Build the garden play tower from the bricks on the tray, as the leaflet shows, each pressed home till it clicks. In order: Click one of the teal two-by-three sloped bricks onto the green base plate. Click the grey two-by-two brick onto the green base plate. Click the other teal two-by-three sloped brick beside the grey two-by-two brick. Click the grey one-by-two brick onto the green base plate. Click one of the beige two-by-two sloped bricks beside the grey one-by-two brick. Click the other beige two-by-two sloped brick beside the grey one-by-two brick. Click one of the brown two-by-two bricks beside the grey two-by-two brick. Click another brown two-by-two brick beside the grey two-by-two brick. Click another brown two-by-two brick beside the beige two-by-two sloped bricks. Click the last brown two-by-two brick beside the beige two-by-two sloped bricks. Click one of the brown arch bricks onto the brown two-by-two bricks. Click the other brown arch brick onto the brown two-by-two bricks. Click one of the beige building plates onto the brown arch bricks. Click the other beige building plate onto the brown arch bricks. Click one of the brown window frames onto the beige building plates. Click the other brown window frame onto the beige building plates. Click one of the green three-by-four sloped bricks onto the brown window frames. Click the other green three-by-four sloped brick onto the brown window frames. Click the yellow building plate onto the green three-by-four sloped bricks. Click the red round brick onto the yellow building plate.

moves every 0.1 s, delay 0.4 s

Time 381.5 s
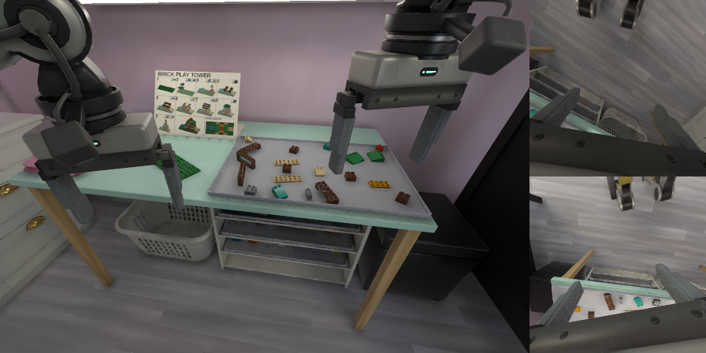C535 R538542318500600500402500479110e603500289 L455558312500600500402500479110e395513272 E488535

hold
B502500496
B508500484
B516500468
R501501501 B523499453
L501501501 B528498442
L501500501 B532498434
R501500500 L501500501 B534498430
B534498431
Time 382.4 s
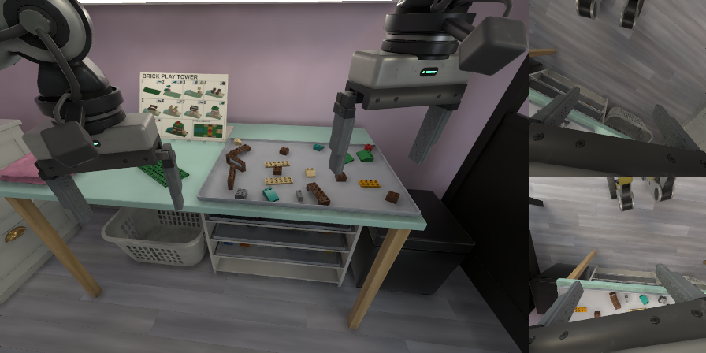C535 R538542318500600500402500479110e602500290 L455558312500600500402500479110e395513268 E488535

B531498435
B527498443
B522499454
B516500467
R499500500 L499500499 B508500483
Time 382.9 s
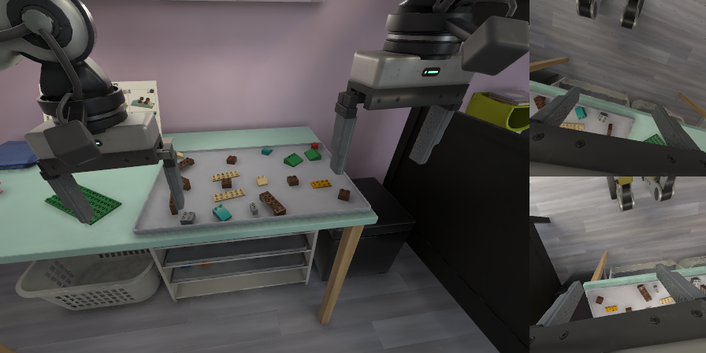C535 R538542317500600500402500479110e604500289 L455558312500600500402500479110e396513272 E488535

B505500492
R499499499 B512500488
L499500500 B525499475
L500501502 B539498461
R501501502 B549498450
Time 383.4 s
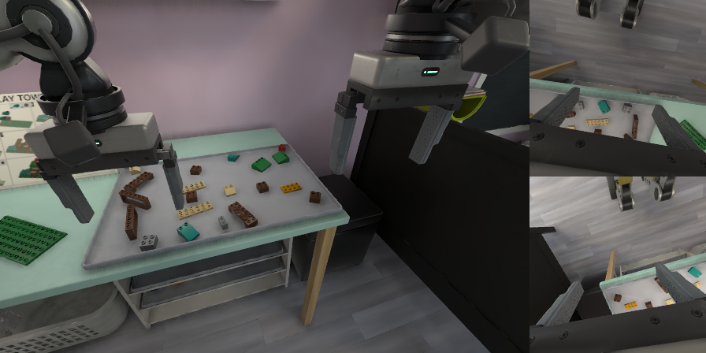C535 R538542318500600500402500479110e604500290 L455558312500600500402500479110e395513273 E488535

R501501501 B557498443
L500500501 B561497438
B563496435
L501500501 B563496436
L501500500 B559496439
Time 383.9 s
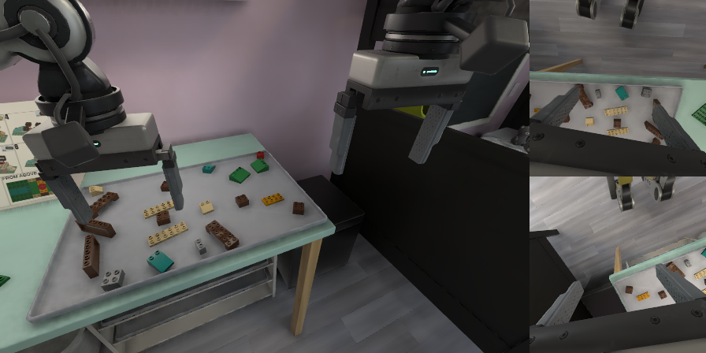C535 R538542318500600500402500479110e604500290 L455558312500600500402500479110e395513273 E488535

B553497445
B544498454
B534499465
B522499477
B509500490
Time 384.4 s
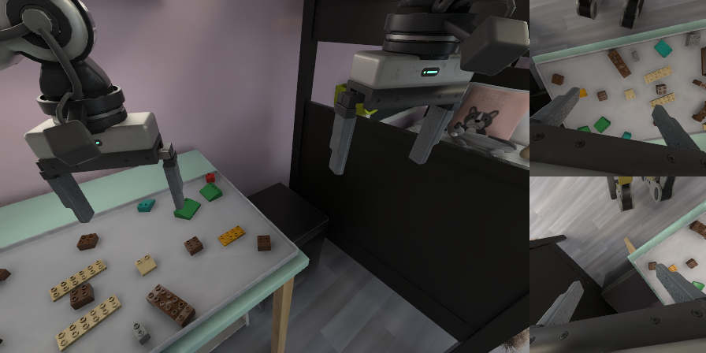C535 R538542317500600500402500479110e604500289 L455558312500600500402500479110e396513272 E488535

R499499499 L499499498
hold
hold
hold
hold
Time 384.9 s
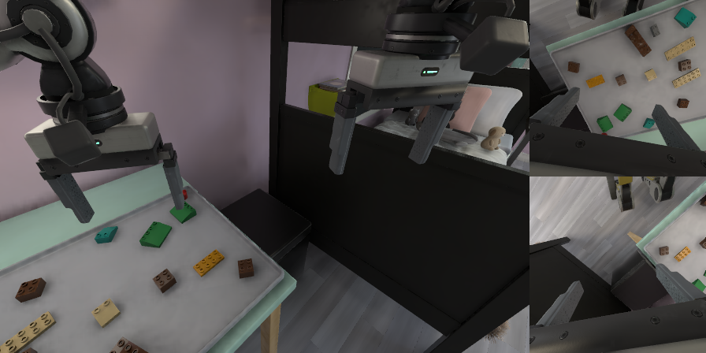C535 R538542318500600500402500479110e603500289 L455558312500600500402500479110e395513272 E488535

hold
E507501
E528506
E561514
E594522
E618527
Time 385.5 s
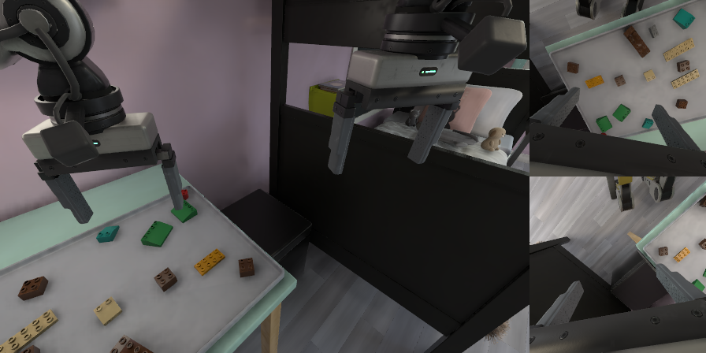C535 R538542317500600500402500479110e604500289 L455558312500600500402500479110e395513273 E488535

E628529
E620527
E596522
E560514
hold
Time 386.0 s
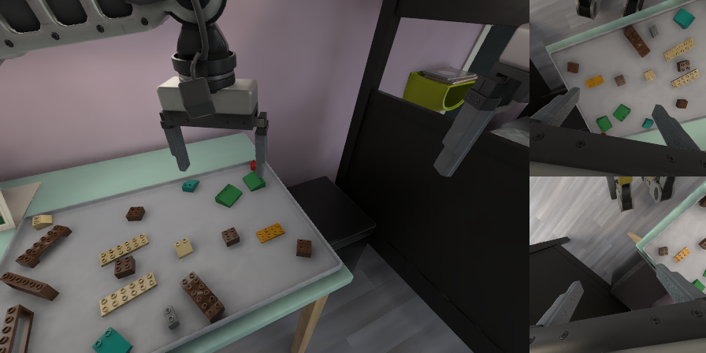C541 R573540291500600500404500527110e618498236 L497556325500600500404500527110e426511318 E516541

hold
hold
hold
hold
hold
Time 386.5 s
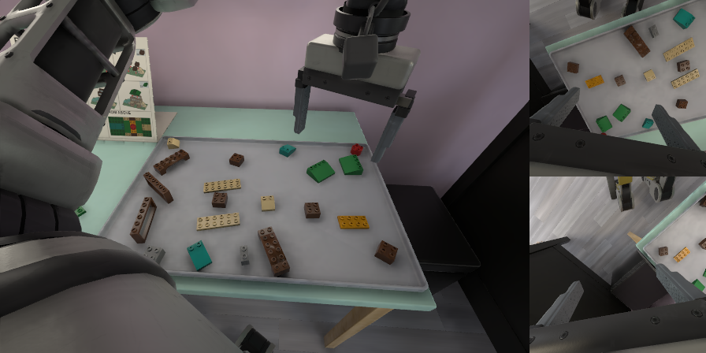C545 R589539264500600500418500557110e612497197 L528555321500600500418500557110e459510339 E535546

R508503492500502500500
R517506484500504500500
R526508475500506500500
R530509468500508500500
R531509464500511500500
R529508462500512500500e498529464
R527507461499513499500
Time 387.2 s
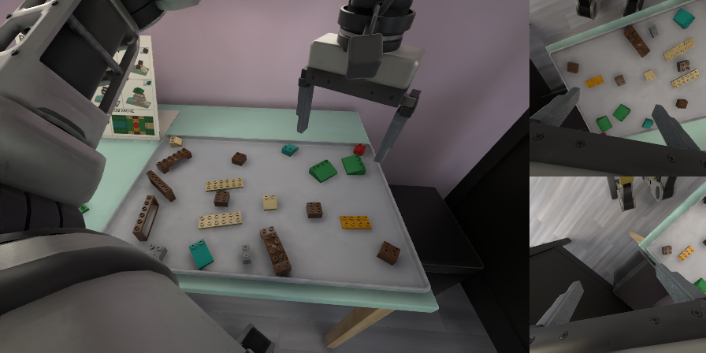C546 R594540259500600500421500561110e614502190 L528555321500600500418500558110e459510339 E535546

R524506461499513499500
R517504471499509500500
R510501482499505500500e495510486
R506500488499504499500e494501488
R504500491500503499500e496502493
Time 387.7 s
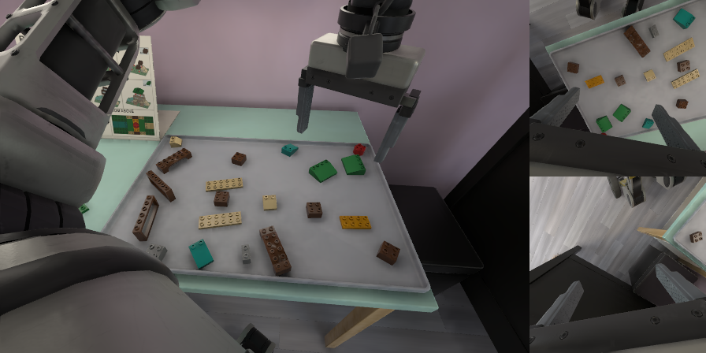C546 R609545239500600500436500576110e613520171 L528555321500600500418500558110e459510339 E535546

Re498501496
hold
hold
hold
hold
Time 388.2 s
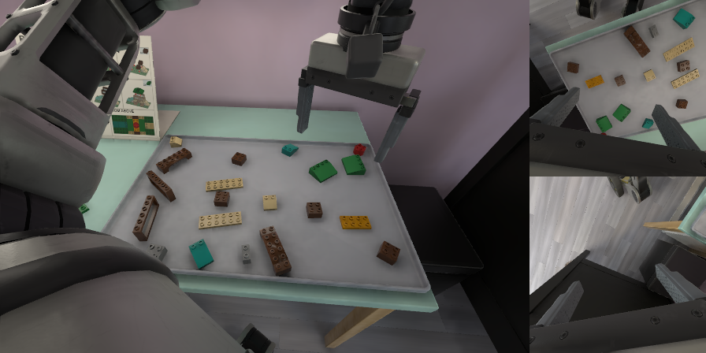C546 R614546231500600500443500582110e611523166 L528555321500600500418500558110e459510339 E535546

L499507511500492500460
L497515522500482500460
L496519528500474500460
L497519529500469500474
L497519528500467500500
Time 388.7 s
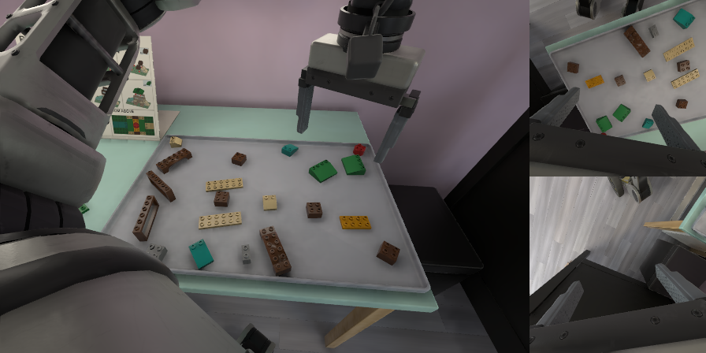C546 R614546231500600500443500582110e611523166 L528556323500600500416500554104e458511339 E535546

L497518526500466500500
L497516525500466500500e495505501
L497515523501466500500e496502500
L497514522501467500500e497504501
L497514522500467500500e498505501
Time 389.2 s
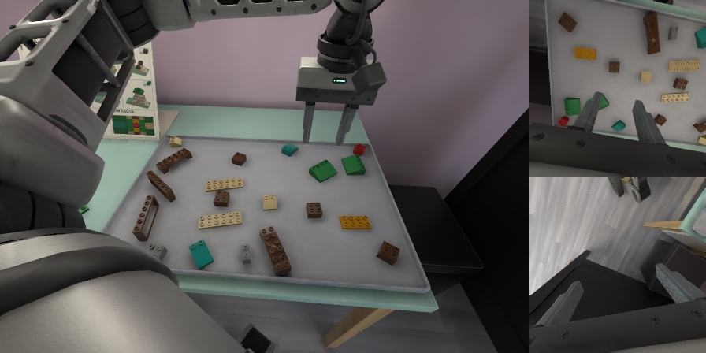C546 R614546231501600500443500582110e611523166 L526566338500600500400500499048e454516340 E535546

R500500500 L498515522500466500500e499505501
L498515521501466500500e500505501
L498514520501466500500e500505501
L497513520500467500500e501505501
L498514520500467500500e502505501
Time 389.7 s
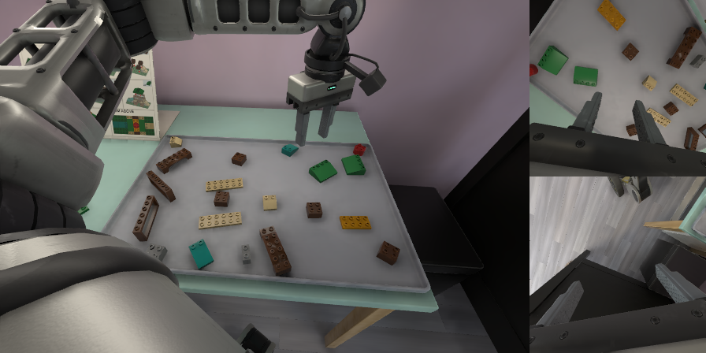C546 R614546231500600500443500582110e611523166 L525574350499600500420499440048e453518341 E535546

L498514521500466500500
L497514521501466500500
L497515521501467500500
L498515522500467500500
L498515523500466499500
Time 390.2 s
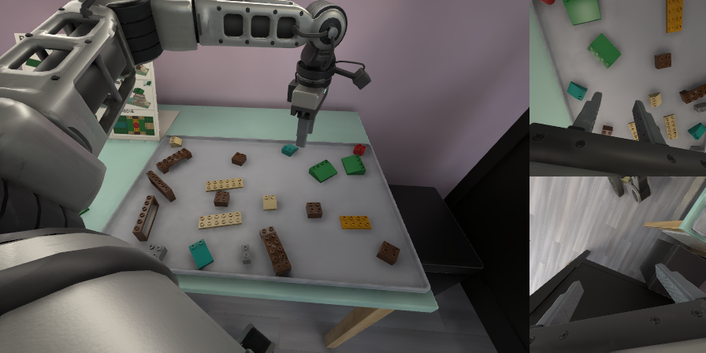C546 R614546231501600500443500582110e611523166 L523582361499600499472499404048e455521341 E535546

L497517524501466500500
L496519525501467500500
L497522527500467500500
L497524527500468500500
L498525523501474500500
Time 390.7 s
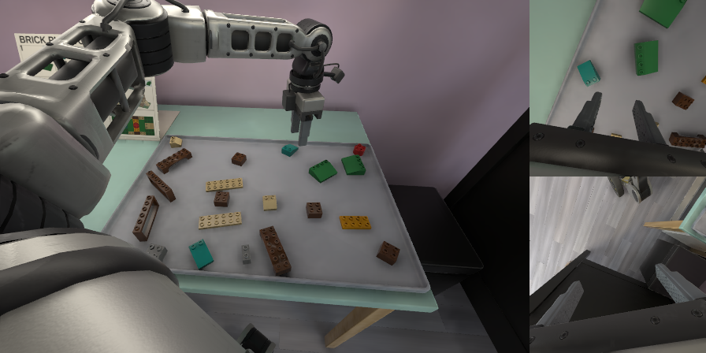C546 R614546231501600500443500582110e611523166 L522590374500600500535500406048e458526342 E535546

L498523517501482500500
L499514509500491500500
L500505503
hold
hold
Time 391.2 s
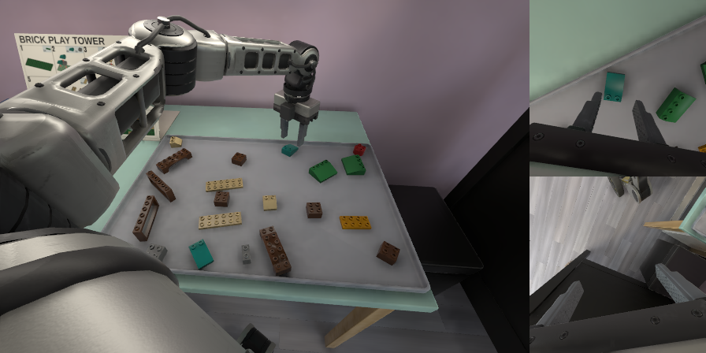C546 R614546231501600500443500582110e611523166 L520603386500600500577500436048e465534342 E535546

hold
hold
hold
L499499500
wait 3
L501507500
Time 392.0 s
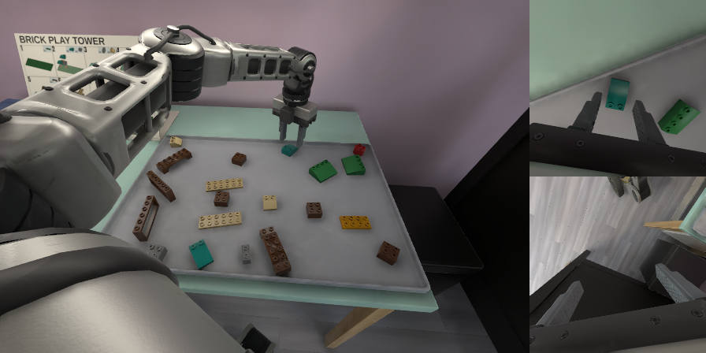C546 R614546231501600500443500582110e611523166 L520604387500600499578500438048e466534342 E535546

L501514500
L500516501
L500513501
L500508500
hold
hold
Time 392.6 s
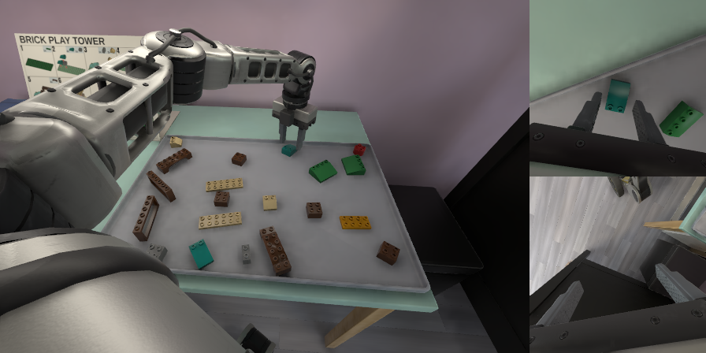C546 R614546231501600500443500582110e611523166 L520609387500600499578500438048e467537342 E535546

L501500500501500500460
L500500500501500500460
L500500500500500500467
hold
hold
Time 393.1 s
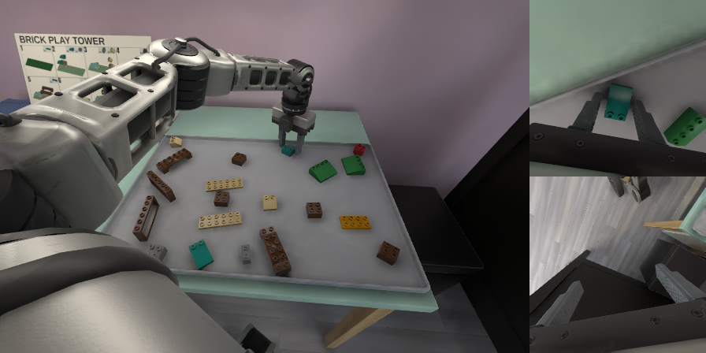C546 R614546231501600500443500582110e611523166 L520611387500600500578500438047e467538342 E535546

hold
L499487500
L494475499500499500500e488483502
L473474495500495500500e465478502
L451481491500491500500
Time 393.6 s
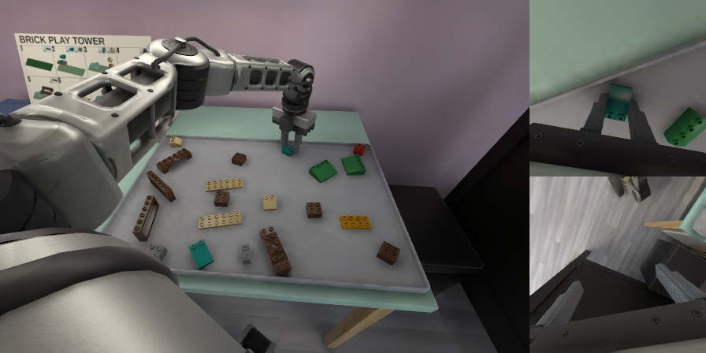C546 R614546231501600500443500582110e611523166 L520611387500600500578500438030e467538342 E535546

L438490489499488500500
L435496488499486500500
L435500487499484500500
L435500487499483500500
L435500487499483500500
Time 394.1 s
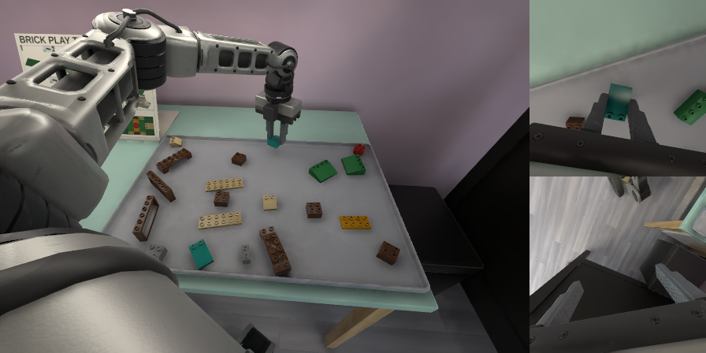C546 R614546231500600500443500582110e611523166 L502600384500600501585500448030e446529342 E535546

L435500488500482501500
L436500488500481501500
L436500487499480500500
L436500487499480500500
L436500488500479501500
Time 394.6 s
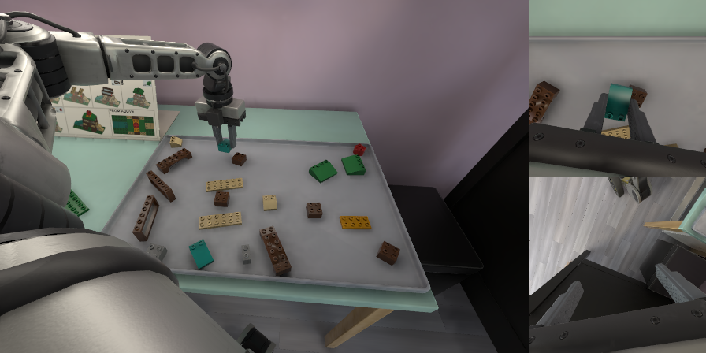C546 R614546231500600500443500582110e611523166 L467600377500600500597500477030e415530329 E535546

L436500488500479501500
L436500488500479500500e477514463
L435500488499480500500e481515465
L436500488500480501500
L436500488500480501500
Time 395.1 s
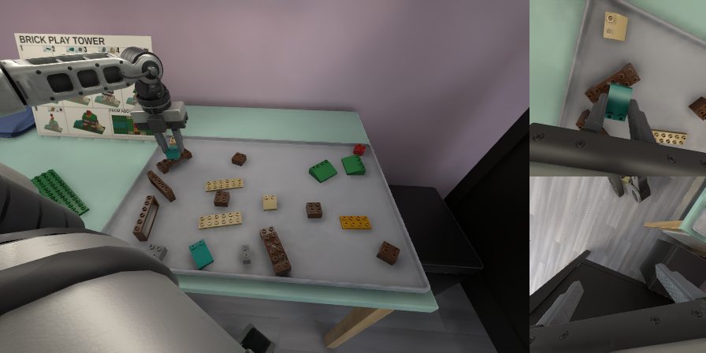C546 R614546231500600500443500582110e611523166 L432600371500600500599500516030e395536309 E535546

L436500487500481501500
L436500488500482500500e494506481
L436500488500483500500e496506486
L436500488500484501500e498504491
L436501488500485501500
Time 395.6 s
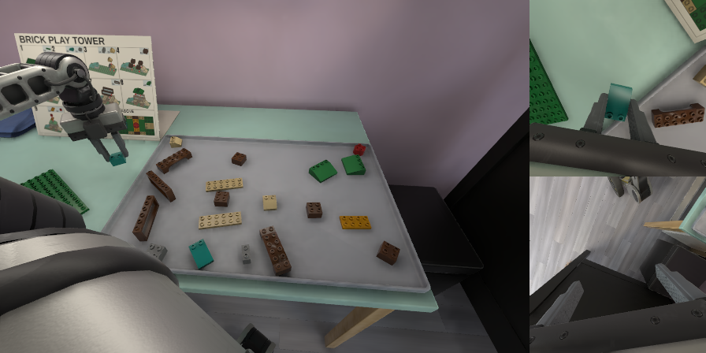C546 R614546231500600500443500582110e611523166 L397600364500600500586500551030e387542292 E535546

L437503489500487501500
L440507489500489501500
L455512492500492501500
L472516496500496501500
L488511500500499501500
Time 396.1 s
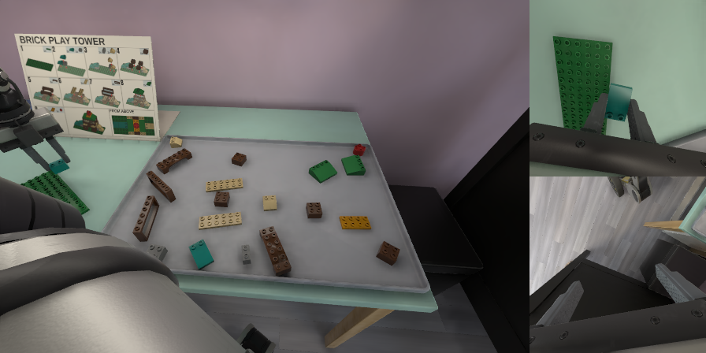C546 R614546231501600500443500582110e611523166 L362601357501600500567500574030e386543289 E535546

L497503501
hold
hold
L499504500
L499507499
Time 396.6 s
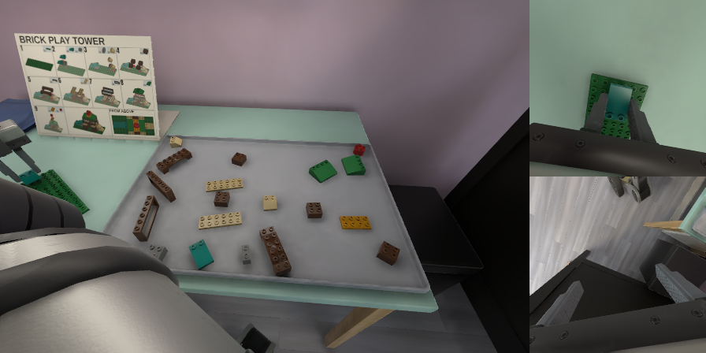C546 R614546231500600500443500582110e611523166 L348606354500600500561500579030e388542295 E535546

L500507500
L501506500
L500505501
L500505500
L500507500
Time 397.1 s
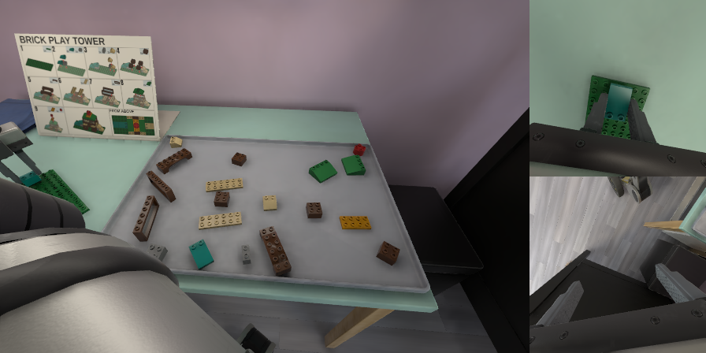C546 R614546231501600500443500582110e611523166 L348608354500600500561500579030e388543295 E535546

L500509500e502506500
L500512500500500500500
L500514500
L500513500
hold
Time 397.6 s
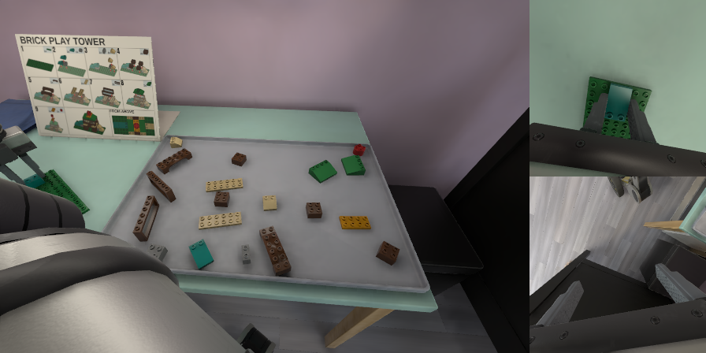C545 R614546231500600500443500582110e611523166 L348610355500600500561500579030e388544296 E535546

hold
L500507499
L500501500500500500510
L500500500500500500509
hold
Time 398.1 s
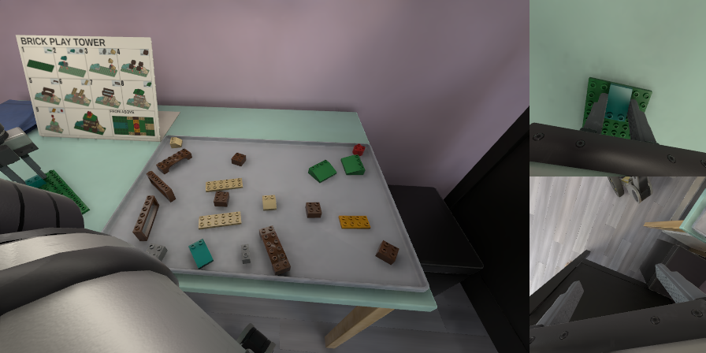C545 R614546231500600500443500582110e610523167 L347611355500600500561500579030e388544297 E535546

hold
L500498500
L500490500
L500480499
L500469500
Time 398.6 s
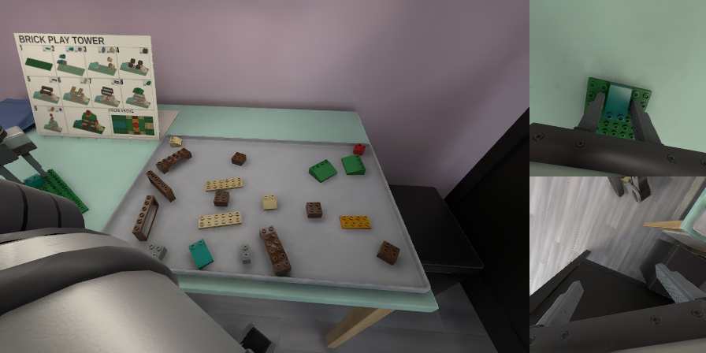C546 R614546231501600500443500582110e611523166 L348610354500600500561500579039e388544295 E535546

L500463500
L501466500
L500475500e500497500
L500487500
hold
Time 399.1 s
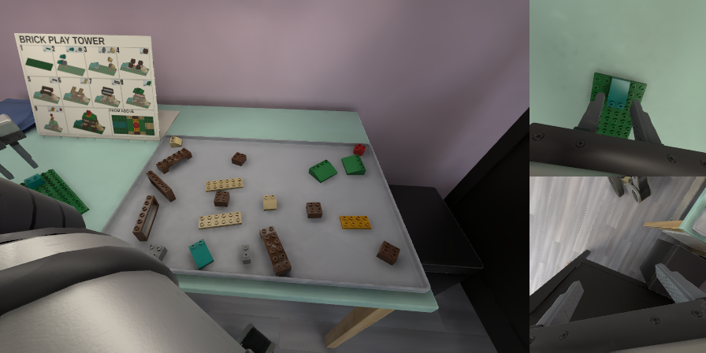C546 R614546231501600500443500582110e611523166 L348598354500600500561500579039e387540293 E535546

hold
hold
hold
B499500501
B499500507
B500500519
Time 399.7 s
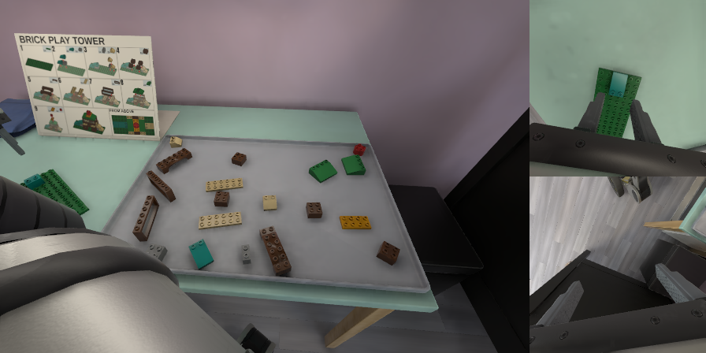C546 R614546231501600500443500582110e611523166 L348591354500600500561500579039e387539293 E535546

L499500499 B501500534
R500500501 B501500547
L499500499 B500500557
R500500501 B500500565
L499500499 B500500570
B500500573
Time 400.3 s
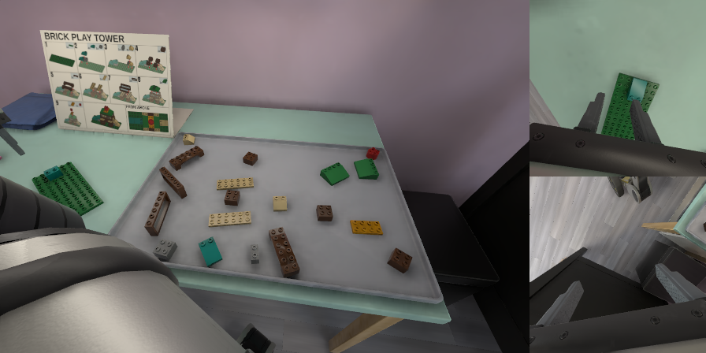C546 R614546231500600500443500582110e611523166 L348591354499600500561500579039e387539293 E535546

B500500573
L500501500500499500500 B500500570
B501500565
L500500501500500500500 B501500557
B500500546
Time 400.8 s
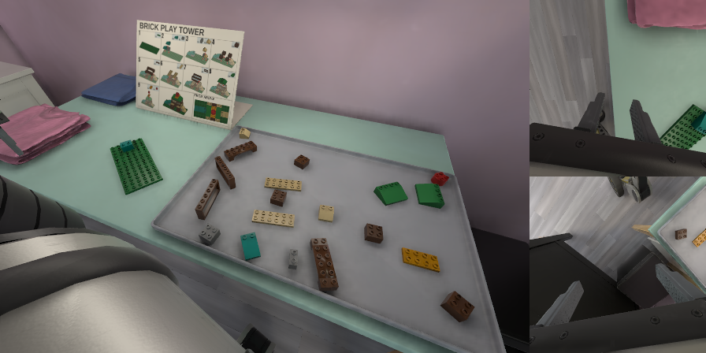C546 R614546231500600500443500582110e611523166 L348591353500600500561500579039e387539293 E535546

L501500501 B500500533
R500500499 L501500500 B500500520
R500500499 L501500501
L501499501
R500500499 L501500501
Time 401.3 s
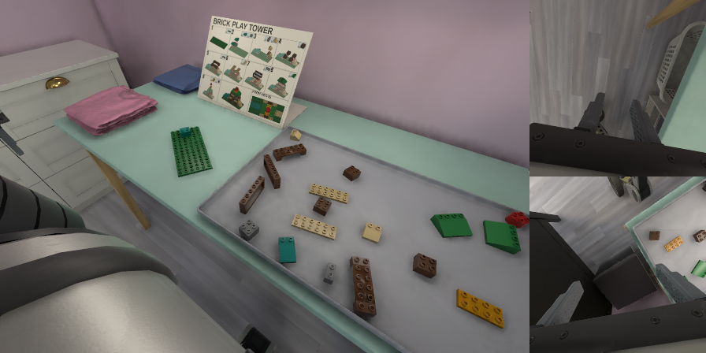C546 R614546231501600500443500582110e611522166 L348591354500600500561500579039e387539293 E535546

hold
L500500500
hold
hold
L511493501500502500508
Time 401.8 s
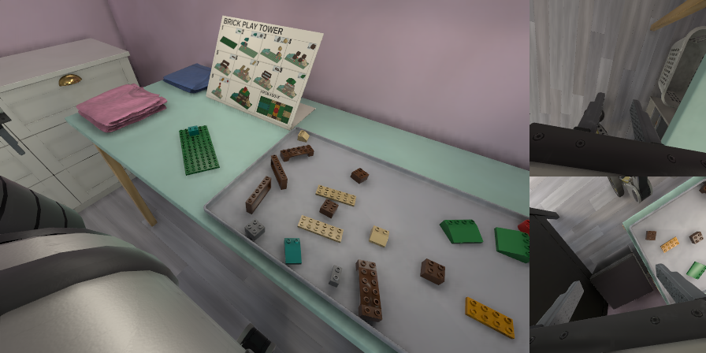C546 R614546230501600500443500582110e611523166 L348591354500600500561500579039e387539293 E535546

L525488503500506500500
L543490504500510500500
L558496504500513500500
L565500503500517500500e497508487
L567503501499519499500
L568504499499521499500
L568504497500523499500e500500500
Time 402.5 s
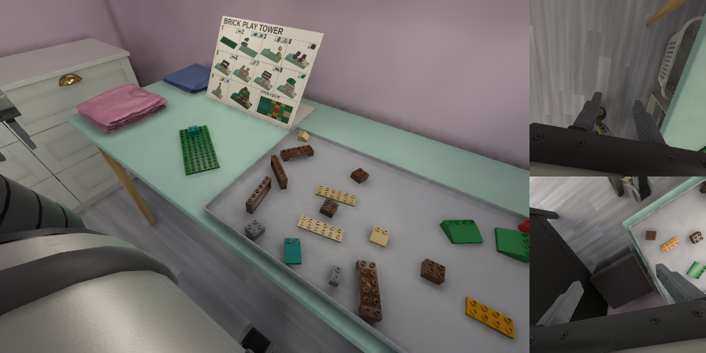C546 R614546231501600500443500582110e611523166 L362587356499600500569500572047e385540286 E535546

L568504494500524499500e501503503
L568504492499525499500e502500509
L567504490499526499500e503499513
L566504488500526499500
L566503485500526499500
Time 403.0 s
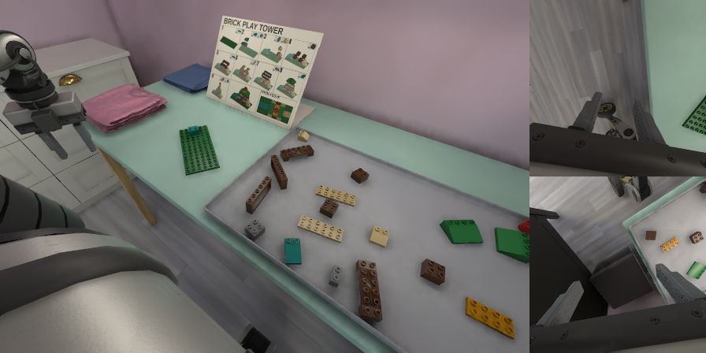C546 R614546231501600500443500582110e611523166 L398589355499600501591501541047e385542285 E535546

L566504482499526499500
L565504480499526499500
L564504478499525499500
L563504475500524499500
L563504473500523499500
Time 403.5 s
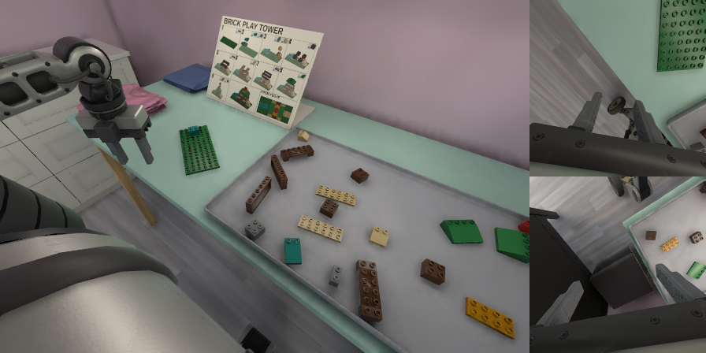C546 R614546231501600500443500582110e611523166 L434591348499600501600501494047e388539295 E535546

L561504471499522499500
Re500501500 L560504469499520499500e544488548
L559506467500517499500
L555509468500515499500
L542514474499511500500
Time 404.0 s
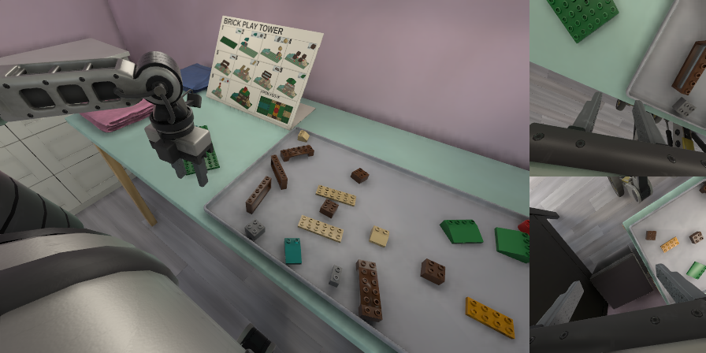C546 R614546231501600500443500582110e611523166 L468593335499600501587501451047e401534317 E535546

L527515483500506500500
L514510492500503499500
hold
L501501500
hold
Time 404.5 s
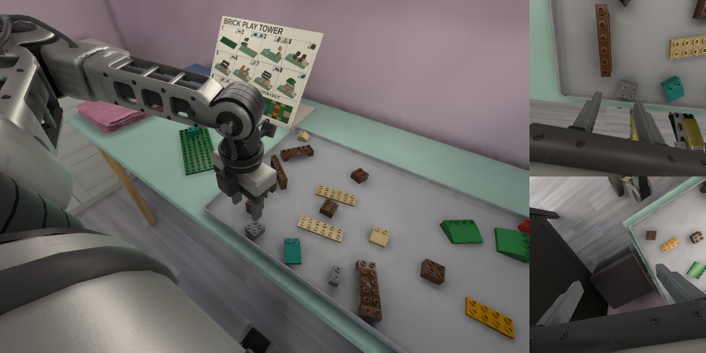C546 R614546230501600500443500582110e611523166 L494598319499600500570501429047e427531336 E535546

L499501500
L497504500500499500500
L496508499500498500500
L497514500e498502500
L499518500
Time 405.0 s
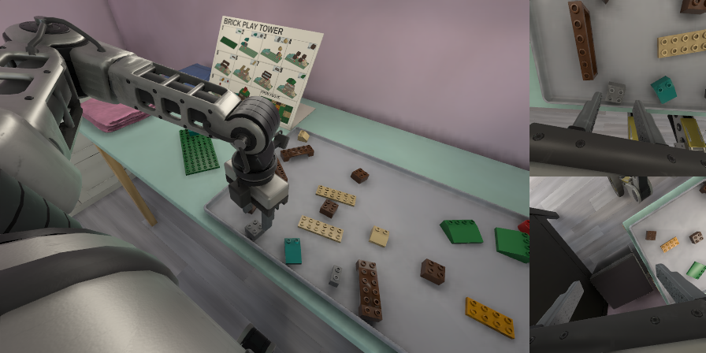C546 R614546231501600500443500582110e611523166 L497600318500600500569500428047e428531337 E535546

L500520500
L500519500
L500512500
hold
hold
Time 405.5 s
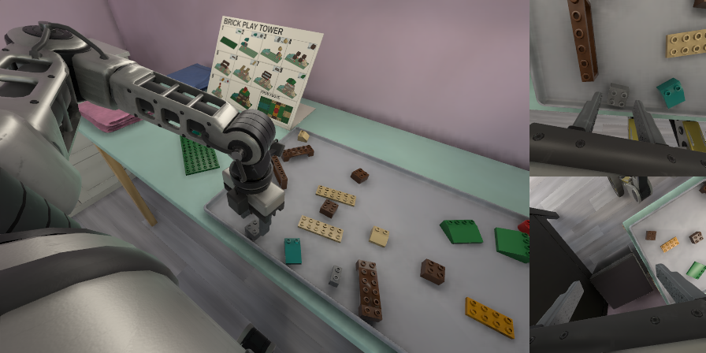C546 R614546230501600500443500582110e611523166 L495607318500600500570500429047e429534337 E535546

L500500500500500500460
L500500500500500500460
L500500500500500500460
L500500500500500500490
L500500500500500500490
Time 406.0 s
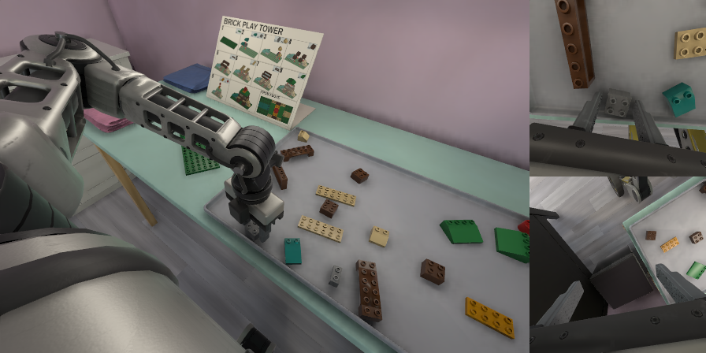C546 R614546231501600500443500582110e611523166 L495611318500600500570500429047e429535337 E535546

L500500500500500500490
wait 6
L501500501
hold
hold
hold
L500486500
L499472502
L492463513500497500500
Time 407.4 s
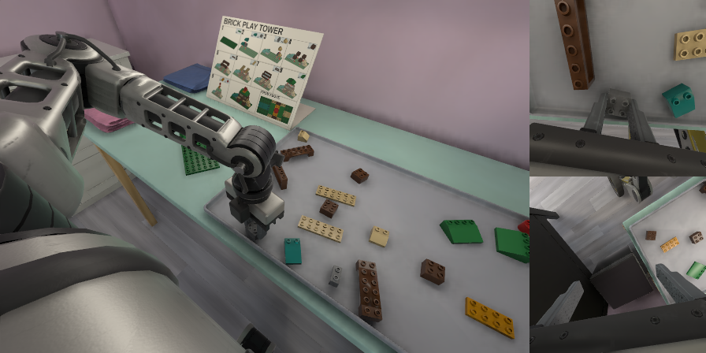C546 R614546231501600500443500582110e611523166 L496611318500600500570500429030e429535337 E535546

L485463526500492500500
L476476541500487500500
L470492553500483501500
L467501558500479501500
L466503558500477500500
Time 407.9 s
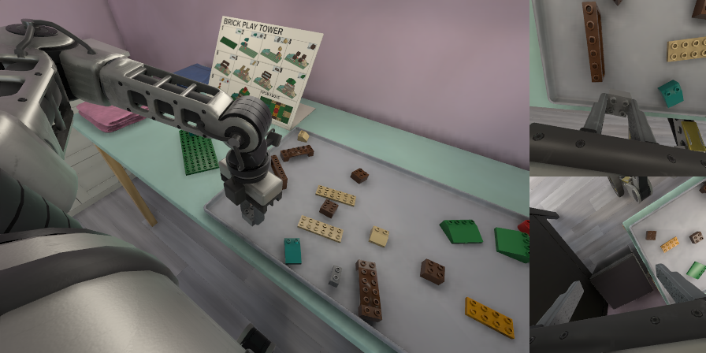C546 R614546231500600500443500582110e611523166 L492597324500600500574500433030e422531334 E535546

L466503558501475500500
L466503559501474501500e496499496
L467504559501474501500e502497500
L467504559501474500500
L467504559501475500500
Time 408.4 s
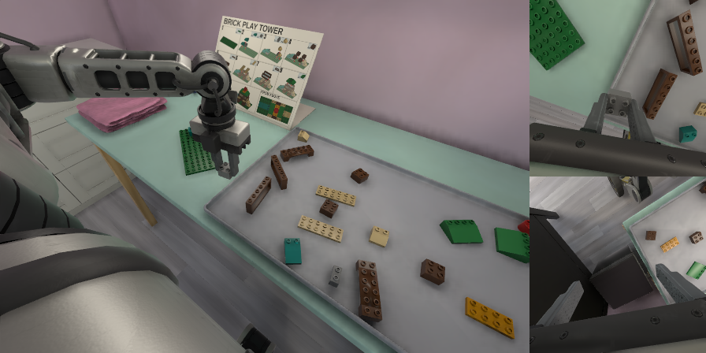C546 R614546231500600500443500582110e611523166 L475595354501600499594499467030e409532325 E535546

L467504559501477501500
L469506556501480501500
L471508553501483501500
L476512542501488501500
L484515529501492501500
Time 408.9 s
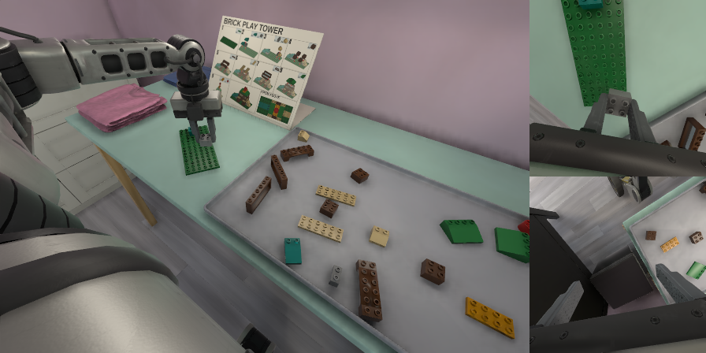C546 R614546230501600500443500582110e611523166 L457597385500600499599500513030e413532329 E535546

L492512516
L498506507
hold
hold
L497501498500499500500
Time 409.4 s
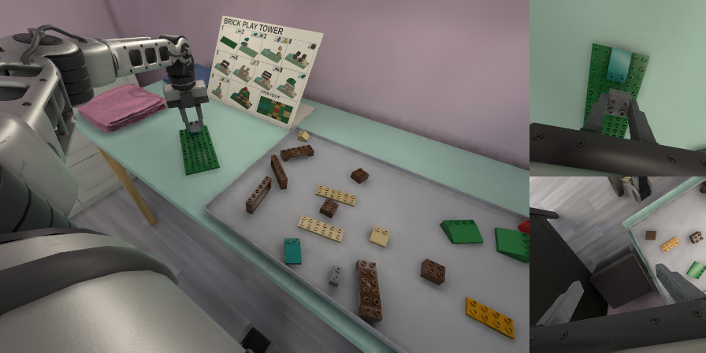C546 R614546230501600500443500582110e611523166 L446602404500600500594500533030e426535336 E535546

L494502496
L495505497
L498507499
L500509501
L500510501
L500510501
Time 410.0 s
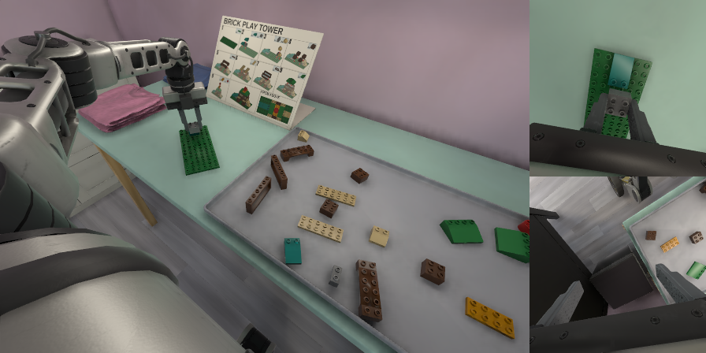C546 R614546231501600500443500582110e611523166 L444603404500600500594500534030e425535335 E535546

L500507501
hold
hold
hold
L500501499
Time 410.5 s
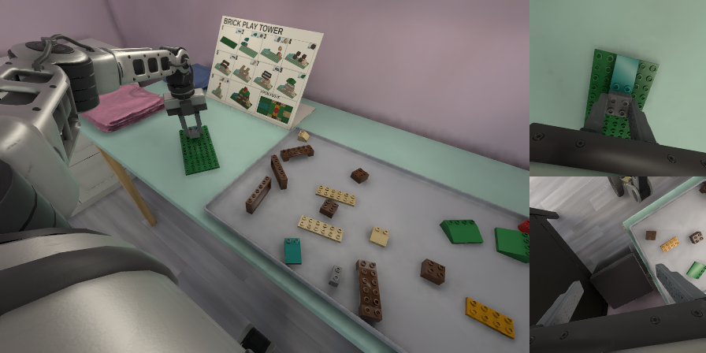C546 R614546230501600500443500582110e611523166 L444608404500600500594500534030e426537336 E535546

L500502499
L500503500
L500503500
L500505500
L500508500
L500511500
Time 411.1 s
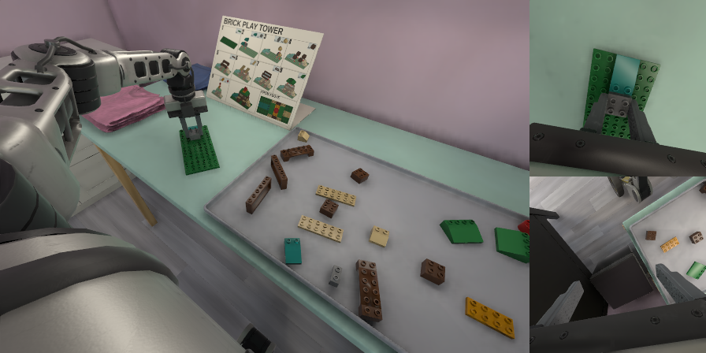C546 R614546231501600500443500582110e611523166 L444610404500600500594500534030e426538336 E535546

L500512500
L500511500
hold
hold
L500506500
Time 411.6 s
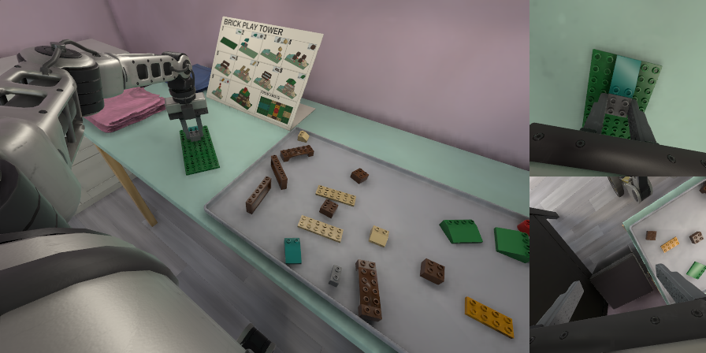C545 R614546231500600500443500582110e611524167 L444611404500600500594500534030e427538337 E535546

L500501500500500500510
L500500500500500500509
L500497500
L501485499
L503474496500500500504e491485497
L512473483500501500500
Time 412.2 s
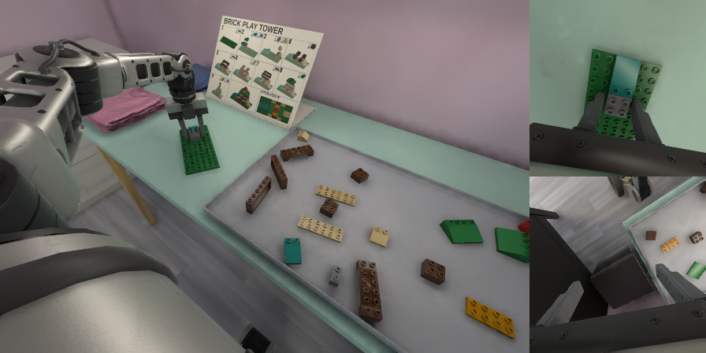C546 R614546230501600500443500582110e611523166 L444611404500600500594500534039e427538336 E535546

L523479468500502500500
L530486458500503500500
L536492451500504500500
L540496446499505500500
L541498444499506500500
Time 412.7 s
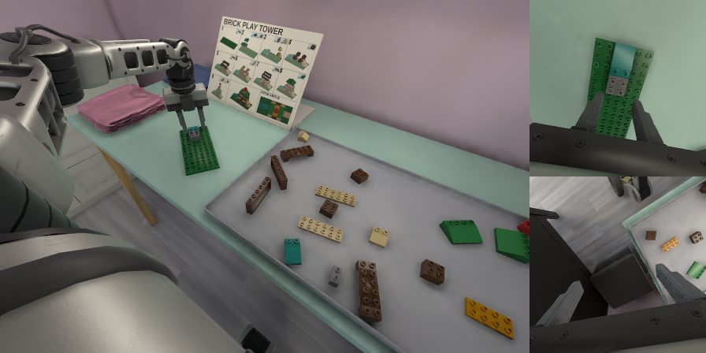C546 R614546231500600500443500582110e611524166 L451600394500600501595500532043e419533332 E535546

L540500444499506500500
L540500444499506500500
L541499444499507499500e509495505
L541500444499507499500
L541500444499506500500
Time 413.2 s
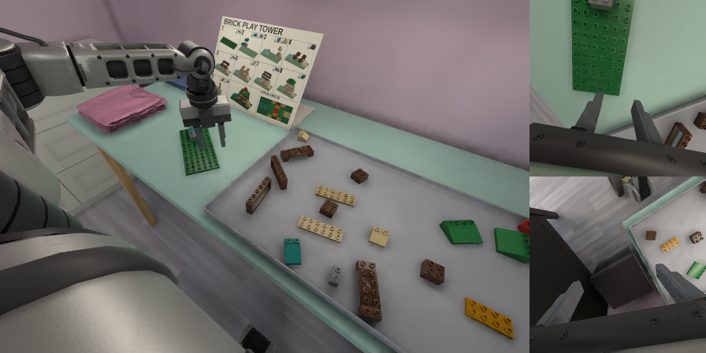C546 R614546231500600500443500582110e611524166 L470598368499600501597501523043e412532327 E535546

L541500444499506500500
L541499445499506500500
L540500444499506500500e546495520
L540502444499505499500e555494518
L540506445499505499500e562498515
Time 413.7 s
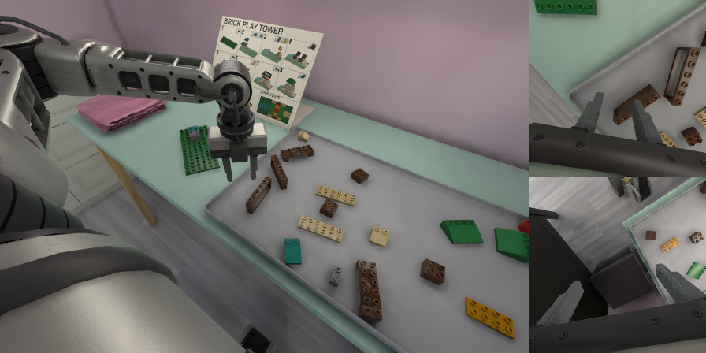C546 R614546230501600500443500582110e611523166 L492597338499600501599500511043e421530333 E535546

L534513454499504500500
L523520469
L512518484499501499500
L504509494
L501502499
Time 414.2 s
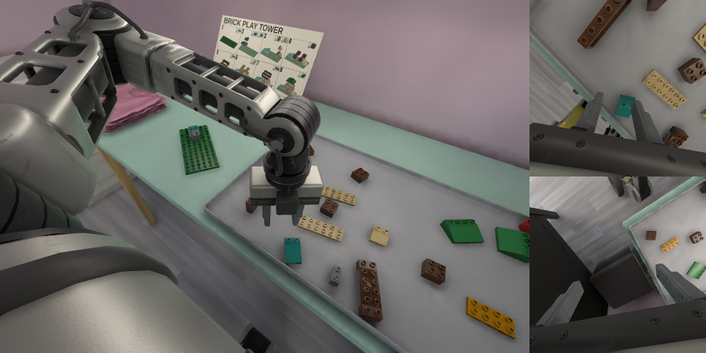C546 R614545231501600500443500582110e611523166 L512599310499600501600501502043e450528342 E535546

hold
hold
L500507500
L500513500
L500515499
L500513499
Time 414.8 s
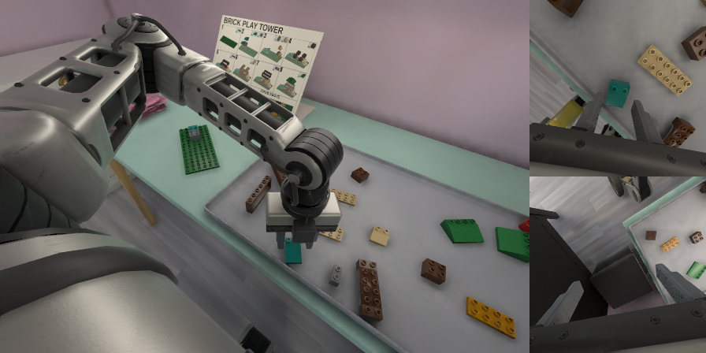C546 R614545231501600500443500582110e611523166 L515604306500600500600500501043e456531343 E535546

L500508500
hold
L499500500
L499500500500500500460
L500500500500500500460
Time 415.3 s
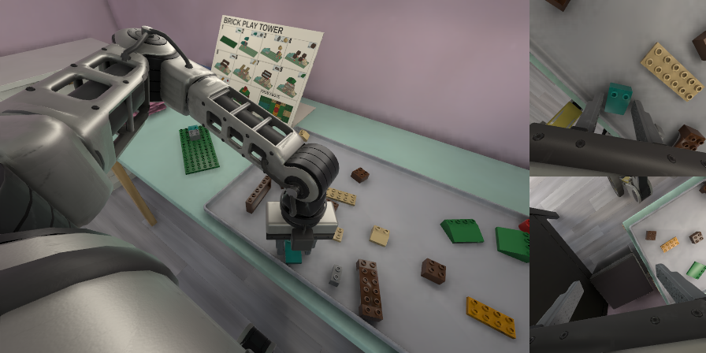C546 R614545230501600500443500582110e611523166 L515610305500600500600500501043e457535343 E535546

L500500500500500500466
hold
hold
hold
L500485500
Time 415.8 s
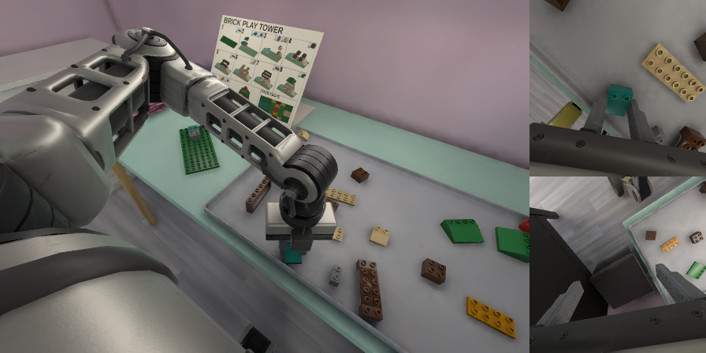C546 R614545230501600500443500582110e611523166 L515610305500600500600500501030e456535343 E535546

L500469500e498481499
L501463500
L500467500
L500481500
L500493500
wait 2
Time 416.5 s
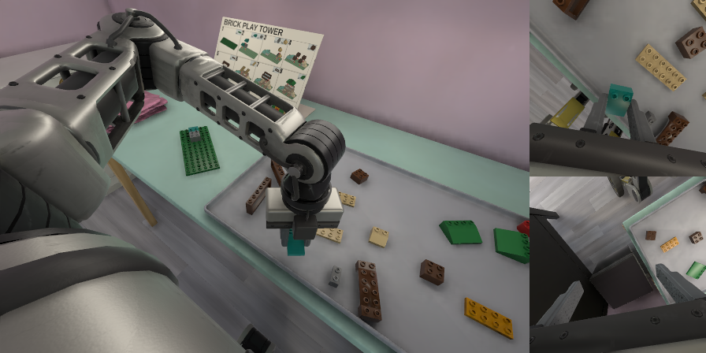C546 R614546231500600500443500582110e611524166 L515597305500600500600500501030e454528342 E535546

B500500499
B500500490
B500500474
B500500456
L501500499 B499500444
B499500438
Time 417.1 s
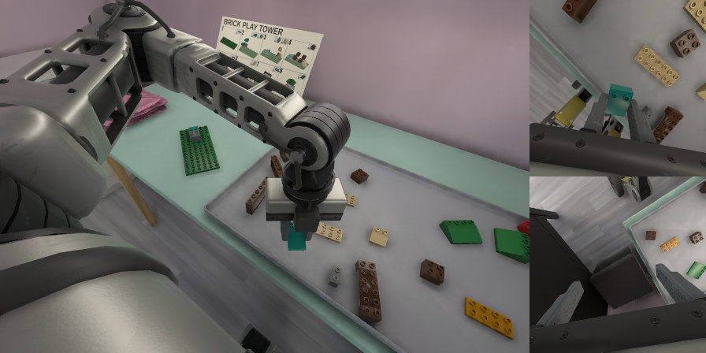C546 R614546230501600500443500582110e611524165 L515596305500600500600500501030e455527342 E535546

B499500438
B500500444
B500500456
B500500472
hold
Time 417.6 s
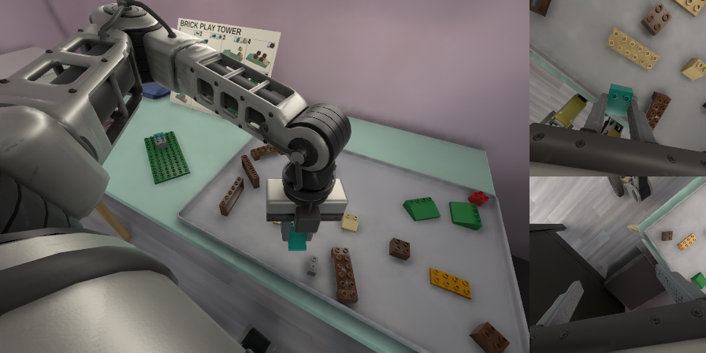C546 R614546230500600500443500582110e610524163 L515596305500600500600500501030e457528343 E535546

L499500501
hold
hold
hold
L493493509500504500500
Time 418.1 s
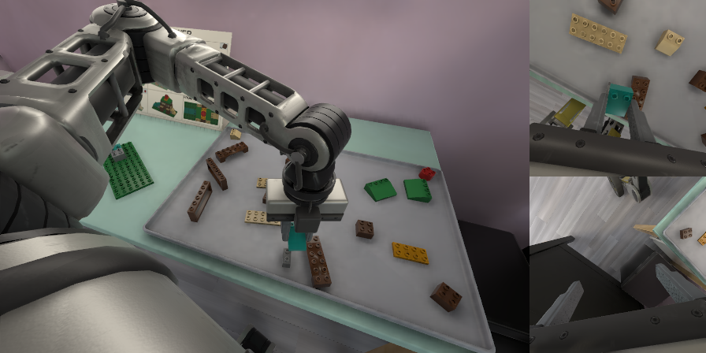C546 R614546231500600500443500582110e611524166 L515596305500600500600500501030e454528342 E535546

L485487520500508500500
L473489533500515500500
L463495545500521500500
L457500549500526500500
L455502549501530500500
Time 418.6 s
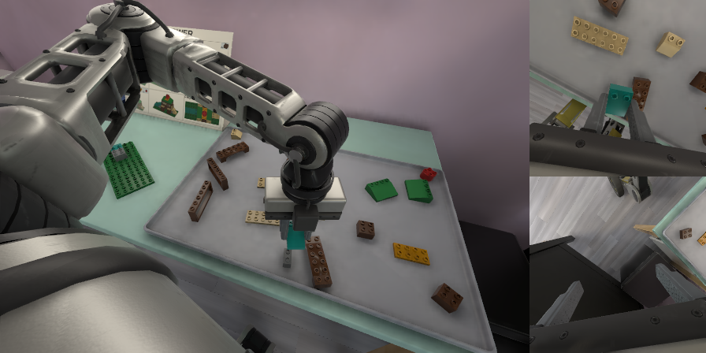C546 R614546231500600500443500582110e611524166 L513594308500600500600500497030e448526342 E535546

L453503547501533501500
L452503544500534501500
L452503541500535500500
L452503539501535500500
L451502536501535500500
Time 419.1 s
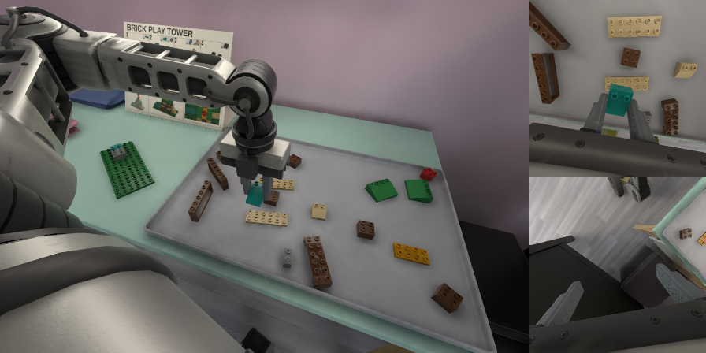C546 R614546230500600500443500582110e611524166 L492592332501600500588499453030e417530331 E535546

L451502533501536501500
L451502531501536501500
L450503529500535500500
L447503528500535500500
L445502527501535500500
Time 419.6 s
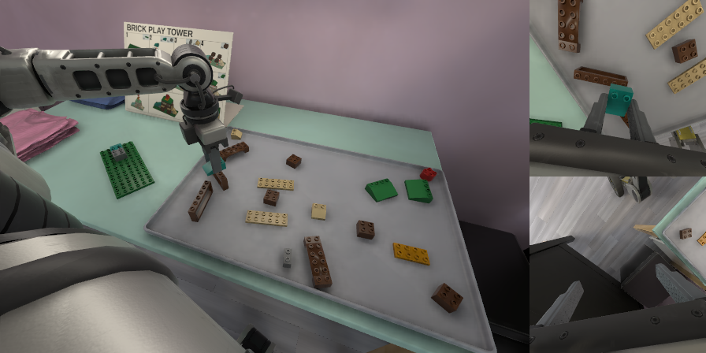C546 R614546231500600500443500582110e611524166 L465593353500600499542499409030e401534317 E535546

L443502525501535501500e492504487
L440503524501535501500e494505491
Re501500500 L438503522500534500500e496504494
L437503519500531500500
L437505517501528501500
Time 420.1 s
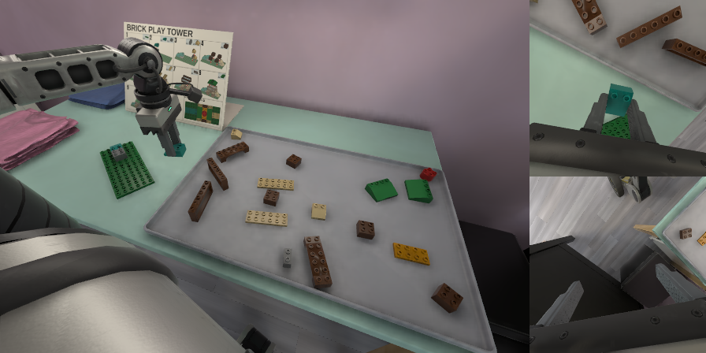C546 R614546231500600500443500582110e611524166 L436595369500600500479500402030e395535309 E535546

L439509514501524501500
L454512511500517501500
L470515507500510501500
L486510504501505501500
hold
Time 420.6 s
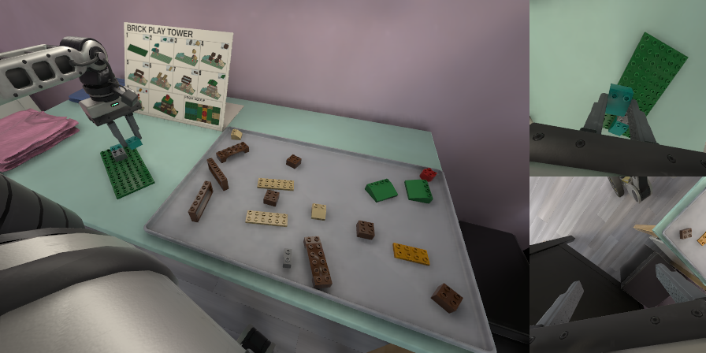C546 R614546230500600500443500582110e611524166 L402597379501600500429500429030e394536308 E535546

L500500500
hold
hold
L502503501
L503505502499501500500
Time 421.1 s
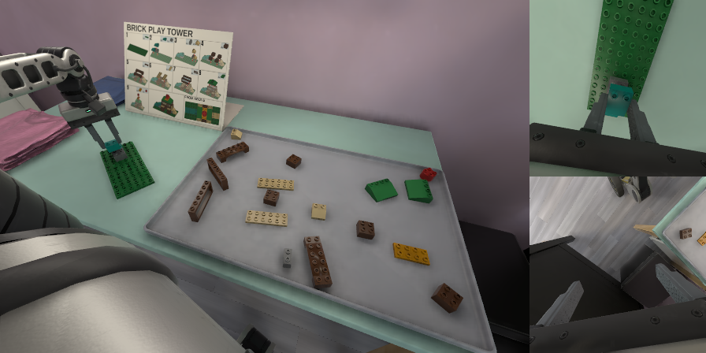C546 R614546231500600500443500582110e611524166 L391602382500600500420500439030e396536310 E535546

L502506501
L501506500
L500506500
L500506500
L500507500
L500509500
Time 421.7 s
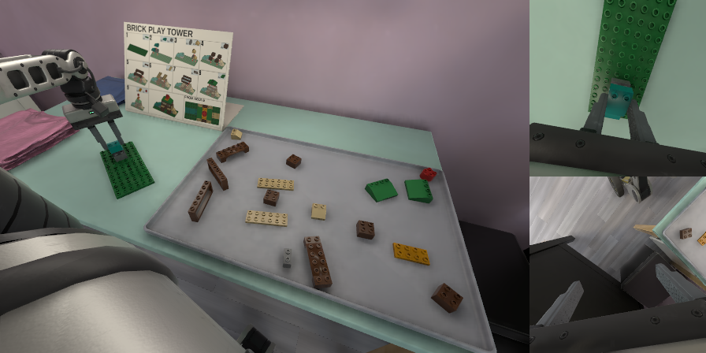C546 R614546230501600500443500582110e611524166 L392604382500600500420500440030e396535312 E535546

L500512500
L500514500
L500513500500500500500
hold
hold
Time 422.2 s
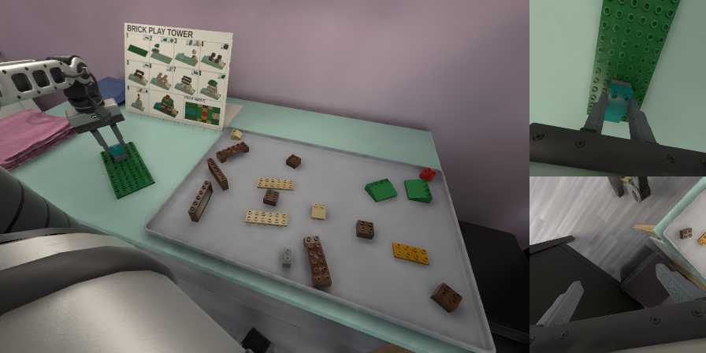C545 R614547231500600500443500582110e611524167 L391606383500600500420500440030e397535313 E535546

L500507500
L500501500500500500510
L500500500500500500509
hold
hold
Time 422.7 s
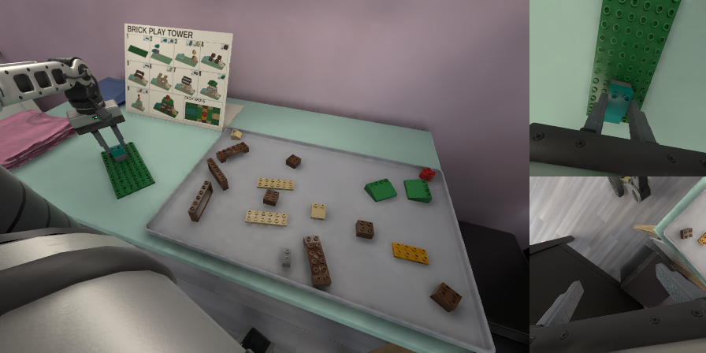C545 R614547231500600500443500582110e611524167 L391606383500600500420500440030e397535313 E535546

L500498500
L501487500
L505475498500499499504
L525475491500497500500
L546482483500495500500e491504485
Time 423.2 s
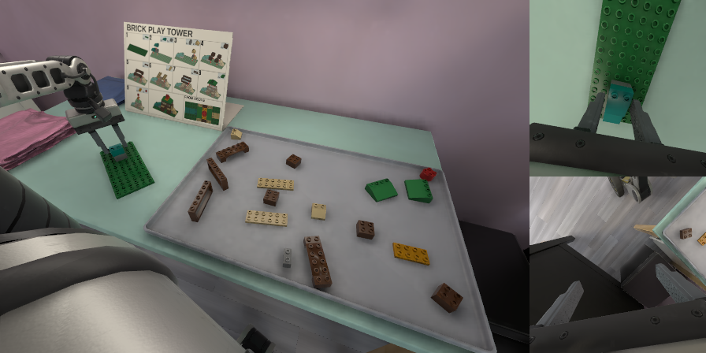C546 R614546230501600500443500582110e611524166 L392606382500600500420500440039e397535312 E535546

L557491478500493500500e492505487
L560497476499491500500e496504492
L561501473499490500500
L561502472500489499500
L560503470500489499500
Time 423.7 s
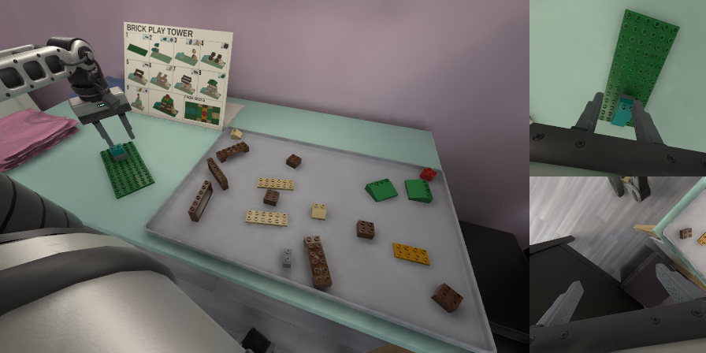C546 R614546231500600500443500582110e611524166 L408596376500600501424500435043e392536305 E535546

L559503468499488499500
L558503466499488499500
L557502465499487499500
L557502464499487499500
L556502462499487499500
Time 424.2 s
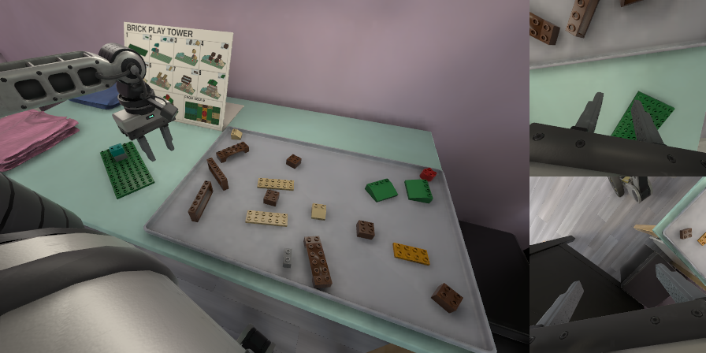C546 R614546230501600500443500582110e611524166 L444597359499600501441500419043e393536306 E535546

L554503460499488500500
Re500500501 L553503459499488500500e532493533
L552502458500488499500e538491534
L550501457500489499500e546491534
L548502455499490500500e553492534
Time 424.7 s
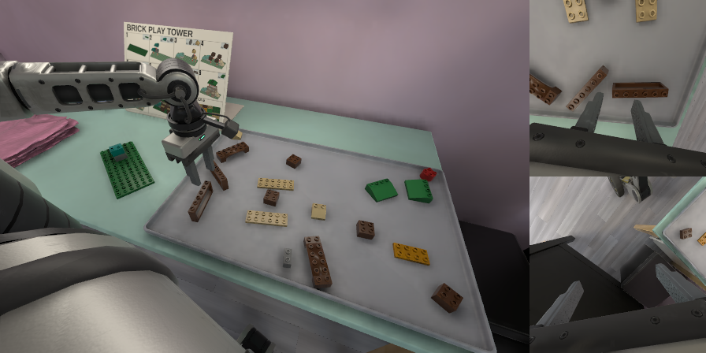C546 R614546231501600500443500582110e611524166 L471597341499600500459500409043e403534319 E535546

L547503455499490500500
L546506454499491499500
L543510455499492499500
L532514465500495499500e555507510
L520517478500497500500e537508505
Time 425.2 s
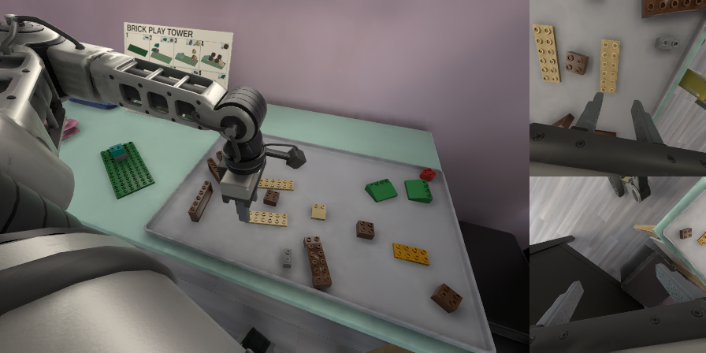C546 R614547231501600500443500582110e611524166 L500599315499600500480500402043e430530337 E535546

L509512491e517506501
hold
hold
L500499500
L500501500
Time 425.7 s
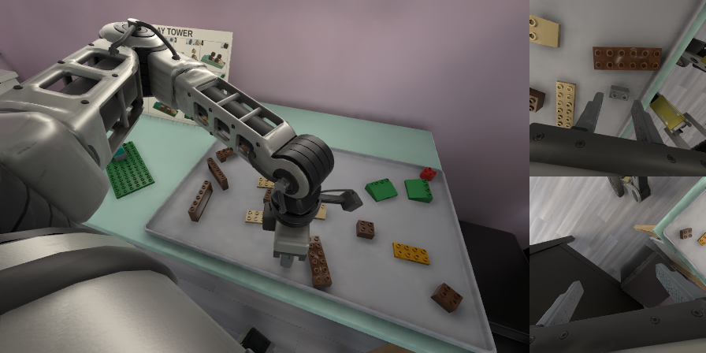C546 R614546230501600500443500582110e611524166 L512605302499600500487500401043e455533343 E535546

L500507500
L500512500
L500514500
L500513500
L500508500500499499500
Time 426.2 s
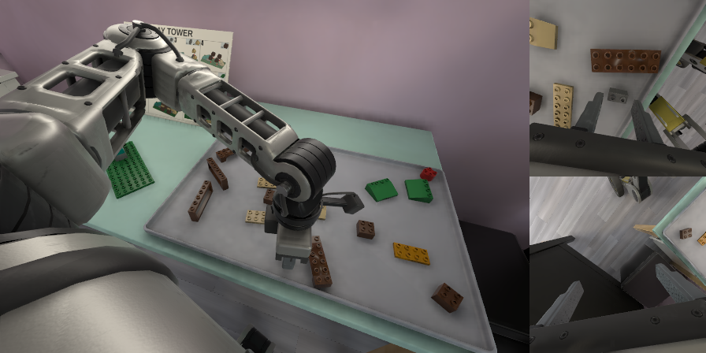C546 R614546231501600500443500582110e611524166 L512606302500600500487500401043e455534343 E535546

hold
L499500500500500500500
L500500500500500500460
L500500500500500500460
L500500500500500500469
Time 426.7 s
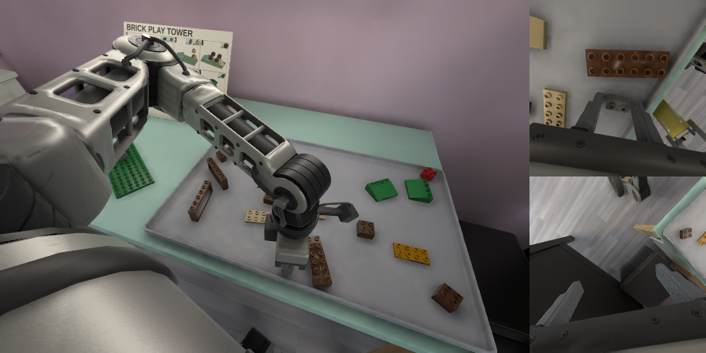C546 R614546231501600500443500582110e611524166 L512611302500600500488500401043e455537342 E535546

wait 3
L500485500
L498471503500501500500
L487466518500504500500
L473470536500507500500
L462481546500509500500e435489484
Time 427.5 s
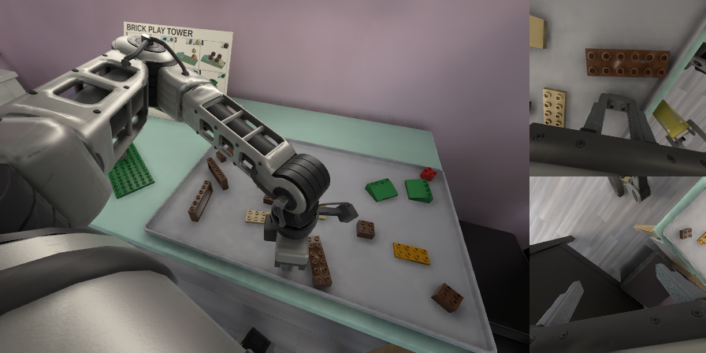C546 R614546230500600500443500582110e611524166 L512611302500600500488500401030e455536342 E535546

L456492550500511501500e432496478
L453498549500513501500
L449501547500514501500
L445502543501515500500
L443500540501516500500
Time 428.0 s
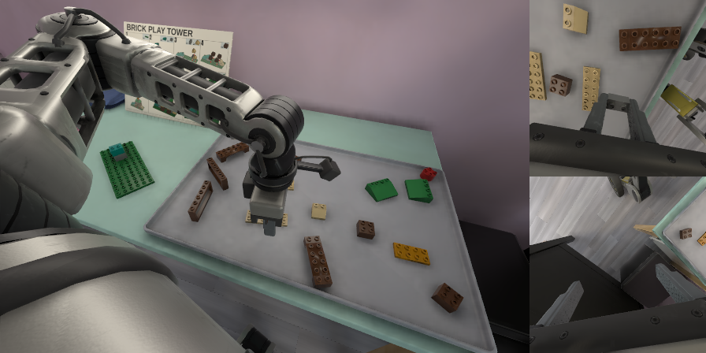C546 R614546230500600500443500582110e611524166 L499596318501600500477500403030e427529336 E535546

L441500535501516501500
L439501531500516501500
L436501528500516501500e474510462
L434501523500515501500e478512464
L434501519501514500500e482509466
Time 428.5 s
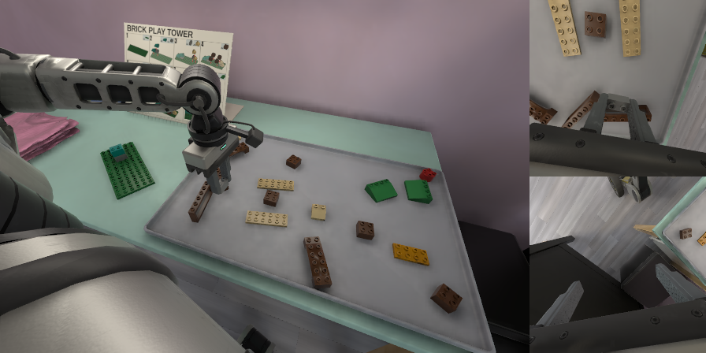C546 R614547230500600500443500582110e611524166 L470597341501600500451500413030e400534316 E535546

L433502515501513501500e485506468
L433507510500512501500e489507472
L438514507500511501500
L455522504500508501500
L475525502500504501500
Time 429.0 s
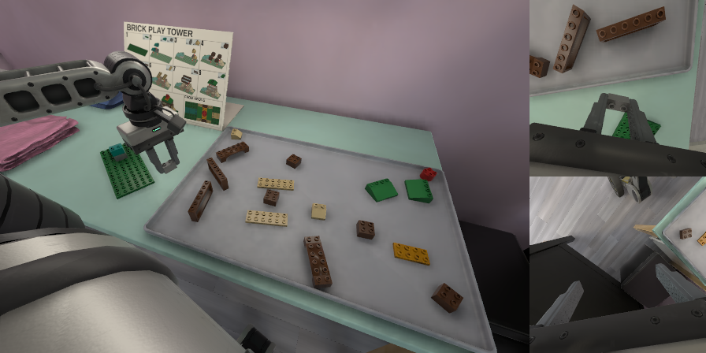C546 R614546230500600500443500582110e611524166 L435597354501600500430501429030e388538296 E535546

L490516501501502501500
L498506500
hold
hold
L500502501
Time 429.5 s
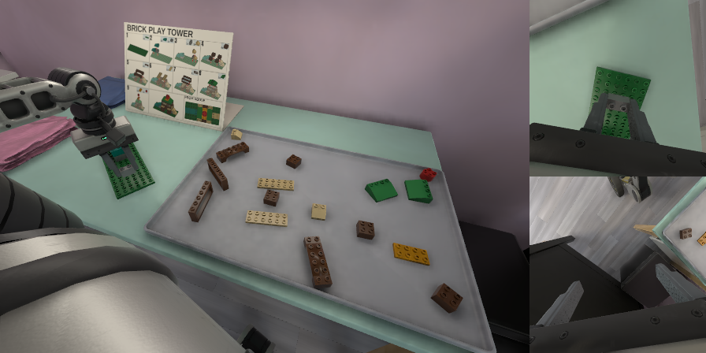C546 R614546230501600500443500582110e611524166 L411606356500600499420500439030e386540290 E535546

L500505501
L501507500
L501506500
L500505500
L500505500
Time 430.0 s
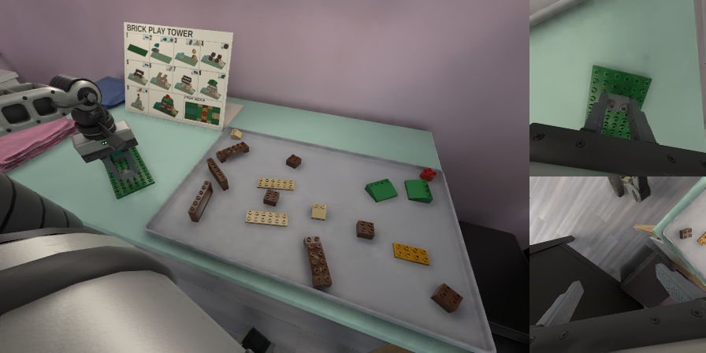C546 R614546231500600500443500582110e611524166 L411607357500600500420500440030e386539290 E535546

L500506500
L500507500
L500508500
L500508500e501504502
L500509500
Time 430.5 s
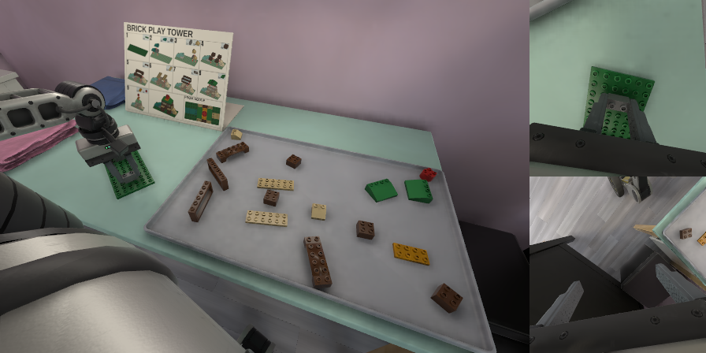C546 R614546231501600500443500582110e611524166 L411610357500600500420500440030e386539291 E535546

hold
hold
L500505500
L500501500499500499510
L500500500499500499509
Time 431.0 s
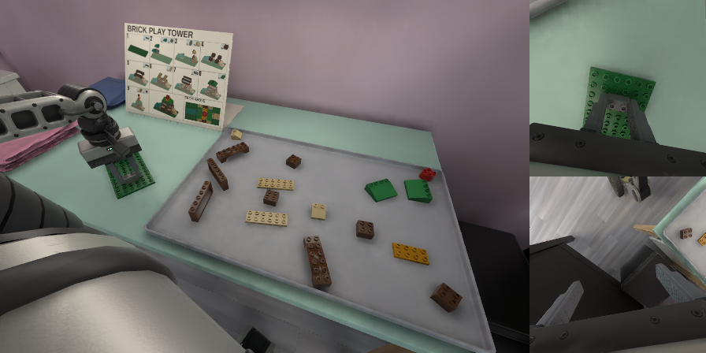C545 R614547231500600500443500582110e611524167 L411611357500600500420500440030e386540292 E535546

L500496500
L501484500
L506473499501501500508
L527471494500505500500
L549475489500508500500e503500509
L562485486500510500500e506501517
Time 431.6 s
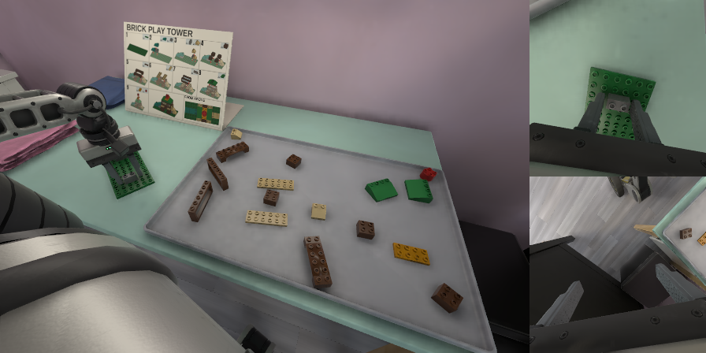C546 R614546230500600500443500582110e611524166 L411610357501600499420500440039e386540291 E535546

L566494486500511500500
L567499485500513500500
L568501484499514500500
L568501484499515500500
L568501485500516499500
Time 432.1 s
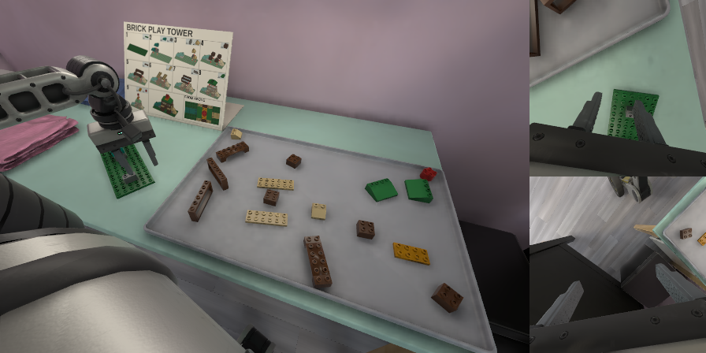C546 R614546231501600500443500582110e611524166 L433598352500600500413500451047e389538297 E535546

L568501485500516499500
L568501485500515499500e551489546
L568501485500515499500e556488542
L567500486500515499500
L567500486500514500500
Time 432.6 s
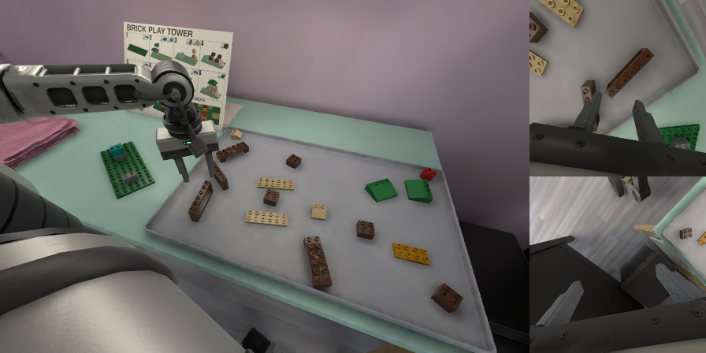C546 R614546231501600500443500582110e611524166 L470598344500600500403500476047e405533322 E535546

L568501485500513500500
L568504485500511499500
L564508486500510499500e565502508
L548514490500507499500e551503502
L530518494500504499500e533507499
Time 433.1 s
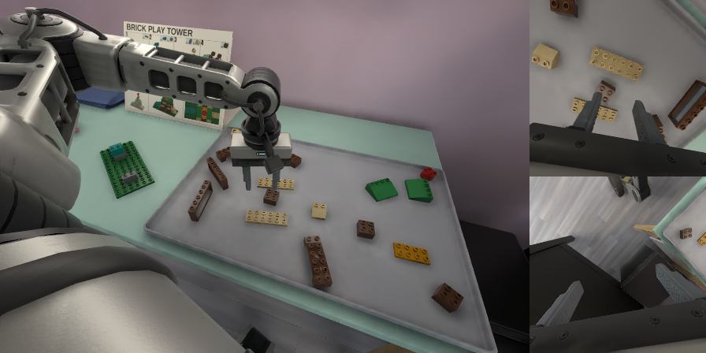C546 R614546230501600500443500582110e611524166 L506598335499600500400499504047e440529340 E535546

L513513499e514507500
L504504501e503504500
hold
hold
hold
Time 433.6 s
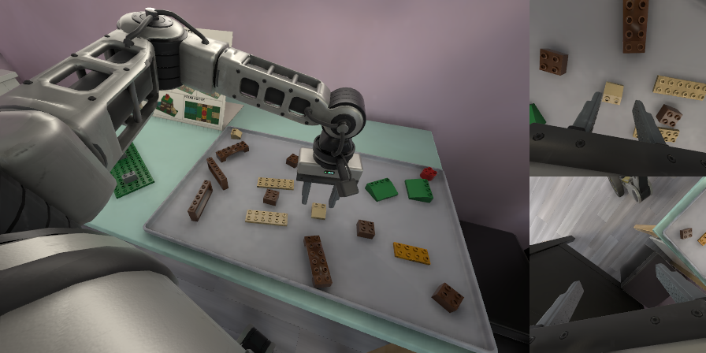C546 R614545230501600500443500582110e611523166 L532604329499600499402499517047e464531342 E535546

L499500500
L499504500
L500510501
L500514501
L500515500
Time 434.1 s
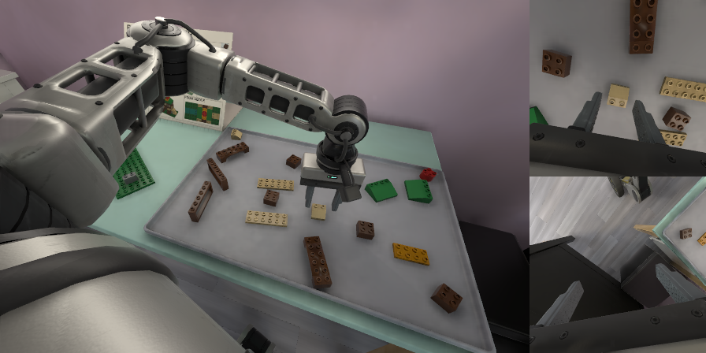C546 R614547230500600500443500582110e611524166 L532605330500600500402500517047e463532342 E535546

L500511500
L500505500
hold
L500500500500500500460
L500500500500500500460
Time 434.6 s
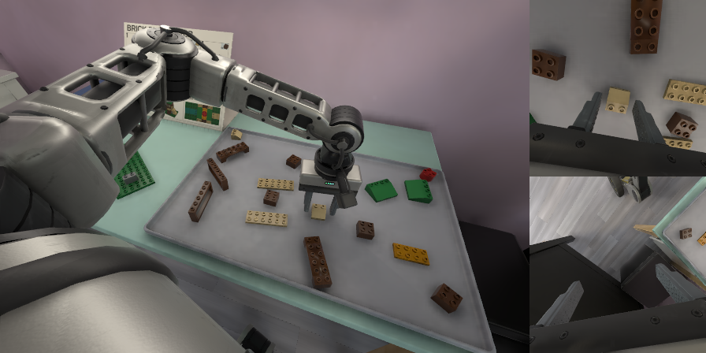C546 R614547230501600500443500582110e611524166 L532611330500600500402500517047e464536342 E535546

L500500500500500500460
L500500500500500500490
L500500500500500500490
L500500500500500500490
hold
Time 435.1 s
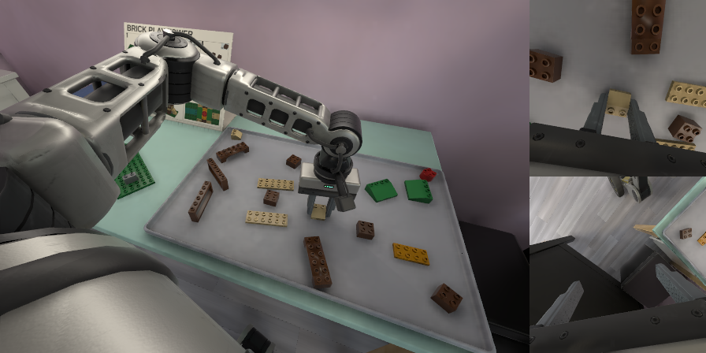C546 R614547230501600500443500582110e611524166 L532612330500600500402500517030e464536342 E535546

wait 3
L497486501500499500500
L491473502500497500500
L472469505500494500500
L453472509500492500500
L441481512500490500500
L435491512500488501500
L433497512499487501500e434500479
L433499512499486501500
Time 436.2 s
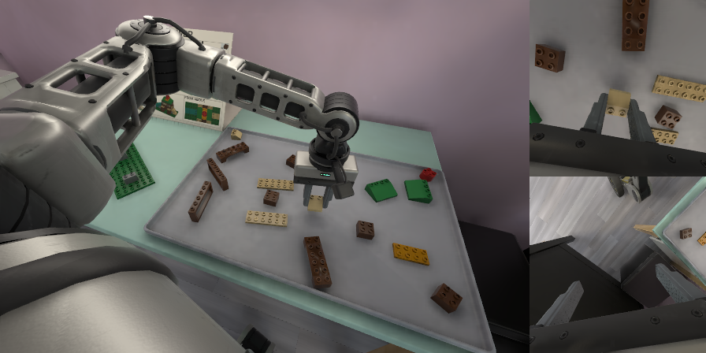C546 R614547231500600500443500582110e611524166 L524601331500600500401500511030e450530342 E535546

L433499512500485501500
L433499513500485501500
L433498513500485501500
L433499513500485501500
L433499513500485501500e463515449
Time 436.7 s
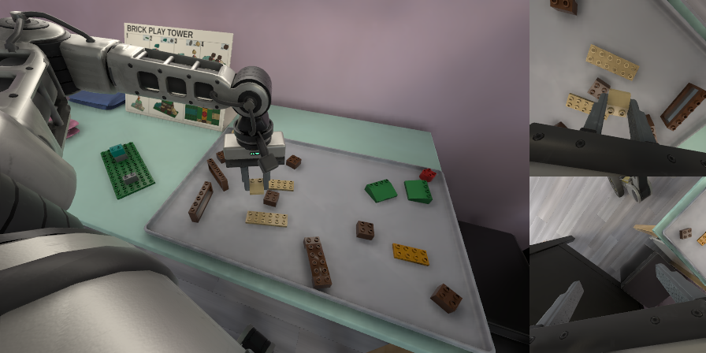C546 R614547230500600500443500582110e611525166 L485597339501600500401501484030e414531329 E535546

L433499513500485501500
L434499512500486500500
L433499513500488501500
L434504513500489501500e489509468
L439510512500491501500
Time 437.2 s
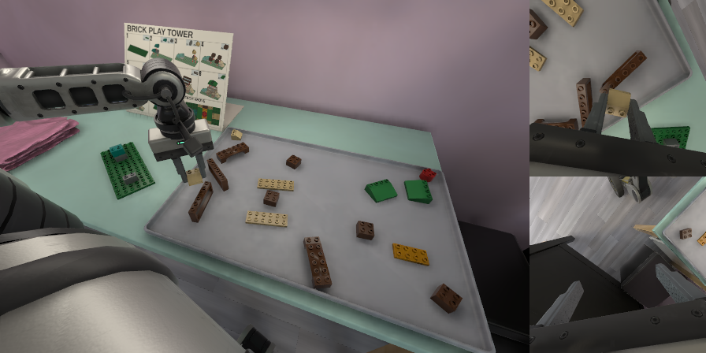C546 R614546230500600500443500582110e611524166 L449596345501600500409501457030e391538303 E535546

L455518508500494501500
L474522505500496501500
L489515503
L497505501
hold
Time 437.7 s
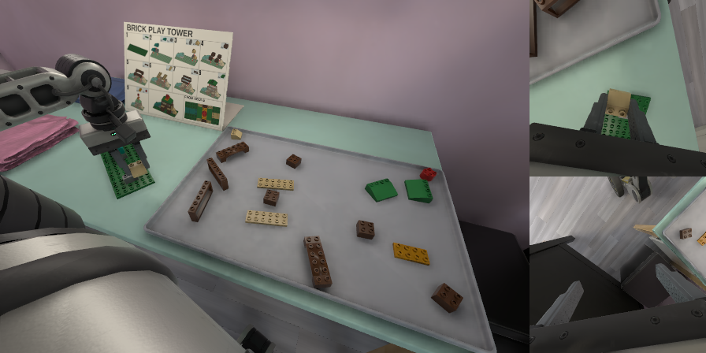C546 R614546231500600500443500582110e611524166 L419598351501600499418500442030e385541287 E535546

hold
L501505500
L501509499
L500511500
L500510501
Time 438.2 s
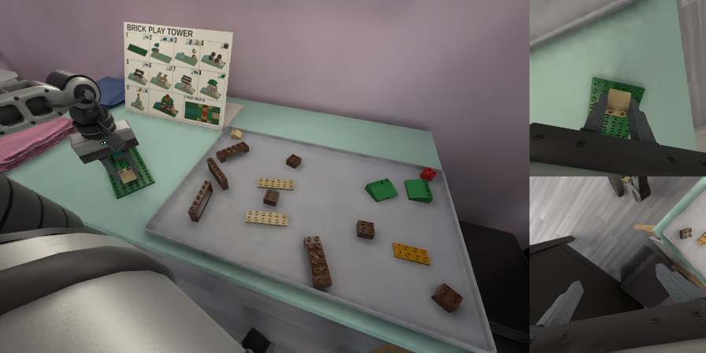C546 R614546231500600500443500582110e611524166 L414603352500600499420500440030e385541287 E535546

L500509501e500505499
L500507500e500504499
L500506500
L500505500500499500500
L500506500
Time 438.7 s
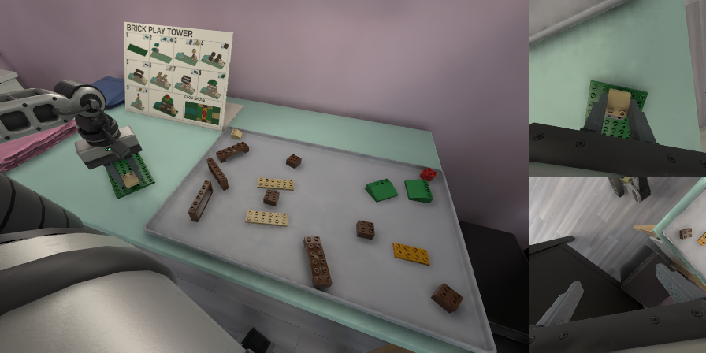C546 R614546230500600500443500582110e611524166 L415609352500600499420500440030e385541287 E535546

L500508500
L500510500
L500511500
L499511500
hold
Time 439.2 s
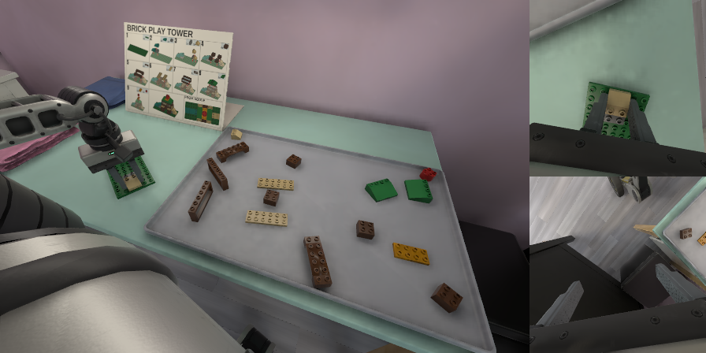C545 R614546231500600500443500582110e611524166 L414611352500600500420500440030e385541288 E535546

hold
L500506500
L499501500500500500510
L500500500500500500509
L500500500
hold
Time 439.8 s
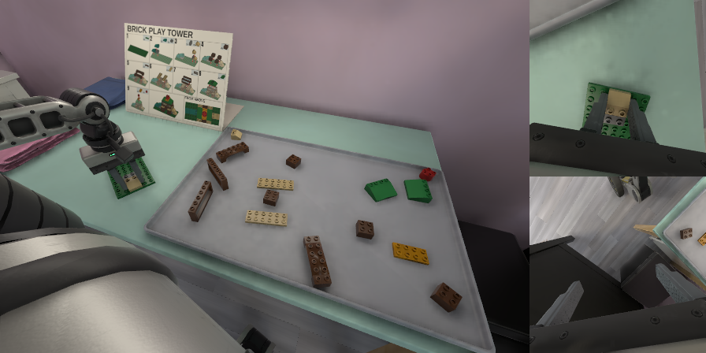C545 R614547231500600500443500582110e611524166 L414611352500600500420500439030e385541288 E535546

L500497500
L501486501500498499500
L503475503500494499508
L512476510500483500500e503501510
L522483518500471500500e508501524
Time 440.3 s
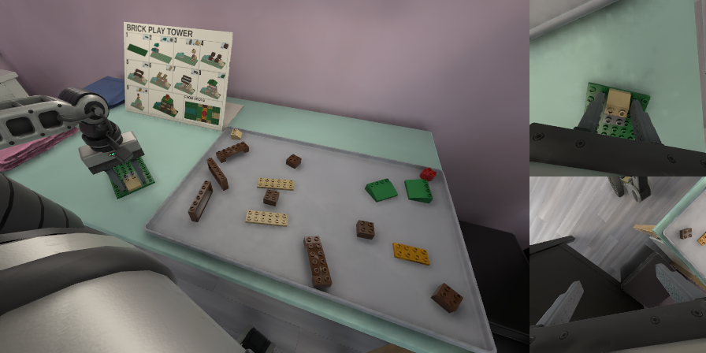C546 R614546230501600500443500582110e611524166 L415611352500600500420500439039e385541288 E535546

L525490522500465500500
L523495521500464500500
L521498518500464500500
L520499517500464500500
L519499517500464500500
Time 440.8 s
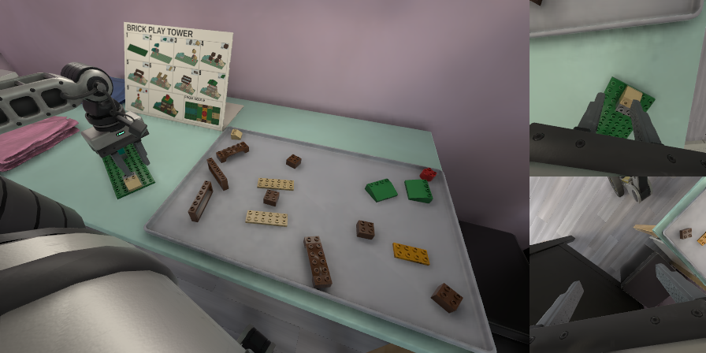C546 R614546231501600500443500582110e611524166 L424601360501600500455500411047e388540295 E535546

L519499516500465500500
L518500515500465500500
L517500515500464500500
L517499515500464500500
L516499514501464500500
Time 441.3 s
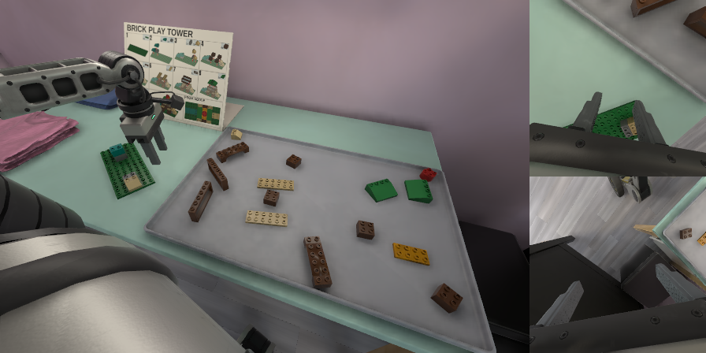C546 R614546230501600500443500582110e611524166 L433600368500600500514500401047e394536308 E535546

L516499514501464500500
L516499514500464500500
L516500514500464500500
L516500514500464500500
Re500501500 L516499514500464500500e516493515
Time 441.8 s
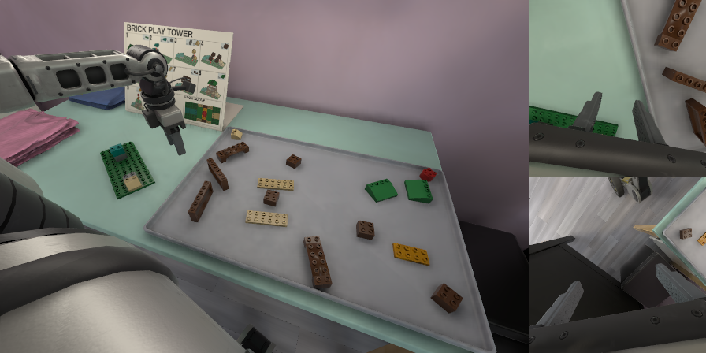C546 R614546231501600500443500582110e611524166 L443600377500600500577500437047e401534318 E535546

L516499514500464500500
L517499515501464500500
L517500514500465500500
L517499515500465500500
L517499515500464500500
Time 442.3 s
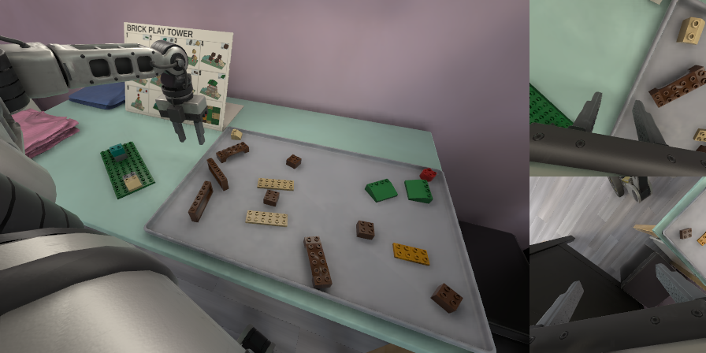C546 R614547230501600500443500582110e611524166 L452599385500600500600500500047e410531326 E535546

L518500515500464500500
L519500516500464500500e525496513
L520500517501464500500
L521500519501465500500
L523502520500465500500
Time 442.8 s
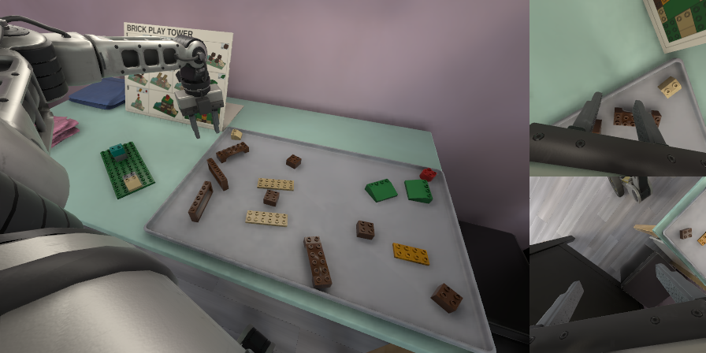C546 R614547230501600500443500582110e611524166 L461599392500600500582500557047e421531333 E535546

L524504521500466500500
L522509519500471500500
L518513516500479500500
L511510509501489500500
L504503503501496500500
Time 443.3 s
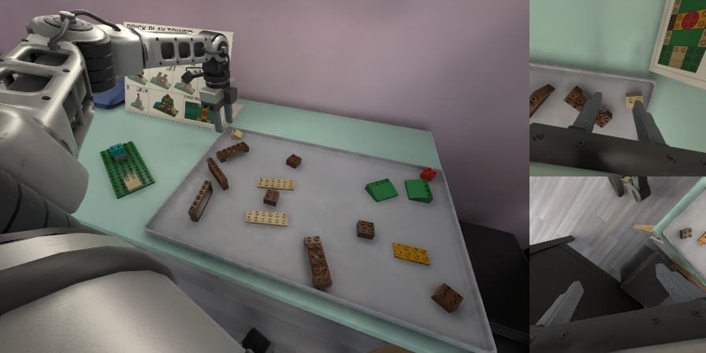C546 R614546230501600500443500582110e611524166 L473600402500600500530500596047e439531340 E535546

hold
hold
L500507500500501500500
L499513500
L500515500
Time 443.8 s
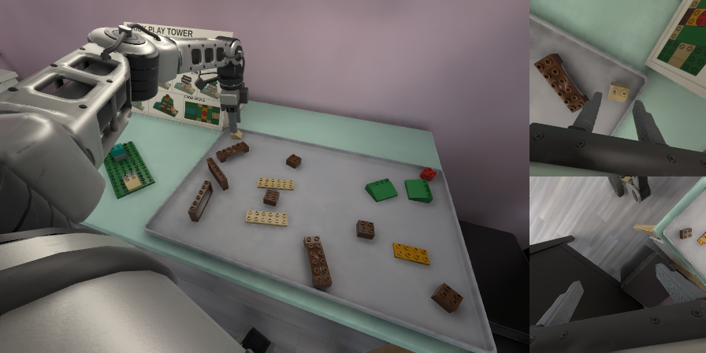C546 R614546230501600500443500582110e611524166 L478603407500600500509500600047e449534342 E535546

L500512501
L500507500
hold
hold
L499500501500501500460
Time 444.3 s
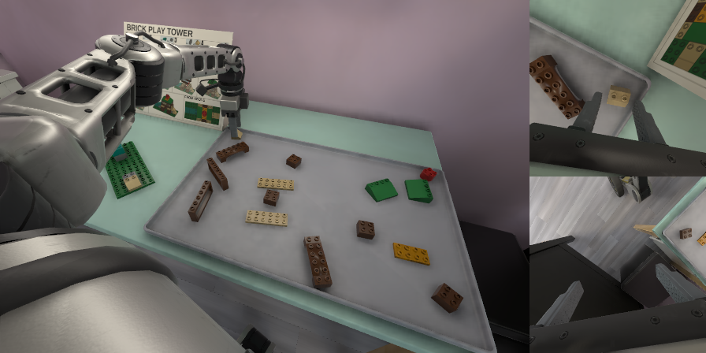C546 R614546230501600500443500582110e611524166 L478609407500600500510500600047e450537342 E535546

L500500500500501500460
L500500500500500500460
L500500500500500500490
L500500500500500500490
L500500500500500500490
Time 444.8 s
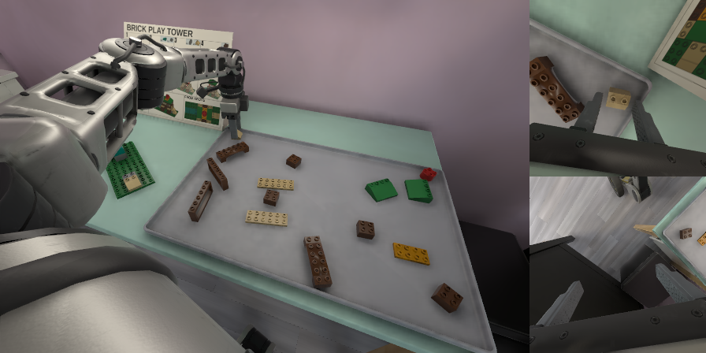C546 R614546230501600500443500582110e611524166 L477610407500600500511500599031e450538342 E535546

hold
L500500500
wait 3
L498486498500501500500
L493473495500502500500
L479474485500506500500
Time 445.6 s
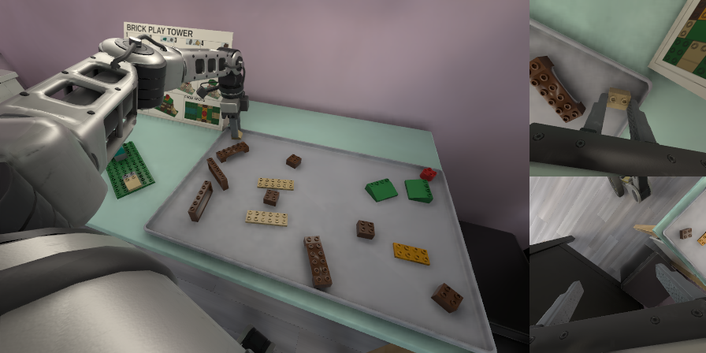C546 R614546230501600500443500582110e611524166 L477610407500600500511500599030e450538342 E535546

L466484473500510500500
L457490465499513500500
L451493460499518500500
L446495457499522500500
L444496456499523500500
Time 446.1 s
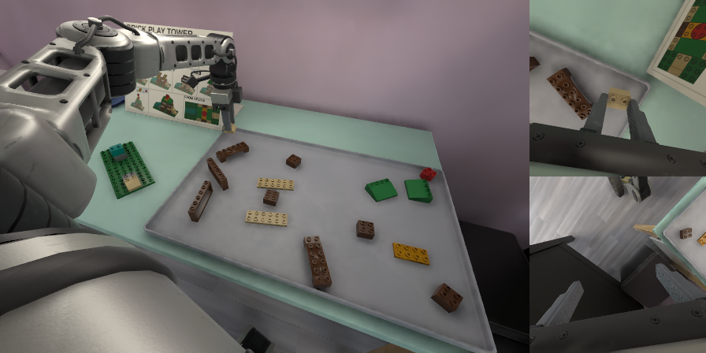C546 R614546230500600500443500582110e611524166 L467599399500600501522499598030e434531339 E535546

L445497456499524500500
L445497456499524500500
L444498456499522500500e462521444
L444500456499520501500e469524443
L451505461499516501500
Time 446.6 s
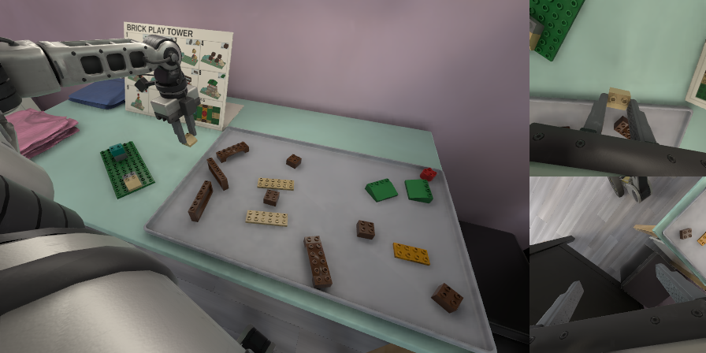C546 R614546230500600500443500582110e611524166 L441597378500600500555499583030e401534318 E535546

L463511472499510500500
L477512483500505500500
L490506493500502501500
L498501498
hold
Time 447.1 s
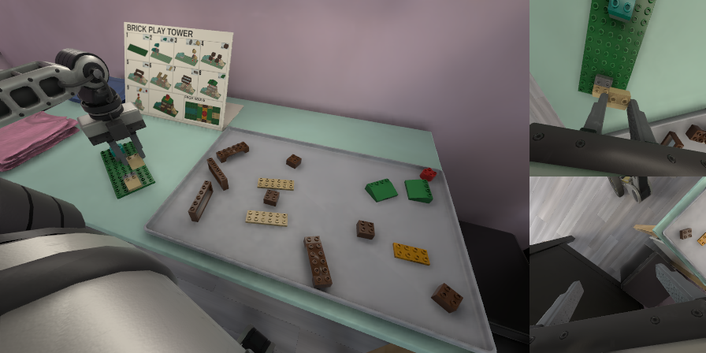C546 R614546231500600500443500582110e611524166 L415599357500600500579500562030e387543291 E535546

hold
L500503500
L500505501
L500506501
L500506500
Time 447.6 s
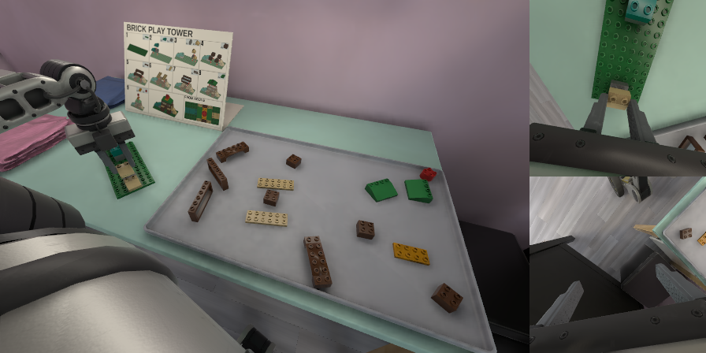C546 R614546230501600500443500582110e611524166 L412600355500600500580500560030e386543288 E535546

L500506500
L500506500
L500506500
L500508500
L499511500
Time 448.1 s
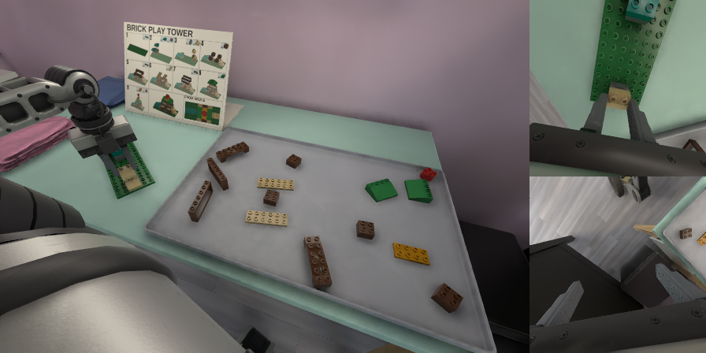C546 R614546230501600500443500582110e611524166 L412603355500600500580500560030e386543288 E535546

L499512500e500504499
hold
hold
L500511499
hold
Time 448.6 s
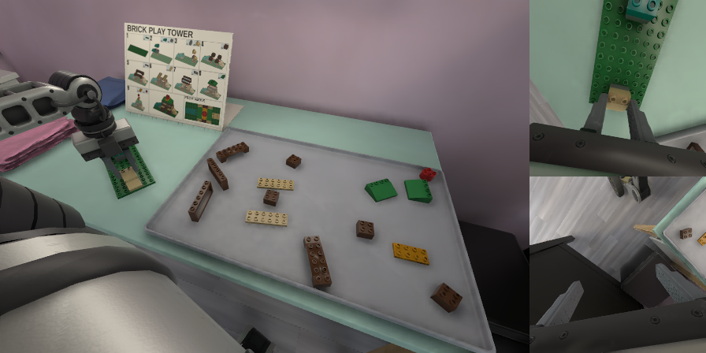C545 R614547231500600500443500582110e611524167 L412605356499600500580500560030e386543289 E535546

L500510499
L499506499
L499501499499500499510
L500500499499500499509
hold
L500499500
L500498500500501500500
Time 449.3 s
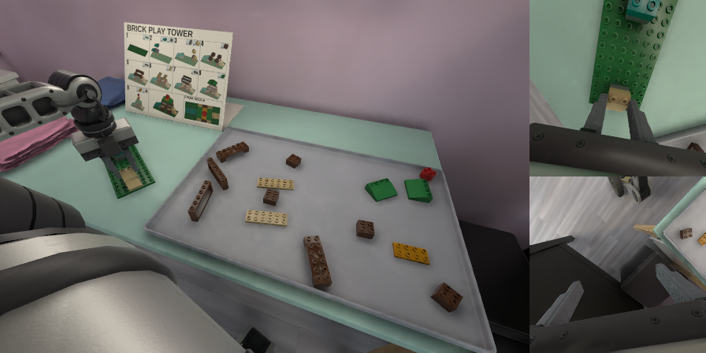C545 R614546231500600500443500582110e611524166 L412604355499600501580500560030e386544288 E535546

L504487500
L512477499500502500508
L534480497500506500500
L555488494500509500500e507497521
L566495492500512500500e511494530
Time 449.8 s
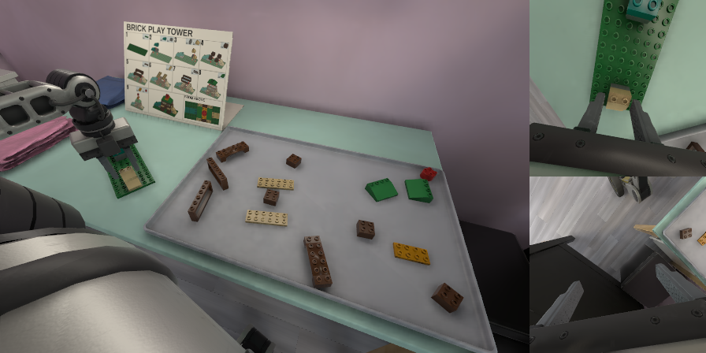C546 R614546230501600500443500582110e611524166 L412603355500600500580500560039e386543288 E535546

L568499490500513500500e513488534
L567502487499515500500e517485538
L567502486500516499500e524485542
L567503484500517499500e530484544
L567502483500518499500e537483544
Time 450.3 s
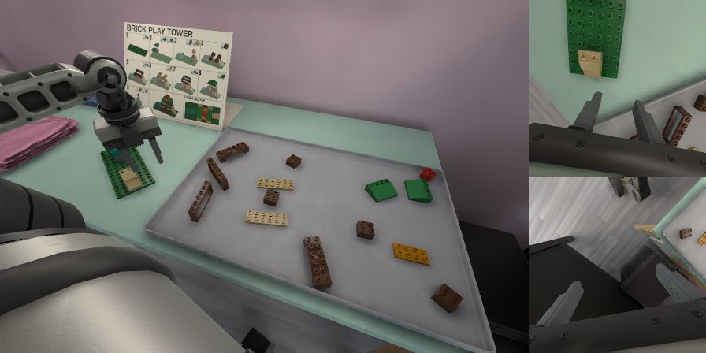C546 R614546230500600500443500582110e611524166 L441596352499600500589501545047e390540300 E535546

L566501481500519499500e544482544
L566502479500519500500e553482543
L565502477499520500500e559485539
L565502476499520499500e562488532
L564502475500520499500e566490525
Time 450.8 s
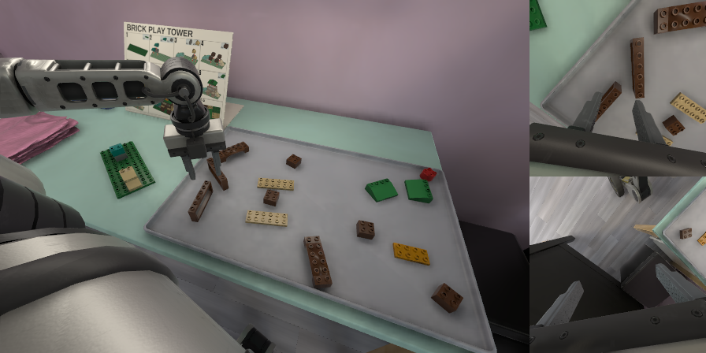C546 R614546230501600500443500582110e611524166 L477597343499600501599500513047e408531324 E535546

L563501473500520499500
L563500471500520499500
L562502470500520499500
L561502468499519499500
L560502466499519499500e568501491
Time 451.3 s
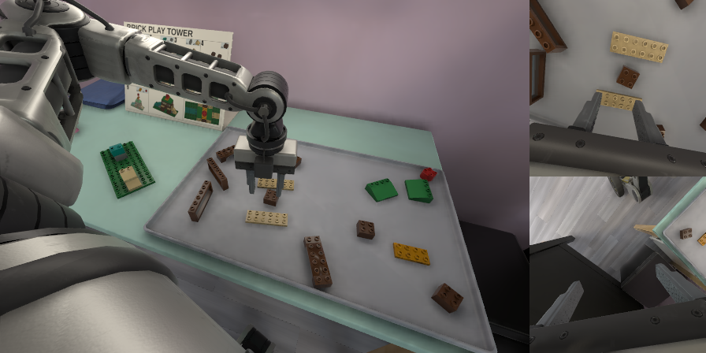C546 R614546230501600500443500582110e611524166 L508597331499600500598501480047e443524341 E535546

L560501465500518499500
L559502463500517499500
L557502462500516499500
L556502461500514499500
L555503460500513499500
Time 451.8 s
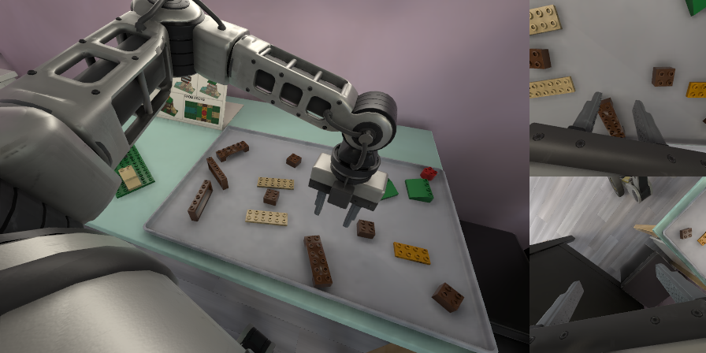C546 R614546230501600500443500582110e611524166 L541599313499600500584501446047e480525338 E535546

L552507460500511499500
L540512469500508499500
L526515480500505499500
L513510492
hold
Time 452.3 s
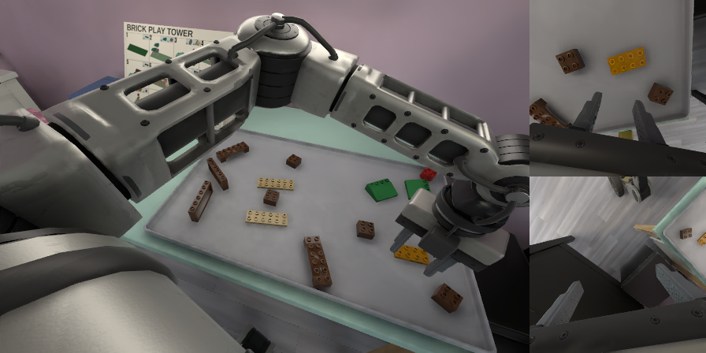C546 R614546231501600500443500582110e611524166 L571600292499600500566501425047e510531320 E535546

L501500501500500499500
hold
L500501500
L500507500
L501513500
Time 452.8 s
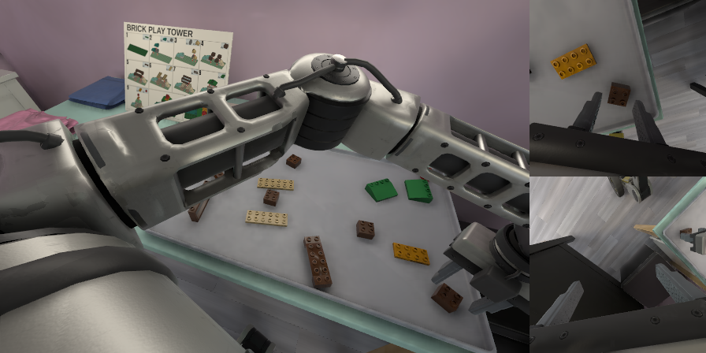C546 R614546230501600500443500582110e611524166 L581605284500600500562500421047e516534313 E535546

L501515500
L501513500
L501508500
hold
L500500500
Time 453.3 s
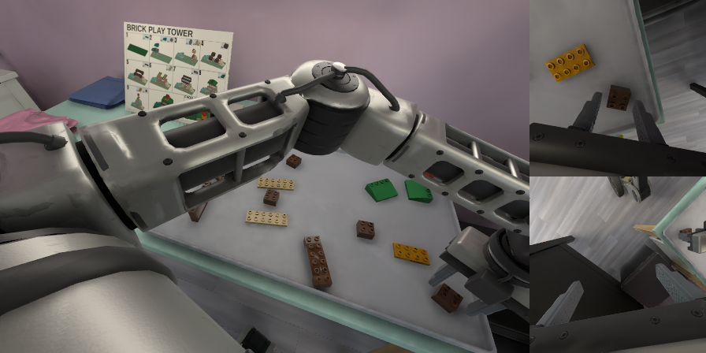C546 R614546231500600500443500582110e611524166 L581610284500600500562500421047e517537312 E535546

L500500500500500500460
L500500500500500500460
L500500500500500500465
hold
hold
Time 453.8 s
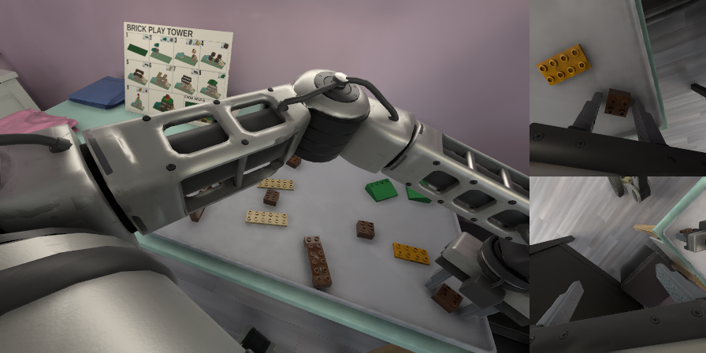C546 R614546230501600500443500582110e611524166 L581611284500600500562500421036e517538312 E535546

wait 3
L495488504
L487477509
L469476520
L453483531
L445489537
L442494537
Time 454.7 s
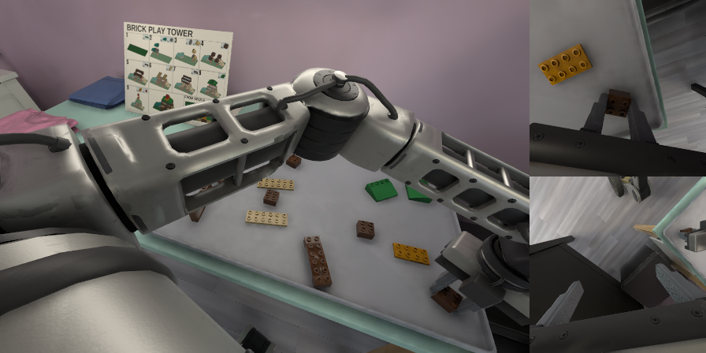C546 R614546231500600500443500582110e611524166 L580608285500600500562500421030e514535315 E535546

L441496536
L441496537e440490525
L441497536e437489519
L440497536e434493513
L440497535
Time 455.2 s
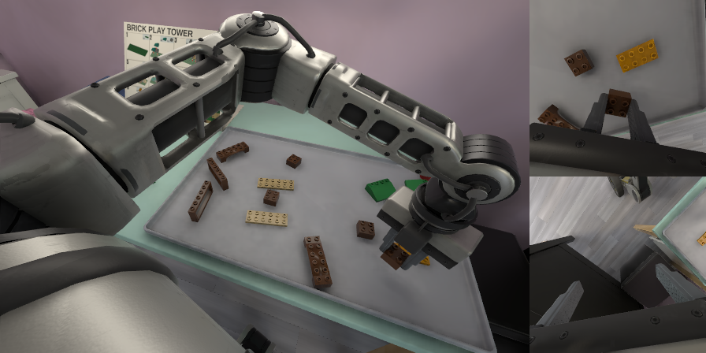C546 R614546230500600500443500582110e611524166 L553601302501600500562499421030e487527336 E535546

L440496535
L439496535500501501500
L439497534
L439497533
L439496533
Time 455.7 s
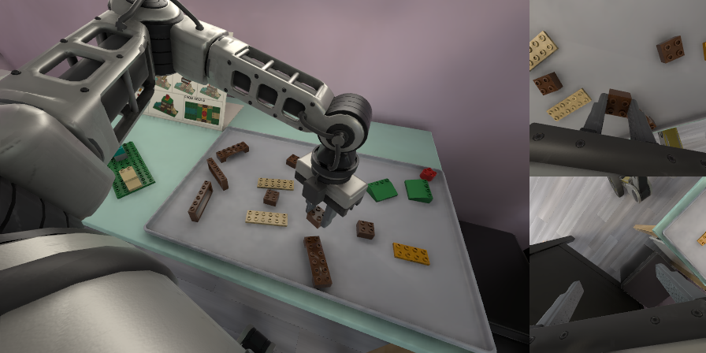C546 R614546230500600500443500582110e611524166 L521598321501600500562499421030e450524342 E535546

L439497533
L439497533
L438496533
L437496532
L437496531
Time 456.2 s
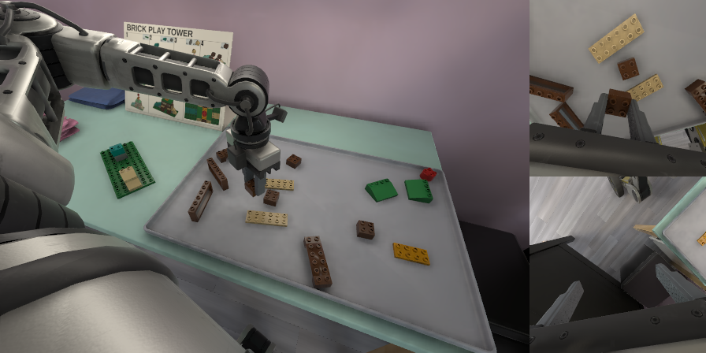C546 R614546230500600500443500582110e611524166 L489596339501600499561499421030e415529329 E535546

L437497531500501501500
L438497530e485509477
L437496529e489510481
L437496529e492508487
L437497529
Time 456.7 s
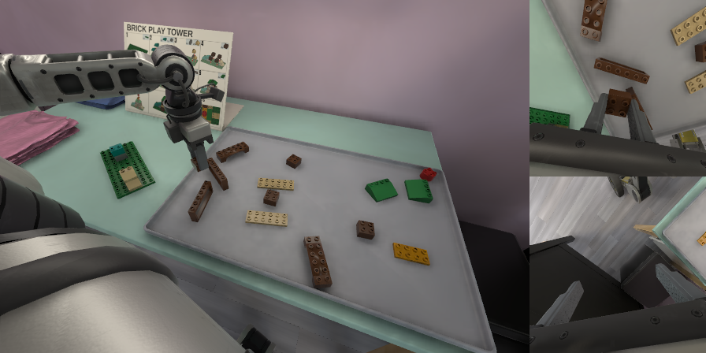C546 R614546230500600500443500582110e611524166 L455594356501600499561499421030e396535312 E535546

L437501528
L440505527
L455513520
L473519513
L487514507
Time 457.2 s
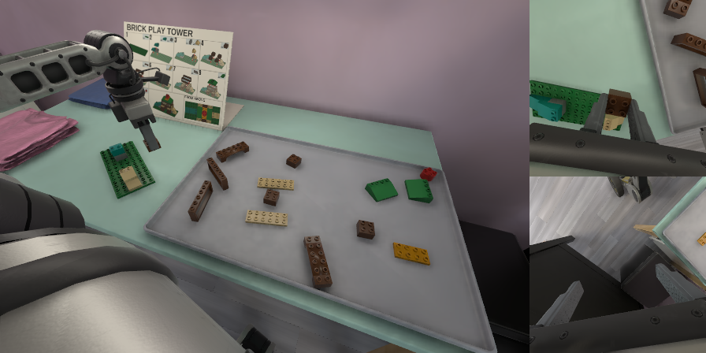C546 R614546230500600500443500582110e611524166 L421592372501600499560499420030e393538306 E535546

hold
hold
hold
L502504500
L503509500
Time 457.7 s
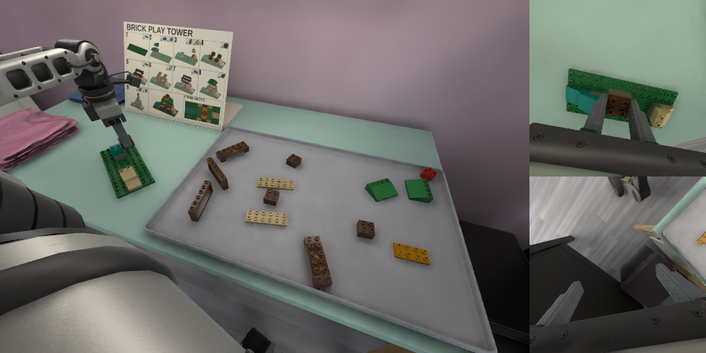C546 R614546230501600500443500582110e611524166 L404598379500600499560499420030e394537308 E535546

L501514500
L499516500501500500500
L498516500
L499515500
L500512500
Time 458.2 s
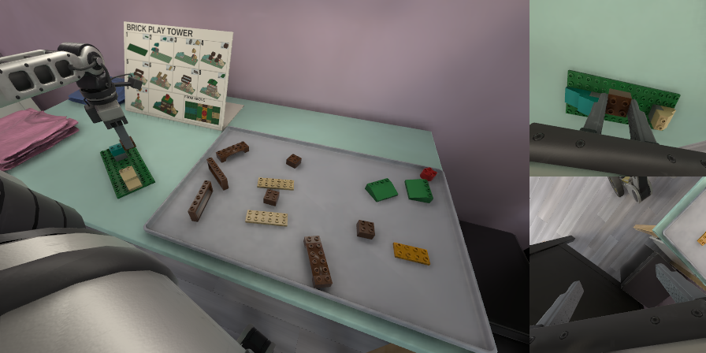C546 R614546230500600500443500582110e611524166 L405601379500600499560500420030e395536309 E535546

L500508500
L500506500
L500505500
L500506500
L500507500
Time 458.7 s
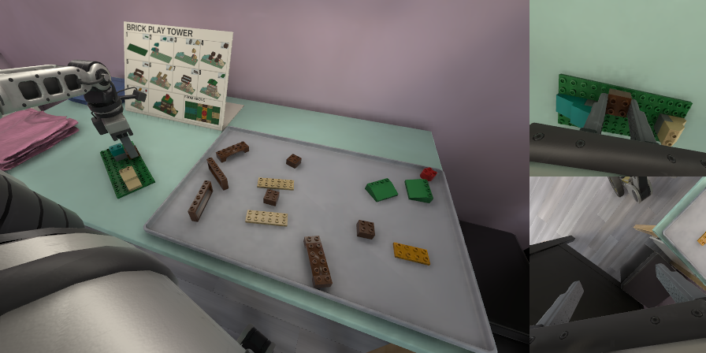C546 R614546230501600500443500582110e611524166 L404609379500600500560500420030e395536310 E535546

L500510500
L500512500
hold
hold
hold
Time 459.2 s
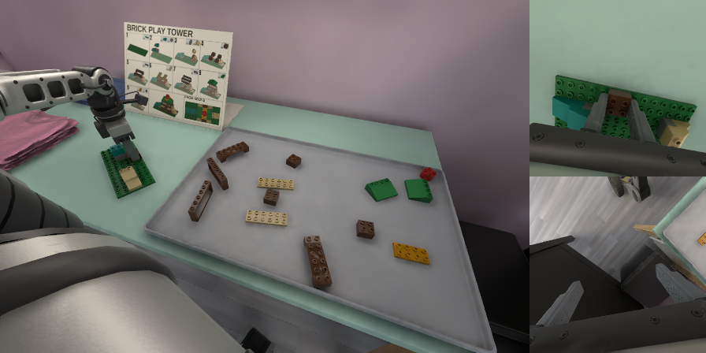C545 R614546231500600500443500582110e611524167 L404611379500600501560501420030e396536311 E535546

L500505500
L500501500500500500510
L500500500500500500509
hold
hold
L500498500
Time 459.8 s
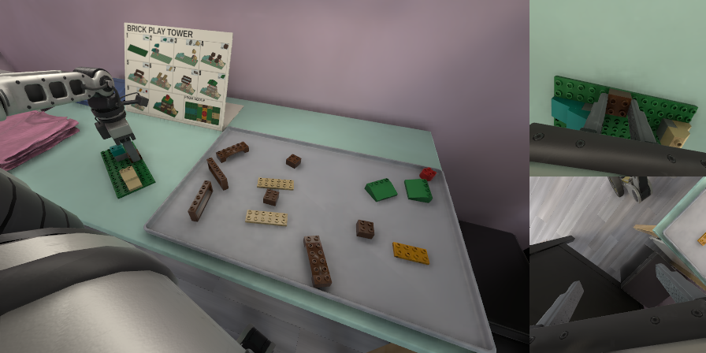C545 R614546231500600500443500582110e611524166 L404611379500600500560500420030e395536310 E535546

L500487500
L502475499
L514468494500498500500
L529467489500497500508e496505491
L544478484500494500500e497506494
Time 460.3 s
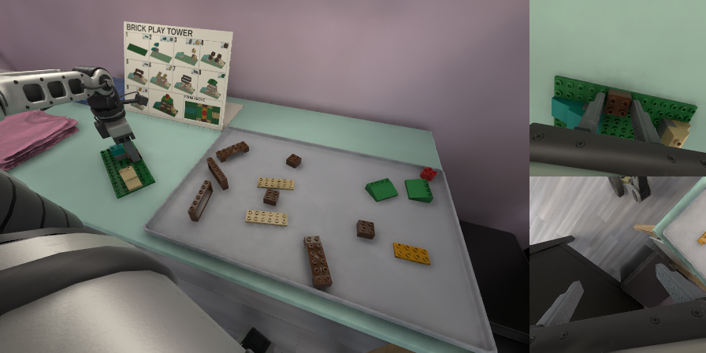C546 R614546230501600500443500582110e611524166 L404609379500600500560500420039e395536309 E535546

L555492479499492500500
L558500477499491500500
L560502477499490499500
L560503476500489499500
L560503476500488499500
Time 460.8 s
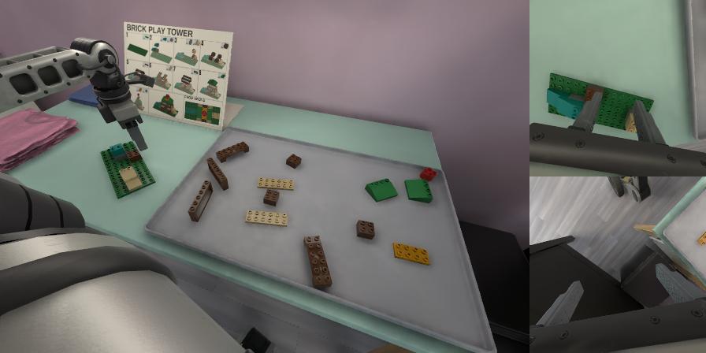C546 R614546231501600500443500582110e611524166 L422596372500600500567501426047e393538306 E535546

L560502477499488499500
L560502477499488499500
L559502477500488500500
L559503477500489500500e534486531
L560503477499489499500e539485532
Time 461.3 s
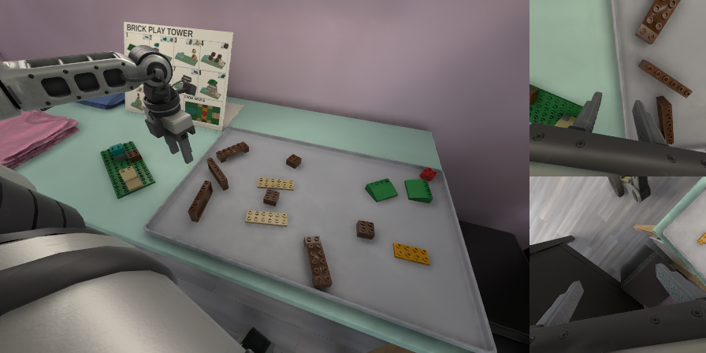C546 R614546231501600500443500582110e611524166 L454597360500600500581500441047e399535314 E535546

L559502477499489499500e543487530
L557506477500491500500e548491528
L554510479500493500500e550493524
L540515484500495499500
L524517490500497499500
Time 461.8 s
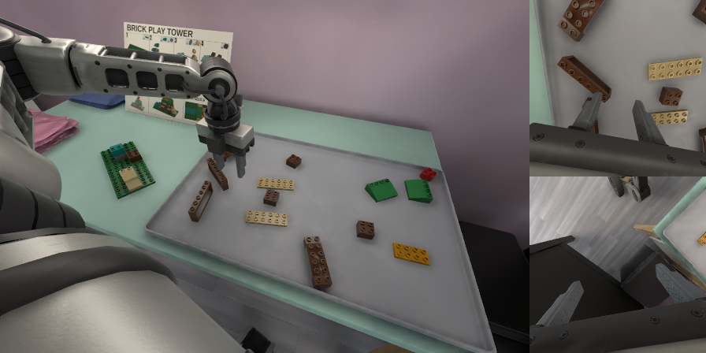C546 R614546231501600500443500582110e611524166 L487598347500600500591500459047e418528331 E535546

L511512496
hold
hold
hold
hold
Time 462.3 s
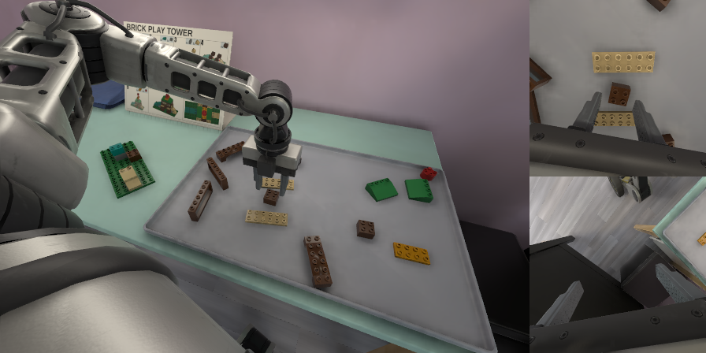C546 R614546230501600500443500582110e611524166 L505605340500600500594500466047e437527339 E535546

L500506500500499500500
L499513500
L499515500
L499513500
L500508500
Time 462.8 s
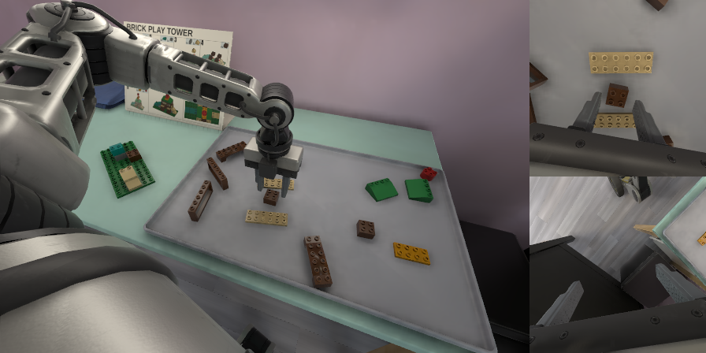C546 R614546231501600500443500582110e611524166 L505606340500600500594500467047e437528340 E535546

hold
hold
L499500501500500500460
L499500501500500500460
L500500500500500500469
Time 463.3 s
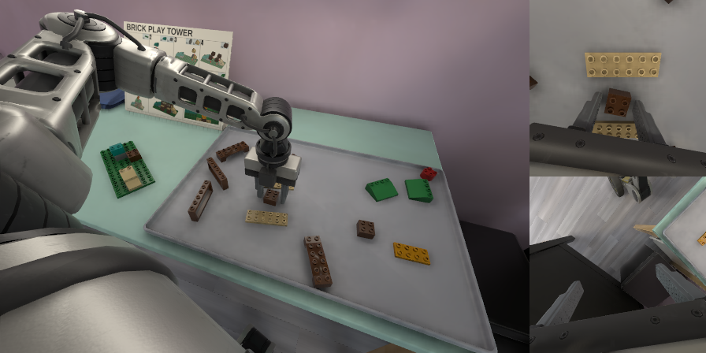C546 R614546230501600500443500582110e611524166 L505611340500600500594500467047e438530340 E535546

hold
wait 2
L499486500
L495473501500501500500
L479466506500503500500
L460467511500506500500
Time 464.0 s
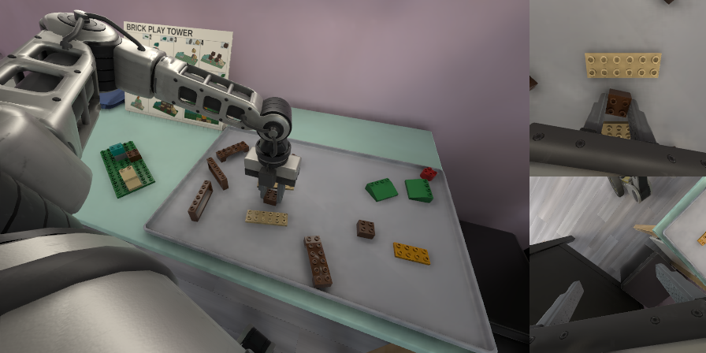C546 R614546230501600500443500582110e611524166 L505611340500600500594500467030e438530340 E535546

L445477514499508500500e447500474
L439489515499508501500e445506468
L437496516500509501500
L436499517500510501500
L435499517500511501500
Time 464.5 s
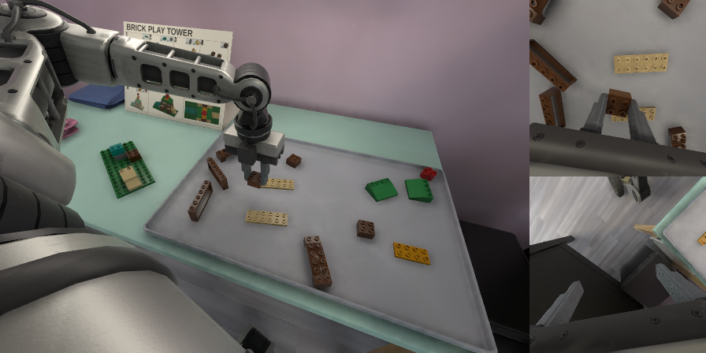C546 R614546230500600500443500582110e611524166 L489596344501600500592500460030e419527332 E535546

L435499517500511501500
L435499517500511501500
L435499518501512501500
L435499518501511501500e486513472
L435499517500510501500e490513477
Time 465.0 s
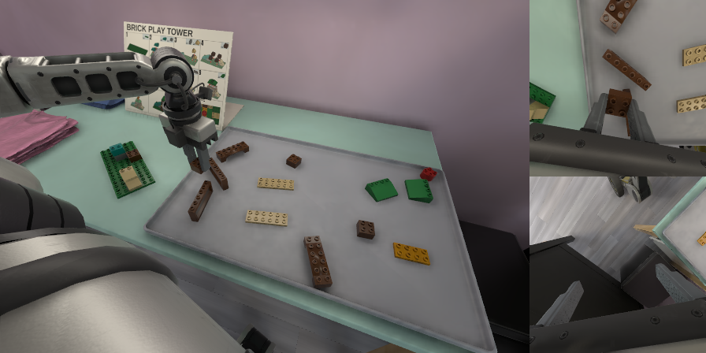C546 R614546230500600500443500582110e611524166 L455594353501600500582499443030e396536311 E535546

L436499517500510500500
L436499517500510501500
L436501517500508501500
L439504517501507501500e500500500
L453510514501505501500e502502505
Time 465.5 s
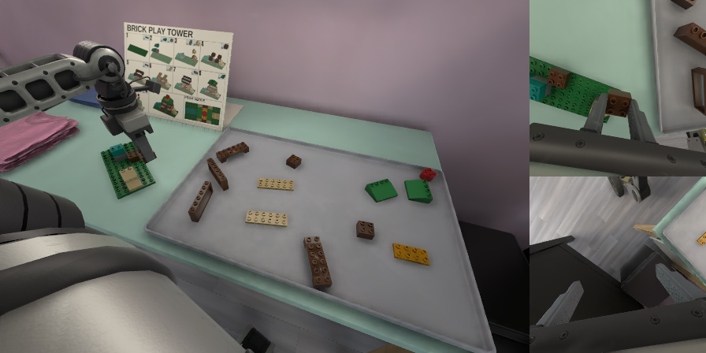C546 R614547231501600500443500582110e611524166 L417594363501600500568499427030e389543297 E535546

L470513509501503501500e502500506
L485509505
hold
L499500501500500501500
hold
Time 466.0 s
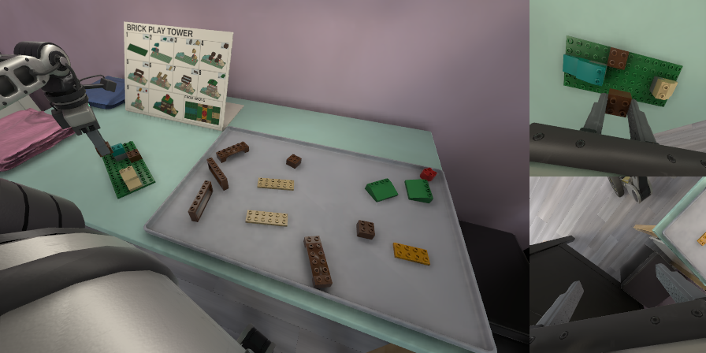C546 R614546230501600500443500582110e611524166 L393598369501600500560499420030e389542297 E535546

hold
L501504499
L501509499
L500514500
L500516501
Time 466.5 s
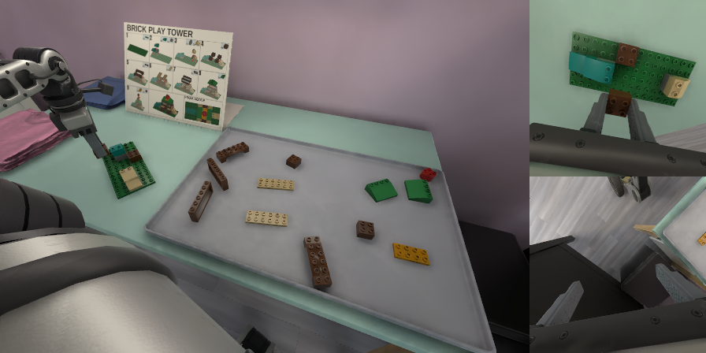C546 R614547230501600500443500582110e611524166 L391599369500600500560500420030e389542297 E535546

L500516501
L501515501
L500512501
L500508500
L500505500
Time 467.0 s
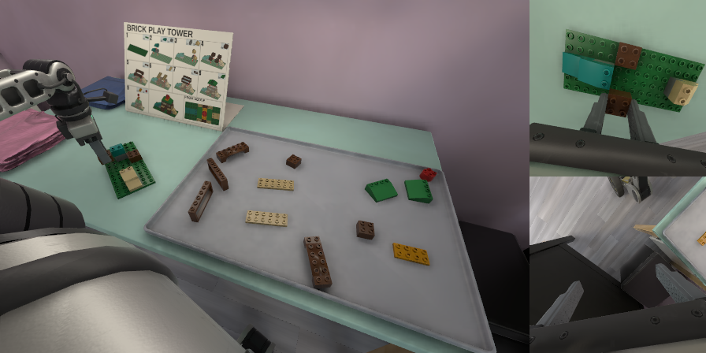C546 R614547230500600500443500582110e611524166 L392607370500600500560500420030e389542298 E535546

L500505500
L500507500
L500508500
L500511500
L500514500
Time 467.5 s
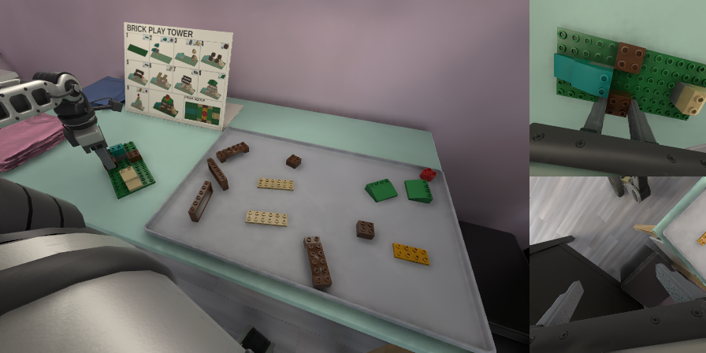C546 R614547231500600500443500582110e611524166 L392610370500600500560500420030e389542299 E535546

L500514499501500499500
hold
hold
hold
L500505500
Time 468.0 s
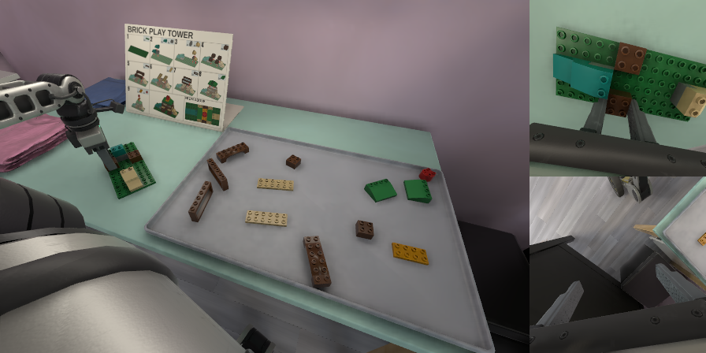C545 R614547231500600500443500582110e611525167 L391611371499600500560501420031e389541300 E535546

L500498500e498504495
L500496500e499505497
hold
hold
hold
L500500500
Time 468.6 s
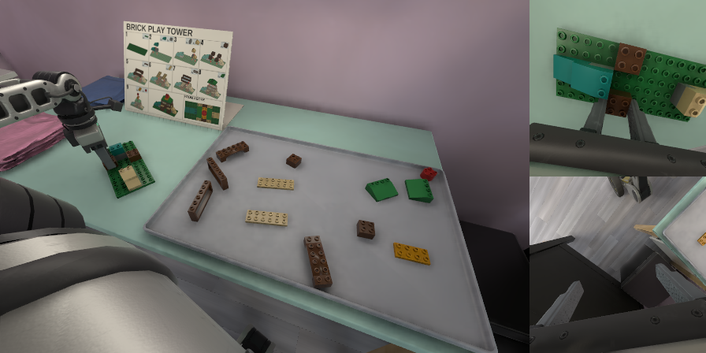C546 R614546230501600500443500582110e611524166 L392609370500600501560501420030e389542298 E535546

L499501499
L499503499
L500505500
L500506500
L500508500
L500510500
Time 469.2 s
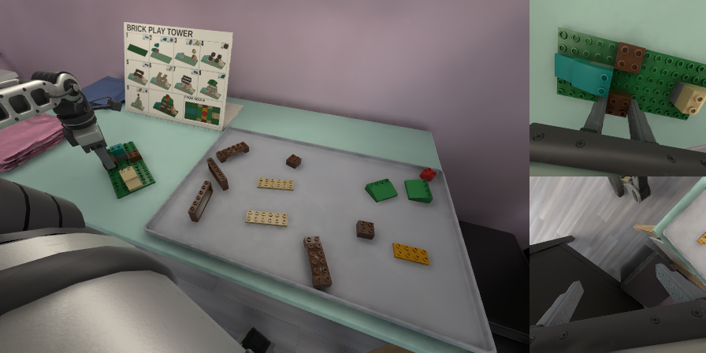C546 R614546231501600500443500582110e611524166 L391610369500600501560501420030e389543298 E535546

L500512500
L500511500
hold
hold
L499505499
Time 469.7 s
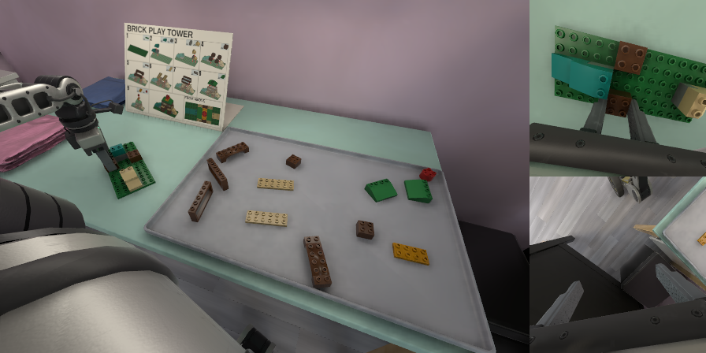C545 R614547231500600500443500582110e611524167 L391611370500600501560501420030e389542299 E535546

L499501499499500500510
L500500500499500500509
L500499500500500500500
hold
L500498499
L500487500
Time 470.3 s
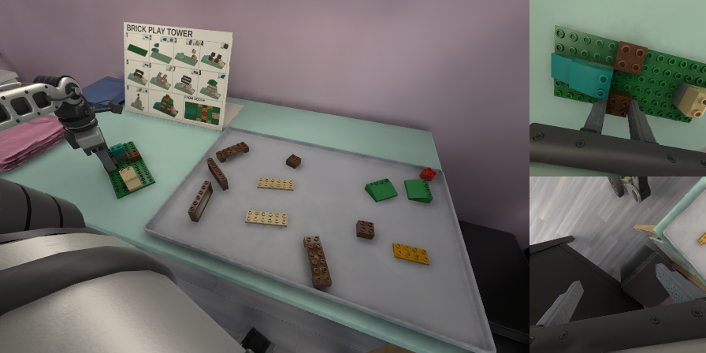C546 R614546230500600500443500582110e611524166 L391611369500600500560500420040e390542299 E535546

L503474499
L517467495500499500500
L533468490500497500508e497504492
L548480485500496500500e498505494
L558493482500495500500e499502497
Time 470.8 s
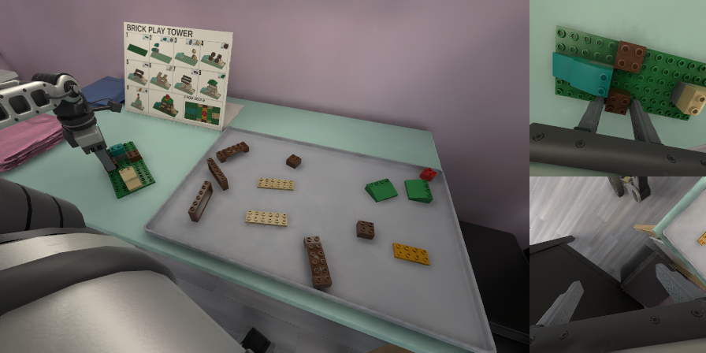C546 R614546230501600500443500582110e611524166 L392607369500600501560500420039e389542297 E535546

L563500480499494500500e501499503
L564502479499493499500e504497510
L564503480499492499500e505495514
L565503480499492499500e509492522
L565503479499492500500
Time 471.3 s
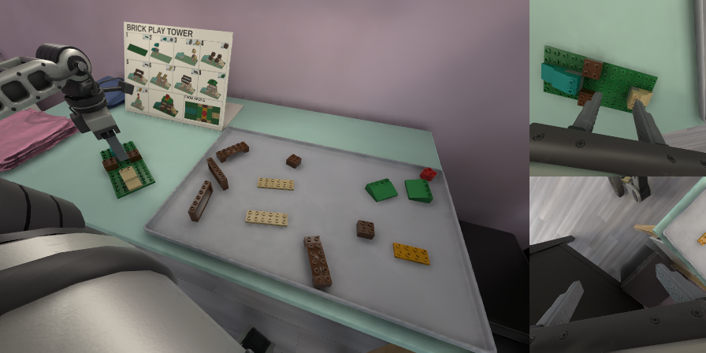C546 R614546231501600500443500582110e611524166 L414596362500600501565501424047e388543295 E535546

L564502480500491500500
L564502480500491499500
L564502479499491499500
L564502479499491499500e539480542
L564502480500490499500e546479542
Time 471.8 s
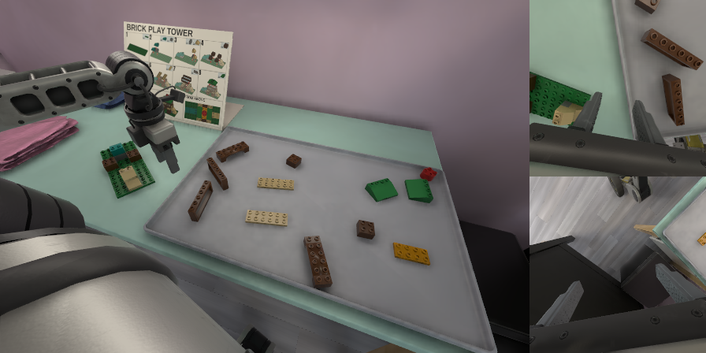C546 R614546230501600500443500582110e611524166 L449597352499600501576501435047e394537308 E535546

L564502481500490499500e555481540
L564503480499491499500e559484535
L564502480499491499500
L564502480500491499500
L564502480500492499500
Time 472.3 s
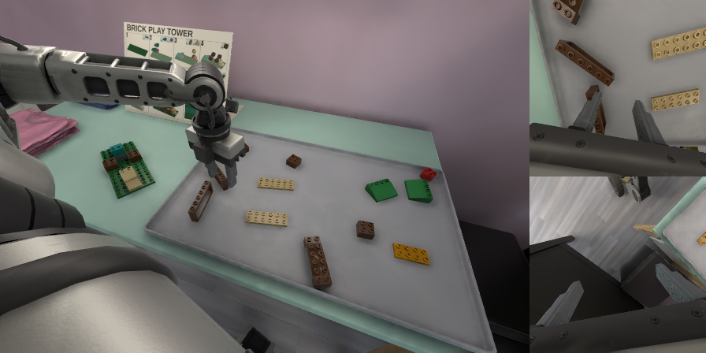C546 R614546231501600500443500582110e611524166 L483598341499600501586501449047e417527331 E535546

L564502480500493499500
L564501480500493500500e569497502
L563502481500493500500
L563504481500494499500
L559508482500495499500
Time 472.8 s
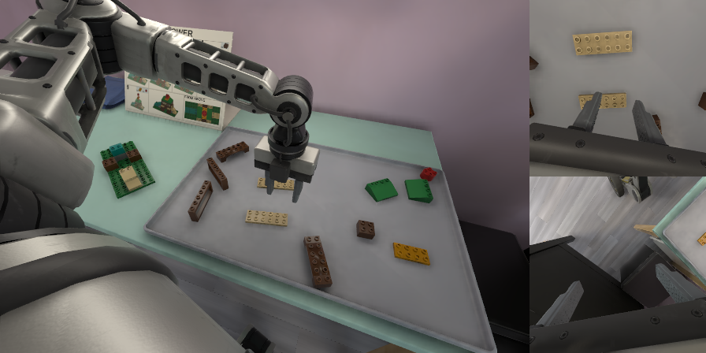C546 R614546230501600500443500582110e611524166 L517599330500600500593500464047e453524342 E535546

L546512486500496499500
L530514491
L514510497
hold
hold
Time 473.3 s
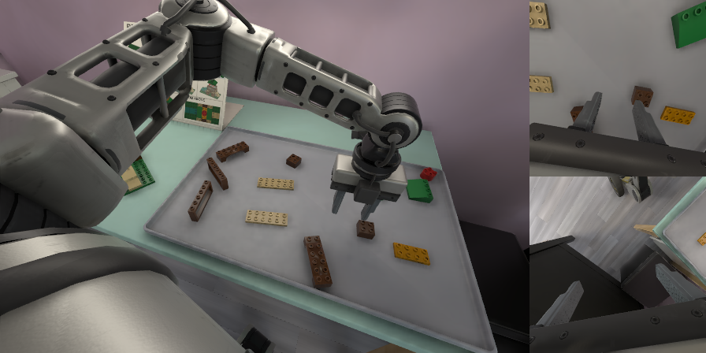C546 R614546231501600500443500582110e611524166 L552602319499600500597501475047e485527337 E535546

L500500500
hold
L500506500
L500512500
L500515501
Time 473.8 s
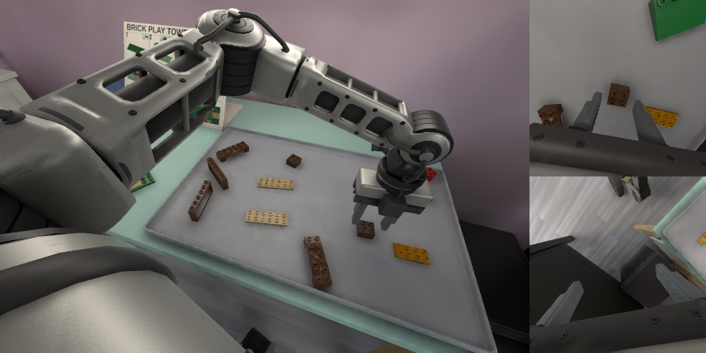C546 R614546230501600500443500582110e611524166 L556605318500600500597500476047e489529335 E535546

L500513501500499500500
L500508500
hold
hold
L500500500500500500460
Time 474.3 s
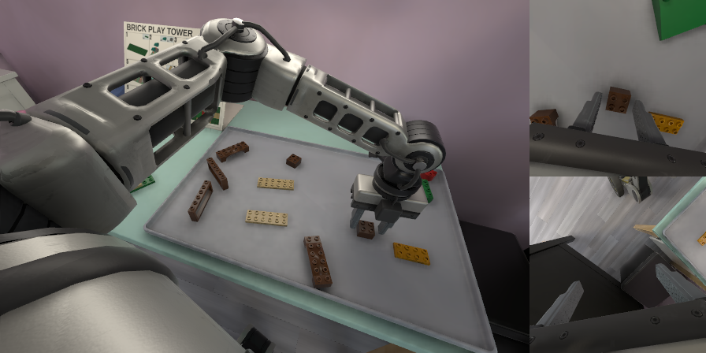C546 R614546230500600500443500582110e611524166 L556610318500600500597500476047e490532335 E535546

L500500500500500500460
L500500500500500500470
hold
hold
hold
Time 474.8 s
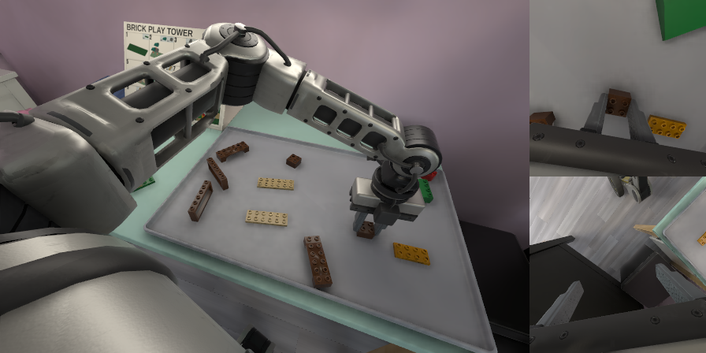C546 R614546230501600500443500582110e611524166 L556611318500600500597500476030e490532335 E535546

L496488501500501500500
L489476504500502500500
L470473511500503500500
L451479517500505500500
L441486521500507500500e439486514
L437492522500508501500e435491509
L436495522499508501500e433495503
L437496521499509501500e433498497
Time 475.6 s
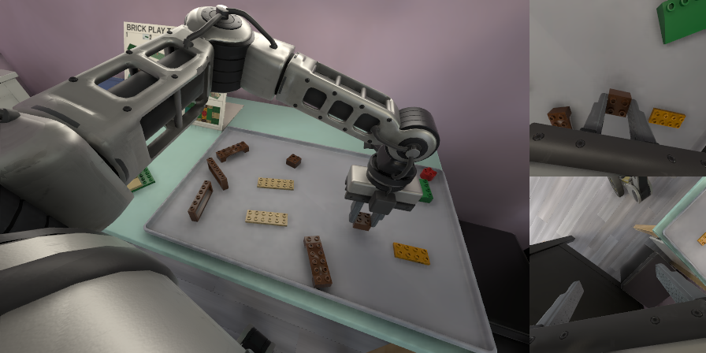C546 R614546231500600500443500582110e611524166 L546602321500600500596500473030e476525340 E535546

L437495521500510501500e433500490
L436496522500510501500
L436496522500510501500
L436495522500511501500
L437495522500511501500
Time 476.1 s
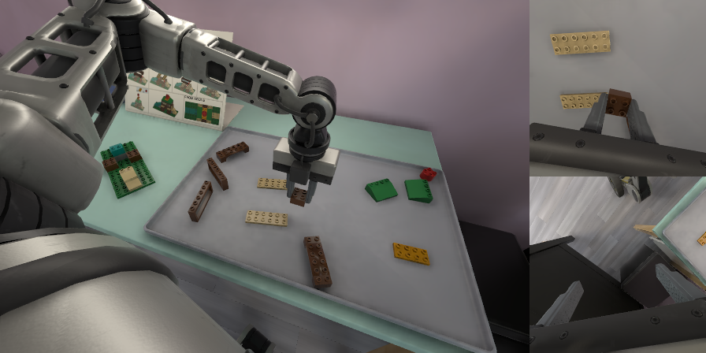C546 R614546230500600500443500582110e611524166 L513598333501600500591499458030e440523340 E535546

L437496522500510501500
L436496522500510500500
L436495523500510500500
L436496523500510501500
L436496522501510501500
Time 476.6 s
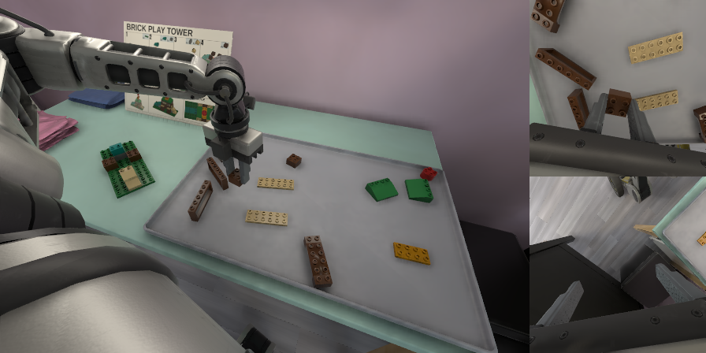C546 R614546230500600500443500582110e611524166 L479595344500600500581499441030e407530323 E535546

L435496522501509501500e483515470
L435496522500508501500e489513478
L437501522500507501500e493507485
L440506521500506501500e495504489
L455513515500504501500e498503495
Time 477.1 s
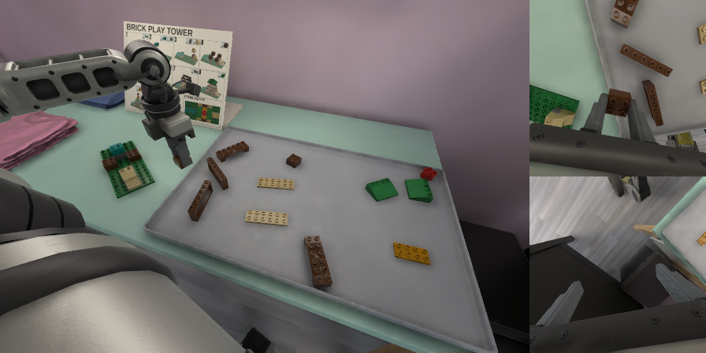C546 R614546231500600500443500582110e611524166 L441592357501600500568500426030e392539304 E535546

L473519509500502501500
L488514505501501501500
hold
hold
hold
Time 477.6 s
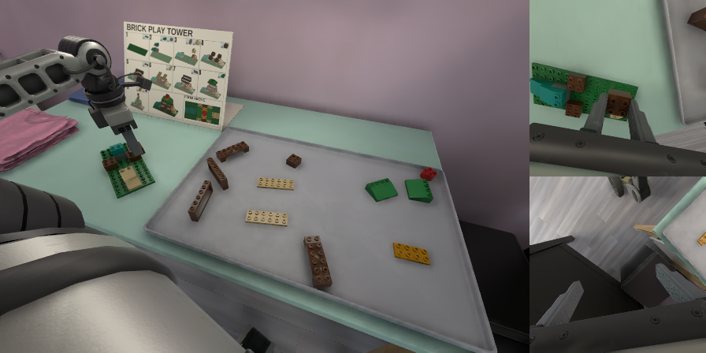C546 R614546230501600500443500582110e611524166 L416596366501600499561499421030e390542299 E535546

L500504502
L500509502
L500513501
L500515499
L500517499
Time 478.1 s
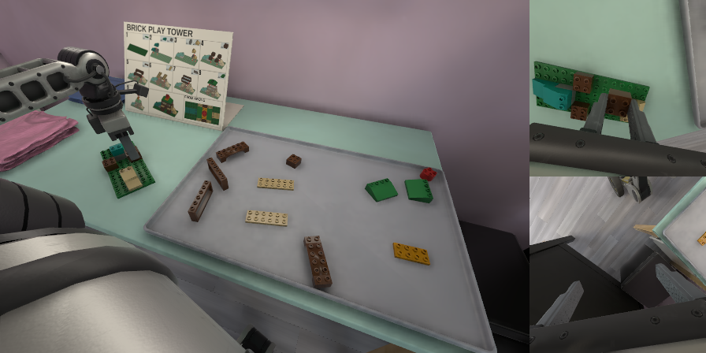C546 R614546231501600500443500582110e611524166 L414598366500600500560500420030e389542299 E535546

L500516500
L500512500
L500508500
L500506500
L500505500
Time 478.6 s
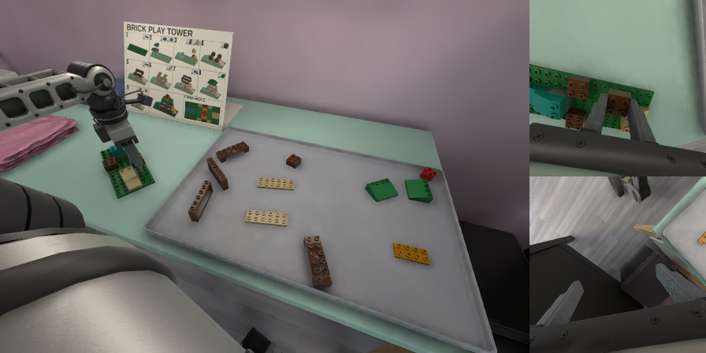C546 R614546230501600500443500582110e611524166 L414606367500600500560500420030e390541300 E535546

L500506500
L500508499
L500511499
L500514499
hold
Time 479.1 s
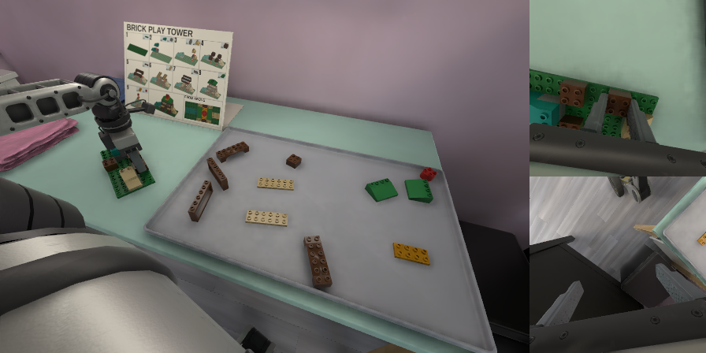C546 R614546231500600500443500582110e611524166 L414610367500600500560500420030e390541300 E535546

L499514499
hold
hold
L499505499e499505497
L499498499
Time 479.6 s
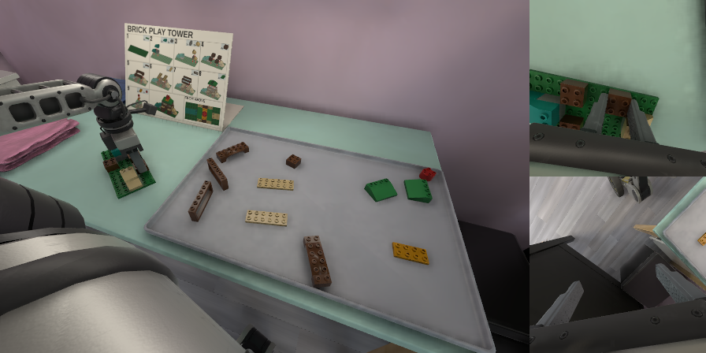C545 R614547231500600500443500582110e611524167 L414610367499600500560500420030e390541302 E535546

L500496499
hold
L500499500
hold
hold
hold
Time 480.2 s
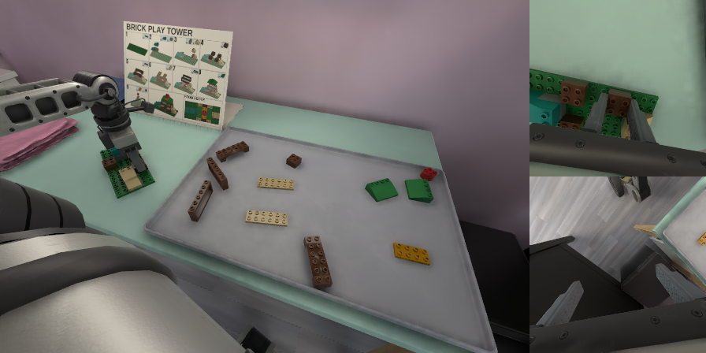C546 R614546230501600500443500582110e611524166 L414609367500600500560500420030e390542299 E535546

L500501500
L500502500
L500503500
L500504500
L500506500
L500507500
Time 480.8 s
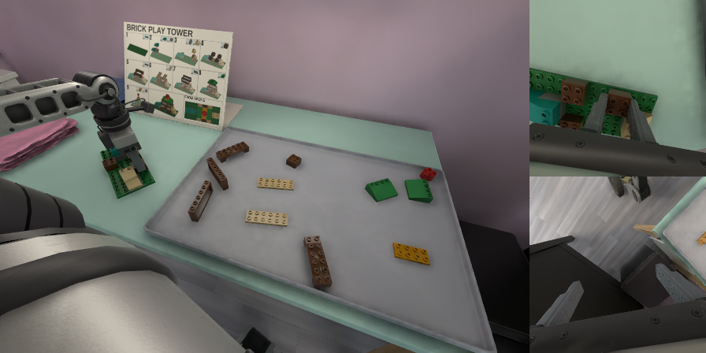C546 R614546231501600500443500582110e611524166 L414609366500600500560500420030e390542300 E535546

L500510500
L500511500
L500510500
hold
hold
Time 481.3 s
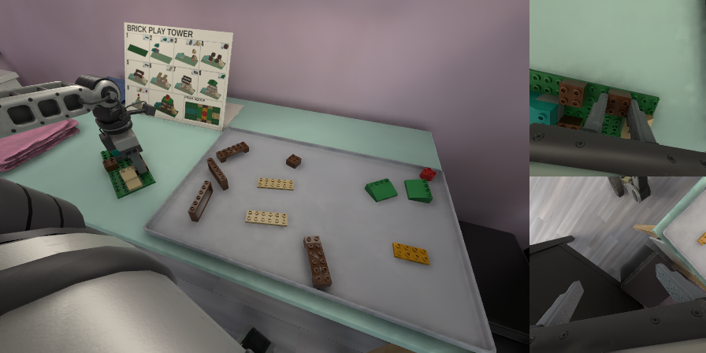C545 R614546231500600500443500582110e611524167 L414611367500600500560500420030e390541300 E535546

L500505500
L500501500500500500510
L500500500500500500509
hold
L500499500
L500497500
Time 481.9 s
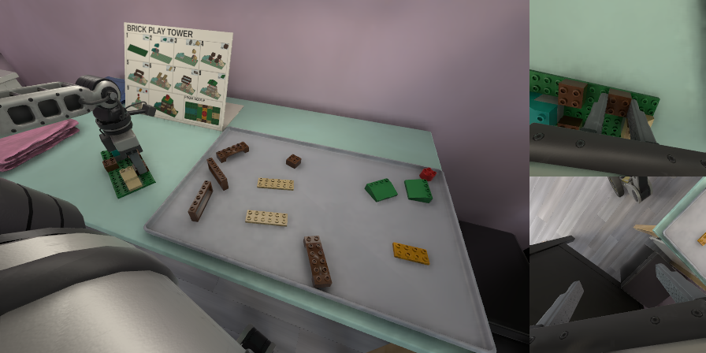C546 R614546231500600500443500582110e611524166 L414611367500600500560500420033e390541300 E535546

L500487500
L502476500
L515469501e502501504
L531469502500499500508e505497511
L547479504500497500500e510491521
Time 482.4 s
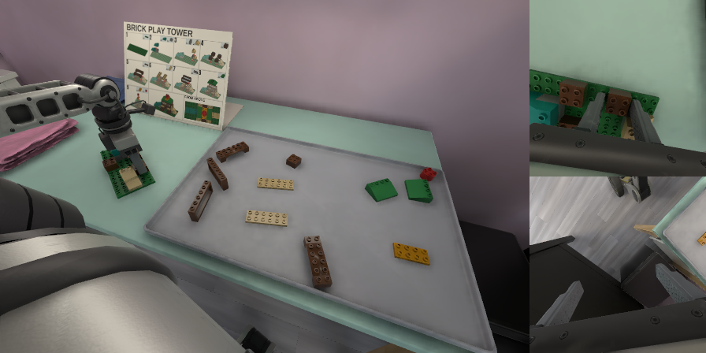C546 R614546230501600500443500582110e611524166 L414607367500600500560500420039e390541299 E535546

L558493503499497500500e516487529
L563500504499497500500
L563502504500496500500
L562503503500495500500
L562503504500495500500
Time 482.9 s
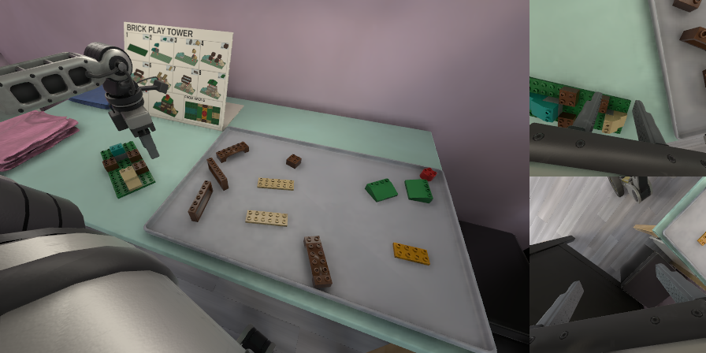C546 R614546231501600500443500582110e611524166 L433596368500600500563500422047e394538307 E535546

L563503504500495499500
L563503504500496499500
L562502504500496499500e548487529
L563502504500496499500
L563502505501496500500
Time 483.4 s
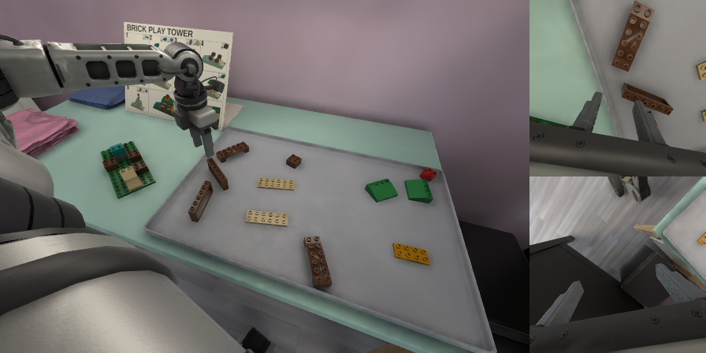C546 R614546230501600500443500582110e611524166 L467598370500600500569500428047e411529327 E535546

L562504504500496500500
L561505504500496499500
L558508504500497499500
L544512503
L527515501501499500500
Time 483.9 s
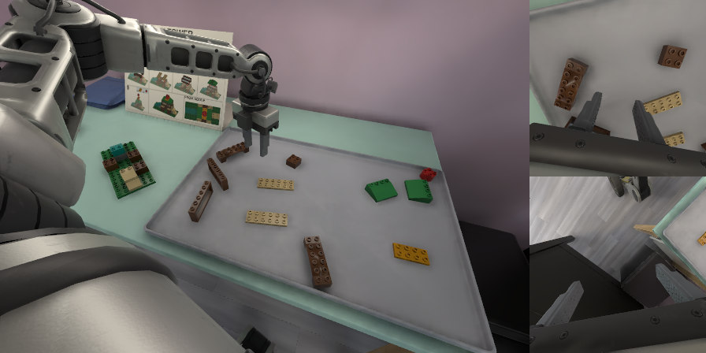C546 R614546230501600500443500582110e611524166 L502600372499600499575500433047e440525340 E535546

L512510501
hold
hold
hold
hold
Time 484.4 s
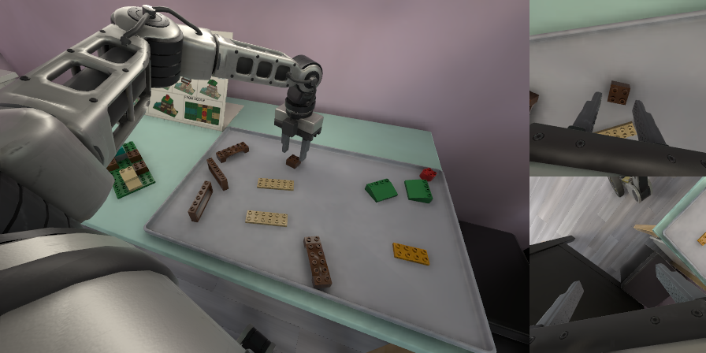C546 R614546230501600500443500582110e611524166 L522605373500600500577500436047e460529342 E535546

hold
L499500501
hold
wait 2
L500506500
L500512500
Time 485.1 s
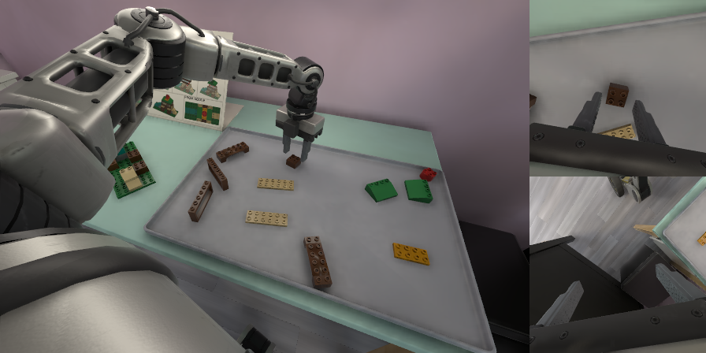C546 R614546230501600500443500582110e611524166 L522605374500600500577500436047e460529342 E535546

L500515500
L500513500
L500508500
hold
hold
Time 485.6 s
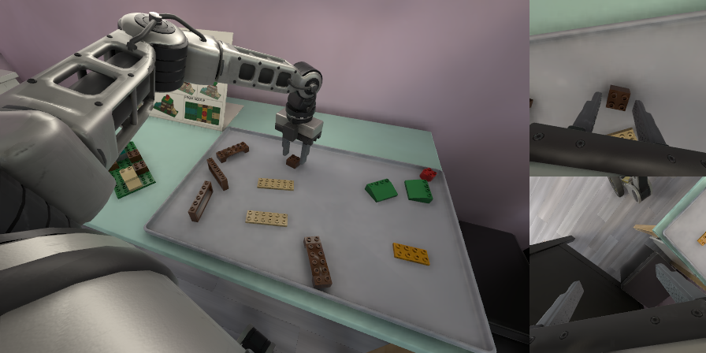C546 R614546230501600500443500582110e611524166 L522609374500600500577500436047e461531342 E535546

L500500500500500500460
L500500500500500500460
L500500500500500500462
hold
hold
hold
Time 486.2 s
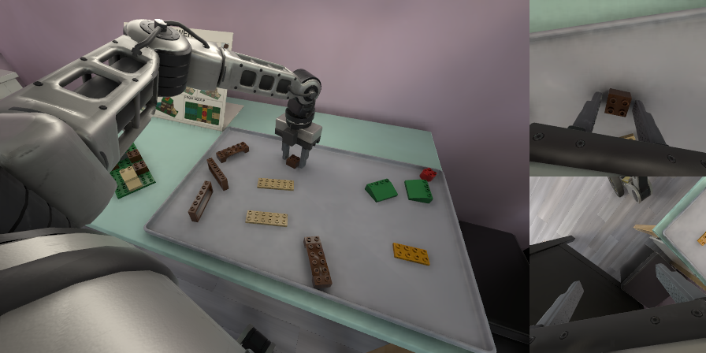C546 R614546230501600500443500582110e611524166 L522611374500600500577500436031e461532342 E535546

L497487500
L490473499500501500500e487483500
L471468496500502500500e466479498
L451473493500503500500e448483495
L438482492499503500500e439490490
L434490491499503500500
L433495491499504501500
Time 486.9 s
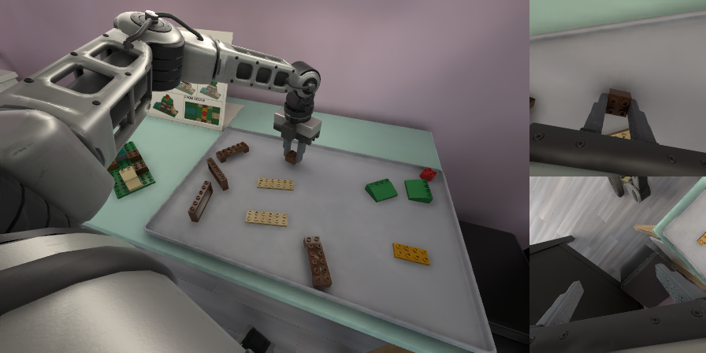C546 R614546230500600500443500582110e611524166 L518604373500600500576500435030e454526342 E535546

L433497490500504501500
L432497490500504501500
L432497491499504500500
L433496491499504500500
L433496491500504501500
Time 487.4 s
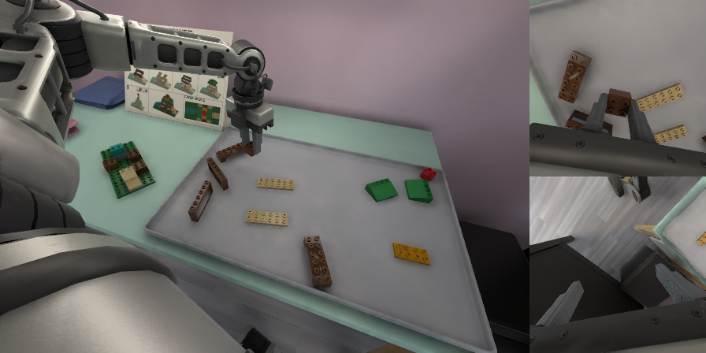C546 R614546230500600500443500582110e611524166 L481596368500600501571500430030e420526332 E535546

L432497491500504501500
L432497491500504501500
L432496491500504501500e479524459
L432497491499504501500e484522462
L433501491499503501500e488517465
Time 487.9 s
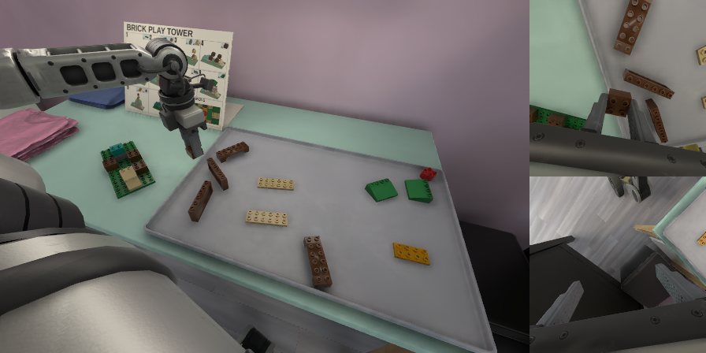C546 R614546230500600500443500582110e611524166 L449594364501600501567500425030e395537310 E535546

L435505492500503501500e491511470
L451511494500502501500e495507480
L469516496e497504487
L485512499e499502495
hold
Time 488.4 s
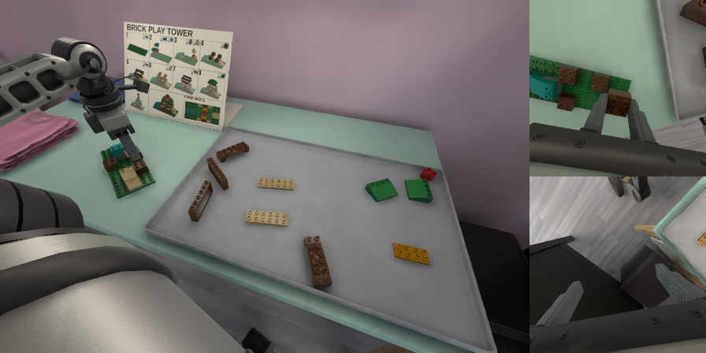C546 R614546230500600500443500582110e611524166 L413593358501600500561500421030e387547290 E535546

hold
hold
hold
hold
hold
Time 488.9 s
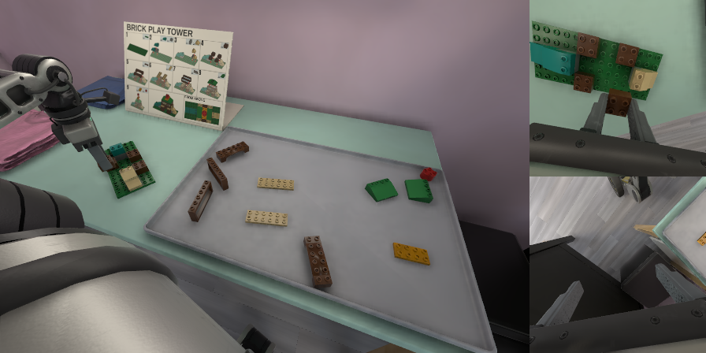C546 R614546230501600500443500582110e611524166 L401598357500600500560500420030e386548287 E535546

hold
L500504500
L499509500
L500514500
L501516499
L501516500
L501515500
L500512500
L500508500e501504500
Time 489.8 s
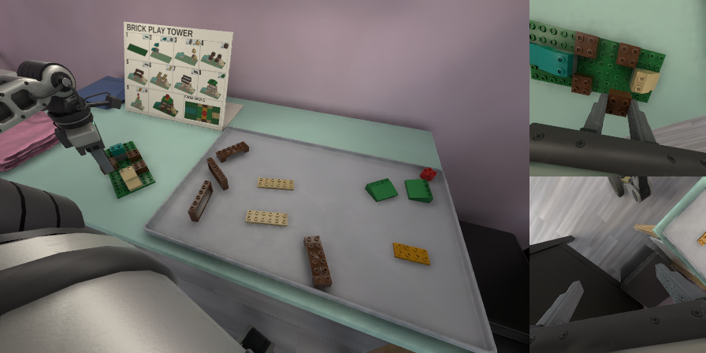C546 R614546230501600500443500582110e611524166 L401603357500600500560500420030e386548286 E535546

L500505500
L500505500
L500506500
L500508500
L500510500
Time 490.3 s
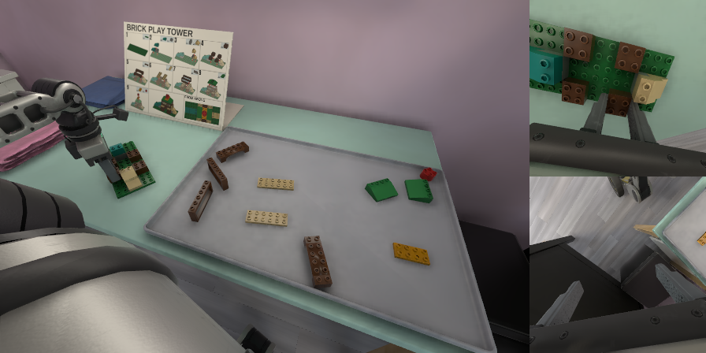C546 R614546230501600500443500582110e611524166 L401610357500600500560500420030e386549287 E535546

L500511500
L500510500
hold
hold
L500505500
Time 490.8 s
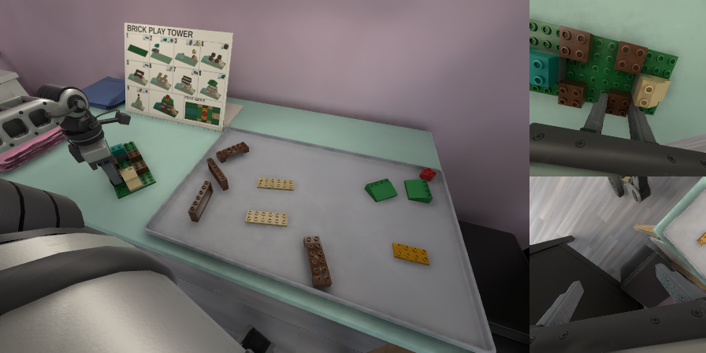C545 R614547231500600500443500582110e611524167 L401611357500600500560500420030e386549288 E535546

L500501500500500500510
L500500500500500500509
hold
hold
L500497500
L500487500
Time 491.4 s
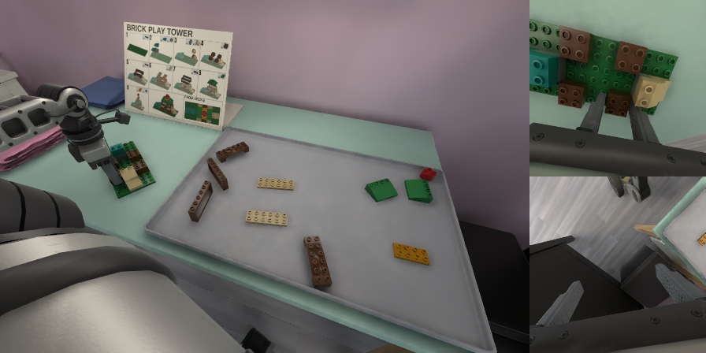C546 R614546230500600500443500582110e611524166 L401611357500600500560500420039e386549287 E535546

L503476500e500501499
L514468505e502499508
L528467511500501500508
L544477516
L554489519
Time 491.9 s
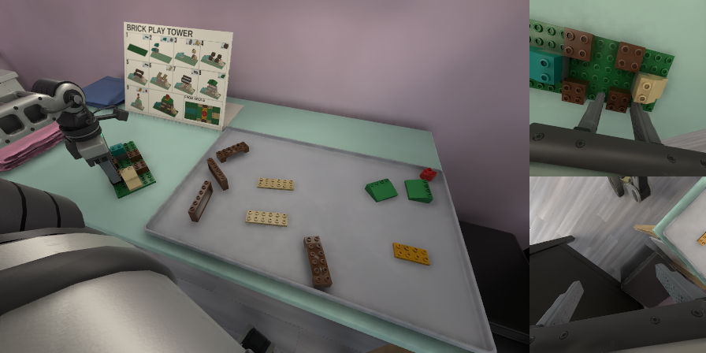C546 R614546231501600500443500582110e611524166 L402606357500600500560500420039e386549286 E535546

L558497521500501500500
L559500522
L559500521500501499500
L559500521500501499500
L559500521
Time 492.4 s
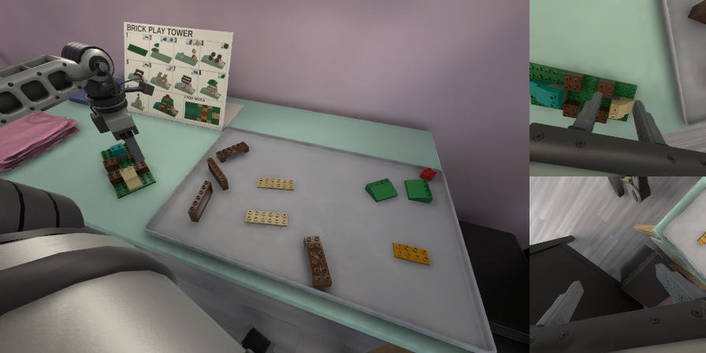C546 R614546230501600500443500582110e611524166 L425595366499600500559500419047e391541302 E535546

L559500522500501500500e542479539
L558502521e547479536
L554505520501501499500
L541510515501501499500
L526514509
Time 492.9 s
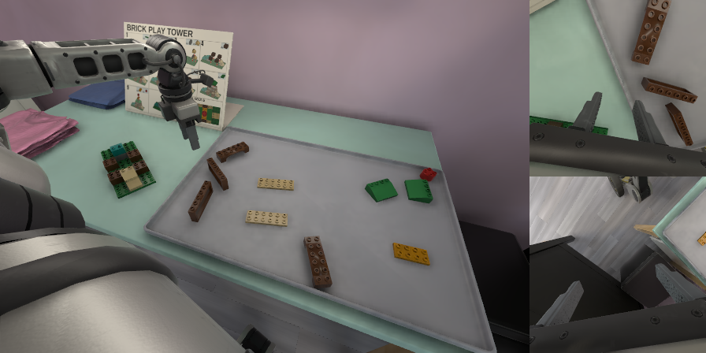C546 R614546230501600500443500582110e611524166 L461596378499600499558500418047e410529325 E535546

L512510505
hold
hold
hold
L500500500
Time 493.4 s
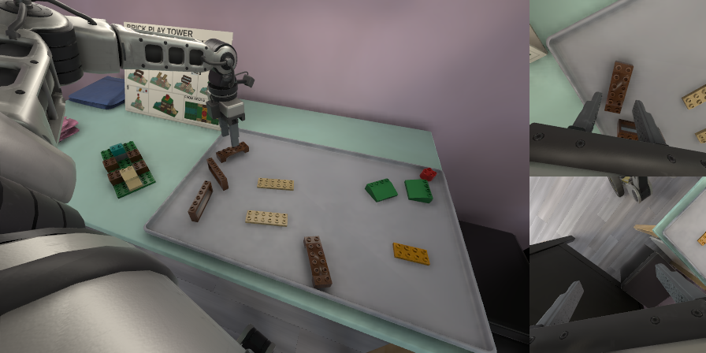C546 R614546230501600500443500582110e611524166 L477600384500600500557500418047e427526336 E535546

L500502500
L499511500
L499521500
L499525500
L500523501500501500500
L500514501
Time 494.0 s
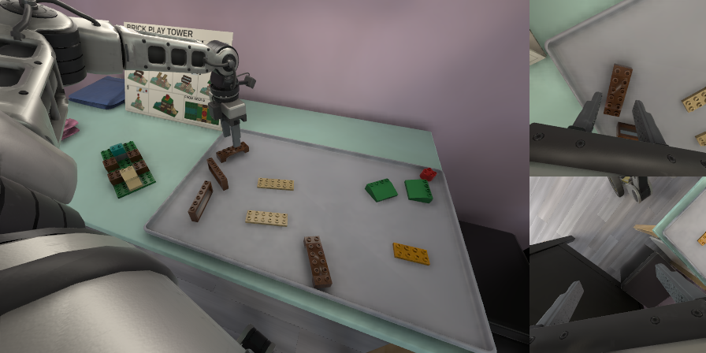C546 R614546231501600500443500582110e611524166 L477601384500600500557500418047e427527336 E535546

L500505500500500500500
hold
L500500500500500500460
L500500500500500500460
L500500500500500500462
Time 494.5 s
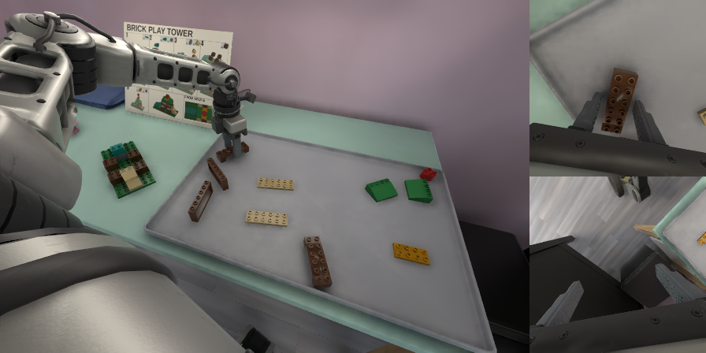C546 R614546230501600500443500582110e611524166 L477611384500600500556500417047e429530337 E535546

hold
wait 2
L499487500500503500500
L495474499500507500500
L482465496500516500500
L468464494500525500500
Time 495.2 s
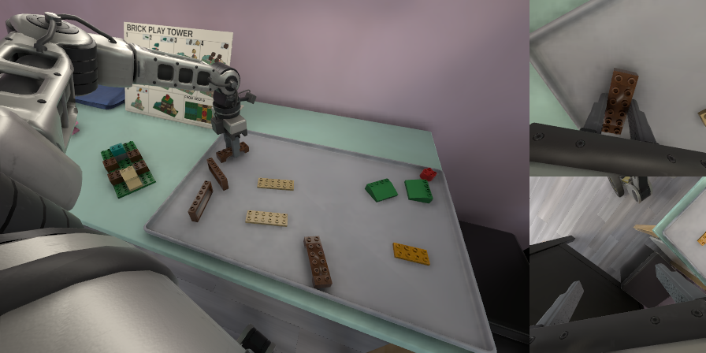C546 R614546230501600500443500582110e611524166 L477611384500600500556500417030e429530337 E535546

L458473493500530500500
L453485492499531501500
L453494492499532501500
L454498492500532500500
L455500492500533500500
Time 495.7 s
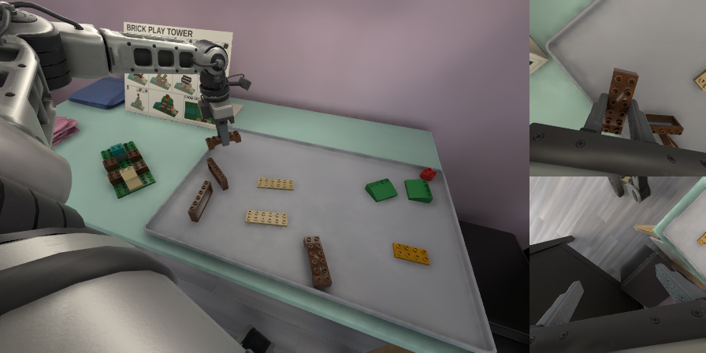C546 R614546231500600500443500582110e611524166 L467596383501600501530501405030e416527330 E535546

L455499493500533500500
L453500493500532501500
L450500492500532501500
L447502491499531501500e484516474
L447505491500528500500
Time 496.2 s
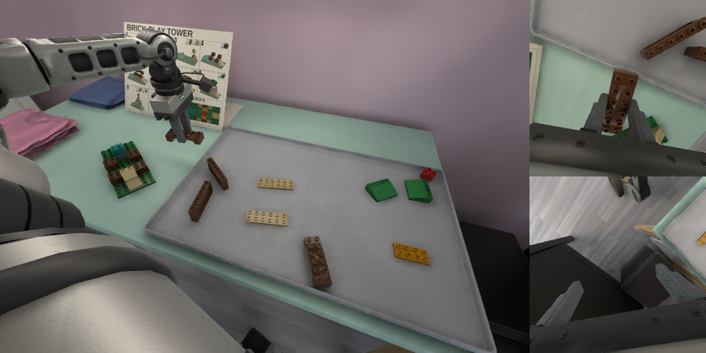C546 R614546230500600500443500582110e611524166 L442594378501600500470500404030e401533317 E535546

L459511493500520500500
L473514495500512501500
L487509498500506501500
hold
L500500500
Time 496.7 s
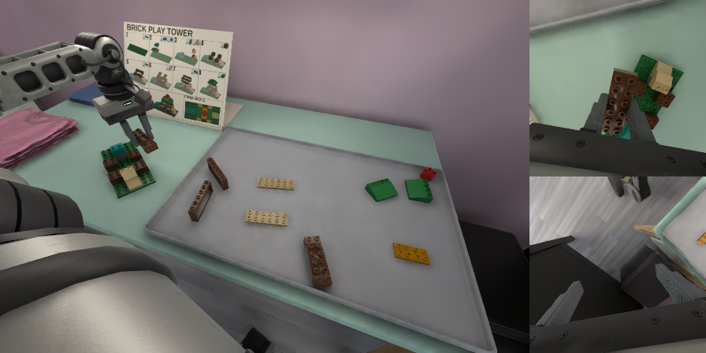C546 R614546231500600500443500582110e611524166 L414595374501600500425501434030e392540304 E535546

hold
L501501500
L501505501
L502509501
L501510500
L500510500
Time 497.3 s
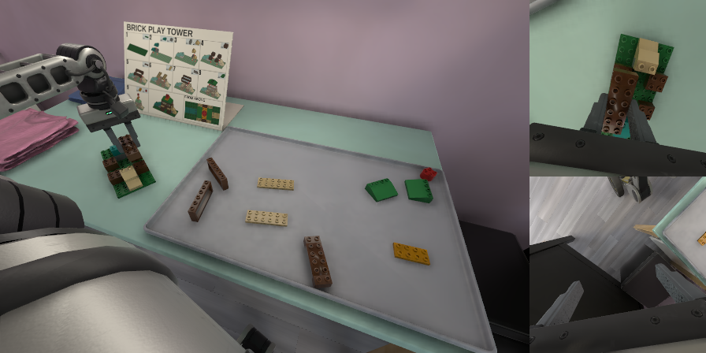C546 R614546231501600500443500582110e611524166 L409598373500600500420500440030e391541303 E535546

L499509500
L499507500
L500505500
L500505500
L500507500
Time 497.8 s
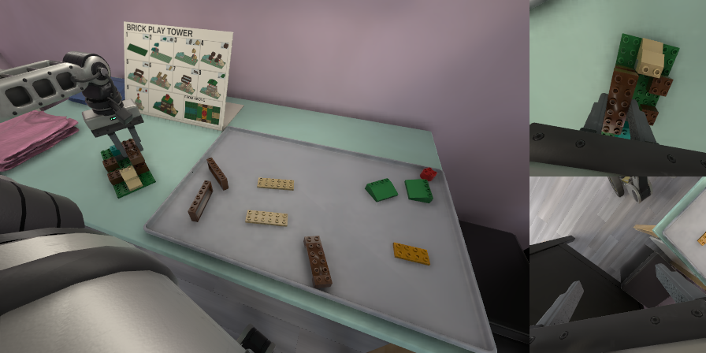C546 R614546231501600500443500582110e611524166 L410603373500600500420500440030e392540304 E535546

L500508500
L500511499
L500514499
hold
hold
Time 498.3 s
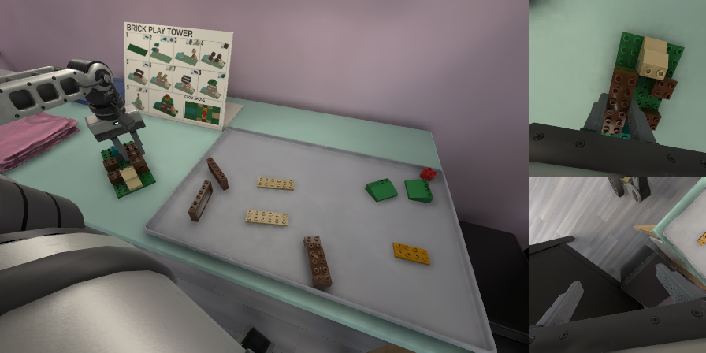C545 R614546231500600500443500582110e611524167 L409605373500600500420500440030e392540305 E535546

L500514499
hold
L500513499
L500506499
L500498499
L500496499
hold
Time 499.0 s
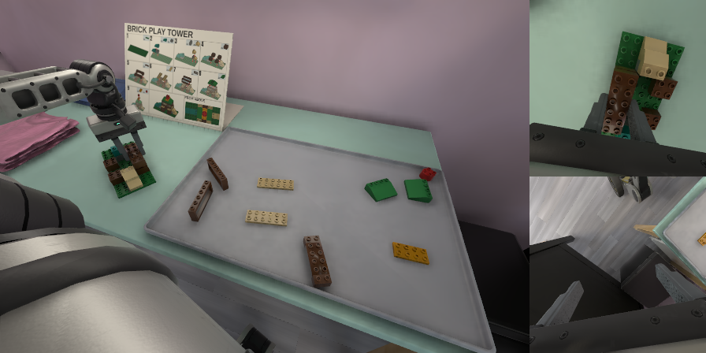C545 R614547231500600500443500582110e611524167 L409605374499600500420499440030e392540305 E535546

hold
hold
L500501501
L500502501
L500503500
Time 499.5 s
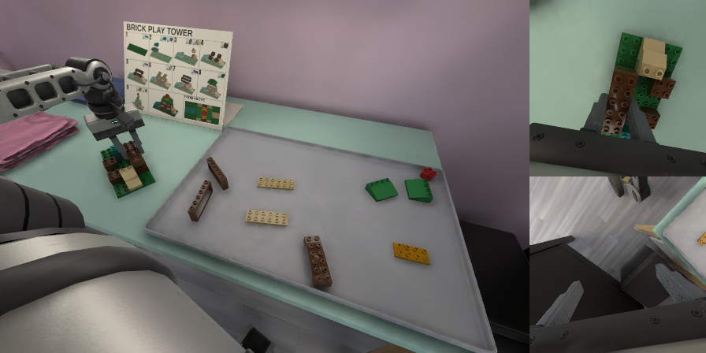C546 R614546230501600500443500582110e611524166 L410604373500600500420500440030e392540303 E535546

L500504500
L500505500
L500507500
L500510500
L500511500500500500500
L499511500
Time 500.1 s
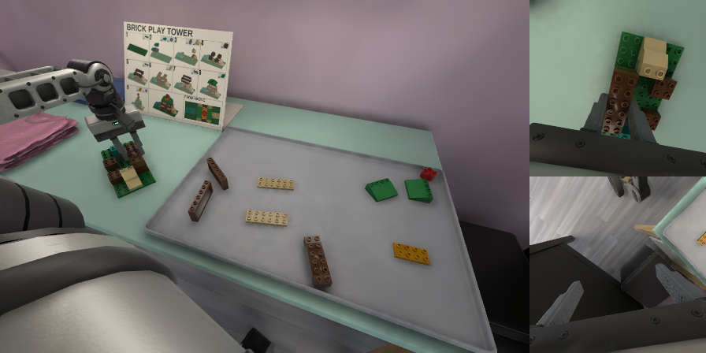C546 R614546231501600500443500582110e611524166 L410605373500600500420500440030e392540304 E535546

Le500504498
hold
hold
hold
L499505500
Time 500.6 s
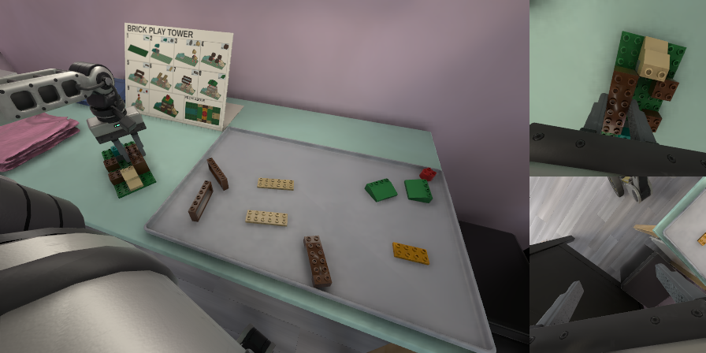C545 R614546231500600500443500582110e611524167 L409606374500600501420500440030e392540305 E535546

L499501500500500500510
L499500500500500500509
hold
hold
L501497500
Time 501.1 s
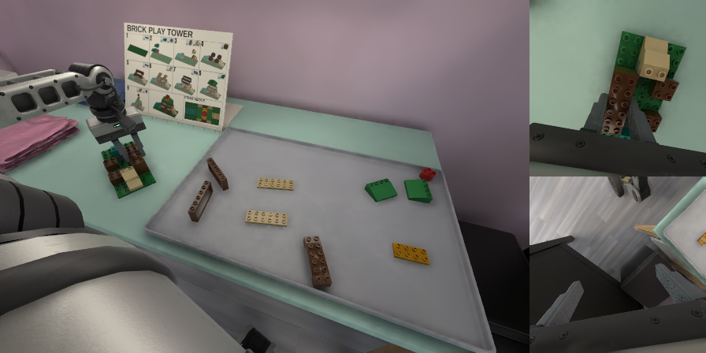C546 R614546230500600500443500582110e611524166 L409606373500600501420500440039e392541303 E535546

L502486500
L507475499500501500508
L529476495500503500500
L553484490500504500500
L565493486499506500500
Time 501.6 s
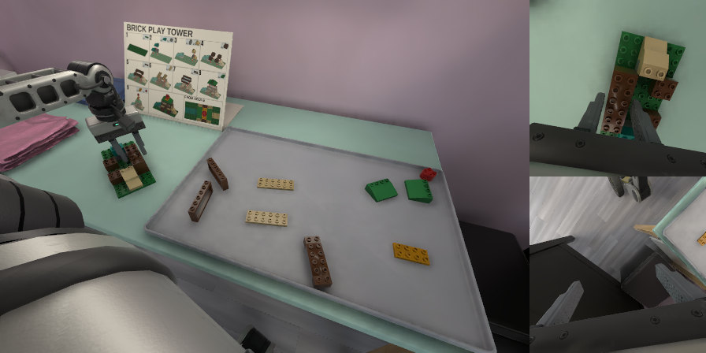C546 R614546230501600500443500582110e611524166 L410604373500600501420500440039e392541303 E535546

L567499482499507500500
L566502479500508500500
L566503477500508500500
L565503474499509499500
L564502471499509499500e525486527
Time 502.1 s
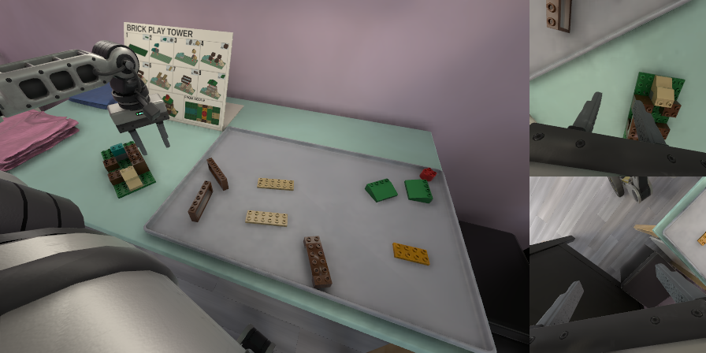C546 R614546231501600500443500582110e611524166 L436596367500600500415500447047e394537308 E535546

L562502468500510499500e529483528
L560502465500510499500e534481529
L558503462500510500500
L556503460499509500500
L555502457499509499500
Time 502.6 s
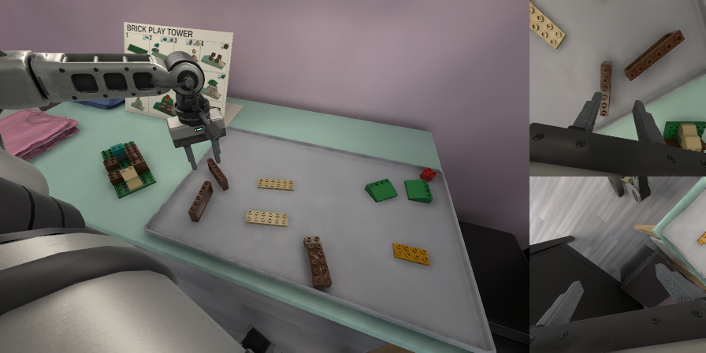C546 R614547231501600500443500582110e611524166 L471598352499600501407500462047e407530323 E535546

L553502455500509499500e557488523
L551502452500509499500e563488518
L549503450499508499500e564492513
L546505449499507499500e566497507
L543507450499506499500
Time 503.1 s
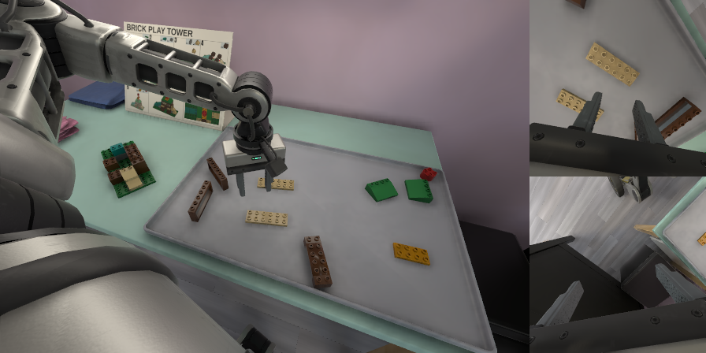C546 R614547231501600500443500582110e611524166 L504599327499600501402499481047e433523338 E535546

L532512460500504500500
L521515473500502499500
L511511487
hold
hold
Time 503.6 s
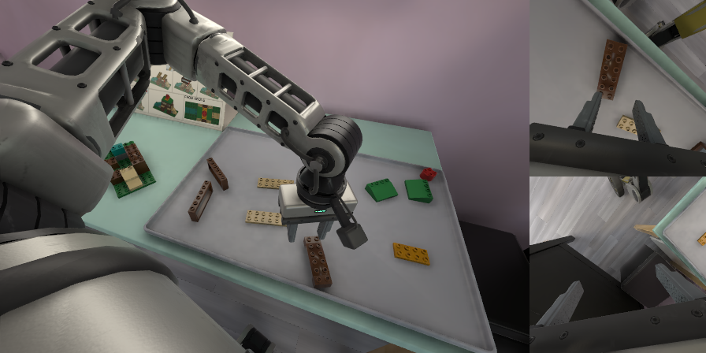C546 R614546231501600500443500582110e611524166 L523602304499600500400499491047e468521341 E535546

hold
L500500500
L500501500
L500506500
L500512500
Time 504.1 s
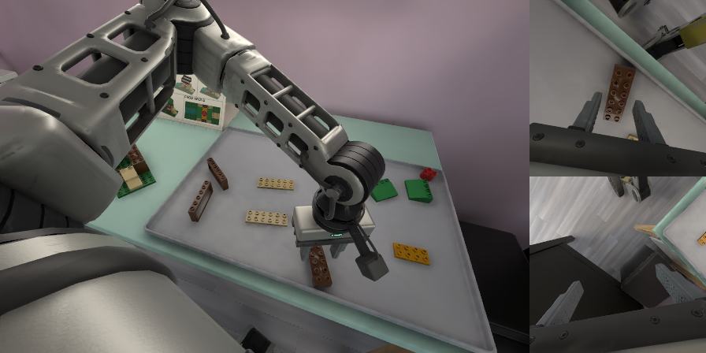C546 R614546230501600500443500582110e611524166 L526605301500600500400500492047e472523340 E535546

L500515500
L500513499
L500507499
hold
L500501500
L500500500500500500460
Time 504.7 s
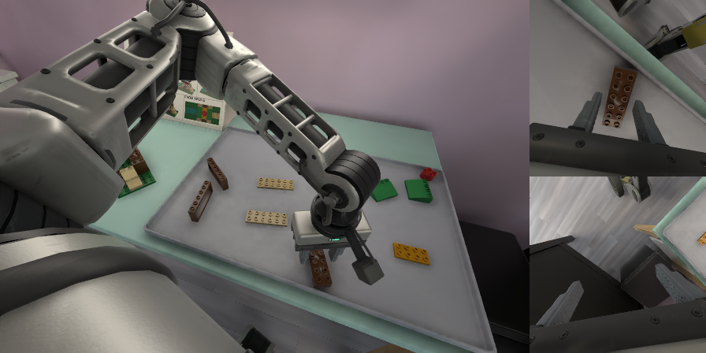C546 R614546230501600500443500582110e611524166 L526610301500600500400500492047e473526340 E535546

L500500500500500501460
L500500500500500500460
L500500500500500500490
L500500500500500500490
L500500500500500500490
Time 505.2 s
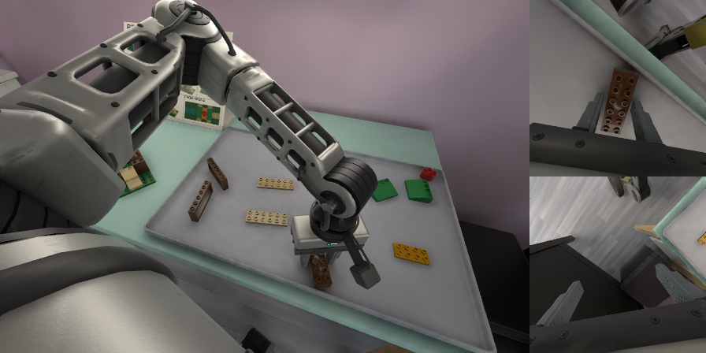C546 R614546230501600500443500582110e611524166 L526611301500600500400500492031e474527340 E535546

hold
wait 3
L500486501
L497472505
L485468521500498500500e468479502
L471473538500496500500e445482503
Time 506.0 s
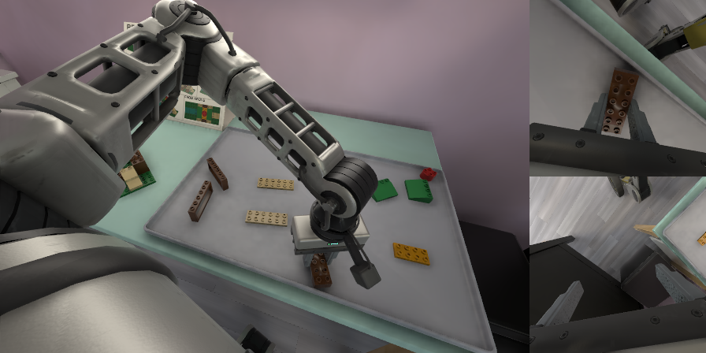C546 R614546230501600500443500582110e611524166 L526611301500600500400500492030e474527340 E535546

L461482547500495500500e434492500
L456491549500494501500e432501495
L453496549500493501500e434506489
L451498547500492501500e437509484
L448498544500492501500e441511479
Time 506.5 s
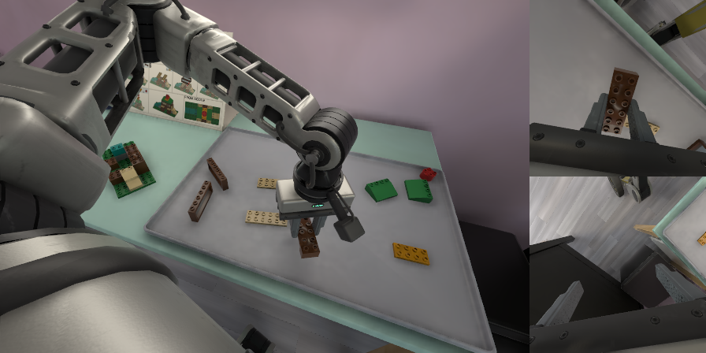C546 R614546230500600500443500582110e611524166 L515598315501600500401501487030e452519341 E535546

L446498542501492501500e446514475
L444498539501492501500e449518471
L442498536501491501500e455518468
L439498533500491501500e461519467
L438498530500491501500e466521467
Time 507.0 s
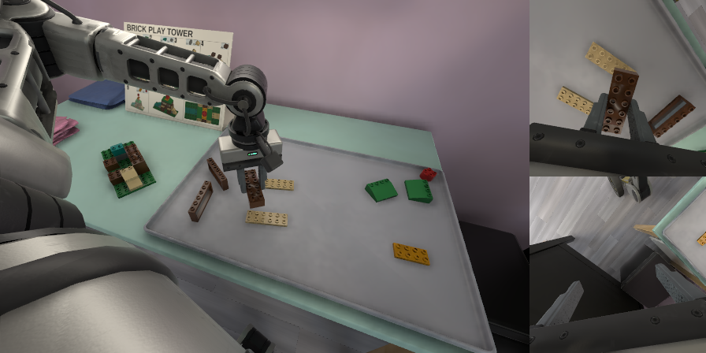C546 R614547230500600500443500582110e611524166 L488596339500600499404500473030e418525331 E535546

L436498526501491501500e471521467
L435497523501491501500
L434497519500492501500
L433498515500492501500
L432498512500493501500e488516474
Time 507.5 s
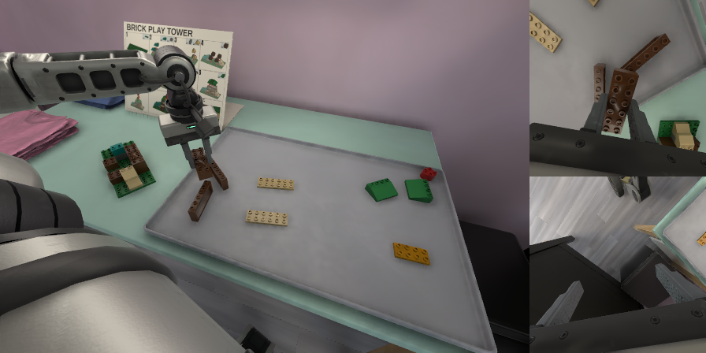C546 R614546230500600500443500582110e611524166 L455594356501600500410501457030e397536313 E535546

L431498509500493502500e491515477
L431500505501494502500e493511480
L435504502501495501500e494506483
L450511501500496501500e497505490
L467515501500497502500
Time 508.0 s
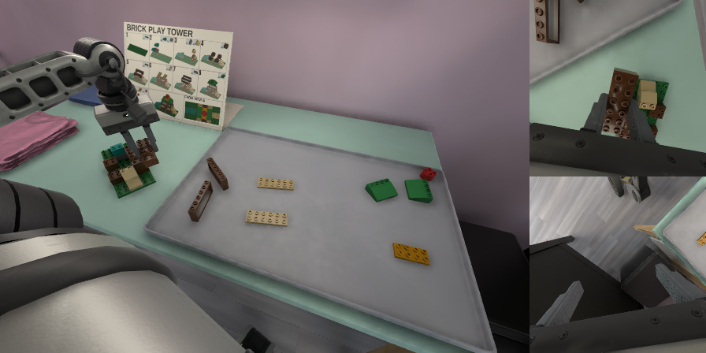C546 R614546230500600500443500582110e611524166 L419593363501600500416501445030e389545298 E535546

L484510501
L495504500
hold
hold
L499504500
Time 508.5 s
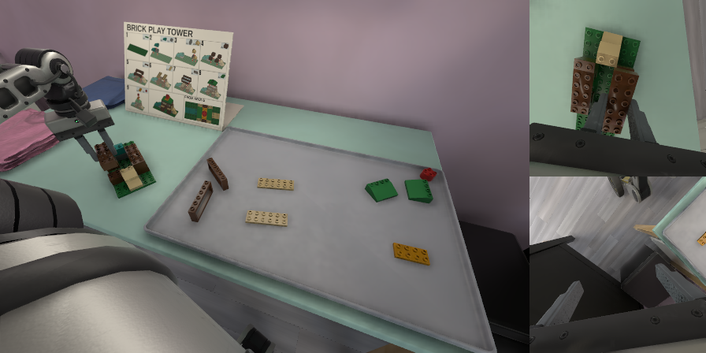C546 R614546230500600500443500582110e611524166 L397598363500600500420500440030e388547292 E535546

L499508500
L500510500
L501510501
L501509501
L501507500
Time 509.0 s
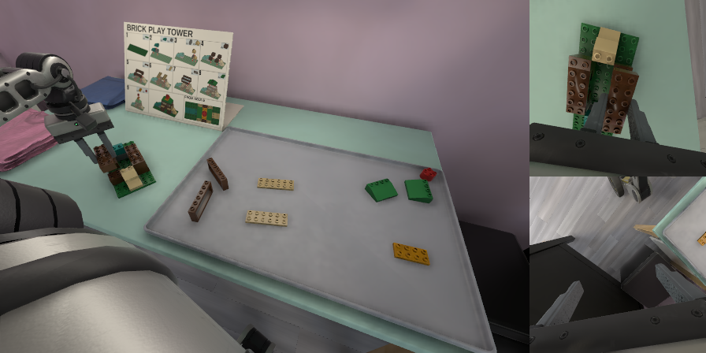C546 R614546230501600500443500582110e611524166 L396601363499600500420500440030e388547292 E535546

L500506500
L500505500500500499500
L500506500
L500507500
L500510500
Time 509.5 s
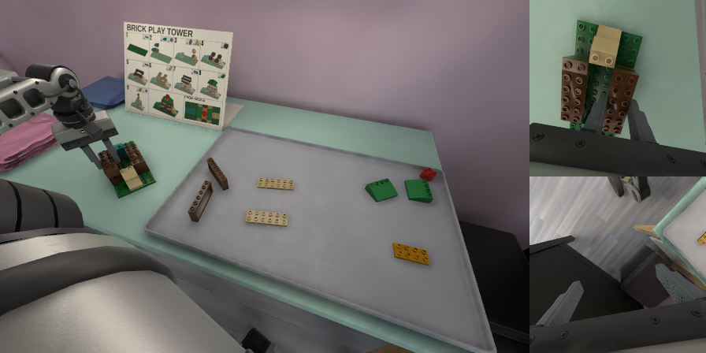C546 R614546231501600500443500582110e611524166 L397605364499600500420500440030e388547292 E535546

L500512500
hold
hold
hold
L500505500e500504498
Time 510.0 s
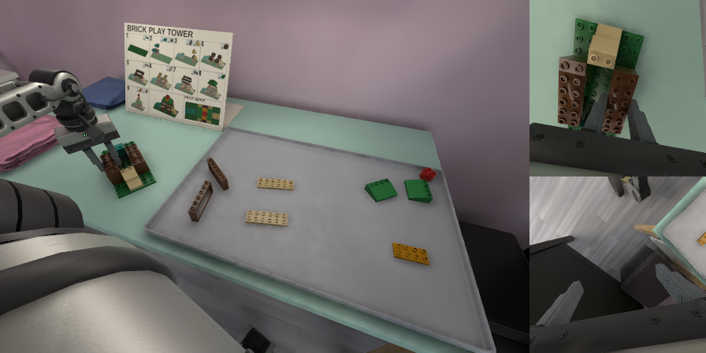C545 R614547231500600500443500582110e611524167 L397606364500600500420500440030e387547293 E535546

L500501500499500500510e500503498
L500500500499500500509e501503500
hold
hold
L500498500
L500487500
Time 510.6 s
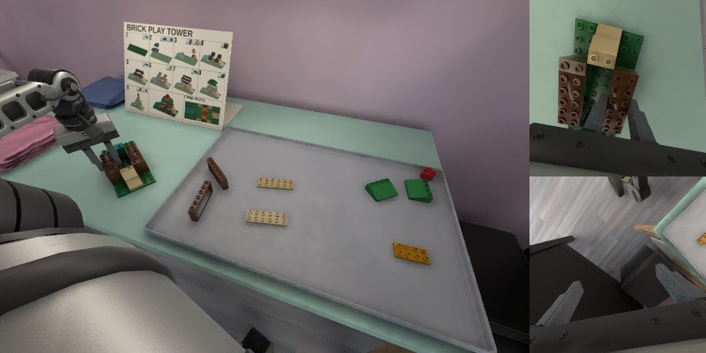C546 R614546230501600500443500582110e611524166 L397606364500600500420500440040e388548292 E535546

L505476499500501500540
L525476495500503500540
L546482491500506500540
L558490488500509500534e502500506
L562497487500511500500e503500509
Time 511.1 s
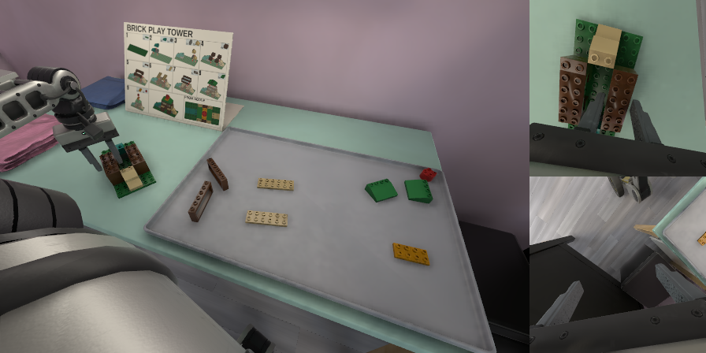C546 R614546230501600500443500582110e611524166 L397603364500600499420500440039e388548292 E535546

L562500485500513500500e505494515
L562501483500514499500e507491519
L562502482500514499500
L561501481500514499500
L561501479499515499500
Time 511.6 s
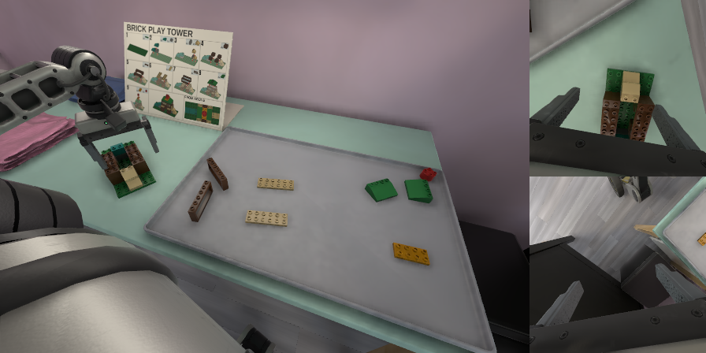C546 R614546230500600500443500582110e611524166 L424596358499600500412499453110e389546296 E535546

L561501478499515499500
L560502476500515500500
L560502475500515500500
L560502474500513499500
L559503473499512499500
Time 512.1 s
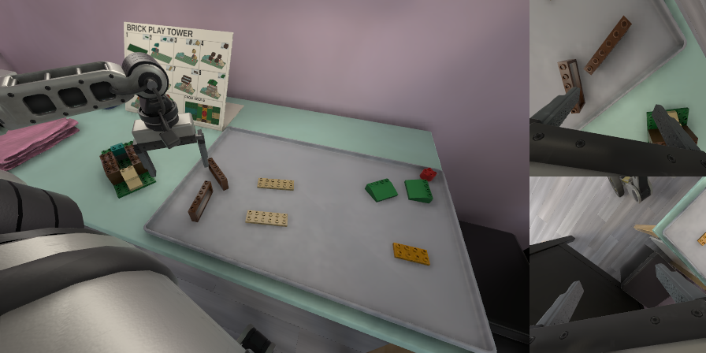C546 R614546231501600500443500582110e611524166 L457596348500600500402500478110e397536312 E535546

L556509472499511499500
L552516473500510499500e558490529
L537521481500507499500e547497519
L520523490e529504510
L508515496500501499500
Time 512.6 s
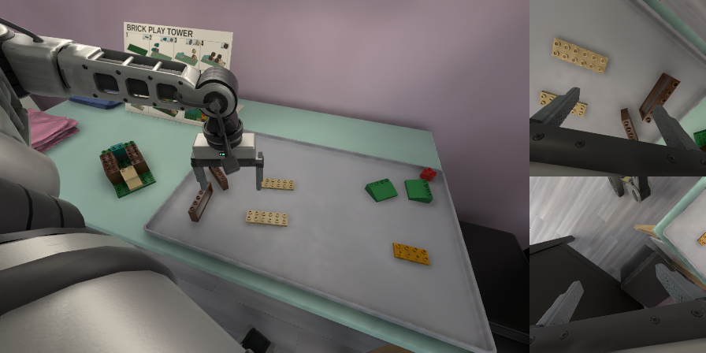C546 R614546231501600500443500582110e611524166 L488598334499600500400499503110e422526333 E535546

L503505499500501499500
hold
hold
L500507501
L500513501
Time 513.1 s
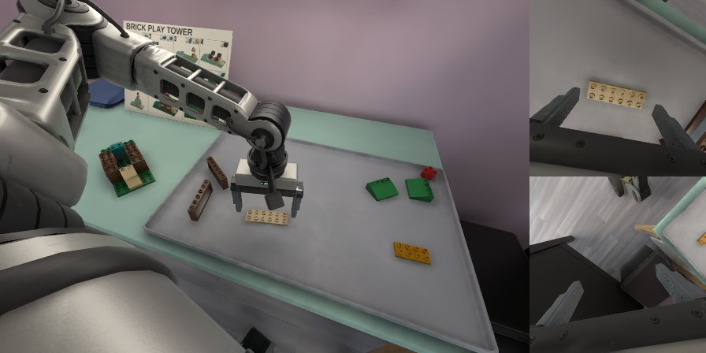C546 R614545230501600500443500582110e611523166 L502606326499600500401499512110e436525339 E535546

L500515500
L499513500
L499508500
hold
hold
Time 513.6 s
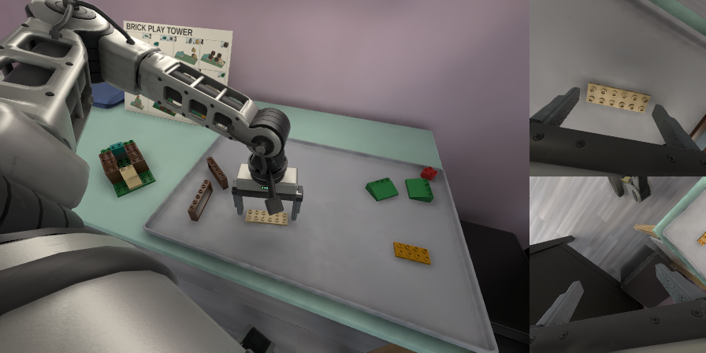C546 R614545230501600500443500582110e611524166 L502610326500600500401500512110e437527339 E535546

L500500500500500500460
L500500500500500500460
L500500500500500500460
L500500500500500500490
L500500500500500500490
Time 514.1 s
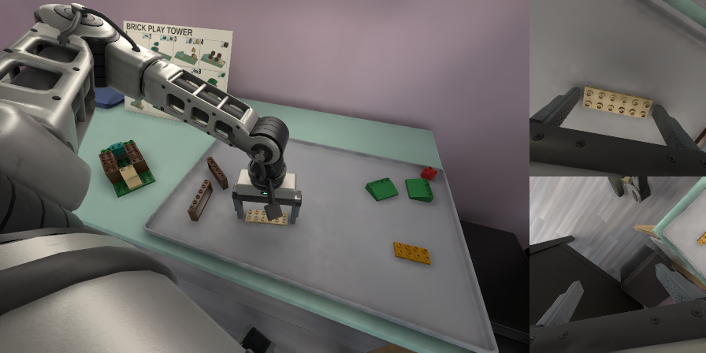C546 R614545230501600500443500582110e611524166 L502612326500600500401500512095e437528340 E535546

L500500500500500500490
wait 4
L499487501500499500500
L495473504500497500500
L481466513500495500500
L466467523500493500500
L455476529500490500500e448501474
L448487532500489501500
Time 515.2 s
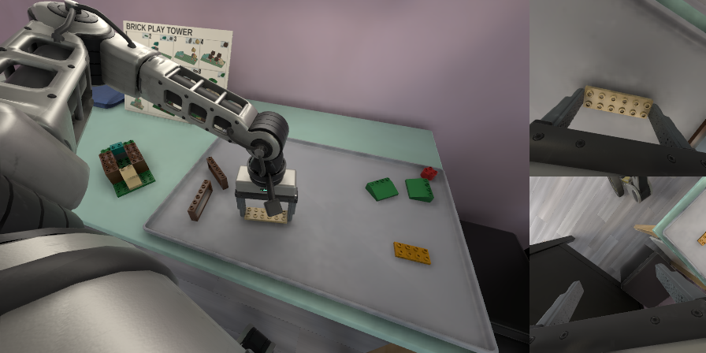C546 R614545231500600500443500582110e611524166 L501607327500600500400500510095e434526339 E535546

L445495533500488501500
L443498533500487501500
L442498532500486501500
L442498530500486501500
L441499529500485501500
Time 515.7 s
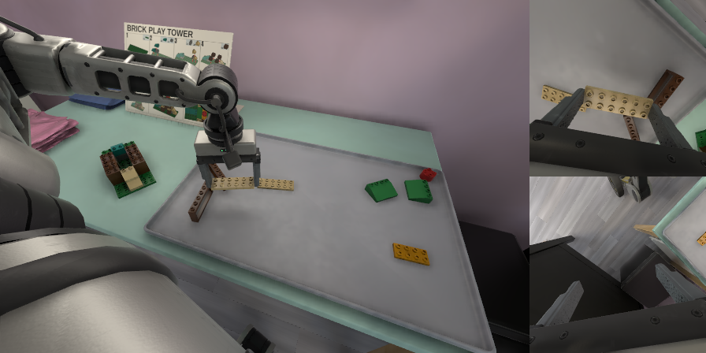C546 R614547231500600500443500582110e611524166 L477597342500600500400500492095e408530324 E535546

L440499528501485501500e484514475
L439499527501486501500e488514479
L439498526500487501500e492511485
L439498524500487501500
L438499523501488501500
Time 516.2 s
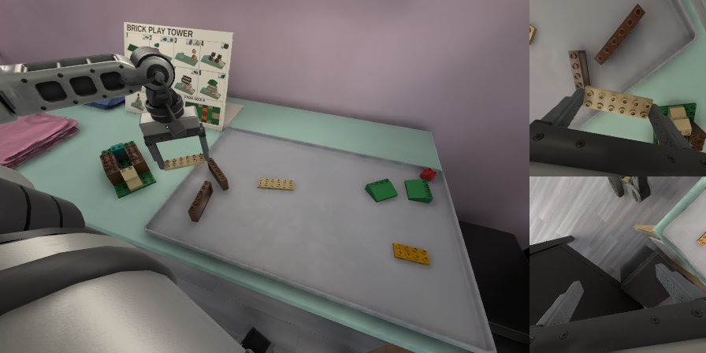C546 R614546230500600500443500582110e611524166 L445595358501600500406500466095e394538307 E535546

L438501521501489501500
L441504520500491501500
L454509515500494501500e502499503
L471512510501497501500e502501503
L486509505e501501501
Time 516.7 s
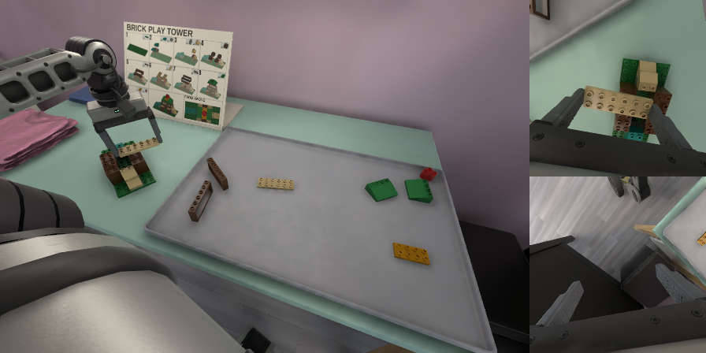C546 R614546230500600500443500582110e611524166 L412594370501600500416501445095e391541302 E535546

L495503502
hold
hold
L500503501
L501506501
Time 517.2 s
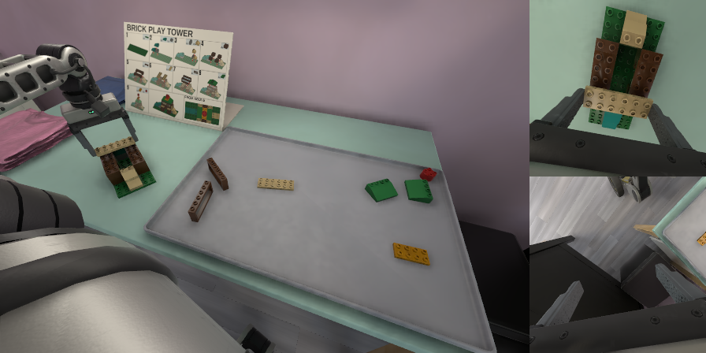C546 R614546231501600500443500582110e611524166 L398599375501600500420501440095e391541303 E535546

L501507500499500500500
L500506500
L500505500
L500506500
L500508500
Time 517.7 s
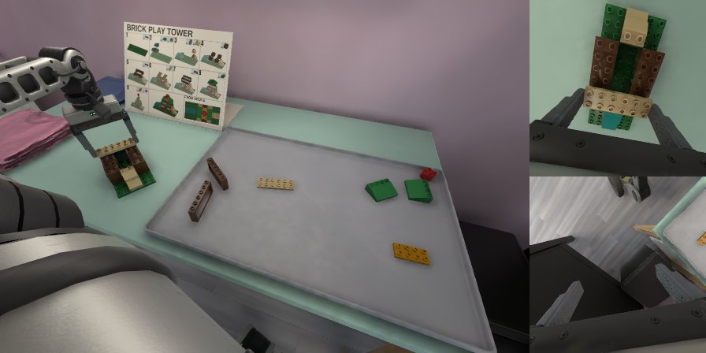C546 R614546230500600500443500582110e611524166 L398601375500600499420500440095e392541303 E535546

L500510500
L499514500
L499517500
L499515500500500500500
hold
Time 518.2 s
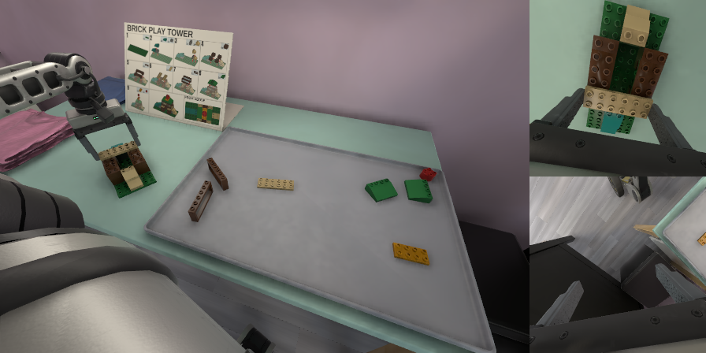C545 R614547231500600500443500582110e611524167 L398603376500600500420500440095e392540305 E535546

hold
L499508500
L499502500500500500510
L500500500500500500509
L501497500
L502487499
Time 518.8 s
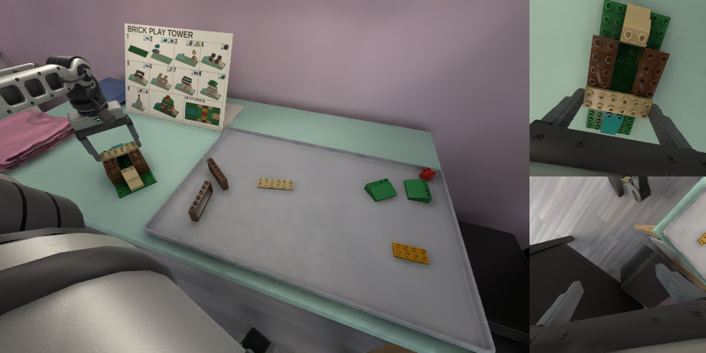C545 R614547231500600500443500582110e611524167 L398603376500600500420500440095e392540305 E535546

L507478498500501500506
L527479495500504500500
L547485491500507500500e501501502
L559493488500509500500e503500506
L562499488500511500500e505497509
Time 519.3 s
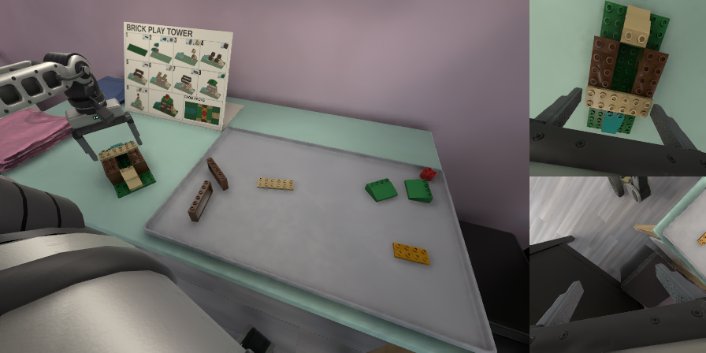C546 R614546230501600500443500582110e611524166 L399600375500600500420500441104e391540303 E535546

L562502487499512500500e508493515
L563502488499513499500
L562503487500514499500
L563502487500514499500
L563502487500514499500
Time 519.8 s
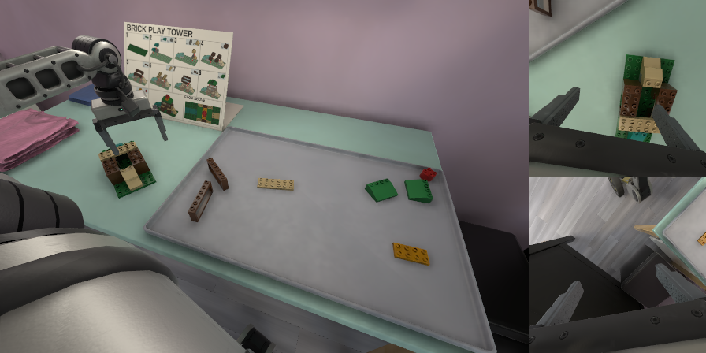C546 R614546231501600500443500582110e611524166 L426595370499600500411499454110e393539307 E535546

L562502488500514499500
L562502488500514500500e535482532
L562502488500514500500e541481532
L562502487500513499500e545482529
L561504487499512499500e547489526
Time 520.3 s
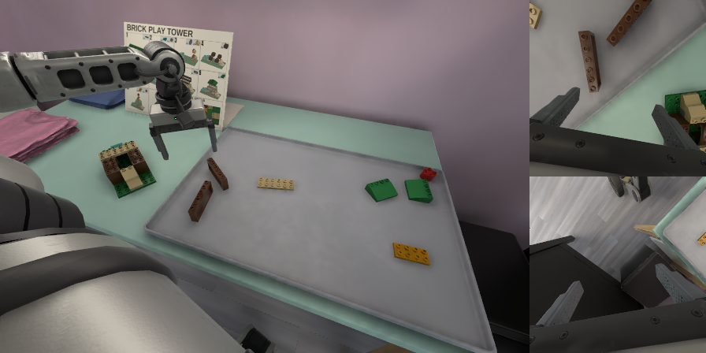C546 R614546230501600500443500582110e611524166 L460596363499600500402500478110e405531321 E535546

L559509489500511499500e550494523
L555517489500509499500e551498519
L538521493500506499500
L520522496500503500500
L508515499
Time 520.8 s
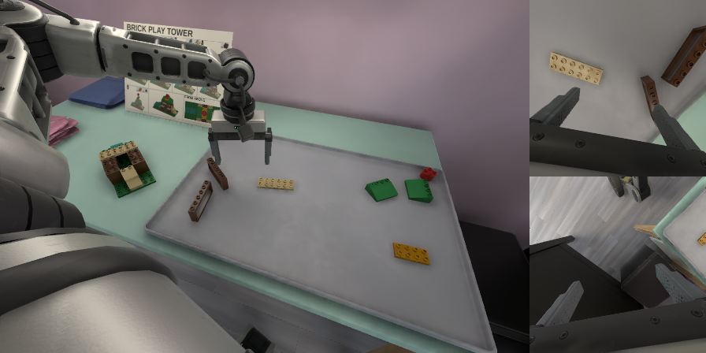C546 R614546230501600500443500582110e611524166 L497599355499600500400499505110e430524337 E535546

hold
hold
hold
hold
L500506501
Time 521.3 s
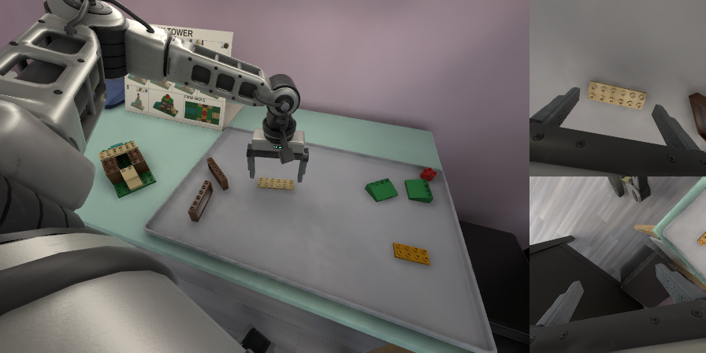C546 R614546230501600500443500582110e611524166 L508607353499600500401499510110e442526341 E535546

L499513501
L499515500
L500513500
L500508500
hold
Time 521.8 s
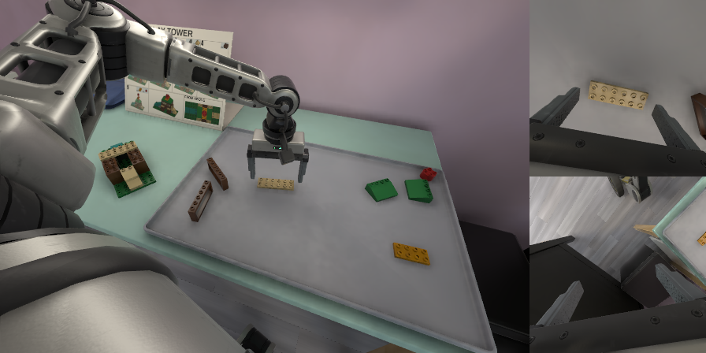C546 R614546231501600500443500582110e611524166 L508609353500600500401500510110e443527341 E535546

hold
L500500500500500499460
L500500500500500499460
L500500500500500500460
L500500500500500500490
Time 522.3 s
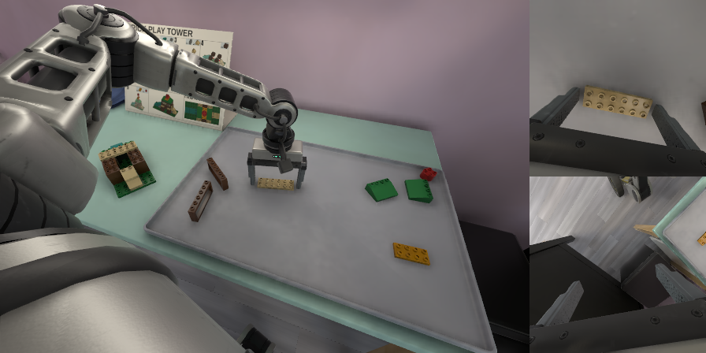C546 R614546230501600500443500582110e611524166 L508613353499600500401500510110e443528341 E535546

L500500500500500500490
L500500500500500500490
hold
hold
hold
hold
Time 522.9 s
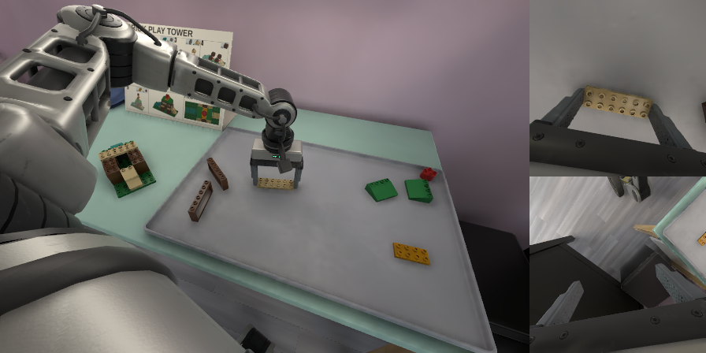C546 R614546230501600500443500582110e611524166 L508613353500600500401500510095e443528341 E535546

L498487500500499500500
L494473500500498500500
L478466502500495500500
L460466504500491500500
L446475505500488500500
L439487505499487501500
L436495506499486501500
L435497506500485501500
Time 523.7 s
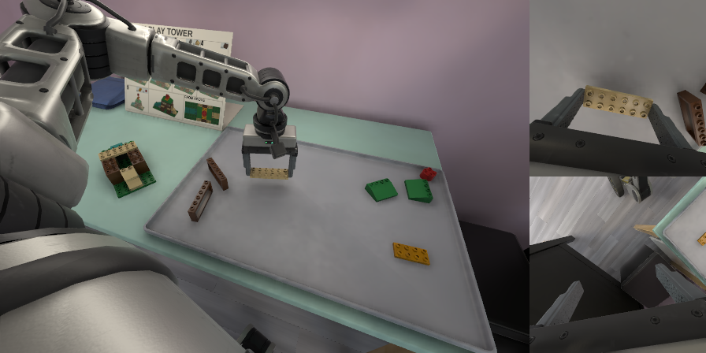C546 R614546231500600500443500582110e611524166 L498600354501600501400501503095e431524337 E535546

L435498506500484501500
L435498506500484501500
L434498507500484501500
L434498507500485501500e475521462
L435498507500486501500e480522464
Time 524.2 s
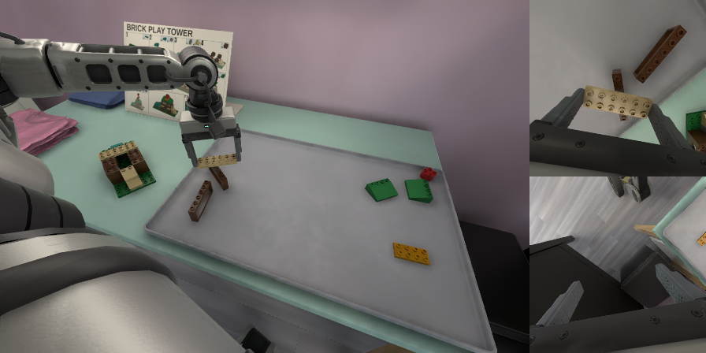C546 R614546230500600500443500582110e611524166 L465595357501600500403501476095e403532319 E535546

L436499506500486500500e486520469
L435501506500487501500e490513475
L438504506500490501500e493508481
L453509504500493501500e496507487
L469513503500496501500
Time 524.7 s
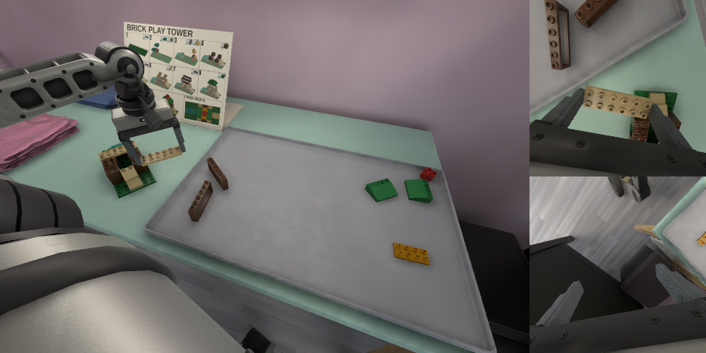C546 R614546231501600500443500582110e611524166 L430594360501600500413501450095e390544299 E535546

L485509503
L495503501
hold
L500500500
hold
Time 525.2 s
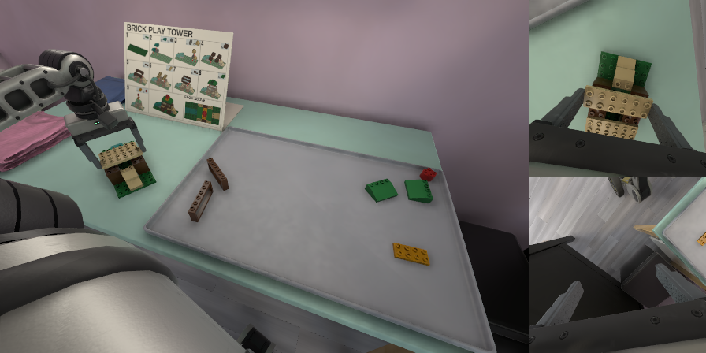C546 R614546230500600500443500582110e611524166 L408599362500600500420500440095e388547293 E535546

L500503500
L500506500
L501507500
L501506500
L500505500
L500505500
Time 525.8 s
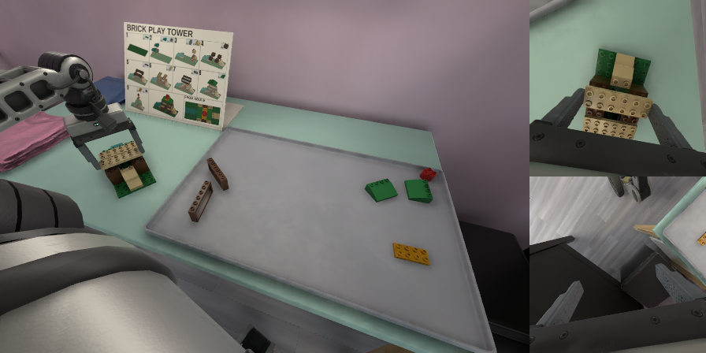C546 R614546231501600500443500582110e611524166 L408600362500600500420500440095e388546293 E535546

L500508500
L500510500
L500513500
L500517500
hold
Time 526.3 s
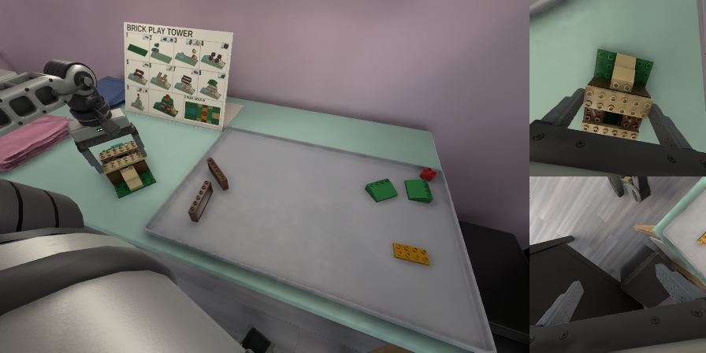C546 R614546231501600500443500582110e611524166 L408603362500600500420500440095e388546293 E535546

L499515500
hold
hold
L500508500
L500502500499500499510
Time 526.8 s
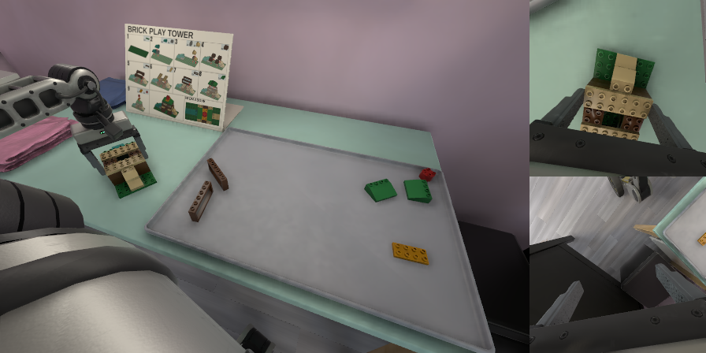C545 R614547231500600500443500582110e611524167 L408604363500600501420500440095e387546294 E535546

L500500500499500499509
hold
hold
L500498500e500502499
L502488500e500502499
L508478500500500500460e501501502
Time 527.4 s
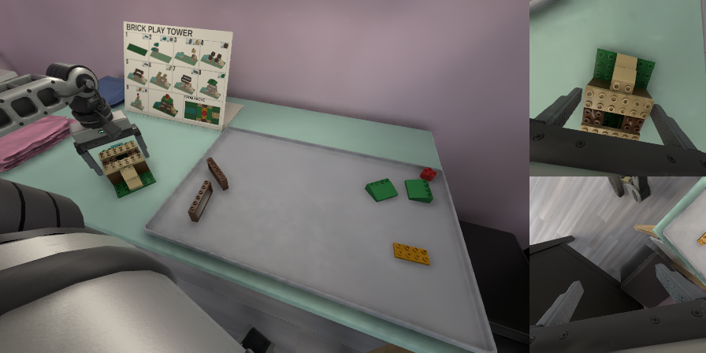C546 R614546230500600500443500582110e611524166 L408603362500600500420500440104e388546293 E535546

L529478498500501500460e503497509
L551486497500501500460e505494515
L562494497500502500468
L564498497500502500500
L564501496500502500500
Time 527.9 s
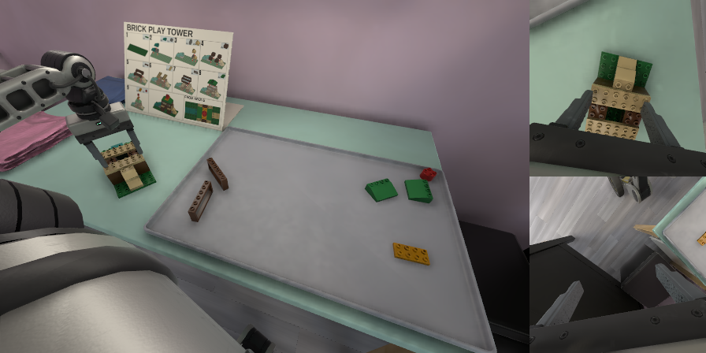C546 R614546231501600500443500582110e611524166 L414596362501600500419500441064e388546294 E535546

L564503496500503500500
L564505496
L561508496500502499500
L546512497
L530515498
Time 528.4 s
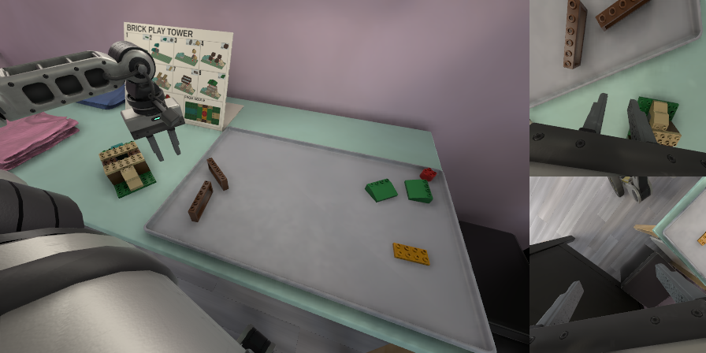C546 R614546231501600500443500582110e611524166 L451595360499600500417499445032e396537310 E535546

L514510499
L504504500
hold
hold
L500512500
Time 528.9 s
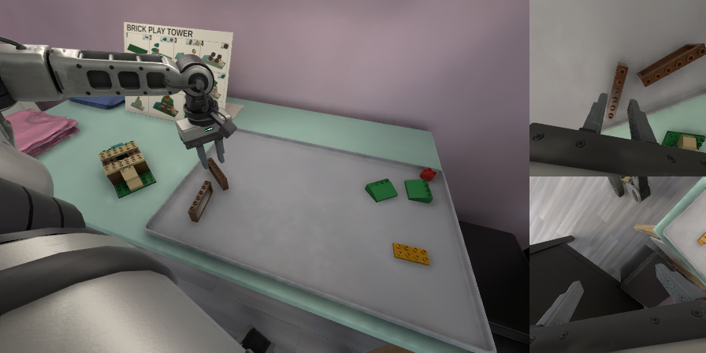C546 R614546230501600500443500582110e611524166 L469600358500600500416500445032e408530324 E535546

L500524500
L499529500
L500526501
L500516500
hold
L500500500500500500500
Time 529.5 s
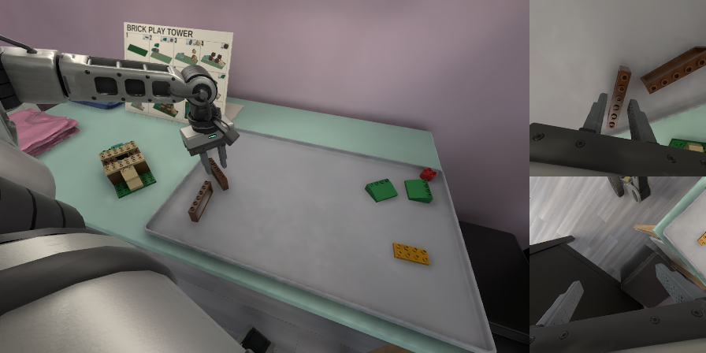C546 R614546230501600500443500582110e611524166 L469607359500600500416500446032e409532325 E535546

L500499500500500500468
hold
hold
hold
hold
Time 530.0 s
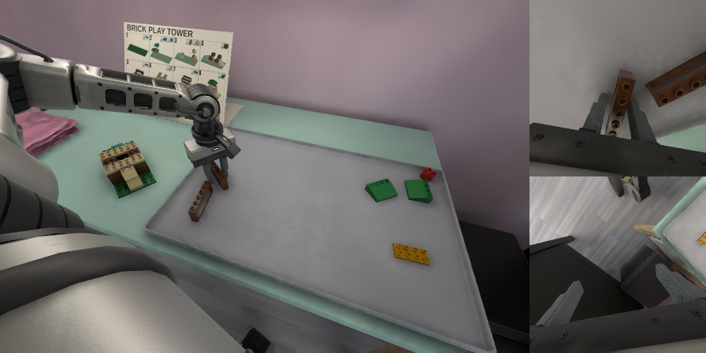C546 R614546231501600500443500582110e611524166 L469613359500600500416500446032e410532326 E535546

hold
L500488500
L499475501
L491464502
L480460504
L462470508500499500500
L448484512500498501500
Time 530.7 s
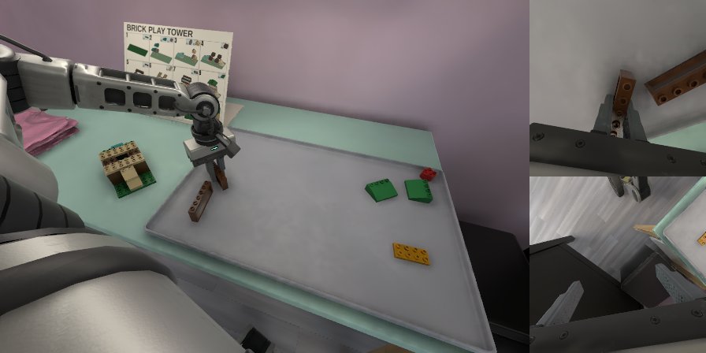C546 R614546230500600500443500582110e611524166 L469609359500600500416500446015e408532325 E535546

L440493514499497501500
L440496513
L440497513500498501500
L440498513501498501500e489512480
L440500513500498500500
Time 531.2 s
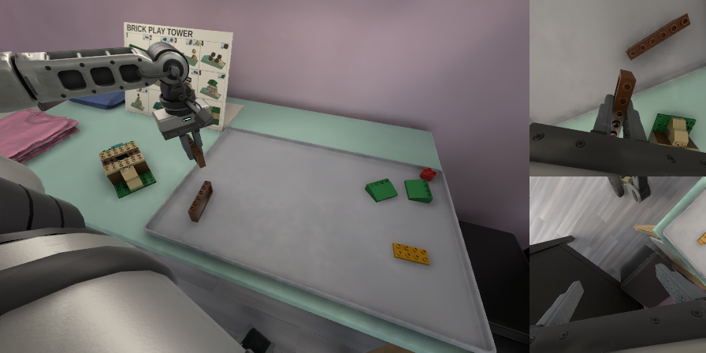C546 R614546230500600500443500582110e611524166 L451594363500600500417500444015e397535312 E535546

L444503512500498500500
L457508509
L473512506
L487508504
hold
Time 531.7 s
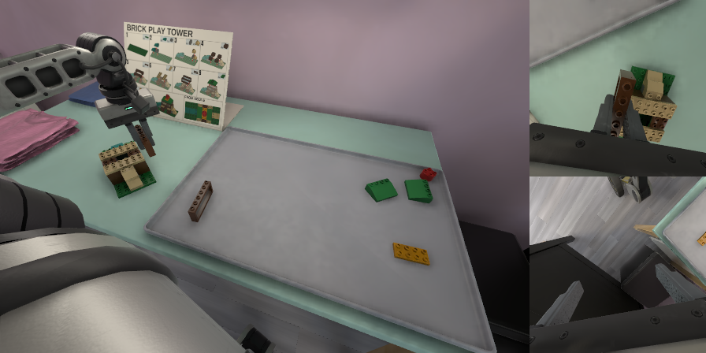C546 R614546230500600500443500582110e611524166 L418593370501600500419501441015e391540302 E535546

hold
hold
L501504500
L501507500
L501507500
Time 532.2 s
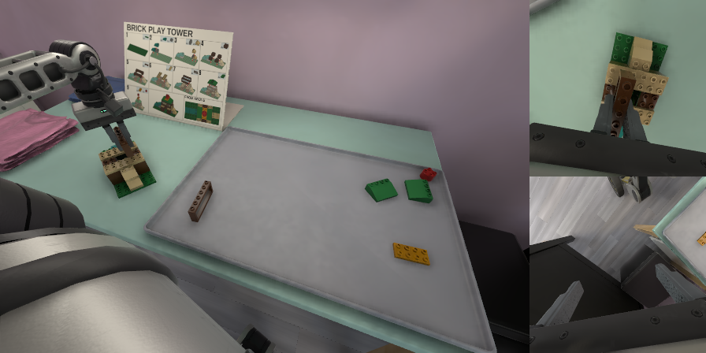C546 R614546231500600500443500582110e611524166 L408596372500600500420500440015e391540302 E535546

L500506500
L500505500
L500505500
L500507500
L500508500
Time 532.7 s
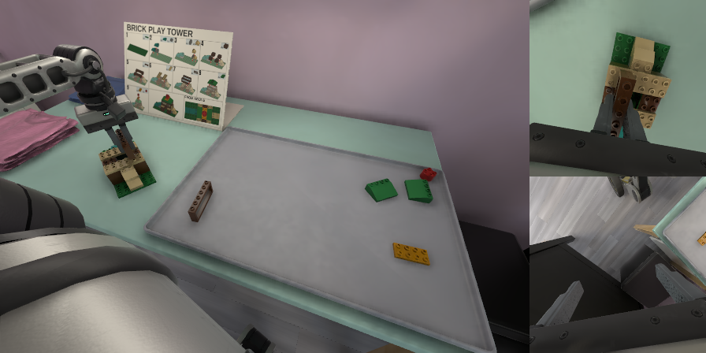C546 R614546230501600500443500582110e611524166 L408599372500600500420500440015e391540302 E535546

L500510500
L500511500
L500511500
hold
hold
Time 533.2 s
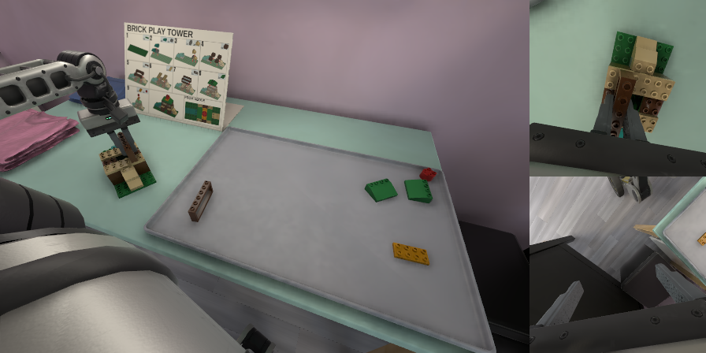C545 R614546231500600500443500582110e611524167 L408601373500600500420500440015e391540303 E535546

L500506500
L500501500500500500510
L500500500500500500509
hold
hold
L500498500
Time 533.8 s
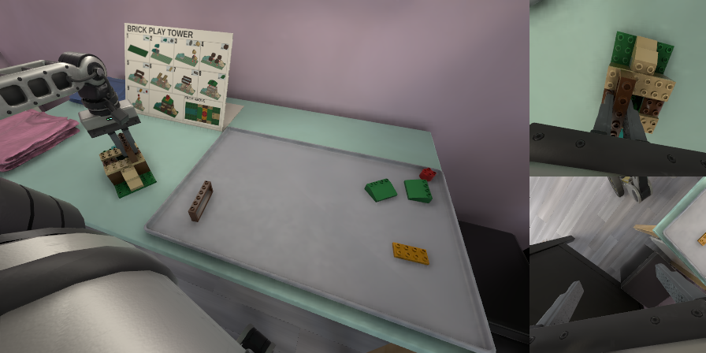C545 R614547231500600500443500582110e611524166 L408601372500600500420500440015e391539303 E535546

L500487500
L502474499500501500500e500505499
L511463493500504500500
L522462486500508500507
L536477476500514500500
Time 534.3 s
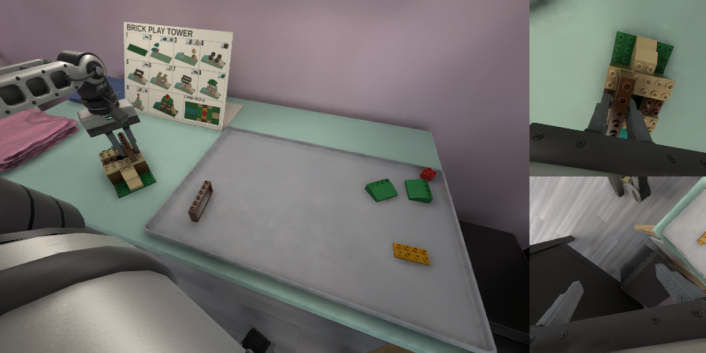C546 R614546230501600500443500582110e611524166 L408599372500600500420500440024e391539302 E535546

L547496469499520500500
L553508465499525500500e498504495
L554512464500527500500
L554513464500528500500
L554515464499527500500
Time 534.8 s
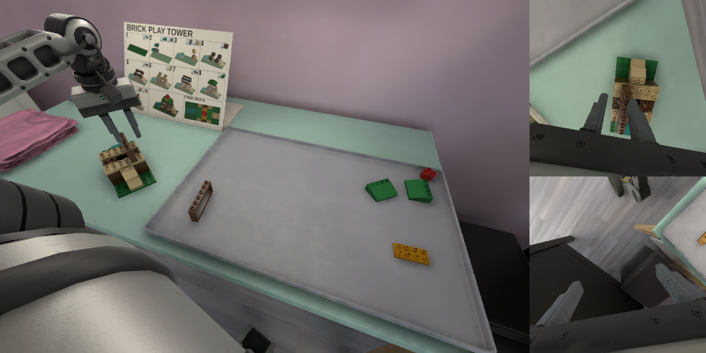C546 R614546231501600500443500582110e611524166 L423586363500600500409500458031e390541299 E535546

L553517465499524499500
L550519467499521499500
L537521475499515499500
L523521484499508499500
L511514492
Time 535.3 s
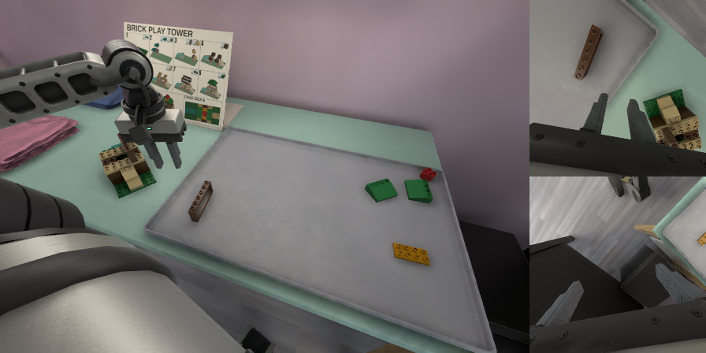C546 R614546231501600500443500582110e611524166 L452593344499600501400499506031e392539304 E535546

L504505497500501500500
L501501499500501500500
hold
L500502500
L500512500
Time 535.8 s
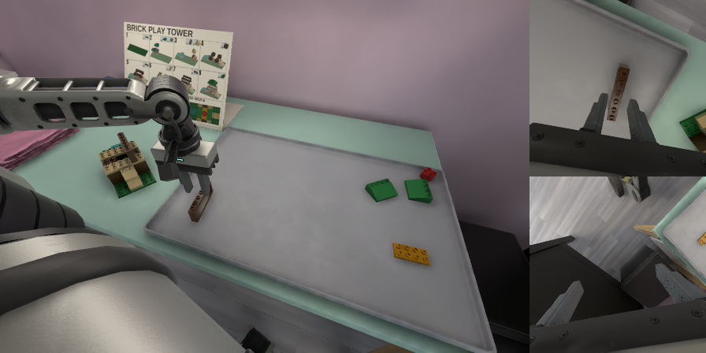C546 R614546230501600500443500582110e611524166 L463600336500600501402499520031e396536311 E535546

L500524500
L500528500
L499526500
L500516500
L500505500
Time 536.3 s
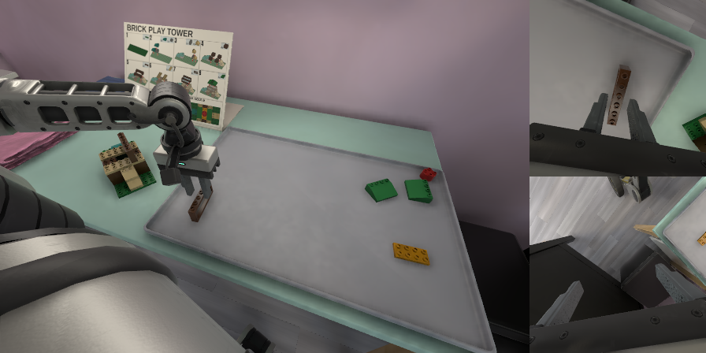C546 R614546231501600500443500582110e611524166 L463606336500600500402500521031e397536312 E535546

hold
L500499500500500500469
hold
L500500500
hold
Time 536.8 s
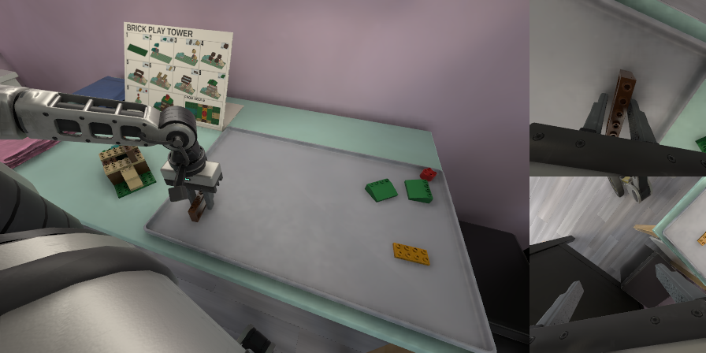C546 R614546231501600500443500582110e611524166 L463613336500600500402500521031e398536314 E535546

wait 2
L497487501500498500500
L491472504500495500500
L476464511500490500500e483508473
L460463519500486500500e480512466
L449467523499481500500e483514466
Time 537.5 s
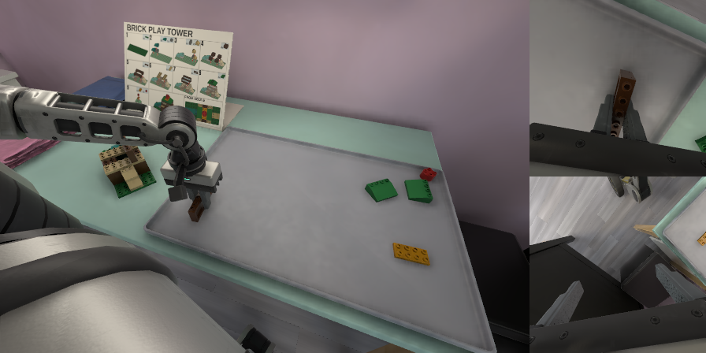C546 R614546230500600500443500582110e611524166 L463612336499600500402499521015e397536313 E535546

L443472525499478501500e487512471
L442475526500477501500e492509479
L442476526500476501500e495505486
L441476527500476501500e498502494
L441478527500477501500
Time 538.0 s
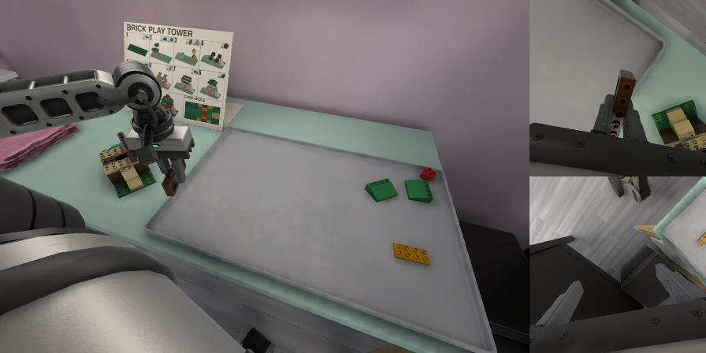C546 R614546230500600500443500582110e611524166 L444594345500600500400500495015e389542297 E535546

L440488527500480501500
L444501525500483501500e502498506
L461516518501488501500
L480524510501493501500
L493518504
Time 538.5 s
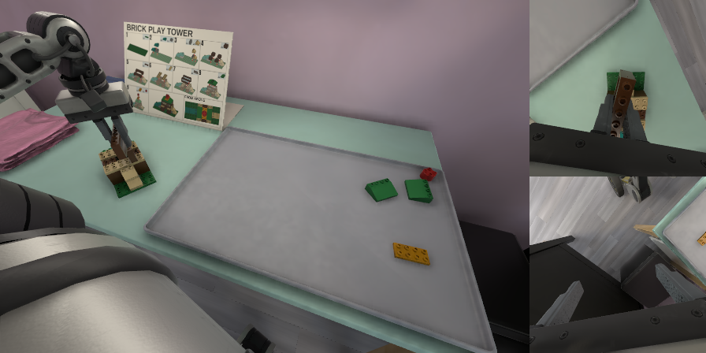C546 R614546230500600500443500582110e611524166 L413581359501600500411500454015e387542293 E535546

L498506501500499501500
hold
hold
L500509500
L500519500
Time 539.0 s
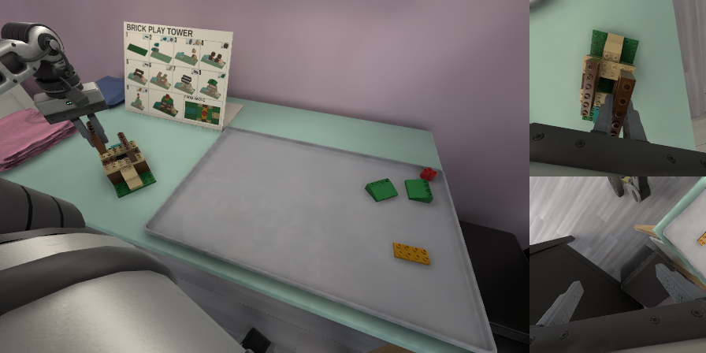C546 R614546230500600500443500582110e611524166 L398589365500600500419500441015e388542294 E535546

L500523499500499499500
L500521500e500504498
L500515500
L500508501
L500505500
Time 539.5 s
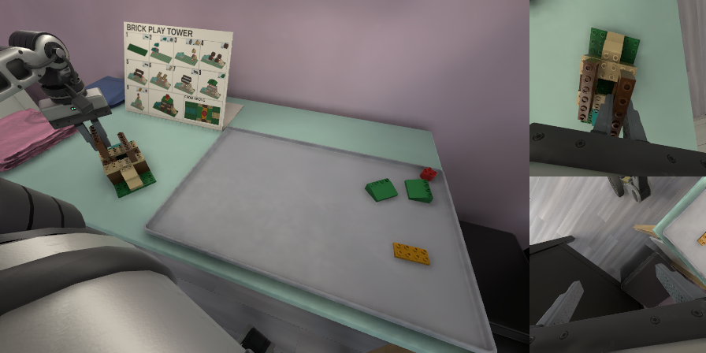C546 R614546230501600500443500582110e611524166 L398594365500600499420499441015e387542294 E535546

L500505500
L500506500
L500508500
L500510500
L500511500
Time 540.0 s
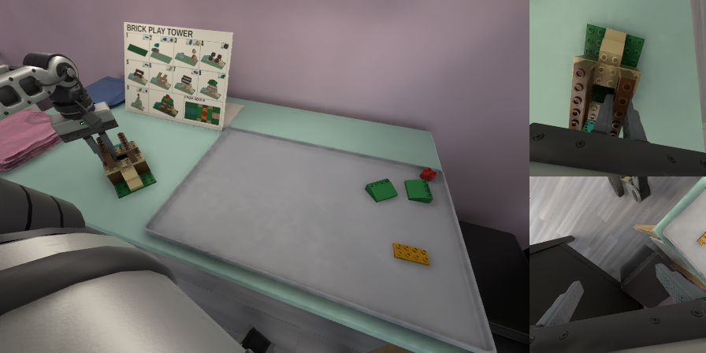C546 R614546231501600500443500582110e611524166 L398601365500600500420500440015e388543294 E535546

hold
hold
hold
L500506500
L500501500500500500510
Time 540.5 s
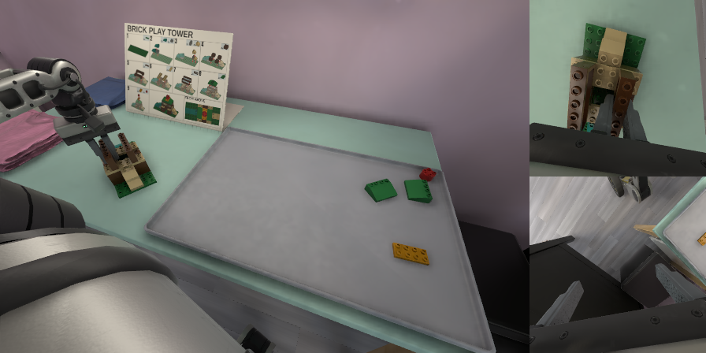C545 R614547231500600500443500582110e611524167 L398602366500600500420500440015e387543295 E535546

L500500500500500500509
hold
hold
L500497500
L500485500
L500472500e500501500
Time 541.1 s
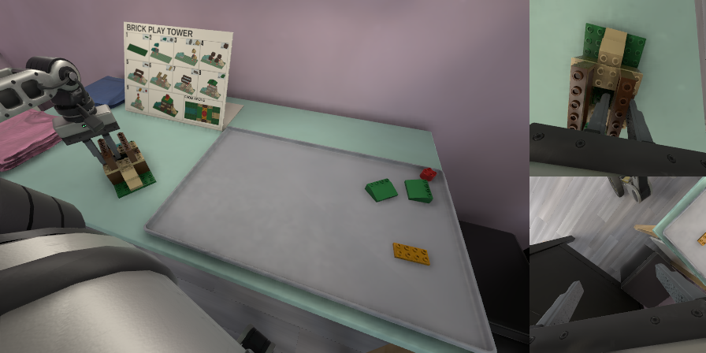C546 R614546230500600500443500582110e611524166 L399601365500600500420500440024e388543294 E535546

L500466500e501501503
L500468500e501500503
L500480500
hold
L500500500
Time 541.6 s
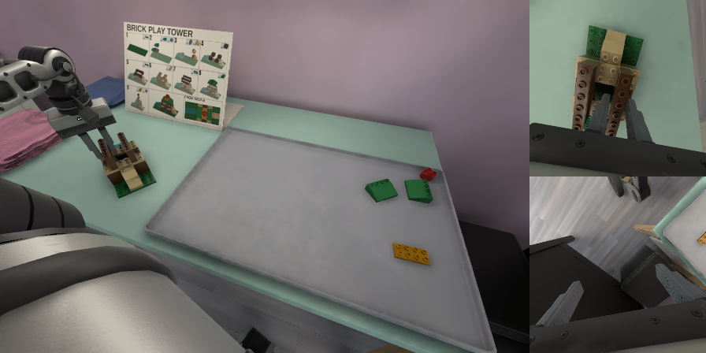C546 R614546230500600500443500582110e611524166 L398591365500600500420500440024e387543294 E535546

hold
hold
B500500492
B500500477
L501500500 B500500461
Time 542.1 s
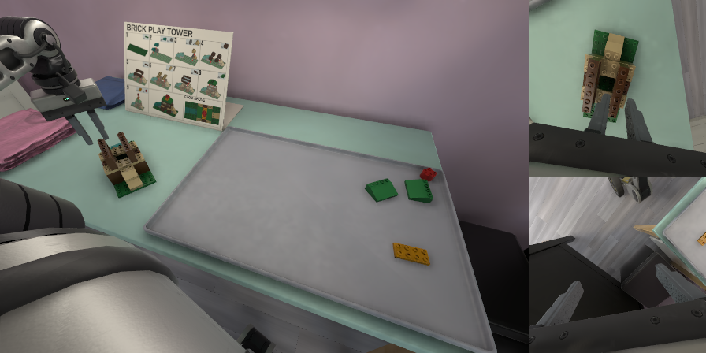C546 R614546230501600500443500582110e611524166 L399586365500600500420500440024e388542294 E535546

B500500448
L501500501 B501500438
L501500501 B501500432
B500500431
B500500434
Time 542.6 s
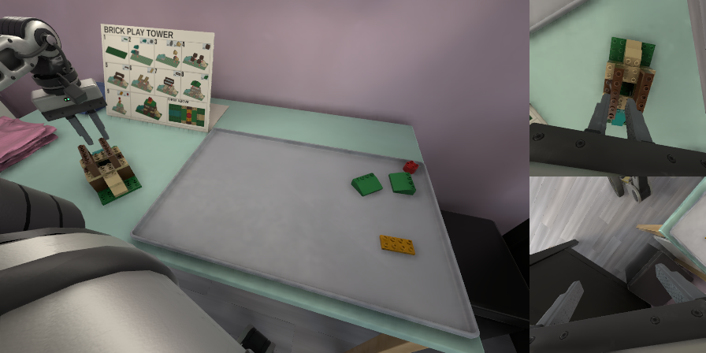C546 R614546230501600500443500582110e611524166 L399586365500600500420500440024e388542294 E535546

B500500441
B500500452
B500500465
L499500499 B500500481
L499500499
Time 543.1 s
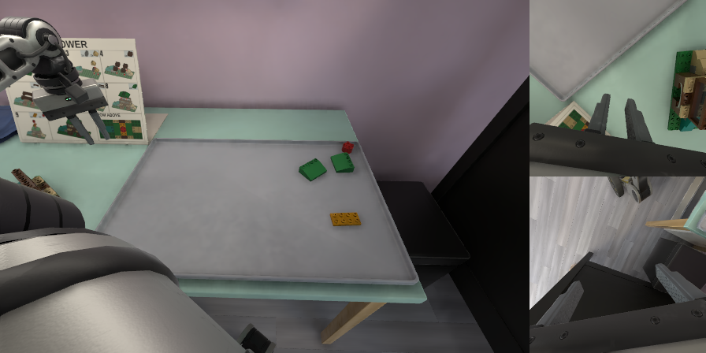C546 R614546230500600500443500582110e611524166 L399586365500600500420500440024e388542295 E535546

L498500499
hold
hold
hold
L511494501500498500540
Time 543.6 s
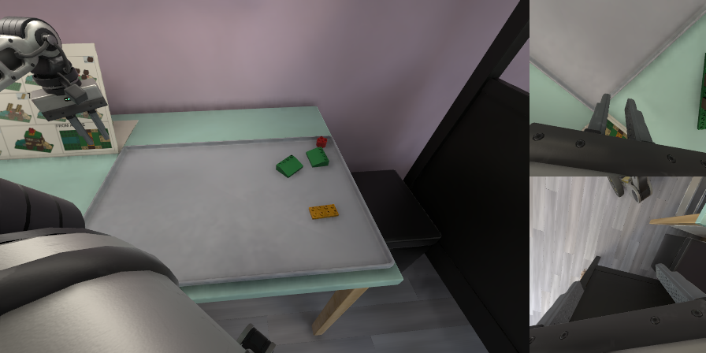C546 R614546231501600500443500582110e611524166 L399586365500600500420500440024e388542294 E535546

L526490502500496500540
L544493504500493500538
L558500506500490500500
L565505507500488500500
L567508506500487500500
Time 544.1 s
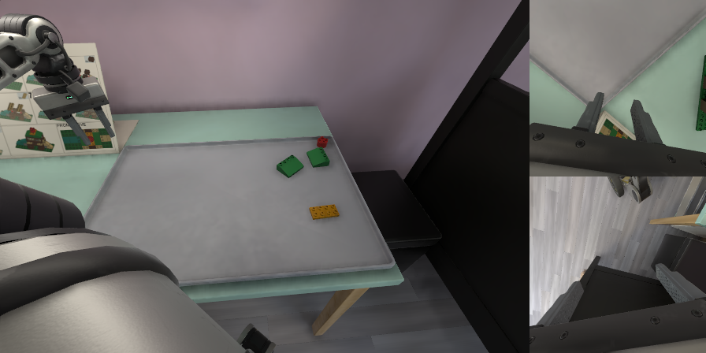C546 R614546230501600500443500582110e611524166 L404584365500600500422500438064e388541296 E535546

L567509506500485499500
L567509506500484499500
L567509506500483499500
L567510506500482499500e536485536
L567509506500482499500
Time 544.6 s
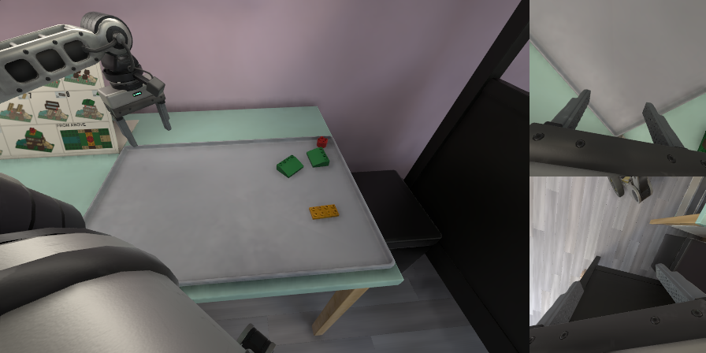C546 R614546231501600500443500582110e611524166 L438586369499600500438500421080e396535310 E535546

L567508507500482500500
L566509507500482500500
L567509507501482499500
L567509506501483499500
L567508507500483499500e560499518
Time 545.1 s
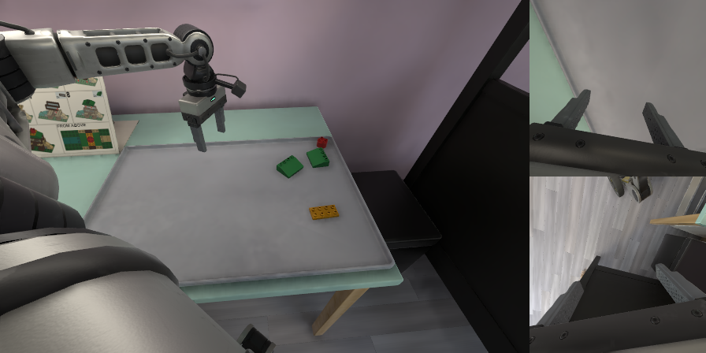C546 R614547231501600500443500582110e611524166 L478592372499600499470499405080e416529330 E535546

L567508507500484499500e564500513
L566509507501486500500e566504507
L565511507501488500500e568510501
L562514507501489499500e567515495
L548516505501492499500e553515491
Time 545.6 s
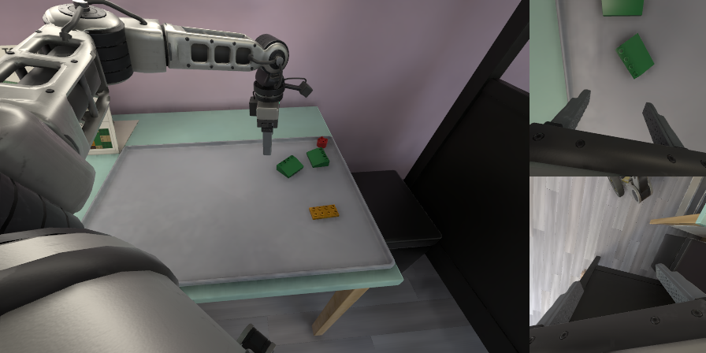C546 R614546230501600500443500582110e611524166 L510596375500600499498499400080e448527342 E535546

L530517504501496500500
L514511503
hold
hold
hold
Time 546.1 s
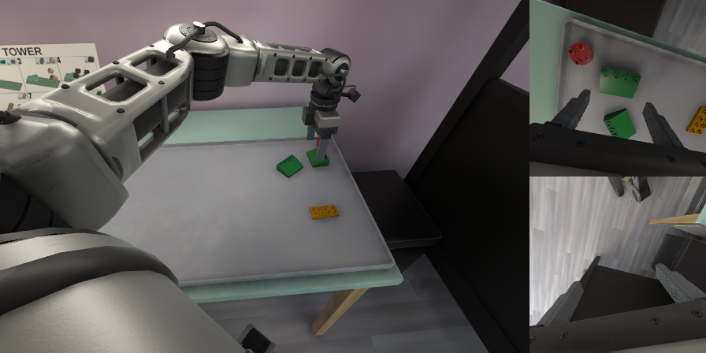C546 R614546231501600500443500582110e611524166 L538604378499600499515500401080e480535339 E535546

L500500501
hold
L500504500
L500510500500499500500
L501513501
L501514501
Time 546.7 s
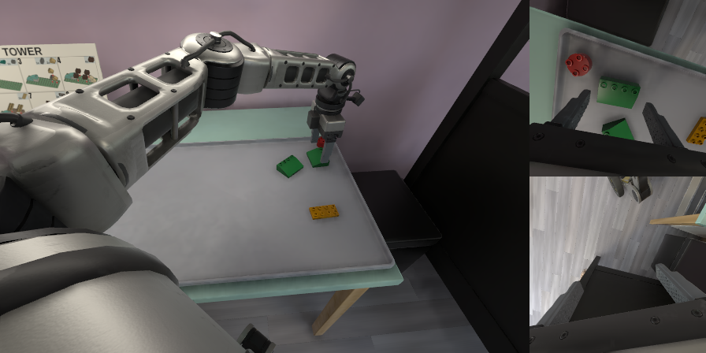C546 R614546230500600500443500582110e611524166 L539605378500600500515500401080e481535339 E535546

L500511501
hold
hold
L500500500500500500460
L500500500500500500460
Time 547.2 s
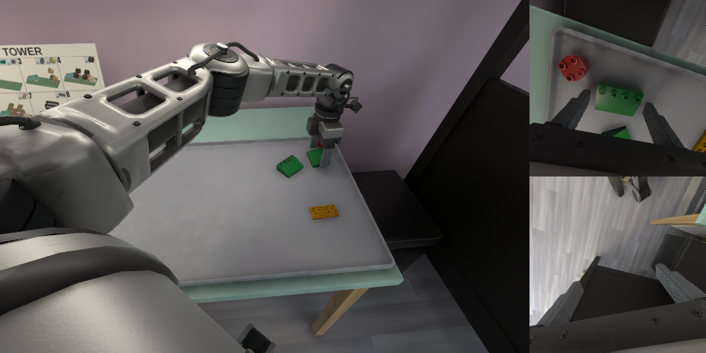C546 R614546230500600500443500582110e611524166 L540611378500600500516500401080e483539338 E535546

L500500500500500500460
L500500500500500500490
L500500500500500500490
L500500500500500500490
hold
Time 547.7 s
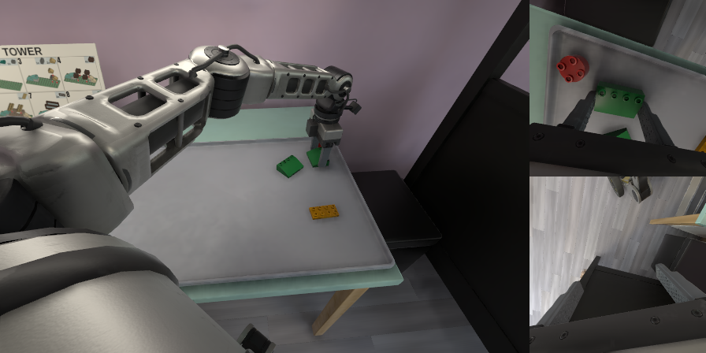C546 R614546230501600500443500582110e611524166 L540611378500600500516500401062e483539338 E535546

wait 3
L500487500
L497474499
L481469494500501499500
L463473489500503500500
L449480486499504500500
L442488482499504500500
L438493481499505500500
L437494481499505501500
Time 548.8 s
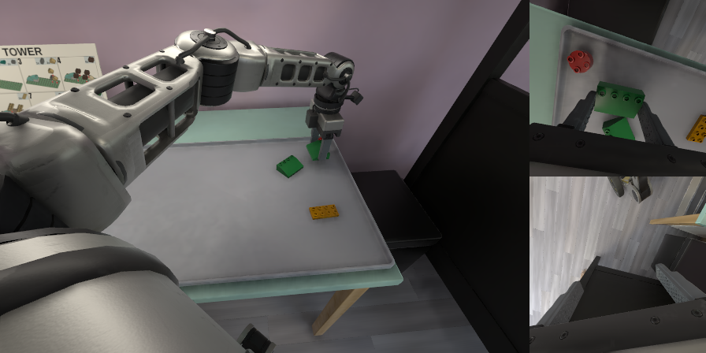C546 R614546231500600500443500582110e611524166 L534601377500600501515501401062e469531341 E535546

L436494481499506501500e436497484
L436495481499507501500e439500479
L437495481499507501500e440505473
L437495481499507501500e442508467
L437495481499507500500
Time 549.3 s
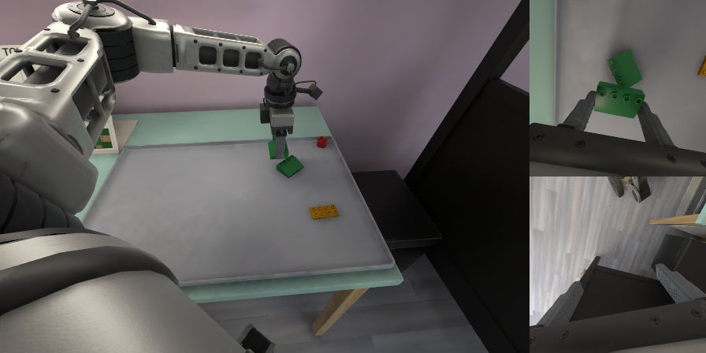C546 R614546230500600500443500582110e611524166 L503595367500600501506501400062e433526338 E535546

L437494481500507500500
L436495482500508501500
L437495482499508501500
L437495481499508501500
L436494481500508501500e474524444
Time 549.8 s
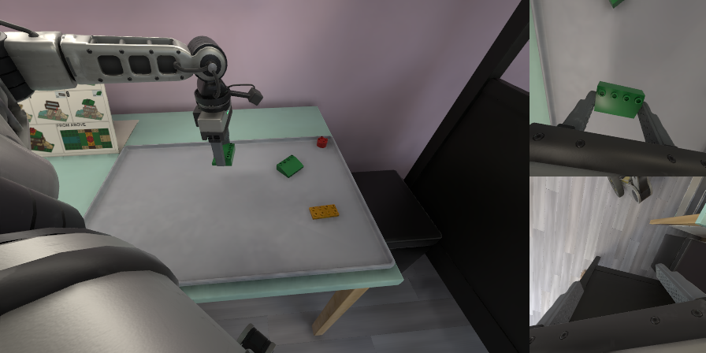C546 R614546230500600500443500582110e611524166 L469592357501600500493500400062e403532319 E535546

L436494481500508501500e482523447
L437495481499508501500e486509450
L436496481499508501500e488494450
L436495481500507501500e492487454
L436494482500507501500e495486457
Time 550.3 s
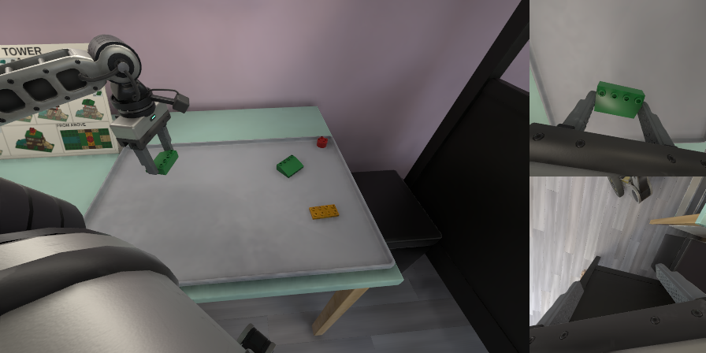C546 R614546231500600500443500582110e611524166 L435589347501600501479501402062e387545290 E535546

L437493482500507501500
L437494482500506501500
L437494481500506500500
L437494481500506500500e502498482
L438495482500506501500e501499490
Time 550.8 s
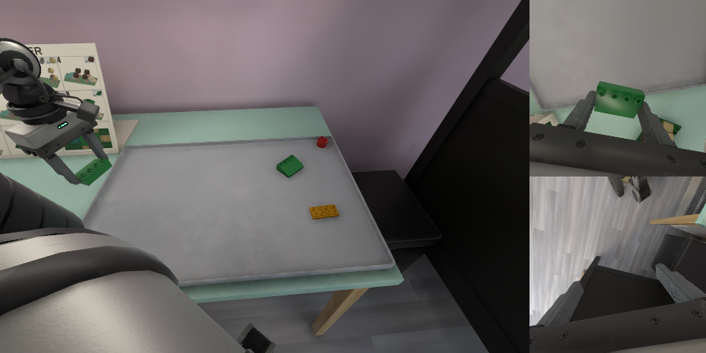C546 R614546230501600500443500582110e611524166 L401586337500600500465500406062e383540266 E535546

L438497482500505501500e500497496
L440499483500504501500e499496502
L452505486500503501500e499497504
L467511491e500501503
L483509496499501501500
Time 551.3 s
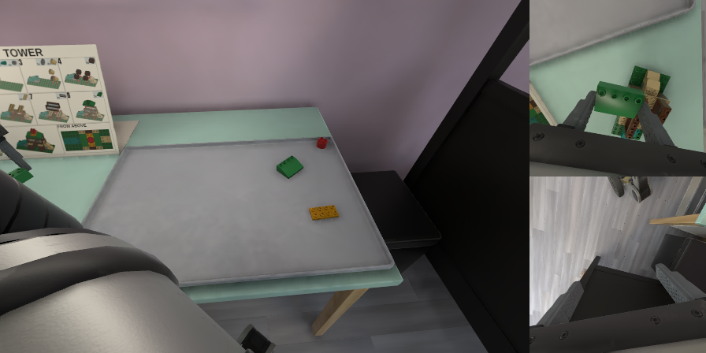C546 R614546230500600500443500582110e611524166 L367583327501600501455501411062e383538257 E535546

L495504499
hold
L500500500
hold
L500503500
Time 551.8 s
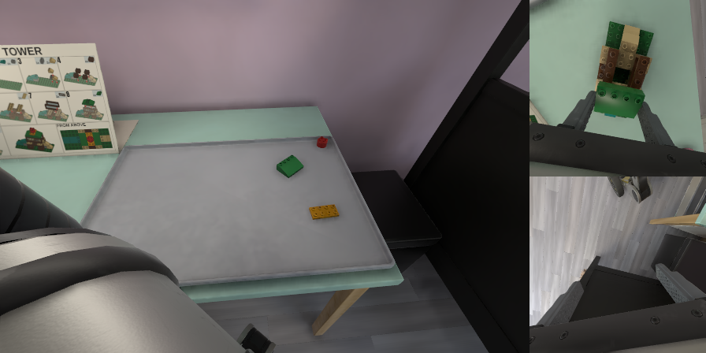C546 R614546231501600500443500582110e611524166 L348586321500600500451500413062e383538259 E535546

L499505500
L499506500
L500506500
L500506500
L500506500
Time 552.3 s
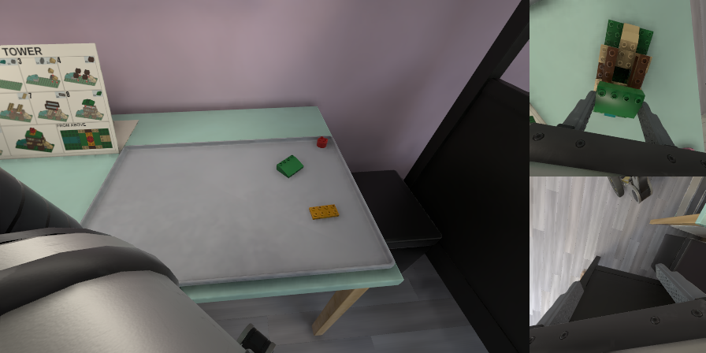C546 R614546230500600500443500582110e611524166 L347587321500600500451500413062e383538259 E535546

L500507500
L500509500
L500512500
L500513500
L500513500
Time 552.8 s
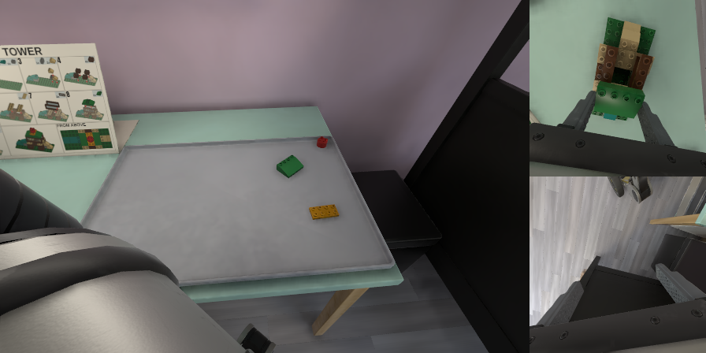C545 R614546231500600500443500582110e611524166 L347590321500600500451500413062e383539259 E535546

hold
hold
L500507500
L500502500500500499510
L500500500500500499509
hold
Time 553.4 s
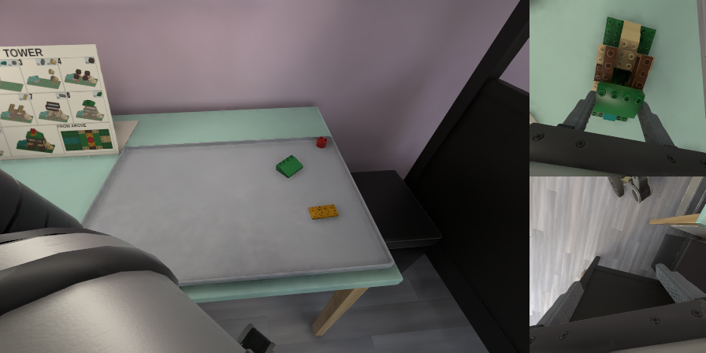C545 R614547231500600500443500582110e611524167 L347590322500600500451500413062e383539259 E535546

hold
L500497500
L500486501e500498501
L505475502500501500508e500495500
L526476507
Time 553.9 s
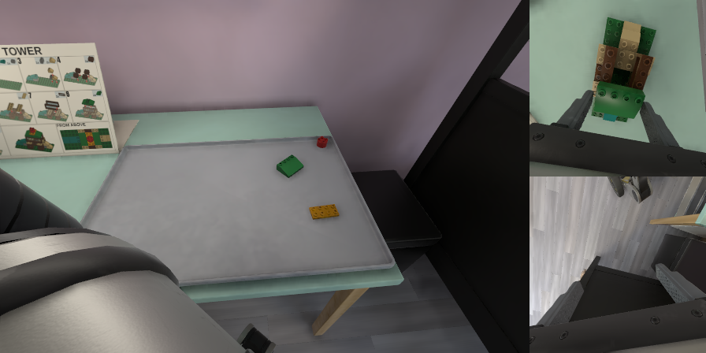C546 R614546230500600500443500582110e611524166 L347590321501600500451500413071e383539259 E535546

L548484513500501500500
L560494517500502500500
L564503518499503500500e500506502
L565508518499503500500e499507510
L565509518500503499500e499507516
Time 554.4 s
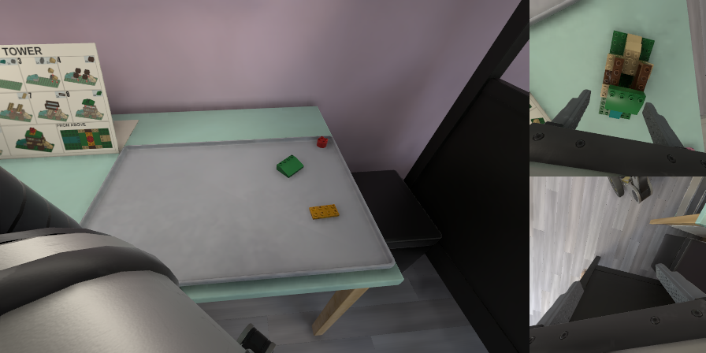C546 R614546231501600500443500582110e611524166 L358581324500600500450501413079e383537257 E535546

L565509518500503499500
L565509518500504499500
L565509518500504499500e500501534
L565509518500504499500e502502540
L565508518500504500500
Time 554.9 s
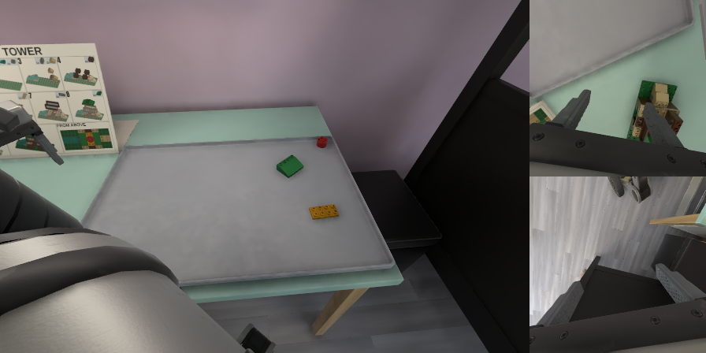C546 R614547231501600500443500582110e611524166 L393584334500600500445500416079e383539263 E535546

L565508518500504500500
L564509518500504499500
L564509518501504499500
L564508518501504499500
L564508518500504499500
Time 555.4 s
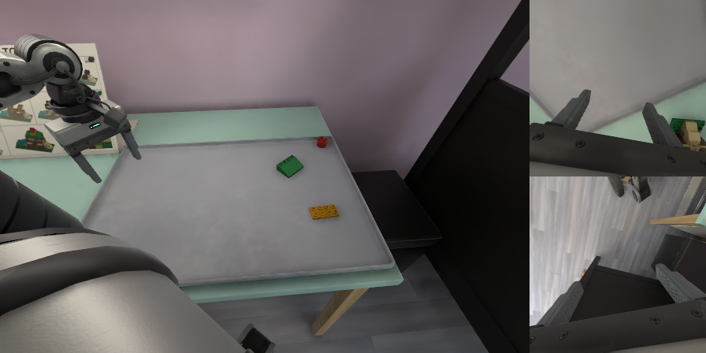C546 R614546230501600500443500582110e611524166 L428588344499600499439499421079e385537286 E535546

L564508518500504499500
L564508518500504499500
Re500500501 L564508518501503499500e550496545
L564508518501503500500
L564507519501503500500
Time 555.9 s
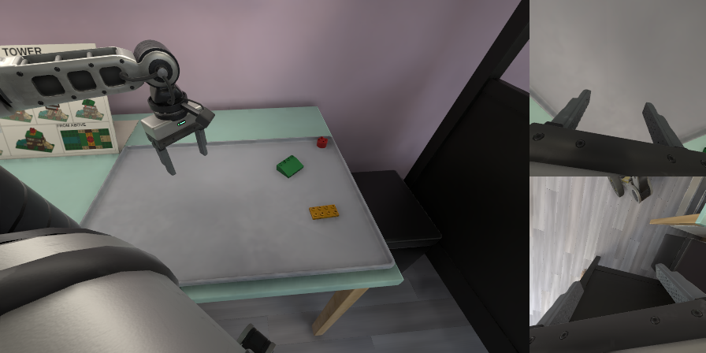C546 R614546230501600500443500582110e611524166 L463593353500600500434499425079e401534317 E535546

L564509519500503499500
L563511519500503499500
L559513517501503500500
L545516514
L529517510501501499500
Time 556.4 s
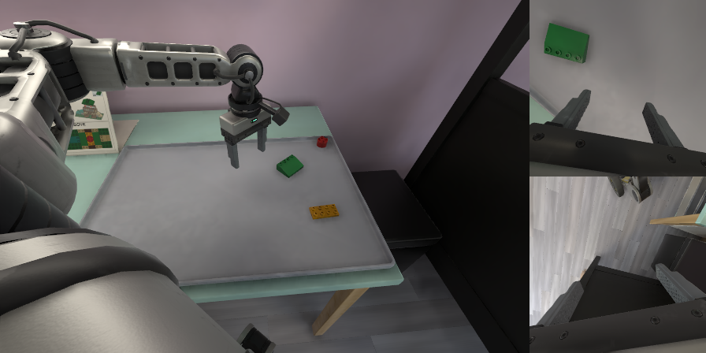C546 R614546230501600500443500582110e611524166 L498597363500600499429499429079e431533338 E535546

L513511506
hold
L500500501
hold
L499501500
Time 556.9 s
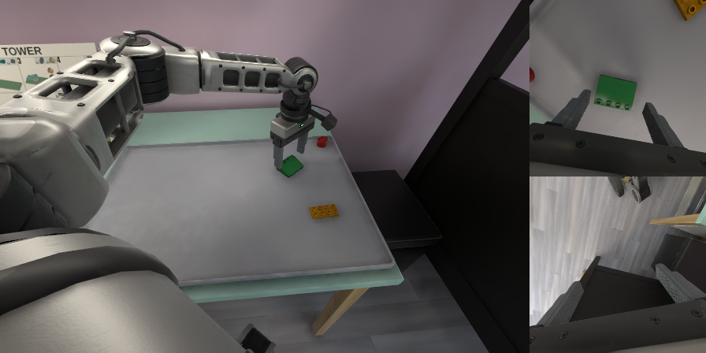C546 R614546230501600500443500582110e611524166 L519605369500600500427499431079e453537342 E535546

L499506500
L499512500
L500515500
L500513500500501500500
L500507500
L500503500
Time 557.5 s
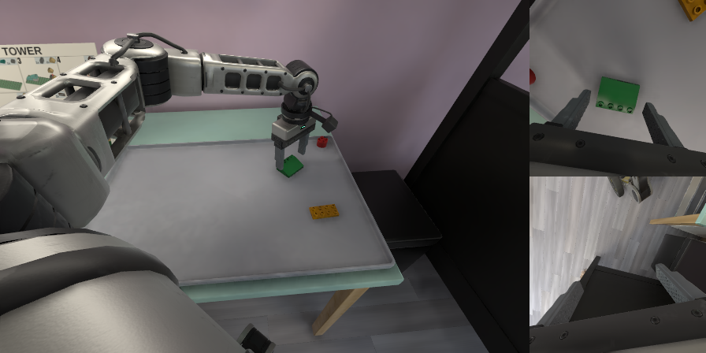C546 R614546231501600500443500582110e611524166 L519607369500600500427500431079e453538342 E535546

hold
L500500500500500500460
L500500500500500500460
L500500500500500500460
L500500500500500500490
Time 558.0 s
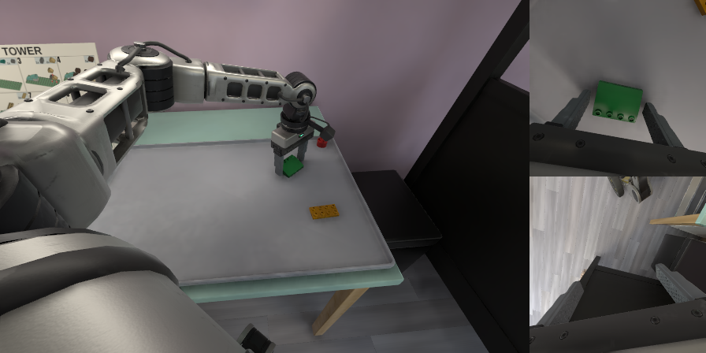C546 R614546230501600500443500582110e611524166 L519611369500600500427500432079e453540342 E535546

L500500500500500500490
L500500500500500500490
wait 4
L493489497
L483479494500499500500e479486499
L464477489500498500500
L447481483499498500500
L438485480499497500500
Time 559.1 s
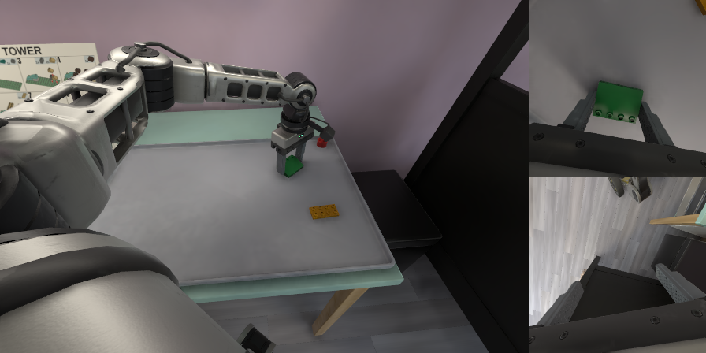C546 R614546230500600500443500582110e611524166 L517610368500600500427500432062e452539342 E535546

L437487479500497500500
L437489479500497501500
L436490479499496501500
L436489479499496500500
L435489479499496500500
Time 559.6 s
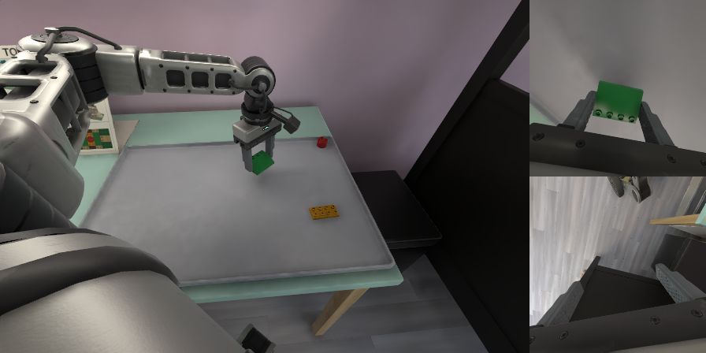C546 R614547230500600500443500582110e611524166 L487600358501600501430501428062e423534334 E535546

L435489479499496501500
L436490479500496501500e463507440
L436490479500496501500e469510438
L436489479499495501500e476508438
L435489479499495500500e484506439
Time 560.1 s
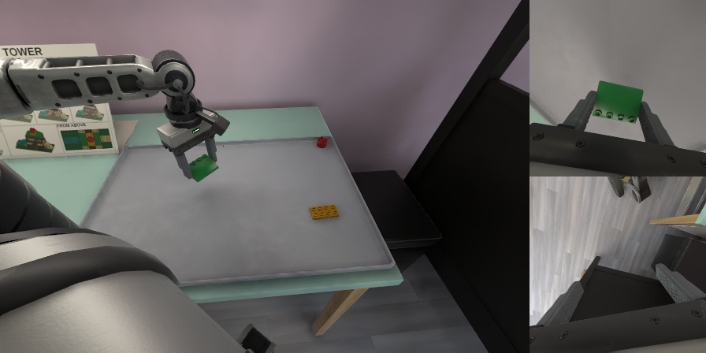C546 R614546230500600500443500582110e611524166 L452594347501600500436501423062e395534309 E535546

L435489479500496500500e490507440
L435489479500496501500e495504445
L436490479500496501500e500501454
L435489480499496501500e502501460
L435489480500496501500e504500467
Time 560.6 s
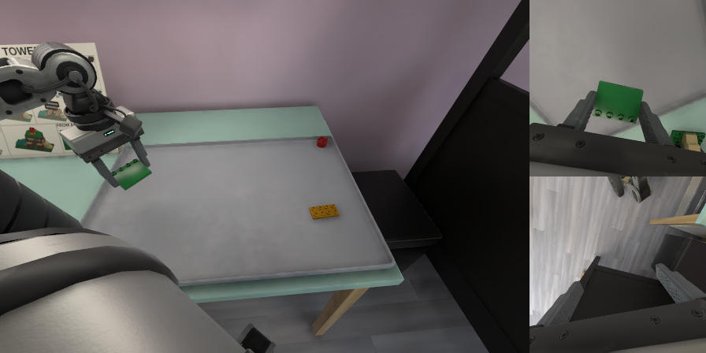C546 R614546231501600500443500582110e611524166 L421588336501600501442501419062e383539275 E535546

L435489479500497501500e504496473
L436490479500497501500e504496477
L436491479500497501500e503495485
L438495480500497501500e502495491
L451502484
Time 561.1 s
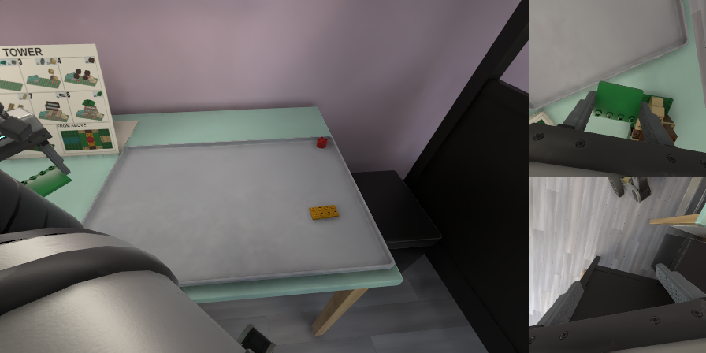C546 R614547231500600500443500582110e611524166 L387583325501600500448501415062e384539254 E535546

L467508490
L483507496
hold
hold
hold
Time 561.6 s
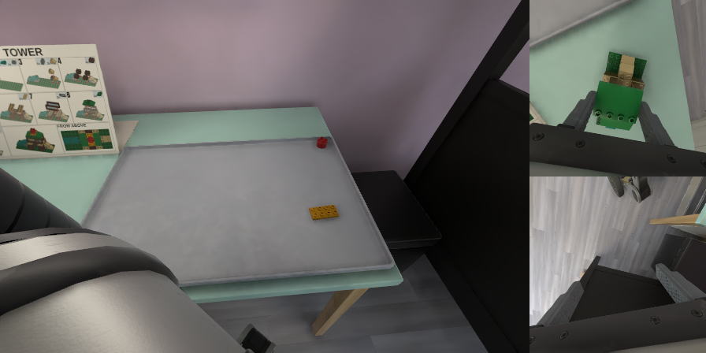C546 R614547231501600500443500582110e611524166 L359582316500600500451501413062e385538249 E535546

L501505500
L501509500
L500511500
L499510501
L499509500
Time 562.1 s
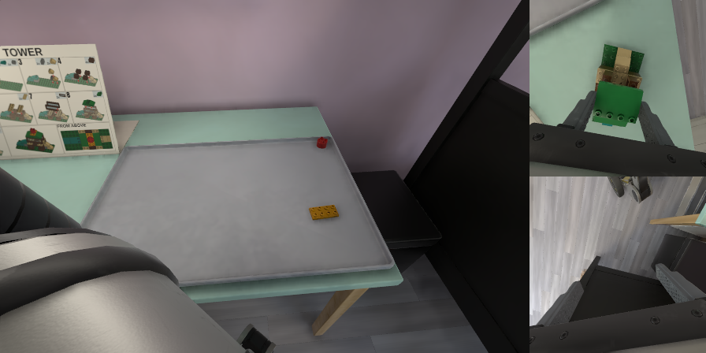C546 R614547230500600500443500582110e611524166 L358584315500600500451500413062e385538249 E535546

L500507500
L500505500
L500505500
L500507500
L500508500e500506501
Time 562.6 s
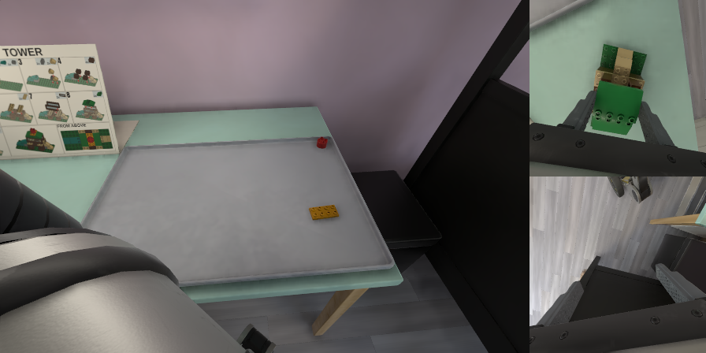C546 R614547231500600500443500582110e611524166 L358589315500600500451500413062e385540249 E535546

L500511500e500507501
L500514500499500499500e500507502
hold
hold
hold
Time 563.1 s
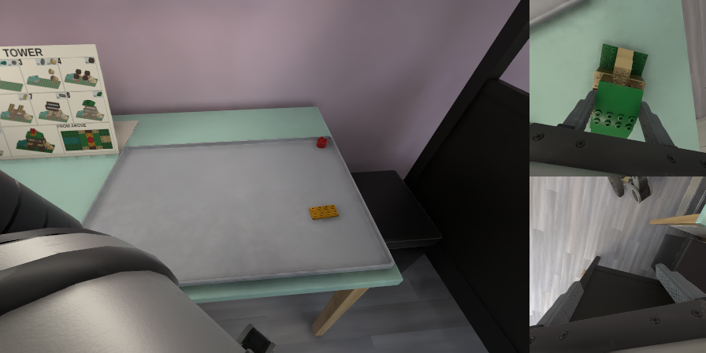C545 R614546231500600500443500582110e611524167 L357590316500600500451500413062e385541249 E535546

hold
L500506500
L500501500500500500510
L500500500500500500509
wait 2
L501497500
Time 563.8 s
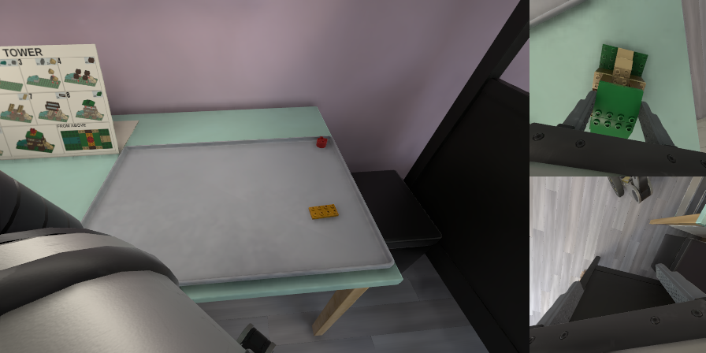C546 R614546231500600500443500582110e611524166 L358590316500600500451500413062e385541249 E535546

L501485501
L505474503500500500508
L525476513500503500500e498494506
L547484524500505500500e497498512
L559495529499506500500e496500518
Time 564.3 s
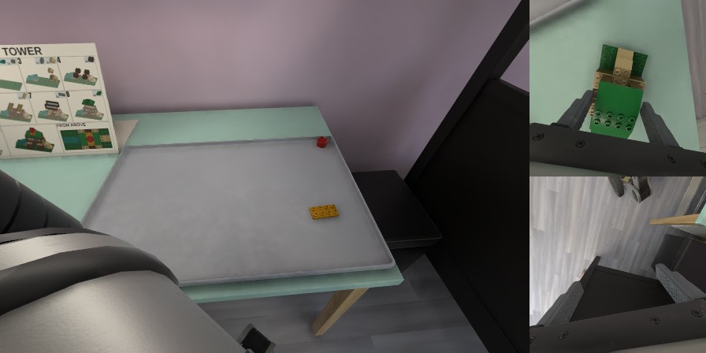C546 R614546230501600500443500582110e611524166 L358586316500600500451500413074e385540249 E535546

L562504528499508499500e496502522
L563509526500509499500e497504526
L564510524501509499500e497501528
L566509522500510499500e497500532
L567509520500511499500e500500541
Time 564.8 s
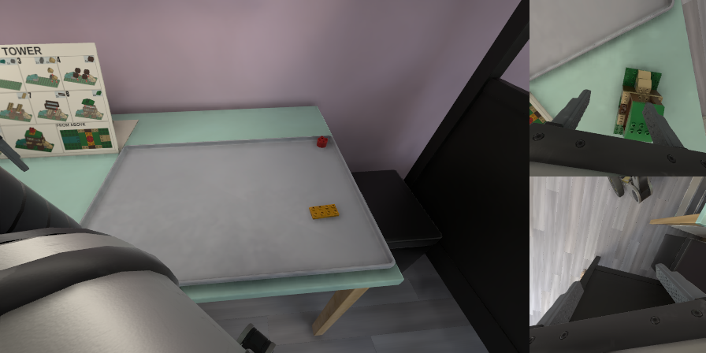C546 R614546230501600500443500582110e611524166 L382581327500600500443499418079e383538256 E535546

L567508518500511500500e502498544
L567510515500511500500e505497547
L567509512500512499500e511496552
L568509510500512499500e515495554
L568509507500512499500
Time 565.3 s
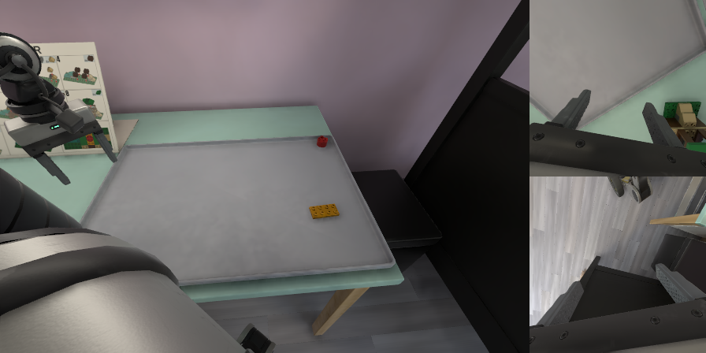C546 R614546230501600500443500582110e611524166 L418586339499600500428499430079e383538276 E535546

L568510505500512499500
L569509502500512499500
L569509500500511500500
L569509498500511500500
L568509495500511499500e553497546
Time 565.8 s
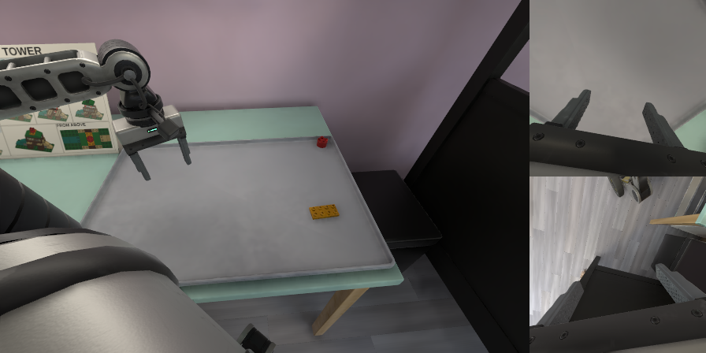C546 R614546230501600500443500582110e611524166 L454591344500600500414500448079e393535306 E535546

L568509493500511499500e558498540
L568509491501510499500e562500534
L567509488500509499500e565502527
L567509486500508499500e566502519
L566511484500508499500
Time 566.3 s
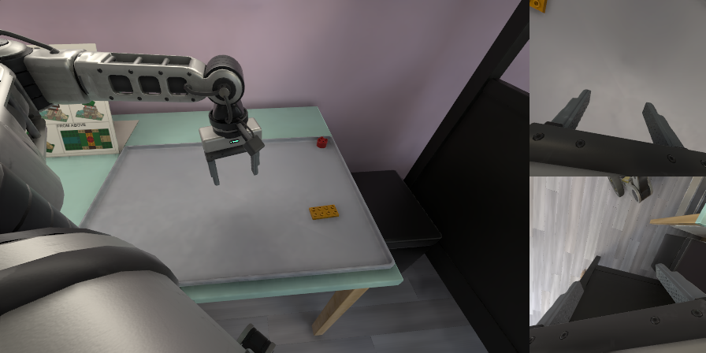C546 R614547231501600500443500582110e611524166 L492596342499600500406499467079e421534333 E535546

L562514483500507499500
L547517486500505499500
L531517491
L515512496501501499500
hold
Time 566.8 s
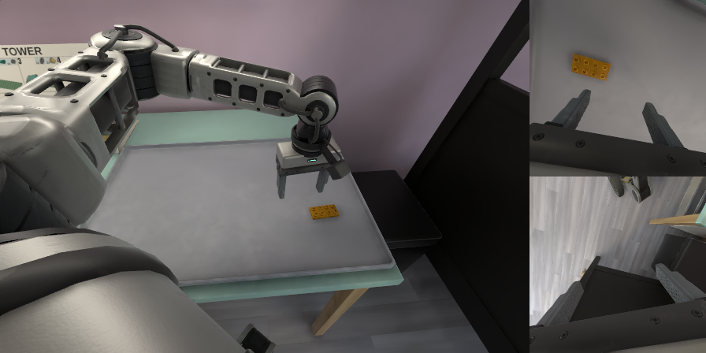C546 R614546230501600500443500582110e611524166 L527602333499600499402499482079e457536343 E535546

hold
hold
hold
L500506501
L500513501
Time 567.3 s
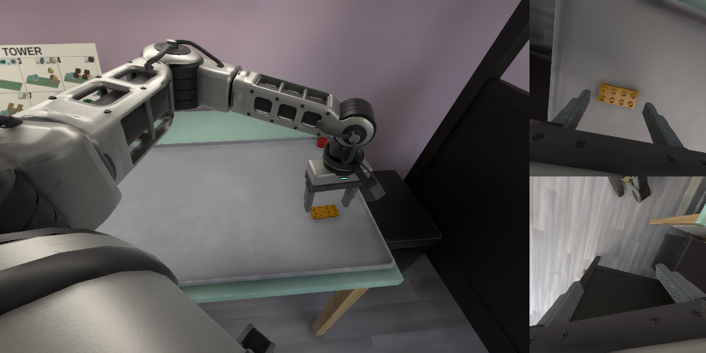C546 R614546231501600500443500582110e611524166 L536607331500600500401500485079e466539342 E535546

L499515500
L500513500
L500508500
hold
hold
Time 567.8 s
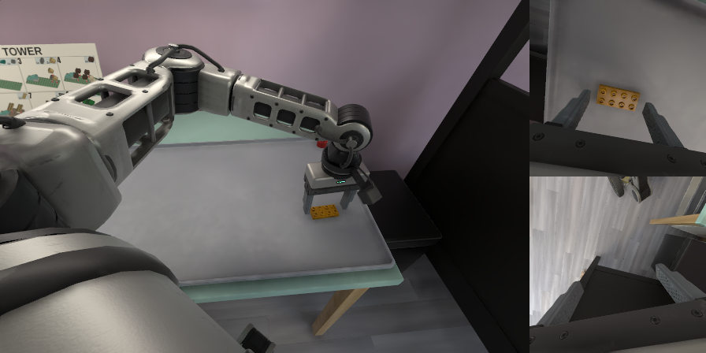C546 R614546230500600500443500582110e611524166 L536611331500600500401500485079e466541342 E535546

L500500500500500500460
L500500500500500500460
L500500500500500500460
L500500500500500501490
L500500500500500501490
L500500500500500500490
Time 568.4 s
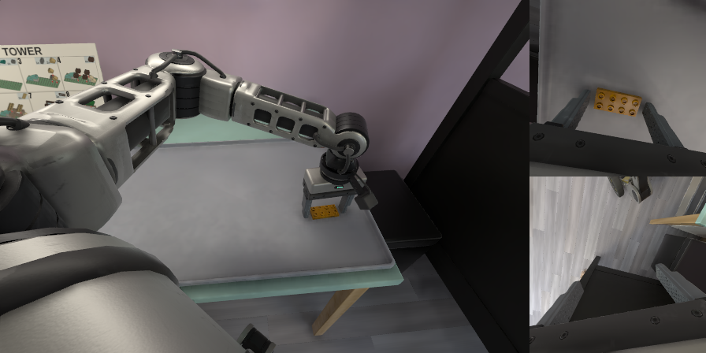C546 R614546230500600500443500582110e611524166 L536613331500600500401500485062e466542342 E535546

hold
hold
hold
hold
L493489503500499500500
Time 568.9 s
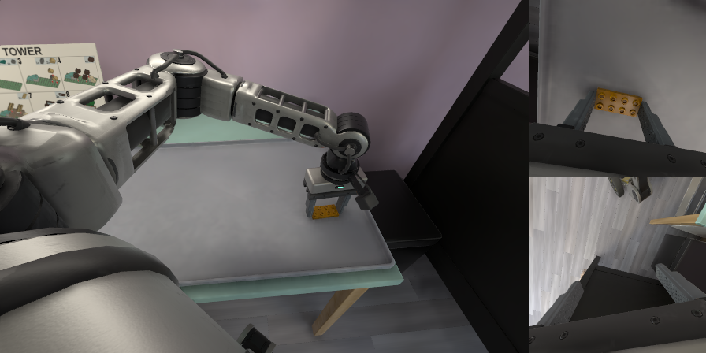C546 R614546231501600500443500582110e611524166 L536613331500600500401500485063e466542342 E535546

L482478506500498500500
L464476512500496500500
L446482517499495500500
L436486518499493500500
Re500500500 L433488517500492501500e434490486
L433489515500491501500e435492479
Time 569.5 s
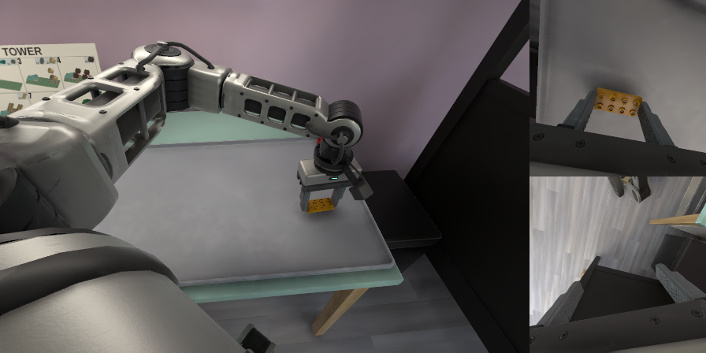C546 R614546231500600500443500582110e611524166 L527606334500600501402500481063e457538343 E535546

L433490512500490501500e436495473
L432490510500490501500
L432490509500490501500
L432490507500489500500
L431490504499489500500
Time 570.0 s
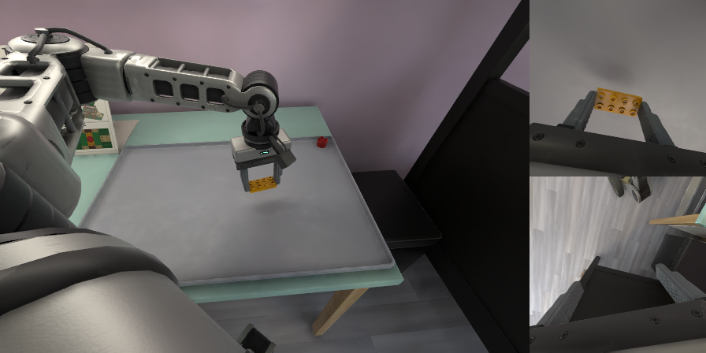C546 R614546230500600500443500582110e611524166 L492599342500600500406500466063e420534333 E535546

L431490501499489501500
L431490499500488501500e468506444
L431490496500488501500
L432490494500488501500
L432490492500488501500
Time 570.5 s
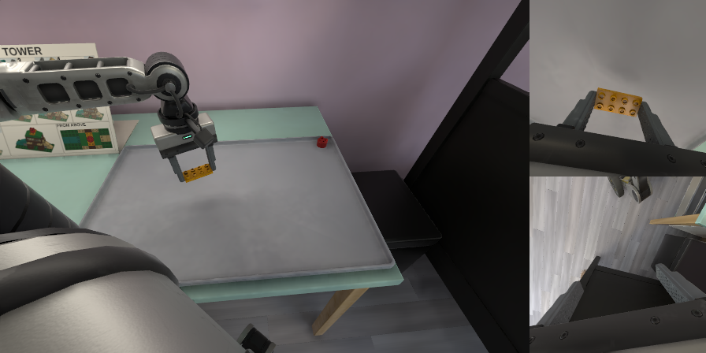C546 R614546230500600500443500582110e611524166 L454594345501600500414501448063e393535307 E535546

L432490490500489501500e491505453
L432490487500489501500e495506457
L433490485500489501500e498502463
L434489483500490501500e500500468
L435489480499490501500e501500472
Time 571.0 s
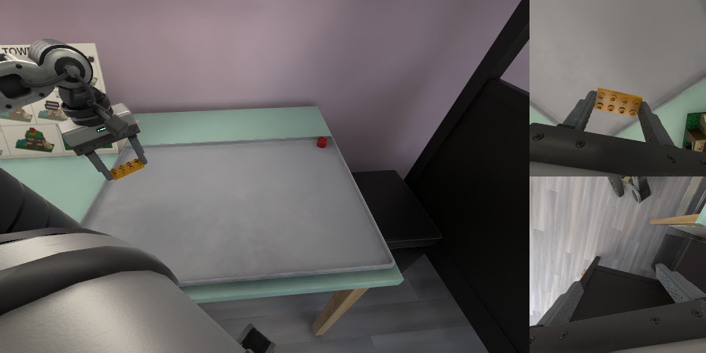C546 R614546231500600500443500582110e611524166 L417588341500600500428500431063e383537277 E535546

L435490478500491500500
L435490477500492500500
L436491475500492501500e502495484
L440495474500493501500e502498488
L453503478500496501500e501498493
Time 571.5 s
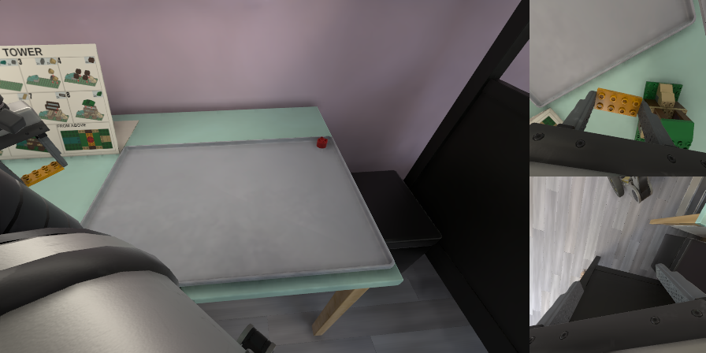C546 R614546230500600500443500582110e611524166 L381582331501600500442500418063e383538259 E535546

L469509485499498501500e501499496
L484508493e500501500
L495503499500499501500
hold
hold
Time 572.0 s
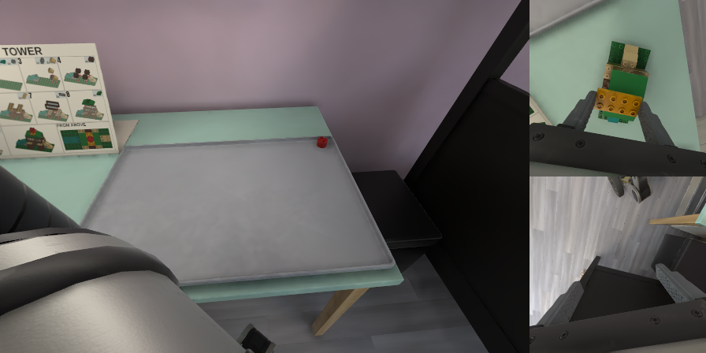C546 R614546230500600500443500582110e611524166 L354582318501600500451500413063e384536254 E535546

L500503501
L500506501
L500506501
L500506501
L500506500
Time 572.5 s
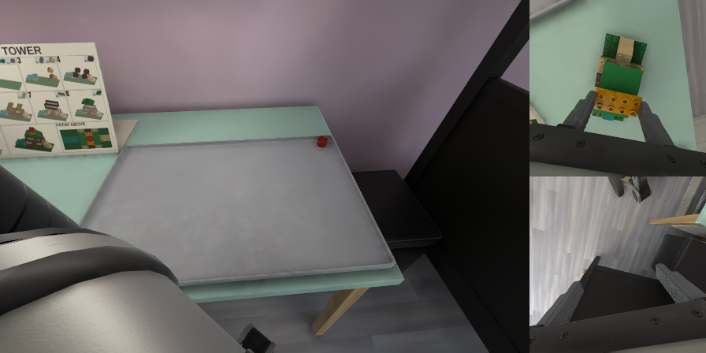C546 R614546231501600500443500582110e611524166 L353583318500600500452500412063e384536254 E535546

L500506500
L500507500
L500509500
L500513500
L500516500
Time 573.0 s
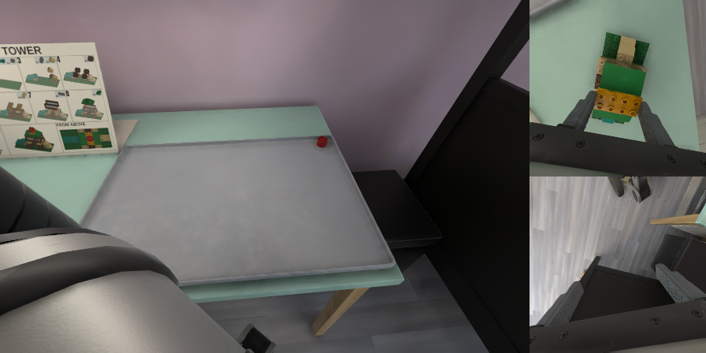C546 R614546230501600500443500582110e611524166 L353586318500600500452500412063e384537254 E535546

L500514500
hold
hold
L500507500
L500501500499500499510e500503501
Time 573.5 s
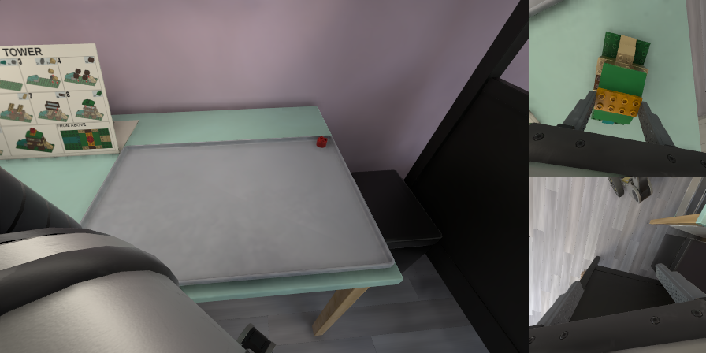C545 R614546231500600500443500582110e611524167 L352587319499600500452500413063e383538254 E535546

L500500500499500499509
hold
hold
L501498500
L500492500
L500485500
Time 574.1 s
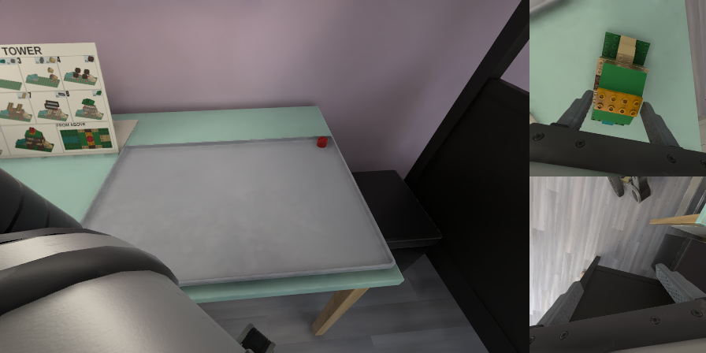C546 R614546231501600500443500582110e611524166 L353587318500600500451500413072e384539254 E535546

L500483500
L500484500
L500490500
hold
hold
hold
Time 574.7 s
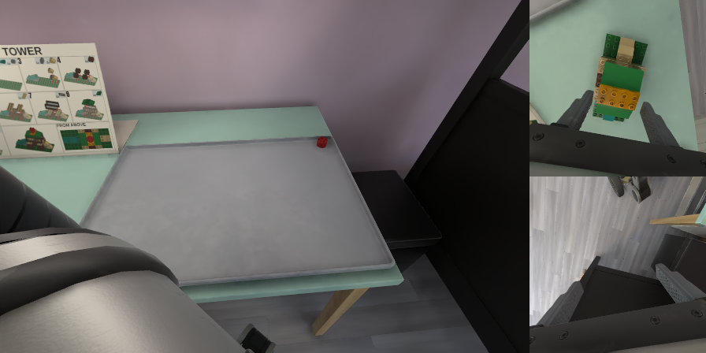C546 R614546231501600500443500582110e611524166 L353581318500600499452500413072e384536254 E535546

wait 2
B500500492
B500500477
L501500501 B500500460
B500500447
L501500501 B500500438
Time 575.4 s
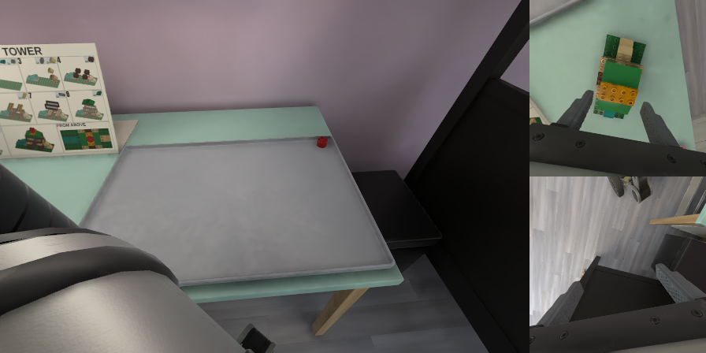C546 R614546230501600500443500582110e611524166 L353580318500600499452500413072e384535254 E535546

B500500433
B500500432
L500500500 B500500435
B500500443
B500500455
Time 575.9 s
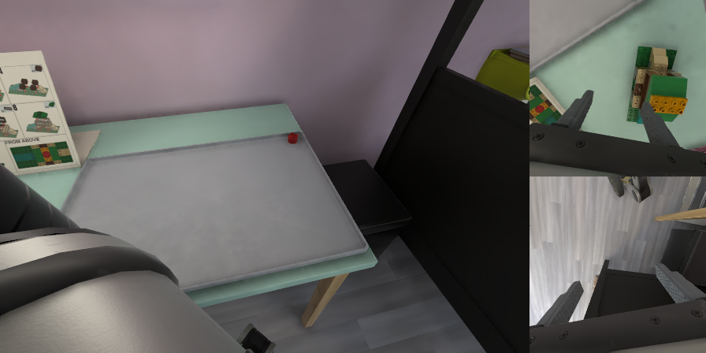C546 R614546230500600500443500582110e610524163 L353580319500600499452500413072e384535258 E535546

B500500470
L499500499 B500500486
L498500498
hold
L500500500
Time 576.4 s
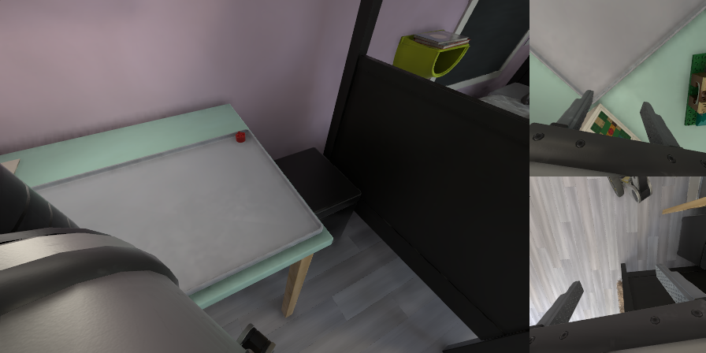C546 R614546231500600500443500582110e611524165 L353579319500600499452499413072e384535256 E535546

hold
hold
hold
L509495506500501500472
L520490513500502500500
L534494524500503500500
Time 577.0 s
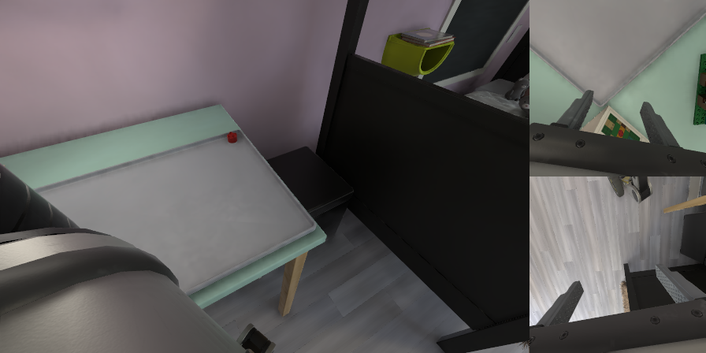C546 R614546231500600500443500582110e611524166 L353579318500600499452500413072e384535254 E535546

L545502532500504500500e498503517
L551508536500506500500e498507522
L552510536500507500500e498504527
L552511536500507499500e499501531
L553511535500507499500e501503536
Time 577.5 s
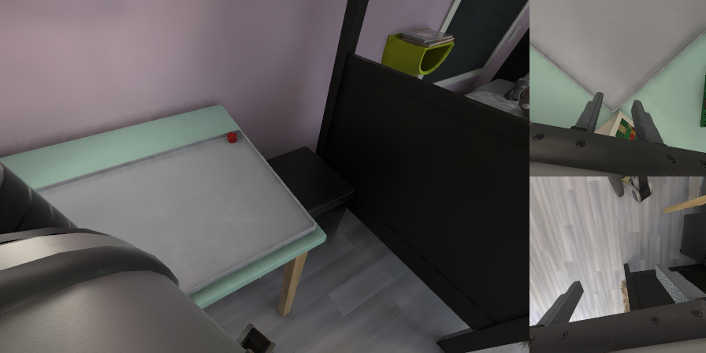C546 R614546231501600500443500582110e611524166 L366577328500600499448499415044e383534259 E535546

L553511536500508500500
L552511536501508500500
L552511536501508500500
L552511536500509499500e513500546
L552511536500509499500e517501548
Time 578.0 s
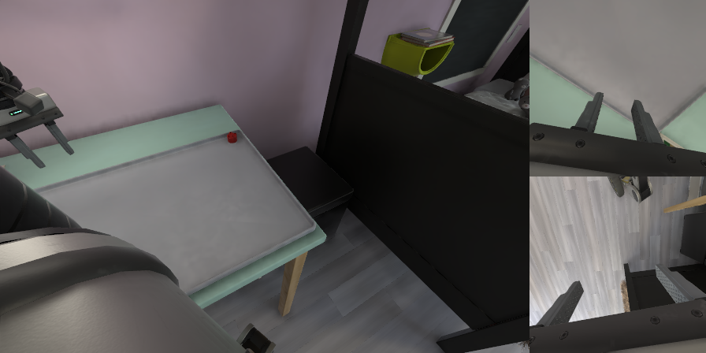C546 R614547231501600500443500582110e611524166 L395584348500600499437499423044e383536277 E535546

L552510536501508500500
L552510535501508500500
L551511536500509500500
L551511536500508500500
L552511536501508500500
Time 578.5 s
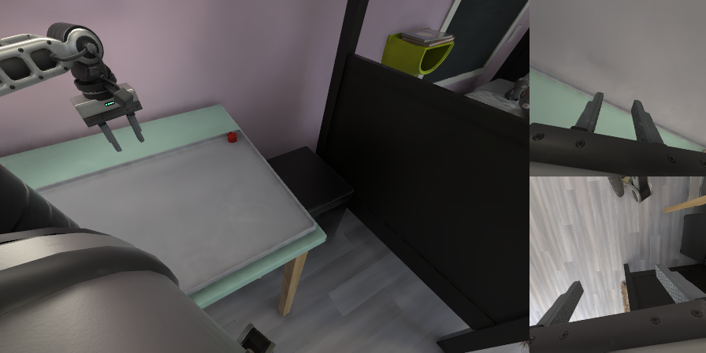C546 R614546230501600500443500582110e611524166 L424589367500600499425499434044e391534303 E535546

L552511536501507500500e543500540
L552511536501506499500
L551512536501506499500
L548516533501505500500
L536518525501504500500
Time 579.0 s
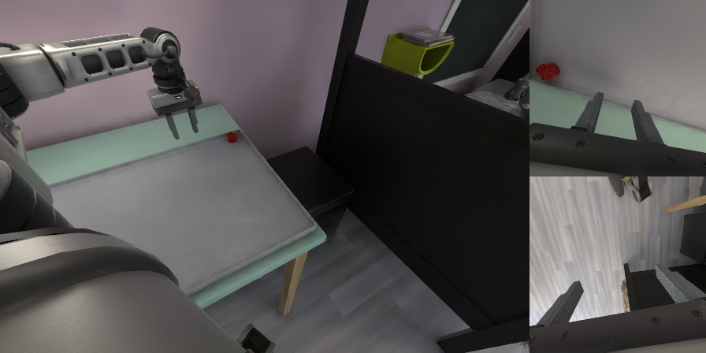C546 R614546230501600500443500582110e611524166 L452596387499600499416499446044e412535327 E535546

L522517516
L509511508
hold
hold
hold
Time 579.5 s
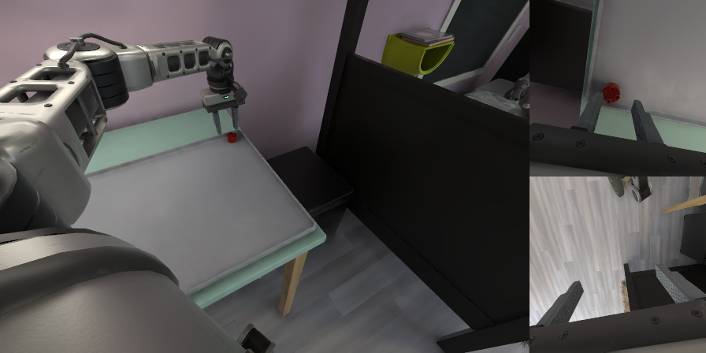C546 R614546230501600500443500582110e611524166 L474605402500600500412500452044e438539340 E535546

hold
hold
L499499501
hold
L500500500
hold
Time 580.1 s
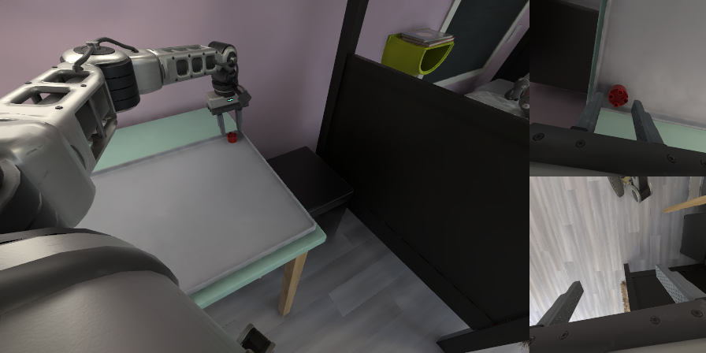C546 R614546230500600500443500582110e611524166 L474605402500600500412500452044e439539340 E535546

hold
L499507500
L500513499500501500500
L501515499
L501513499
L500508500
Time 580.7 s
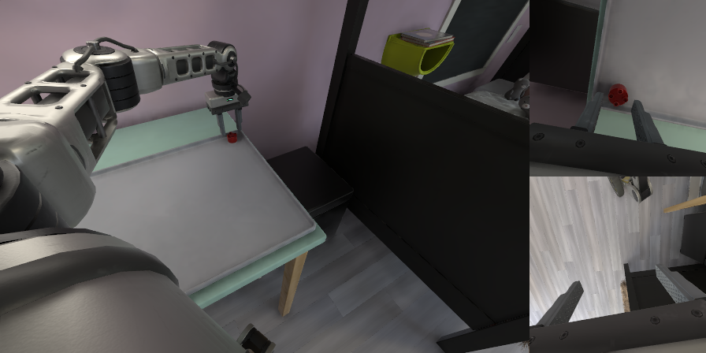C546 R614546231501600500443500582110e611524166 L474606402500600500412500452044e439539340 E535546

hold
hold
L500500500500500500460
L500500500500500500460
L500500500500500500462
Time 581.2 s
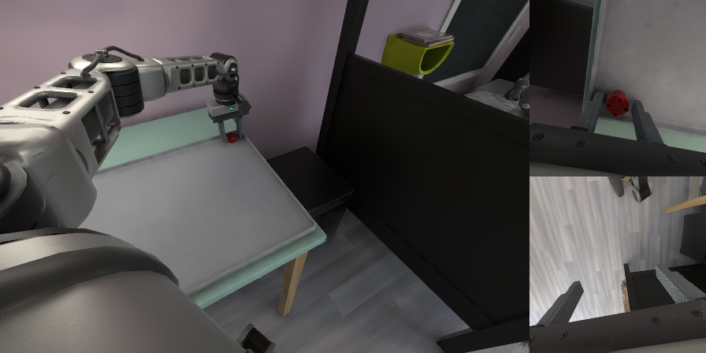C546 R614546230501600500443500582110e611524166 L474611402500600500412500453044e440542340 E535546

hold
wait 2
L500492500
L500484500
L500480500
L500482500
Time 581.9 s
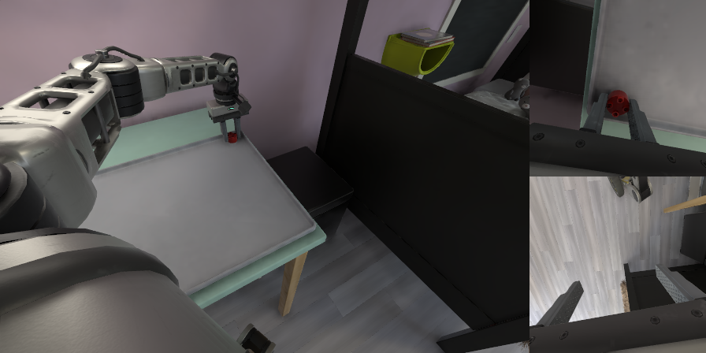C546 R614546230501600500443500582110e611524166 L474611402500600500412500453031e440542340 E535546

L500489500
hold
hold
hold
hold
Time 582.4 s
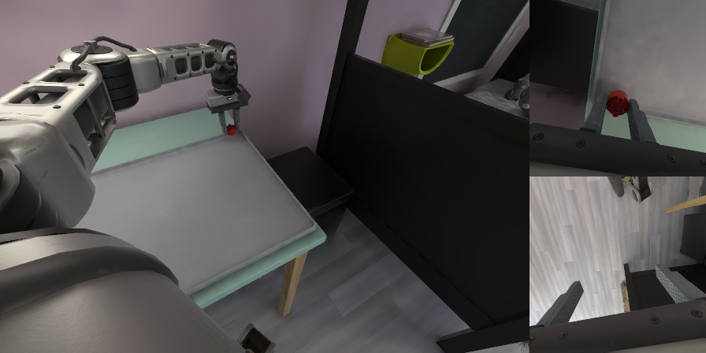C546 R614546231501600500443500582110e611524166 L474603402500600500412500453031e438538340 E535546

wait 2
L500501499
hold
L500500500
hold
B500500501
B500500509
B500500523
B500500539
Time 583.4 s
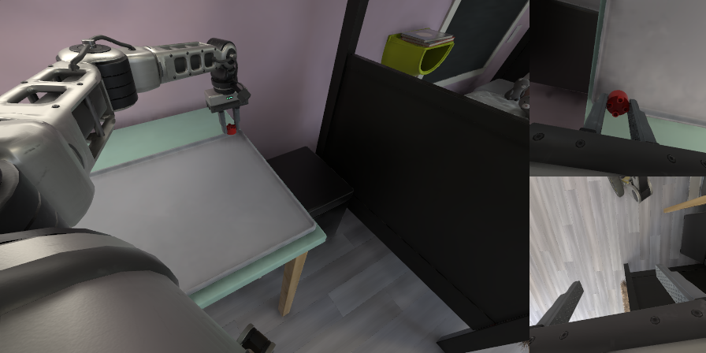C546 R614546230501600500443500582110e611524166 L474603402500600500412500453031e438538340 E535546

R500500501 L498501500 B500500552
R500500501 L498500500 B500500562
B500500568
R499500501 L499500500 B500500569
B500500566
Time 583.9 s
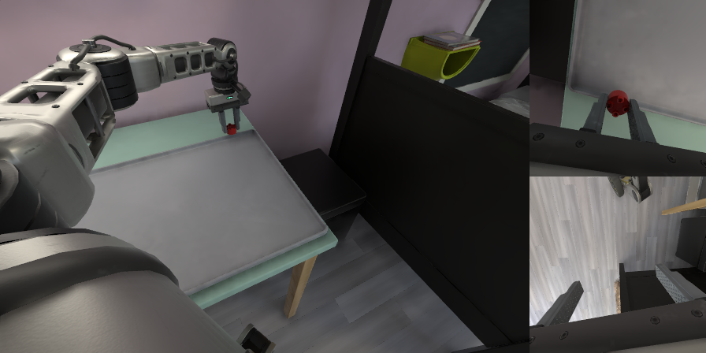C546 R614546231500600500443500582110e611524166 L474603402500600500412500453031e438538340 E535546

R500500500 B500500560
L501500500 B500500550
B500500536
R500500499 L502500500 B500500520
hold
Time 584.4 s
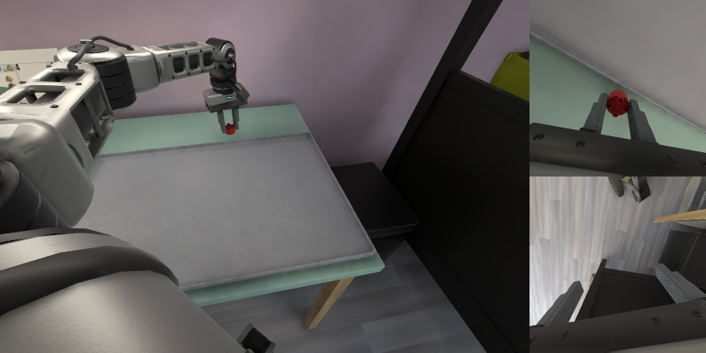C546 R614546231500600500443500582110e610524164 L474603402500600500412500453031e440538341 E535546

R501500498 L502500500
hold
R500500500
hold
hold
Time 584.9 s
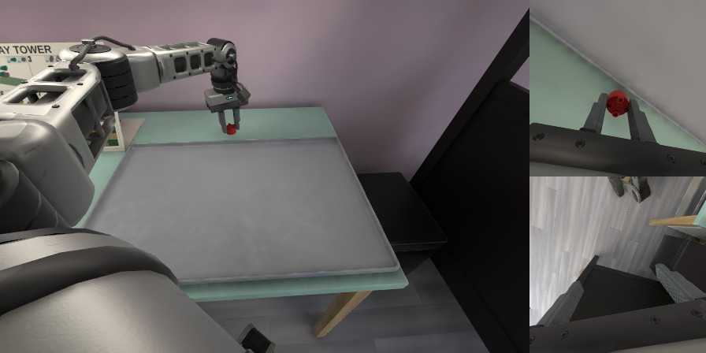C546 R614546230500600500443500582110e611524166 L474603402500600500412500453031e438539340 E535546

hold
L491491494500498500500
L480482487500495500500
L465480477500491500500
L453483468500487500500
L445486463499484500500
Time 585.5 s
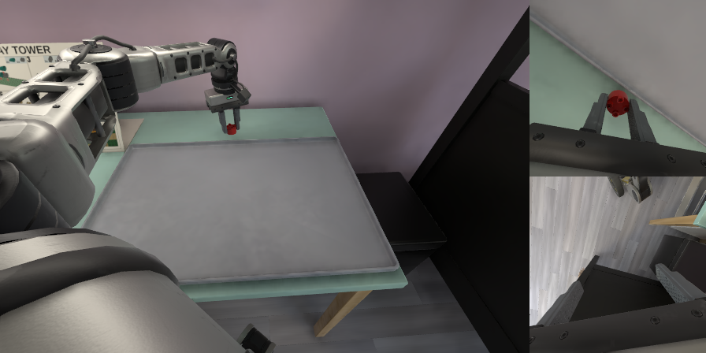C546 R614546230500600500443500582110e611524166 L472601400500600501413500451031e436538339 E535546

L444487462499482500500
L444488462499481500500
L443489462499480500500
L443489463499478500500
L443489462499477500500e467500450
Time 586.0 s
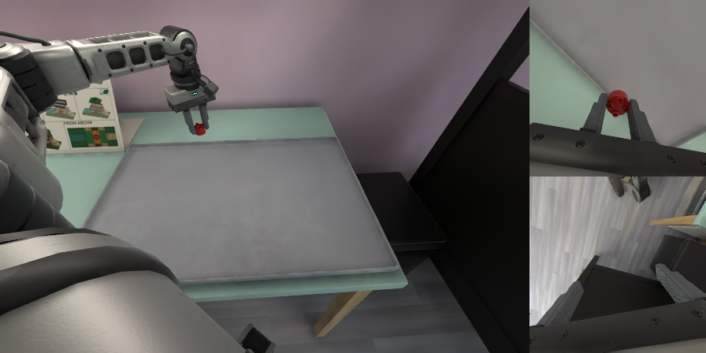C546 R614546230500600500443500582110e611524166 L445592382500600501429500429031e408534324 E535546

L444489462500477500500e472502449
L444489462500477500500e480504449
L444488463499477500500e484503452
L444489463499477500500e488501452
L444489463499478500500e492502455
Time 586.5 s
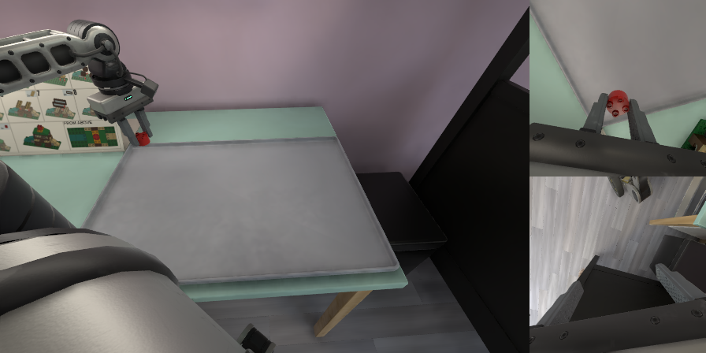C546 R614546230500600500443500582110e611524166 L417586364500600501460501408031e388534297 E535546

L444489463500480500500e495501457
L444489463500481501500e498499462
L444489462499482501500e500498468
L444491463500484500500e501497473
L446494465500486500500e502497477
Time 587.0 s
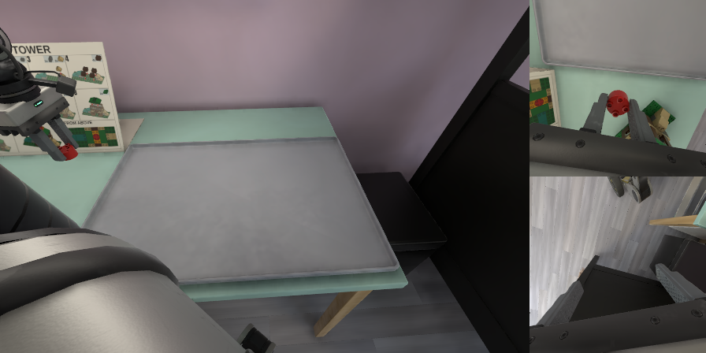C546 R614546230500600500443500582110e611524166 L387580344500600501501501400031e383535272 E535546

L458502472500490501500e502500484
L472509481500495501500e501503491
L486508491500498501500
hold
hold
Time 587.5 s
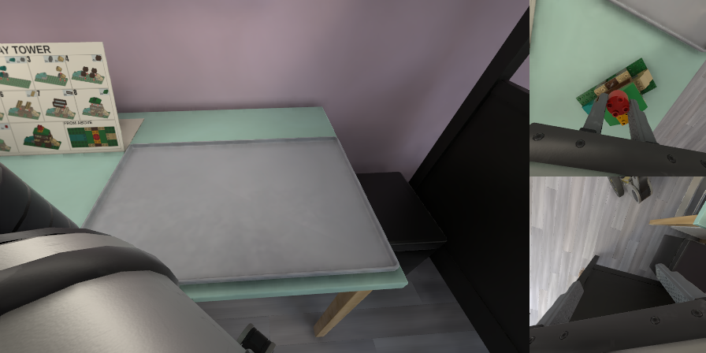C546 R614546230501600500443500582110e611524166 L359577325500600501529500404031e383535258 E535546

hold
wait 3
L501499501
hold
hold
hold
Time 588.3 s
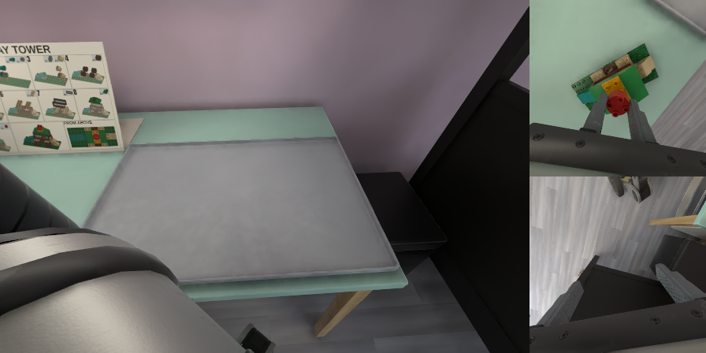C546 R614546230501600500443500582110e611524166 L355579322499600501530501405031e383535256 E535546

L498503498
L497506496499500499500
L497507497
L499506500
hold
L500501500
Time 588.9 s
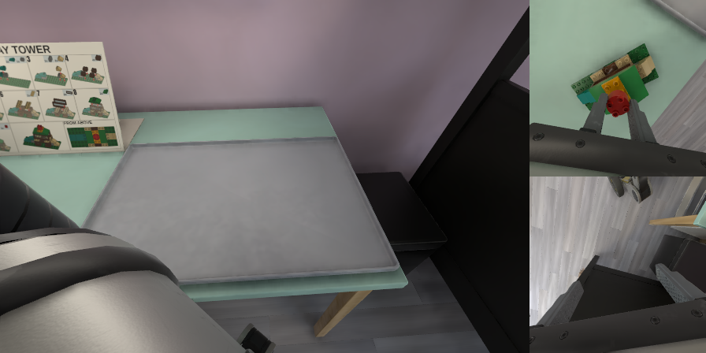C546 R614546230501600500443500582110e611524166 L355580322500600500530500405031e383535256 E535546

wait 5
L500500499
hold
hold
hold
L500501500
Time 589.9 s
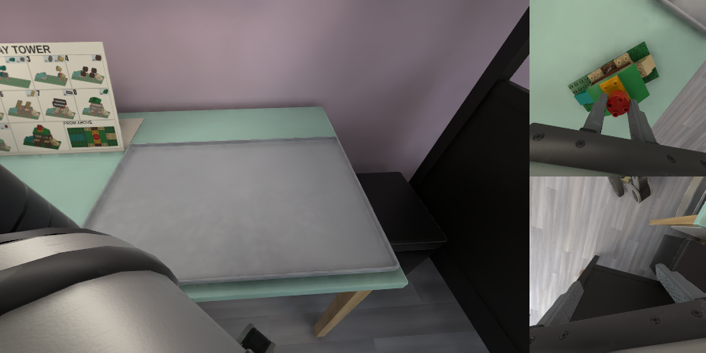C546 R614546230501600500443500582110e611524166 L354582321500600500530500405031e383536256 E535546

L500501500501499500500
L500502500
L500503500500500500500
L500506500
L500508500
L500509500
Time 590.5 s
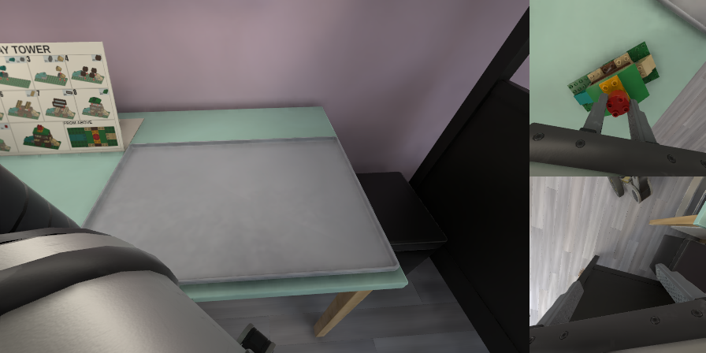C546 R614546230501600500443500582110e611524166 L354582321500600501531501405031e384536255 E535546

L500511500
hold
hold
hold
L500505500
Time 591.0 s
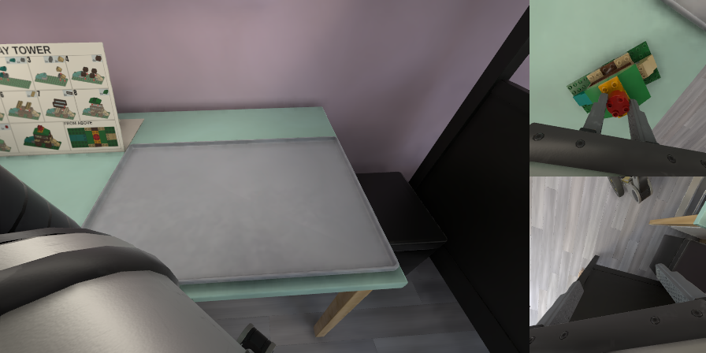C545 R614546231500600500443500582110e611524167 L354584321500600500531501405031e383537256 E535546

L500501500500500500510
L501500500500500500508
hold
L500499500
L499498500500500500540
L500489500500500500540e500500501
L500477500500500500540
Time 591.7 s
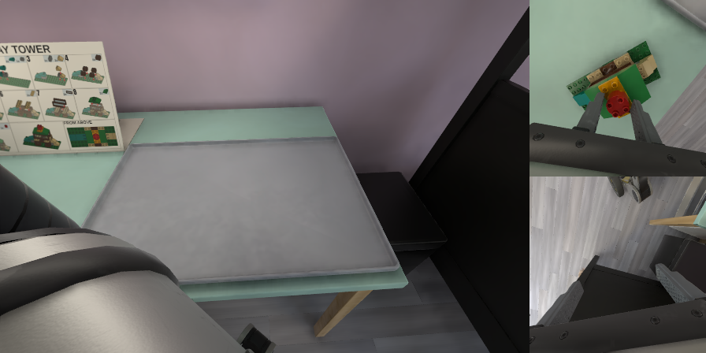C546 R614546230501600500443500582110e611524166 L355584321500600500531500405039e384536255 E535546

L500465500500500500538
L500456500e500475504
L500452500e501470505
L500454500e503466505
L501462500e504469504
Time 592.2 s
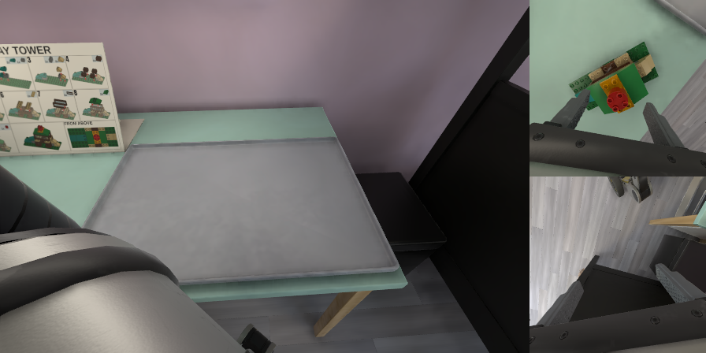C546 R614547230501600500443500582110e611524166 L354575321500600500531501405110e383534256 E535546

L501472500
L500485500
hold
L499500500
hold
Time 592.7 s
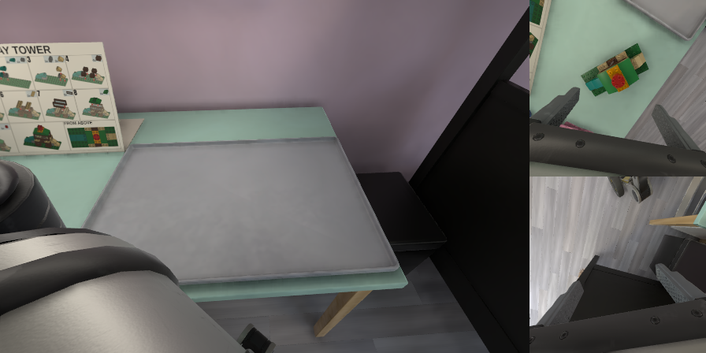C546 R614546230501600500443500582110e611524166 L355554321499600500531500405110e385518258 E535546

hold
hold
hold
hold
hold
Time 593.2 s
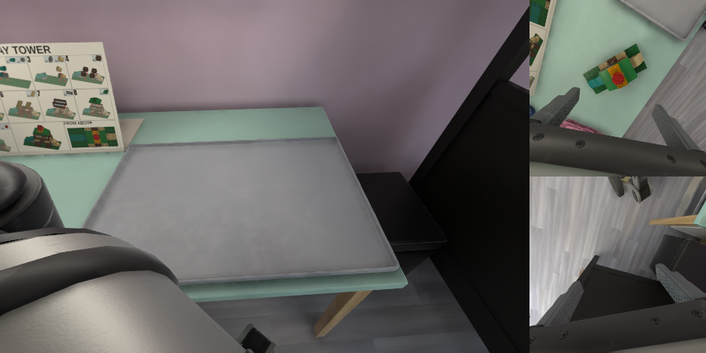C546 R614546230501600500443500582110e611524166 L355551321500600500531500405110e385517259 E535546

hold
hold
hold
hold
hold
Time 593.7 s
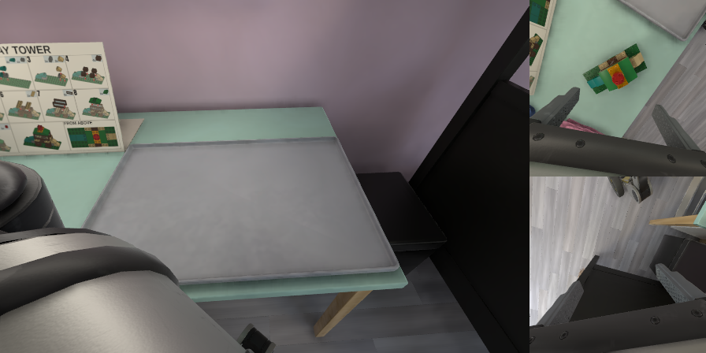C546 R614546230501600500443500582110e611524166 L355551321500600500531500405110e385517259 E535546

done
